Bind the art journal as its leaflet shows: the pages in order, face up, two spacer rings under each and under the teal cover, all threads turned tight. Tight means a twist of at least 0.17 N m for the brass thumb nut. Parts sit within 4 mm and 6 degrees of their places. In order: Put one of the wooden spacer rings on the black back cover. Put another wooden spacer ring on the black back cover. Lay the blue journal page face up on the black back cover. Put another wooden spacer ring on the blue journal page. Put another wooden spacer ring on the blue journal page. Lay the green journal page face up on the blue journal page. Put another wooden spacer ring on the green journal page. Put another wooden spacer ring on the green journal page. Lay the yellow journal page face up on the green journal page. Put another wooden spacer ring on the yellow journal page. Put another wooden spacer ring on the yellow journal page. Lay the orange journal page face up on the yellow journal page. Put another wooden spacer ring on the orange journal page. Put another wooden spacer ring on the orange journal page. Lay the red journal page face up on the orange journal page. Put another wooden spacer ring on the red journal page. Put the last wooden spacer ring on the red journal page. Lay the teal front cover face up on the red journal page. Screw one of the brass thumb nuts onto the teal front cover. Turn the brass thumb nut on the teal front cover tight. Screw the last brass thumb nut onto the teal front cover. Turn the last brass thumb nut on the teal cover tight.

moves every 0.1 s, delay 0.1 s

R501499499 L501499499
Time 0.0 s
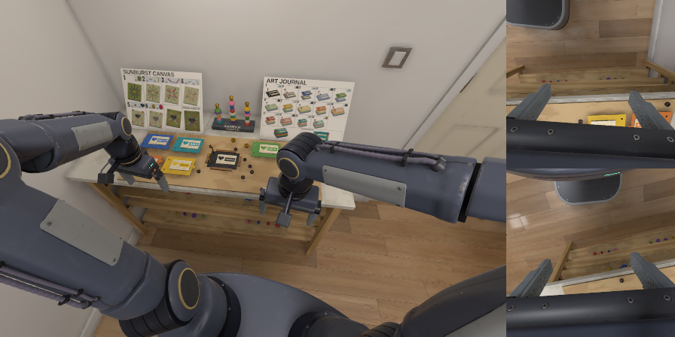C550 R522629315500600500403500525110e574537266 L419638345500600500403500525110e429538279

B502502501
B507509503
R499500499 B514518505
L498501501 B522526508
B528534511
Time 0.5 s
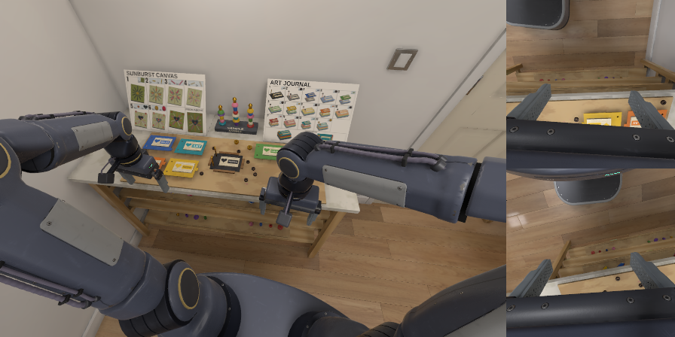C550 R522629315500600500403500525110e574537265 L419638345500600500403500525110e430538279

B533541513
L499500500 B536546514
B539549515
B542551516
B542552516
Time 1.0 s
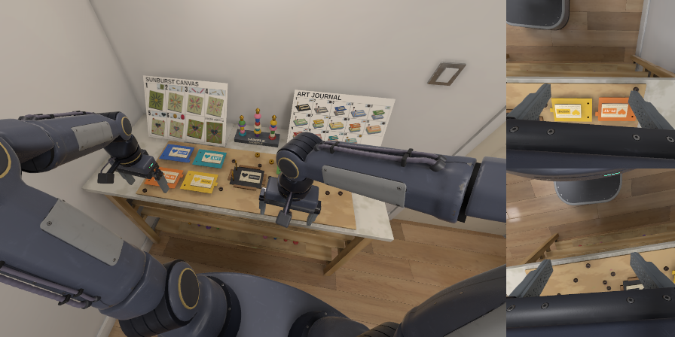C550 R522629315500600500403500525110e576537263 L419638345500600500403500525110e431538277

B542552516
B538548515
B536544514
B530537511
B525531509
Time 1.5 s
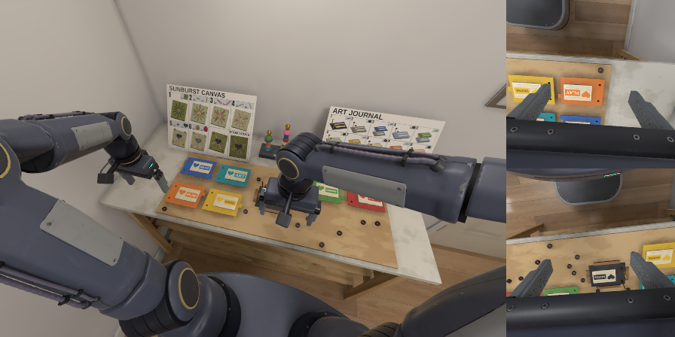C551 R522629314500600500403500525110e576537263 L420638345500600500403500525110e431538277

B518522507
B511514505
hold
hold
hold
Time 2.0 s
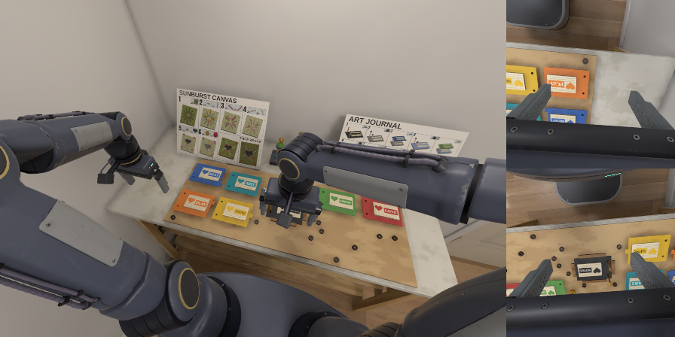C551 R523629314500600500403500525110e574537265 L420638344500600500403500525110e430538278

hold
hold
hold
hold
R501500499500500500460 L501500499500500500460
R502505499500499500460 L504504499500502500460
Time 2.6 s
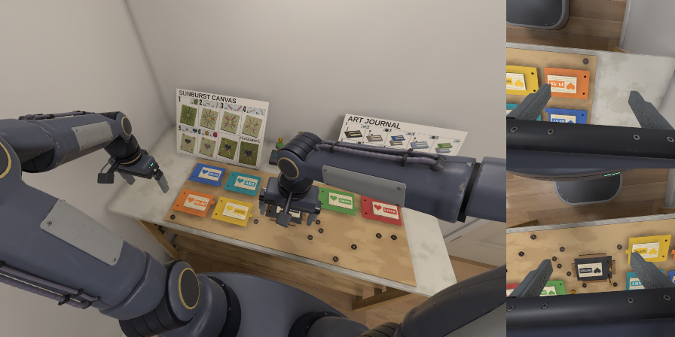C550 R522629315500600500403500525110e574537266 L419638345500600500403500525110e429538279

R503511498500498500460 L509510499500505500460
R507517497500494500460 L522516497500511500500
R512521496500489500460 L535520496500518500460
R520524495500483500460 L547522495501525500460
R526526494501478500460 L555524495501529500460
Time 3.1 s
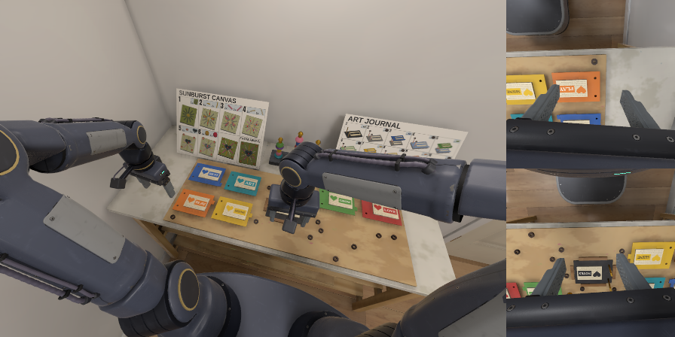C550 R525636314500600499401500516070e574538268 L428645345500600499409500541078e429538283

R531528493501473501500 L560526495500531500466
R534529492500469500500 L561527495500532500500
R537530492500466500500 L561528494500533500500
R537530492500466500500 L560528494500532499500
R537530491500466500500 L560528494500532499500
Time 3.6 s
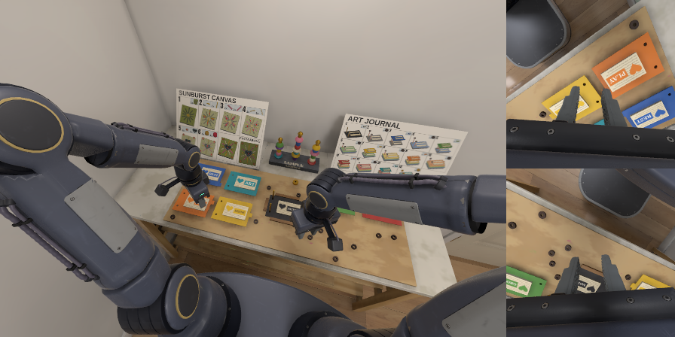C550 R541651311500600500406500465030e582541269 L459659342499600500446500584030e432542298

R537530492500466500500 L560527495501531499500
R536530492501467500500 L560527495501531499500
R535529492501468500500 L557525495500530500500
R532529492500470499500 L551524496500528500500
R528527494500474499500 L541521497500522499500
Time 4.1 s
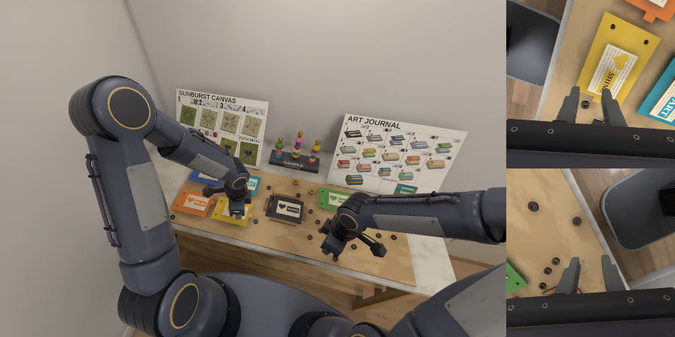C550 R561668307499600500444500417030e591546272 L491675340500600500502500600030e450552321

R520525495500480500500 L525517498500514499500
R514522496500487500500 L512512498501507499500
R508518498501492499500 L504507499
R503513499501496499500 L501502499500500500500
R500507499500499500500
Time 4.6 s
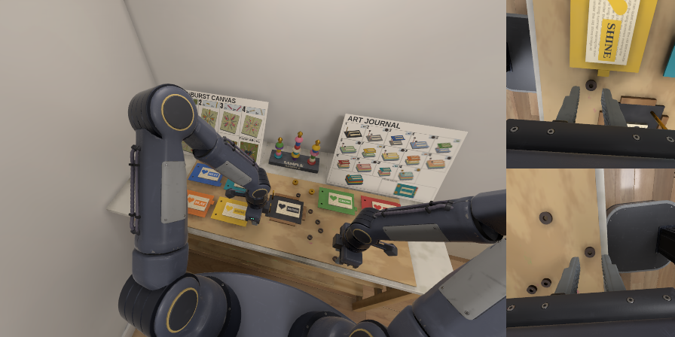C551 R571681305500600500474500403030e597553279 L503683339500600500525500597030e461559329

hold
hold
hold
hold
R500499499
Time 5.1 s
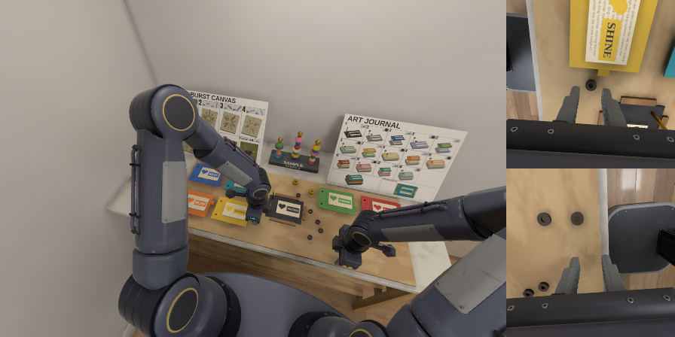C551 R571683305500600500475499403030e597555281 L504683339500600500525500597030e461559329

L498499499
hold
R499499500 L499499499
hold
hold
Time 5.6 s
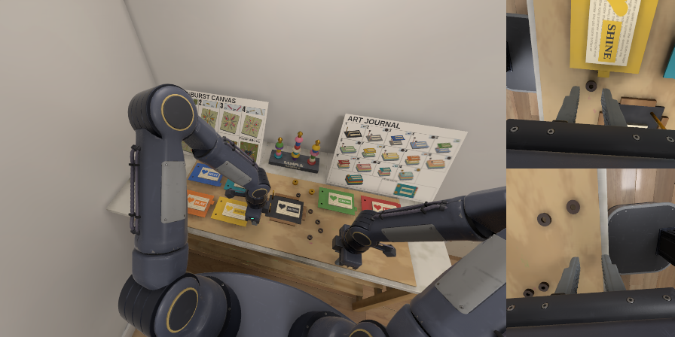C551 R571683305500600500475499403030e597554281 L503683339500600500525500597030e461559329

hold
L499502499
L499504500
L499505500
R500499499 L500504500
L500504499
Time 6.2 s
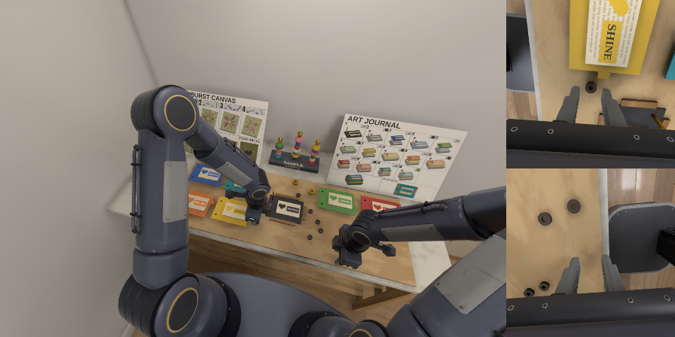C551 R571683305500600500475500403030e597554281 L503684339500600500525500597030e462560330

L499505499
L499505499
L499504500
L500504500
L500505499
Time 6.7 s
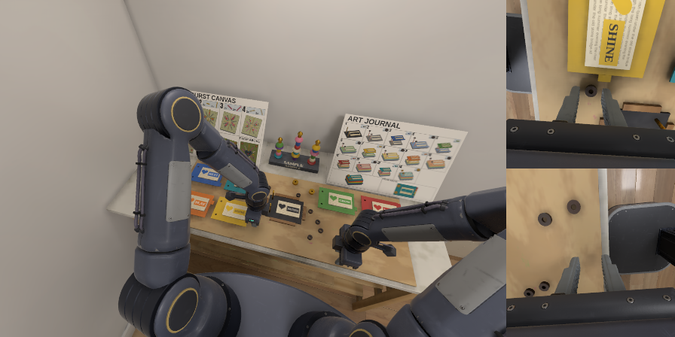C551 R571683305500600500475500403030e597554281 L503687339500600500525500597030e463561331

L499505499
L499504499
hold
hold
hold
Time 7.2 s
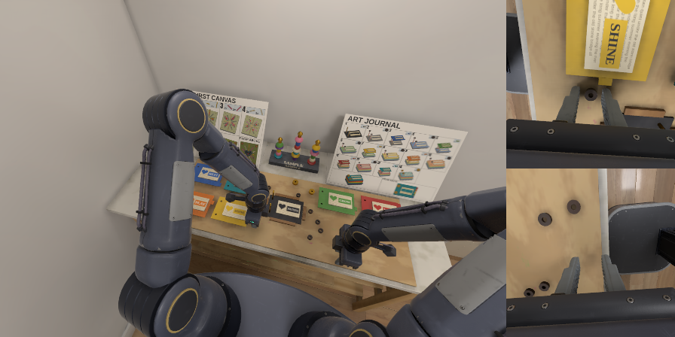C551 R571683305500600500475500403030e597554281 L503689339500600500525500597030e465563332

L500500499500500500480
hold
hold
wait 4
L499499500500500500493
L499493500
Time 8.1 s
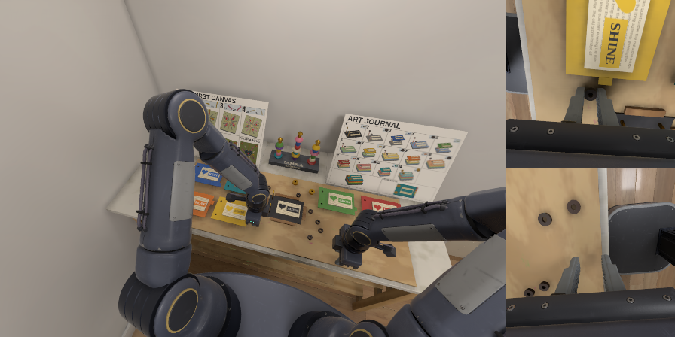C551 R571683305500600500475500403030e597554281 L503690339500600500525500597017e465563332

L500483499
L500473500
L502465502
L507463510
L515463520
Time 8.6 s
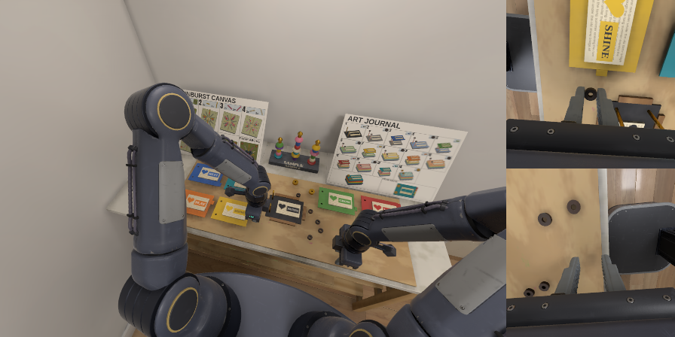C551 R571683305500600500475500403030e597554281 L503679340500600500525500597017e459557327

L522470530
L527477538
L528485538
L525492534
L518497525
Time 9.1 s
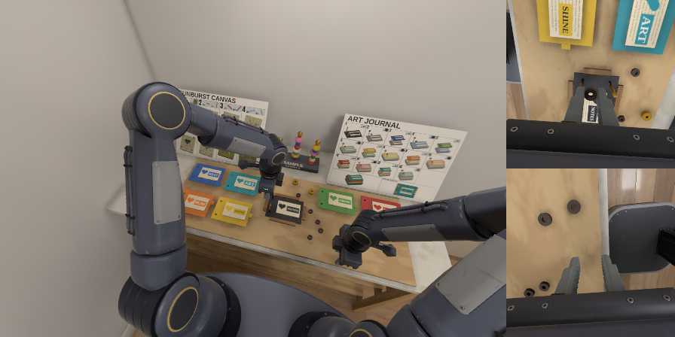C551 R571683305500600500475499403030e597554281 L515665356500600499525501597017e459558329

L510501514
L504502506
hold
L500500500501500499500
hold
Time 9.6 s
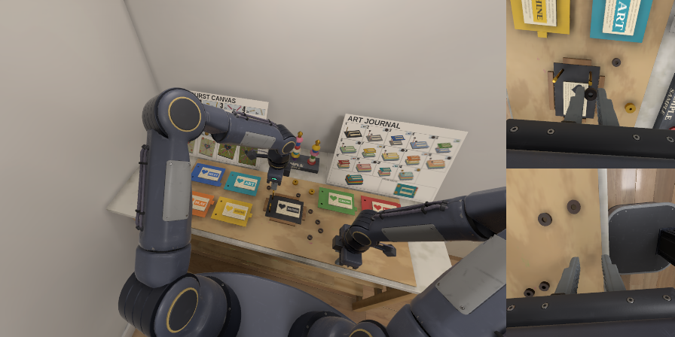C551 R571683305500600500475500403030e597554281 L521665364500600500525501597017e464563332

hold
R501500499 L499500499
R503500499500499500500 L499502499
R505500499 L499503499
R505500499501499500500 L499503499
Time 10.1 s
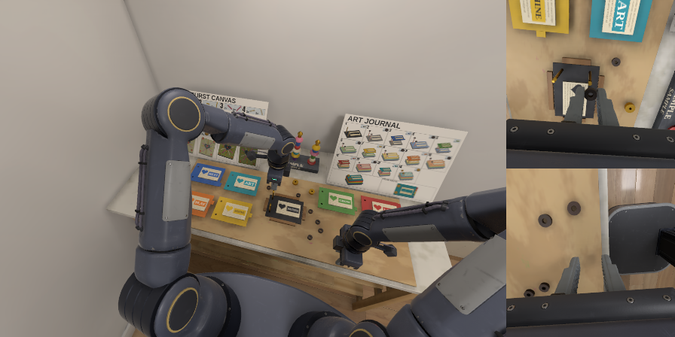C551 R572683305500600499475499403030e598554280 L521665364501600500525500597017e463563332

R505501499 L499502499
R505501499500499500500 L499503499
R505501499 L499503499
R505500499500499499500 L500503499
R505500499500499499500 L500503499
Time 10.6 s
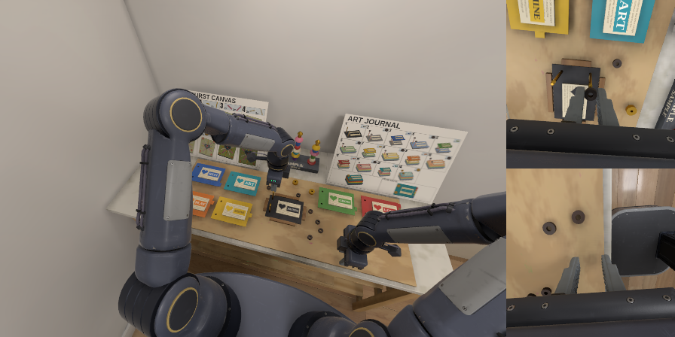C551 R575684305499600500477500403030e599555279 L521667364500600500525500597017e464563332

R505500499500498500500 L500503499
R505501499 L499503499e499505504
R505501499500499500500 L499503499
R505500499500499500500 L499504499
R505500499 L499504499
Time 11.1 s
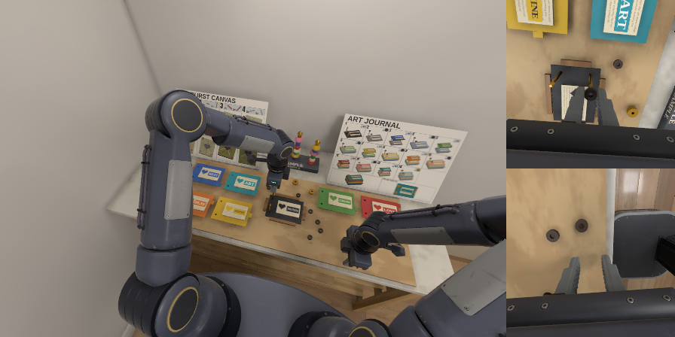C551 R578684305500600500479500402030e601555278 L521669364501600500525500597017e464565334

R505500499500499500500 L499504499
R505501499 L499504499
R505501499501499500500 L500505499
R505501499 L500505499
R505500499500499499500 L500505499
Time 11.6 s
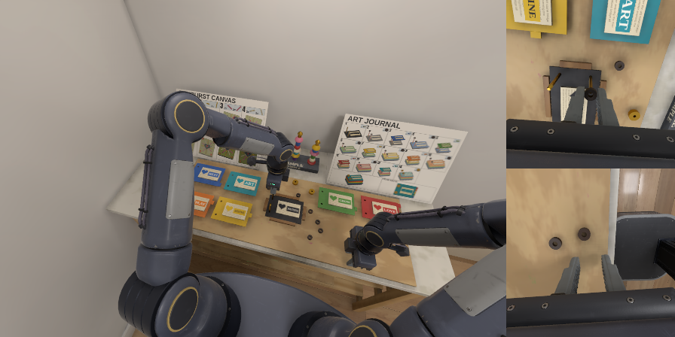C551 R581685305500600500481500402030e602556277 L521672364500600500525500597017e464566334

R505500500500499499500 L499505499
R504501499500499500500 L499505499500491500500
R505501499500499500500 L499503500500480500500
R505500499500499500500 L500502500500474500500
R504500499500499500500 L500502500500473500500
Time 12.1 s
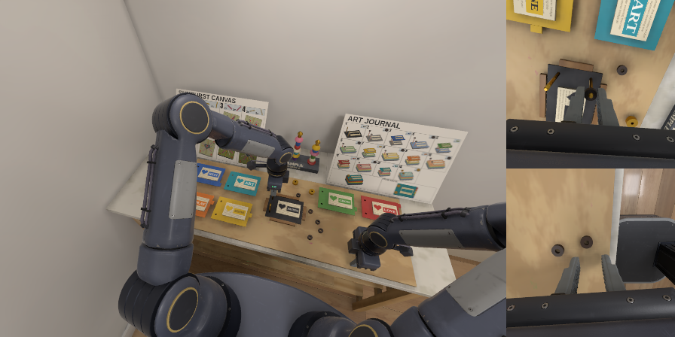C551 R584685304500600500483500401030e603556276 L521675363500600500511500599017e466567335

R504501499500499500500 L499503499500481500500
R504501499500499500500 L499504499
R504501499500499500500 L499504499500499500500
R504500500 L499505499
R503500500500499500500 L499505499
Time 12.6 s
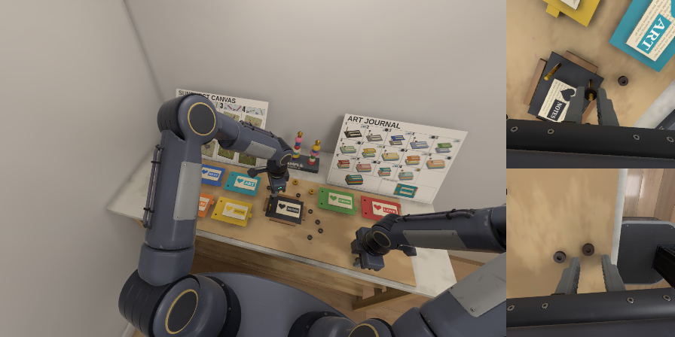C551 R587686304500600500485500401030e605557275 L521677364500600500484500599017e469566334

R503501499 L499505499
R503501499500499500500 L499505500
R503501499 L499505500
R503500499501499500500 L499504500
R503500499 L499504499
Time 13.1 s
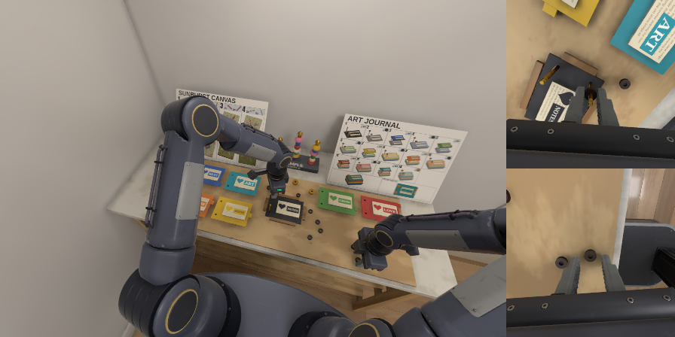C551 R589687304500600500486500401030e606558275 L521680364500600500484500599017e470568335

R502501499500499499500 L500505499
R502501499 L500505499
R501502500 L499505499
R501503499 L499505499
R500504499e505505502 L499505499
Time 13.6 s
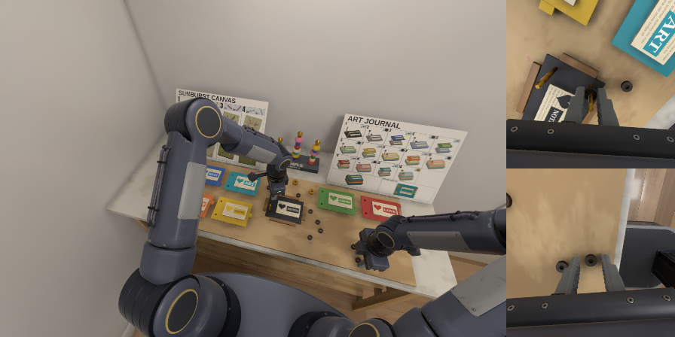C551 R590688304500600500487500401030e607558275 L521683364500600500484500599017e471570336

R499504499e504505502 L500504500
Re502503502 L500504500
R499501500 L499505499
L499505499
L499505499
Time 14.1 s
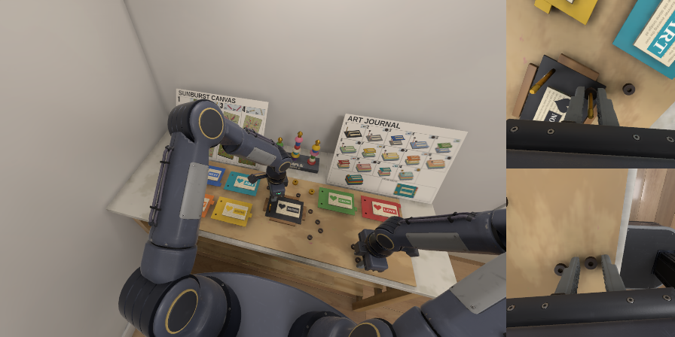C551 R590689304500600500487500401030e608560276 L521686364500600500484500599017e472571337

R499499499 L499505500
L499504500
L499503499
L499501499
hold
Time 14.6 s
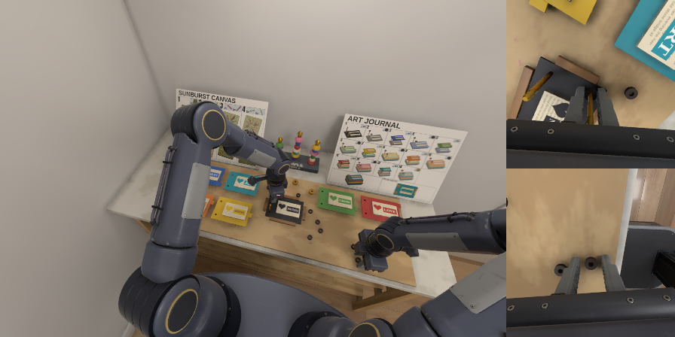C551 R590690304500600500487500401030e608560276 L520688364500600500484500599017e473573338

hold
R499499499500500500480 L500499499500500500510
L500499499500500500508
hold
hold
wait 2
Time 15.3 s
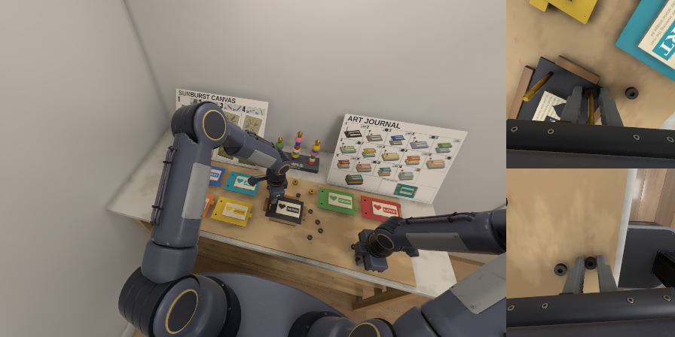C551 R590689304500600500487500401017e608560276 L521688364500600500484500599025e473573338

R499496500500500500493 L499495500
R499487500 L499483500
R496477501 L499470499
R490468504 L499460499
R481463510500501500500 L495459501
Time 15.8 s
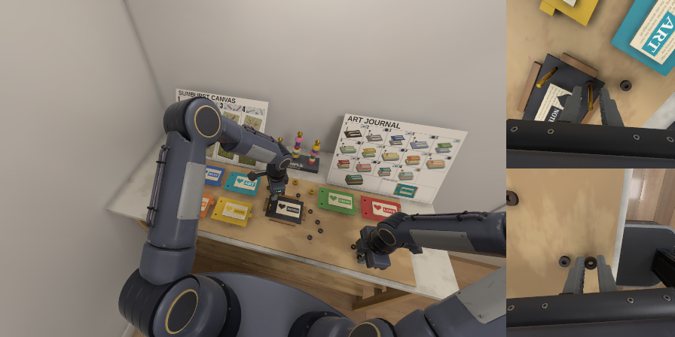C551 R589683305500600500487500401016e607557271 L520680364500600500484500599025e471569336

R469461519500502500500 L487463505500502500500
R459464524500502500500 L475474509500504500500
R453469528500502500500 L461485516500506500500
R451476529500502501500 L451495520500507500500
R450484530500503501500 L445501523500508500500
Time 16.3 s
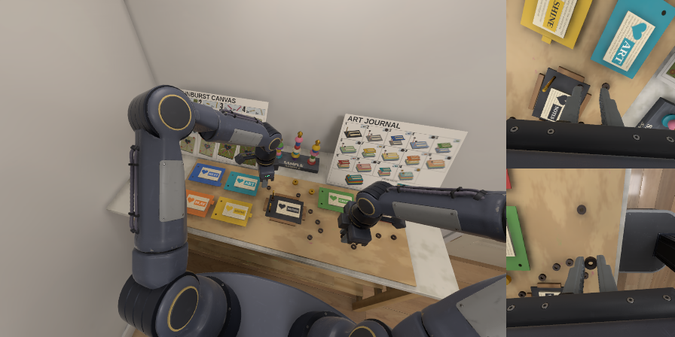C550 R570664317501600500484500401016e598549269 L508665369500600500491500600025e459560330

R451491529500503500500 L444506523500509500500
R451496528500502500500 L444509524500509500500
R450499529500502500500 L443511524500509500500e467513504
R451501529501503501500 L443513523500509500500e468516505
R451503529501503501500 L443514523500509501500
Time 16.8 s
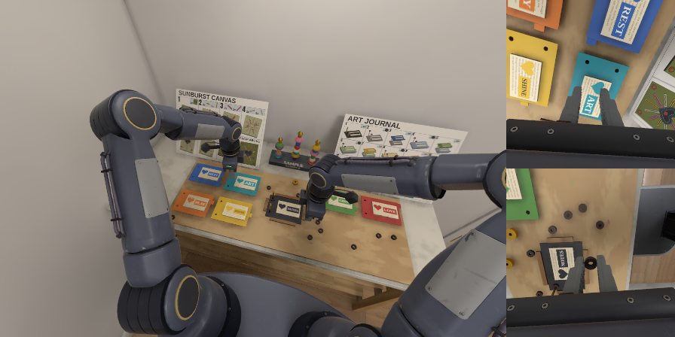C551 R543661333500600500479500402016e588553287 L478670382501600500508500600025e441564331

R452504528500502500500 L445514523501509501500
R454505527500502500500 L446514522501509500500
R461505523 L452513519500508500500
R472505517501501501500 L464510515500506500500
R484505510501501501500 L480508508
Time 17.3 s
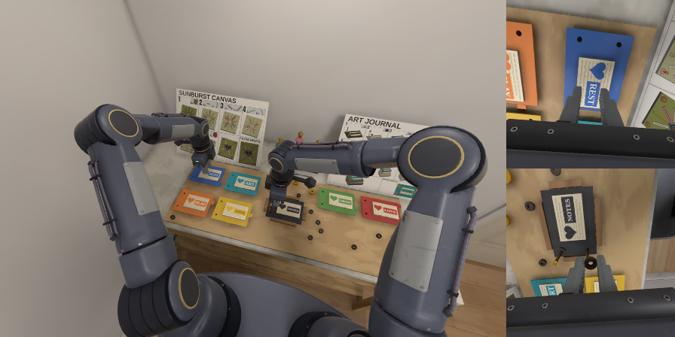C551 R520664347500600500476500403016e572561303 L450678393501600500523500597025e428573333

R494503504 L491505503501502501500
R499501500 L498502500
hold
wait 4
R502499498 L502498499
hold
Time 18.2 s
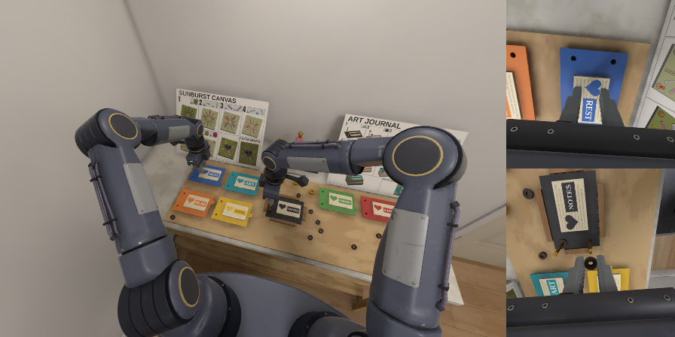C551 R517665349500600500475500403016e568564306 L446680395500600500525500597025e426576334

hold
hold
L501499499500500500540
R500501499 L501501499500500500540
R501503499 L501503499500500500540
R501504499 L500503499500500500536
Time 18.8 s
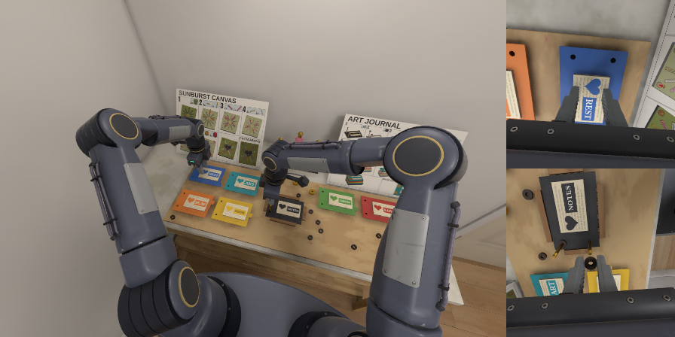C551 R517665349500600500475500403016e568564306 L447680395500600500526500597039e426576334

R501505499 L500503499
R501505499 L500504499
R501504499 L500505499
R501504499 L500504499
R500504499 L501504499
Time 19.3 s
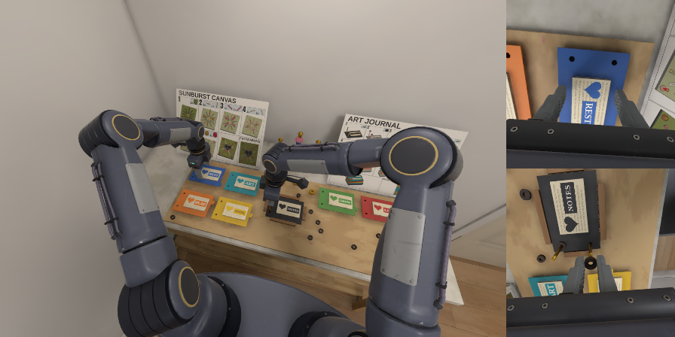C551 R518668349500600500475500403016e568565307 L447683395500600500526500597068e426578335

R500504499 L501504499
R501504499 L501504499
R501505499 L500503499
R501505498e501506504 L500503498
R500505498e500506504 L500502499
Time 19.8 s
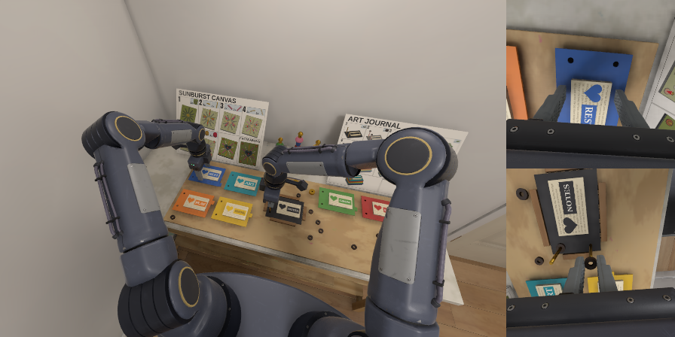C551 R518671349500600500475500403016e567566308 L447685395500600500526500597068e426579336

R500505499e499505504 L501501499
R501505499500500499500e498504503
R501505499
R500505499500504500500
R500503499500514500500
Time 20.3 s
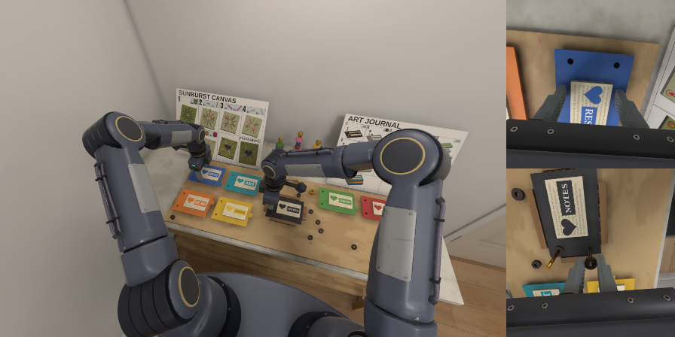C551 R518674349501600500474500403016e567568310 L447686395500600500526500597068e426580336

R501502499500524500500
R501502499501527500500
R501503499501524500500
R501503499500514500500
R501504499
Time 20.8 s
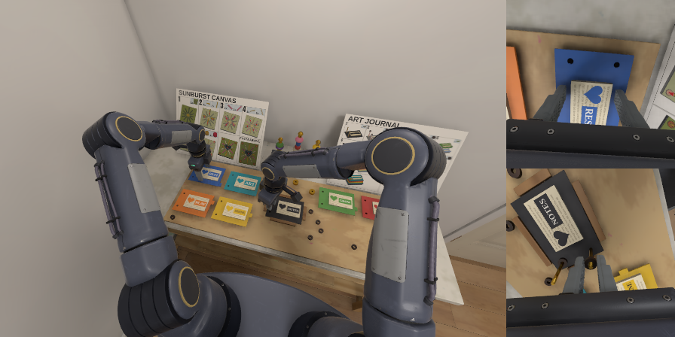C551 R518676349501600500439501421016e563567309 L447686395500600500526500597068e426580336

R501505499
R500505499
R500505499
R500505499
R501505499
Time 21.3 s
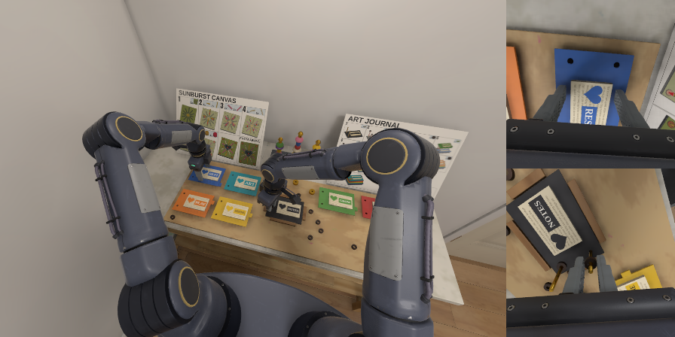C551 R518679349501600500438500422016e562568310 L447686395500600500526500597068e426580336

R501504499
R501504498
R500505498
R500505499
R500505499
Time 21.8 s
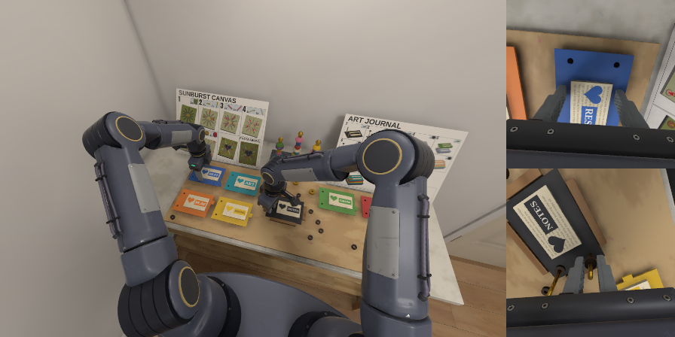C551 R518682349501600500438500422016e562570311 L447686395500600500526500597068e426580336

R501505499
R501504499
R501504499
R501505499
R501505499
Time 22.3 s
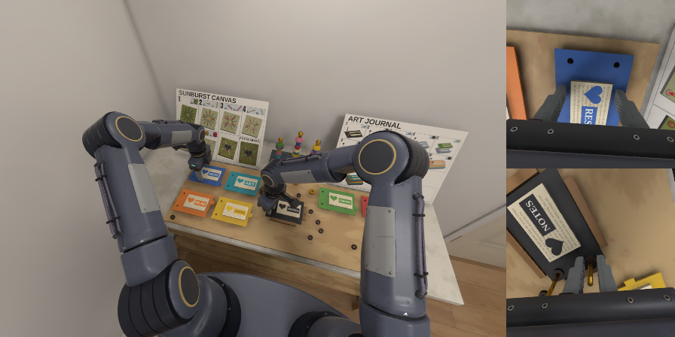C551 R518684349501600500438500422016e561571312 L447686395500600500526500597068e426580336

R501505499
R500505499
R500505499
R500504499
R501504499
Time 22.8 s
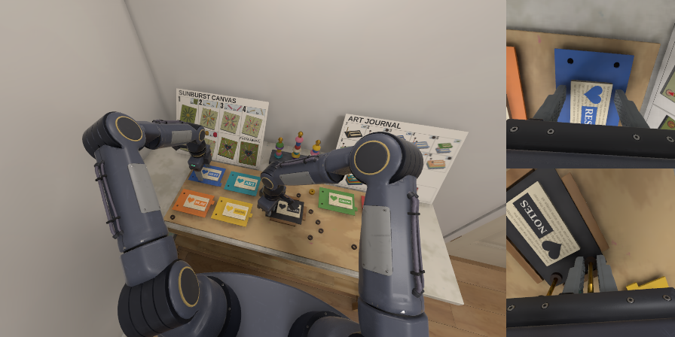C551 R518688349501600500438500422016e560573314 L447686395500600500526500597068e426580336

hold
hold
R500500499500501500510 L501499499500500500479
R500500499500501500508
hold
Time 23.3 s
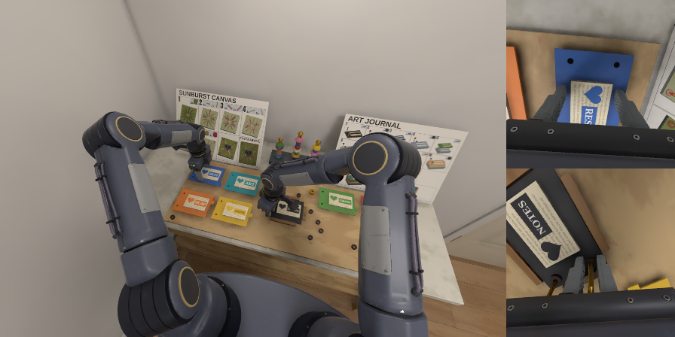C551 R518688349501600500437500422016e560574314 L447686395500600500525500597068e426580336

hold
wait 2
R501499499 L500498499
R501489499 L503489498
R501475499 L507477496
R501463498 L519466489
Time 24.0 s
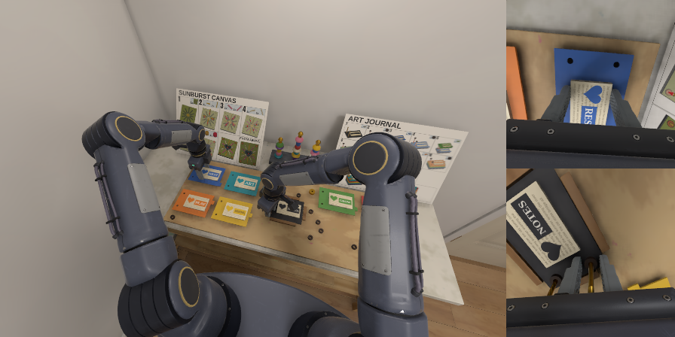C551 R518687349501600500437500422024e560573313 L447685395500600500525500597055e426579335

R502458498 L532461482
R509461497500499501500 L546463476
R520470494500497500500 L553472472
R536481491500495500500e531488483 L557481470
R550491488500494500500 L557487470
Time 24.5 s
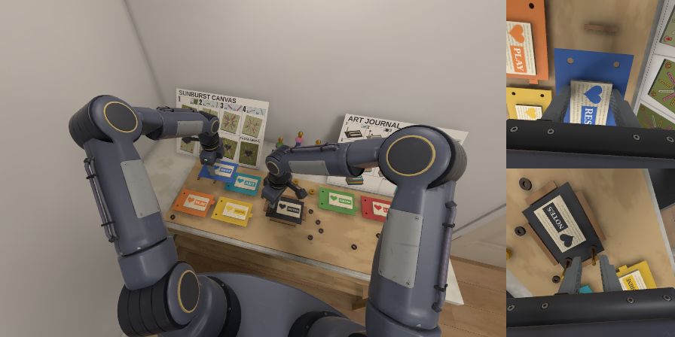C551 R522668348500600500439500421024e567562305 L466667386500600500526500597055e433565329

R559499486500493500500 L557493470
R562504484500493500500 L558496470e526496504
R564508483500492500500 L558500470
R563510484500492500500 L557502471
R564512484500492500500 L558504469
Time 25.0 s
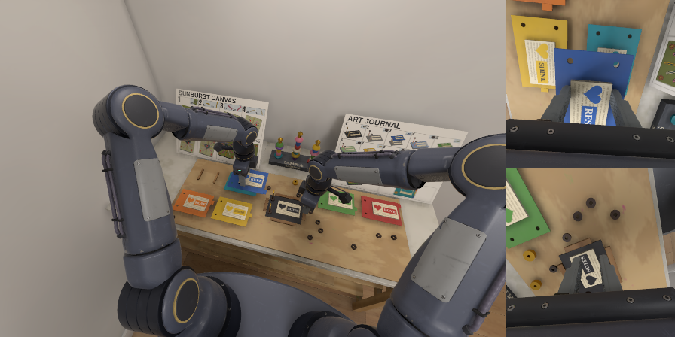C551 R552668341500600500449500414024e587558293 L496664371500600500525500597055e447560329

R562513484500493500500 L556504470
R564513484500493499500 L553506472
R563514484500492499500 L545507476
R562514485500492500500 L531508483
R561513485500492500500 L517507491
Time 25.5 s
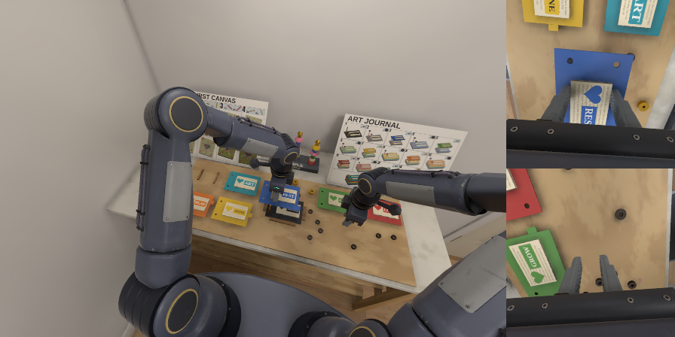C551 R586675333500600500462500407024e603560281 L525667356500600500525500597055e467562331

R557512486500493499500e525513481 L506505496
R549511487500494499500 L501501498
R536510490500496500500
R520507495501497500500
R507504498
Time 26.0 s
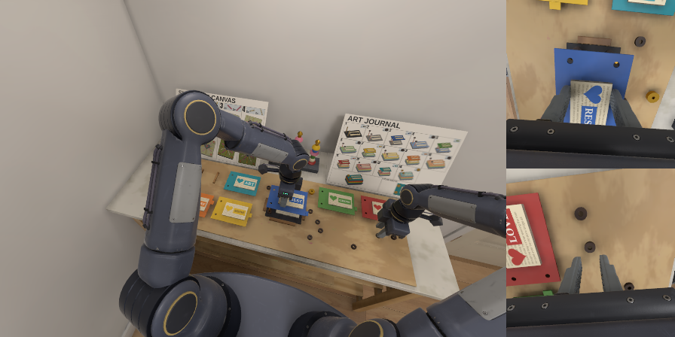C551 R614682326499600500473499404024e615566272 L529670353500600500526500597055e471563331

R500501499500500499500
R499499499
hold
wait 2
R498499500
R497499500 L497500500
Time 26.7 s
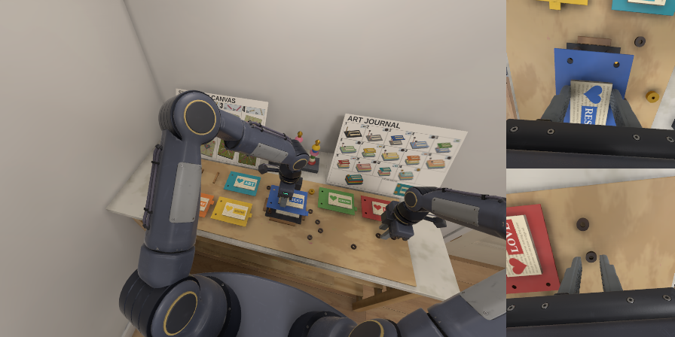C551 R616683325500600500474500403024e616567272 L529670353500600500526500597055e471563331

R497499500
hold
hold
R499499499500500500505
R499500499 L499500499
R499502499 L500501500501500500500
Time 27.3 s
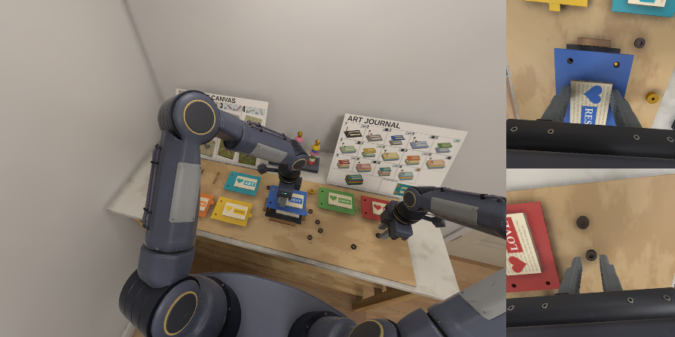C551 R615683326500600500474500403024e616566272 L529670353500600500526500597055e470563331

R499504499 L500503500
R499505499 L499504499
R499504499 L499505499
R499504499 L499505499
R499504499 L499505500
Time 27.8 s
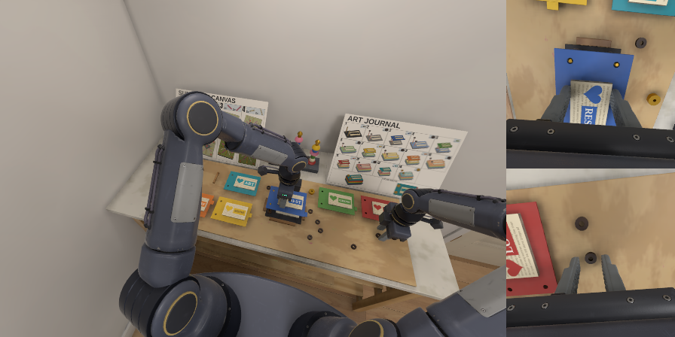C551 R615686325500600500474500403029e616568273 L529672353500600501526499597055e471564332

R499504500 L499505500500500500500
R499504500 L499504499
R499504499 L499504499
R499504499 L499505499
R499504499 L499505499
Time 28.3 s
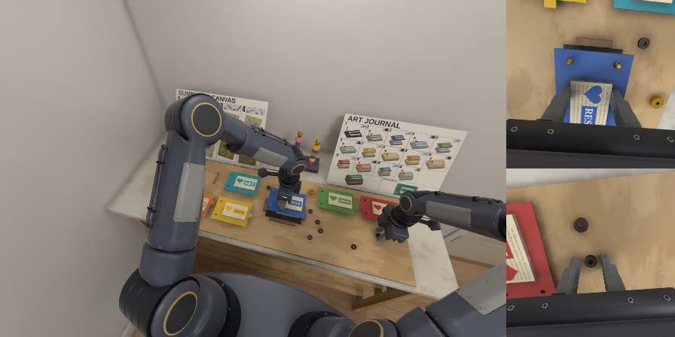C551 R615688325500600500474500403029e617569275 L529675353500600501526500597055e472566333

L499505500
R499500499 L499504500
L499504499
L499505499
L499505499
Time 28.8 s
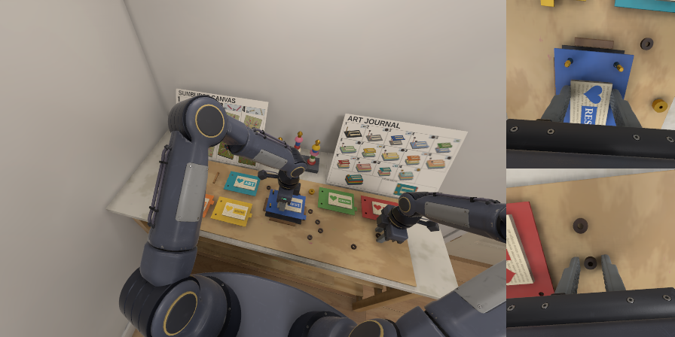C551 R615689325500600500474500403029e617570275 L529678353500600501526500597055e473567334

L499505500
L499504499
L499504499
L499504499
L499505500
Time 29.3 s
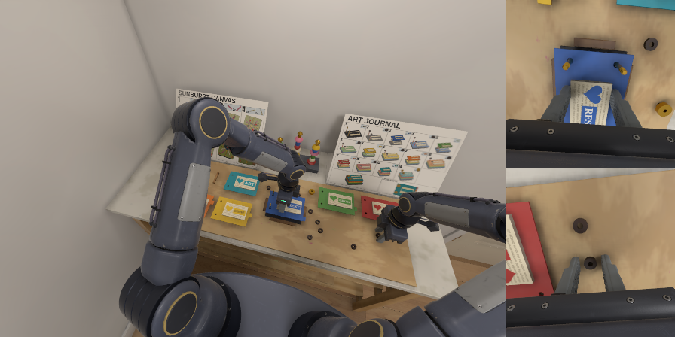C551 R615689325500600500474500403029e617570275 L529681353500600501526500597055e474568334

R499499500 L499505500
L498505499
L499505499
L499505499
L499504500
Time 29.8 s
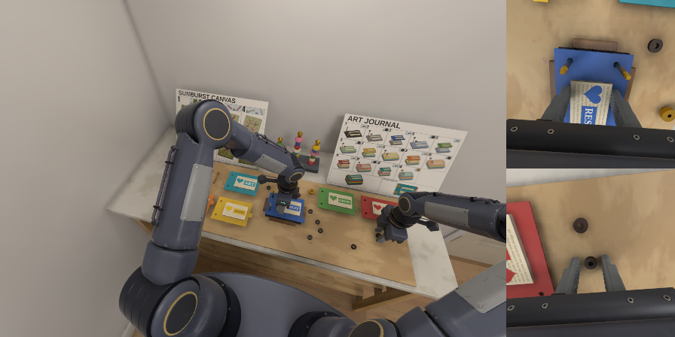C551 R615689325500600500474500403029e617570275 L529684353499600500525500597055e476570335

L499504500
L499503499
L499501499
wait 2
R499499499500500500481 L499500499500500500513
hold
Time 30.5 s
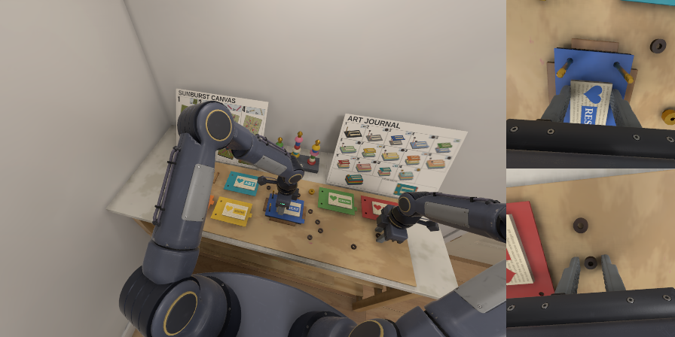C551 R615689325500600500474500403029e617570275 L529686354500600501526500597055e476571336

hold
hold
hold
hold
R498496500 L499496500
R496485501500500500493 L499487500
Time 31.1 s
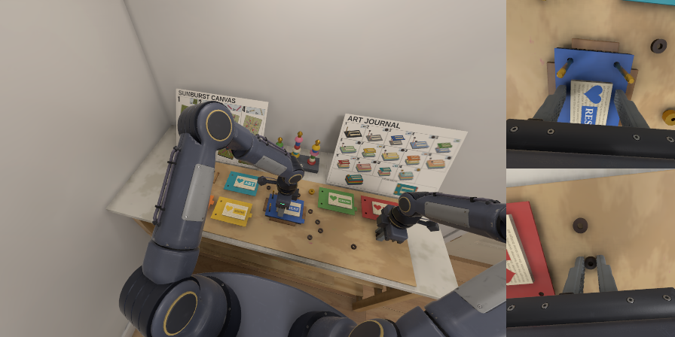C551 R615689325500600500474500403016e617570275 L529686353500600501525500597068e476571336

R490472503500500500504 L499476499
R477462508 L496467498
R463458514 L490464498
R451460519 L478467497e473481490
R445467522 L466474494
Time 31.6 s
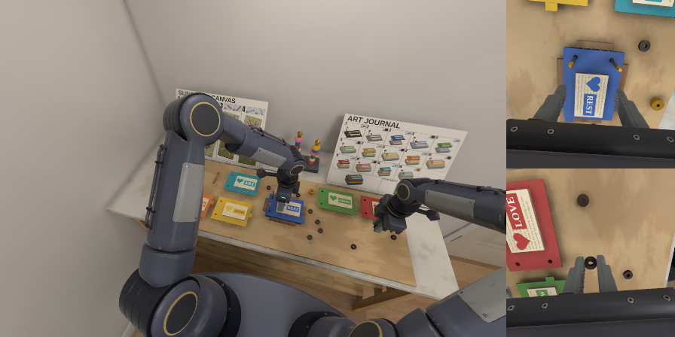C551 R606675329500600500474500403016e611561273 L527673353500600501526499597068e471564332

R442476523 L454483492
R442485523 L446491491
R442493522 L443497491
R441497523e480508532 L441501491
R443500522e478511533 L444505490
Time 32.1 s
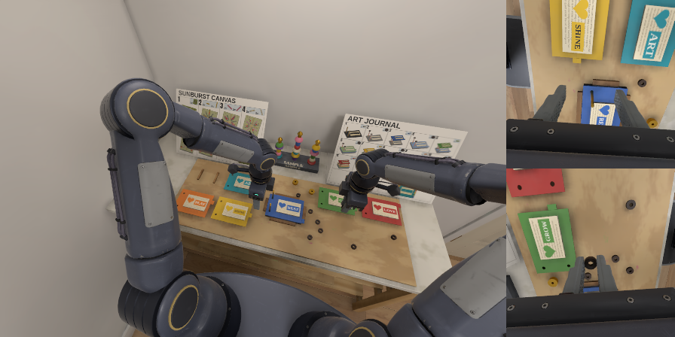C551 R576664341500600500474500403016e599558283 L503665350500600501526499597068e451554323

R443503522e474512534 L446506490499500500500
R442505523e470514535 L452506492
R443506522 L462506494
R443506522 L477506496
R446507521 L490504497
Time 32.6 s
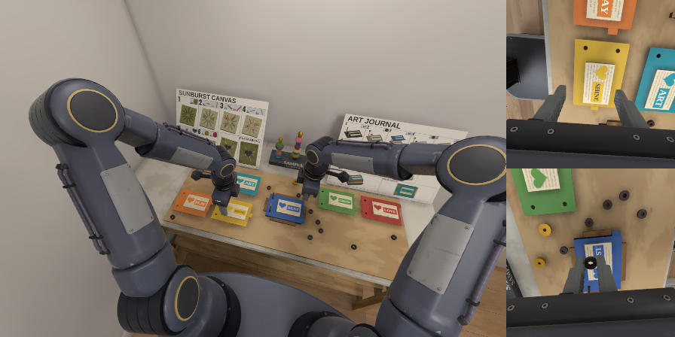C551 R545665354500600500474500403016e585564301 L477668345500600500526500597068e436550314

R452508519 L497502498
R461509515
R474508509
R488506504
hold
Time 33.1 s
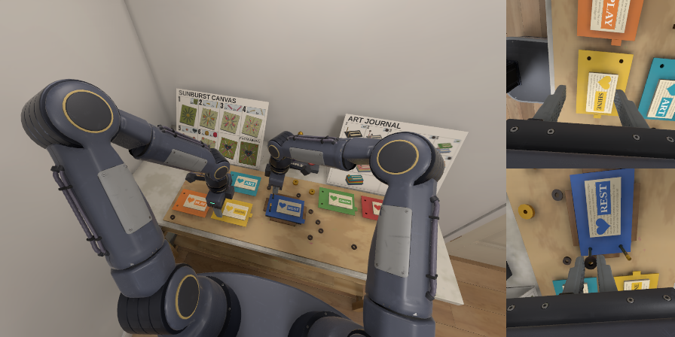C551 R522670363500600500474500403016e568573313 L474670345500600500526500597068e435550314

hold
L500499499
hold
hold
R502500499 L501499499
hold
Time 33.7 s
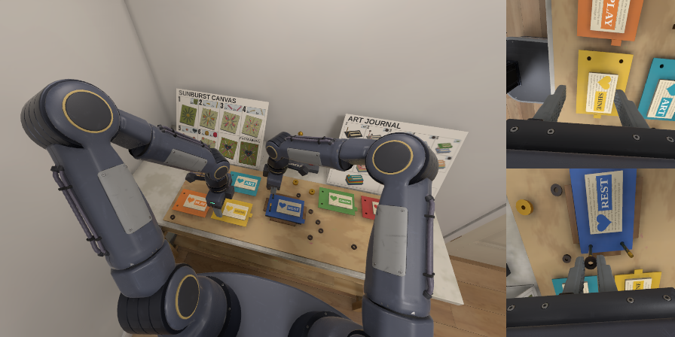C551 R521671364500600500474500403016e567573313 L474669345500600500526500597068e435550314

hold
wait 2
R500500499
R500502499
R500504499
R500505499
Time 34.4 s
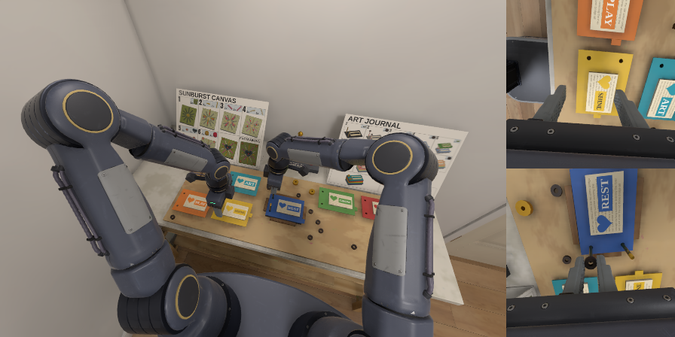C551 R521672364500600500474500403016e567574313 L474669345500600500526500597068e435550314

R500505498
R501505498
R501505499500491500500
R501503499500480500500
R500502499500474500500
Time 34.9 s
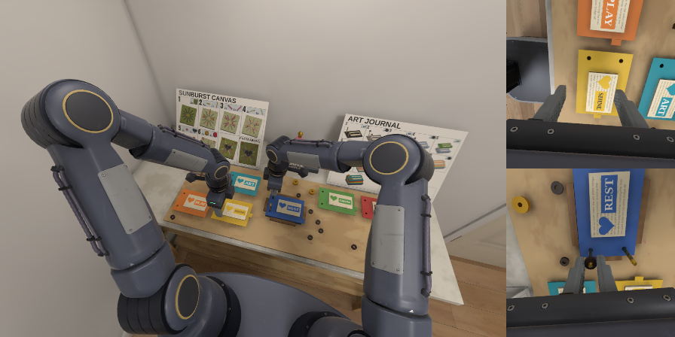C551 R521675363500600500484500401016e567575314 L474669345500600500526500597068e435550314

R500502499500473500500
R500503499500481500500
R501504499501491500500
R501505499
R501505499
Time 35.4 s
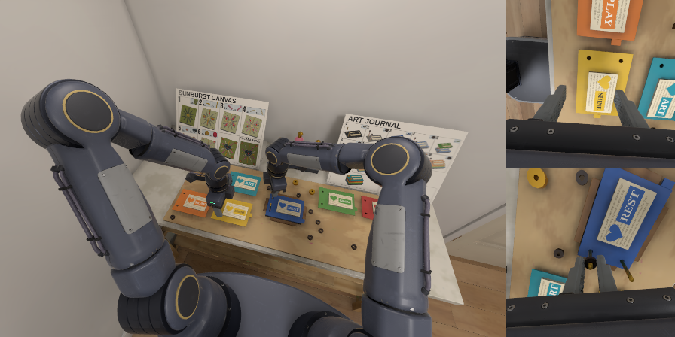C551 R521677363500600500516500401016e569578315 L474669345500600500526500597068e435550314

R500504499
R500504499e502506503
R500505499
R501505499
R501505499
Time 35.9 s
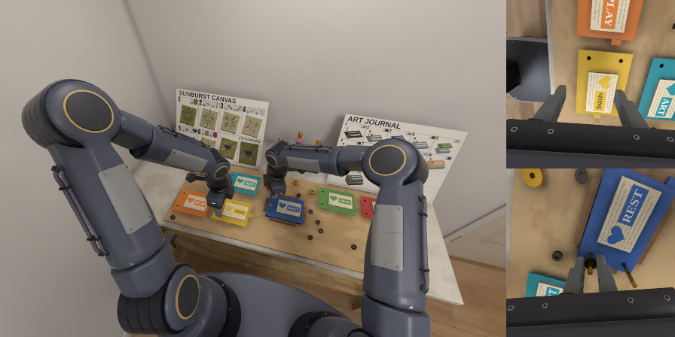C551 R521680363500600500516500401016e569580316 L474670345500600500526500597068e435550314

R500504499
R500505499
R500505499
R501505499
R501504499
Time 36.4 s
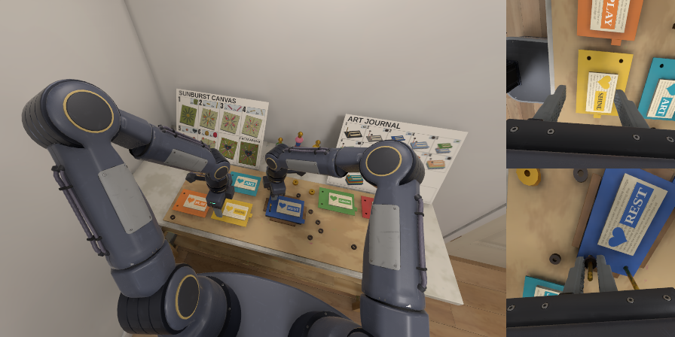C551 R521683363500600500516500401016e569582317 L474670345500600500526500597068e435550314

R501505499
R500505499
R500505499
R500504499
R500503499
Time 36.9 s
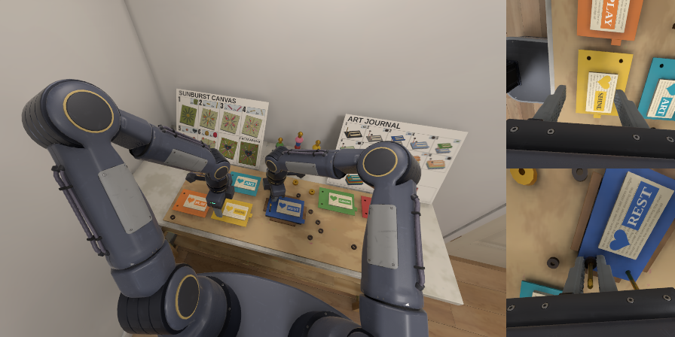C551 R521686363500600500516500401016e569583318 L474670345500600500526500597068e435550314

hold
hold
R500499498500500500514 L501499499500500500462
hold
R501499499
hold
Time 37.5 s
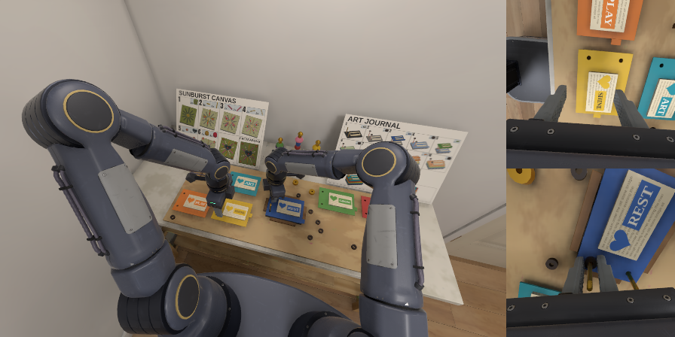C551 R521686363500600500516500401025e568584318 L474670345500600500526500597059e435550314

hold
R500499499
hold
R500488499
R500473499 L500498499
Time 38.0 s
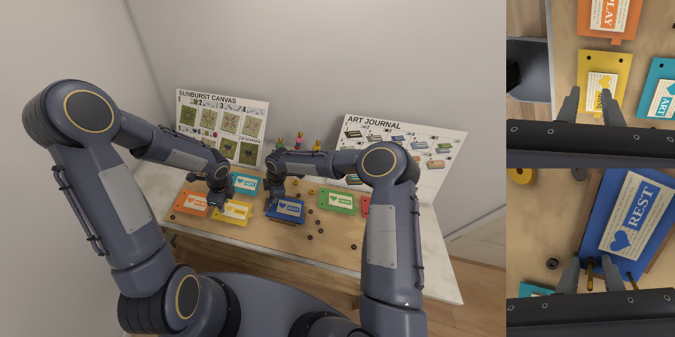C551 R521686363500600500516500401030e569584318 L474670345500600500526500597030e435550314

R503461498 L502497498
R508456497500501500500 L505496497
R520460495500503500500 L516496494
R535471492500506500500 L528497491
R550482490499508500500 L541497488
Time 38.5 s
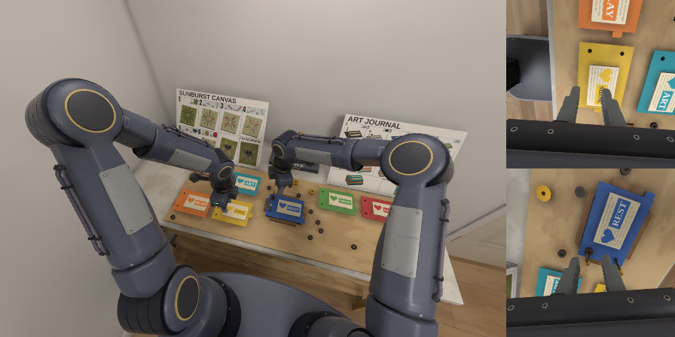C551 R527666362500600501513501401030e573573312 L479668343500600500525500597030e437550314

R559490488499509500500 L551497486
R562497487500509500500e537492476 L555498485
R563500487500510500500 L556499484
R563503487500510500500 L556502484
R564506486500510500500 L557504483
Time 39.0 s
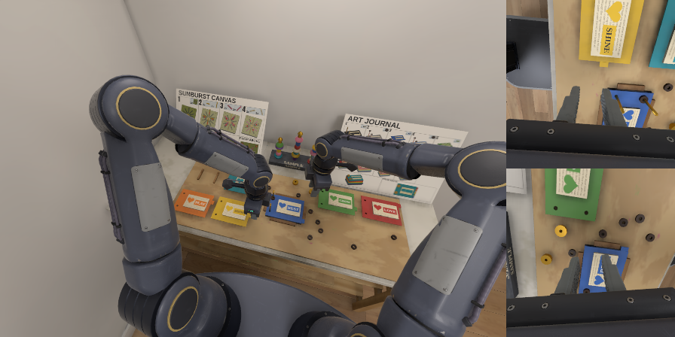C551 R558663356500600500496500400030e591566299 L506667336500600500526500597030e453551320

R562507486500509500500 L556508483
R561507487500509500500 L555512484
R557508488500509499500 L555516484
R549508490500508499500 L554518485
R534507492500506500500 L549519486e544524503
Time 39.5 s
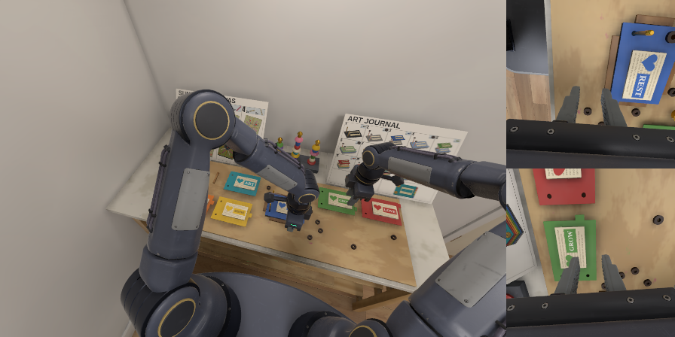C551 R591667350500600500479500402030e604565287 L536674328499600500525501597030e478559325

R518505496500503500500 L540518489e535523502
R506502498 L526515492
L513512495
R499499499 L504506498
L501502500
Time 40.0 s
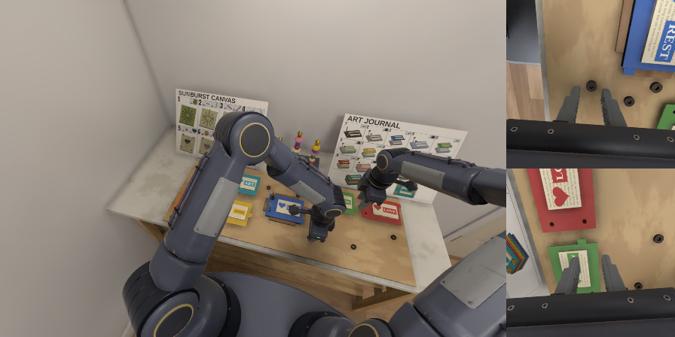C551 R598669348500600500475500403030e607566284 L552683323499600500525500597030e496569325

hold
hold
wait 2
R498499499
R497499500 L498499499
hold
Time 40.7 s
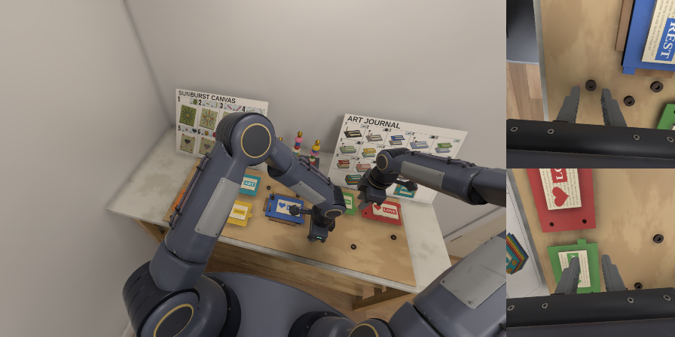C551 R598670348500600500475500403030e608566284 L552683324500600500526500597030e496569325

hold
L499500500
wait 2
L499502499
L499504499
L499504500
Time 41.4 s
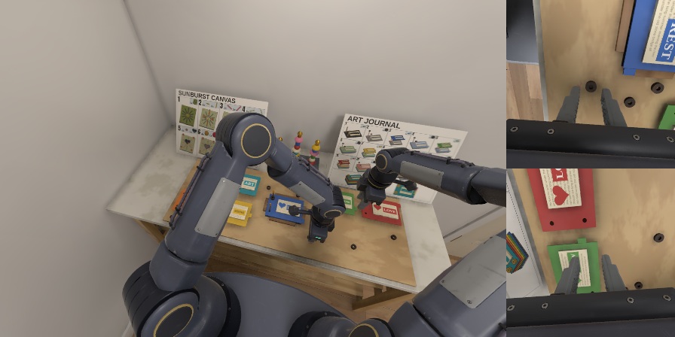C551 R598670348500600500475500403030e607566284 L552684324500600500525500597030e496569326

L498504500
L498504500
L499505499
L499505499
L499505499
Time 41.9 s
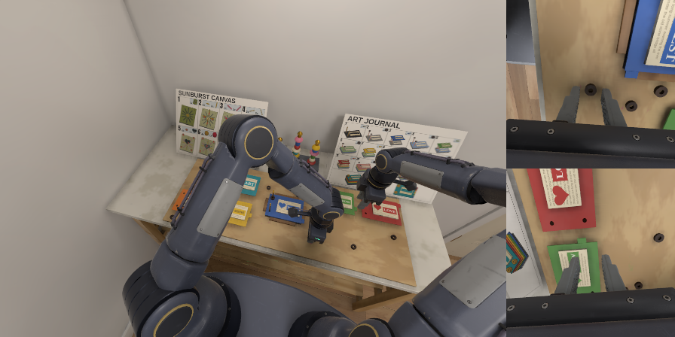C551 R598670348500600500475500403030e607566284 L552686324500600500525500597030e497571326

L499504499
L499504499
L499504500
L499503500
hold
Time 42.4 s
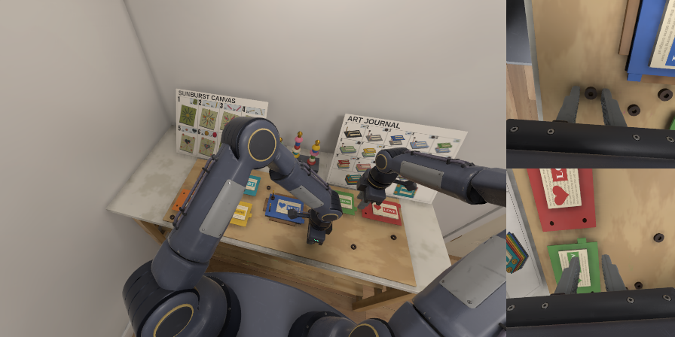C551 R598670348500600500475500403030e607566284 L552689324500600500526500597030e499573326

L499500499
hold
hold
R499499499500500500537 L499499499501500500481
hold
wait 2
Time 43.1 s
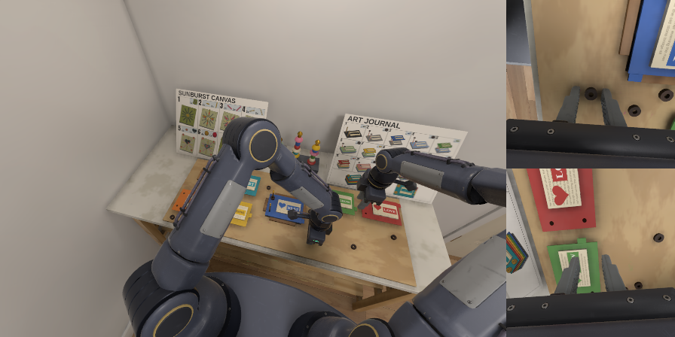C551 R598670348500600500475500403030e607566284 L552689324500600500526500597030e499573326

hold
hold
hold
hold
hold
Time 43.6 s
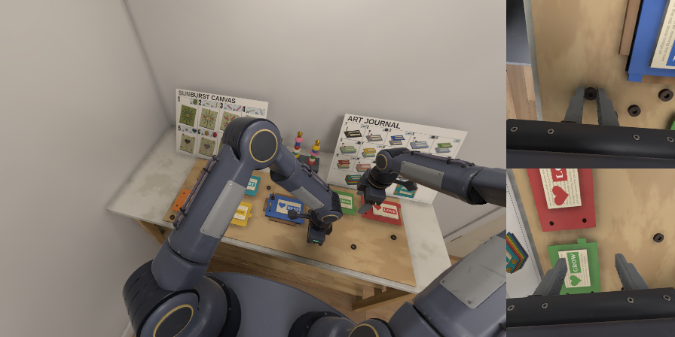C551 R598670348500600500475500403067e607566284 L552689324500600501525500597017e499573326

hold
R498500500 L498496500500500500494
R495504502 L496485502
R490508507 L491474505
R480511516 L481465512
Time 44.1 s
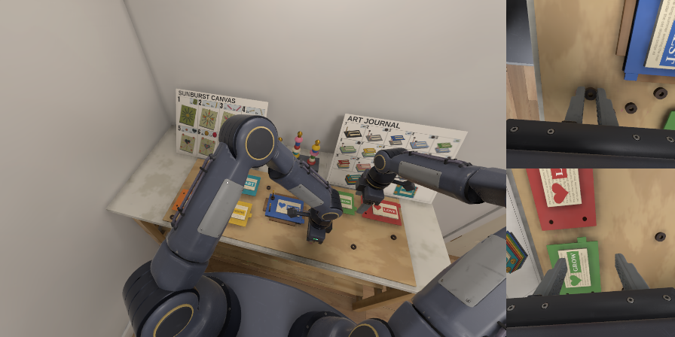C551 R597671349499600500475500403067e607567285 L551685324500600501525499597016e498571326

R472512523 L470462520
R468513525 L460465527
R470513523e488518526 L455472531
R480510515e492515518 L454484532
R490508508e495509510 L455493531
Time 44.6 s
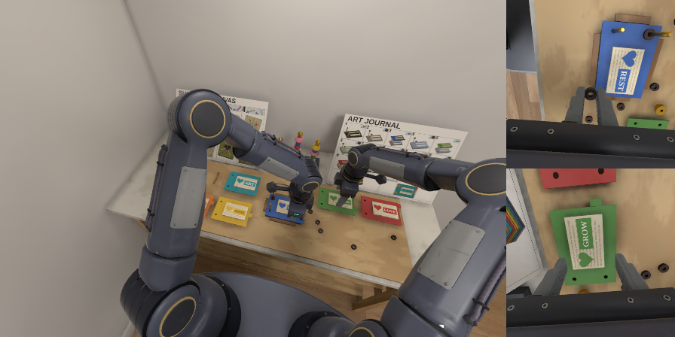C551 R583678361500600500475500403067e602574298 L533668338500600501526499597016e477559326

Re498504504 L461501526500500500500
L470505520
L481507512
R499499499 L491506506
L497503501
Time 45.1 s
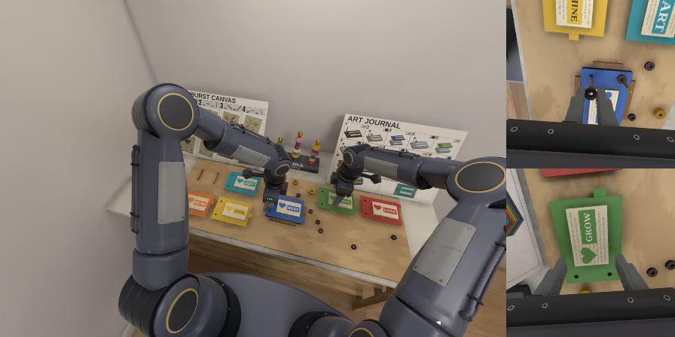C551 R582680362500600500475500403067e601576300 L517670349500600500526500597016e462559328

hold
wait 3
R500499499
R501499499 L501500499
hold
hold
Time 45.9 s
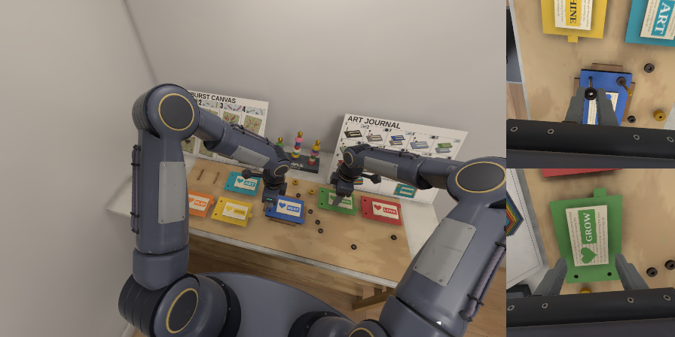C551 R582680362500600500475500403067e601576300 L517670349500600500526500597016e462559329

hold
R499500499
R499502499 L499501500
R499504499 L500503500
R500504499 L500504499
R500503499 L500505499
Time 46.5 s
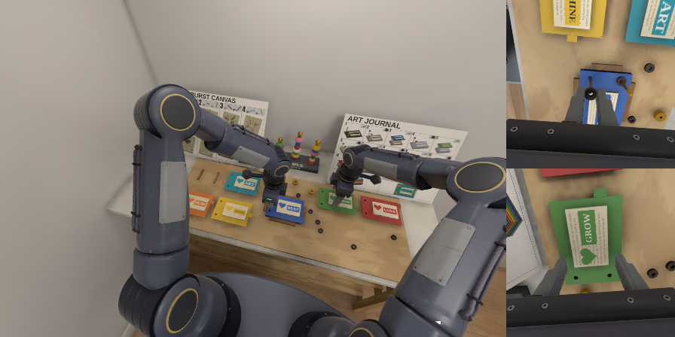C551 R582681362500600500475500403067e601577300 L517671349500600500526500597016e462559329

R500503499 L499505499
R499504499 L499505499
R500504499 L499504499500509500500
R500504499 L499503499500521500500
R500504499 L499503499500527500500
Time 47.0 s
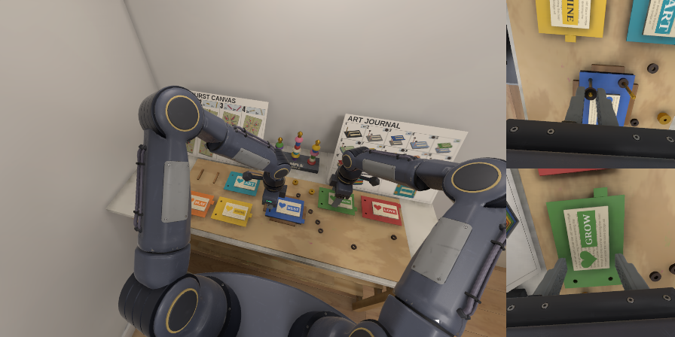C551 R582683362500600500475500403067e601578301 L517674349500600500531500595016e463561330

R499505499 L499503499500528500500
R499505499 L500503499500519500500
R500504499 L500504499
R500502499 L500504499
L499505499
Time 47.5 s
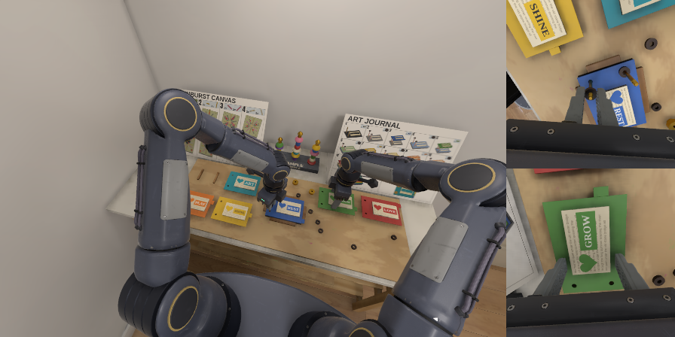C551 R582686362500600500475500403067e601579302 L517676349500600500563500578016e461564333

L499505499
L499505499
L500505499
L500505500
L500504500
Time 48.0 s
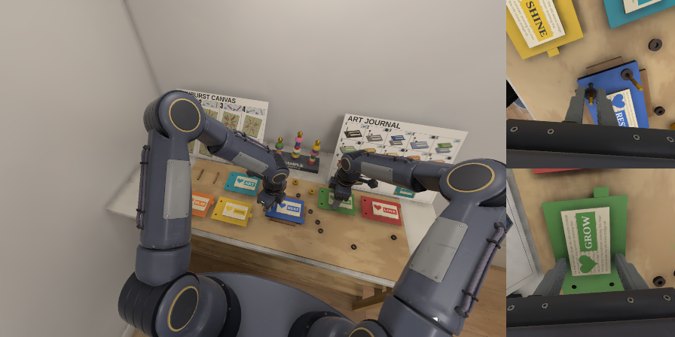C551 R582686362500600500475500403067e601579302 L517679349500600500562500578016e463565334

L499504499e499506504
L499505499
L499505499
L500505499
L500505499
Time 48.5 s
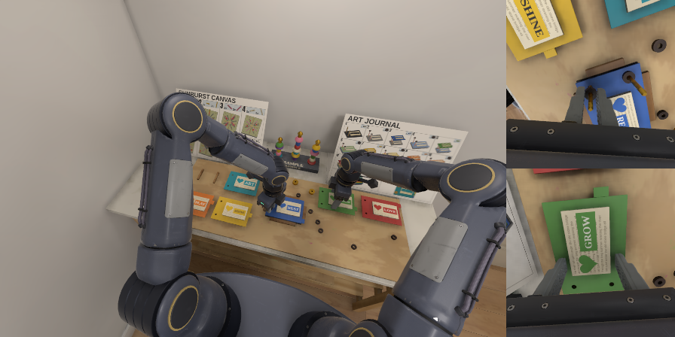C551 R582686362500600500475500403067e601579302 L517682349500600500562500578016e463567335

L500505499
L499505499
L499505499
L499504499
L500503500
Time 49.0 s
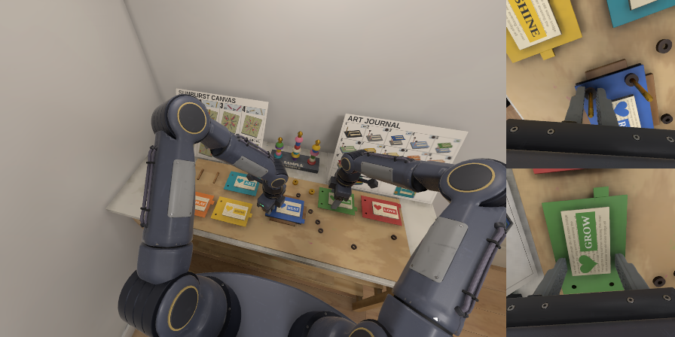C551 R582686362500600500475500403067e601579302 L517685349500600500562500578016e464569336

hold
hold
L499499499
hold
hold
R499499499500500500479 L500499499500500500514
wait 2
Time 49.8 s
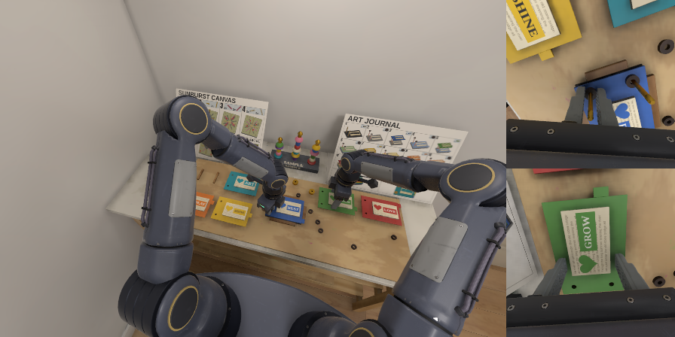C551 R582686362500600500475500403067e601579302 L517686349500600500562500578016e465570337

hold
hold
R500499500
R500497500 L499494499
R500490499 L499482499
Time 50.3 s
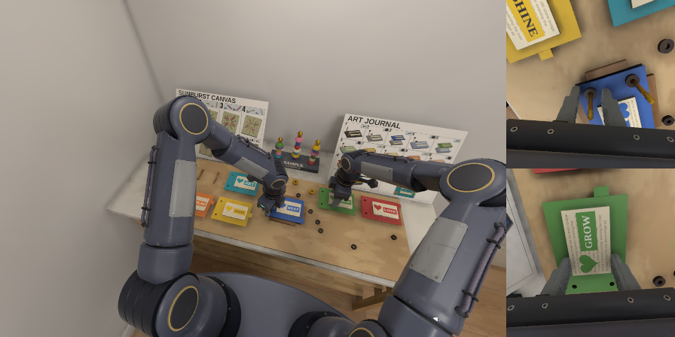C551 R582686362500600500475500403054e601579302 L517686349500600500562500578030e465570337

R498482499 L499469500500499500500
R496476498 L498462501500496500500
R489473498 L494461505500488500500
R478471497 L489469512500474500500
R465473494 L483480518500461500500
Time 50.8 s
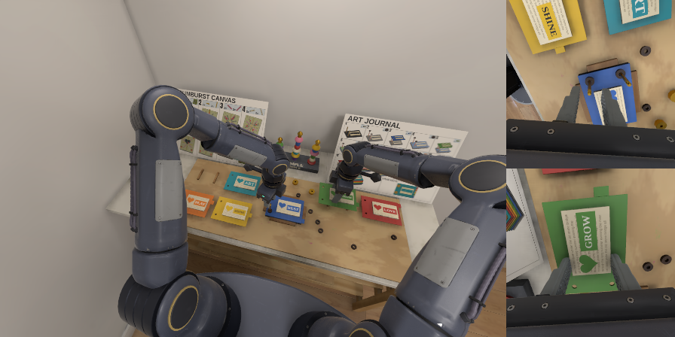C551 R579675361500600500475500403054e600574299 L515669351500600500551500586030e459561331

R455478492 L479490522500452500500
R447483491e479489505 L477495526500445500500
R444489490e477493509 L476500526500443500500
R444495490e475496511 L477503526501443500500
R446499490e473499513 L477505526501445500500
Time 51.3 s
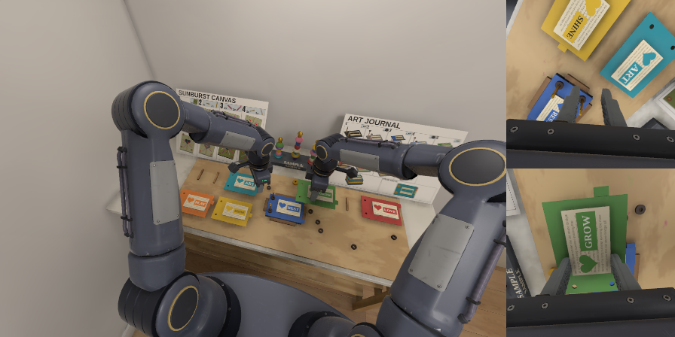C551 R554666357500600500475500403054e590566300 L504665363500600500461500592030e456557326

R448502491500500500500e472501514 L477506525500446500500
R457504493e476503513 L480506521500452500500
R468506494 L485506516500462500500
R482506496 L491505510501477500500
R491506497 L495503504501489501500
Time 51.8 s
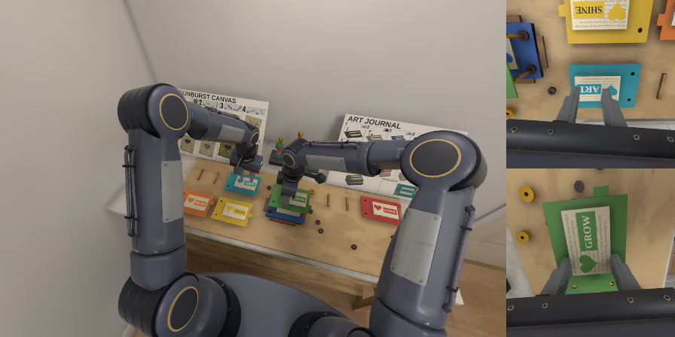C551 R531669354500600500475500403054e577566306 L494669375500600500405500531030e458558328

L499500500500497501500
L500499499500499500500
hold
hold
hold
R500501500
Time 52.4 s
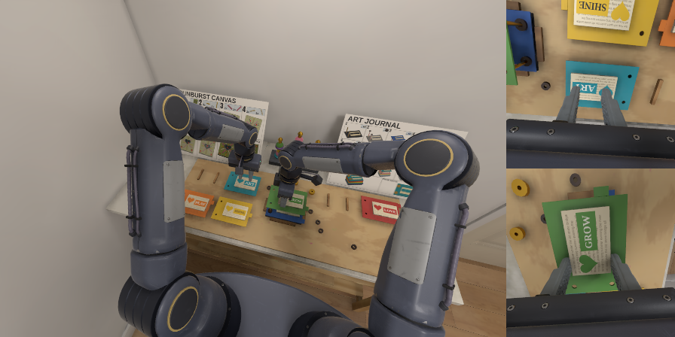C551 R530670353500600500475500403054e575567307 L493669376500600500403500525030e459558328

R500503500
R500504499500501500500
R500504499
R500505499
R500505499
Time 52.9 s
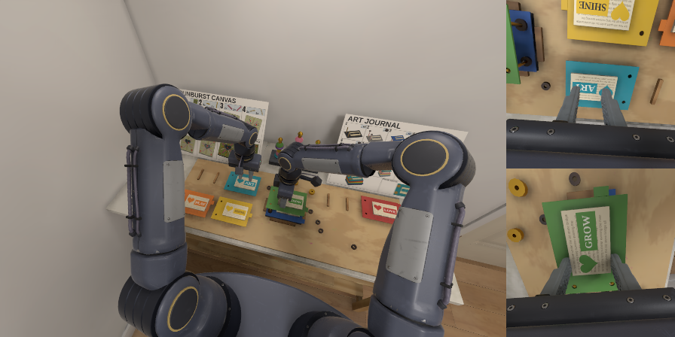C551 R530672354500600500474500403054e575568308 L493669376500600500403500525030e459558328

R500505499
R500504499
R500505499
R500499499
hold
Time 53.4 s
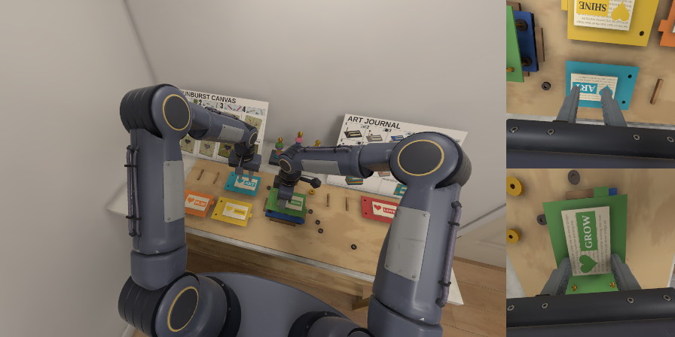C551 R529674354499600500474499403055e575569309 L493669376500600500403500525030e459558328

hold
hold
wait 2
R500499499500500499500
hold
R501499499500500498500
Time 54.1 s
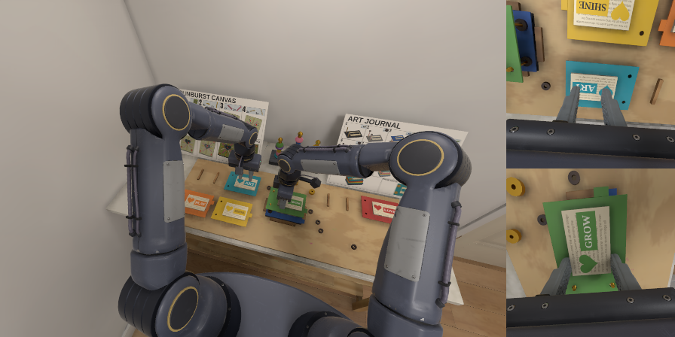C551 R529674354501600500474500403054e574569309 L493669376500600500403500525030e459558328

R501498499500500498500
R500499499
R500502499
R500504499
R500505499
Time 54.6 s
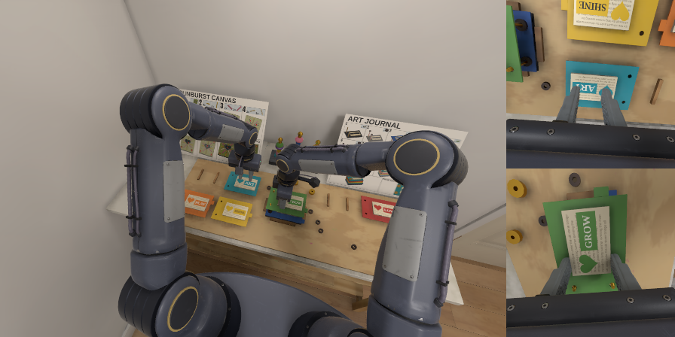C551 R530674354503600500474500403054e573569309 L493669376500600500403500525030e459558328

R500505499
R500505499
R500504499
R501504499
R501505499
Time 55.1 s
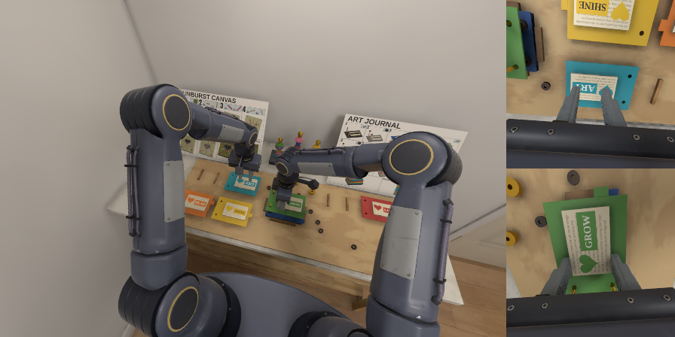C551 R529677353503600500474500403054e572570310 L493669376500600500403500525030e459558328

R500505499
R500505499
R500504499
R500504499
R500504499
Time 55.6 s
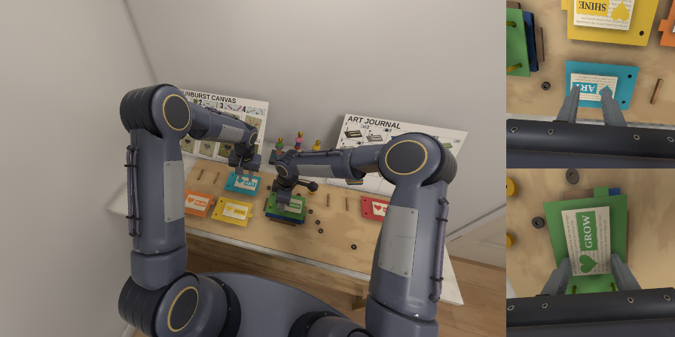C551 R530680353503600500474500403054e572572311 L493669376500600500403500525030e459558328

R500505499
R500505499
R500504499
R500504499
R500504499
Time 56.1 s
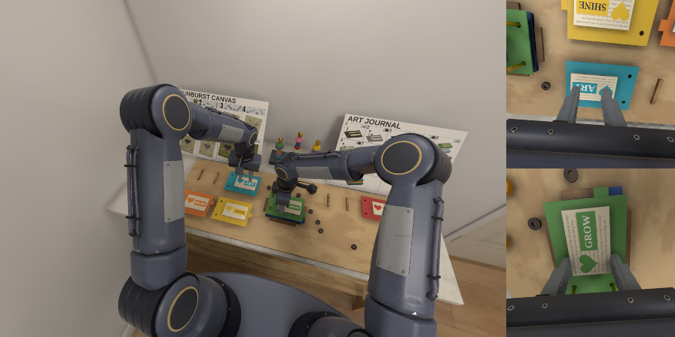C551 R530683353503600500474500403054e571573312 L493669376500600500403500525030e459558328

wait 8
R500499499500500500513
hold
hold
hold
hold
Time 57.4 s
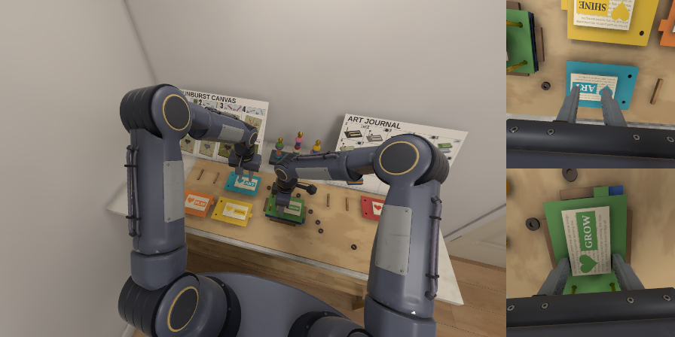C551 R529684353503600499474500403067e571574313 L493669376500600500403500525030e459558328

hold
R502493498 L502499499
R505481497500501500500 L504499498
R513470492500504500500 L513499497
R525465485500507500500 L525500495
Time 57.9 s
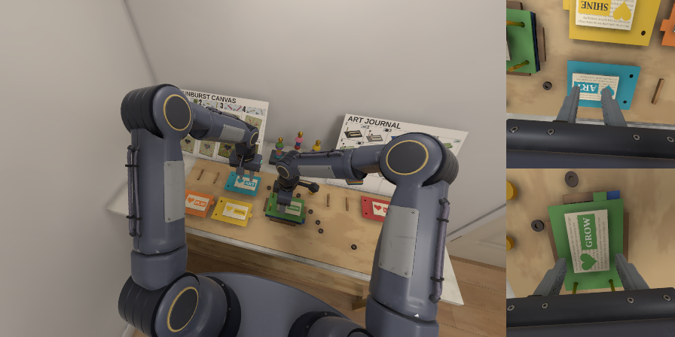C551 R531678353503600500473500404067e572571311 L495669375500600500403500525030e459558328

R538467479500510500500 L539501494
R547476474500513501500 L549502492
R552486471500515501500 L556505491
R553494470500515501500 L557508491
R553499471500515501500 L556512492
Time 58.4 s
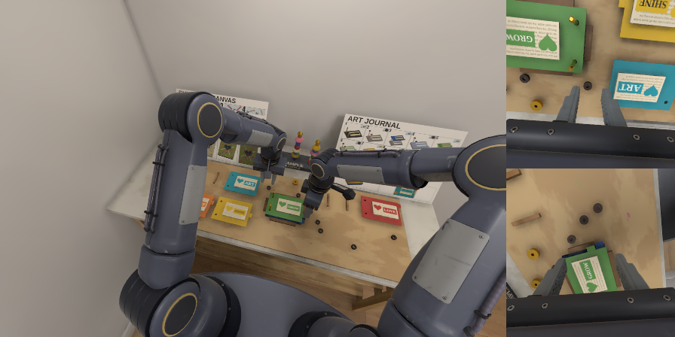C551 R553666341501600500452500412067e585557294 L518671372500600500403500525030e473562330

R553503470500515500500 L556515492
R548505472500514500500 L551516492
R541506476500512500500 L543516493
R531506482500509500500 L531515495
R516505490500505500500 L516512497
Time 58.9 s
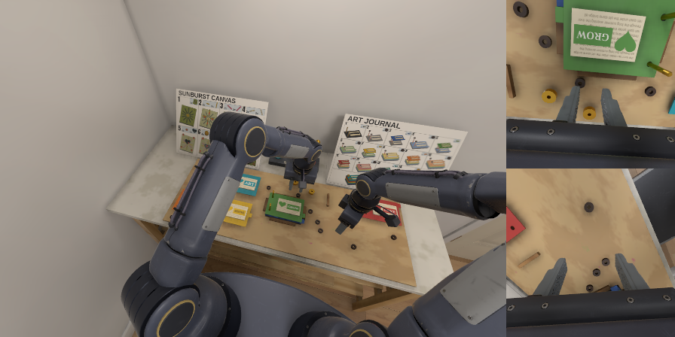C551 R579668327500600500432500427067e596552278 L545680369499600500403499525030e493574331

R506503496 L506508498
R501501499 L501503499
hold
hold
hold
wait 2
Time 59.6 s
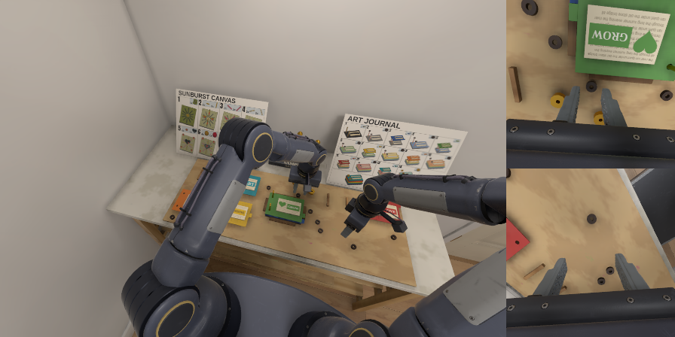C551 R582670325500600500430500429067e597552276 L548683368500600500403500525030e497577331

L498499500
hold
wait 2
L499501499
L499503499
L498504499
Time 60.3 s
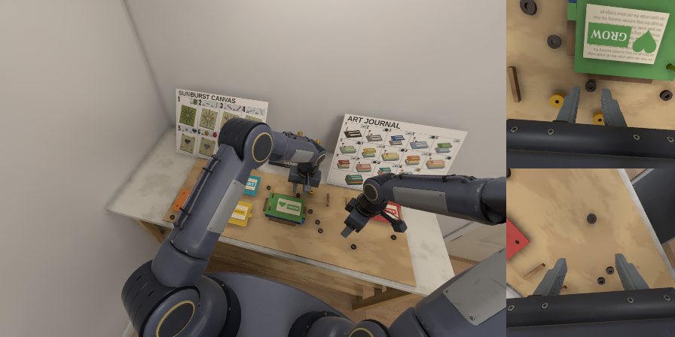C551 R582670325500600500430500429067e597552276 L548683368500600500403500525030e497578331

L499504499
L499504499
L499504500
L499504500
L499504499
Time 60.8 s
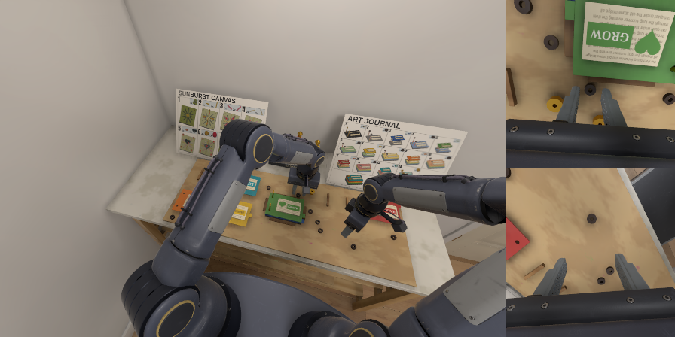C551 R582670325500600500430500429067e597552276 L547686369500600500403500525030e497579331

L499505499
L499505499
L499504499
L499503499
L499503500
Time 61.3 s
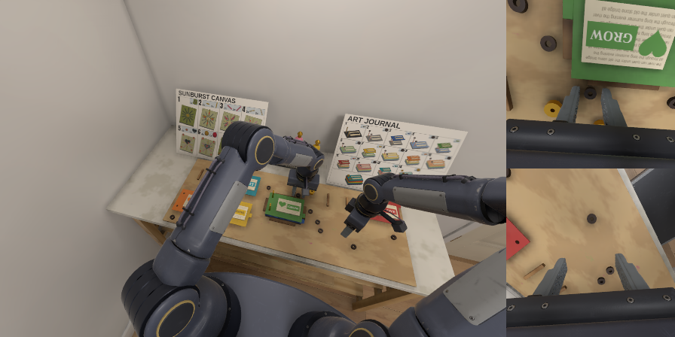C551 R582670325500600500430500429067e597552276 L547688368500600500403500525030e498581332

hold
hold
hold
R498499499500500500462 L499499499500500500481
hold
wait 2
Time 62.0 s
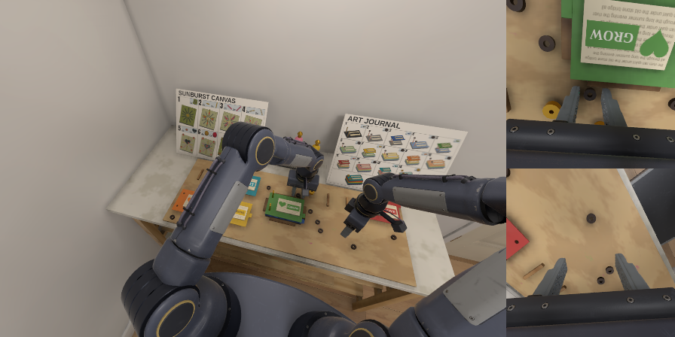C551 R582670325500600500430500429067e597552276 L547689368500600500403500525023e498581332

hold
hold
L499499499500500500493
L499499499500500500504
R499501500 L499495499
R499504500 L499487499
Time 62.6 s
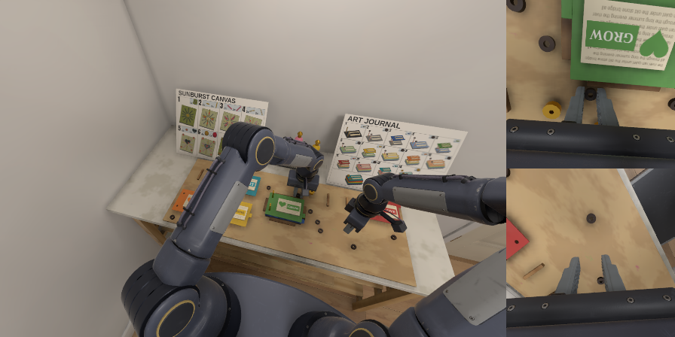C551 R582670325500600500430500429029e597552276 L547689368499600500403499525016e498581332

R499506499 L497479499500505499500
R499508499 L492473498500513500500
R497510500 L484470497500524500500
R494512501 L477469496500535500500
R486512503 L471472495500544500500e462481504
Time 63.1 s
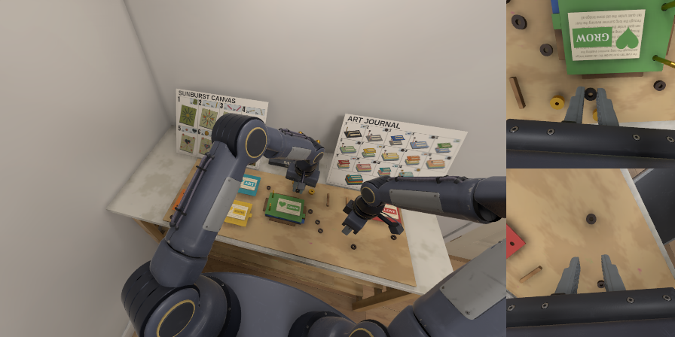C551 R581674325500600500430500429029e598554279 L544678368500600500410500543016e492573331

R474512506 L469478494500549500500
R466512508e488509525 L468484494500552500500
R464511509 L469492493499552501500
R470509507 L471498493499549501500
R482507504 L475503495500541500500
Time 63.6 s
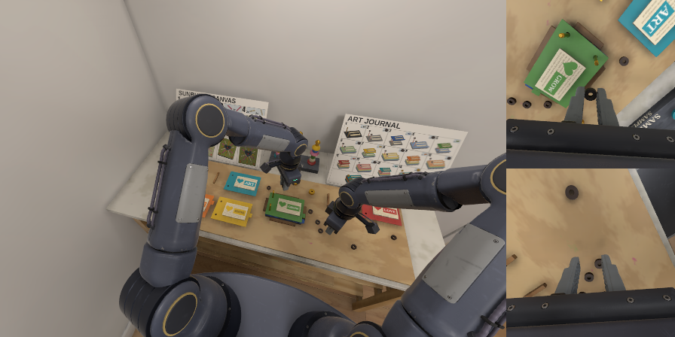C551 R568681329500600500430500429029e592558290 L529668365500600500478500598016e472565332

R492504501 L482505496500529500500
R497502499 L490506497500517500500
L496504498500508500500
L498501499
hold
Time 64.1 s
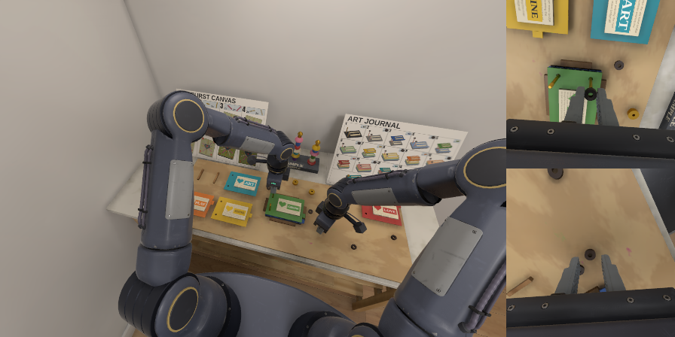C551 R563683330500600500430500429029e589560294 L521670363500600500525500597016e464565334

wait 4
L500500499
hold
hold
hold
R500501499 L500500499
R500503499 L500502499
R500504499 L500503499
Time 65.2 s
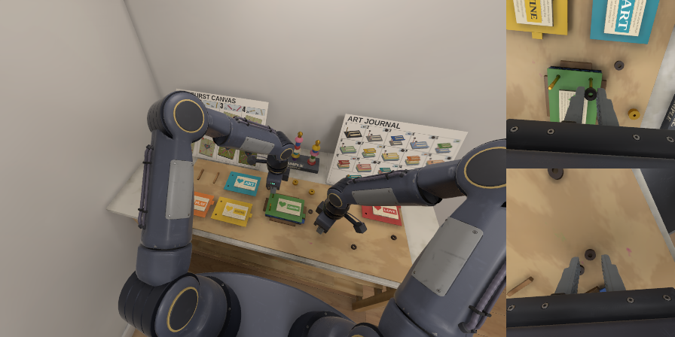C551 R563683330500600500430500429029e589560294 L520671363500600500526500597016e464566334

R500504500 L500504499
R500504500 L499505499
R500504499 L499506499
R500504499 L500505499500497500500
R499504499 L500504499500487500500
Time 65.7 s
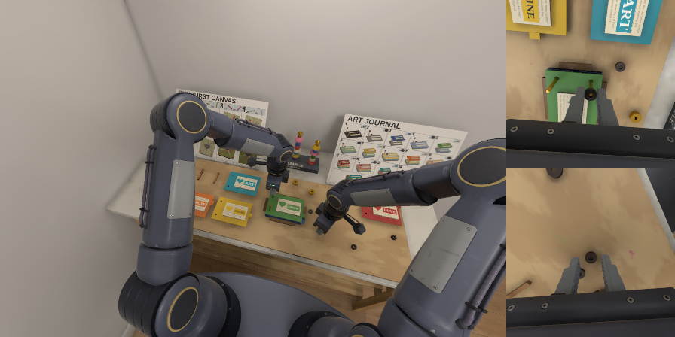C551 R564686330500600500430500429029e589561296 L520673363500600500526500597016e465567335

R499504499 L500502499500478500500
R500504499 L499502499501473500500
R500505499 L500502500501474500500
R500505500 L500503499500485500500
R499503500 L500504499
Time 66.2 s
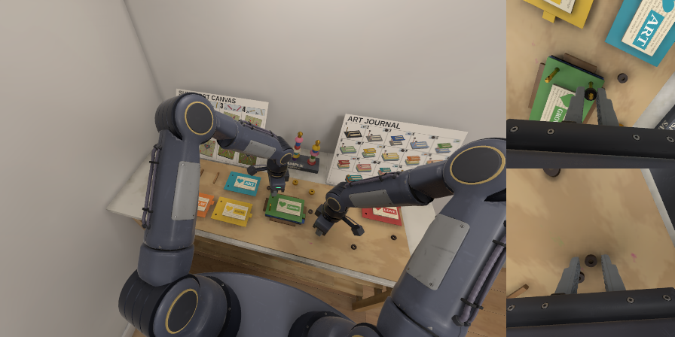C551 R564688330500600500430500429029e589563298 L521675363500600500488500599016e469566334

R499501499 L499505499
L499505499
L499505499
L499505499
L500505500
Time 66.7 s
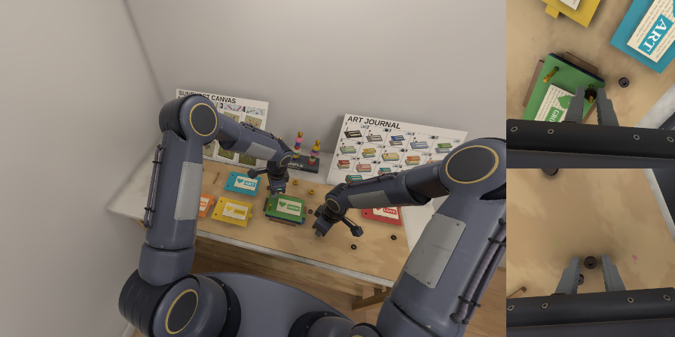C551 R564689330500600500430500429029e588563298 L521678363500600500485500599016e470567334

L500505499
L500505499
L499505499
L499505500
L499505499
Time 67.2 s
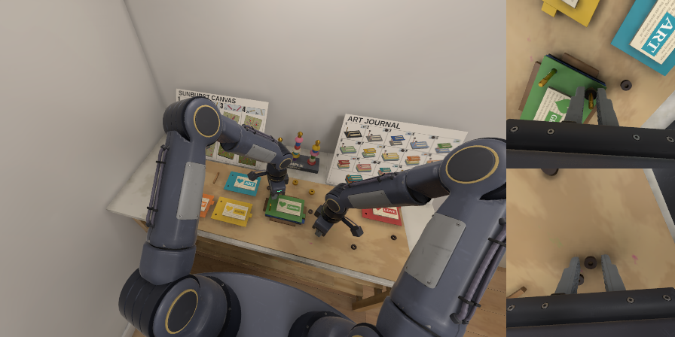C551 R564689330500600500430500429029e588563298 L521681363500600500485500599016e471569335

L500504499
L500504499
hold
hold
R500500500500500500481 L500499499500499500514
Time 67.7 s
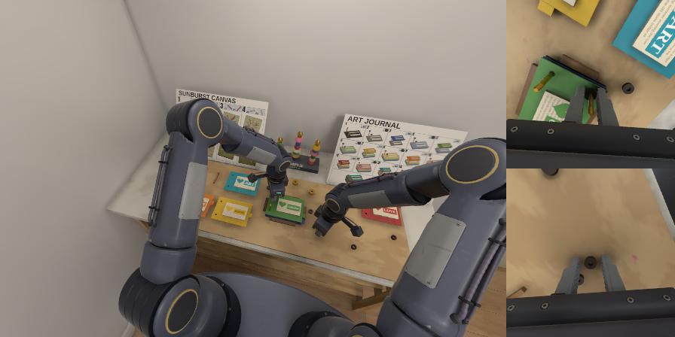C551 R564689330500600500430500429029e588563298 L520684363500600500485500599016e471570336

hold
hold
R499499499
hold
R499493499 L499492500
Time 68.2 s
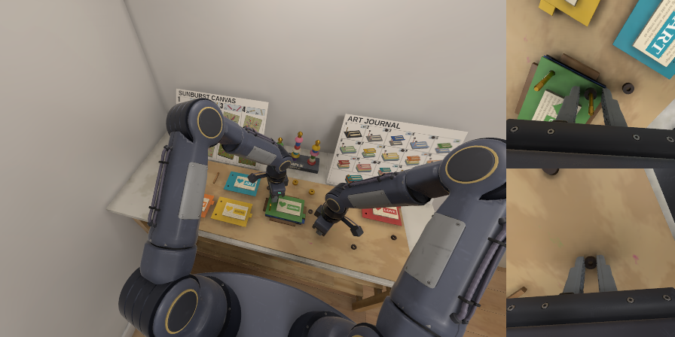C551 R564690330500600500430500429016e588564298 L521684363500600500484500599030e471570336

R499483499500500500494 L499480500
R494473501500499500500 L498469498500501499500
R487467504500496500500 L495466496500502500500
R475465510500492500500 L484473495500504500500
R461465515500487500500 L472483491500507500500
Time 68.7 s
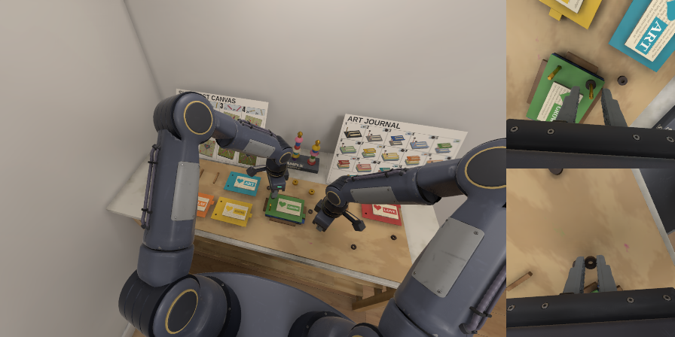C551 R561679331500600500431500427016e589558293 L519673363500600500485500599030e467564332

R452472519500484500500 L458495487500511500500
R446481521500483500500 L448503484500514500500e462491491
R445491521500483500500 L444510483500515500500
R445498521500483500500 L443514482500516500500
R451503519501484500500 L448516483500514500500
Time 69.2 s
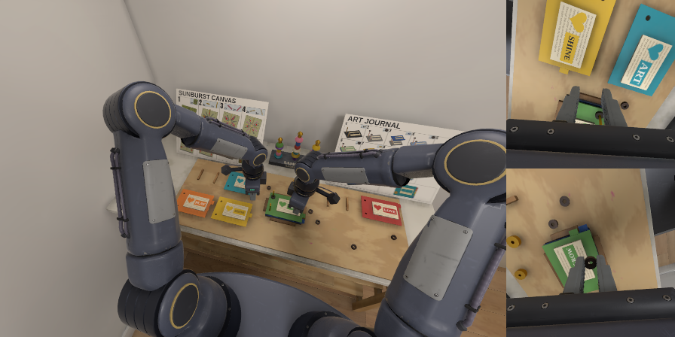C551 R537667341500600499454500411016e578558298 L498671356500600500506500600030e450557326

R461506515501487500500 L457516486500512500500
R472507510500491501500 L469515489500509501500
R485507506500495501500 L483512494
R495505502 L494507497500502500500
L498503498
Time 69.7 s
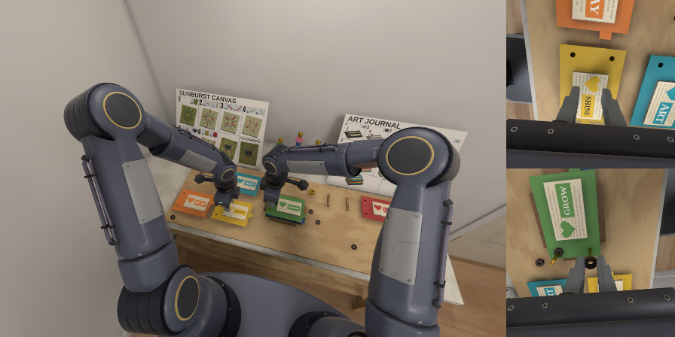C551 R518670349500600499474499404016e567566308 L478679350500600500525500597030e440557324

R500500499501500500500
hold
R501499499
hold
L501499499
R502499499 L502499499
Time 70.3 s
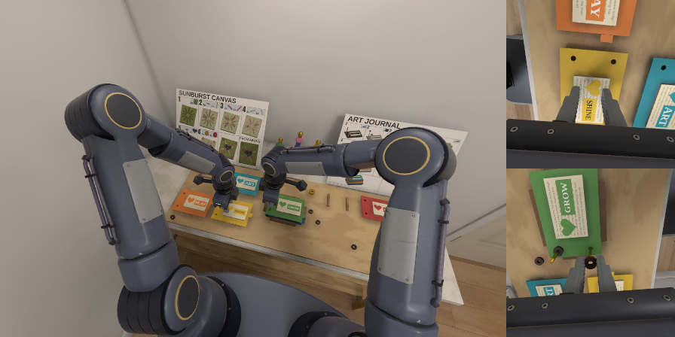C551 R517671349500600500474500403016e567566308 L477680350501600500526500597030e439557324

hold
L501499500
hold
L500499499
L500500499500500500538
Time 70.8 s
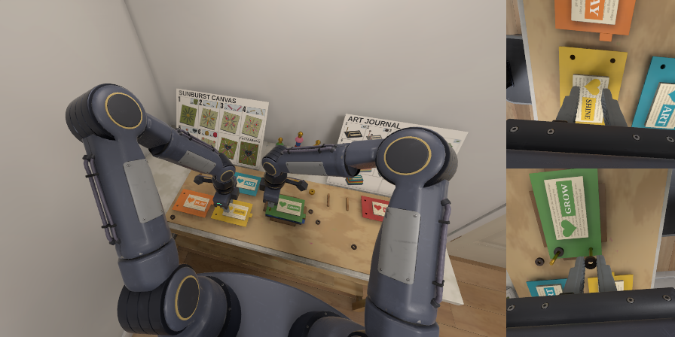C551 R518671349500600500474500403016e567566308 L477680350501600500526500597030e439557324

R500501499 L500501499
R500503499 L500503499
R500504499 L500504499
R500504499 L501504499
R500505499 L501504499
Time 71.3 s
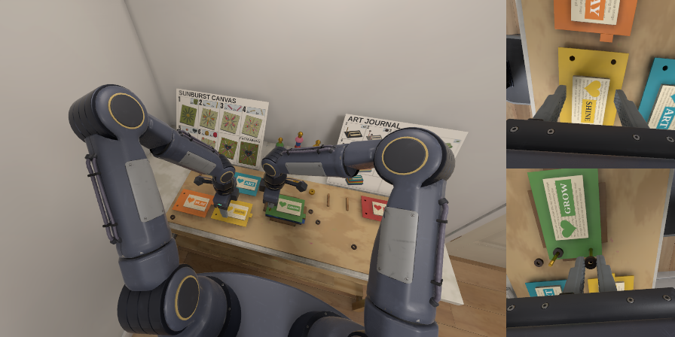C551 R518672349500600500474500403016e567567309 L477681350501600500525500597068e440558325

R501506499e502507504 L500504499
R501505499500508500500 L500504499
R501503499500519500500 L501503499
R500502499500526500500 L501503499
R500502499500527500500 L500504499
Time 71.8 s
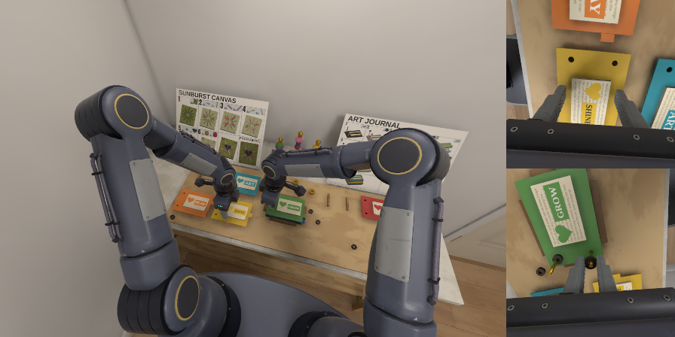C551 R518674349500600500457500410016e566568310 L477684350501600500526500597068e441559327

R500503499500520500500 L500505499
R500506499500509500500 L500505499
R500499499500498500500 L500498499
hold
hold
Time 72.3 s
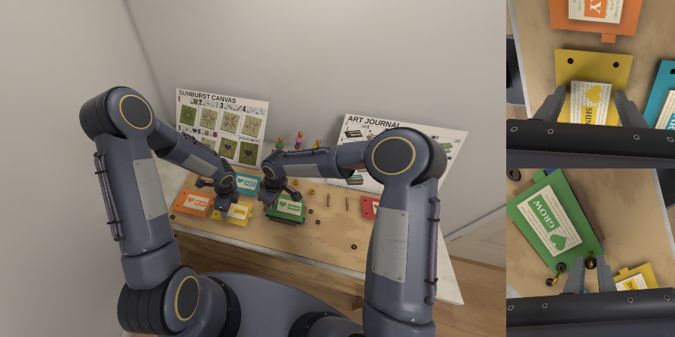C551 R518675349500600500440500420016e563566309 L477685350501600500525500597068e441560328

hold
hold
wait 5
R501499499500497500500 L501500499
R501500499500488500500 L501501499
R501501500500479500500 L501502500
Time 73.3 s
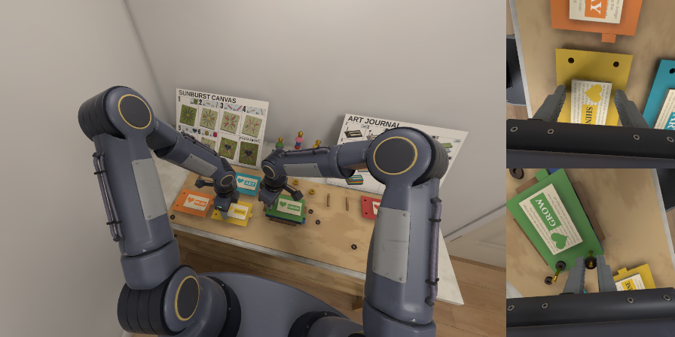C551 R518674349500600500443500418016e564566309 L477685350501600500526500597068e441560327

R501502500500474500500 L500503500
R500502499500477500500 L500502499
R500503499501487500500
R500505499 L501500499
R501505498500499500500
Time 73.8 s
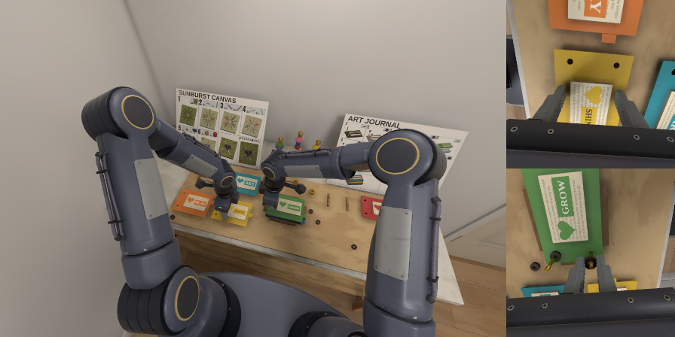C551 R518676349500600500475500403016e566569310 L477686350501600500526500597068e442561328

R501505498
R501505499
R501505499
R501505499
R501505499
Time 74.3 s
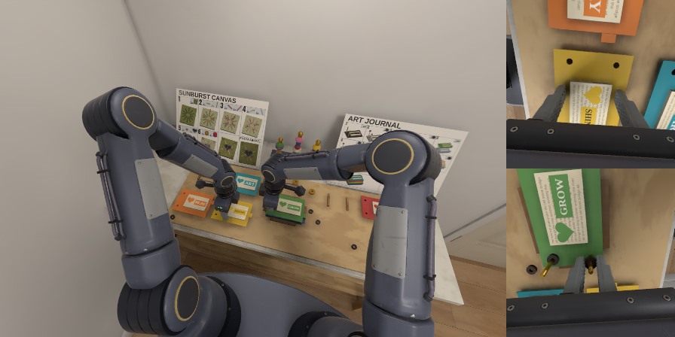C551 R518679349500600500475500403016e566570312 L477686350501600500526500597068e442561328

R501505499
R501505499
R500505499
R500505499
R500505499
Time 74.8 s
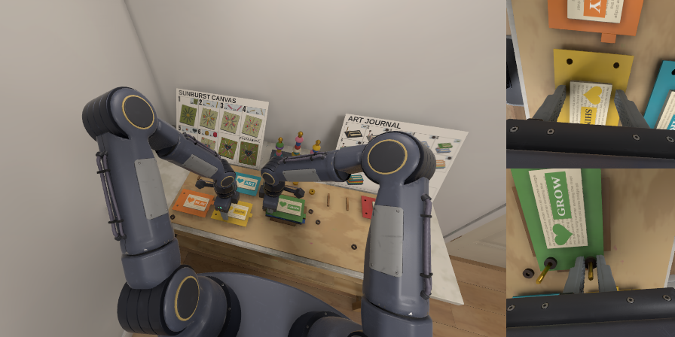C551 R518682349501600500475500403016e565572313 L477686350501600500526500597068e442561328

R501504499
hold
R501501499
hold
hold
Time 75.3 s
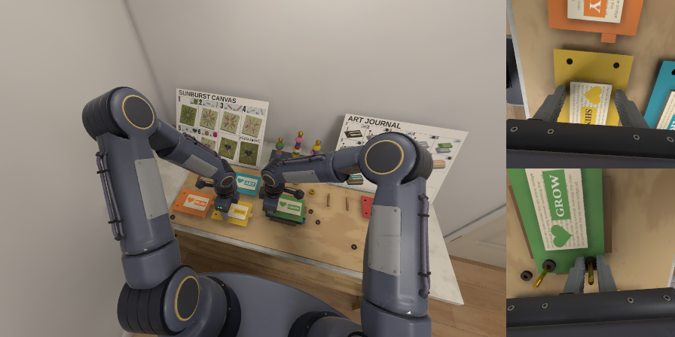C551 R518684349500600500475500403016e564573313 L477686350501600500526500597068e442561328

R500499499500500500514 L500499499500500500479
hold
hold
hold
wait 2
R501497499 L501497499
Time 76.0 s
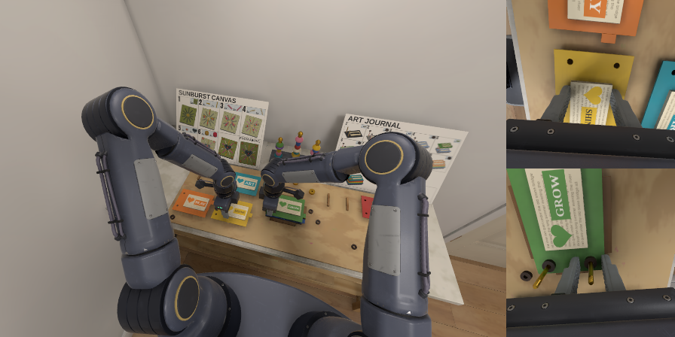C551 R518684349500600500475500403030e564573313 L477686350501600500525500597055e441561328

R501487499 L501490499
R501476498 L501481498500500500490
R503468497 L503473499
R509467495 L508470499
R522472490 L519469500
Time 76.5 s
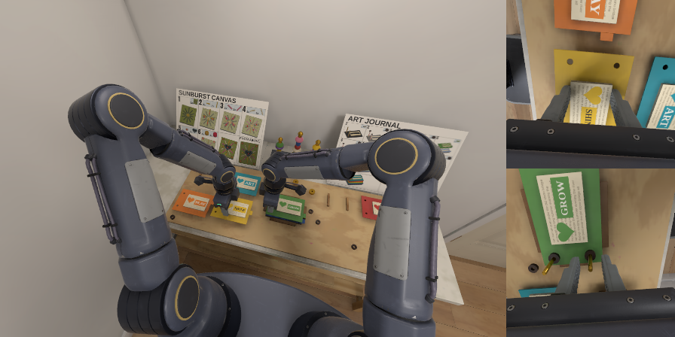C551 R518675349500600500475500403030e566568310 L478679350501600500526500597055e439557324

R534479484 L531472501
R545487479 L543479502
R552491476e537485471 L552486502
R556496474e538487469 L556492502
R556498474 L557497502
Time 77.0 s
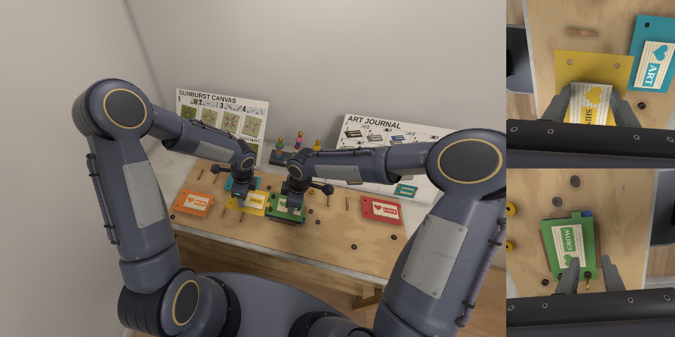C551 R537665340500600500475500403030e581558297 L496667351500600500526500597055e447554323

R555500474 L555501502
R555502474 L552503502
R555503474 L545505502
R554503475 L534506502
R555504474 L521507501
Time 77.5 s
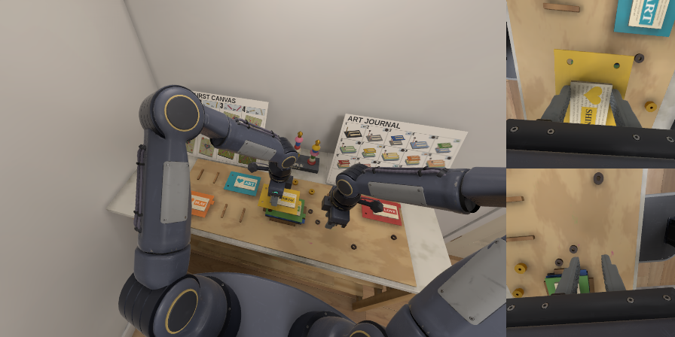C551 R566666327500600500475500403030e596552279 L523667353500600500526500597055e466561330

R552504475 L509506500
R546505478
R536505482 L500500500
R522505489
R512504494
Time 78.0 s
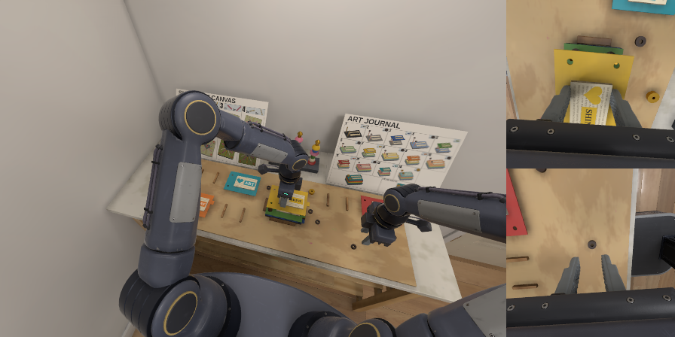C550 R592668315500600500475500403030e603551265 L529670354501600500525500597055e471564332

hold
hold
hold
hold
L499499499
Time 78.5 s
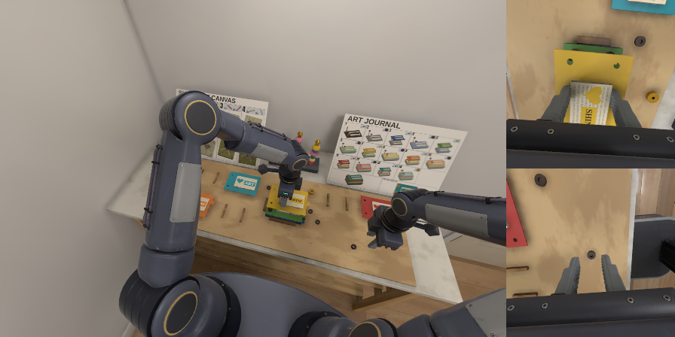C551 R595670314500600500475500403030e604551264 L530670354501600500525500597055e471564332

R497500500 L498499499
hold
L498499499
hold
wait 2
L499501500
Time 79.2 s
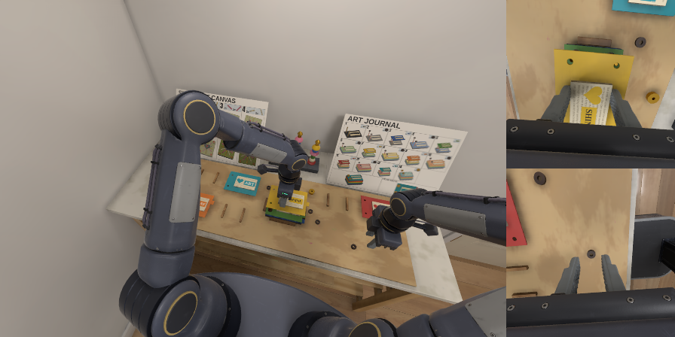C551 R595670314500600500475500403030e604551264 L529670353501600500525500597055e470563332

L499502500
L499504499
L499504499
L499505499
L500505500
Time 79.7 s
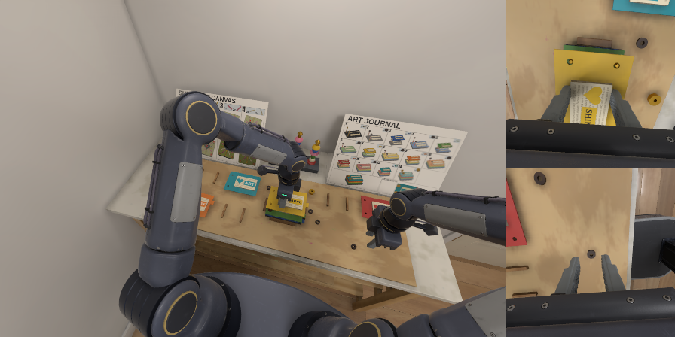C551 R595670314500600500475500403030e604551264 L529672353501600500526500597055e471564332

L500505500
L499504499
L499504499
L499505499
L499505499
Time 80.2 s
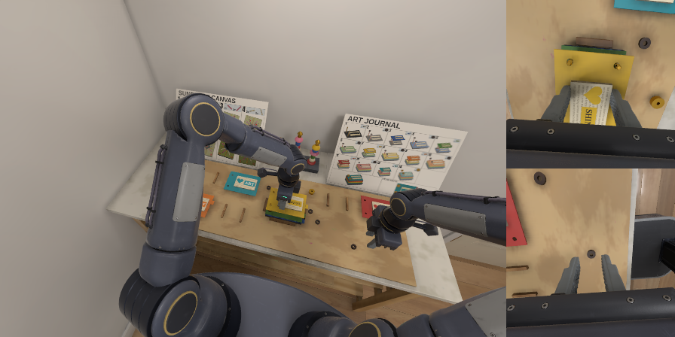C551 R595670314500600500475500403030e604551264 L529675353501600500526500597055e472566333

L499505499
L499505499
L499504500
L499504500
L499505499
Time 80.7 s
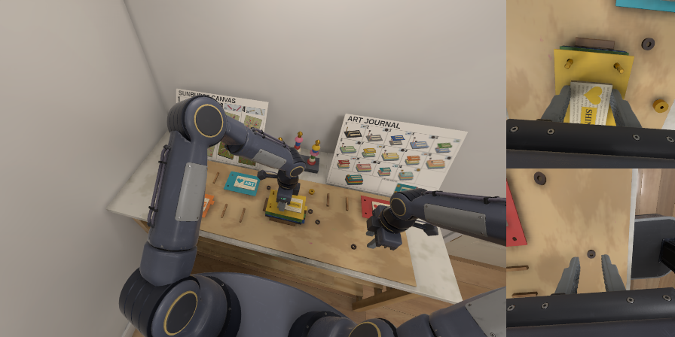C551 R595670314500600500475500403030e604551264 L529678354501600500525500597055e473567334

L499505499
L500505499
L500504500
L499504500
L499503499
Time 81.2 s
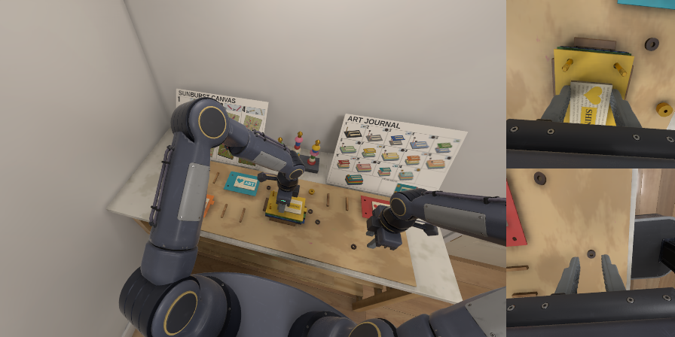C551 R595670314500600500475500403030e604551264 L529681354501600500526500597055e474569335

L499501499
hold
hold
L499499499500500500513
hold
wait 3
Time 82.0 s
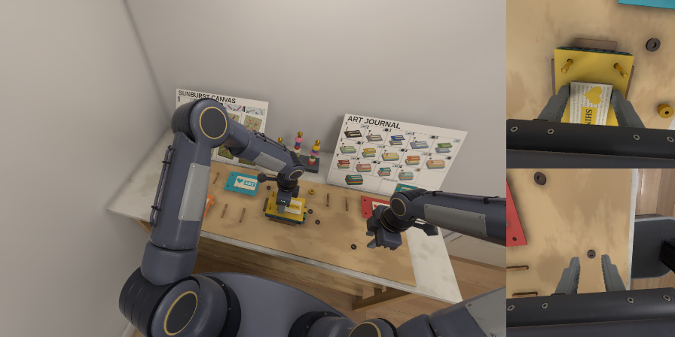C551 R595670314500600500475500403030e604551264 L529682353501600500525500597067e474569335

hold
L501495499
L504486497
L512482493
L526485487
L540493481
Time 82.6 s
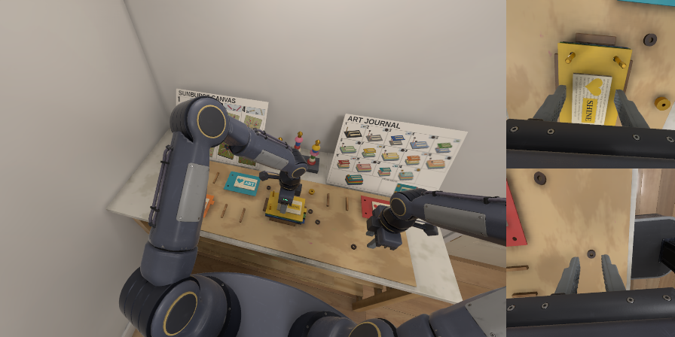C551 R595670314500600500475500403030e604551264 L532677352501600500526500597068e475567333

L551501477e538513495
L551507476e541518494
L546511478e539519493
L535513483e532518494
L520514490e520514497
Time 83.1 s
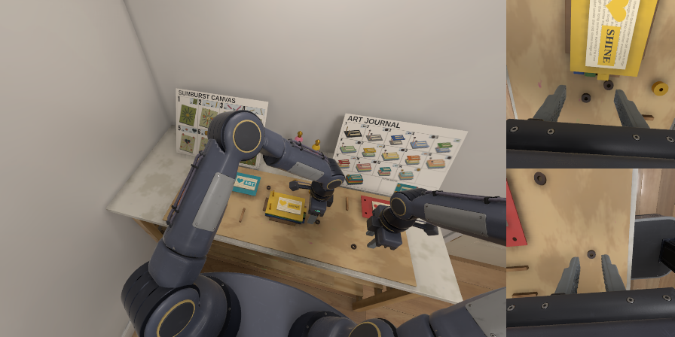C551 R595670314500600500475500403030e604551264 L556678341500600500526500597068e493573330

L508511495e510510500
hold
L499500499
hold
hold
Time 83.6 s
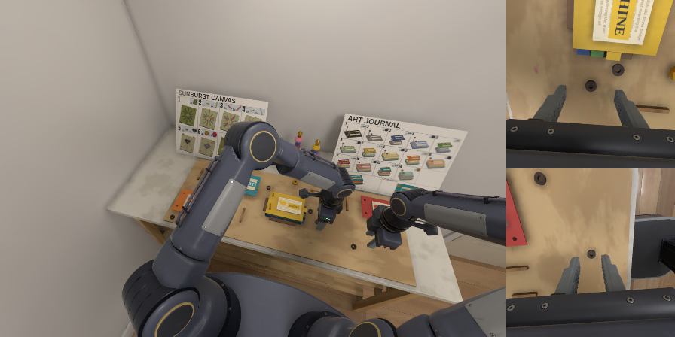C550 R595670314500600500475500403030e604551264 L562683339500600500525500597068e499577329

L499500500501500500462
L499502500
L499504499500500500500
L499505499
L499505499
L499504499
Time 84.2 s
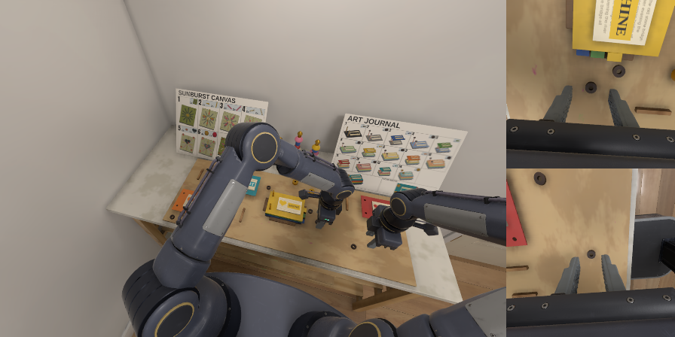C551 R595670314500600500475500403030e604551264 L562684339500600500525500597043e500578329

L499504500
L498504500
L498504500
L499504499
L499504499
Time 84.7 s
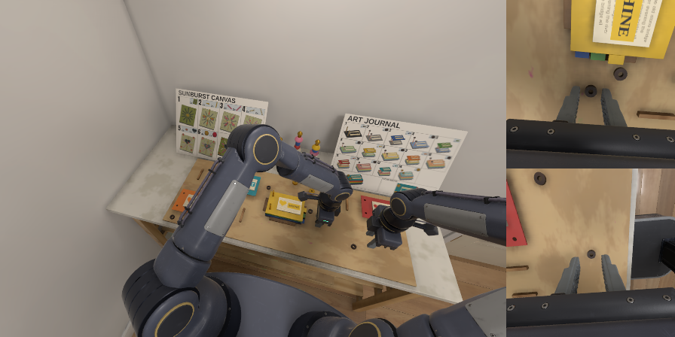C551 R595670314500600500475500403030e604551264 L562687339500600500525500597030e501580330

L499504499
L499504499
hold
hold
hold
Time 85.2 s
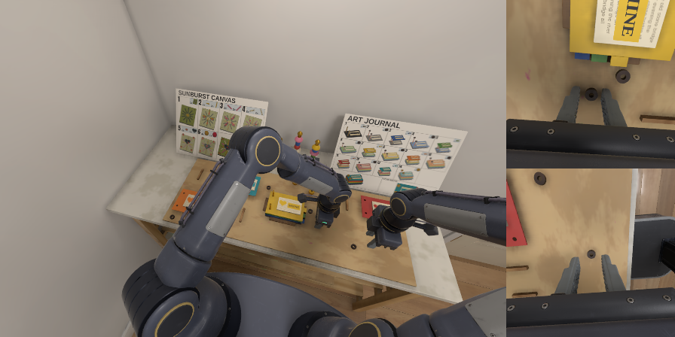C551 R595670314500600500475500403030e604551264 L562689338500600500525500597030e501581330

L499499500500500500481
hold
hold
L499499499
hold
hold
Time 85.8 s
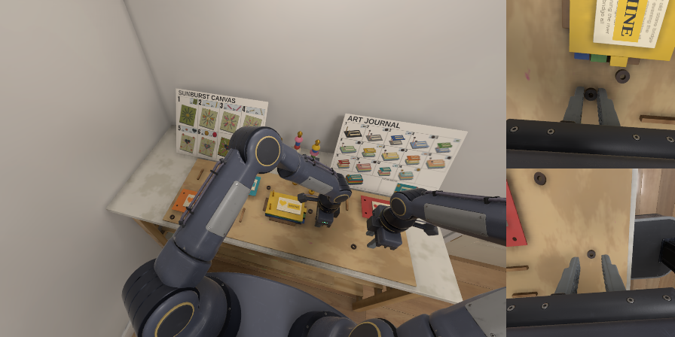C551 R595670314500600500475500403030e604551264 L562689339500600500525500597017e501581330

hold
hold
R498501499 L498493500500500500493
R497506500 L495480502
R495511500 L487468507
R492515501 L474459514
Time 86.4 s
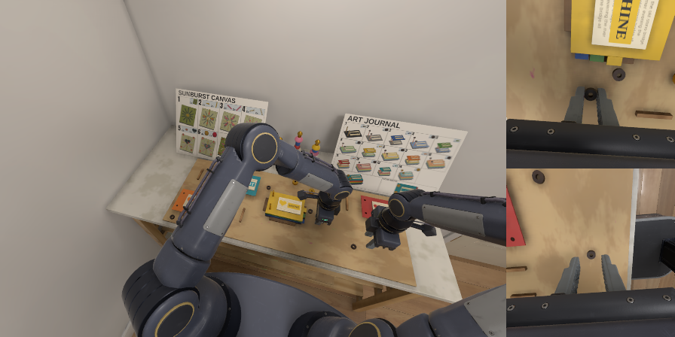C550 R594672314500600500475500403030e604552265 L561684339500600500525500597017e500579330

R489517502 L462458522
R488518502 L453465527
R490516502 L448477530
R494514501 L446488531
R497509500 L449498529
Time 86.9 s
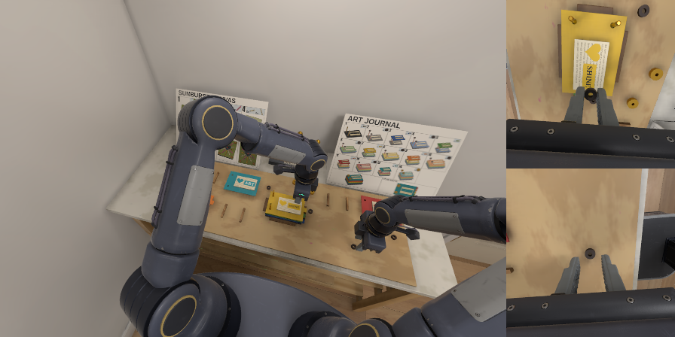C551 R590681315500600499475500403030e605557274 L538667353501600500525500597017e479565331

R499504499 L455505526
L466508519
L481508511
L491507505
hold
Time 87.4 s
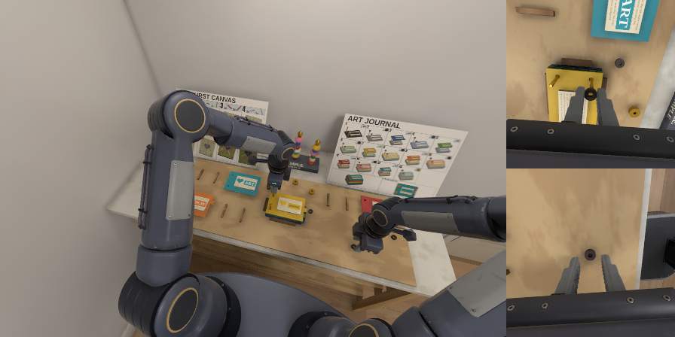C551 R590683315500600500475500403030e605558276 L521670363500600500525500597017e465565333

L499500499
hold
hold
R499500500 L500500499
R499502500 L500501499
R499504499 L500503499e499504504
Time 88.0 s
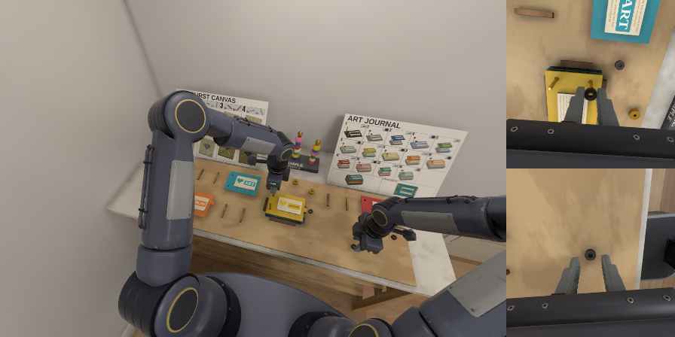C551 R589683315500600500475500403030e605558276 L521671363500600500525500597017e465565334

R499505499 L499504500
R499504499 L499505500
R500504500 L500506499
R500504500 L500505499500498500500
R499504499e504505502 L499504499500488500500
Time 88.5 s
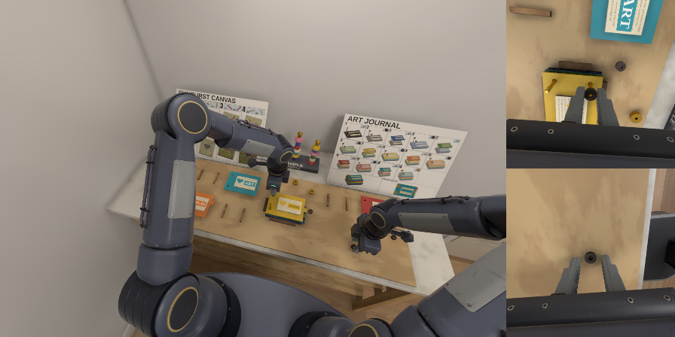C551 R590686315500600500475500403030e606560279 L521674363500600500525500597017e465567335

R499504499 L499502499500478500500
R499504499 L499502499501473500500
R500504499 L500502500501474500500
R500504499 L499503499500483500500
R499504499 L499504499
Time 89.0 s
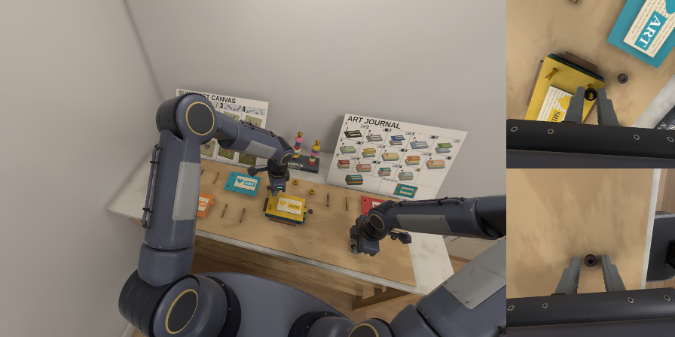C551 R590688315500600500475500403030e607562280 L521676363500600500486499599017e468566334

L499505499
L499506500
L499506499
L499505499
L499505499
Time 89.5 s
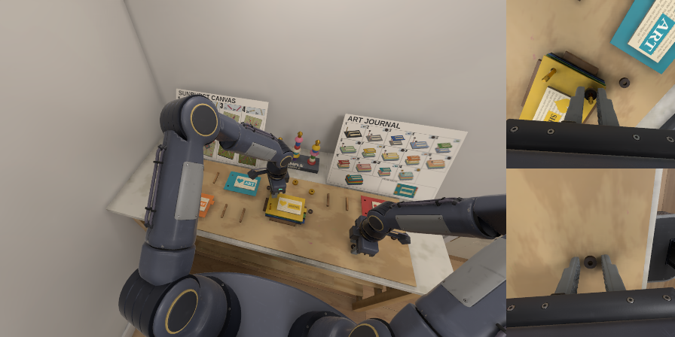C551 R589689315500600500475500403030e607562281 L521679363500600500484500599017e470567335

R500500500 L499505500
L499505500
L500504499
R499499499 L500502499
L499501499
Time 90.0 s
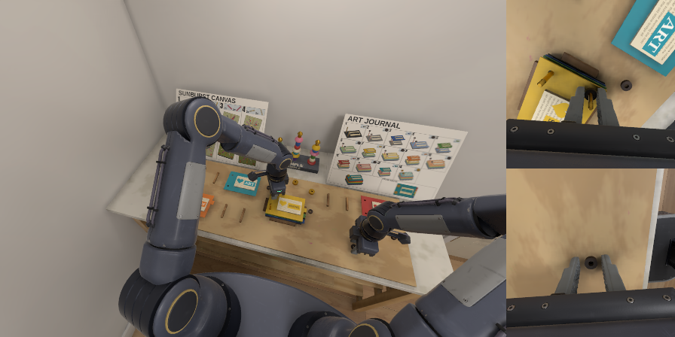C551 R590690315500600500475500403030e607563281 L521682363500600500484500599017e471569336

hold
hold
hold
R499499499501500500481 L500499499500500500513
hold
R499499499500500500500
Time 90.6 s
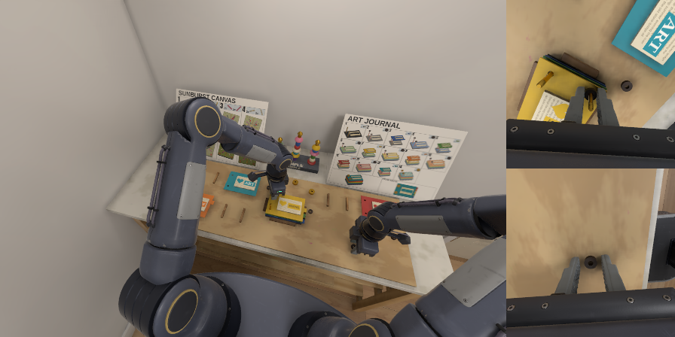C551 R589689315500600500475500403030e607562281 L521682363500600500484500599017e471569336

hold
hold
hold
L499499500
R497490501500500500493 L499489500
R493477503500500500504 L498475499
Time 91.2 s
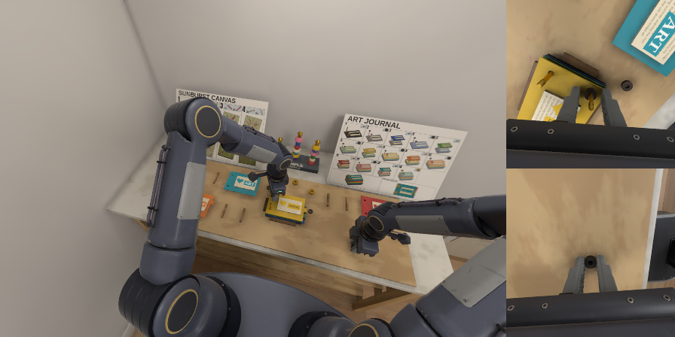C551 R589689315500600500475500403016e607562281 L521682363500600500484500599030e471569336

R481465508 L491467498500501499500
R467458514 L480468498500502499500
R453459520 L465477498500505500500
R445466525 L451487497500507500500
R442477526 L442496497500508500500
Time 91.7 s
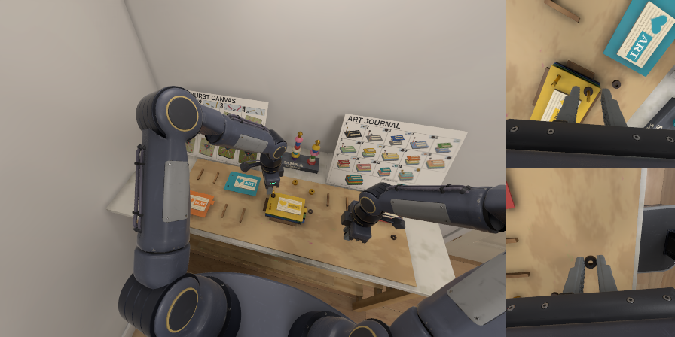C550 R576672322500600500475500403016e600554276 L513668363500600500488500599030e461560330

R441486526 L438502497500509500500
R441495526 L438506497500509500500
R440500527 L436509496500509501500
R442504526 L437511496500509501500
R443506526 L438512496500509500500
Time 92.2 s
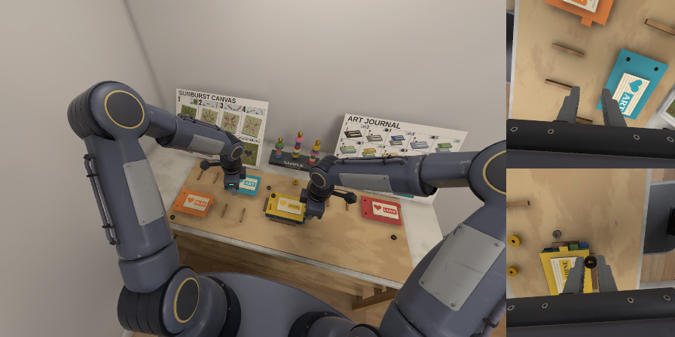C551 R545665336500600500475500403016e585556292 L480669362501600500504500600030e440555322

R447508524 L438512496500509500500
R454509521e470521527 L438512496500509500500
R467508515 L442512496500508501500
R482507508 L451511497500507501500
R494504503 L468509498500505500500
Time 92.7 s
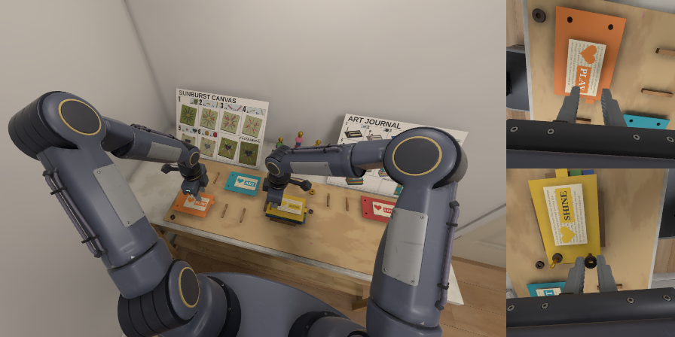C551 R519670348501600499475500403016e569565308 L447676360501600500520500598030e424557316

R499501500 L483507498500503500500
L493504499
hold
hold
hold
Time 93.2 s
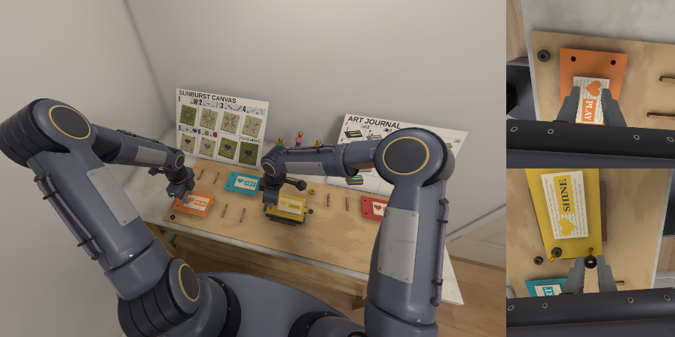C551 R517671349500600500475500403016e567567309 L437680359501600500525500597030e419559315

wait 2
R502499499 L502499499
L503498499
R502500498
hold
R501499499
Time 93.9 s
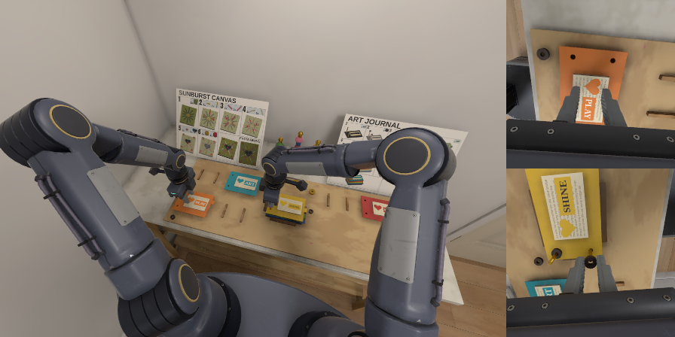C551 R518671349500600500475500403016e567567309 L438680359501600500525500597030e420559315

L500500499500500500538
R500500499 L500501499
R500502499 L501502499
R500503499 L501503499
R500504499 L501504499
R500505499 L500504499
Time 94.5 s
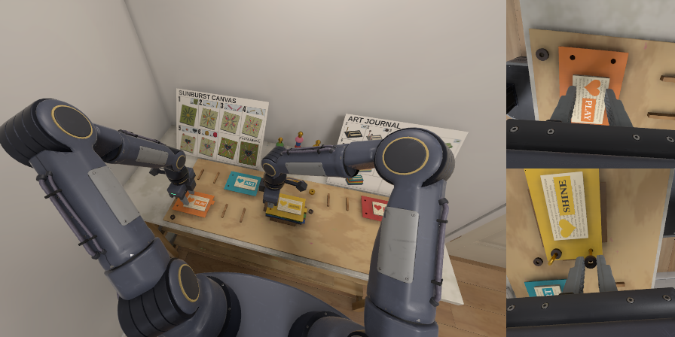C551 R518672349500600500475500403016e567567309 L438681359501600500525500597047e419559316

R501506499 L500504499
R501505499500504500500 L500503499
R501503499500515500500 L501503499
R500502500500524500500 L501504498
R501502500500528500500 L501504498
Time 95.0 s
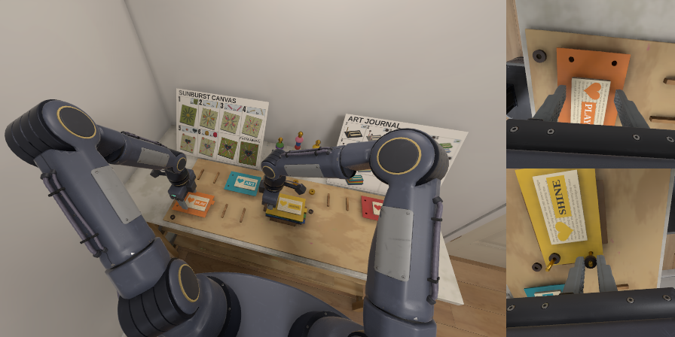C551 R518675349500600500466500406016e566568310 L438683360501600500525500597068e419561317

R501503499500524500500 L500504499
R501503499501513500500 L500504499
R500504499 L501504499e497505502
R500505499500500500500
R501505499
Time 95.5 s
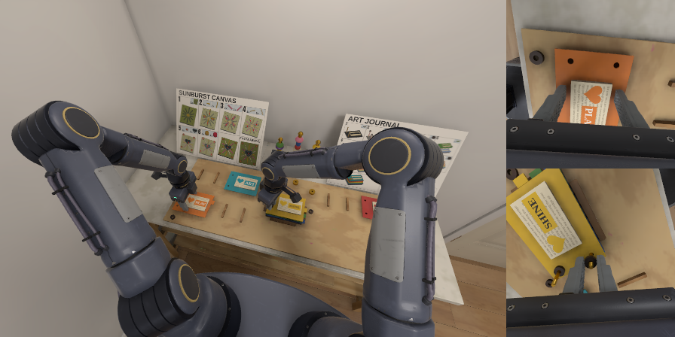C551 R518677349500600500438500421016e562567310 L438686359501600500525500597068e419563319

R501505499
R501505498
R500505499
R500505499
R501505499 L500499499
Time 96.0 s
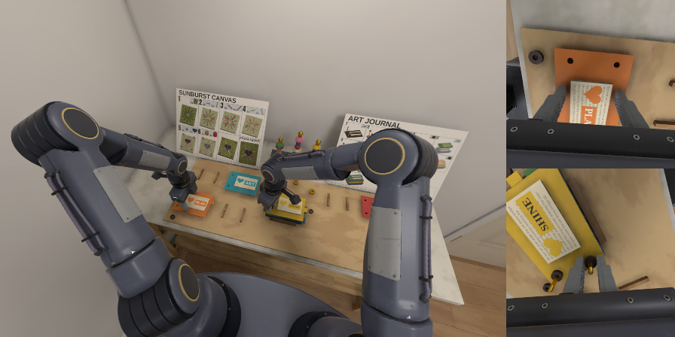C551 R518680349500600500438500421016e562568311 L438686359501600500525500597068e419563319

R501504499
hold
hold
R501500499500500500514 L501499499501500500479
hold
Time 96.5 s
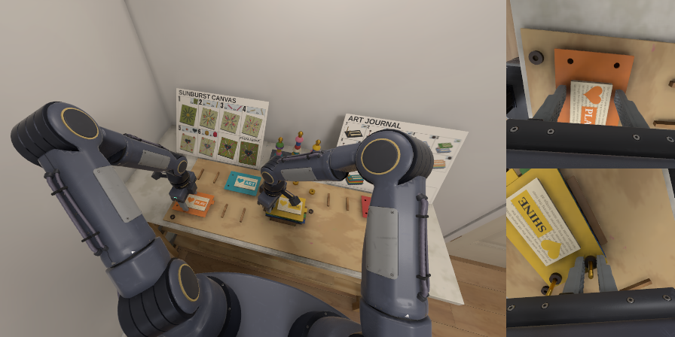C551 R518681349500600500438500421016e561569311 L438686359501600500525500597068e419563319

hold
hold
hold
hold
R500498499 L500498499
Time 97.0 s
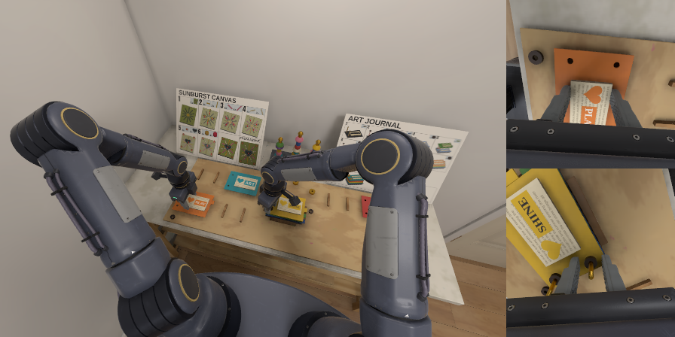C551 R518682349500600500438500421030e561570312 L438686359501600500525499597055e419562319

R500490499 L503489499
R500479499 L508476499
R504470498 L522466498
R508467497 L537462496
R520472495500498500500 L552464495
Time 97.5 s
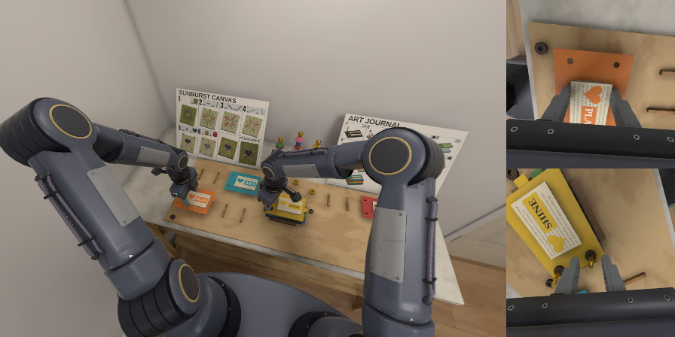C551 R518674349500600500438500421030e563565308 L442677359501600501525499597055e421557314

R534481491500496500500 L560471495
R546490488500495501500 L563480495
R555496487500494500500e539492480 L564488494
R560501486500494500500 L565494494
R561505485500494500500 L565497495
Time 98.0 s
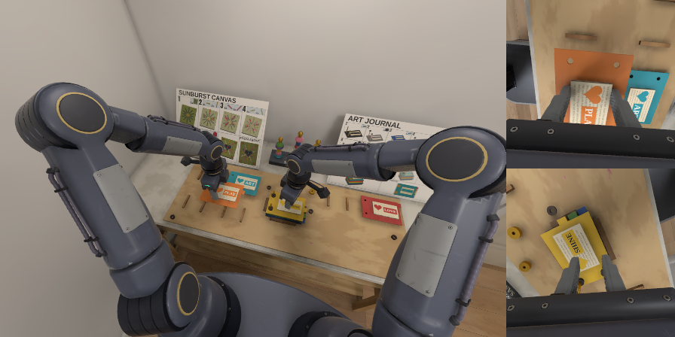C551 R537665345500600500444500417030e578558298 L473664357500600501525499597055e433552315

R560508485500494500500 L563500495500500500500
R561509485500493499500 L564503495
R559510485500493499500 L563504495
R559511486500494500500 L562505495
R561511486500494500500 L557507495
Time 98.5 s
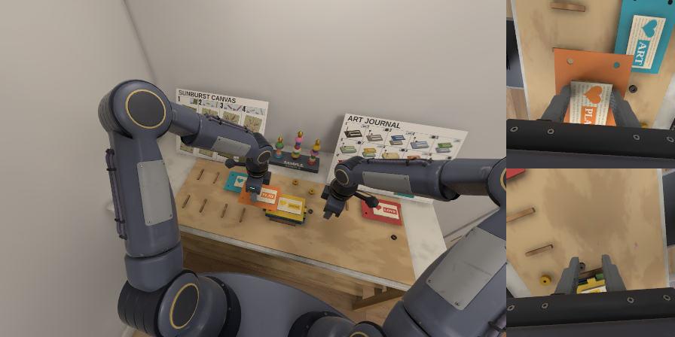C551 R569670337500600500454500411030e595557286 L507665355500600500525500597055e453556326

R561512486500494500500 L550508496
R560512485500493499500 L533508497
R559511485500493499500 L517507498
R559511486500494500500 L506504499
R557511486500494500500
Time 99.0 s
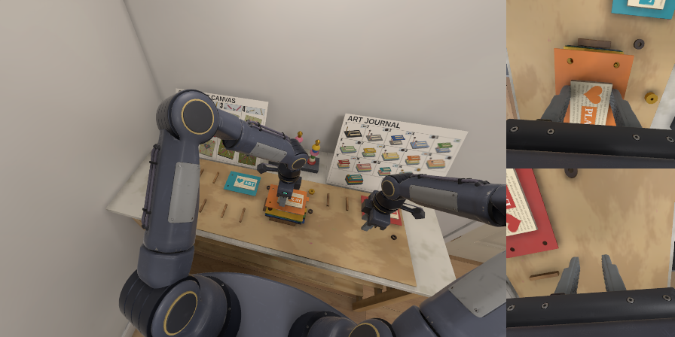C551 R602676330500600500465500406030e608561276 L529669353500600500525500597055e470563331

R552510487500494499500e522515485
R544509489500495499500 Le498503503
R530507493500497499500
R515505496501498500500
R505502498
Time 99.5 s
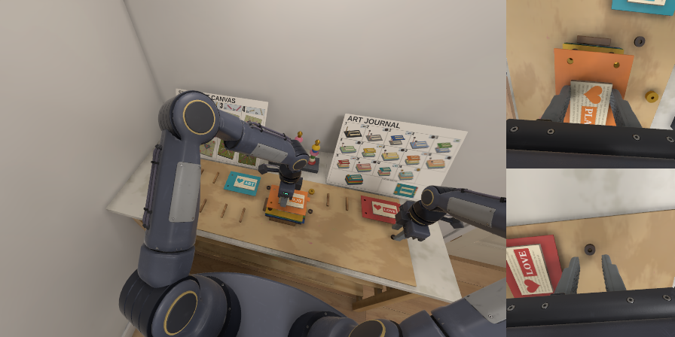C551 R627682324500600500474500403030e619568269 L529670354500600500525500597055e470564332

hold
R499499500
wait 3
R498499499
R497499500 L497500500
hold
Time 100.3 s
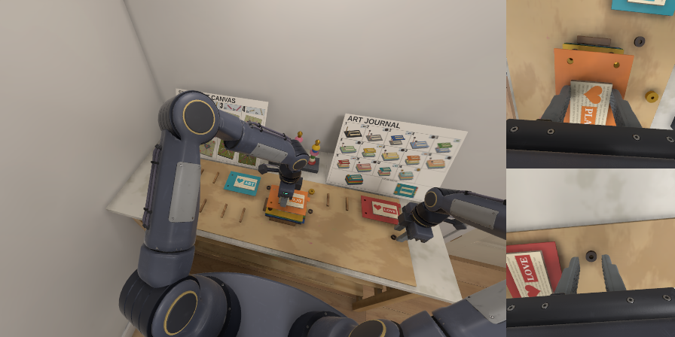C551 R629683324500600500475500403030e619569268 L529670353500600500525500597055e470564332

hold
L499499499
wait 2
R498501499 L499501499
R498503499 L499502499
R499504499 L499504499
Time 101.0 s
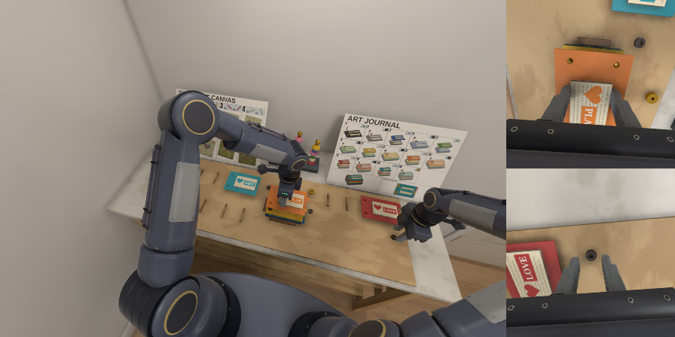C551 R628683324500600500475500403030e619569269 L529670353500600500525500597055e470564332

R499504500 L499505500
R499504500 L499505500
R498504499 L499505500
R499504499 L499505499
R499504499 L499505499
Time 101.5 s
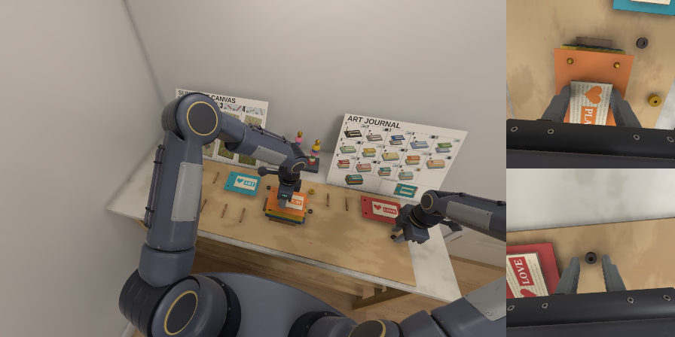C551 R628686324500600500475500403030e620571270 L529673354500600500525500597055e471565333

R499504500 L499505499
R499504499 L499505499
R499504499 L499505499
R499503499 L499504500
L499504500
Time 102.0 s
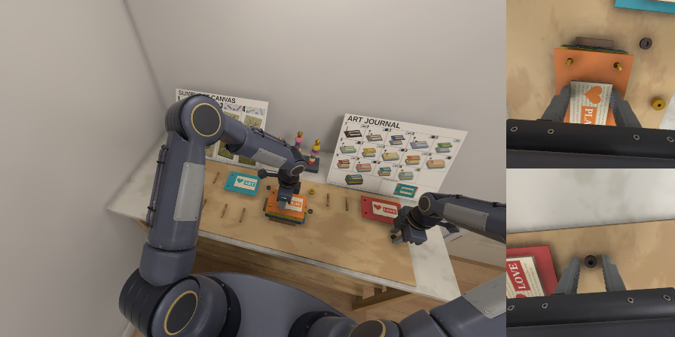C551 R628689324500600500475500403030e621572271 L529676353500600500525500597055e472567334

L499505500
L499505499
L499504499
hold
hold
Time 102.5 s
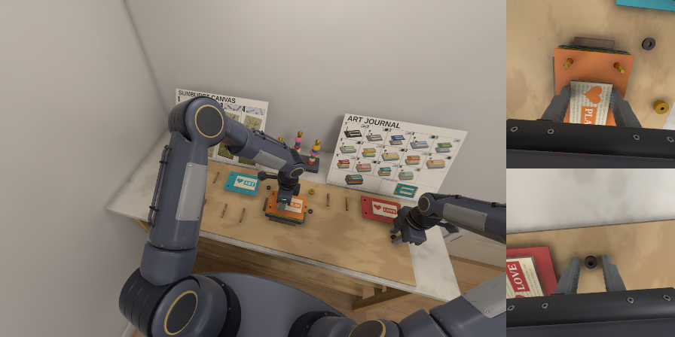C551 R628689324500600500475500403030e621572271 L529679353500600500525500597055e473568335

hold
R499499499500500499480 L499500499500500500513
hold
R499499500500500500500
hold
hold
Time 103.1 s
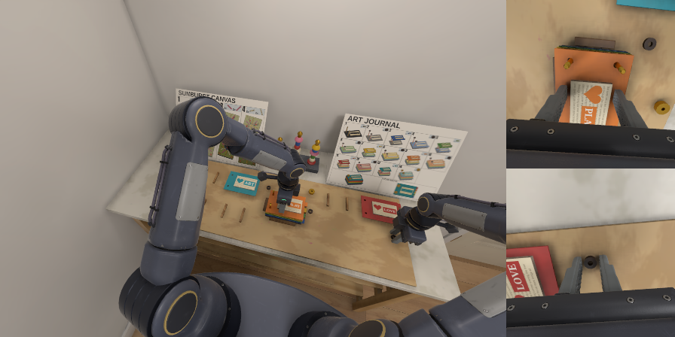C551 R628689324500600500475500403016e621572271 L529679353500600500525500597068e473568335

hold
R499496499500500500494 L498495500
R498487499 L495483499
R494477500 L489472498
R485468502 L476469497
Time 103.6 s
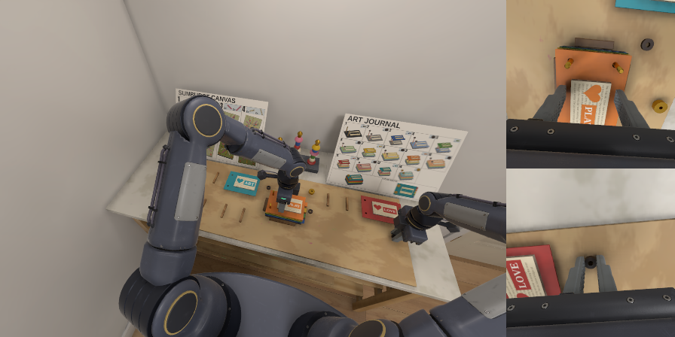C551 R628687324500600500475500403016e620571270 L528676353500600500525500597068e471567334

R473463506 L463474496
R457462510 L451482495
R444466512 L444491495
R439475513 L441499495
R437482513 L441503494
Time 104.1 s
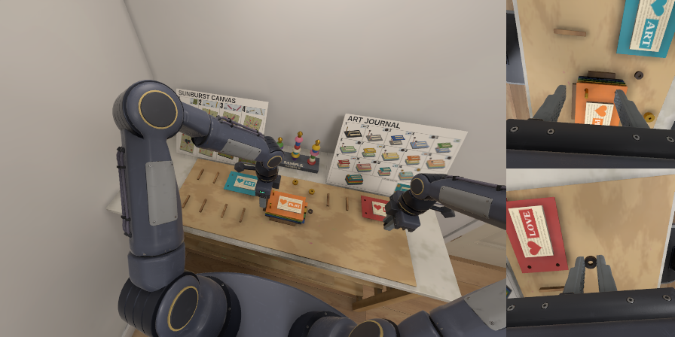C550 R611669328500600500475500403016e611559269 L508665352500600500525499597068e454555326

R436489513 L441507494
R437494513 L441509494
R436498514 L440511494
R436500514 L441512494
R436502514e479508533 L441512493
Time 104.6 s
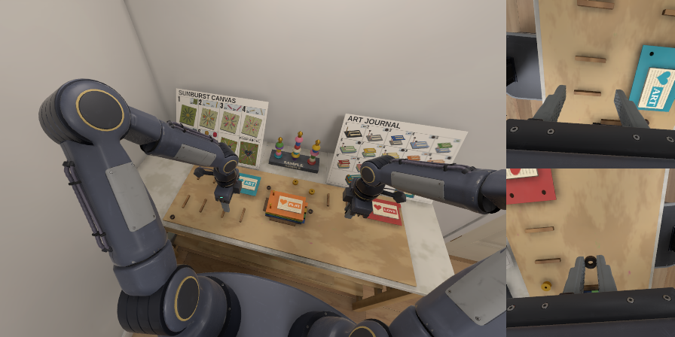C551 R578664336500600500475500403016e600555279 L477669349500600500525500597068e436551316

R438504513 L442512494
R438505513 L442513494
R437504514 L441513494
R439505513 L443512494
R439506513 L444512494
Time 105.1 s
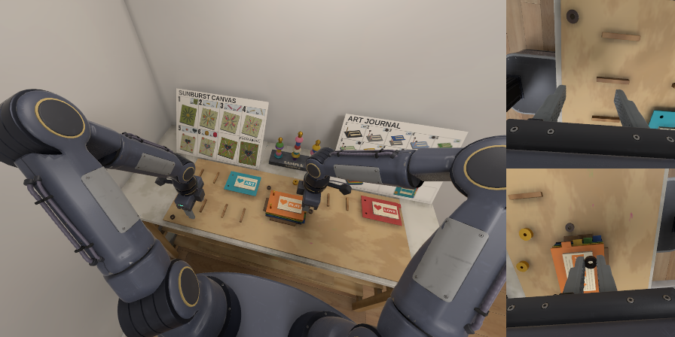C551 R544666343501600500475500403016e585560297 L446676346501600500525500597068e423552309

R445506512 L452511494
R458506508 L465509496
R474506505 L478507497
R488505502 L490505498
R496502500 L498502499
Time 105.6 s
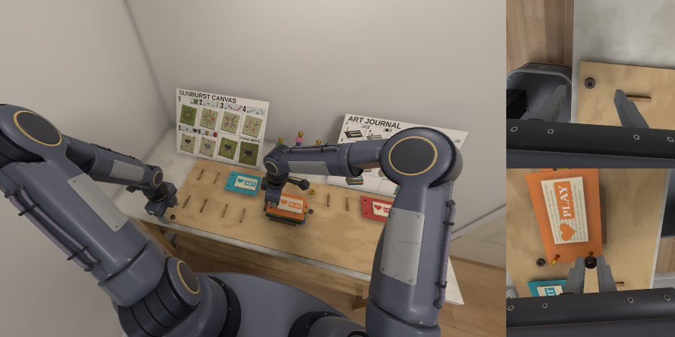C551 R519670349501600500475500403016e568566308 L423682344501600500525500597068e415555305

hold
R501499499
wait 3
R502500499
R503500499 L502499499
hold
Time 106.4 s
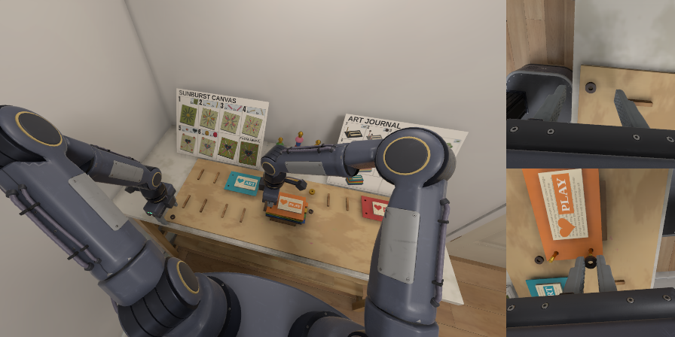C551 R517670349500600500475500403016e567566309 L422683344500600500525500597068e414556306

hold
hold
L501499499500500500462
R500501499 L501501499
R500502499 L501503499
R501504499 L500504499
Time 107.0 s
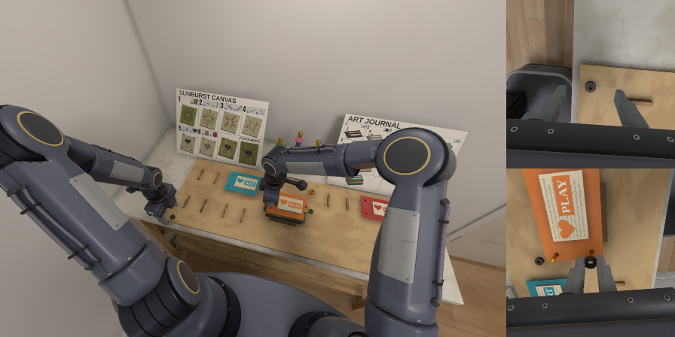C551 R518671349500600500475500403016e567566309 L423683344500600500525500597068e414556306

R501505499 L500504499
R501505498 L501503499
R501505498 L501503499
R501504499500507500500 L501504499
R500503499500519500500 L501504499
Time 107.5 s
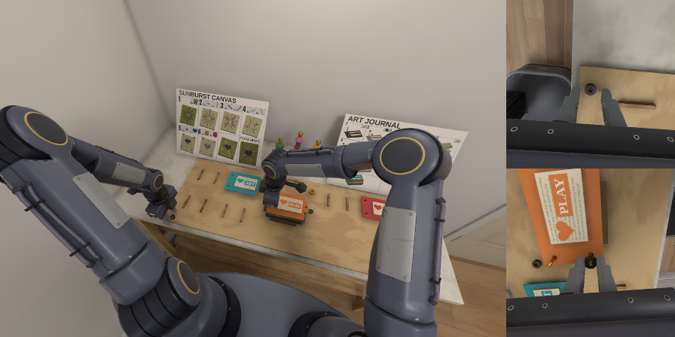C551 R518674349500600500474500403016e567568310 L423686344500600500525500597030e414557308

R500502499500526500500 L501504499
R501502499500528500500 L500504499
R501502500500521500500 L500504499e496505503
R500503500e500503502 L501504499
R500504499 L501503499
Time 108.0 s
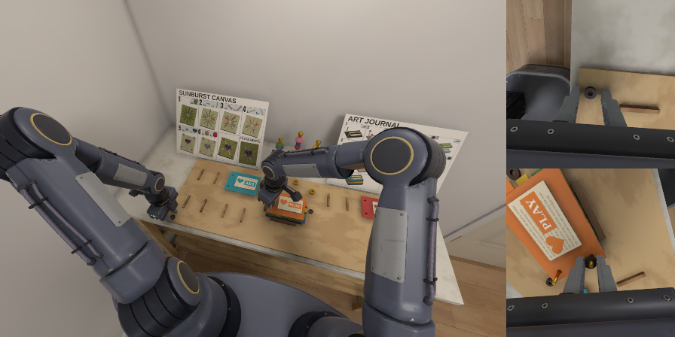C551 R518676349500600500438500422016e563566309 L423689344500600500525500597030e413559310

R501504498500500500500
R501504499
R501504499
R501504499
R501504499
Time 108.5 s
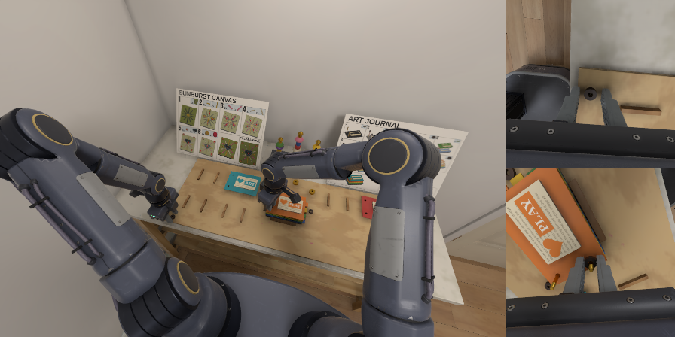C551 R518678349500600500438500422016e563568310 L423689344500600500525500597030e413560310

hold
R500501499
hold
hold
R501499499500500500514 L500499499500500500481
hold
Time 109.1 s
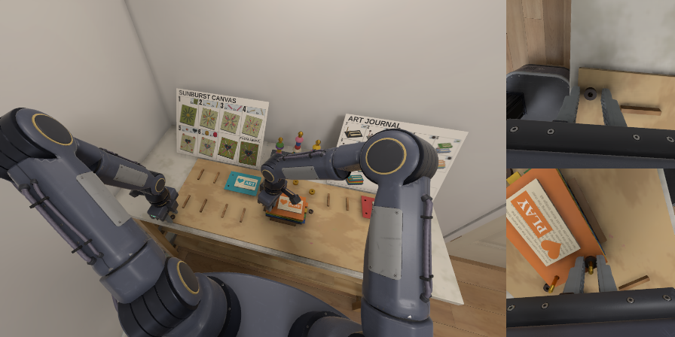C551 R518679349500600500438500422016e563569311 L423689344500600500525500597030e413560310

hold
L501499499
hold
hold
hold
R501491499 L503491499500500500494
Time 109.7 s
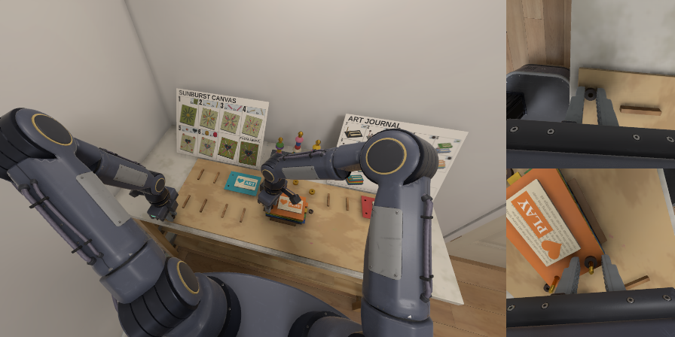C551 R518679349501600500438500422030e563569311 L423689344500600500525500597016e413560310

R501478499 L506478500
R507469499 L516466502
R516469499500498500500 L530459505
R531476499500496501500 L544459508
R545485500500495500500 L555464510
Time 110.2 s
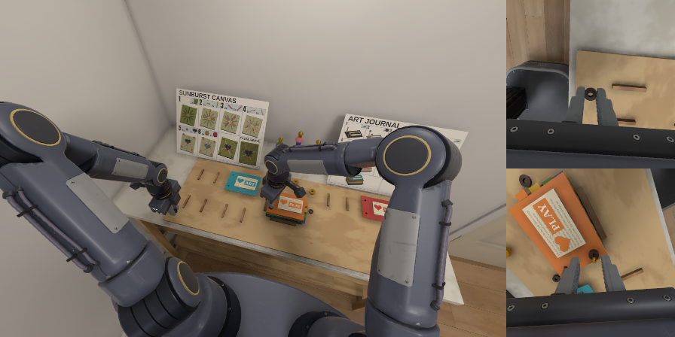C551 R521668349500600500439500421030e567563306 L430676345500600500525500597016e417552304

R555493500500494500500 L560472510
R559499500500493500500 L560481511
R561503500500493500500 L560489511
R561506500500493500500 L560495511
R560508500500493500500 L560499511500501500500
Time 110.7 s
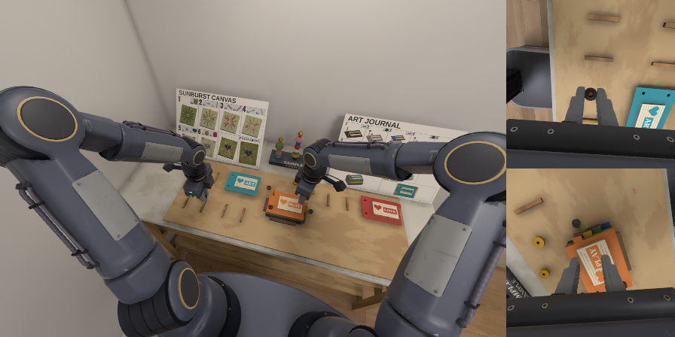C551 R549665350500600500448500415030e585560297 L461663351500600500525500597016e427549307

R562510501500493500500 L561501512
R561511501500493500500e531512489 L561503511
R560511500501494499500e529513489 L560505511
R560511500501494499500 L560506511
R561511500500493500500 L560507511
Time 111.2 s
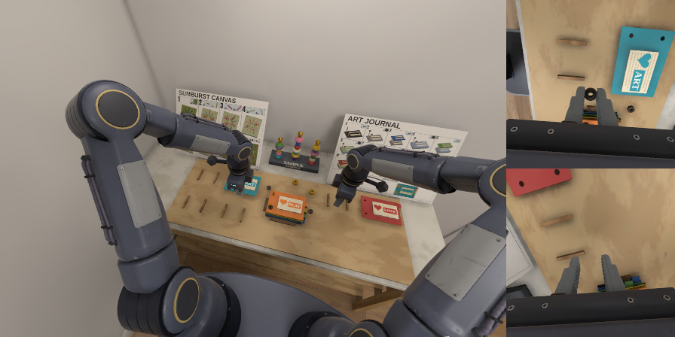C551 R581671351500600500459500409030e601565291 L492665358500600499526501597016e443555323

R559511500500493500500 L553507510
R559511501500493499500 L545508508
R554510501500494499500 L532508506
R546509500500495500500 L518507503
R532507499501496500500 L507505501
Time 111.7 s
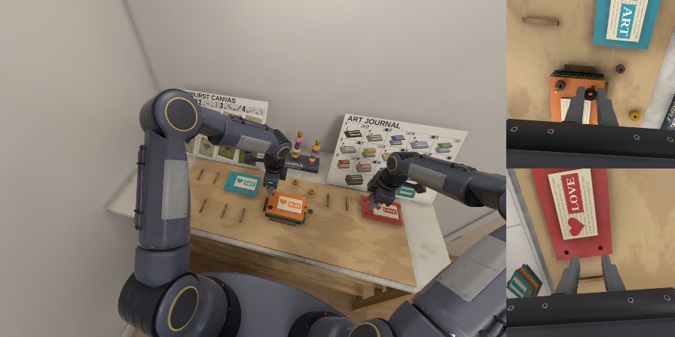C551 R613677351500600499471499404030e612574286 L519669363499600499526501597016e462565333

R518505499
R506503500500499499500
hold
hold
hold
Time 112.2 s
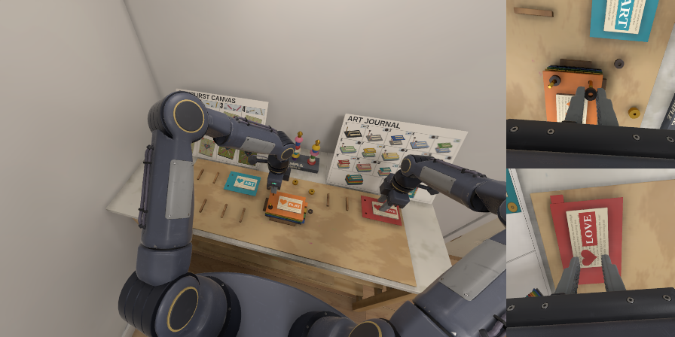C551 R623680351500600500475500403030e616578286 L521670363500600500526500597016e464566334

hold
hold
R498498500 L498499500
R497498500 L497499500
hold
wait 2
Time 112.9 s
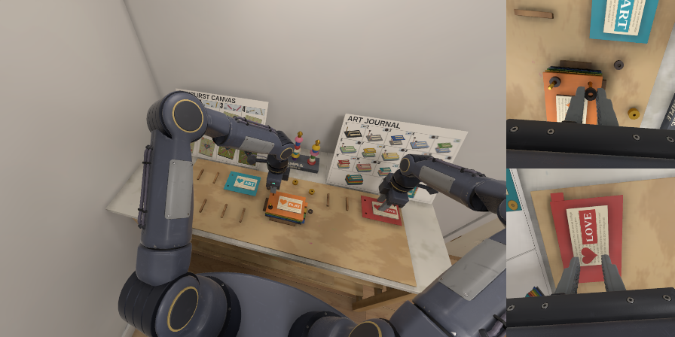C551 R623680352500600500475500403030e616578286 L520670364500600500526500597016e463566334

R499500499500500500538 L499500499
R499502499 L499502499
R499504499 L499504499
R500504499 L499505499
R500503499 L499505499
R499503499 L499505499
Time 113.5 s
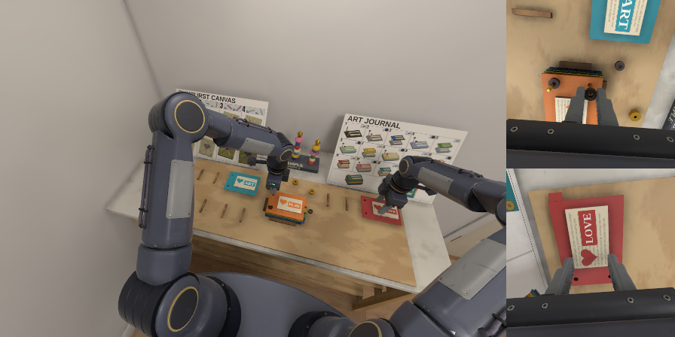C551 R623681351500600500475500403054e616579286 L520672363500600500526500597016e464567335

R499503499 L499505499501497500500e500505503
R499504499 L499504499501487500500
R499504499 L499502500500477500500
R499504499 L499501500500473500500
R499504499 L499503499500474500500
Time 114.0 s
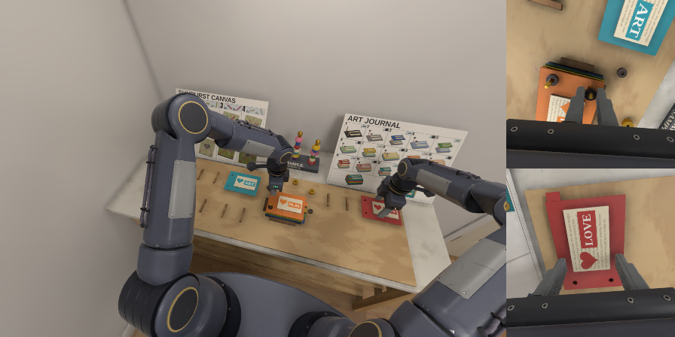C551 R623684351500600500475500403068e616580287 L520674364500600500503500600016e465567335

R499504499 L499503499500484500500
R499503500 L499504499
R499502500 L499504499
L499504499
L499503499
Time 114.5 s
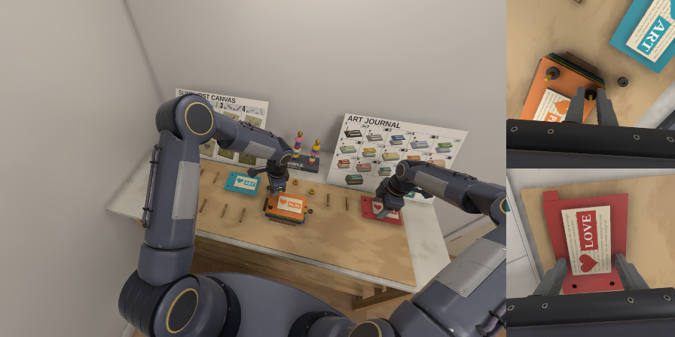C551 R622686351500600500475500403068e616581288 L520677363500600500484500599016e468567335

L500504499
L500504499
L499504500
hold
hold
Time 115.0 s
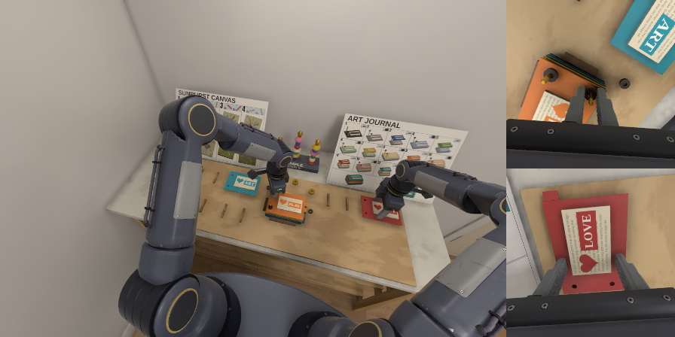C551 R622686351500600500475500403068e616581288 L520679363500600500484500599016e468568335

R499499499500500500479 L499499499500500500514
hold
hold
hold
hold
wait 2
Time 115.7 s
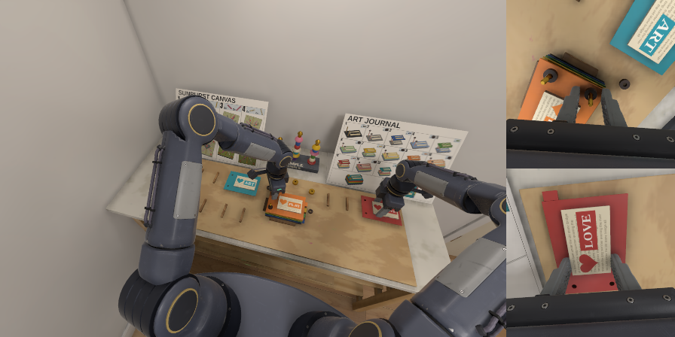C551 R622686351500600500475499403054e616581288 L520679363500600500484500599030e468568335

R497490499 L499491499
R493478499501500500490 L499478500
R481466500 L493470502500505499500
R465461500 L484471506500512499500
R450464501 L471480512500521500500
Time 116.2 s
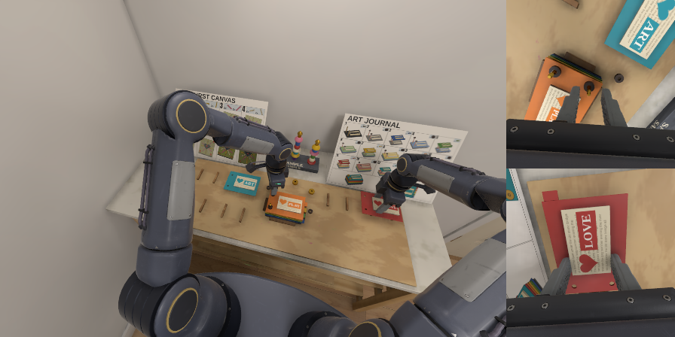C551 R617676351500600501475501403054e614576286 L518670364500600500489500599030e465564333

R440471501499500500500e480479503 L459490518500531500500
R435480501e480485508 L454499521500534500500
R435488501 L457505519500532500500
R436494501 L469507514501524500500
R434497501 L481507508501515500500
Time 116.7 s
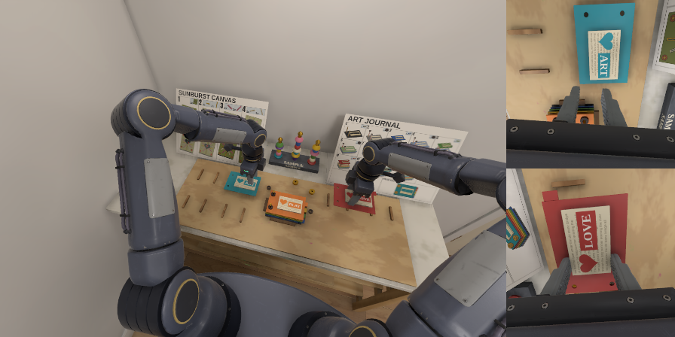C551 R585665352500600500475500403054e604565287 L498668374500600500542500591030e448565333

R435499501 L492505502500506500500
R435501500 L498502500500502500500
R436503500
R436505501
R439506501
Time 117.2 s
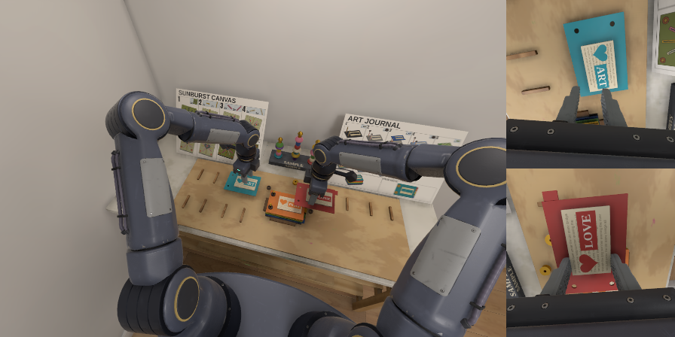C551 R550665353500600500475500403054e589563298 L495669375500600500550500587030e445566334

R447507501e471510521
R462508500e479510516
R478508500e487508511
R491505499e495505505
hold
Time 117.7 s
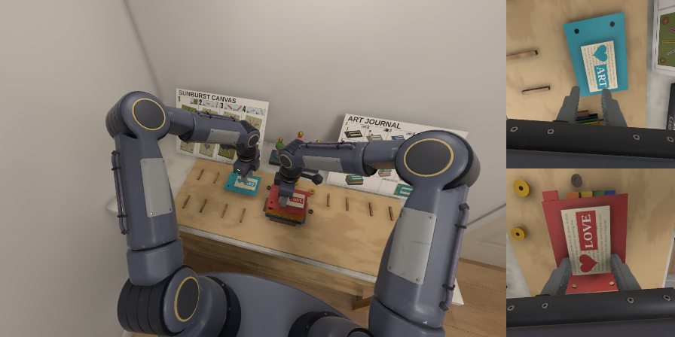C551 R529670354500600500475500403054e575567307 L495670375500600500550500587030e445566334

hold
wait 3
R501499499
R502499499 L501500499
hold
L501499499
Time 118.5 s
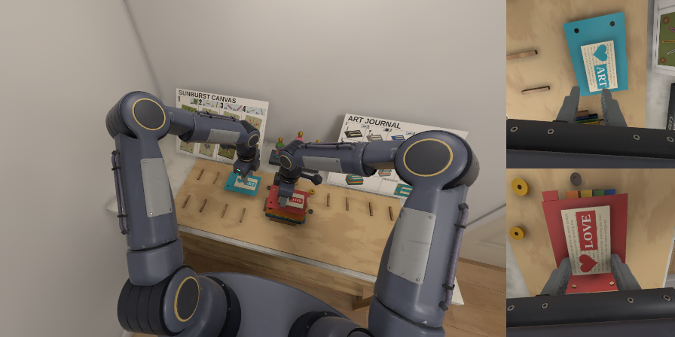C551 R530670354500600500475500403054e575567307 L495670375500600500550500587030e445566334

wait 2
R500500499
R500501499
R500503499501500499500
R500504499
R500504499
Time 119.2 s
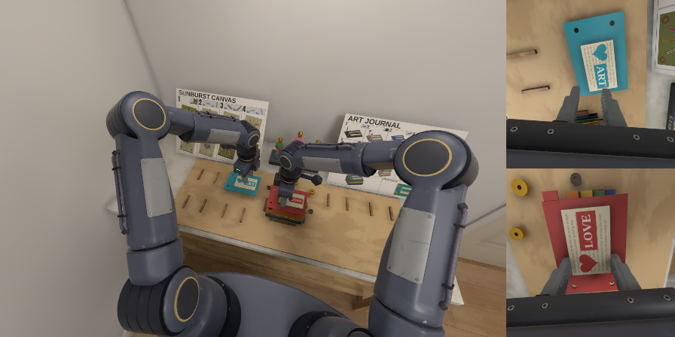C551 R530671354500600500475500403054e575567307 L496669375500600500550500587030e445566334

R501504499
R501504499
R500504499
R500504499
R500504499
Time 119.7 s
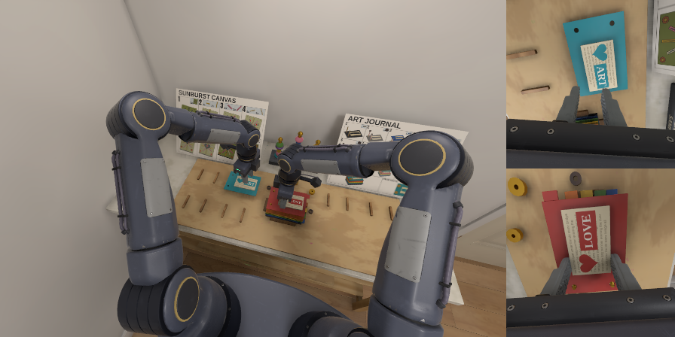C551 R530673354501600501475501403054e574568308 L495669375500600500550500587030e445566334

R500504499
R500504499
R500504499
R500504499
R500503499
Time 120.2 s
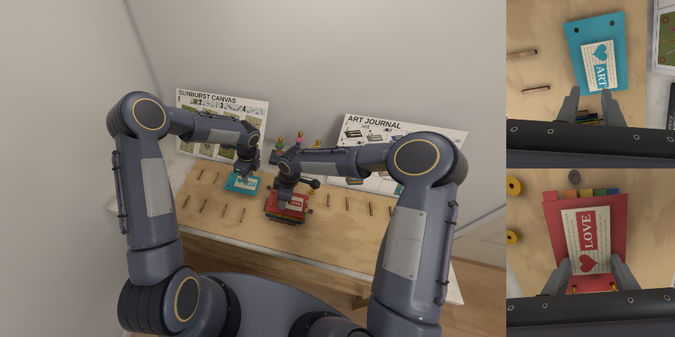C551 R530676354501600501475501403054e574569309 L496669375500600500550500587030e445566334

R500502499
hold
hold
R501500499500500500513
hold
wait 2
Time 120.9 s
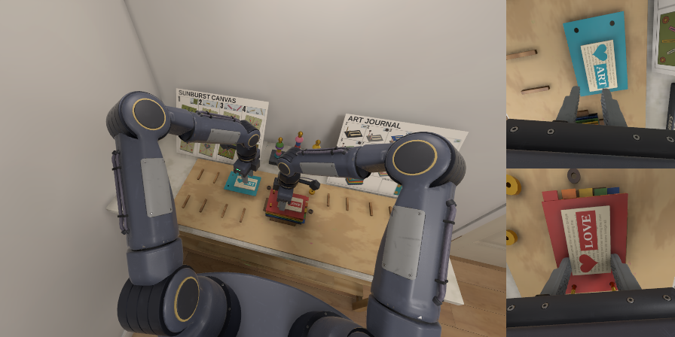C551 R530677354500600500475500403054e574570310 L496669375500600500550500587030e445566334

hold
hold
R500497499 L501500499
R503489499 L505504499
R508483498 L511508500
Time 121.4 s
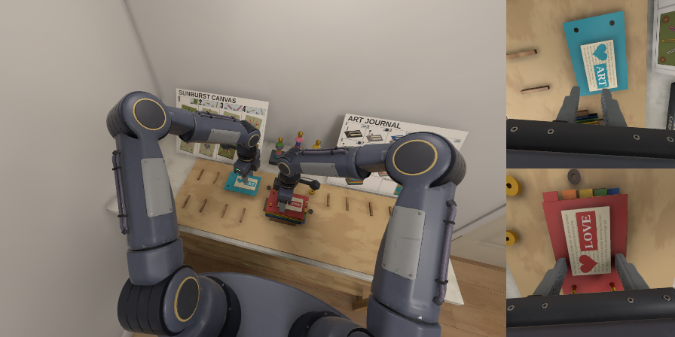C551 R530676354501600500475500403067e574570310 L496670375500600500550500587030e445566334

R519484496 L524512502
R531490495 L536514503
R542496493 L543515503
R547501492 L540514503
R544506493 L528512502
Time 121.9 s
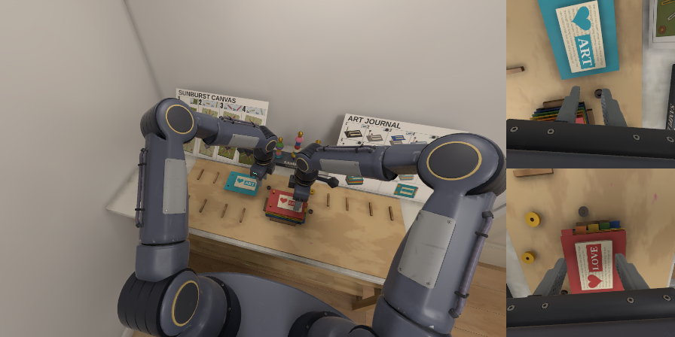C551 R545671351500600500475500403067e582565303 L512677377500600500550500587030e456573339

R534509495 L514509501
R521512496
R509513498 L500501499500500500500
R503512498 L499499499
R501509499500500500500
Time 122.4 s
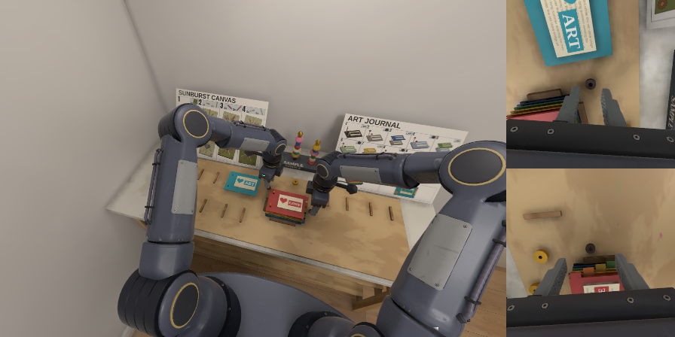C551 R558677350500600500475500403067e590566300 L517681378500600500550500587030e463578342

R500505499
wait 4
R499499499
hold
hold
hold
L500501499
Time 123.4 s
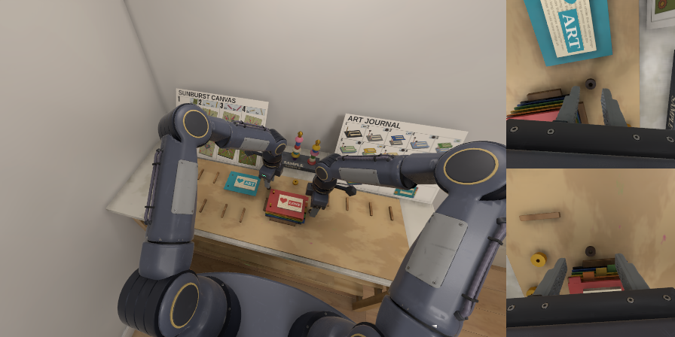C551 R558679350500600500475500403067e590568301 L517680378500600500550500587030e463578342

L500503499
L500504499
L499504500
L499504500
L500504499
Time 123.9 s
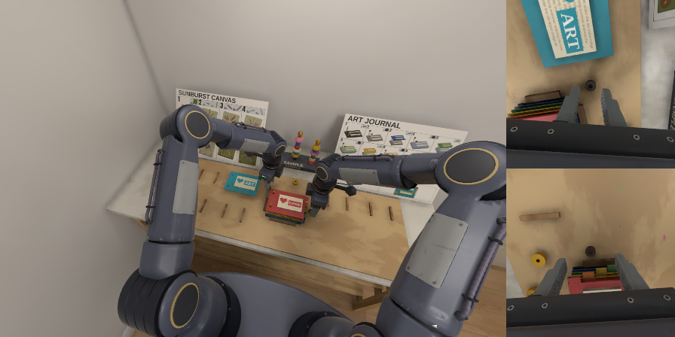C551 R558679350500600500475500403067e590568301 L517682378500600500550500587030e463579342

L500504499
L500504499
L500504499
L500504499
L500504499
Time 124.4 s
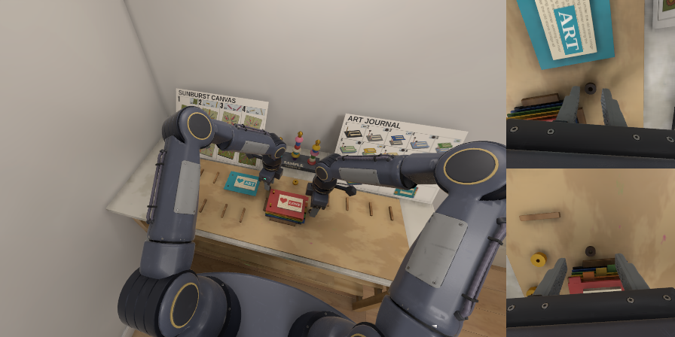C551 R558679350500600500475500403067e590568301 L518685378500600500550500587030e464580343

L499504499
L499504499
L500505499
L500505499
L500504499
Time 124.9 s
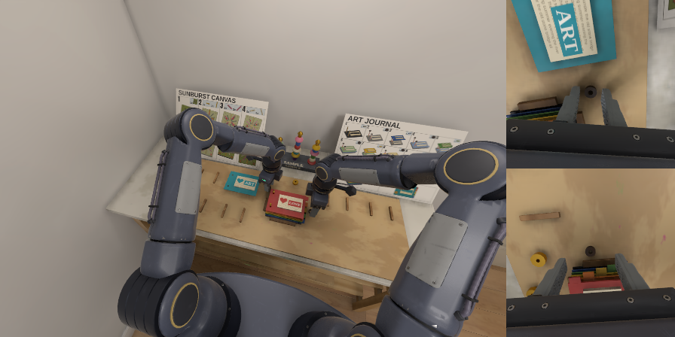C551 R558679350500600500475500403067e590568301 L518688378500600500550500587030e464582343

L500502499
hold
hold
L499500499500500500481
hold
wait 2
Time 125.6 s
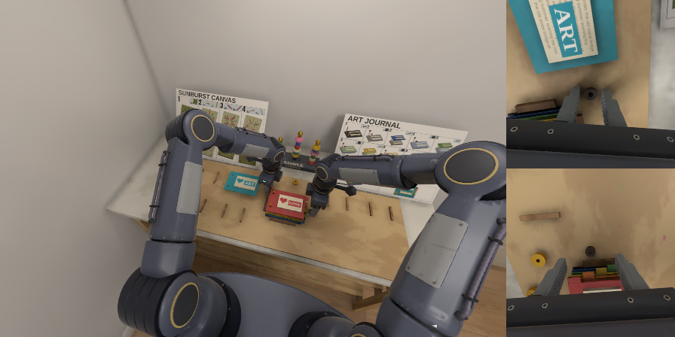C551 R558679350500600500475500403067e590568301 L517689378500600500550500587029e465583344

hold
hold
L500499500500500500493
L500491500
L500480499
R499499499 L500469498e492486494
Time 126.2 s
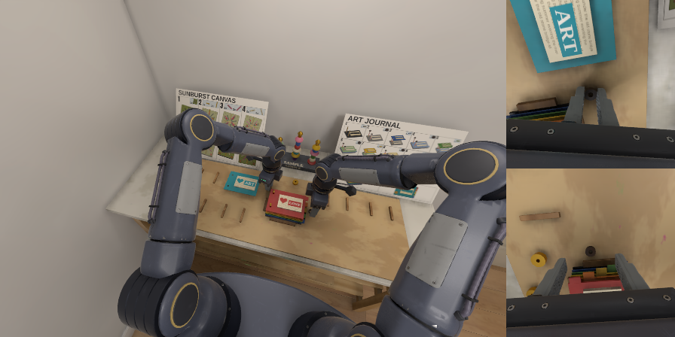C551 R558679350500600500475500403067e590568301 L517687378500600500550500587017e465582343

L500463498
L501463493500496500500
L504465483500491500500
L505476474500487500500
L507490468500484500500
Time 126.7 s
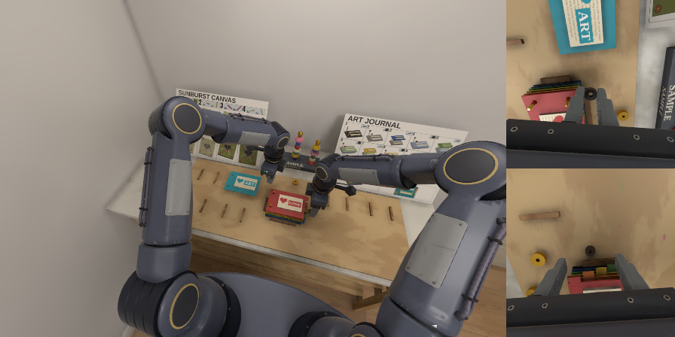C551 R557679350500600500475500403067e590568301 L519669373500600500542500591017e461571338

L506502473500486500500
L504507482500491500500
L501507491
L500503496500499500500
hold
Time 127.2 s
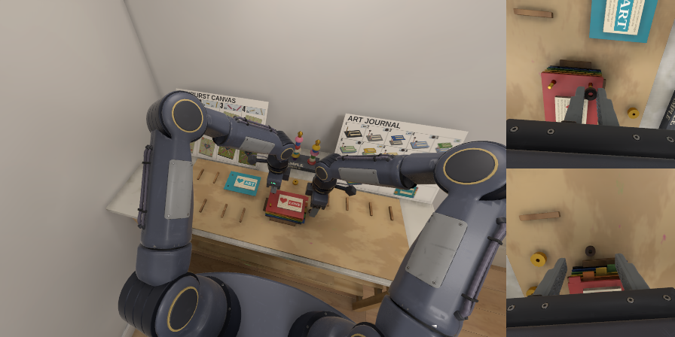C551 R557679350500600500475500403067e590568301 L521670363500600500526500597017e464566334

hold
R500500499500500500462 L500500499
R500501500 L499501500
R500502500 L499503500
R500503499 L499504500
R500503499 L500505499
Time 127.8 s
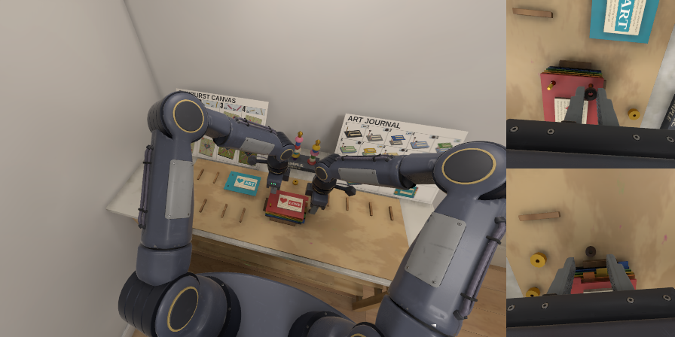C551 R558680350500600500475500403036e590568301 L521671363500600500526500597017e464566334

R500503499 L500505499
R500503499 L499505499
R500503499 L499504499500491500500
R500503499 L499503499500480500500
R500504499 L500502499500474500500
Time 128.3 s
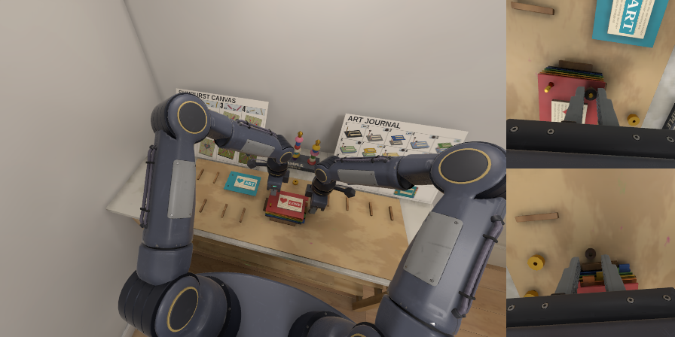C551 R558682350500600500475500403029e590569302 L521674363500600500517500599017e465567335

R500505499 L500502499500472500500
R499504500 L500502500500480500500
R499504500 L500503499500492500500
R499504499 L500503499
R500505499 L499503499
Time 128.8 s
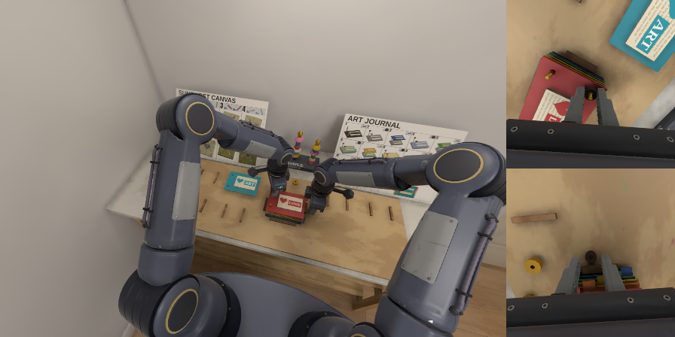C551 R558684350500600500475500403029e590571304 L521676363500600500484500599017e468566334

R500505499
R500504499
R500504499 L500500499
R499504499
R499504500
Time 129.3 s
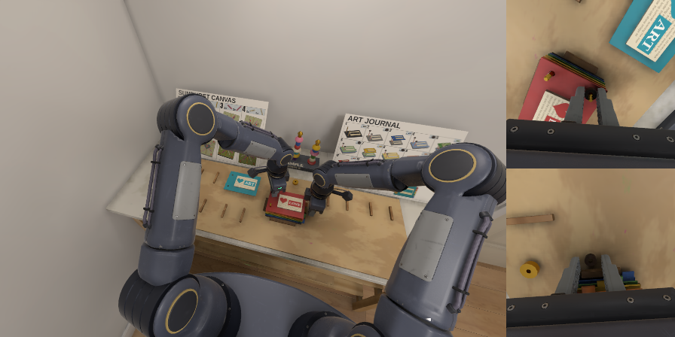C551 R558687350500600500475500403029e589572305 L521677363500600500484500599017e469567334

R500505499e503507503
R500503499
R500501499
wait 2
R499499499500500500481 L500499499500500500513
hold
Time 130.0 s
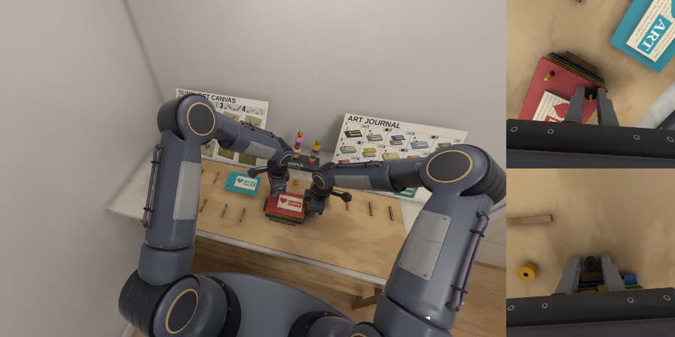C551 R558689350500600500475500403029e590574306 L521677363500600500484500599017e469567334

hold
hold
hold
hold
R500499499
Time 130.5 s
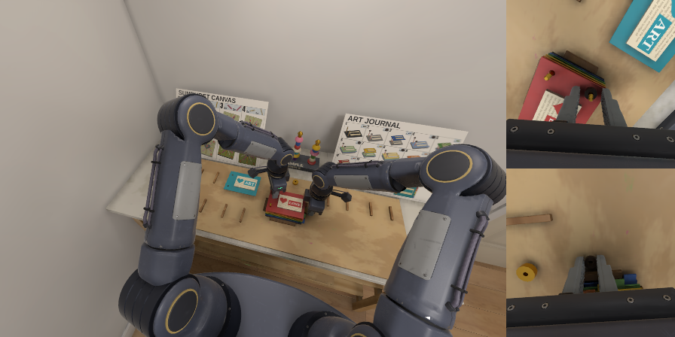C551 R557689350500600500475500403017e590574306 L521677363500600500484500599030e469567334

R500492499500500500493 L499492500
R500482499 L498481500
R499473499 L492476502500502500500
R499467499 L484477505500505500500
R492467499 L470483511500509500500
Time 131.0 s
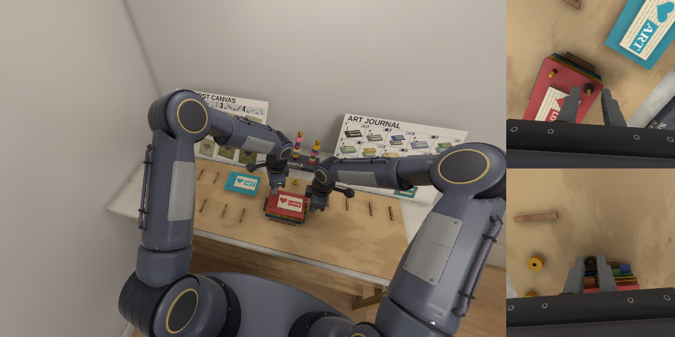C551 R557681350500600500475500403017e590570303 L519669364500600500486500599030e466564332

R483471499 L457490516500513500500
R468479499 L448497520500516500500e460502501
R454484499 L446502521500518500500
R444490498 L449505520500516500500
R441494498 L456506516500514500500
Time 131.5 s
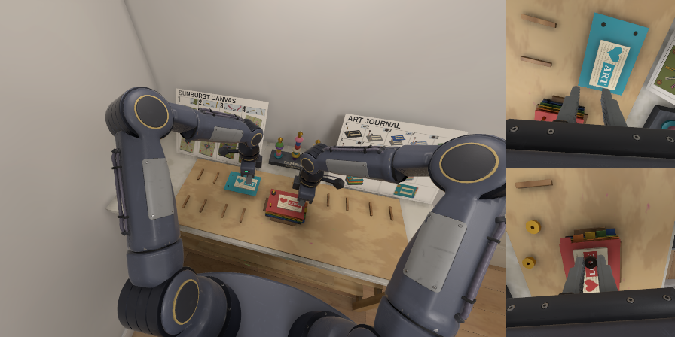C551 R542668350500600500475500403017e584564301 L495667374500600500513500599030e448562331

R445498498 L469506511500510500500
R455502498 L484505506500505500500
R470505498 L495503502501502500500
R484507499
R494505499
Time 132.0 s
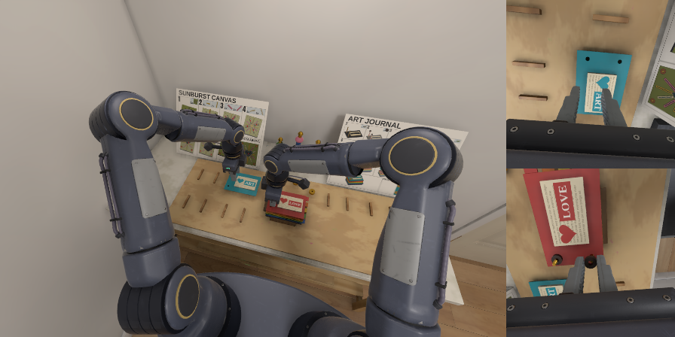C551 R519669349500600500475500403017e568565307 L483670378501600500525500597030e440565331

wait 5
R501500499
hold
hold
hold
hold
R500501499
R500504499
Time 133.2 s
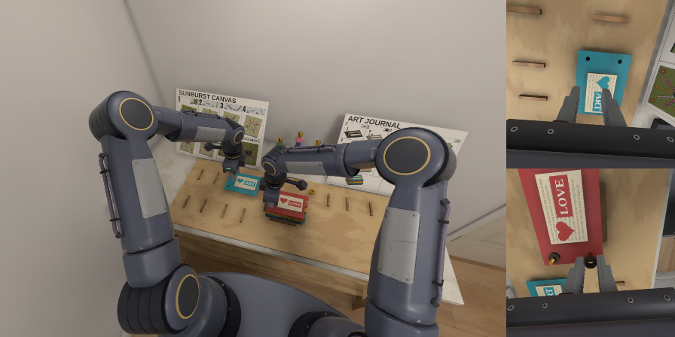C551 R518671349500600500475500403017e567566308 L483670378500600500525500597030e440565331

R500505499
R500505499
R500505499
R501505499500504500500
R501504499500515500500e499502502
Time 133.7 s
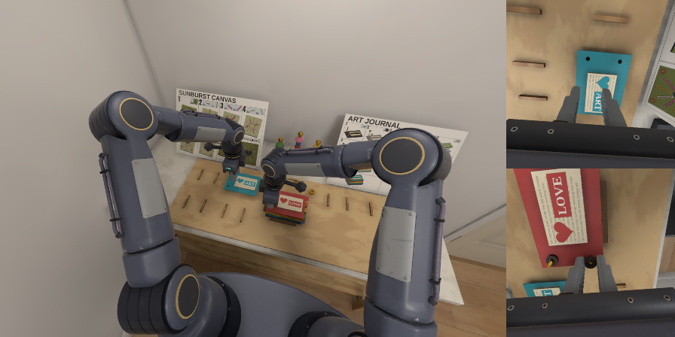C551 R517673349500600500475500403017e566568309 L483670378500600500525500597030e440565331

R500502499500524500500
R500502499500528500500
R500502499500524500500
R500502499501513500500
R501503499501504500500
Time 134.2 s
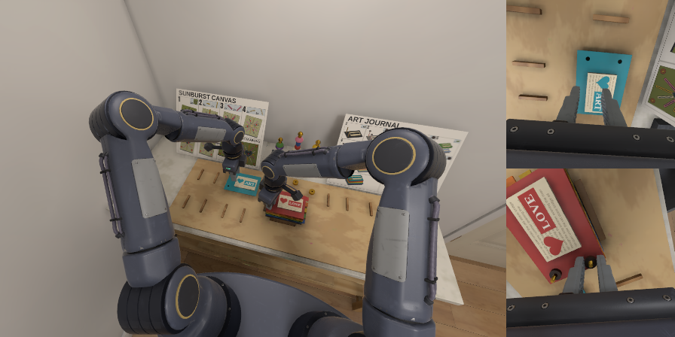C551 R517675349500600499440500420017e563567309 L483670378500600500525500597030e440565331

R501503499
R501503499
hold
hold
hold
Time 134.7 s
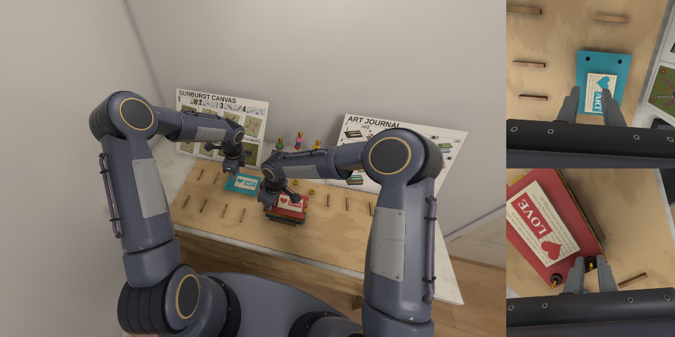C551 R518677349500600500437500422017e563567310 L483670378500600500525500597030e440565331

R500499499500500500513 L500499499500500500538
hold
hold
hold
hold
hold
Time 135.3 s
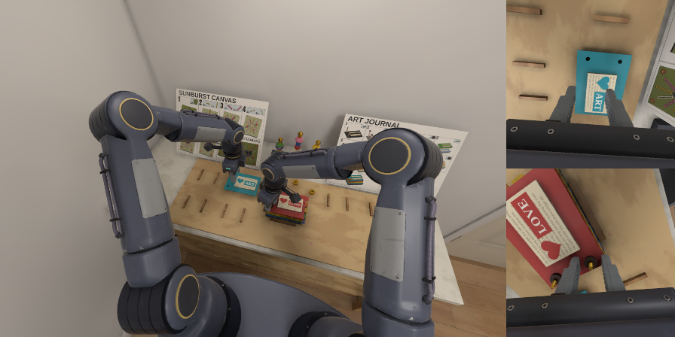C551 R517677349500600500437500422030e563567310 L483670378500600500525500597048e440565331

hold
hold
R501497499 L501500499
R501488499 L502505501
R503479498 L504511504
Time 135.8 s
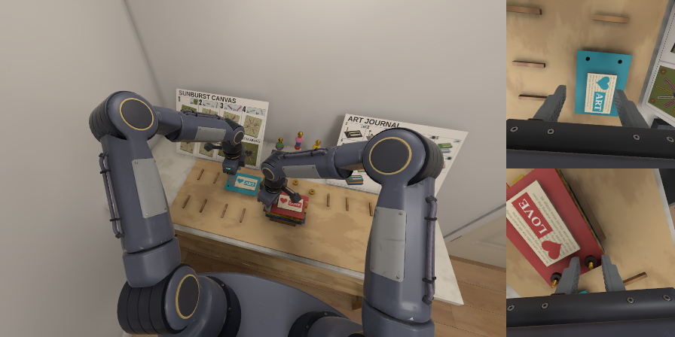C551 R518676349500600500437500422030e563567310 L483670379500600500525500597068e440565331

R511472496 L506516507
R521471492 L508518510
R535472488 L507516508
R547476485 L504512505
R554483483 L502506501
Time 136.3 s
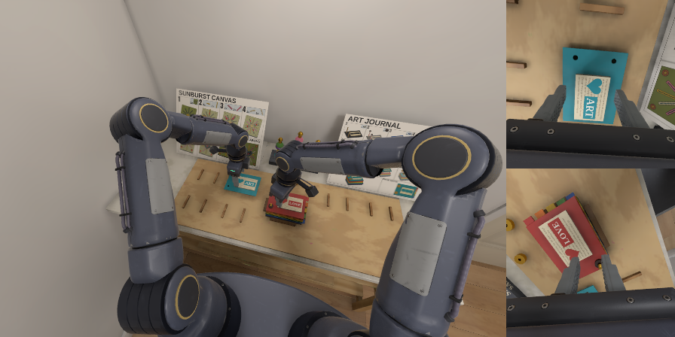C551 R529662346500600500437500422030e571558301 L486679383500600500525500597068e443571337

R557489482
R557494482
R558497482
R558501482
R558503481e526499473
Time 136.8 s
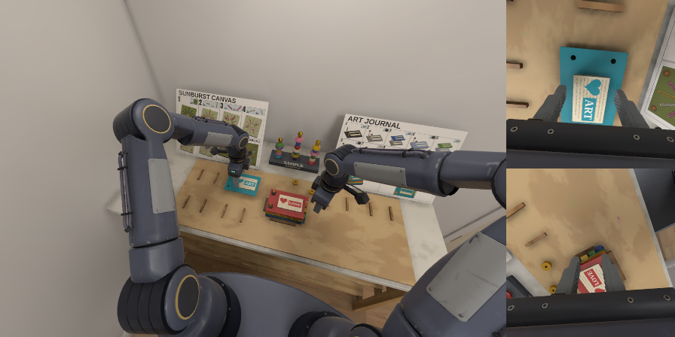C551 R559658337500600500438500422030e588551284 L486680383500600500525500597068e444573338

R558504482 L500499500
R555504483
R549505484
R538506487
R524505492
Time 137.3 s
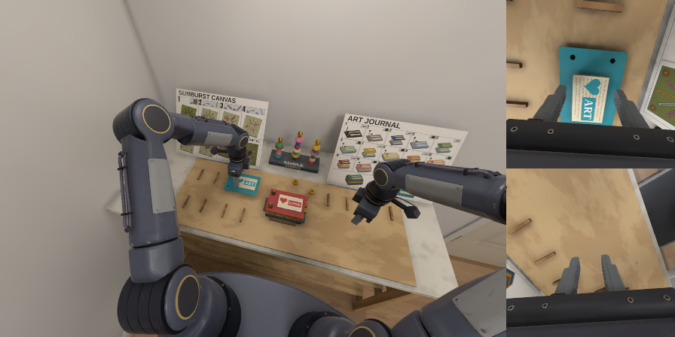C551 R587660328500600500437500422030e599550271 L486680384500600500525500597068e444573338

R512504496
R504502498
hold
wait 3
R499499499
R498499500
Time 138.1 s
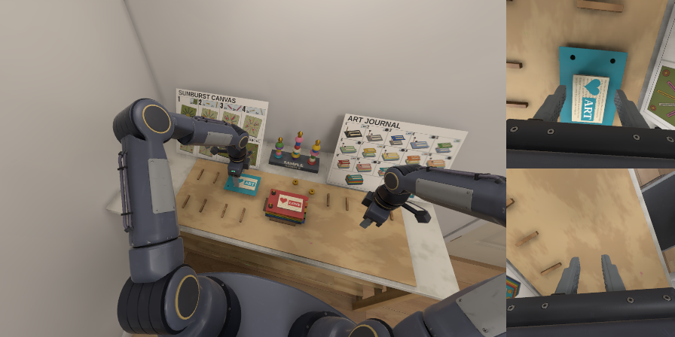C551 R592662327500600500437500422030e601551269 L486680383500600500525500597068e444573338

hold
hold
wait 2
L500501499
L500503499
L499504499
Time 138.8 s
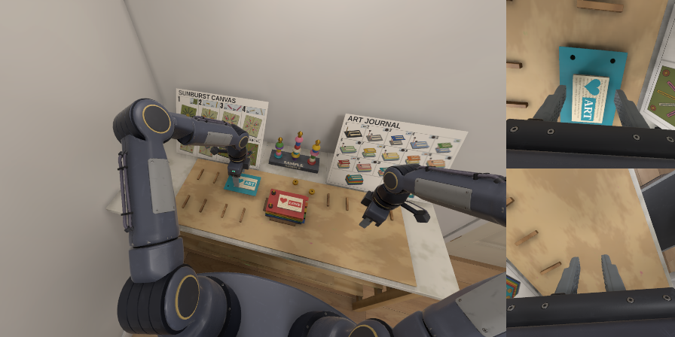C551 R592662327500600500437500422030e601551269 L486680383500600500525500597068e444573338

L499505499
L499505499
L500504499
L500504499
L500504499
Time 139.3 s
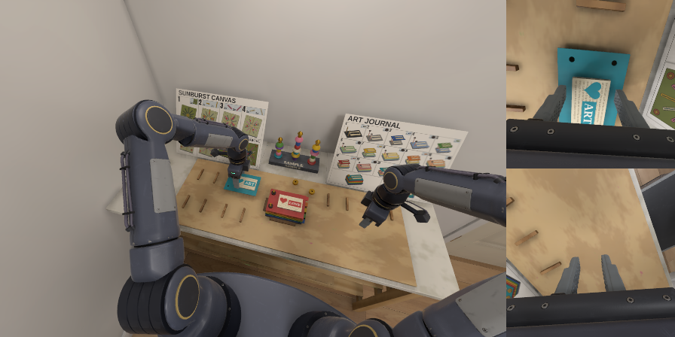C551 R592662327500600500437500422030e601551269 L486683383500600500525500597068e444574339

L499504499
L499504499
L499504499
L500504499
hold
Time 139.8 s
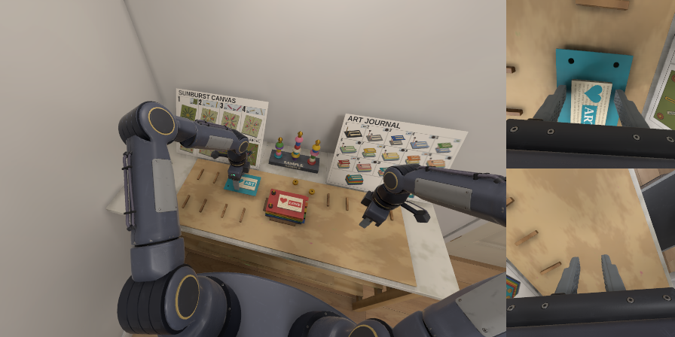C551 R592662327500600500437500422030e601551269 L486685383500600500525500597068e445576340

hold
L500499499500500500479
hold
hold
hold
hold
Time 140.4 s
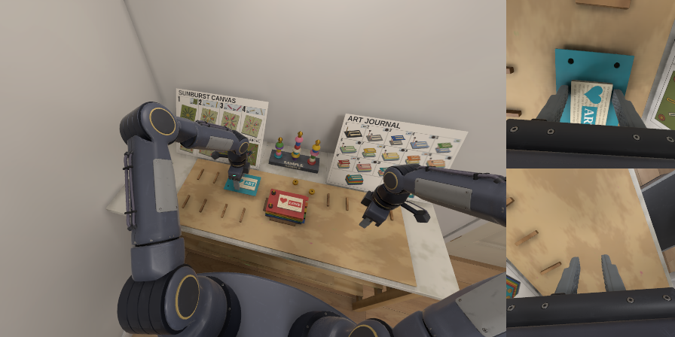C551 R592662327500600500437500422030e601551269 L486686383500600500525500597056e445576340

hold
hold
L500492499
L500480499
L505468496
L512461491
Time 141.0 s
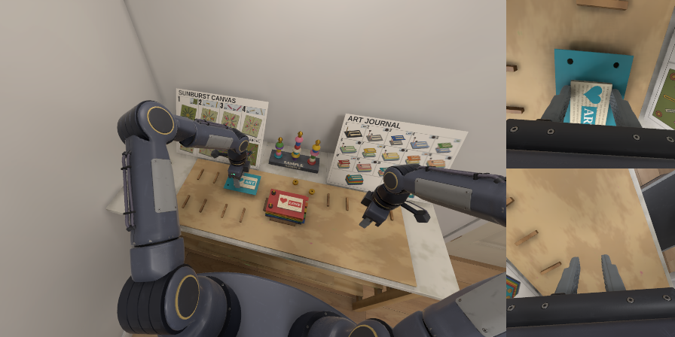C551 R592662327500600500437500422030e601551269 L486682383500600500525500597055e444574338

L524462483
L536468474
L543479469
L547488466
L549497465e528498500
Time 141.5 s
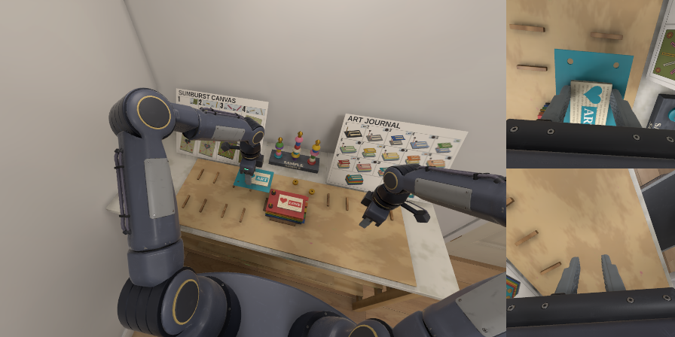C551 R592662327500600500437500422030e601551269 L501665373500600500525500597055e450563332

L548504465e531503503
L543507469
L537509473
L526509480
L514507489
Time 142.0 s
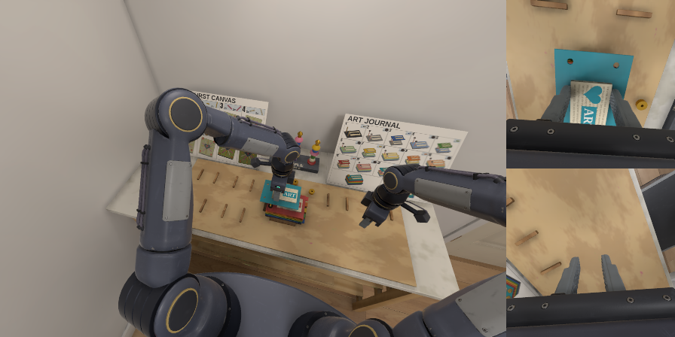C551 R592662327500600500437500422030e600551269 L525667356500600500525500597055e466563332

R499499499 L505504496
hold
L499500499
hold
hold
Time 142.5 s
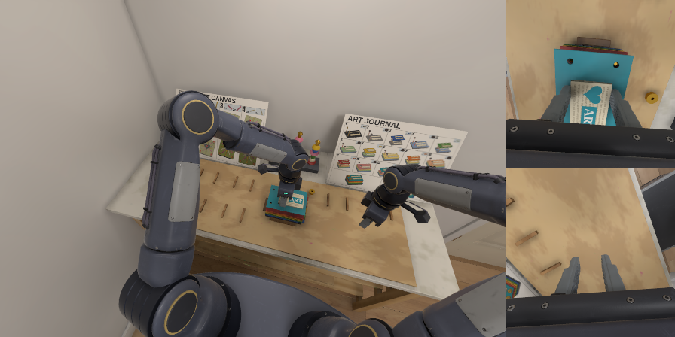C551 R592662327500600500437500422030e601551269 L529670353500600500525500597055e470564332

hold
hold
L499499500
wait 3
L499500499
L499501499500500501500
L499503499
L499504499
L499504500
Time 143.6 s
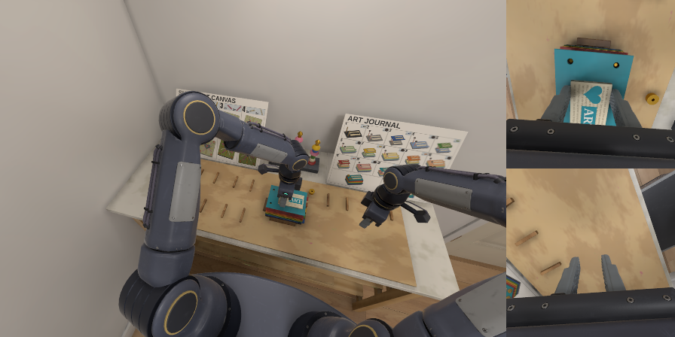C551 R592662327500600500437500422030e601551269 L529670354499600500525500597055e470565333

L499504500
L499504499
L499504499
L499504499
L499504499
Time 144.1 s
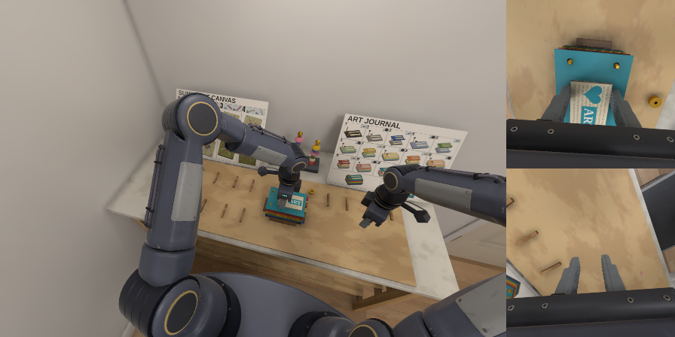C551 R592662327500600500437500422030e601551269 L529673354499600500525500597055e471566333

hold
hold
L499500500500500500513
hold
hold
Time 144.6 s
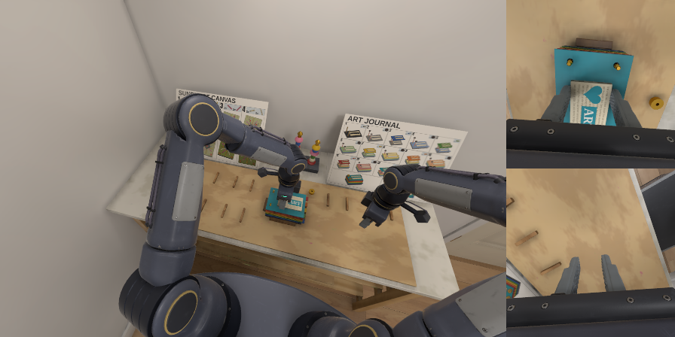C551 R592662327500600500437500422030e601551269 L529674354499600500525500597056e471566334

hold
L500499499
L501494500
L504485501
L512482506
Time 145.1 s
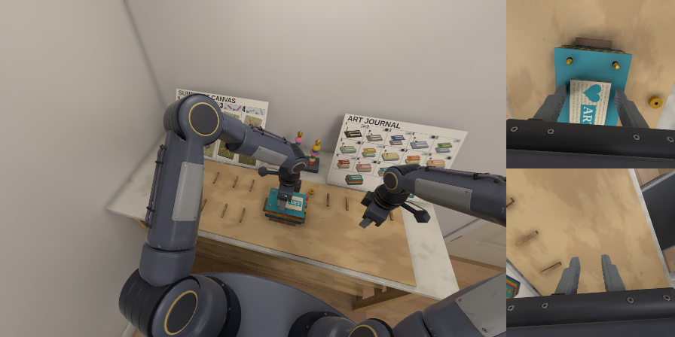C551 R592662327500600500437500422030e601551269 L529673354499600500525500597068e471566334

L523487512
L535493518
L544498524
L547503525
L547507525
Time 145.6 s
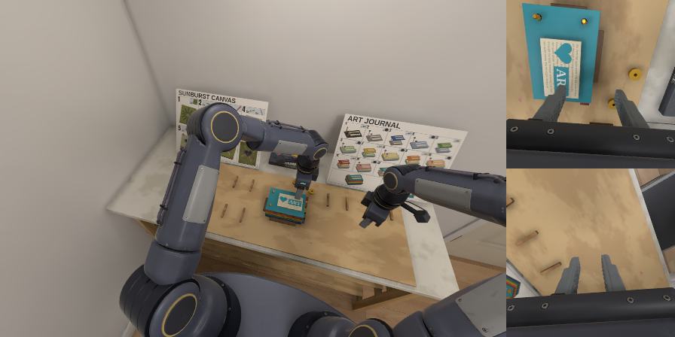C551 R592662327500600500437500422030e601551269 L546668363499600500525501597068e481572335

L537510520501500499500
L525513514
L514513508
L506512504
L500507501
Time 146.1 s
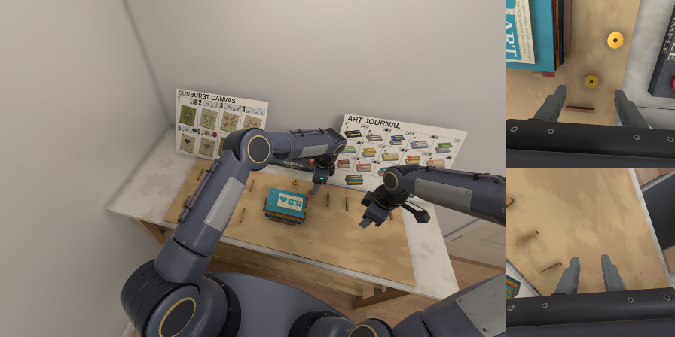C551 R592662327500600500437500422030e600551269 L562675372499600500525500597068e497588336

hold
L499500499
hold
L499499499500500500470
L499500500
L499501500
L498503499
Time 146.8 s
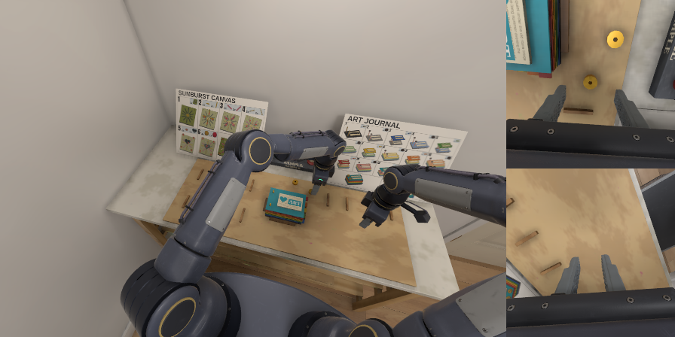C551 R592662327500600500437500422030e600551269 L562676372500600500525500597068e498590336

L498503499
L499503499
L499502499
L499503499
L499503499
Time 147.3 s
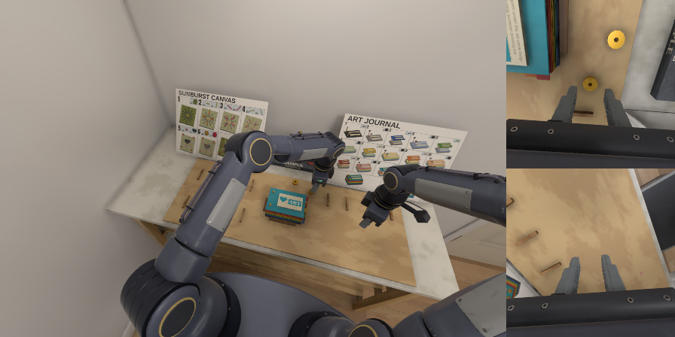C551 R592662327500600500437500422030e600551269 L562678372500600500525500597038e498590336

L499504499
L498505499
L498506499
L499507500
L499507500
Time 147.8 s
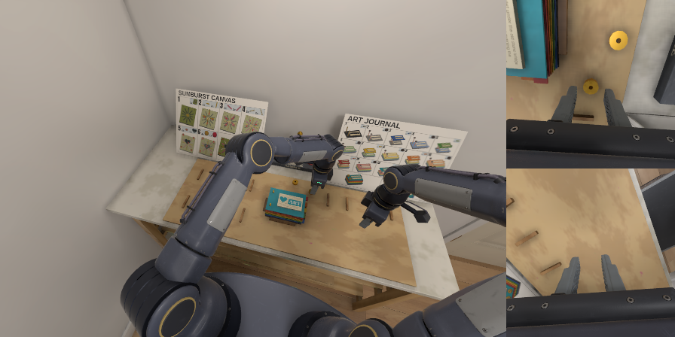C551 R592662327500600500437500422030e600551269 L561681372499600500525500597038e498592337

L499506499
L499507499
L499507499
L499507499
L499506499
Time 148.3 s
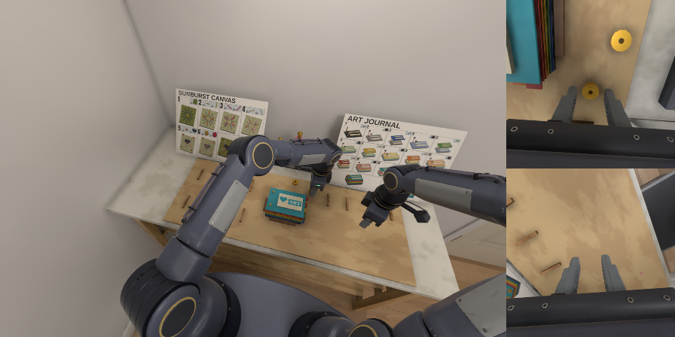C551 R592662327500600500437500422030e600551269 L562685372499600500525500597038e499594337

L499505500
hold
hold
hold
L499499499500500499476
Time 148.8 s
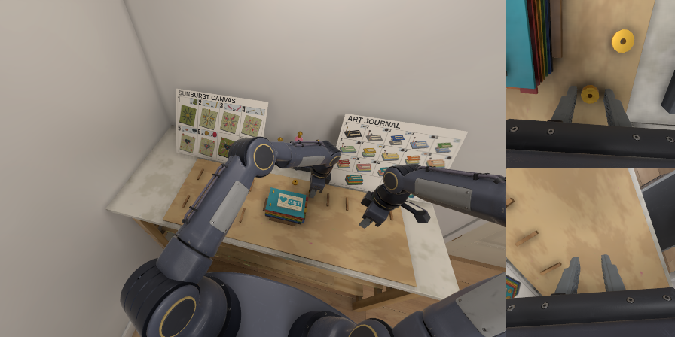C551 R592662327500600500437500422030e600551269 L562688372500600500525500597038e499596337

hold
hold
hold
hold
hold
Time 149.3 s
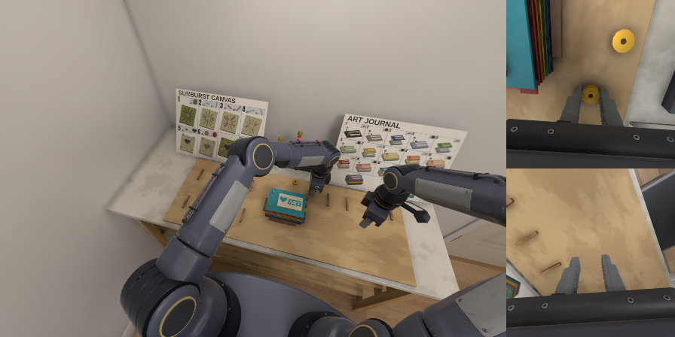C551 R592662327500600500437500422030e600551269 L562688372500600500525500597024e499596337

L499496499
L499488499
L498478499500498500500
L495470499500490500500
L491466498500480500500e489478498
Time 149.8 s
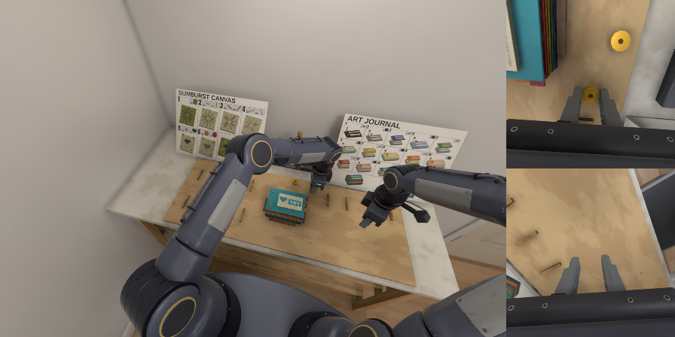C551 R592662327500600500437500422030e600551269 L561682372500600500522500598023e498593337

L485466496500466500500
L481468496500455500500
L479473496500449500500
L478478495499446500500
L478482495499445500500
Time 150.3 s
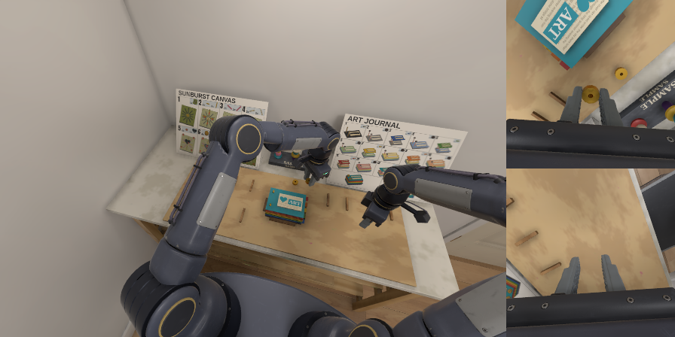C551 R592662327500600500437500422030e600551269 L553666370500600500451500587023e491577334

L478485495500445500500
L478490495500446500500
L478493495500445500500
L478495495500446500500
L478497495500445500500e495486489
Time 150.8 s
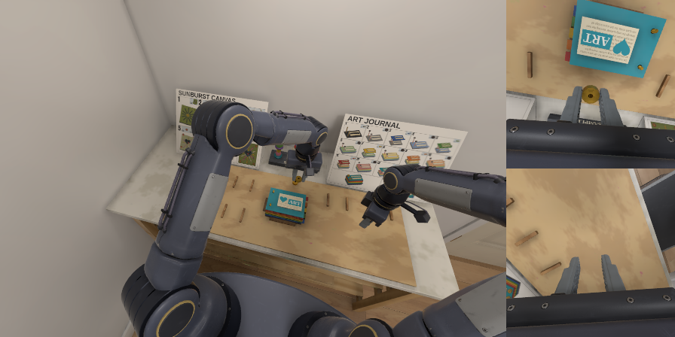C551 R592662327500600500437500422030e600551269 L542660368500600500400500504023e487564327

L479499496500447500500
L478500496499445500500
L478501495500445500500
L478502495500446500500
L478502495500446500500
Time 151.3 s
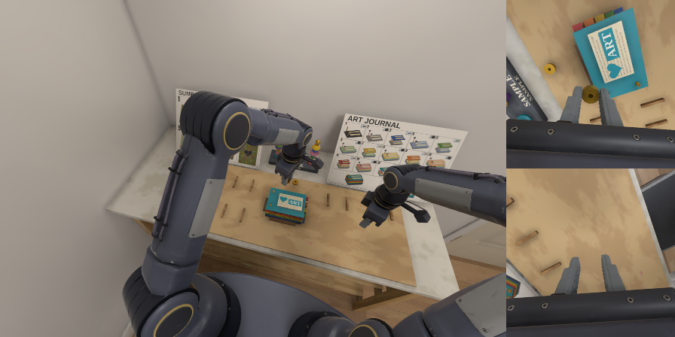C551 R592662327500600500437500422030e600551269 L530660365500600500443500418023e485557320

L479502495500448500500
L481504495500452501500
L484504496500461501500
L490503498500476500500
L494502499500488500500
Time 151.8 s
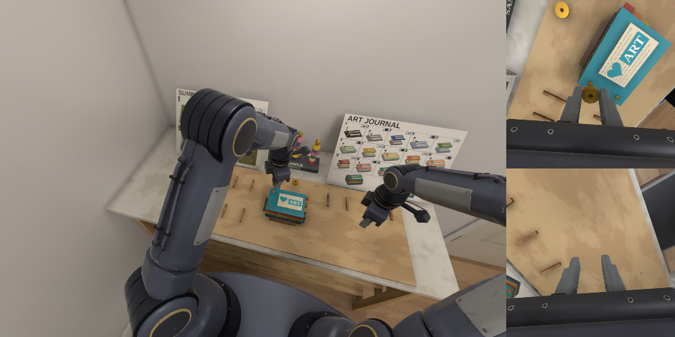C551 R592662327500600500437500422030e600551269 L521662364500600500523500403023e488553314

L497502499
L499501499500499500500
hold
hold
hold
L499501499
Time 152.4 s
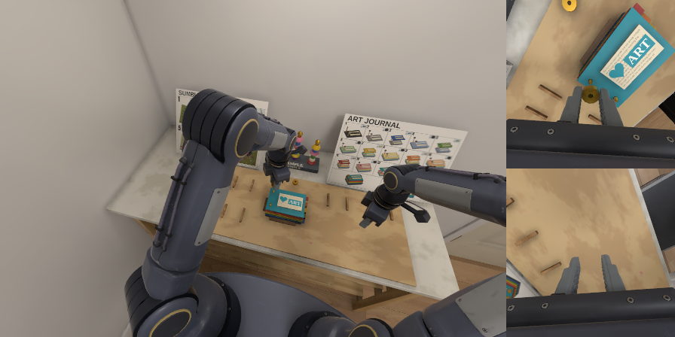C551 R592662327500600500437500422030e600551269 L520663364500600499530500404023e489553313

L499503499
L499504499
L499504500
L499504499
L499504499
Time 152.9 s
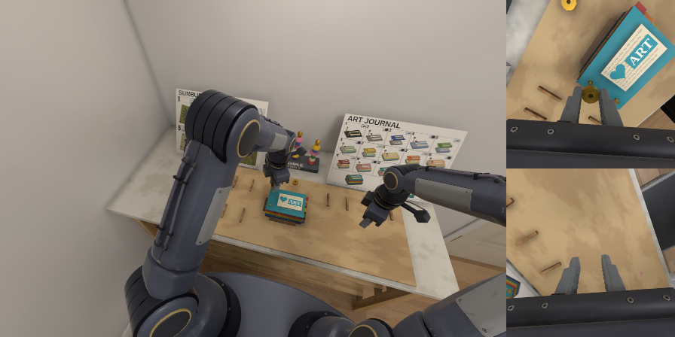C551 R592662327500600500437500422030e600551269 L520665364500600499529500404023e489554314

L499504499
L499504500
L499504500
L500504499
L499503499
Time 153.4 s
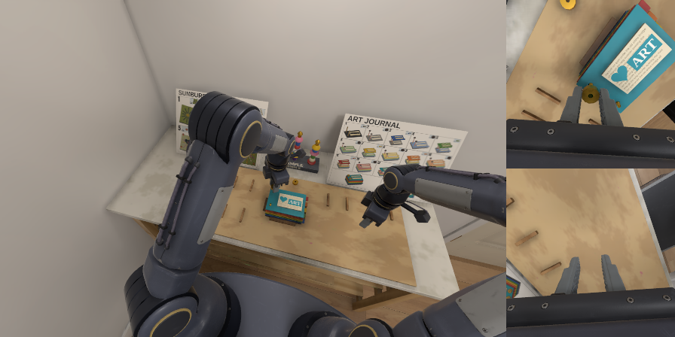C551 R592662327500600500437500422030e600551269 L520668364500600500529500404023e490555315

L499502499
L499502499
L499502499
L499502499
L499502500
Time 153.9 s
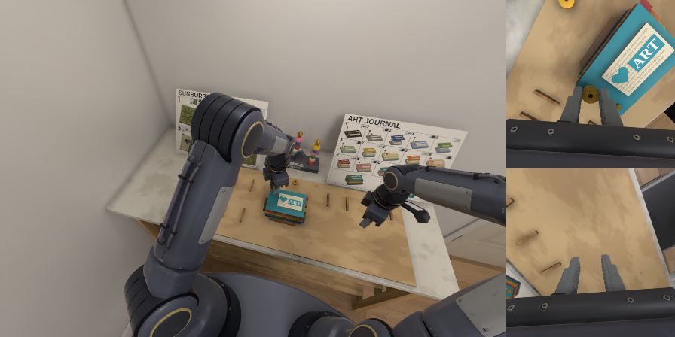C551 R592662327500600500437500422030e600551269 L520669363500600499529500404023e491556316

L499502500
L499502500
L499503499
L499504499
L499504499
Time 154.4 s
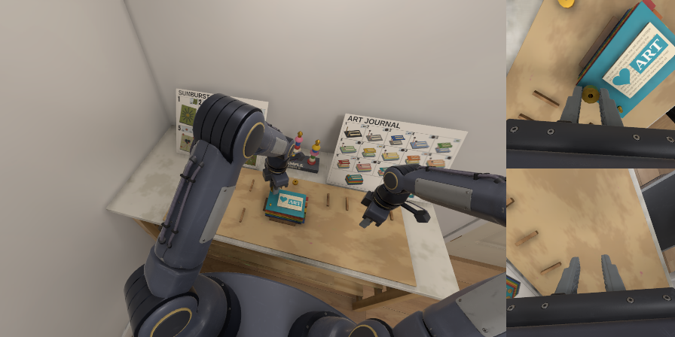C551 R592662327500600500437500422030e600551269 L520671364500600500529500404023e491557317

L499503499
hold
hold
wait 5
L500499499500504500500
L500499499500524499500
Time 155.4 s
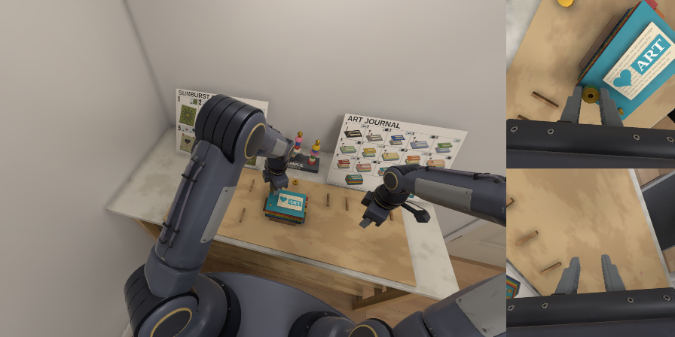C551 R592662327500600500437500422030e600551269 L520672364500600500529500404023e492557317

L499499499500546499500
L499499500500557500500
L499500500500560500500
L499500500500559499500
L499500499500560499500
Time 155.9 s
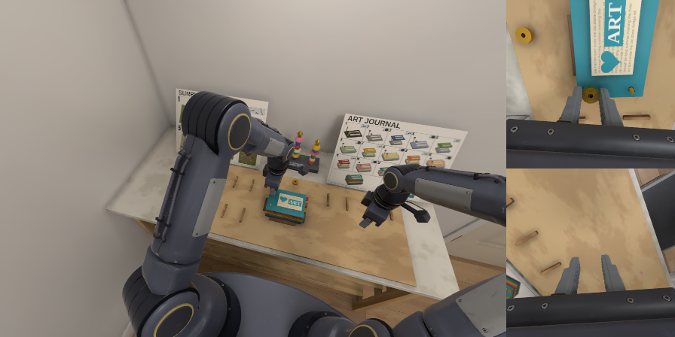C551 R592662327500600500437500422030e600551269 L521672364500600500453500412023e485558322

L499500499500559500500
L500500499500559500500
L500500499500559500500e481509514
L500500499500560500500
L499500499500560500500
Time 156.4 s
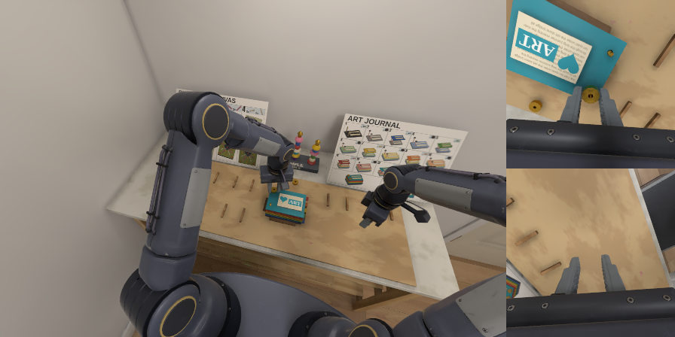C551 R592662327500600500437500422030e601551269 L521672364500600500400500502023e475561328

L499500499500561500500
L500500499500561500500
L500500499500560500500
L500500499500560500500
L499500499500559500500
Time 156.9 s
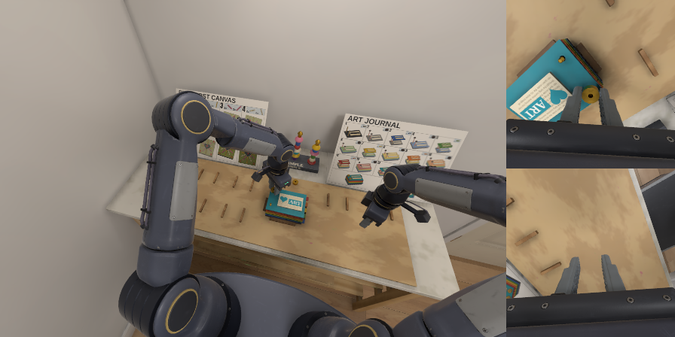C551 R592662327500600500437500422030e601551269 L521672364500600500458500591023e466565334

L499500499500560500500
L499500499500559500500e487514511
L499500499500560500500
L499500499500560500500
L499500499500560500500
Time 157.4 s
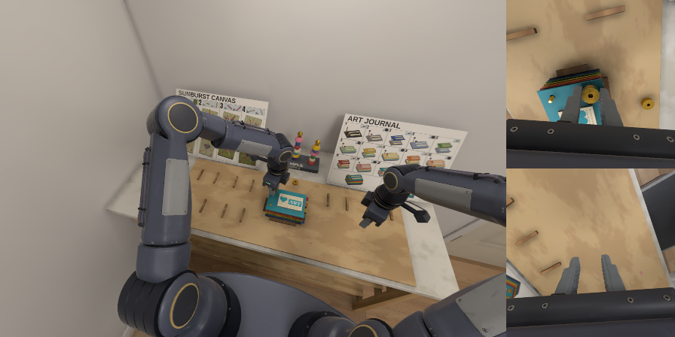C551 R592662327500600500437500422030e601551269 L521673364500600500562500579023e459572339

L499500499500559500500
L499500499500560500500e490516508
L499500499500560500500
L499500499500560500500
L499500499500557500500
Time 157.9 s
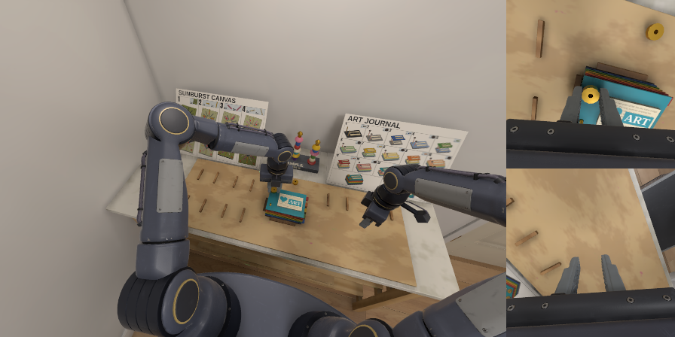C551 R592662327500600500437500422030e601551269 L521672364500600500598500480023e454578342

L499500499500535500500
hold
L499500499500502500500
hold
hold
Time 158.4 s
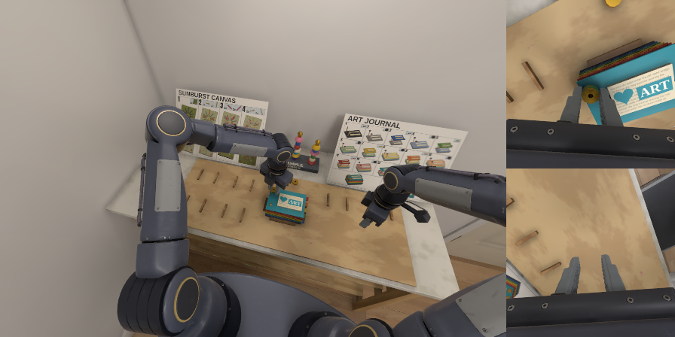C551 R592662327500600500437500422030e601551269 L521673364500600500574500432023e452581343

L499500499500500500510
L499500499500500500508
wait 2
L500499499500496500500
L500499499500475500500
L500499499500453500500e506493497
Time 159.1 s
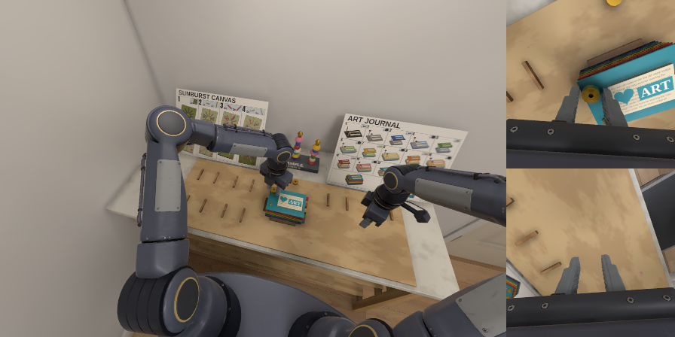C551 R592662327500600500437500422030e601551269 L520673363500600500575500434031e452581343

L500499500500443500500
L500499500500440500500
L499499500501439500500
L500499499501440500500e510489494
L500498499500441500500
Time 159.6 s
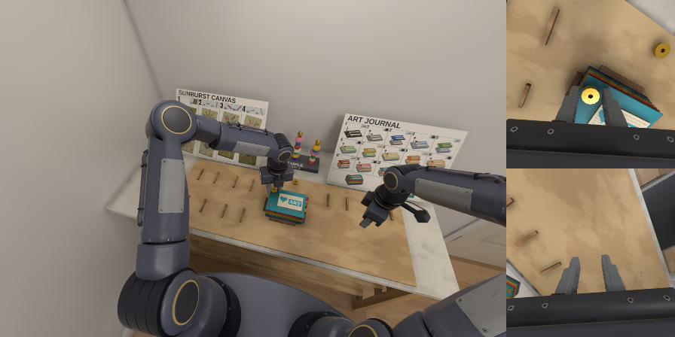C551 R592662327500600500437500422030e601551269 L521673364500600500596500527031e456575340

L499499499499440500500
L499499499500440500500
L499499499500441500500
L500499499500441500500
L500499499500440500500e513492493
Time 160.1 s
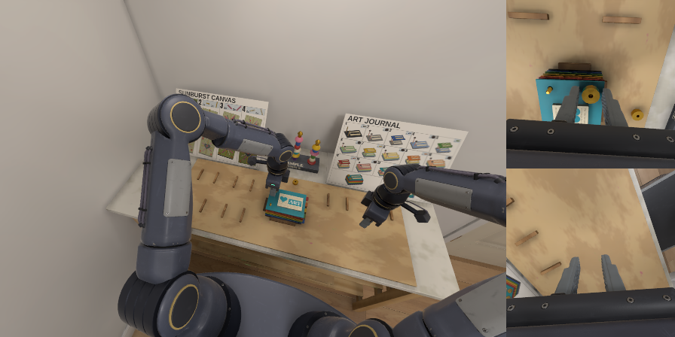C551 R592662327500600500437500422030e601551269 L521673363500600500520500598031e462569336

L499499499500441500500
L499500499500440500500
L499500499500440500500
L500499500500441500500
L499499500500440500500
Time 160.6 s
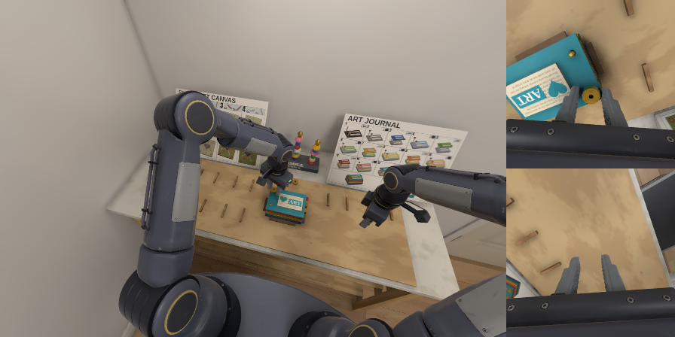C551 R592662327500600500437500422030e601551269 L521673363500600500421500561031e470563332

L499499499500440500500
L499499499500441500500e515495491
L500499499500441500500
L499500499500441500500
L499499499500441500500
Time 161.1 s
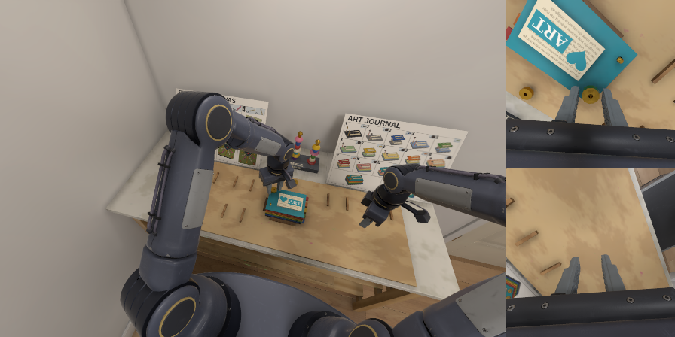C551 R592662327500600500437500422030e601551269 L521672364500600500410500456031e478559326

L499499499500439500500
L500499499500440500500
L499500499500441500500
L499500500500445500500e517500491
L499499500501465500500
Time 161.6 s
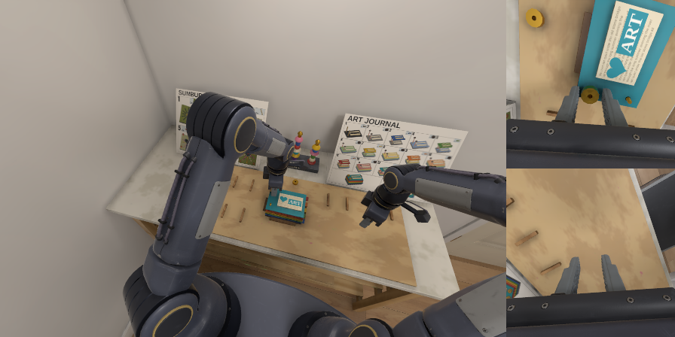C551 R592662327500600500437500422030e600551269 L521672363500600500499500400031e489557319

L499499500501487500500
hold
L499500499
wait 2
L499499499500500500482
hold
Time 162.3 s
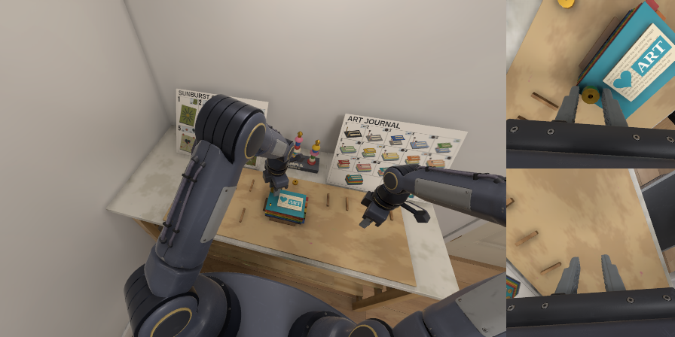C551 R592662327500600500437500422030e600551269 L521673364500600500530500405031e492557317

hold
hold
hold
hold
L499500499500513500500
L499500499500537500500
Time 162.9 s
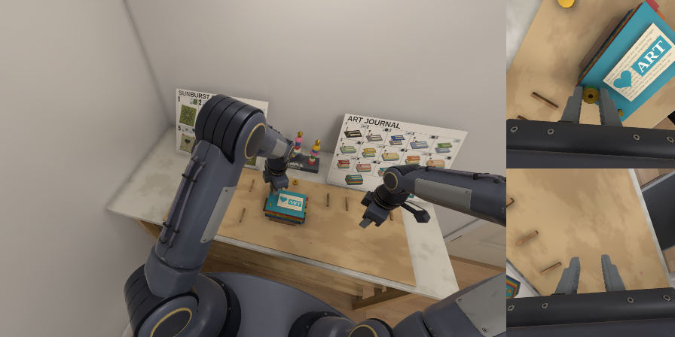C551 R592662327500600500437500422030e600551269 L521673364500600500530500405022e492557317

L499500499500554500500
L499500499500559500500
L499500499500561500500
L499500499499560500500e479506516
L499500499499560500500
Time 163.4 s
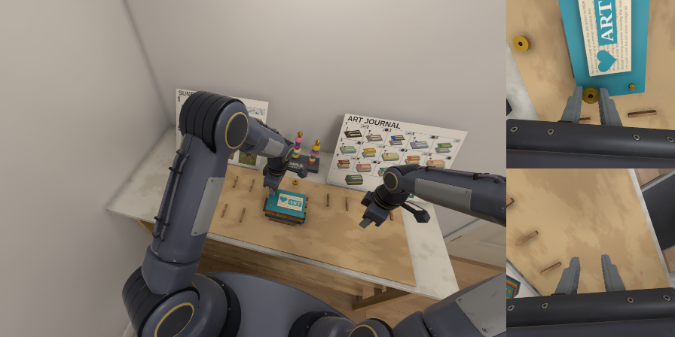C551 R592662327500600500437500422030e601551269 L521673364500600500444500417022e484558322

L499500499500560500500
L499500499500560500500
L499500500500559500500
L499500500500559500500
L499500499500559500500
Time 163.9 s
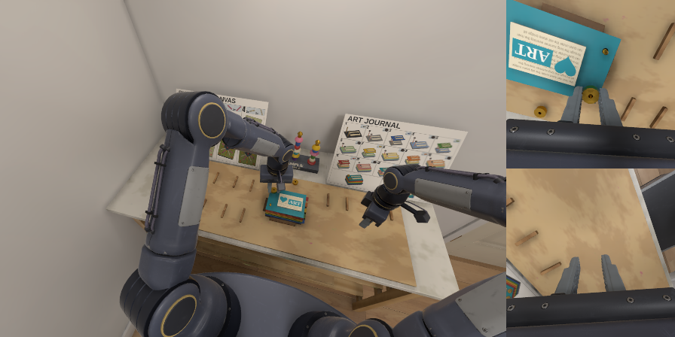C551 R592662327500600500437500422030e601551269 L521673364500600500401500515022e474561329

L500500499500560500500e483512513
L500500499500559500500
L500500499500560500500
L499500499500559500500
L499500499500560500500
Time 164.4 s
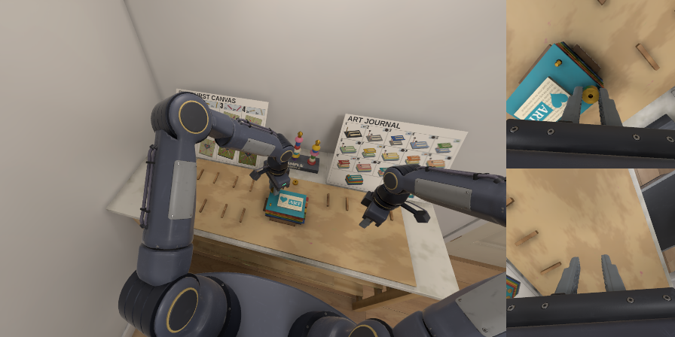C551 R592662327500600500437500422030e601551269 L521673364500600500468500595022e465567335

L499500499500560500500
L499500499500560500500
L499500499500560500500e488515509
L500500499500560500500
L500500499500560500500
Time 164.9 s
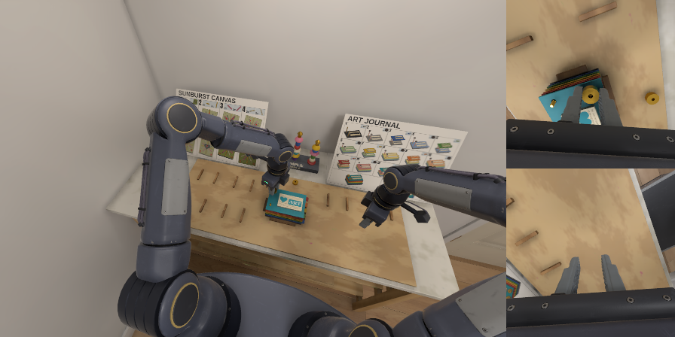C551 R592662327500600500437500422030e601551269 L521673364500600500570500571022e459572339

L500500499500559500500
L499500499500561500500
L499500499500561500500e490516508
L499500499500560500500
L499500499500546500500
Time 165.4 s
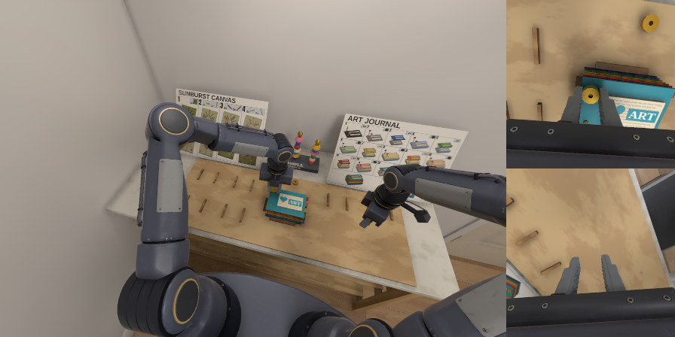C551 R592662327500600500437500422030e601551269 L521673364500600500595500468022e453579343

L499500499500524500500
hold
L499500499500501500500
hold
hold
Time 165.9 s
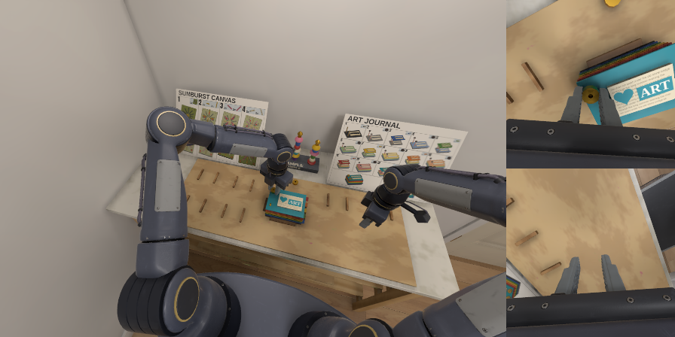C551 R592662327500600500437500422030e601551269 L521673364500600500573500432022e452582344

L499500499500500500510
hold
hold
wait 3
L500499499500486500500
L500499499500463500500
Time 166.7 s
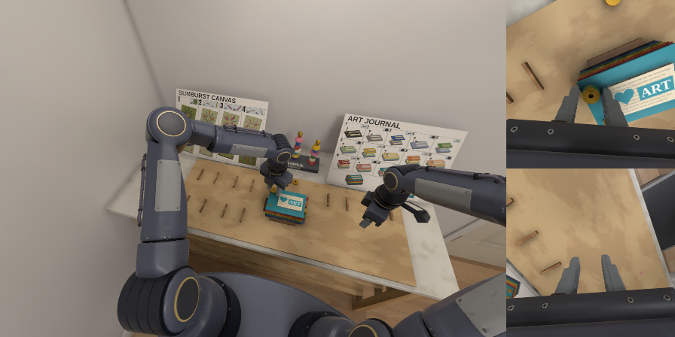C551 R592662327500600500437500422030e601551269 L520673363500600500573500432032e452582344

L500498500500447500500
L500498499500440500500e508490495
L499499499500440500500
L499499499500440500500
L500499500500439500500
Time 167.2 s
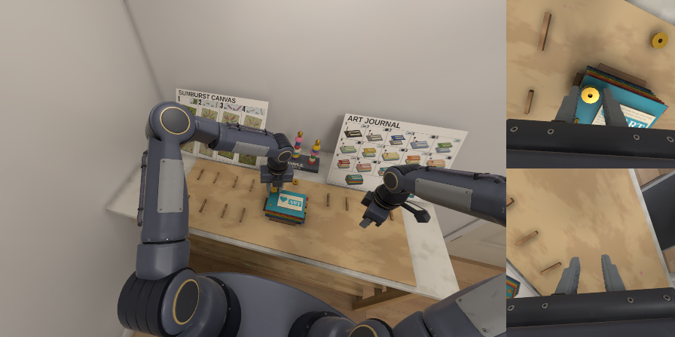C551 R592662327500600500437500422030e601551269 L521673363500600500599500515032e455576341

L500499499500441500500
L499499499500440500500e510490494
L499499499500440500500
L499500499500441500500
L500500499500439501500
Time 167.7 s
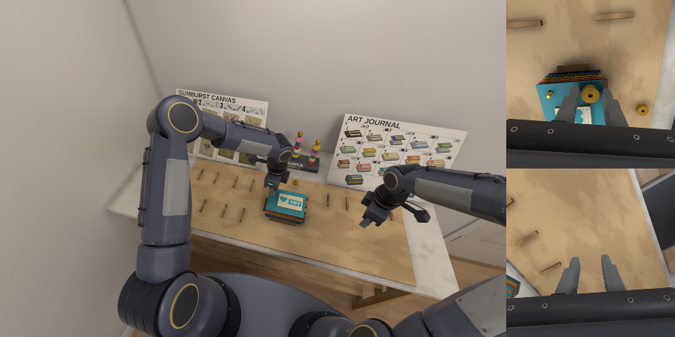C551 R592662327500600500437500422030e601551269 L521673364500600500531500595032e461570337

L500499499500441500500
L499499500500441500500
L499499499500440500500e513492492
L500499499500441500500
L499499499500440500500
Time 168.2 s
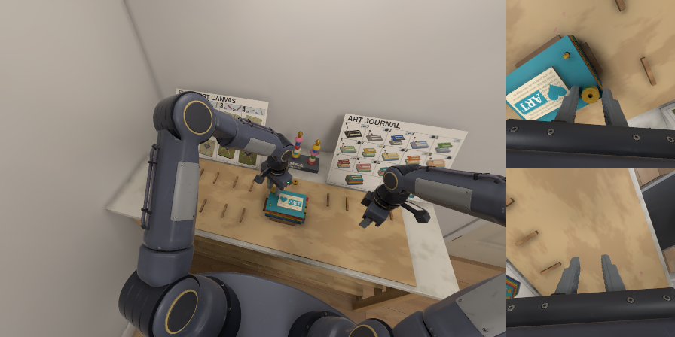C551 R592662327500600500437500422030e601551269 L521673364500600500429500570032e468564332

L499499500500441500500
L499499499500439500500
L499499499500439500500
L499499499500441500500e516496490
L500500499500441500500
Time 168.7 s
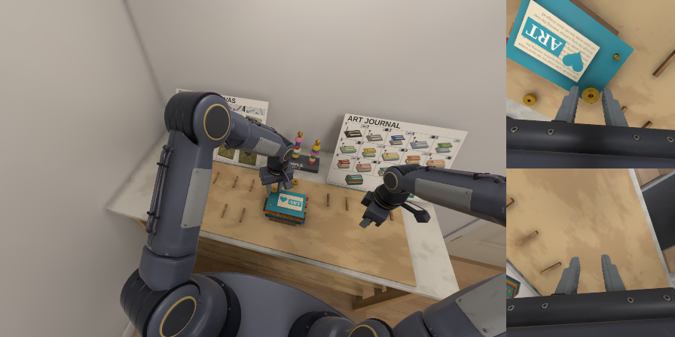C551 R592662327500600500437500422030e600551269 L521673364500600500406500466032e477560326

L500500499500441500500
L499499499500440500500
L499499499500442501500
L499500499500441501500e519499489
L499499500501454500500
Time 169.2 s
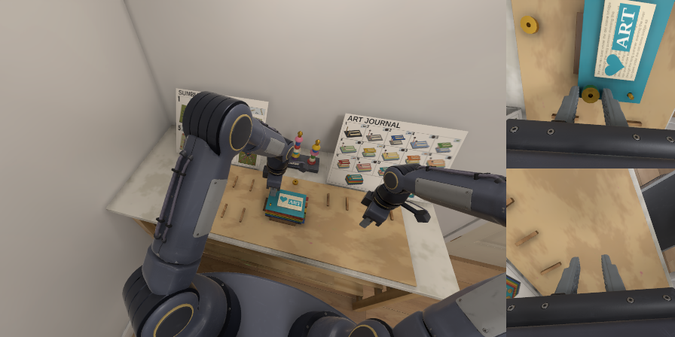C551 R592662327500600500437500422030e600551269 L521672363500600499488499401032e488558320

L499499500501478500500
L499500499500495500500
hold
hold
L499499499500500500482
hold
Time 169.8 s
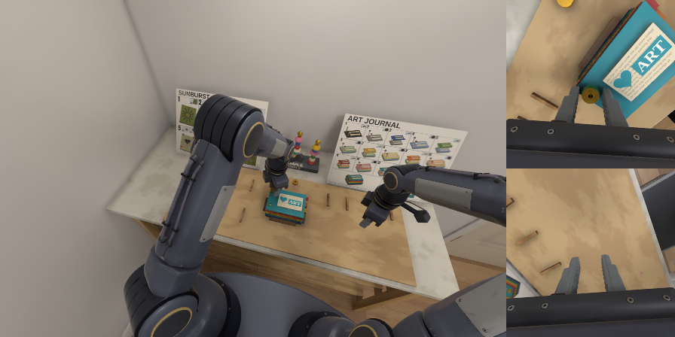C551 R592662327500600500437500422030e600551269 L521673363500600500530500404032e491558318

hold
hold
hold
hold
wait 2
L499499500500513500500
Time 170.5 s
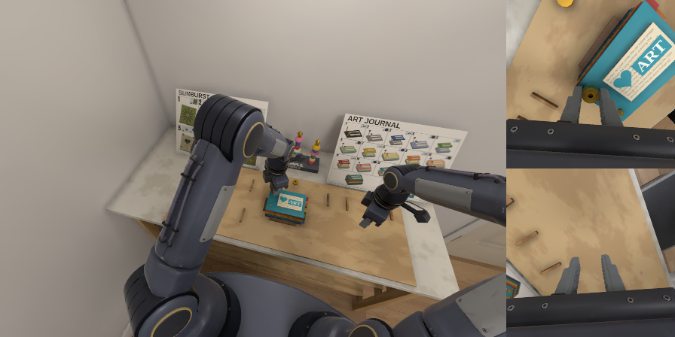C551 R592662327500600500437500422030e600551269 L521673364500600500530500404023e491558318

L499500500500537500500
L499500500500554499500
L499500499500558499500
L499500499500559500500
L499500499500560500500
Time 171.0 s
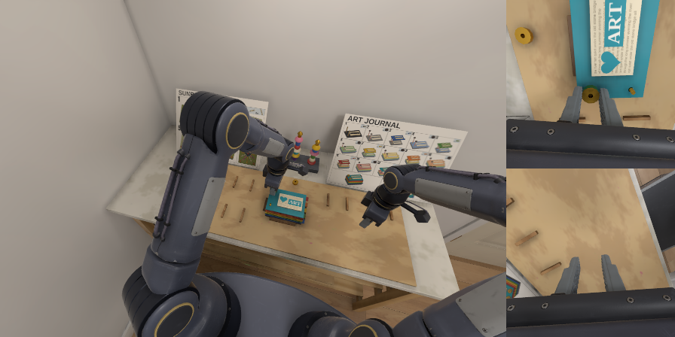C551 R592662327500600500437500422030e601551269 L521673364500600500453500412023e485558322

L499500499500561500500e479507515
L499500499500560500500
L499500499499559500500
L499500499499559500500
L499500499500559500500
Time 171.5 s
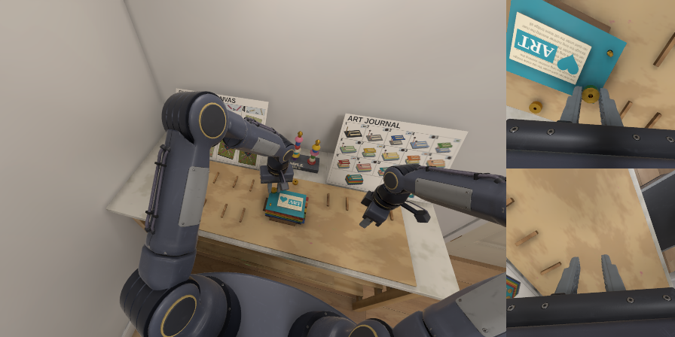C551 R592662327500600500437500422030e601551269 L521673364500600500400500503023e475561328

L500500499500561500500
L500500499500560500500
L500500499500560500500
L499500499500559500500
L499500499500561500500e484514512
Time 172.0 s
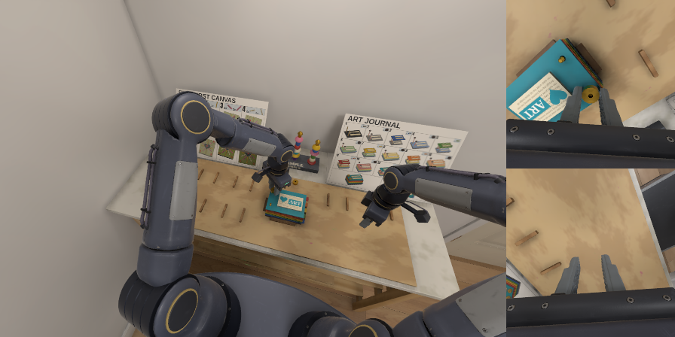C551 R592662327500600500437500422030e601551269 L521673364500600500457500590023e467565333

L499500499500560500500
L499500499500560500500
L499500499500560500500
L499500499500560500500
L500500499500559500500
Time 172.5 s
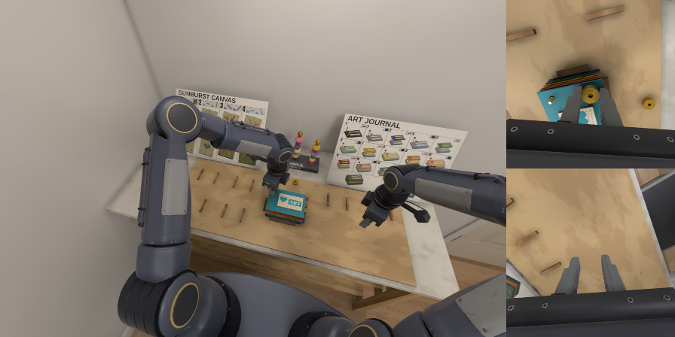C551 R592662327500600500437500422030e601551269 L521673364500600500562500578023e459571338

L500500499500561500500
L500500499500559500500e490516509
L499500499500560500500
L499500499500560500500
L499500499500559500500
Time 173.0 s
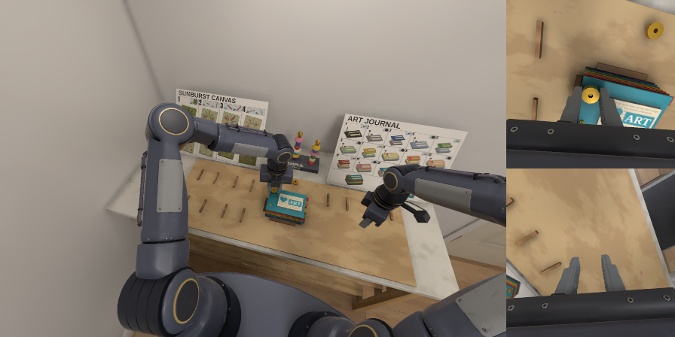C551 R592662327500600500437500422030e601551269 L521673363500600500598500479023e454578342

L499500499500547500500
L499500499500523501500
hold
hold
L499500499500500500510
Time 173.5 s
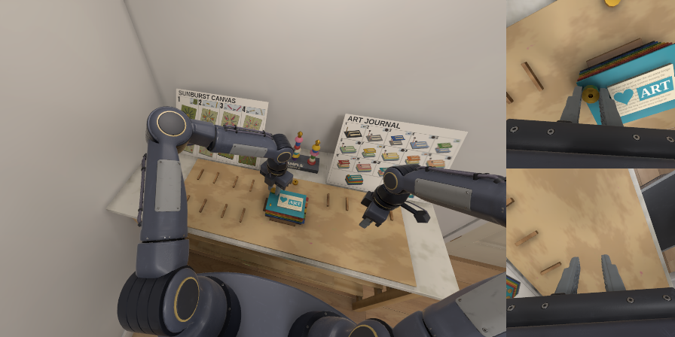C551 R592662327500600500437500422030e601551269 L521673364500600500573500432023e452582344

L499500499500500500509
hold
hold
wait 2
L500499500500496500500
L500499500500476500500e502499499
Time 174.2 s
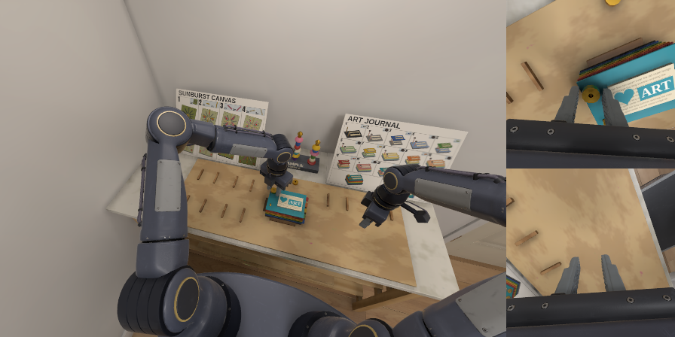C551 R592662327500600500437500422030e601551269 L521673363500600500573500432032e452582344

L500498499500455500500
L500498499500444500500
L500498499500442500500
L499499500500442500500e508489495
L499499499500442500500
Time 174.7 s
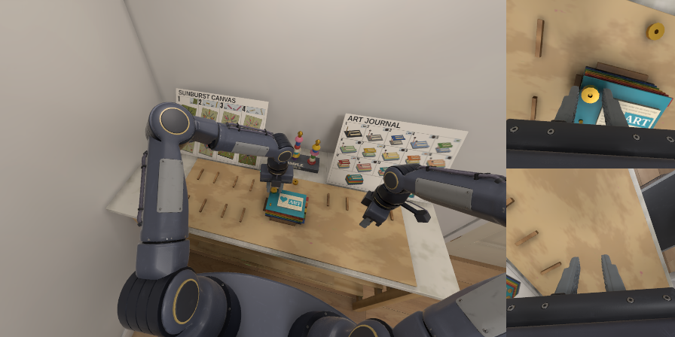C551 R592662327500600500437500422030e601551269 L521673364500600500600500502032e455577342

L499499499500442500500
L500499499501442500500
L500500499500443500500e510492495
L499499499500441500500
L499499500500442500500
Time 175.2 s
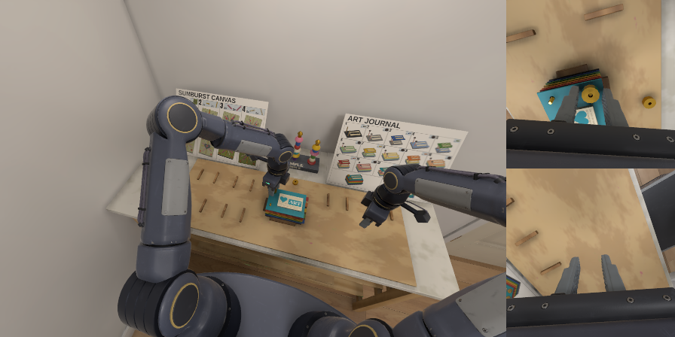C551 R592662327500600500437500422030e600551269 L521673364500600500546500589032e460571338

L499499499500443500500
L500500499500442500500
L499499499500442500500
L499499499500442500500
L499499499500442500500e513494493
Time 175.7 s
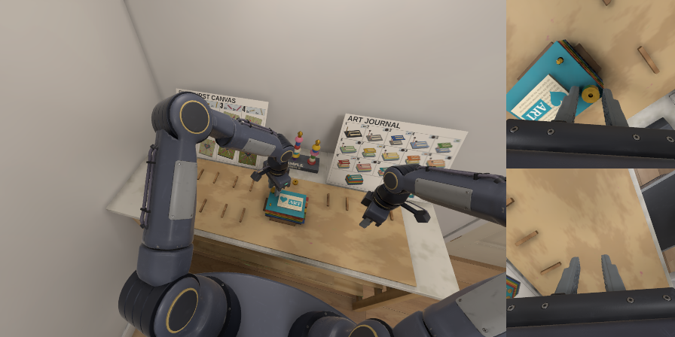C551 R592662327500600500437500422030e601551269 L521673364500600500444500583032e467565333

L500499499500442500500
L499499500500441500500
L499499500500443500500
L499500499500443500500
L500500499500443500500
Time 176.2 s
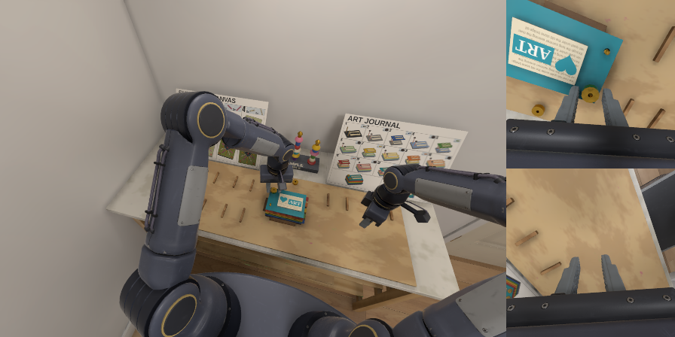C551 R592662327500600500437500422030e601551269 L521673364500600500401500489032e475561328

L499499499500442500500
L499499499501441500500
L499499499501441500500e516497490
L500500499500443500500
L499500500500442500500
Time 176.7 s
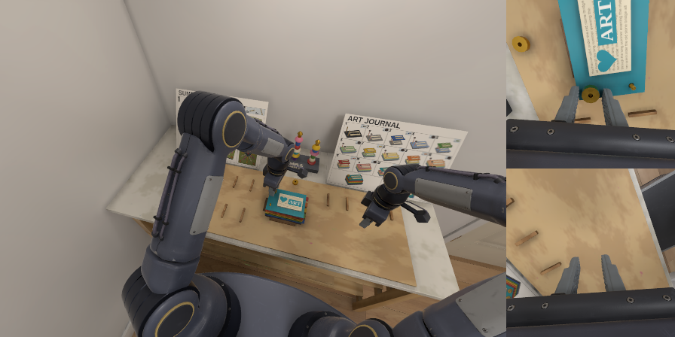C551 R592662327500600500437500422030e600551269 L521673364500600500462500407032e484558322

L499499499500443500500
L500499499500447500500
L499499499500467500500
L499499500501488500500
hold
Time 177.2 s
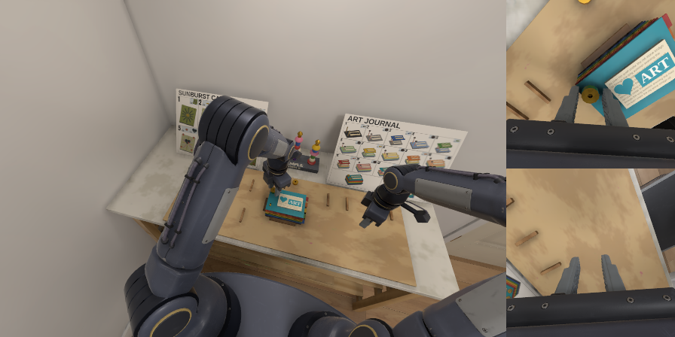C551 R592662327500600500437500422030e600551269 L521673364500600499552500414032e493558317

hold
L499500499500500500482
hold
hold
hold
hold
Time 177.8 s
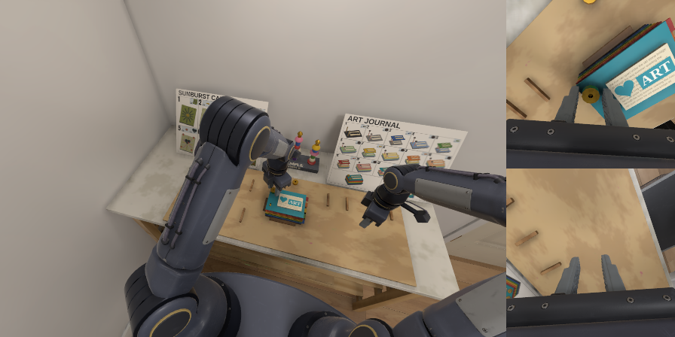C551 R592662327500600500437500422030e600551269 L521673364500600500554500416028e493558316

hold
L499499499500504500500
L499499499500522500500
L499499499500542500490
L499499499500552500500
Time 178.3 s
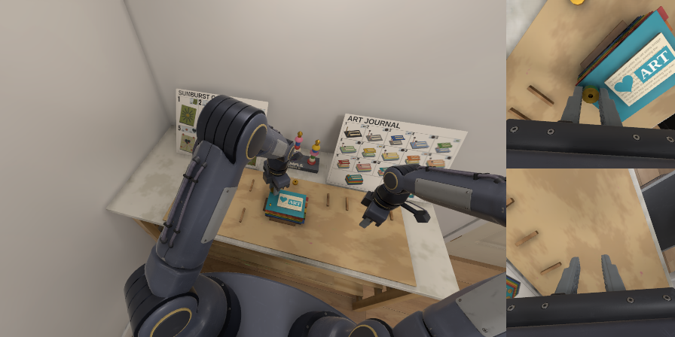C551 R592662327500600500437500422030e600551269 L521673364500600500534500406022e492558317

L499499499500554500500
L499499499499553500500
L499499499499554500500e479505515
L499499499499554500500
L499499499500553500500
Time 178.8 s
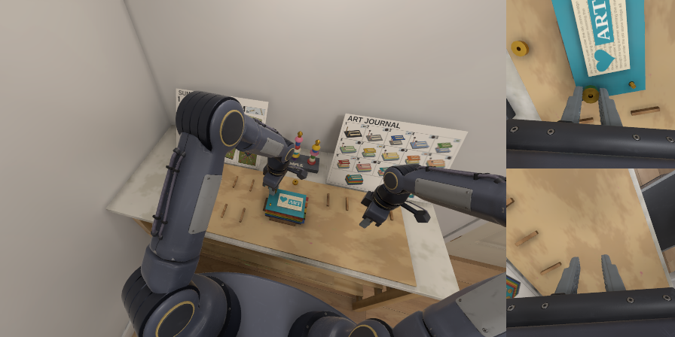C551 R592662327500600500437500422030e600551269 L521673364500600500439500420022e483558323

L499499499500554500500
L499500499499553500500
L499500499499554500500
L499499499500553500500
L499500499500554500500
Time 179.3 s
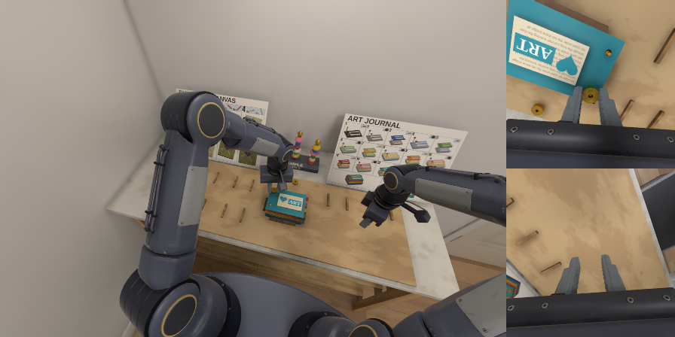C551 R592662327500600500437500422030e601551269 L521673364500600500400500508022e474561329

L500500499500551500500
L500499499500542500500
L500499499500530500500
L499499499500524500500e493507507
L499499499500523500500
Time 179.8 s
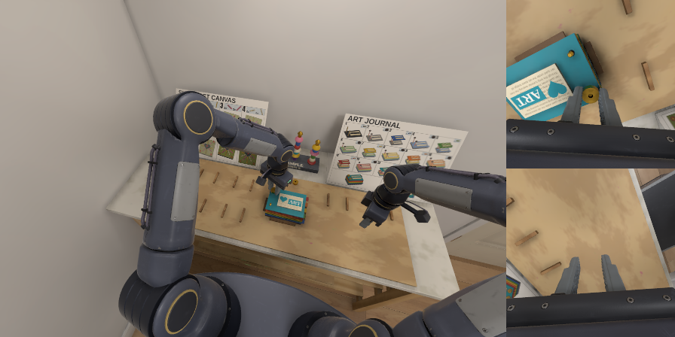C551 R592662327500600500437500422030e601551269 L521673364500600500433500574022e468564333

L499500499500523500500
L499499499500522500500
L499499499500523500500
L500499499500523500500
L500499499500523500500
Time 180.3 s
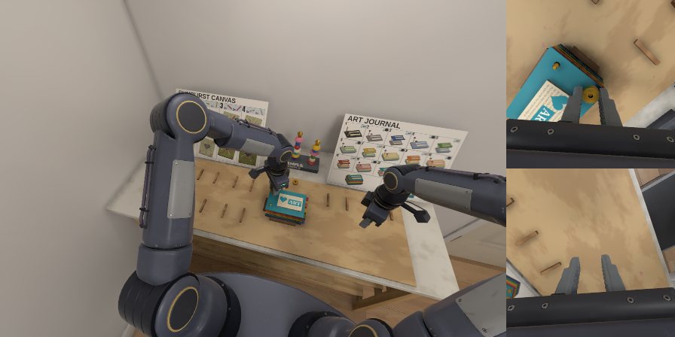C551 R592662327500600500437500422030e601551269 L521673364500600500469500595022e465567335

L499499499500523500500
L499499499500523500500
L499499499500522500500
L500499499500522500500
L500499499500523500500
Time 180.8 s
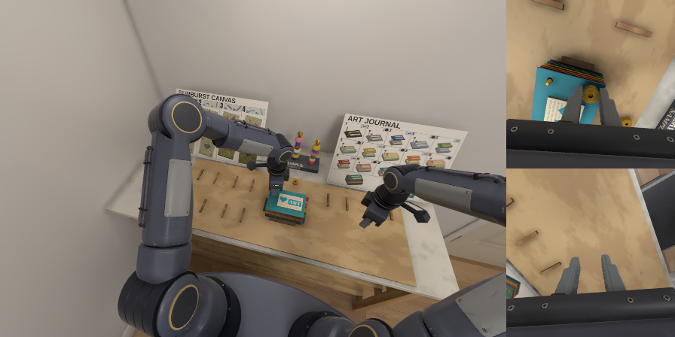C551 R592662327500600500437500422030e601551269 L521673364500600500511500599022e462569337

L500499499500523500500
L499499499500522500500
L499499499500522500500
L499499499500523500500e494508505
L500499499500523500500
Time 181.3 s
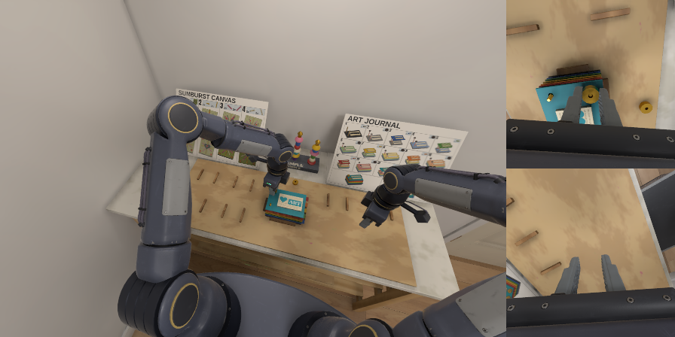C551 R592662327500600500437500422030e601551269 L521673364500600500551500586022e460571338

L500499499500522500500
L500499499500523500500
L499499499500523500500
L499499499500523500500
L499499499500523500500
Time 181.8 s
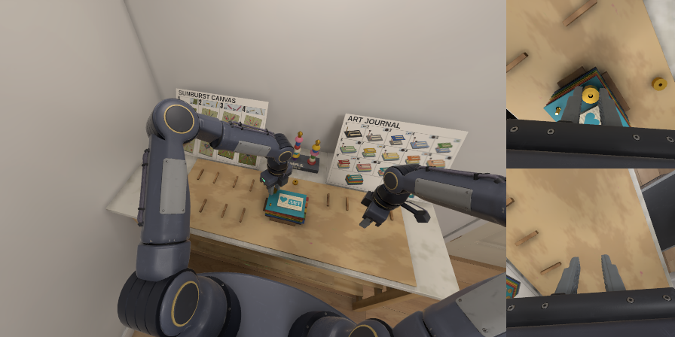C551 R592662327500600500437500422030e601551269 L521673364500600500582500557022e457574340

L499499499500523500500
L499499499500522500500
L500499499500523500500
L500499499500523500500
L499499499500523500500
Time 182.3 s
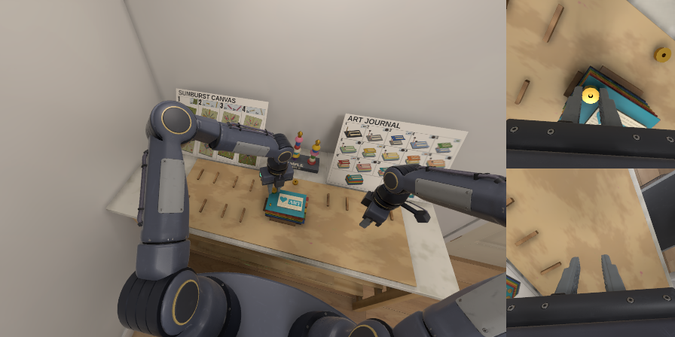C551 R592662327500600500437500422030e601551269 L521673364500600500598500518022e456576341

L499499499500522500500e495508504
L500499499500522500500
L500499499500523500500
L499499499500523500500
L499499499500523500500
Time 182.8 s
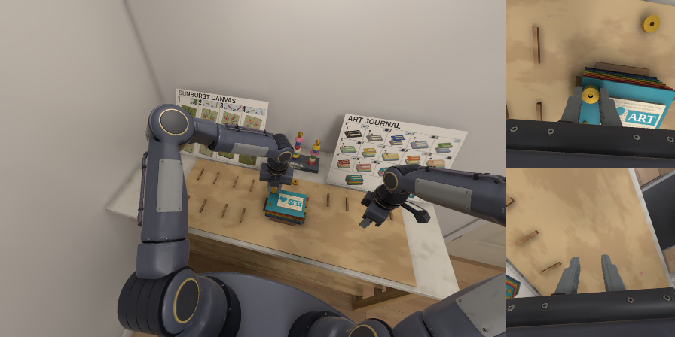C551 R592662327500600500437500422030e601551269 L521673364500600500597500475022e454579343

L499499499500522500500
L500499499500523500500
L500499499500523500500
L499499499500521500500
L499499499500513500500
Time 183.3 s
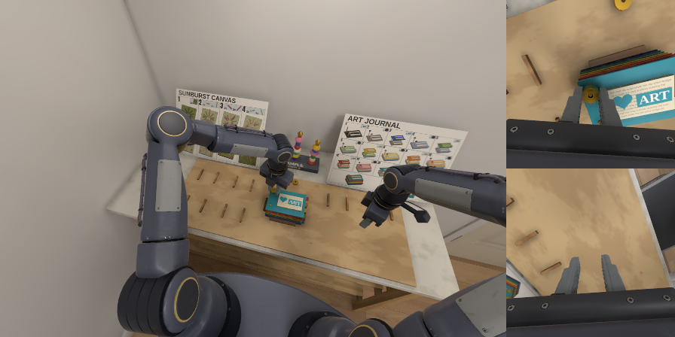C551 R592662327500600500437500422030e601551269 L521673364500600500578500438022e452582344

hold
hold
L500499499500500500510
hold
hold
hold
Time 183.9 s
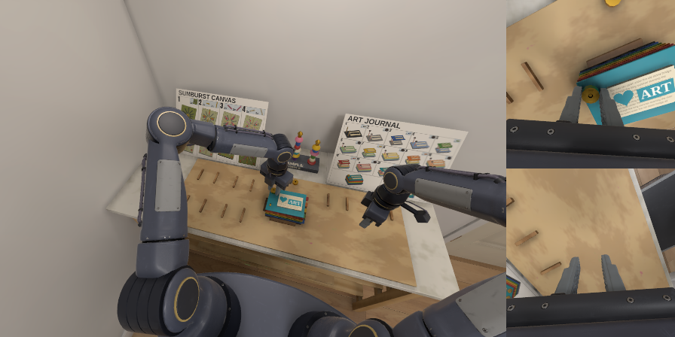C551 R592662327500600500437500422030e601551269 L521673363500600500573500432031e452582344

L499499499500496500500
L499499500500478500500e501498499
L499499500500459500500
L499499499500449500500
L499498499500447500500
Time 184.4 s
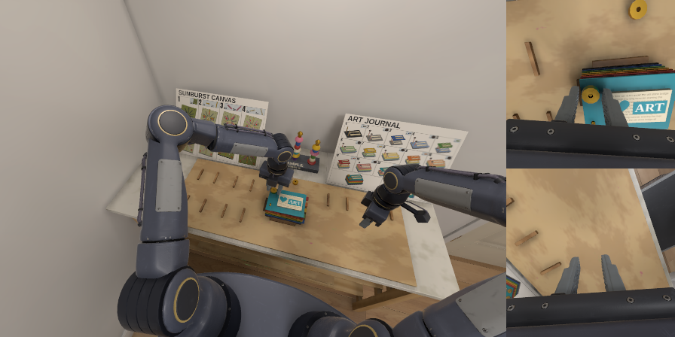C551 R592662327500600500437500422030e601551269 L521673364500600500594500467032e453581343

L500499499500447500500e507491496
L500499499500446500500
L500499499500446500500
L499499499500446500500
L499499499501446500500e509492495
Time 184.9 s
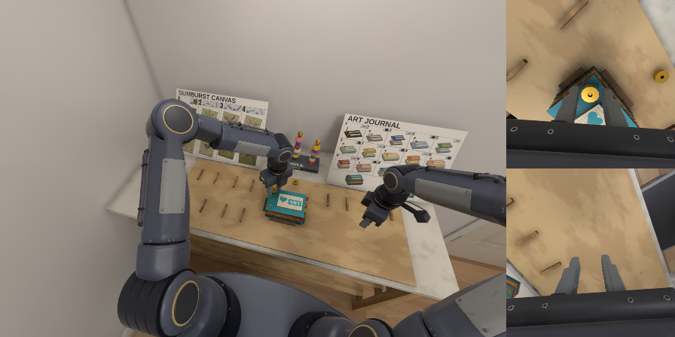C551 R592662327500600500437500422030e601551269 L521673363500600500580500560032e457575340

L499500499500448500500
L499500500500447500500
L499499500500451500500
L500499499500469500500
L499499499500489500500
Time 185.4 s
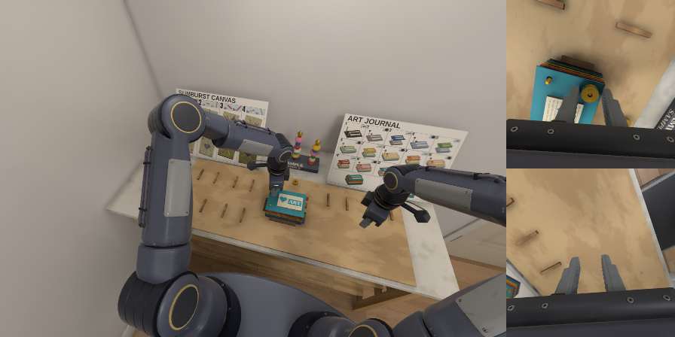C551 R592662327500600500437500422030e600551269 L520673364500600500500500600032e462569337

hold
L499499499
L500499499500500500482
hold
L499500499
hold
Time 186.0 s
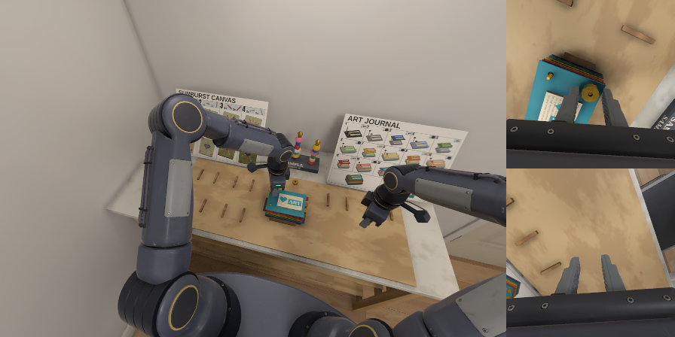C551 R592662327500600500437500422030e601551269 L521673364500600500496500600032e463569336

hold
hold
L499500499500502500500
L499500499500510500500
L499500499500518500500
L499500499500522500500
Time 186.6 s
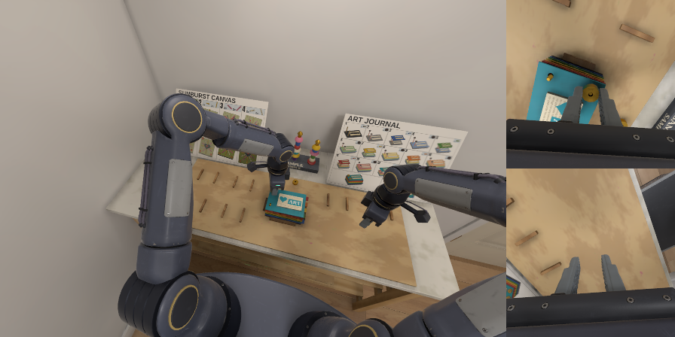C551 R592662327500600500437500422030e601551269 L521673364500600500502500600022e462569337

L499500499500523500500
L499500499500523500500
L499500499500523500500
L499500499500523500500
L499500500500522500500
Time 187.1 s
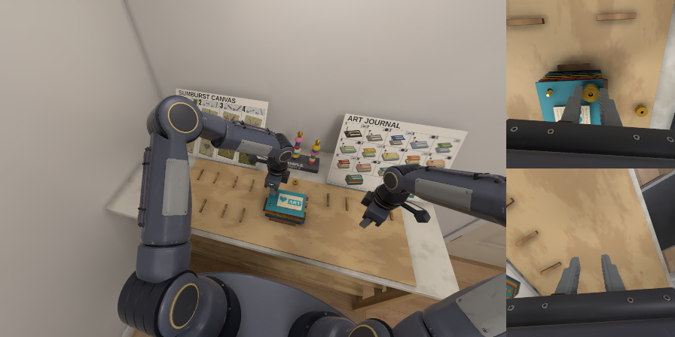C551 R592662327500600500437500422030e601551269 L521673364500600500542500591022e460571338

L499500500500523500500
L499500500500522500500
L499500499500522500500
L499500499500522500500
L499500499500523500500e495508505
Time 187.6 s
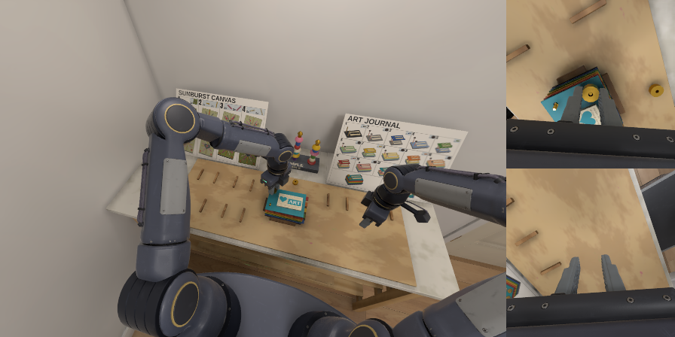C551 R592662327500600500437500422030e601551269 L521673364500600500575500566022e458573340

L499500499500523500500
L499500499500522500500
L500500499500523500500
L500499499500523500500
L500499499500523500500
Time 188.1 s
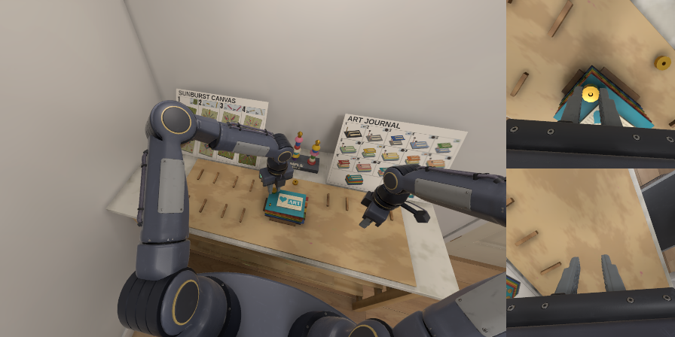C551 R592662327500600500437500422030e601551269 L521673364500600500596500529022e455576341

L499500499500522500500
L499499499500523500500
L499499499500523500500
L500499499500522500500
L500499499500522500500e496509504
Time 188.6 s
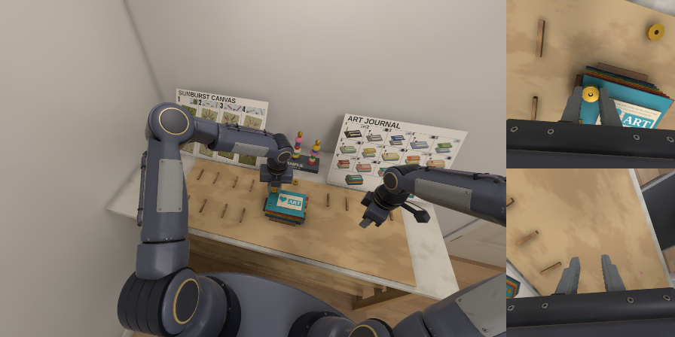C551 R592662327500600500437500422030e601551269 L521673364500600500599500487022e454578342

L500499499500522500500
L500500499500517500500
L500499499500511500500
L500499499500508500500
L500499499500508500500
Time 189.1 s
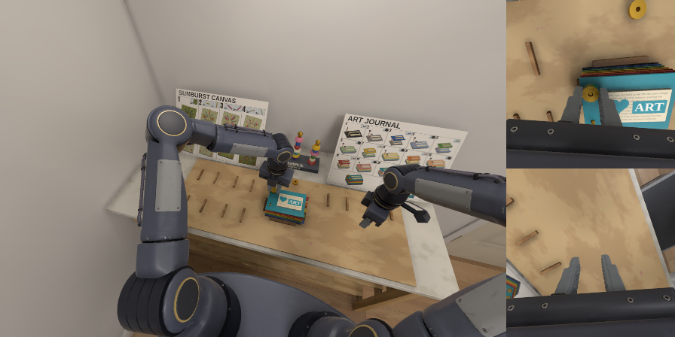C551 R592662327500600500437500422030e601551269 L521673364500600500590500456022e452581343

L500499499500508500500
L500499499500508500500
L500500499500508500500
L500500499500508500500
L500499499500508500500
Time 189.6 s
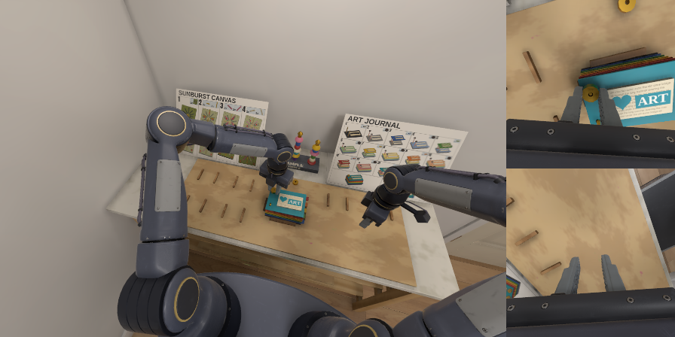C551 R592662327500600500437500422030e601551269 L521673364500600500583500444022e452582344

L500499499500507500500
L500499499500507500500
L500499499500507500500
L500499499500505500500
hold
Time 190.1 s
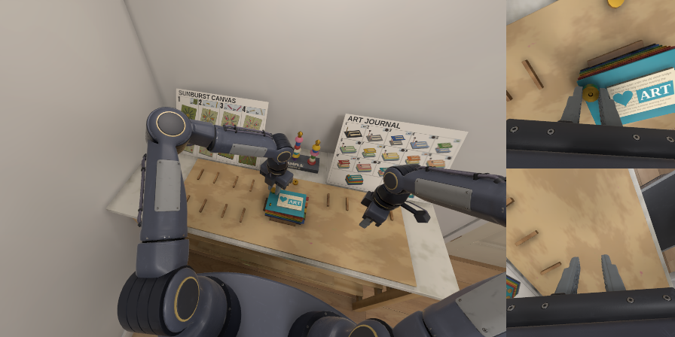C551 R592662327500600500437500422030e601551269 L521673364500600500575500434022e451582344

L500499499500501500500
hold
L500499499500501500510
hold
L500499499500500500500
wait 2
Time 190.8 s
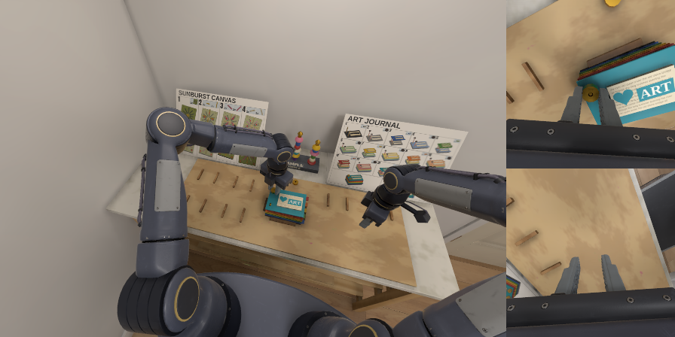C551 R592662327500600500437500422030e601551269 L521673364500600500573500432022e451583344

hold
L499500499500496500500
L499500499500478500500
L499499499500459500500
L499499500500449500500e506492496
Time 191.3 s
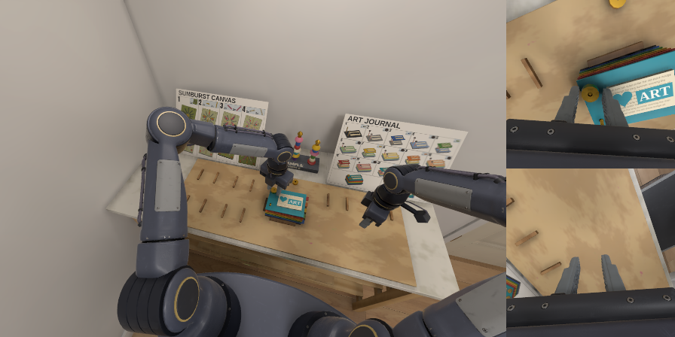C551 R592662327500600500437500422030e601551269 L521673363500600500582500442032e452582344

L499499499500447500500
L499499499500446500500
L499499499500448500500
L500499499500446500500e509491496
L499499500500447500500
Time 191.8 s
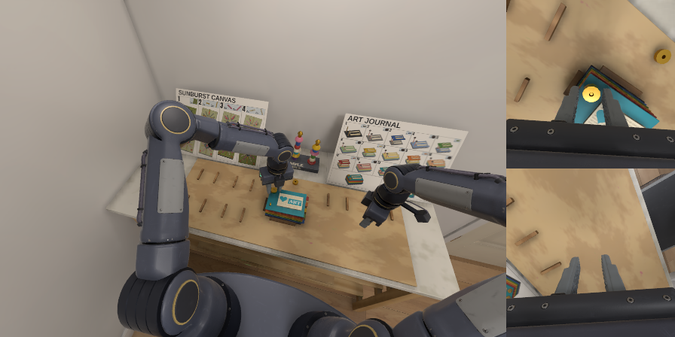C551 R592662327500600500437500422030e601551269 L521672363500600500594500534032e456575341

L499500500500448500500
L499500499500448501500
L500499499500447501500
L500498499500451500500e509492494
L499499499500469500500
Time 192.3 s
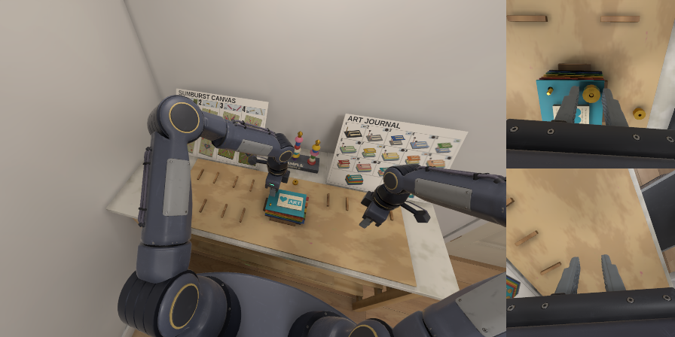C551 R592662327500600500437500422030e601551269 L521673364500600500524500597032e461570337

L499500499500488500500
hold
hold
L499499500501500500482
hold
L499499499500500500500
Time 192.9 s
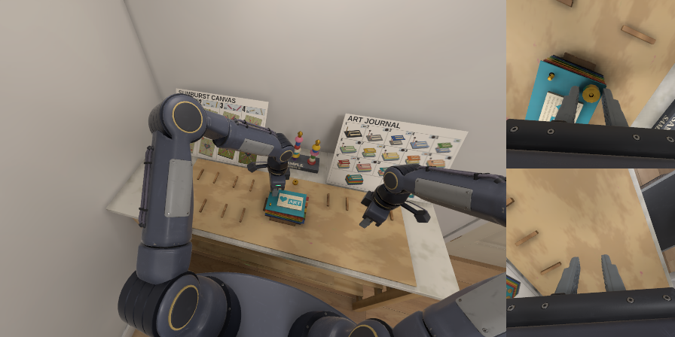C551 R592662327500600500437500422030e601551269 L521673364500600500496500600032e463569336

hold
hold
hold
L500499499500502500500
L500499499500510500500
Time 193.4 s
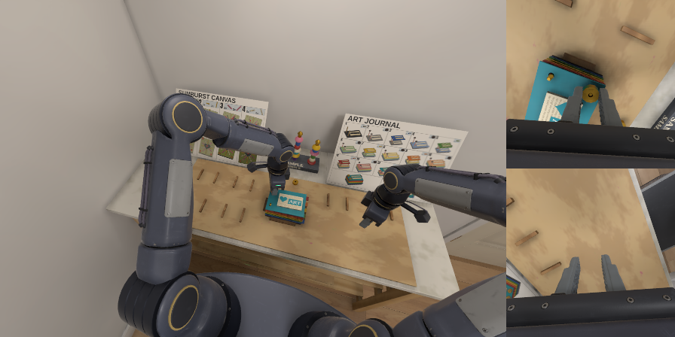C551 R592662327500600500437500422030e601551269 L521672364500600500496500600022e463568336

L500499499500518500500
L499499499500522500500
L499499499500522500500
L499500498500517500500
L499499498500511500500
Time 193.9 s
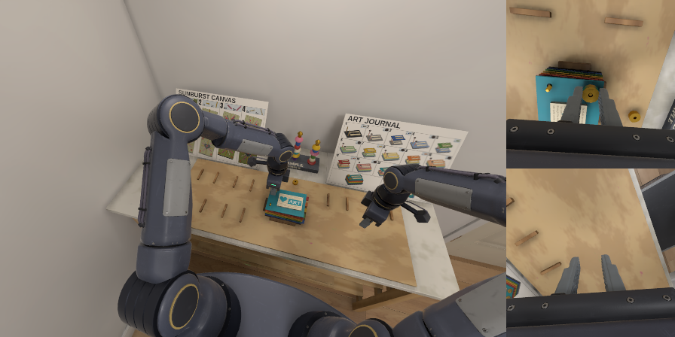C551 R592662327500600500437500422030e601551269 L521672364500600500528500596022e461570337

L499499498499508500500
L500500499499508500500
L500499499500508500500
L500499498500508500500
L499499498500508500500
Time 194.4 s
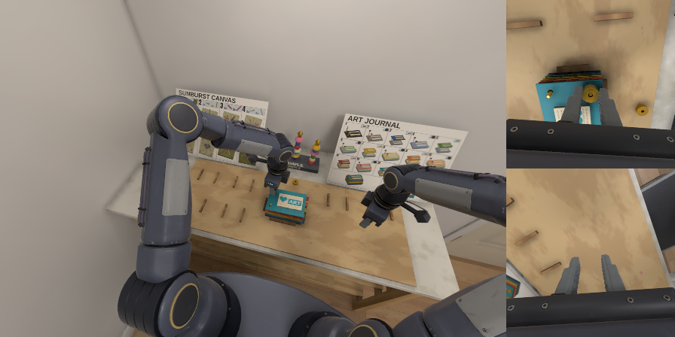C551 R592662327500600500437500422030e601551269 L521672364500600500542500591022e460571338

L499499498500508500500
L499500498499508500500
L499500499499508500500
L500499498500508500500
L499499499500499500500
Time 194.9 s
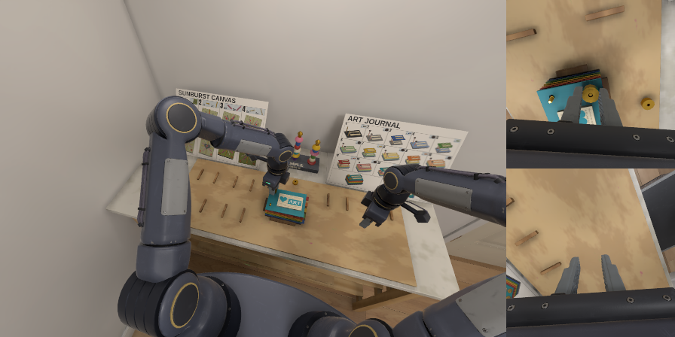C551 R592662327500600500437500422030e601551269 L521673364500600500554500584022e459572338

hold
hold
hold
hold
L500499500500508500500
L500499500500515500500
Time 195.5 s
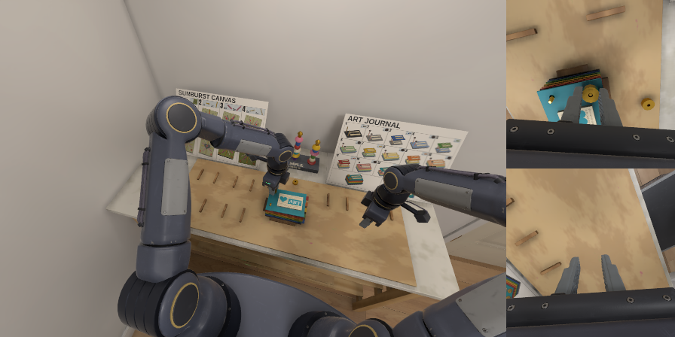C551 R592662327500600500437500422030e601551269 L521673364500600500554500584022e459571338

L499499499500518500500
L499499499500518500500
L499499499500515500500
L499499499500513500500
L499499499500508500500
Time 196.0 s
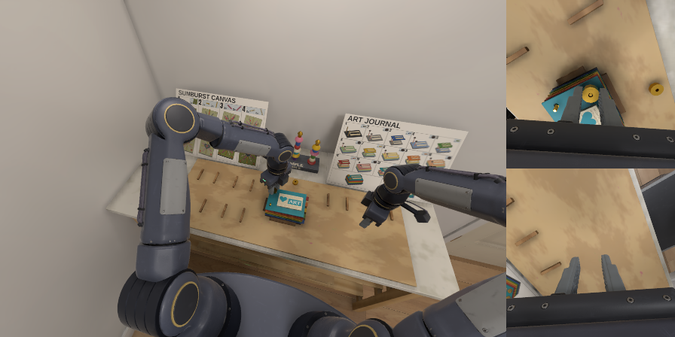C551 R592662327500600500437500422030e601551269 L521673364500600500575500566022e458573339

hold
hold
L500499498500502500515
hold
hold
hold
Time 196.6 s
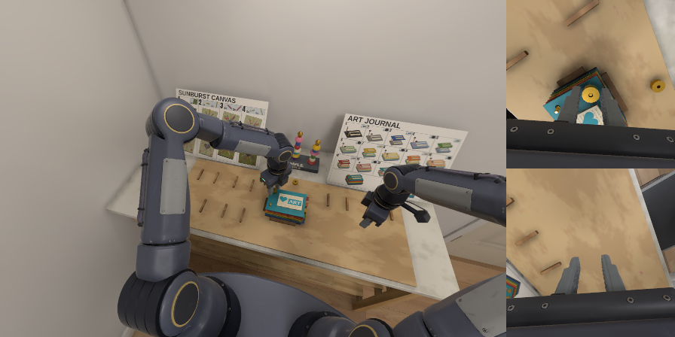C551 R592662327500600500437500422030e601551269 L521672364500600500578500563035e458573339

L499498500
L500489501500497500500
L503480502500492500500
L509481507500481500500
L515488512500469500500
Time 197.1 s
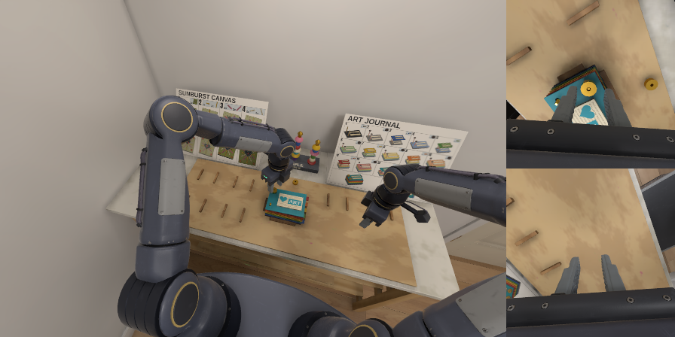C551 R592662327500600500437500422030e601551269 L522667365500600500573500568037e458571338

L520497515500458500500
L523503517500451500500e529510503
L525509519501448500500e532515504
L525514520501448500500
L526517520501447500500
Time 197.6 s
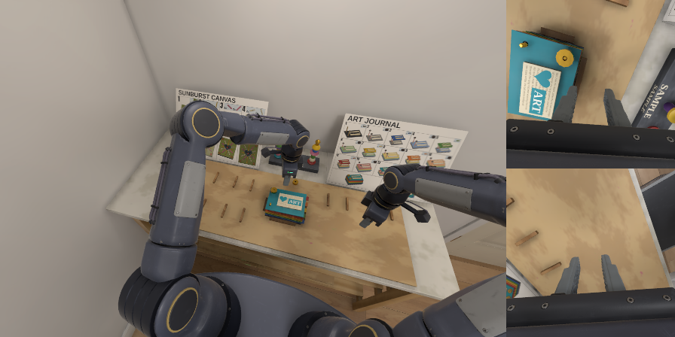C551 R592662327500600500437500422030e600551269 L534668374500600500498500600037e471574339

L525519519500448500500
L521519516500454500500
L517518513501462499500
L511514508501476499500
L505511504501488500500
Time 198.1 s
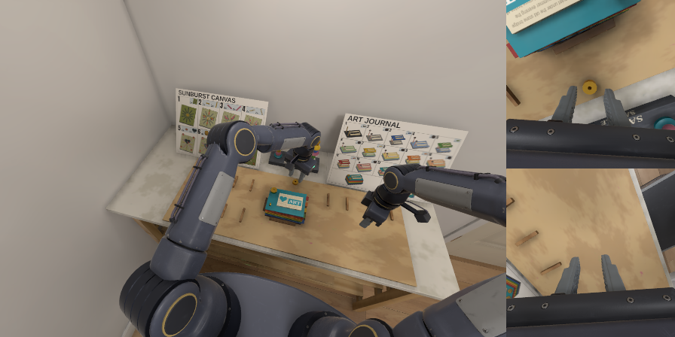C551 R592662327500600500437500422030e600550269 L545678383500600500425500566037e488586339

L501506501501495500500
hold
hold
hold
hold
L499502500
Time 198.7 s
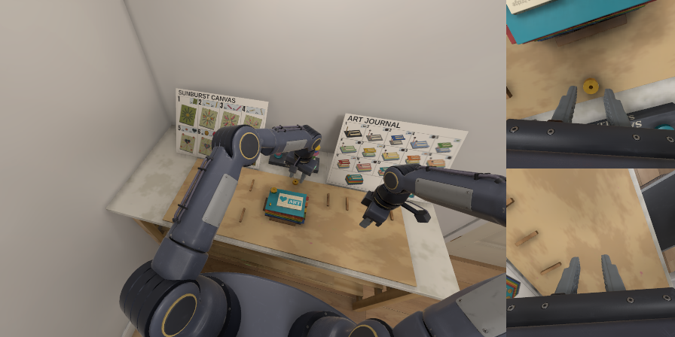C551 R592662327500600500437500422030e600551269 L546681384500600501420499561037e490588339

L499504499499500500500
L498505499
L498505499
L499505499
L499505499500500499500
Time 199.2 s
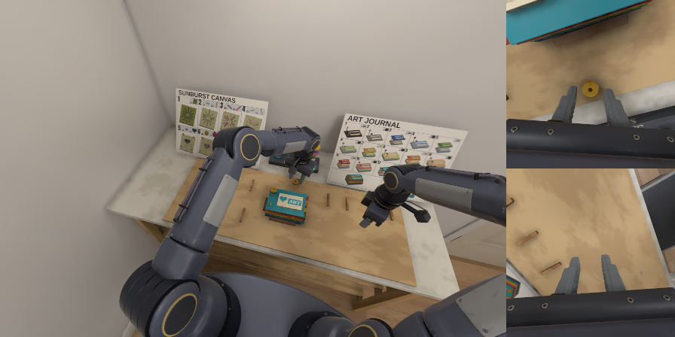C551 R592662327500600500437500422030e600551269 L546683384499600500420500561037e491590340

L499504499
L499504499
L499504499
L499503500
L499503500
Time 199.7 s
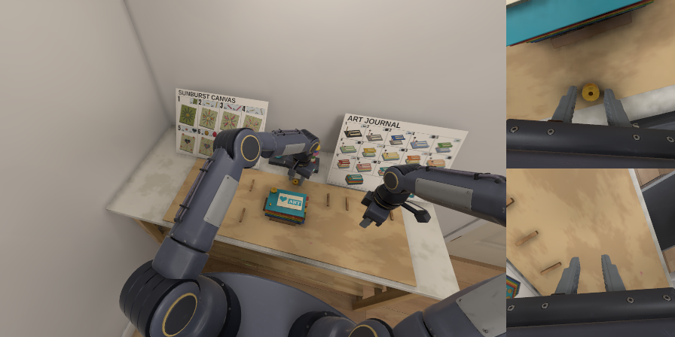C551 R592662327500600500437500422030e600551269 L546686384500600499420501561037e491591340

L499503499
L499502499
hold
hold
hold
L499499499500500500476
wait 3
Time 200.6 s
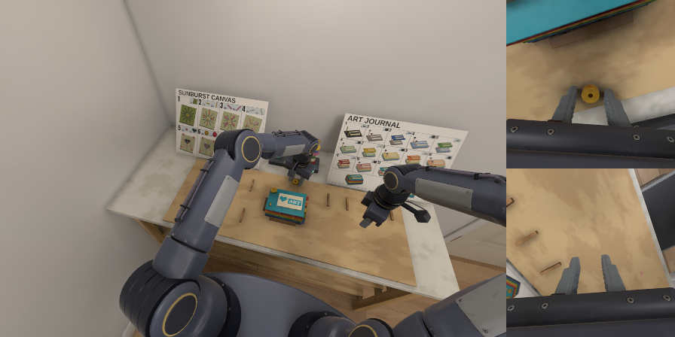C551 R592662327500600500437500422030e600551269 L546687384500600499420500561037e491592341

hold
hold
hold
hold
L499494499
L498486499500499500500
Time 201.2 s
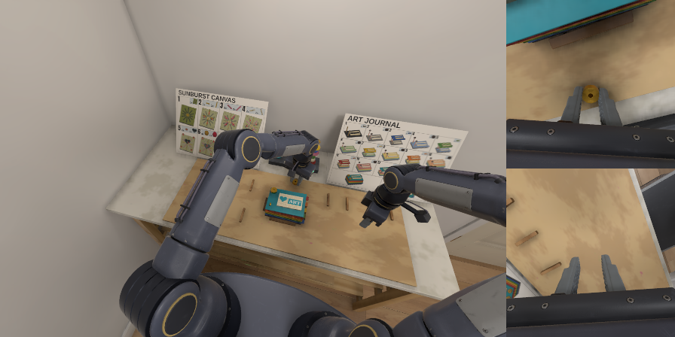C551 R592662327500600500437500422030e600551269 L546687384500600499420500561022e491592341

L497476497500494500500
L494468493500486500500
L488464487500474500500e487467492
L483463480500461500500e484460487
L479464476500452500500e484457481
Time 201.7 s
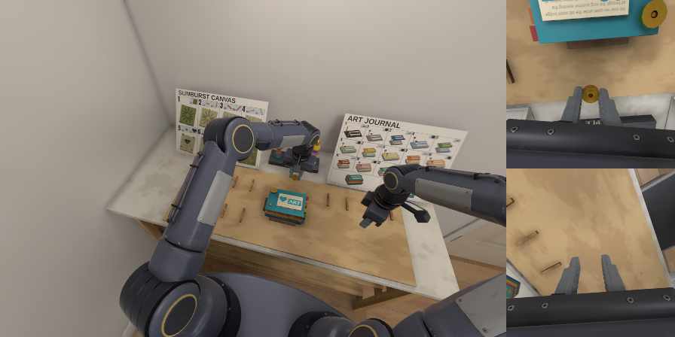C551 R592662327500600500437500422030e600551269 L542673380500600500406500535022e487581338

L478468474500448500500
L478474474500446500500
L477482473499445500500
L476490473499445500500
L476497473500445500500
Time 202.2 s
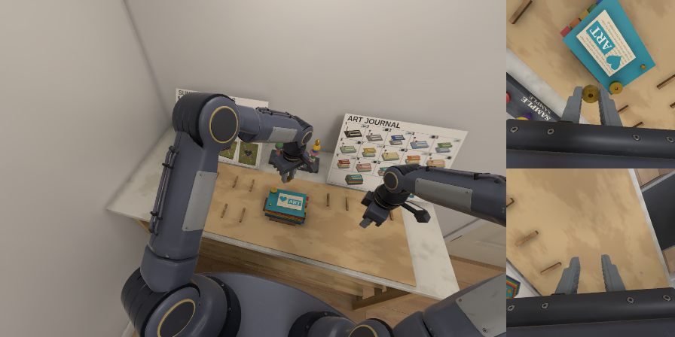C551 R592662327500600500437500422030e600551269 L531659366501600500419500441022e480559325

L477501474500445501500
L478503474499446500500
L479505475500449500500e500487482
L481506478500455500500e502490484
L486506484500467500500e504494488
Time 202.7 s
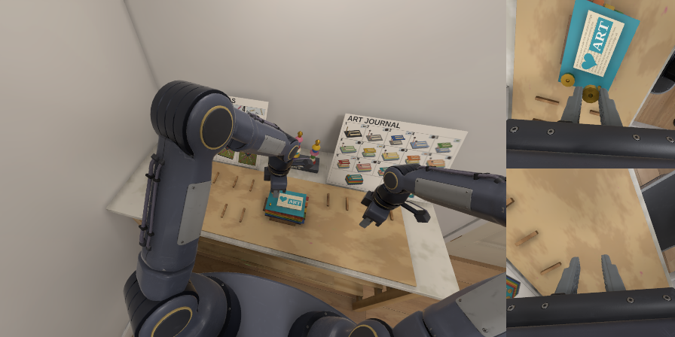C551 R592662327500600500437500422030e601551269 L520661353500600500504500400022e480549312

L492505491500481500500e504498495
L496503496500491500500
L498501498
hold
L499499499
hold
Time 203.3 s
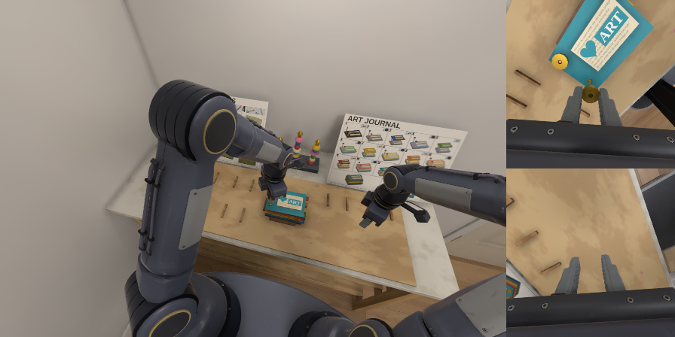C551 R592662327500600500437500422030e601551269 L517663349500600500530500404022e481547309

L499500499
L499502499
L499504500
L499505500
L499504500
L499504499
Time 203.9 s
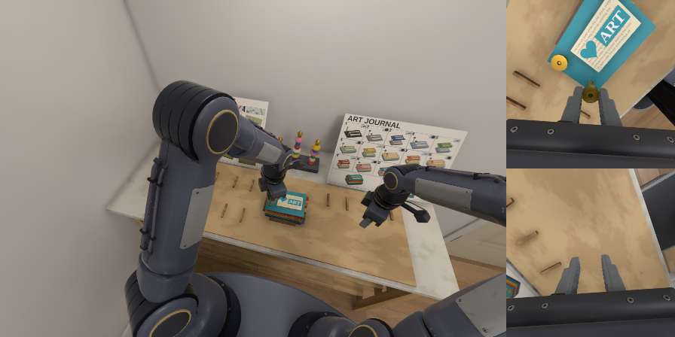C551 R592662327500600500437500422030e601551269 L517665349500600500530500404022e482547310

L499504499
L499504499
L499504500
L499504500
L499504499
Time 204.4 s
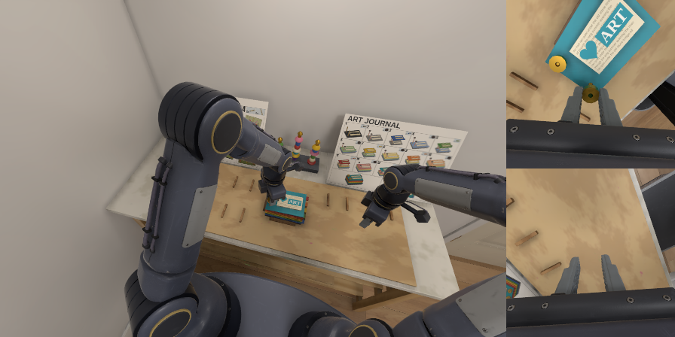C551 R592662327500600500437500422030e601551269 L516667349500600500530500404022e483549311

L499503499
L499502499
L499502500
L499502499
L499502499
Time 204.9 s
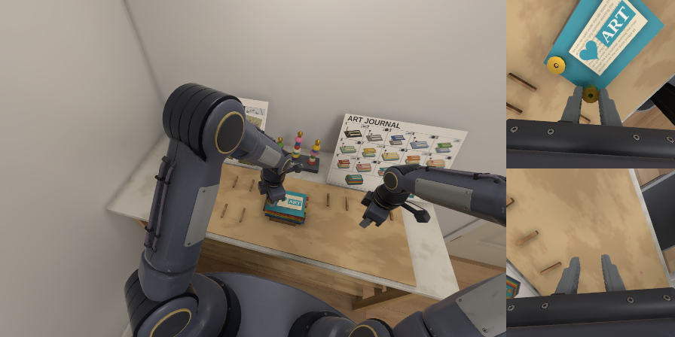C551 R592662327500600500437500422030e601551269 L516669349500600500530500404022e484550312

L499502499
L499502500
L499502500
L499503499
L499504499
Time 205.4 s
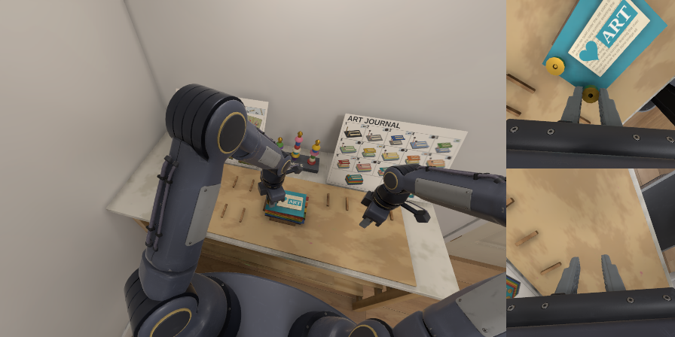C551 R592662327500600500437500422030e601551269 L516671349500600500530500404022e484550313

L499504499
L499503499
L499501499500500501500
L499499499500500500500
hold
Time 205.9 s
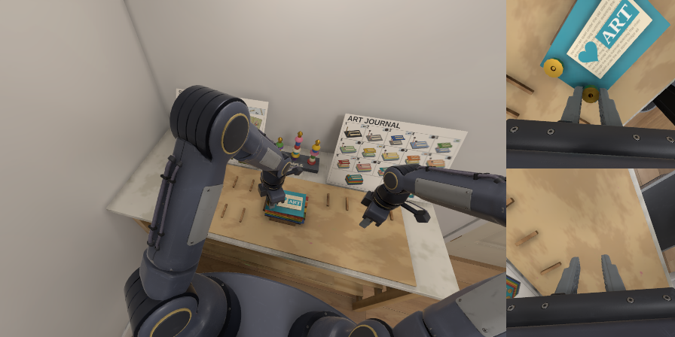C550 R592662327500600500437500422030e601551269 L516672349500600500530500404022e485551313

hold
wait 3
L499499500500524500500
L499499500500549500500
L500500500500559500500
L500500500500560500500
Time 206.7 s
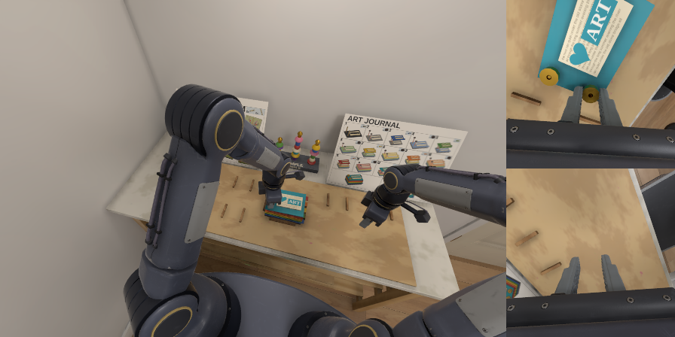C551 R592662327500600500437500422030e600551269 L516672349500600500496500400022e482551315

L500500500500561500500
L500500500500560500500e479508517
L500500500500559500500
L500500500500559500500
L500500500499559500500
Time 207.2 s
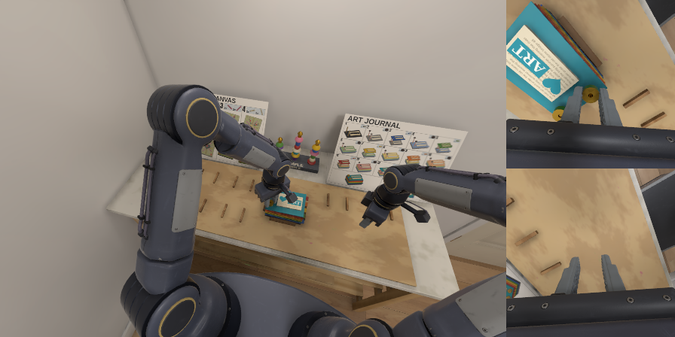C551 R592662327500600500437500422030e601551269 L517672350500600500408500460022e472555323

L500500500499560500500
L500500499500560500500
L500500499500559500500
L500500499500560500500
L500500499500560500500e484514513
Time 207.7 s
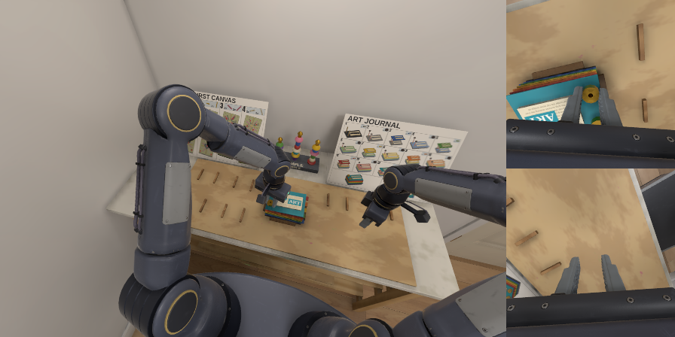C551 R592662327500600500437500422030e601551269 L517672350500600500423500563022e464559329

L500500499500560500500
L500500499500560500500
L500500499500560500500
L500500499500560500500
L500500499499560500500
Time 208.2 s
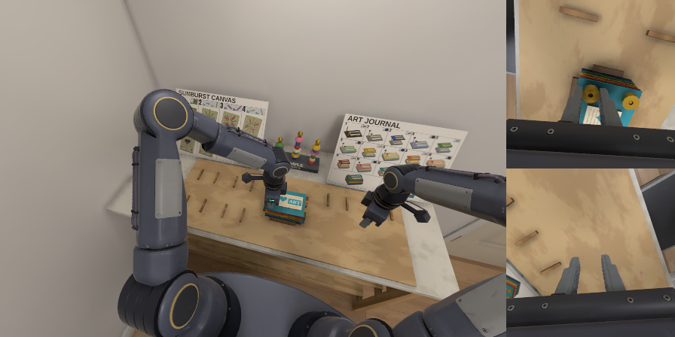C551 R592662327500600500437500422030e601551269 L517672349500600500522500597022e457566335

L500500499499559500500
L499500499500560500500e488516510
L499500498500559500500
L499500499500559500500
L499500499500560500500
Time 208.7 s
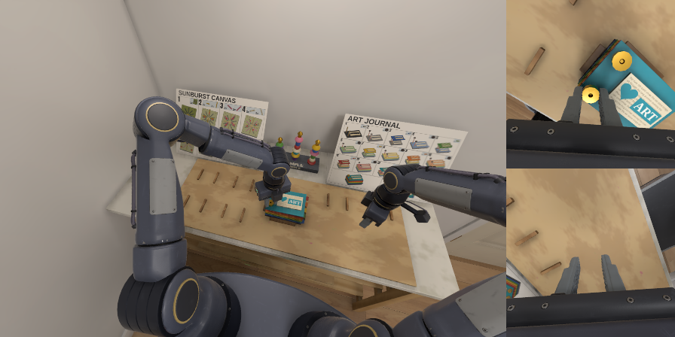C551 R592662327500600500437500422030e601551269 L517672349500600500597500523022e451573339

L499500499500559500500
L499500499500556500500e492515507
L499500499500535500500
hold
L499500499500502501500
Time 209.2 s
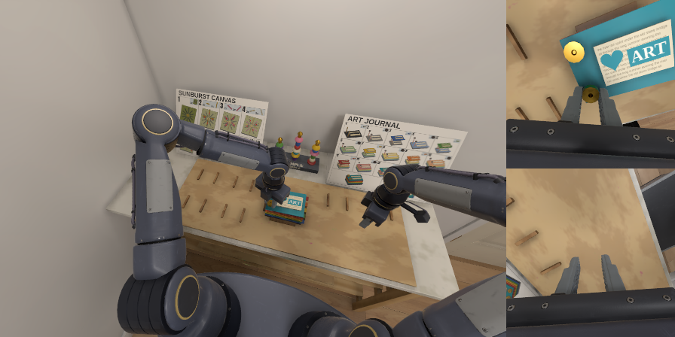C551 R592662327500600500437500422030e601551269 L517673349500600500575500434022e446579342

hold
hold
L499500499500500500510
hold
hold
hold
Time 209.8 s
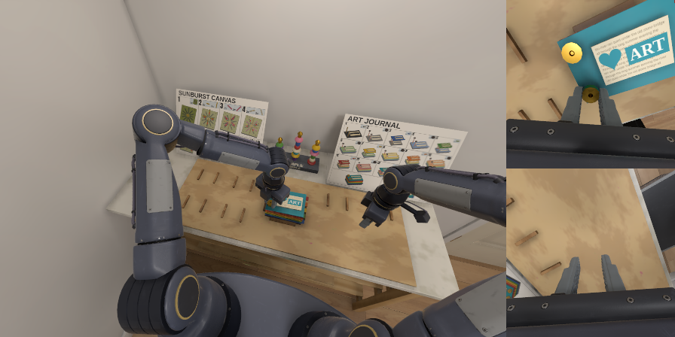C551 R592662327500600500437500422030e601551269 L516673349500600500574500432027e446579342

L500499499500496500500
L500499499500475500500
L500499500500453500500
L500499500500443500500e508489495
L500500500500441500500
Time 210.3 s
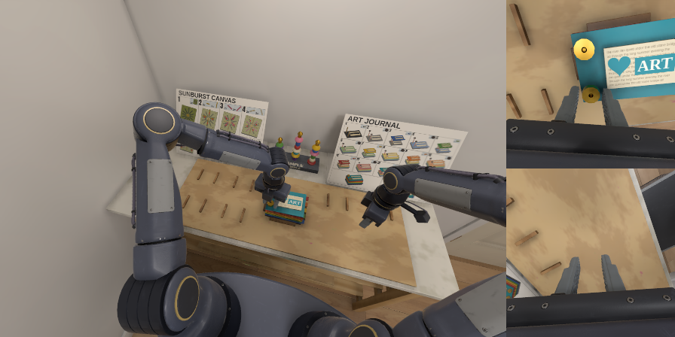C551 R592662327500600500437500422030e601551269 L517673349500600500593500462032e448577341

L499500500500440500500
L499499499500440500500e509488493
L500499499500440500500
L500499499500441500500
L499499499500439500500e512488492
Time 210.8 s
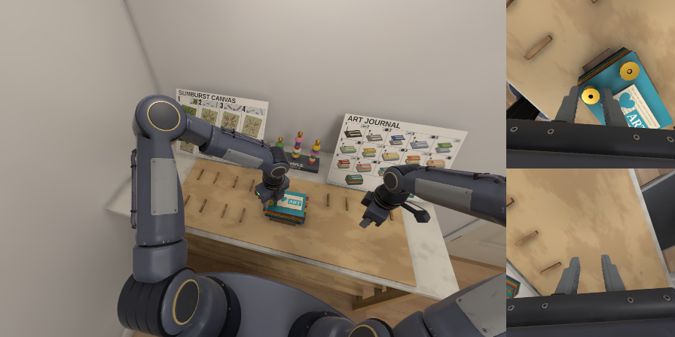C551 R592662327500600500437500422030e601551269 L517673349500600500576500565032e453570337

L499499499500439500500
L499500499500439500500
L500499499500441501500e513490492
L500499499500441501500
L500499499500441500500
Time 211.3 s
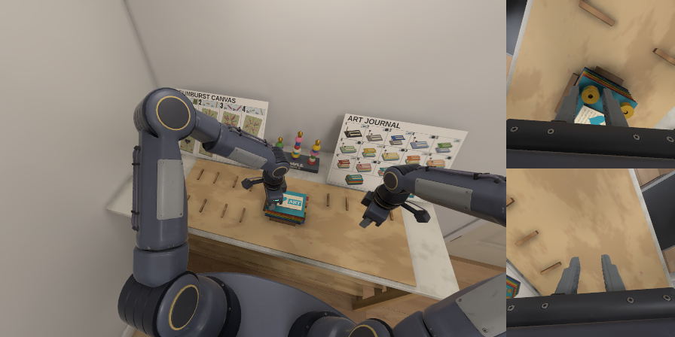C551 R592662327500600500437500422030e601551269 L517673349500600500475500597032e459563333

L499499499500441500500
L499500499500440500500
L499500500501440500500e514492490
L499499500501441500500
L499499499500441500500
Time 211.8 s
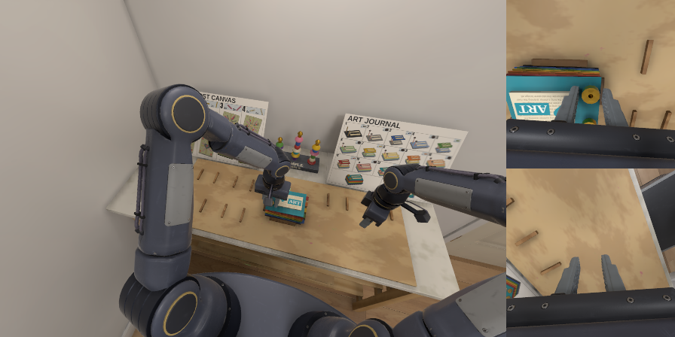C551 R592662327500600500437500422030e600551269 L517673349500600500402500521032e467557327

L500499499500439500500
L500499499500440500500
L499499499500440500500
L499500499500441500500
L499500499501440500500e517496489
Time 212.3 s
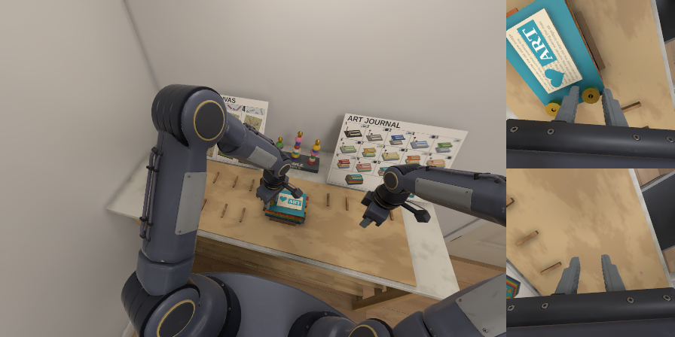C551 R592662327500600500437500422030e600551269 L517672349500600500437500422032e476553320

L499499500501441500500
L499499499500444500500
L500500499500466500500
L499500499500488500500
L499499500
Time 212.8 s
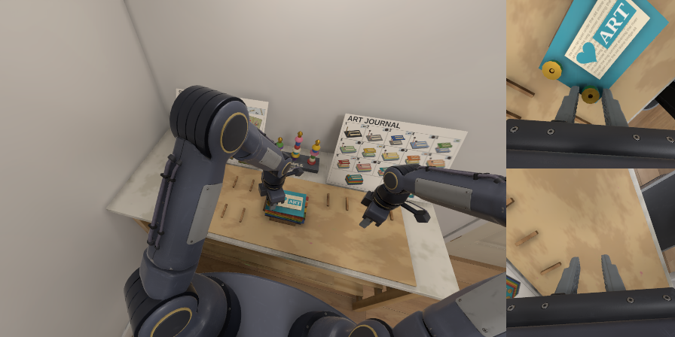C550 R592662327500600500437500422030e600551269 L517673349500600500528500404032e485552314

hold
L499499499500501500482
hold
hold
hold
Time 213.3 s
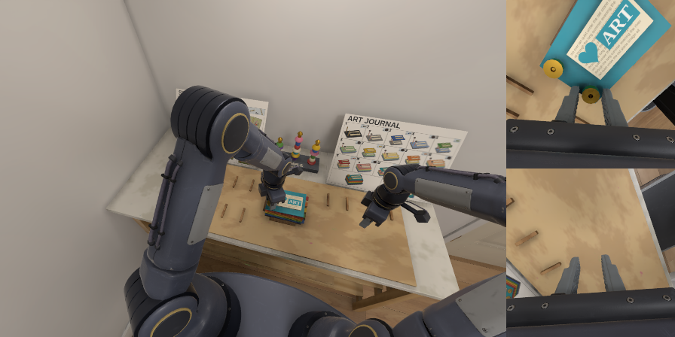C551 R592662327500600500437500422030e601551269 L517673349500600500530500404025e485552314

L499500499500504500500
L499500499500524500500
L499500499500547500500
L499500499500558499500
L499500499500559499500
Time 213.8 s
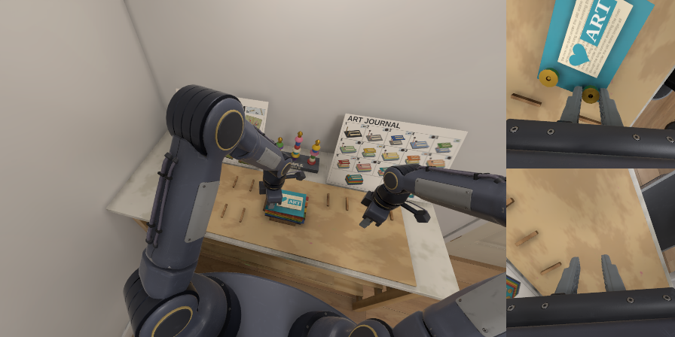C551 R592662327500600500437500422030e600551269 L517673349499600500495500400023e482552316

L499500499500559500500e480507516
L499500500500560500500
L499500500500559500500
L500500500500560500500
L500500499500560500500
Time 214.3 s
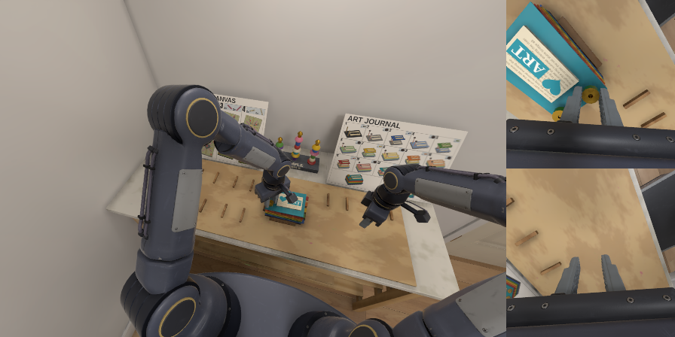C550 R592662327500600500437500422030e601551269 L517673349500600500408500460023e472555323

L500500499499560500500
L500500499499559500500
L499500500500559500500e483513514
L500500500500561500500
L499500500500561500500
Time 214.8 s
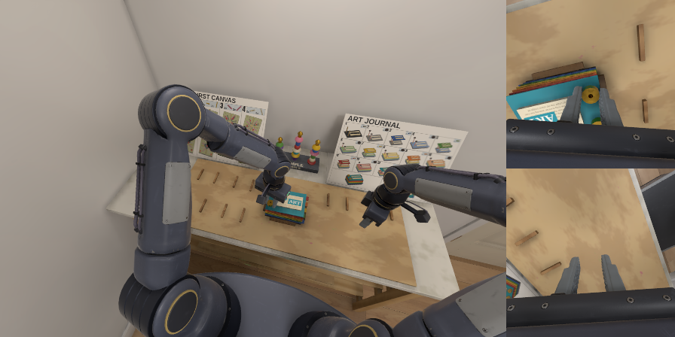C551 R592662327500600500437500422030e601551269 L517673349500600500423500563023e463560330

L500500499500560499500
L500500499500560499500
L500500499500559500500
L500500499500560500500e487516511
L500500499500560500500
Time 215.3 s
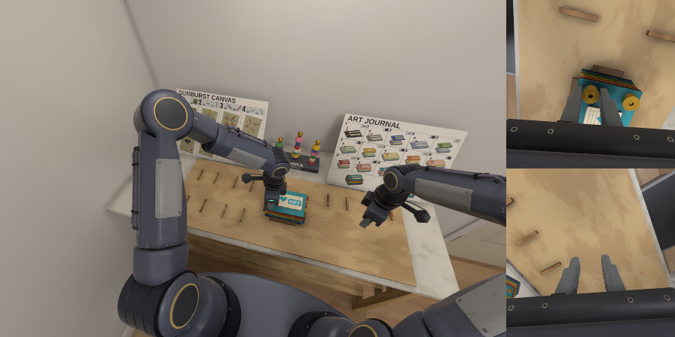C551 R592662327500600500437500422030e601551269 L517673349500600500523500597023e457566335

L499500499499559500500
L499500499499560500500
L499500499500561500500
L499500499500561500500e491516509
L499500499500559500500
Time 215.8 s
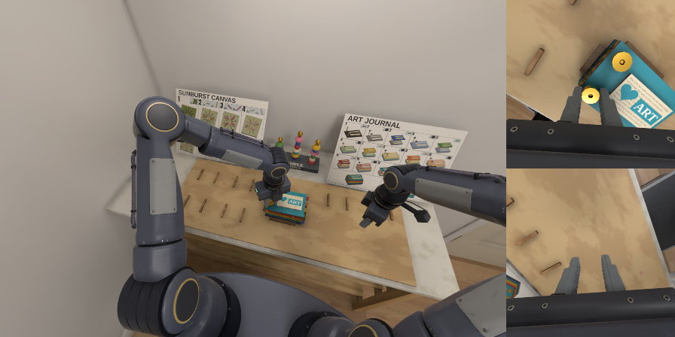C551 R592662327500600500437500422030e601551269 L517673349500600500597500522023e451573339

L499500499500559500500
L499500499500557500500
L499500499500536500500
L499500499500513500500
hold
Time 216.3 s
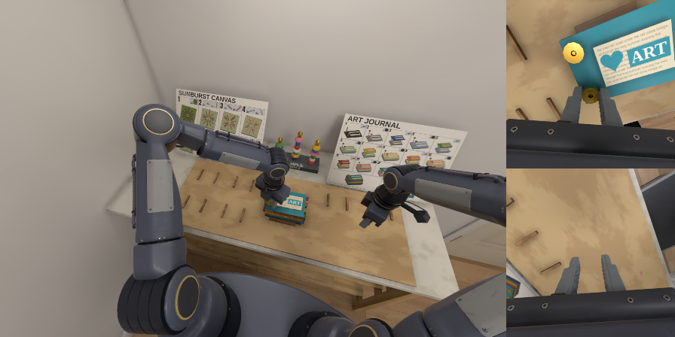C551 R592662327500600500437500422030e601551269 L517673349500600500574500433023e447579342

hold
L499500499500499500510
L499500499500499500509
hold
hold
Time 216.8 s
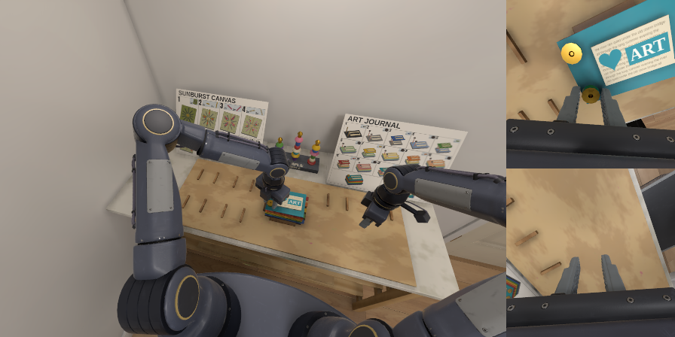C551 R592662327500600500437500422030e601551269 L517673349500600500573500432033e447579342

L500499500500496500500e500504501
L500499500500476500500e502499499
L500499499500453500500
L500498499500442500500
L500499499500441500500
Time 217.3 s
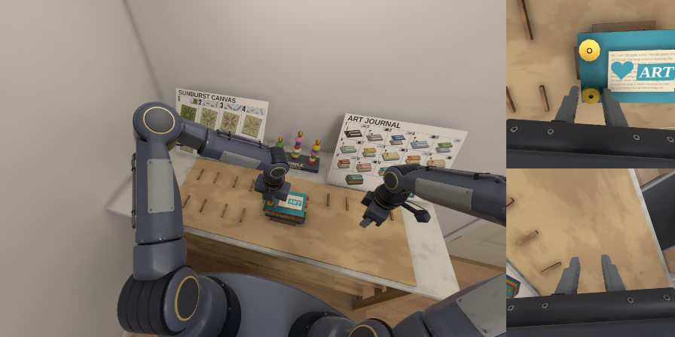C551 R592662327500600500437500422030e601551269 L517673349500600500596500472032e448577341

L499499499500441500500e508489495
L499499499500440500500
L500499499500441500500
L500499499500440500500
L500499499500439500500e511489493
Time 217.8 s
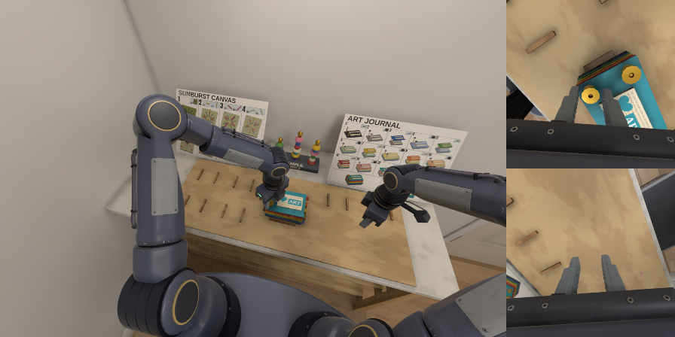C551 R592662327500600500437500422030e601551269 L517673349500600500569500572032e453570338

L499499499500440500500
L499500499500441500500
L499500500500440500500
L500499500500440500500
L500499499500441500500e512491492
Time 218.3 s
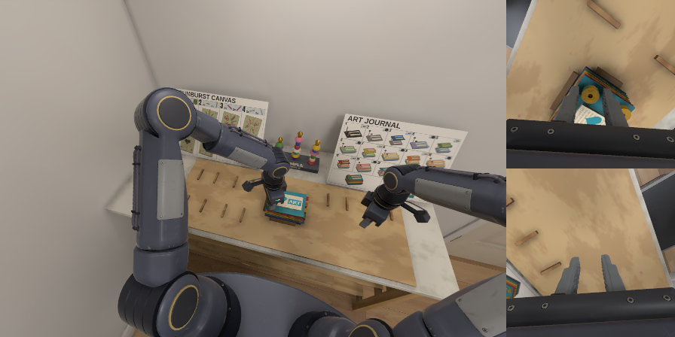C551 R592662327500600500437500422030e601551269 L517673350500600500465500594032e459563333

L499499499500441500500
L499499499500440500500
L499499499500440500500
L500500499500440500500
L500500499500441500500
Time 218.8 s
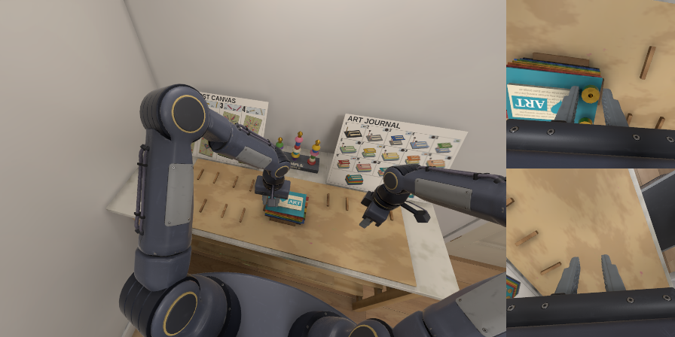C551 R592662327500600500437500422030e601551269 L517673349500600500401500511032e467558327

L499499499500440500500e515493489
L499499499500441500500
L499499499500440500500
L500499500500441500500
L499499500500440500500
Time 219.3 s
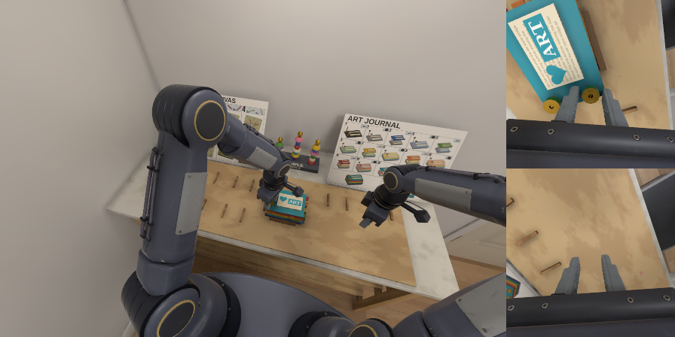C551 R592662327500600500437500422030e601551269 L517673349500600500446500416032e476554320

L499500499500440500500e518497488
L499500499500445500500
L499499499500466500500
L499499499501487500500
hold
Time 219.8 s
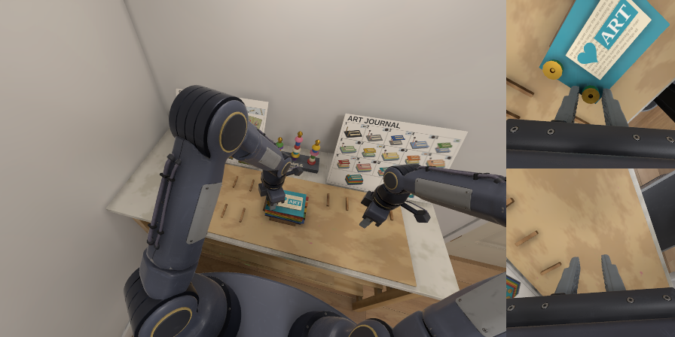C551 R592662327500600500437500422030e600551269 L517673350500600500529500404032e484552314

hold
L500499500500500500482
hold
hold
hold
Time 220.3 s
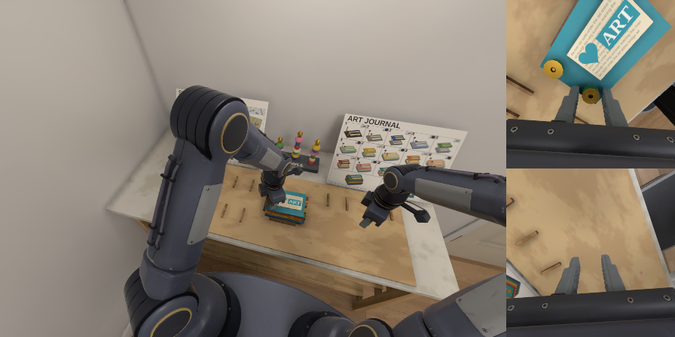C551 R592662327500600500437500422030e601551269 L517673350500600500530500404032e485551314

hold
hold
L499500499500505500500
L499500499500525500500
L499500499500547500500
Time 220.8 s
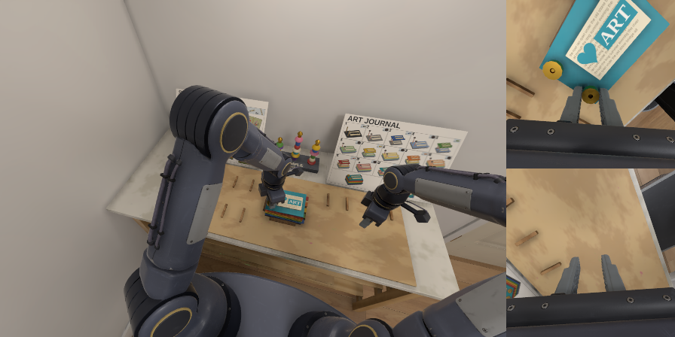C550 R592662327500600500437500422030e601551269 L517673350500600500523500403023e485552314

L499500499500558500500e479505516
L499500499500559500500
L499500500500559500500
L499500500500560500500
L499500500499559500500
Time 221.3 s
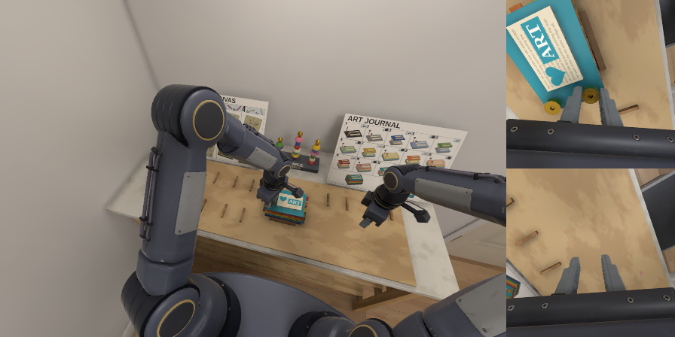C550 R592662327500600500437500422030e601551269 L517673349500600500427500432023e475553321

L499500500499561500500
L499500500500560500500e482511515
L499500500500560500500
L500500500500560500500
L500500500500559500500
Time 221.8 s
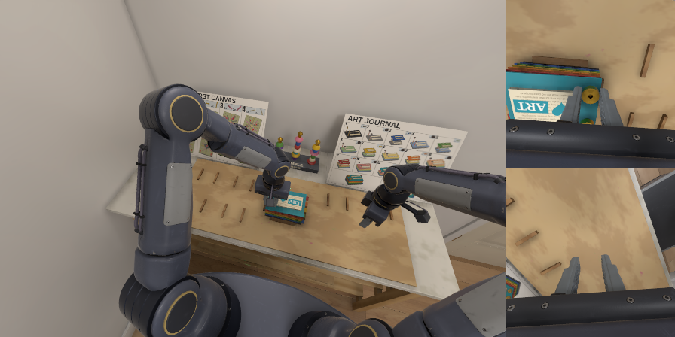C550 R592662327500600500437500422030e601551269 L517673349500600500407500536023e466558328

L500500500500560500500
L500500500500560500500
L500500500500560499500e485514512
L500500500500559499500
L500500499500559500500
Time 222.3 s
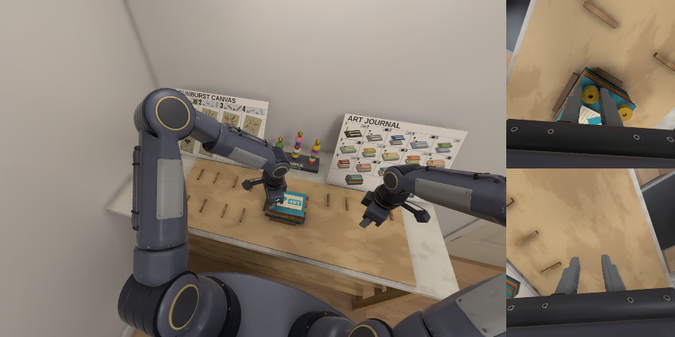C551 R592662327500600500437500422030e601551269 L516673349500600500490500600023e458564333

L500500499500560500500
L500500499500560500500e488516510
L500500499500559500500
L500500499500559500500
L500500499500561500500
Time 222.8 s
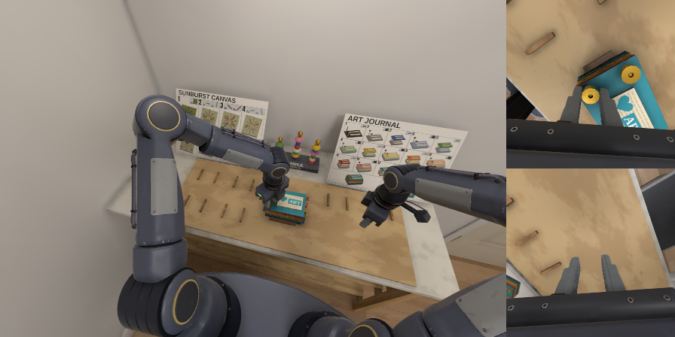C551 R592662327500600500437500422030e601551269 L517673350500600500584500554023e452571338

L500500499499561500500
L499500499499557500500e492516508
L499500499500545500500
L499500499500530500500
L499499499500486500500
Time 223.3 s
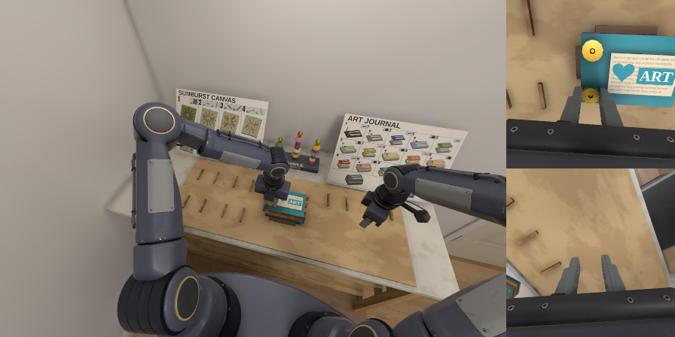C551 R592662327500600500437500422030e601551269 L517673350500600500593500463023e448577341

hold
hold
hold
hold
L500499499500508500500
L500499499500515500500
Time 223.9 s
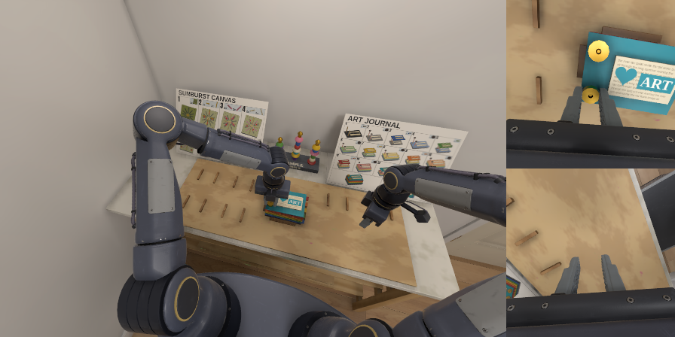C551 R592662327500600500437500422030e601551269 L517673350500600500598500480022e448576341

L500499499500519500500
L499499499500518500500
L499499499500516500500
L499499499500514500500
L499499499500509500500
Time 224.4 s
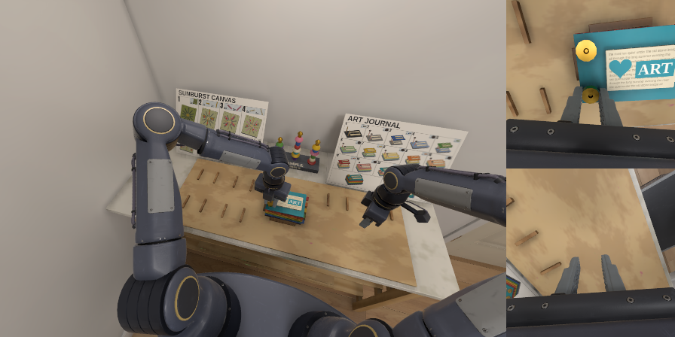C551 R592662327500600500437500422030e601551269 L517673350500600500589500454022e448578341

hold
hold
L499499499500501500515
hold
hold
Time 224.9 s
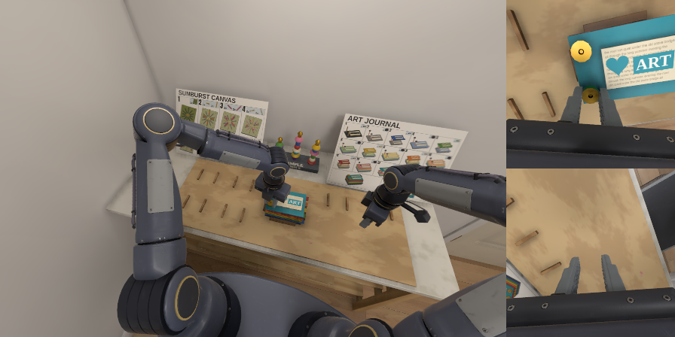C551 R592662327500600500437500422030e601551269 L517673350500600500585500448022e447578341

hold
hold
hold
L500497500
L497485500e494496497
L491473501e486489492
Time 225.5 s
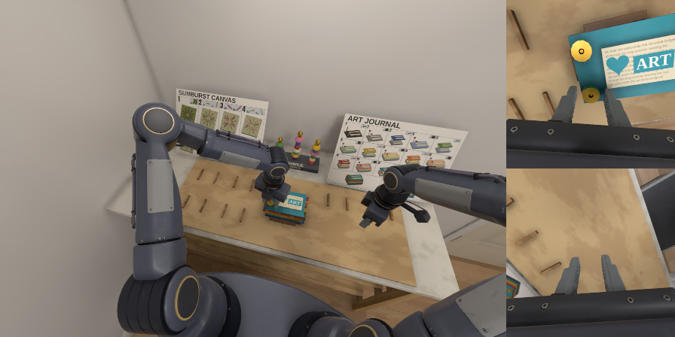C551 R592662327500600500437500422030e601551269 L517672350500600500585500448037e447578341

L477469504
L463474507
L451483509
L443490510500499500500
L440497511
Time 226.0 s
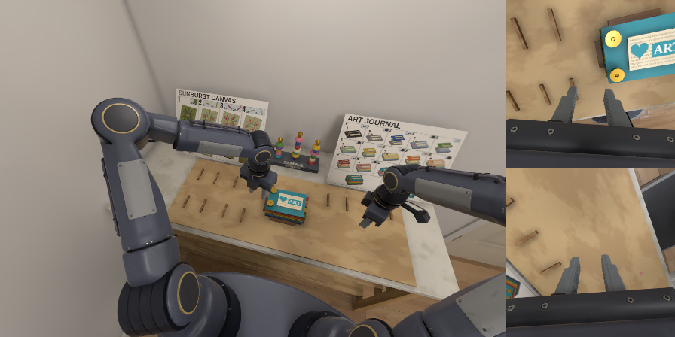C551 R592662327500600500437500422030e601551269 L502660353500600500585500448037e433570333

L441502511e462497475
L447505510
L457506508
L472505505
L485505502
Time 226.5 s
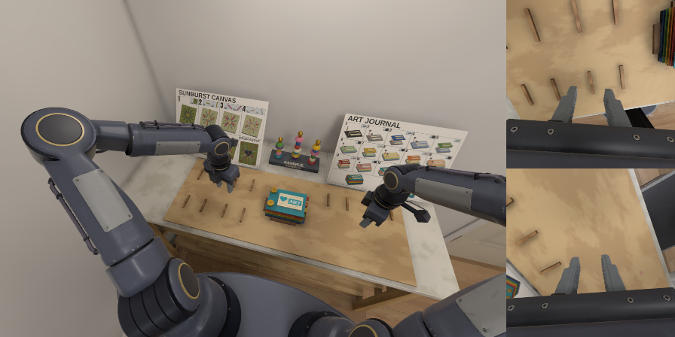C551 R592662327500600500437500422030e601551269 L473660358501600500586499448037e415567320

hold
hold
L500499499
hold
hold
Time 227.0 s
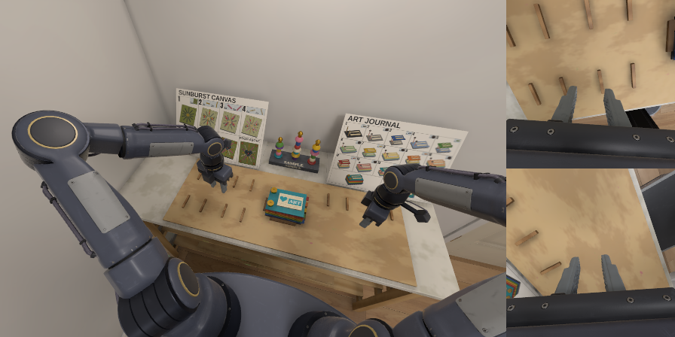C551 R592662327500600500437500422030e601551269 L470662359500600500586500448037e413567319

hold
hold
hold
hold
hold
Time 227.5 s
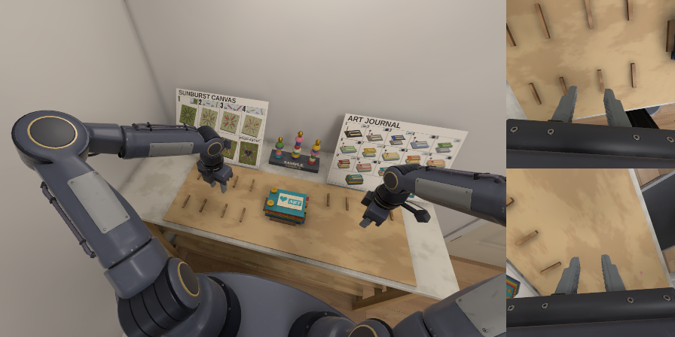C551 R592662327500600500437500422030e601551269 L469662359500600500586500448037e413567319

done
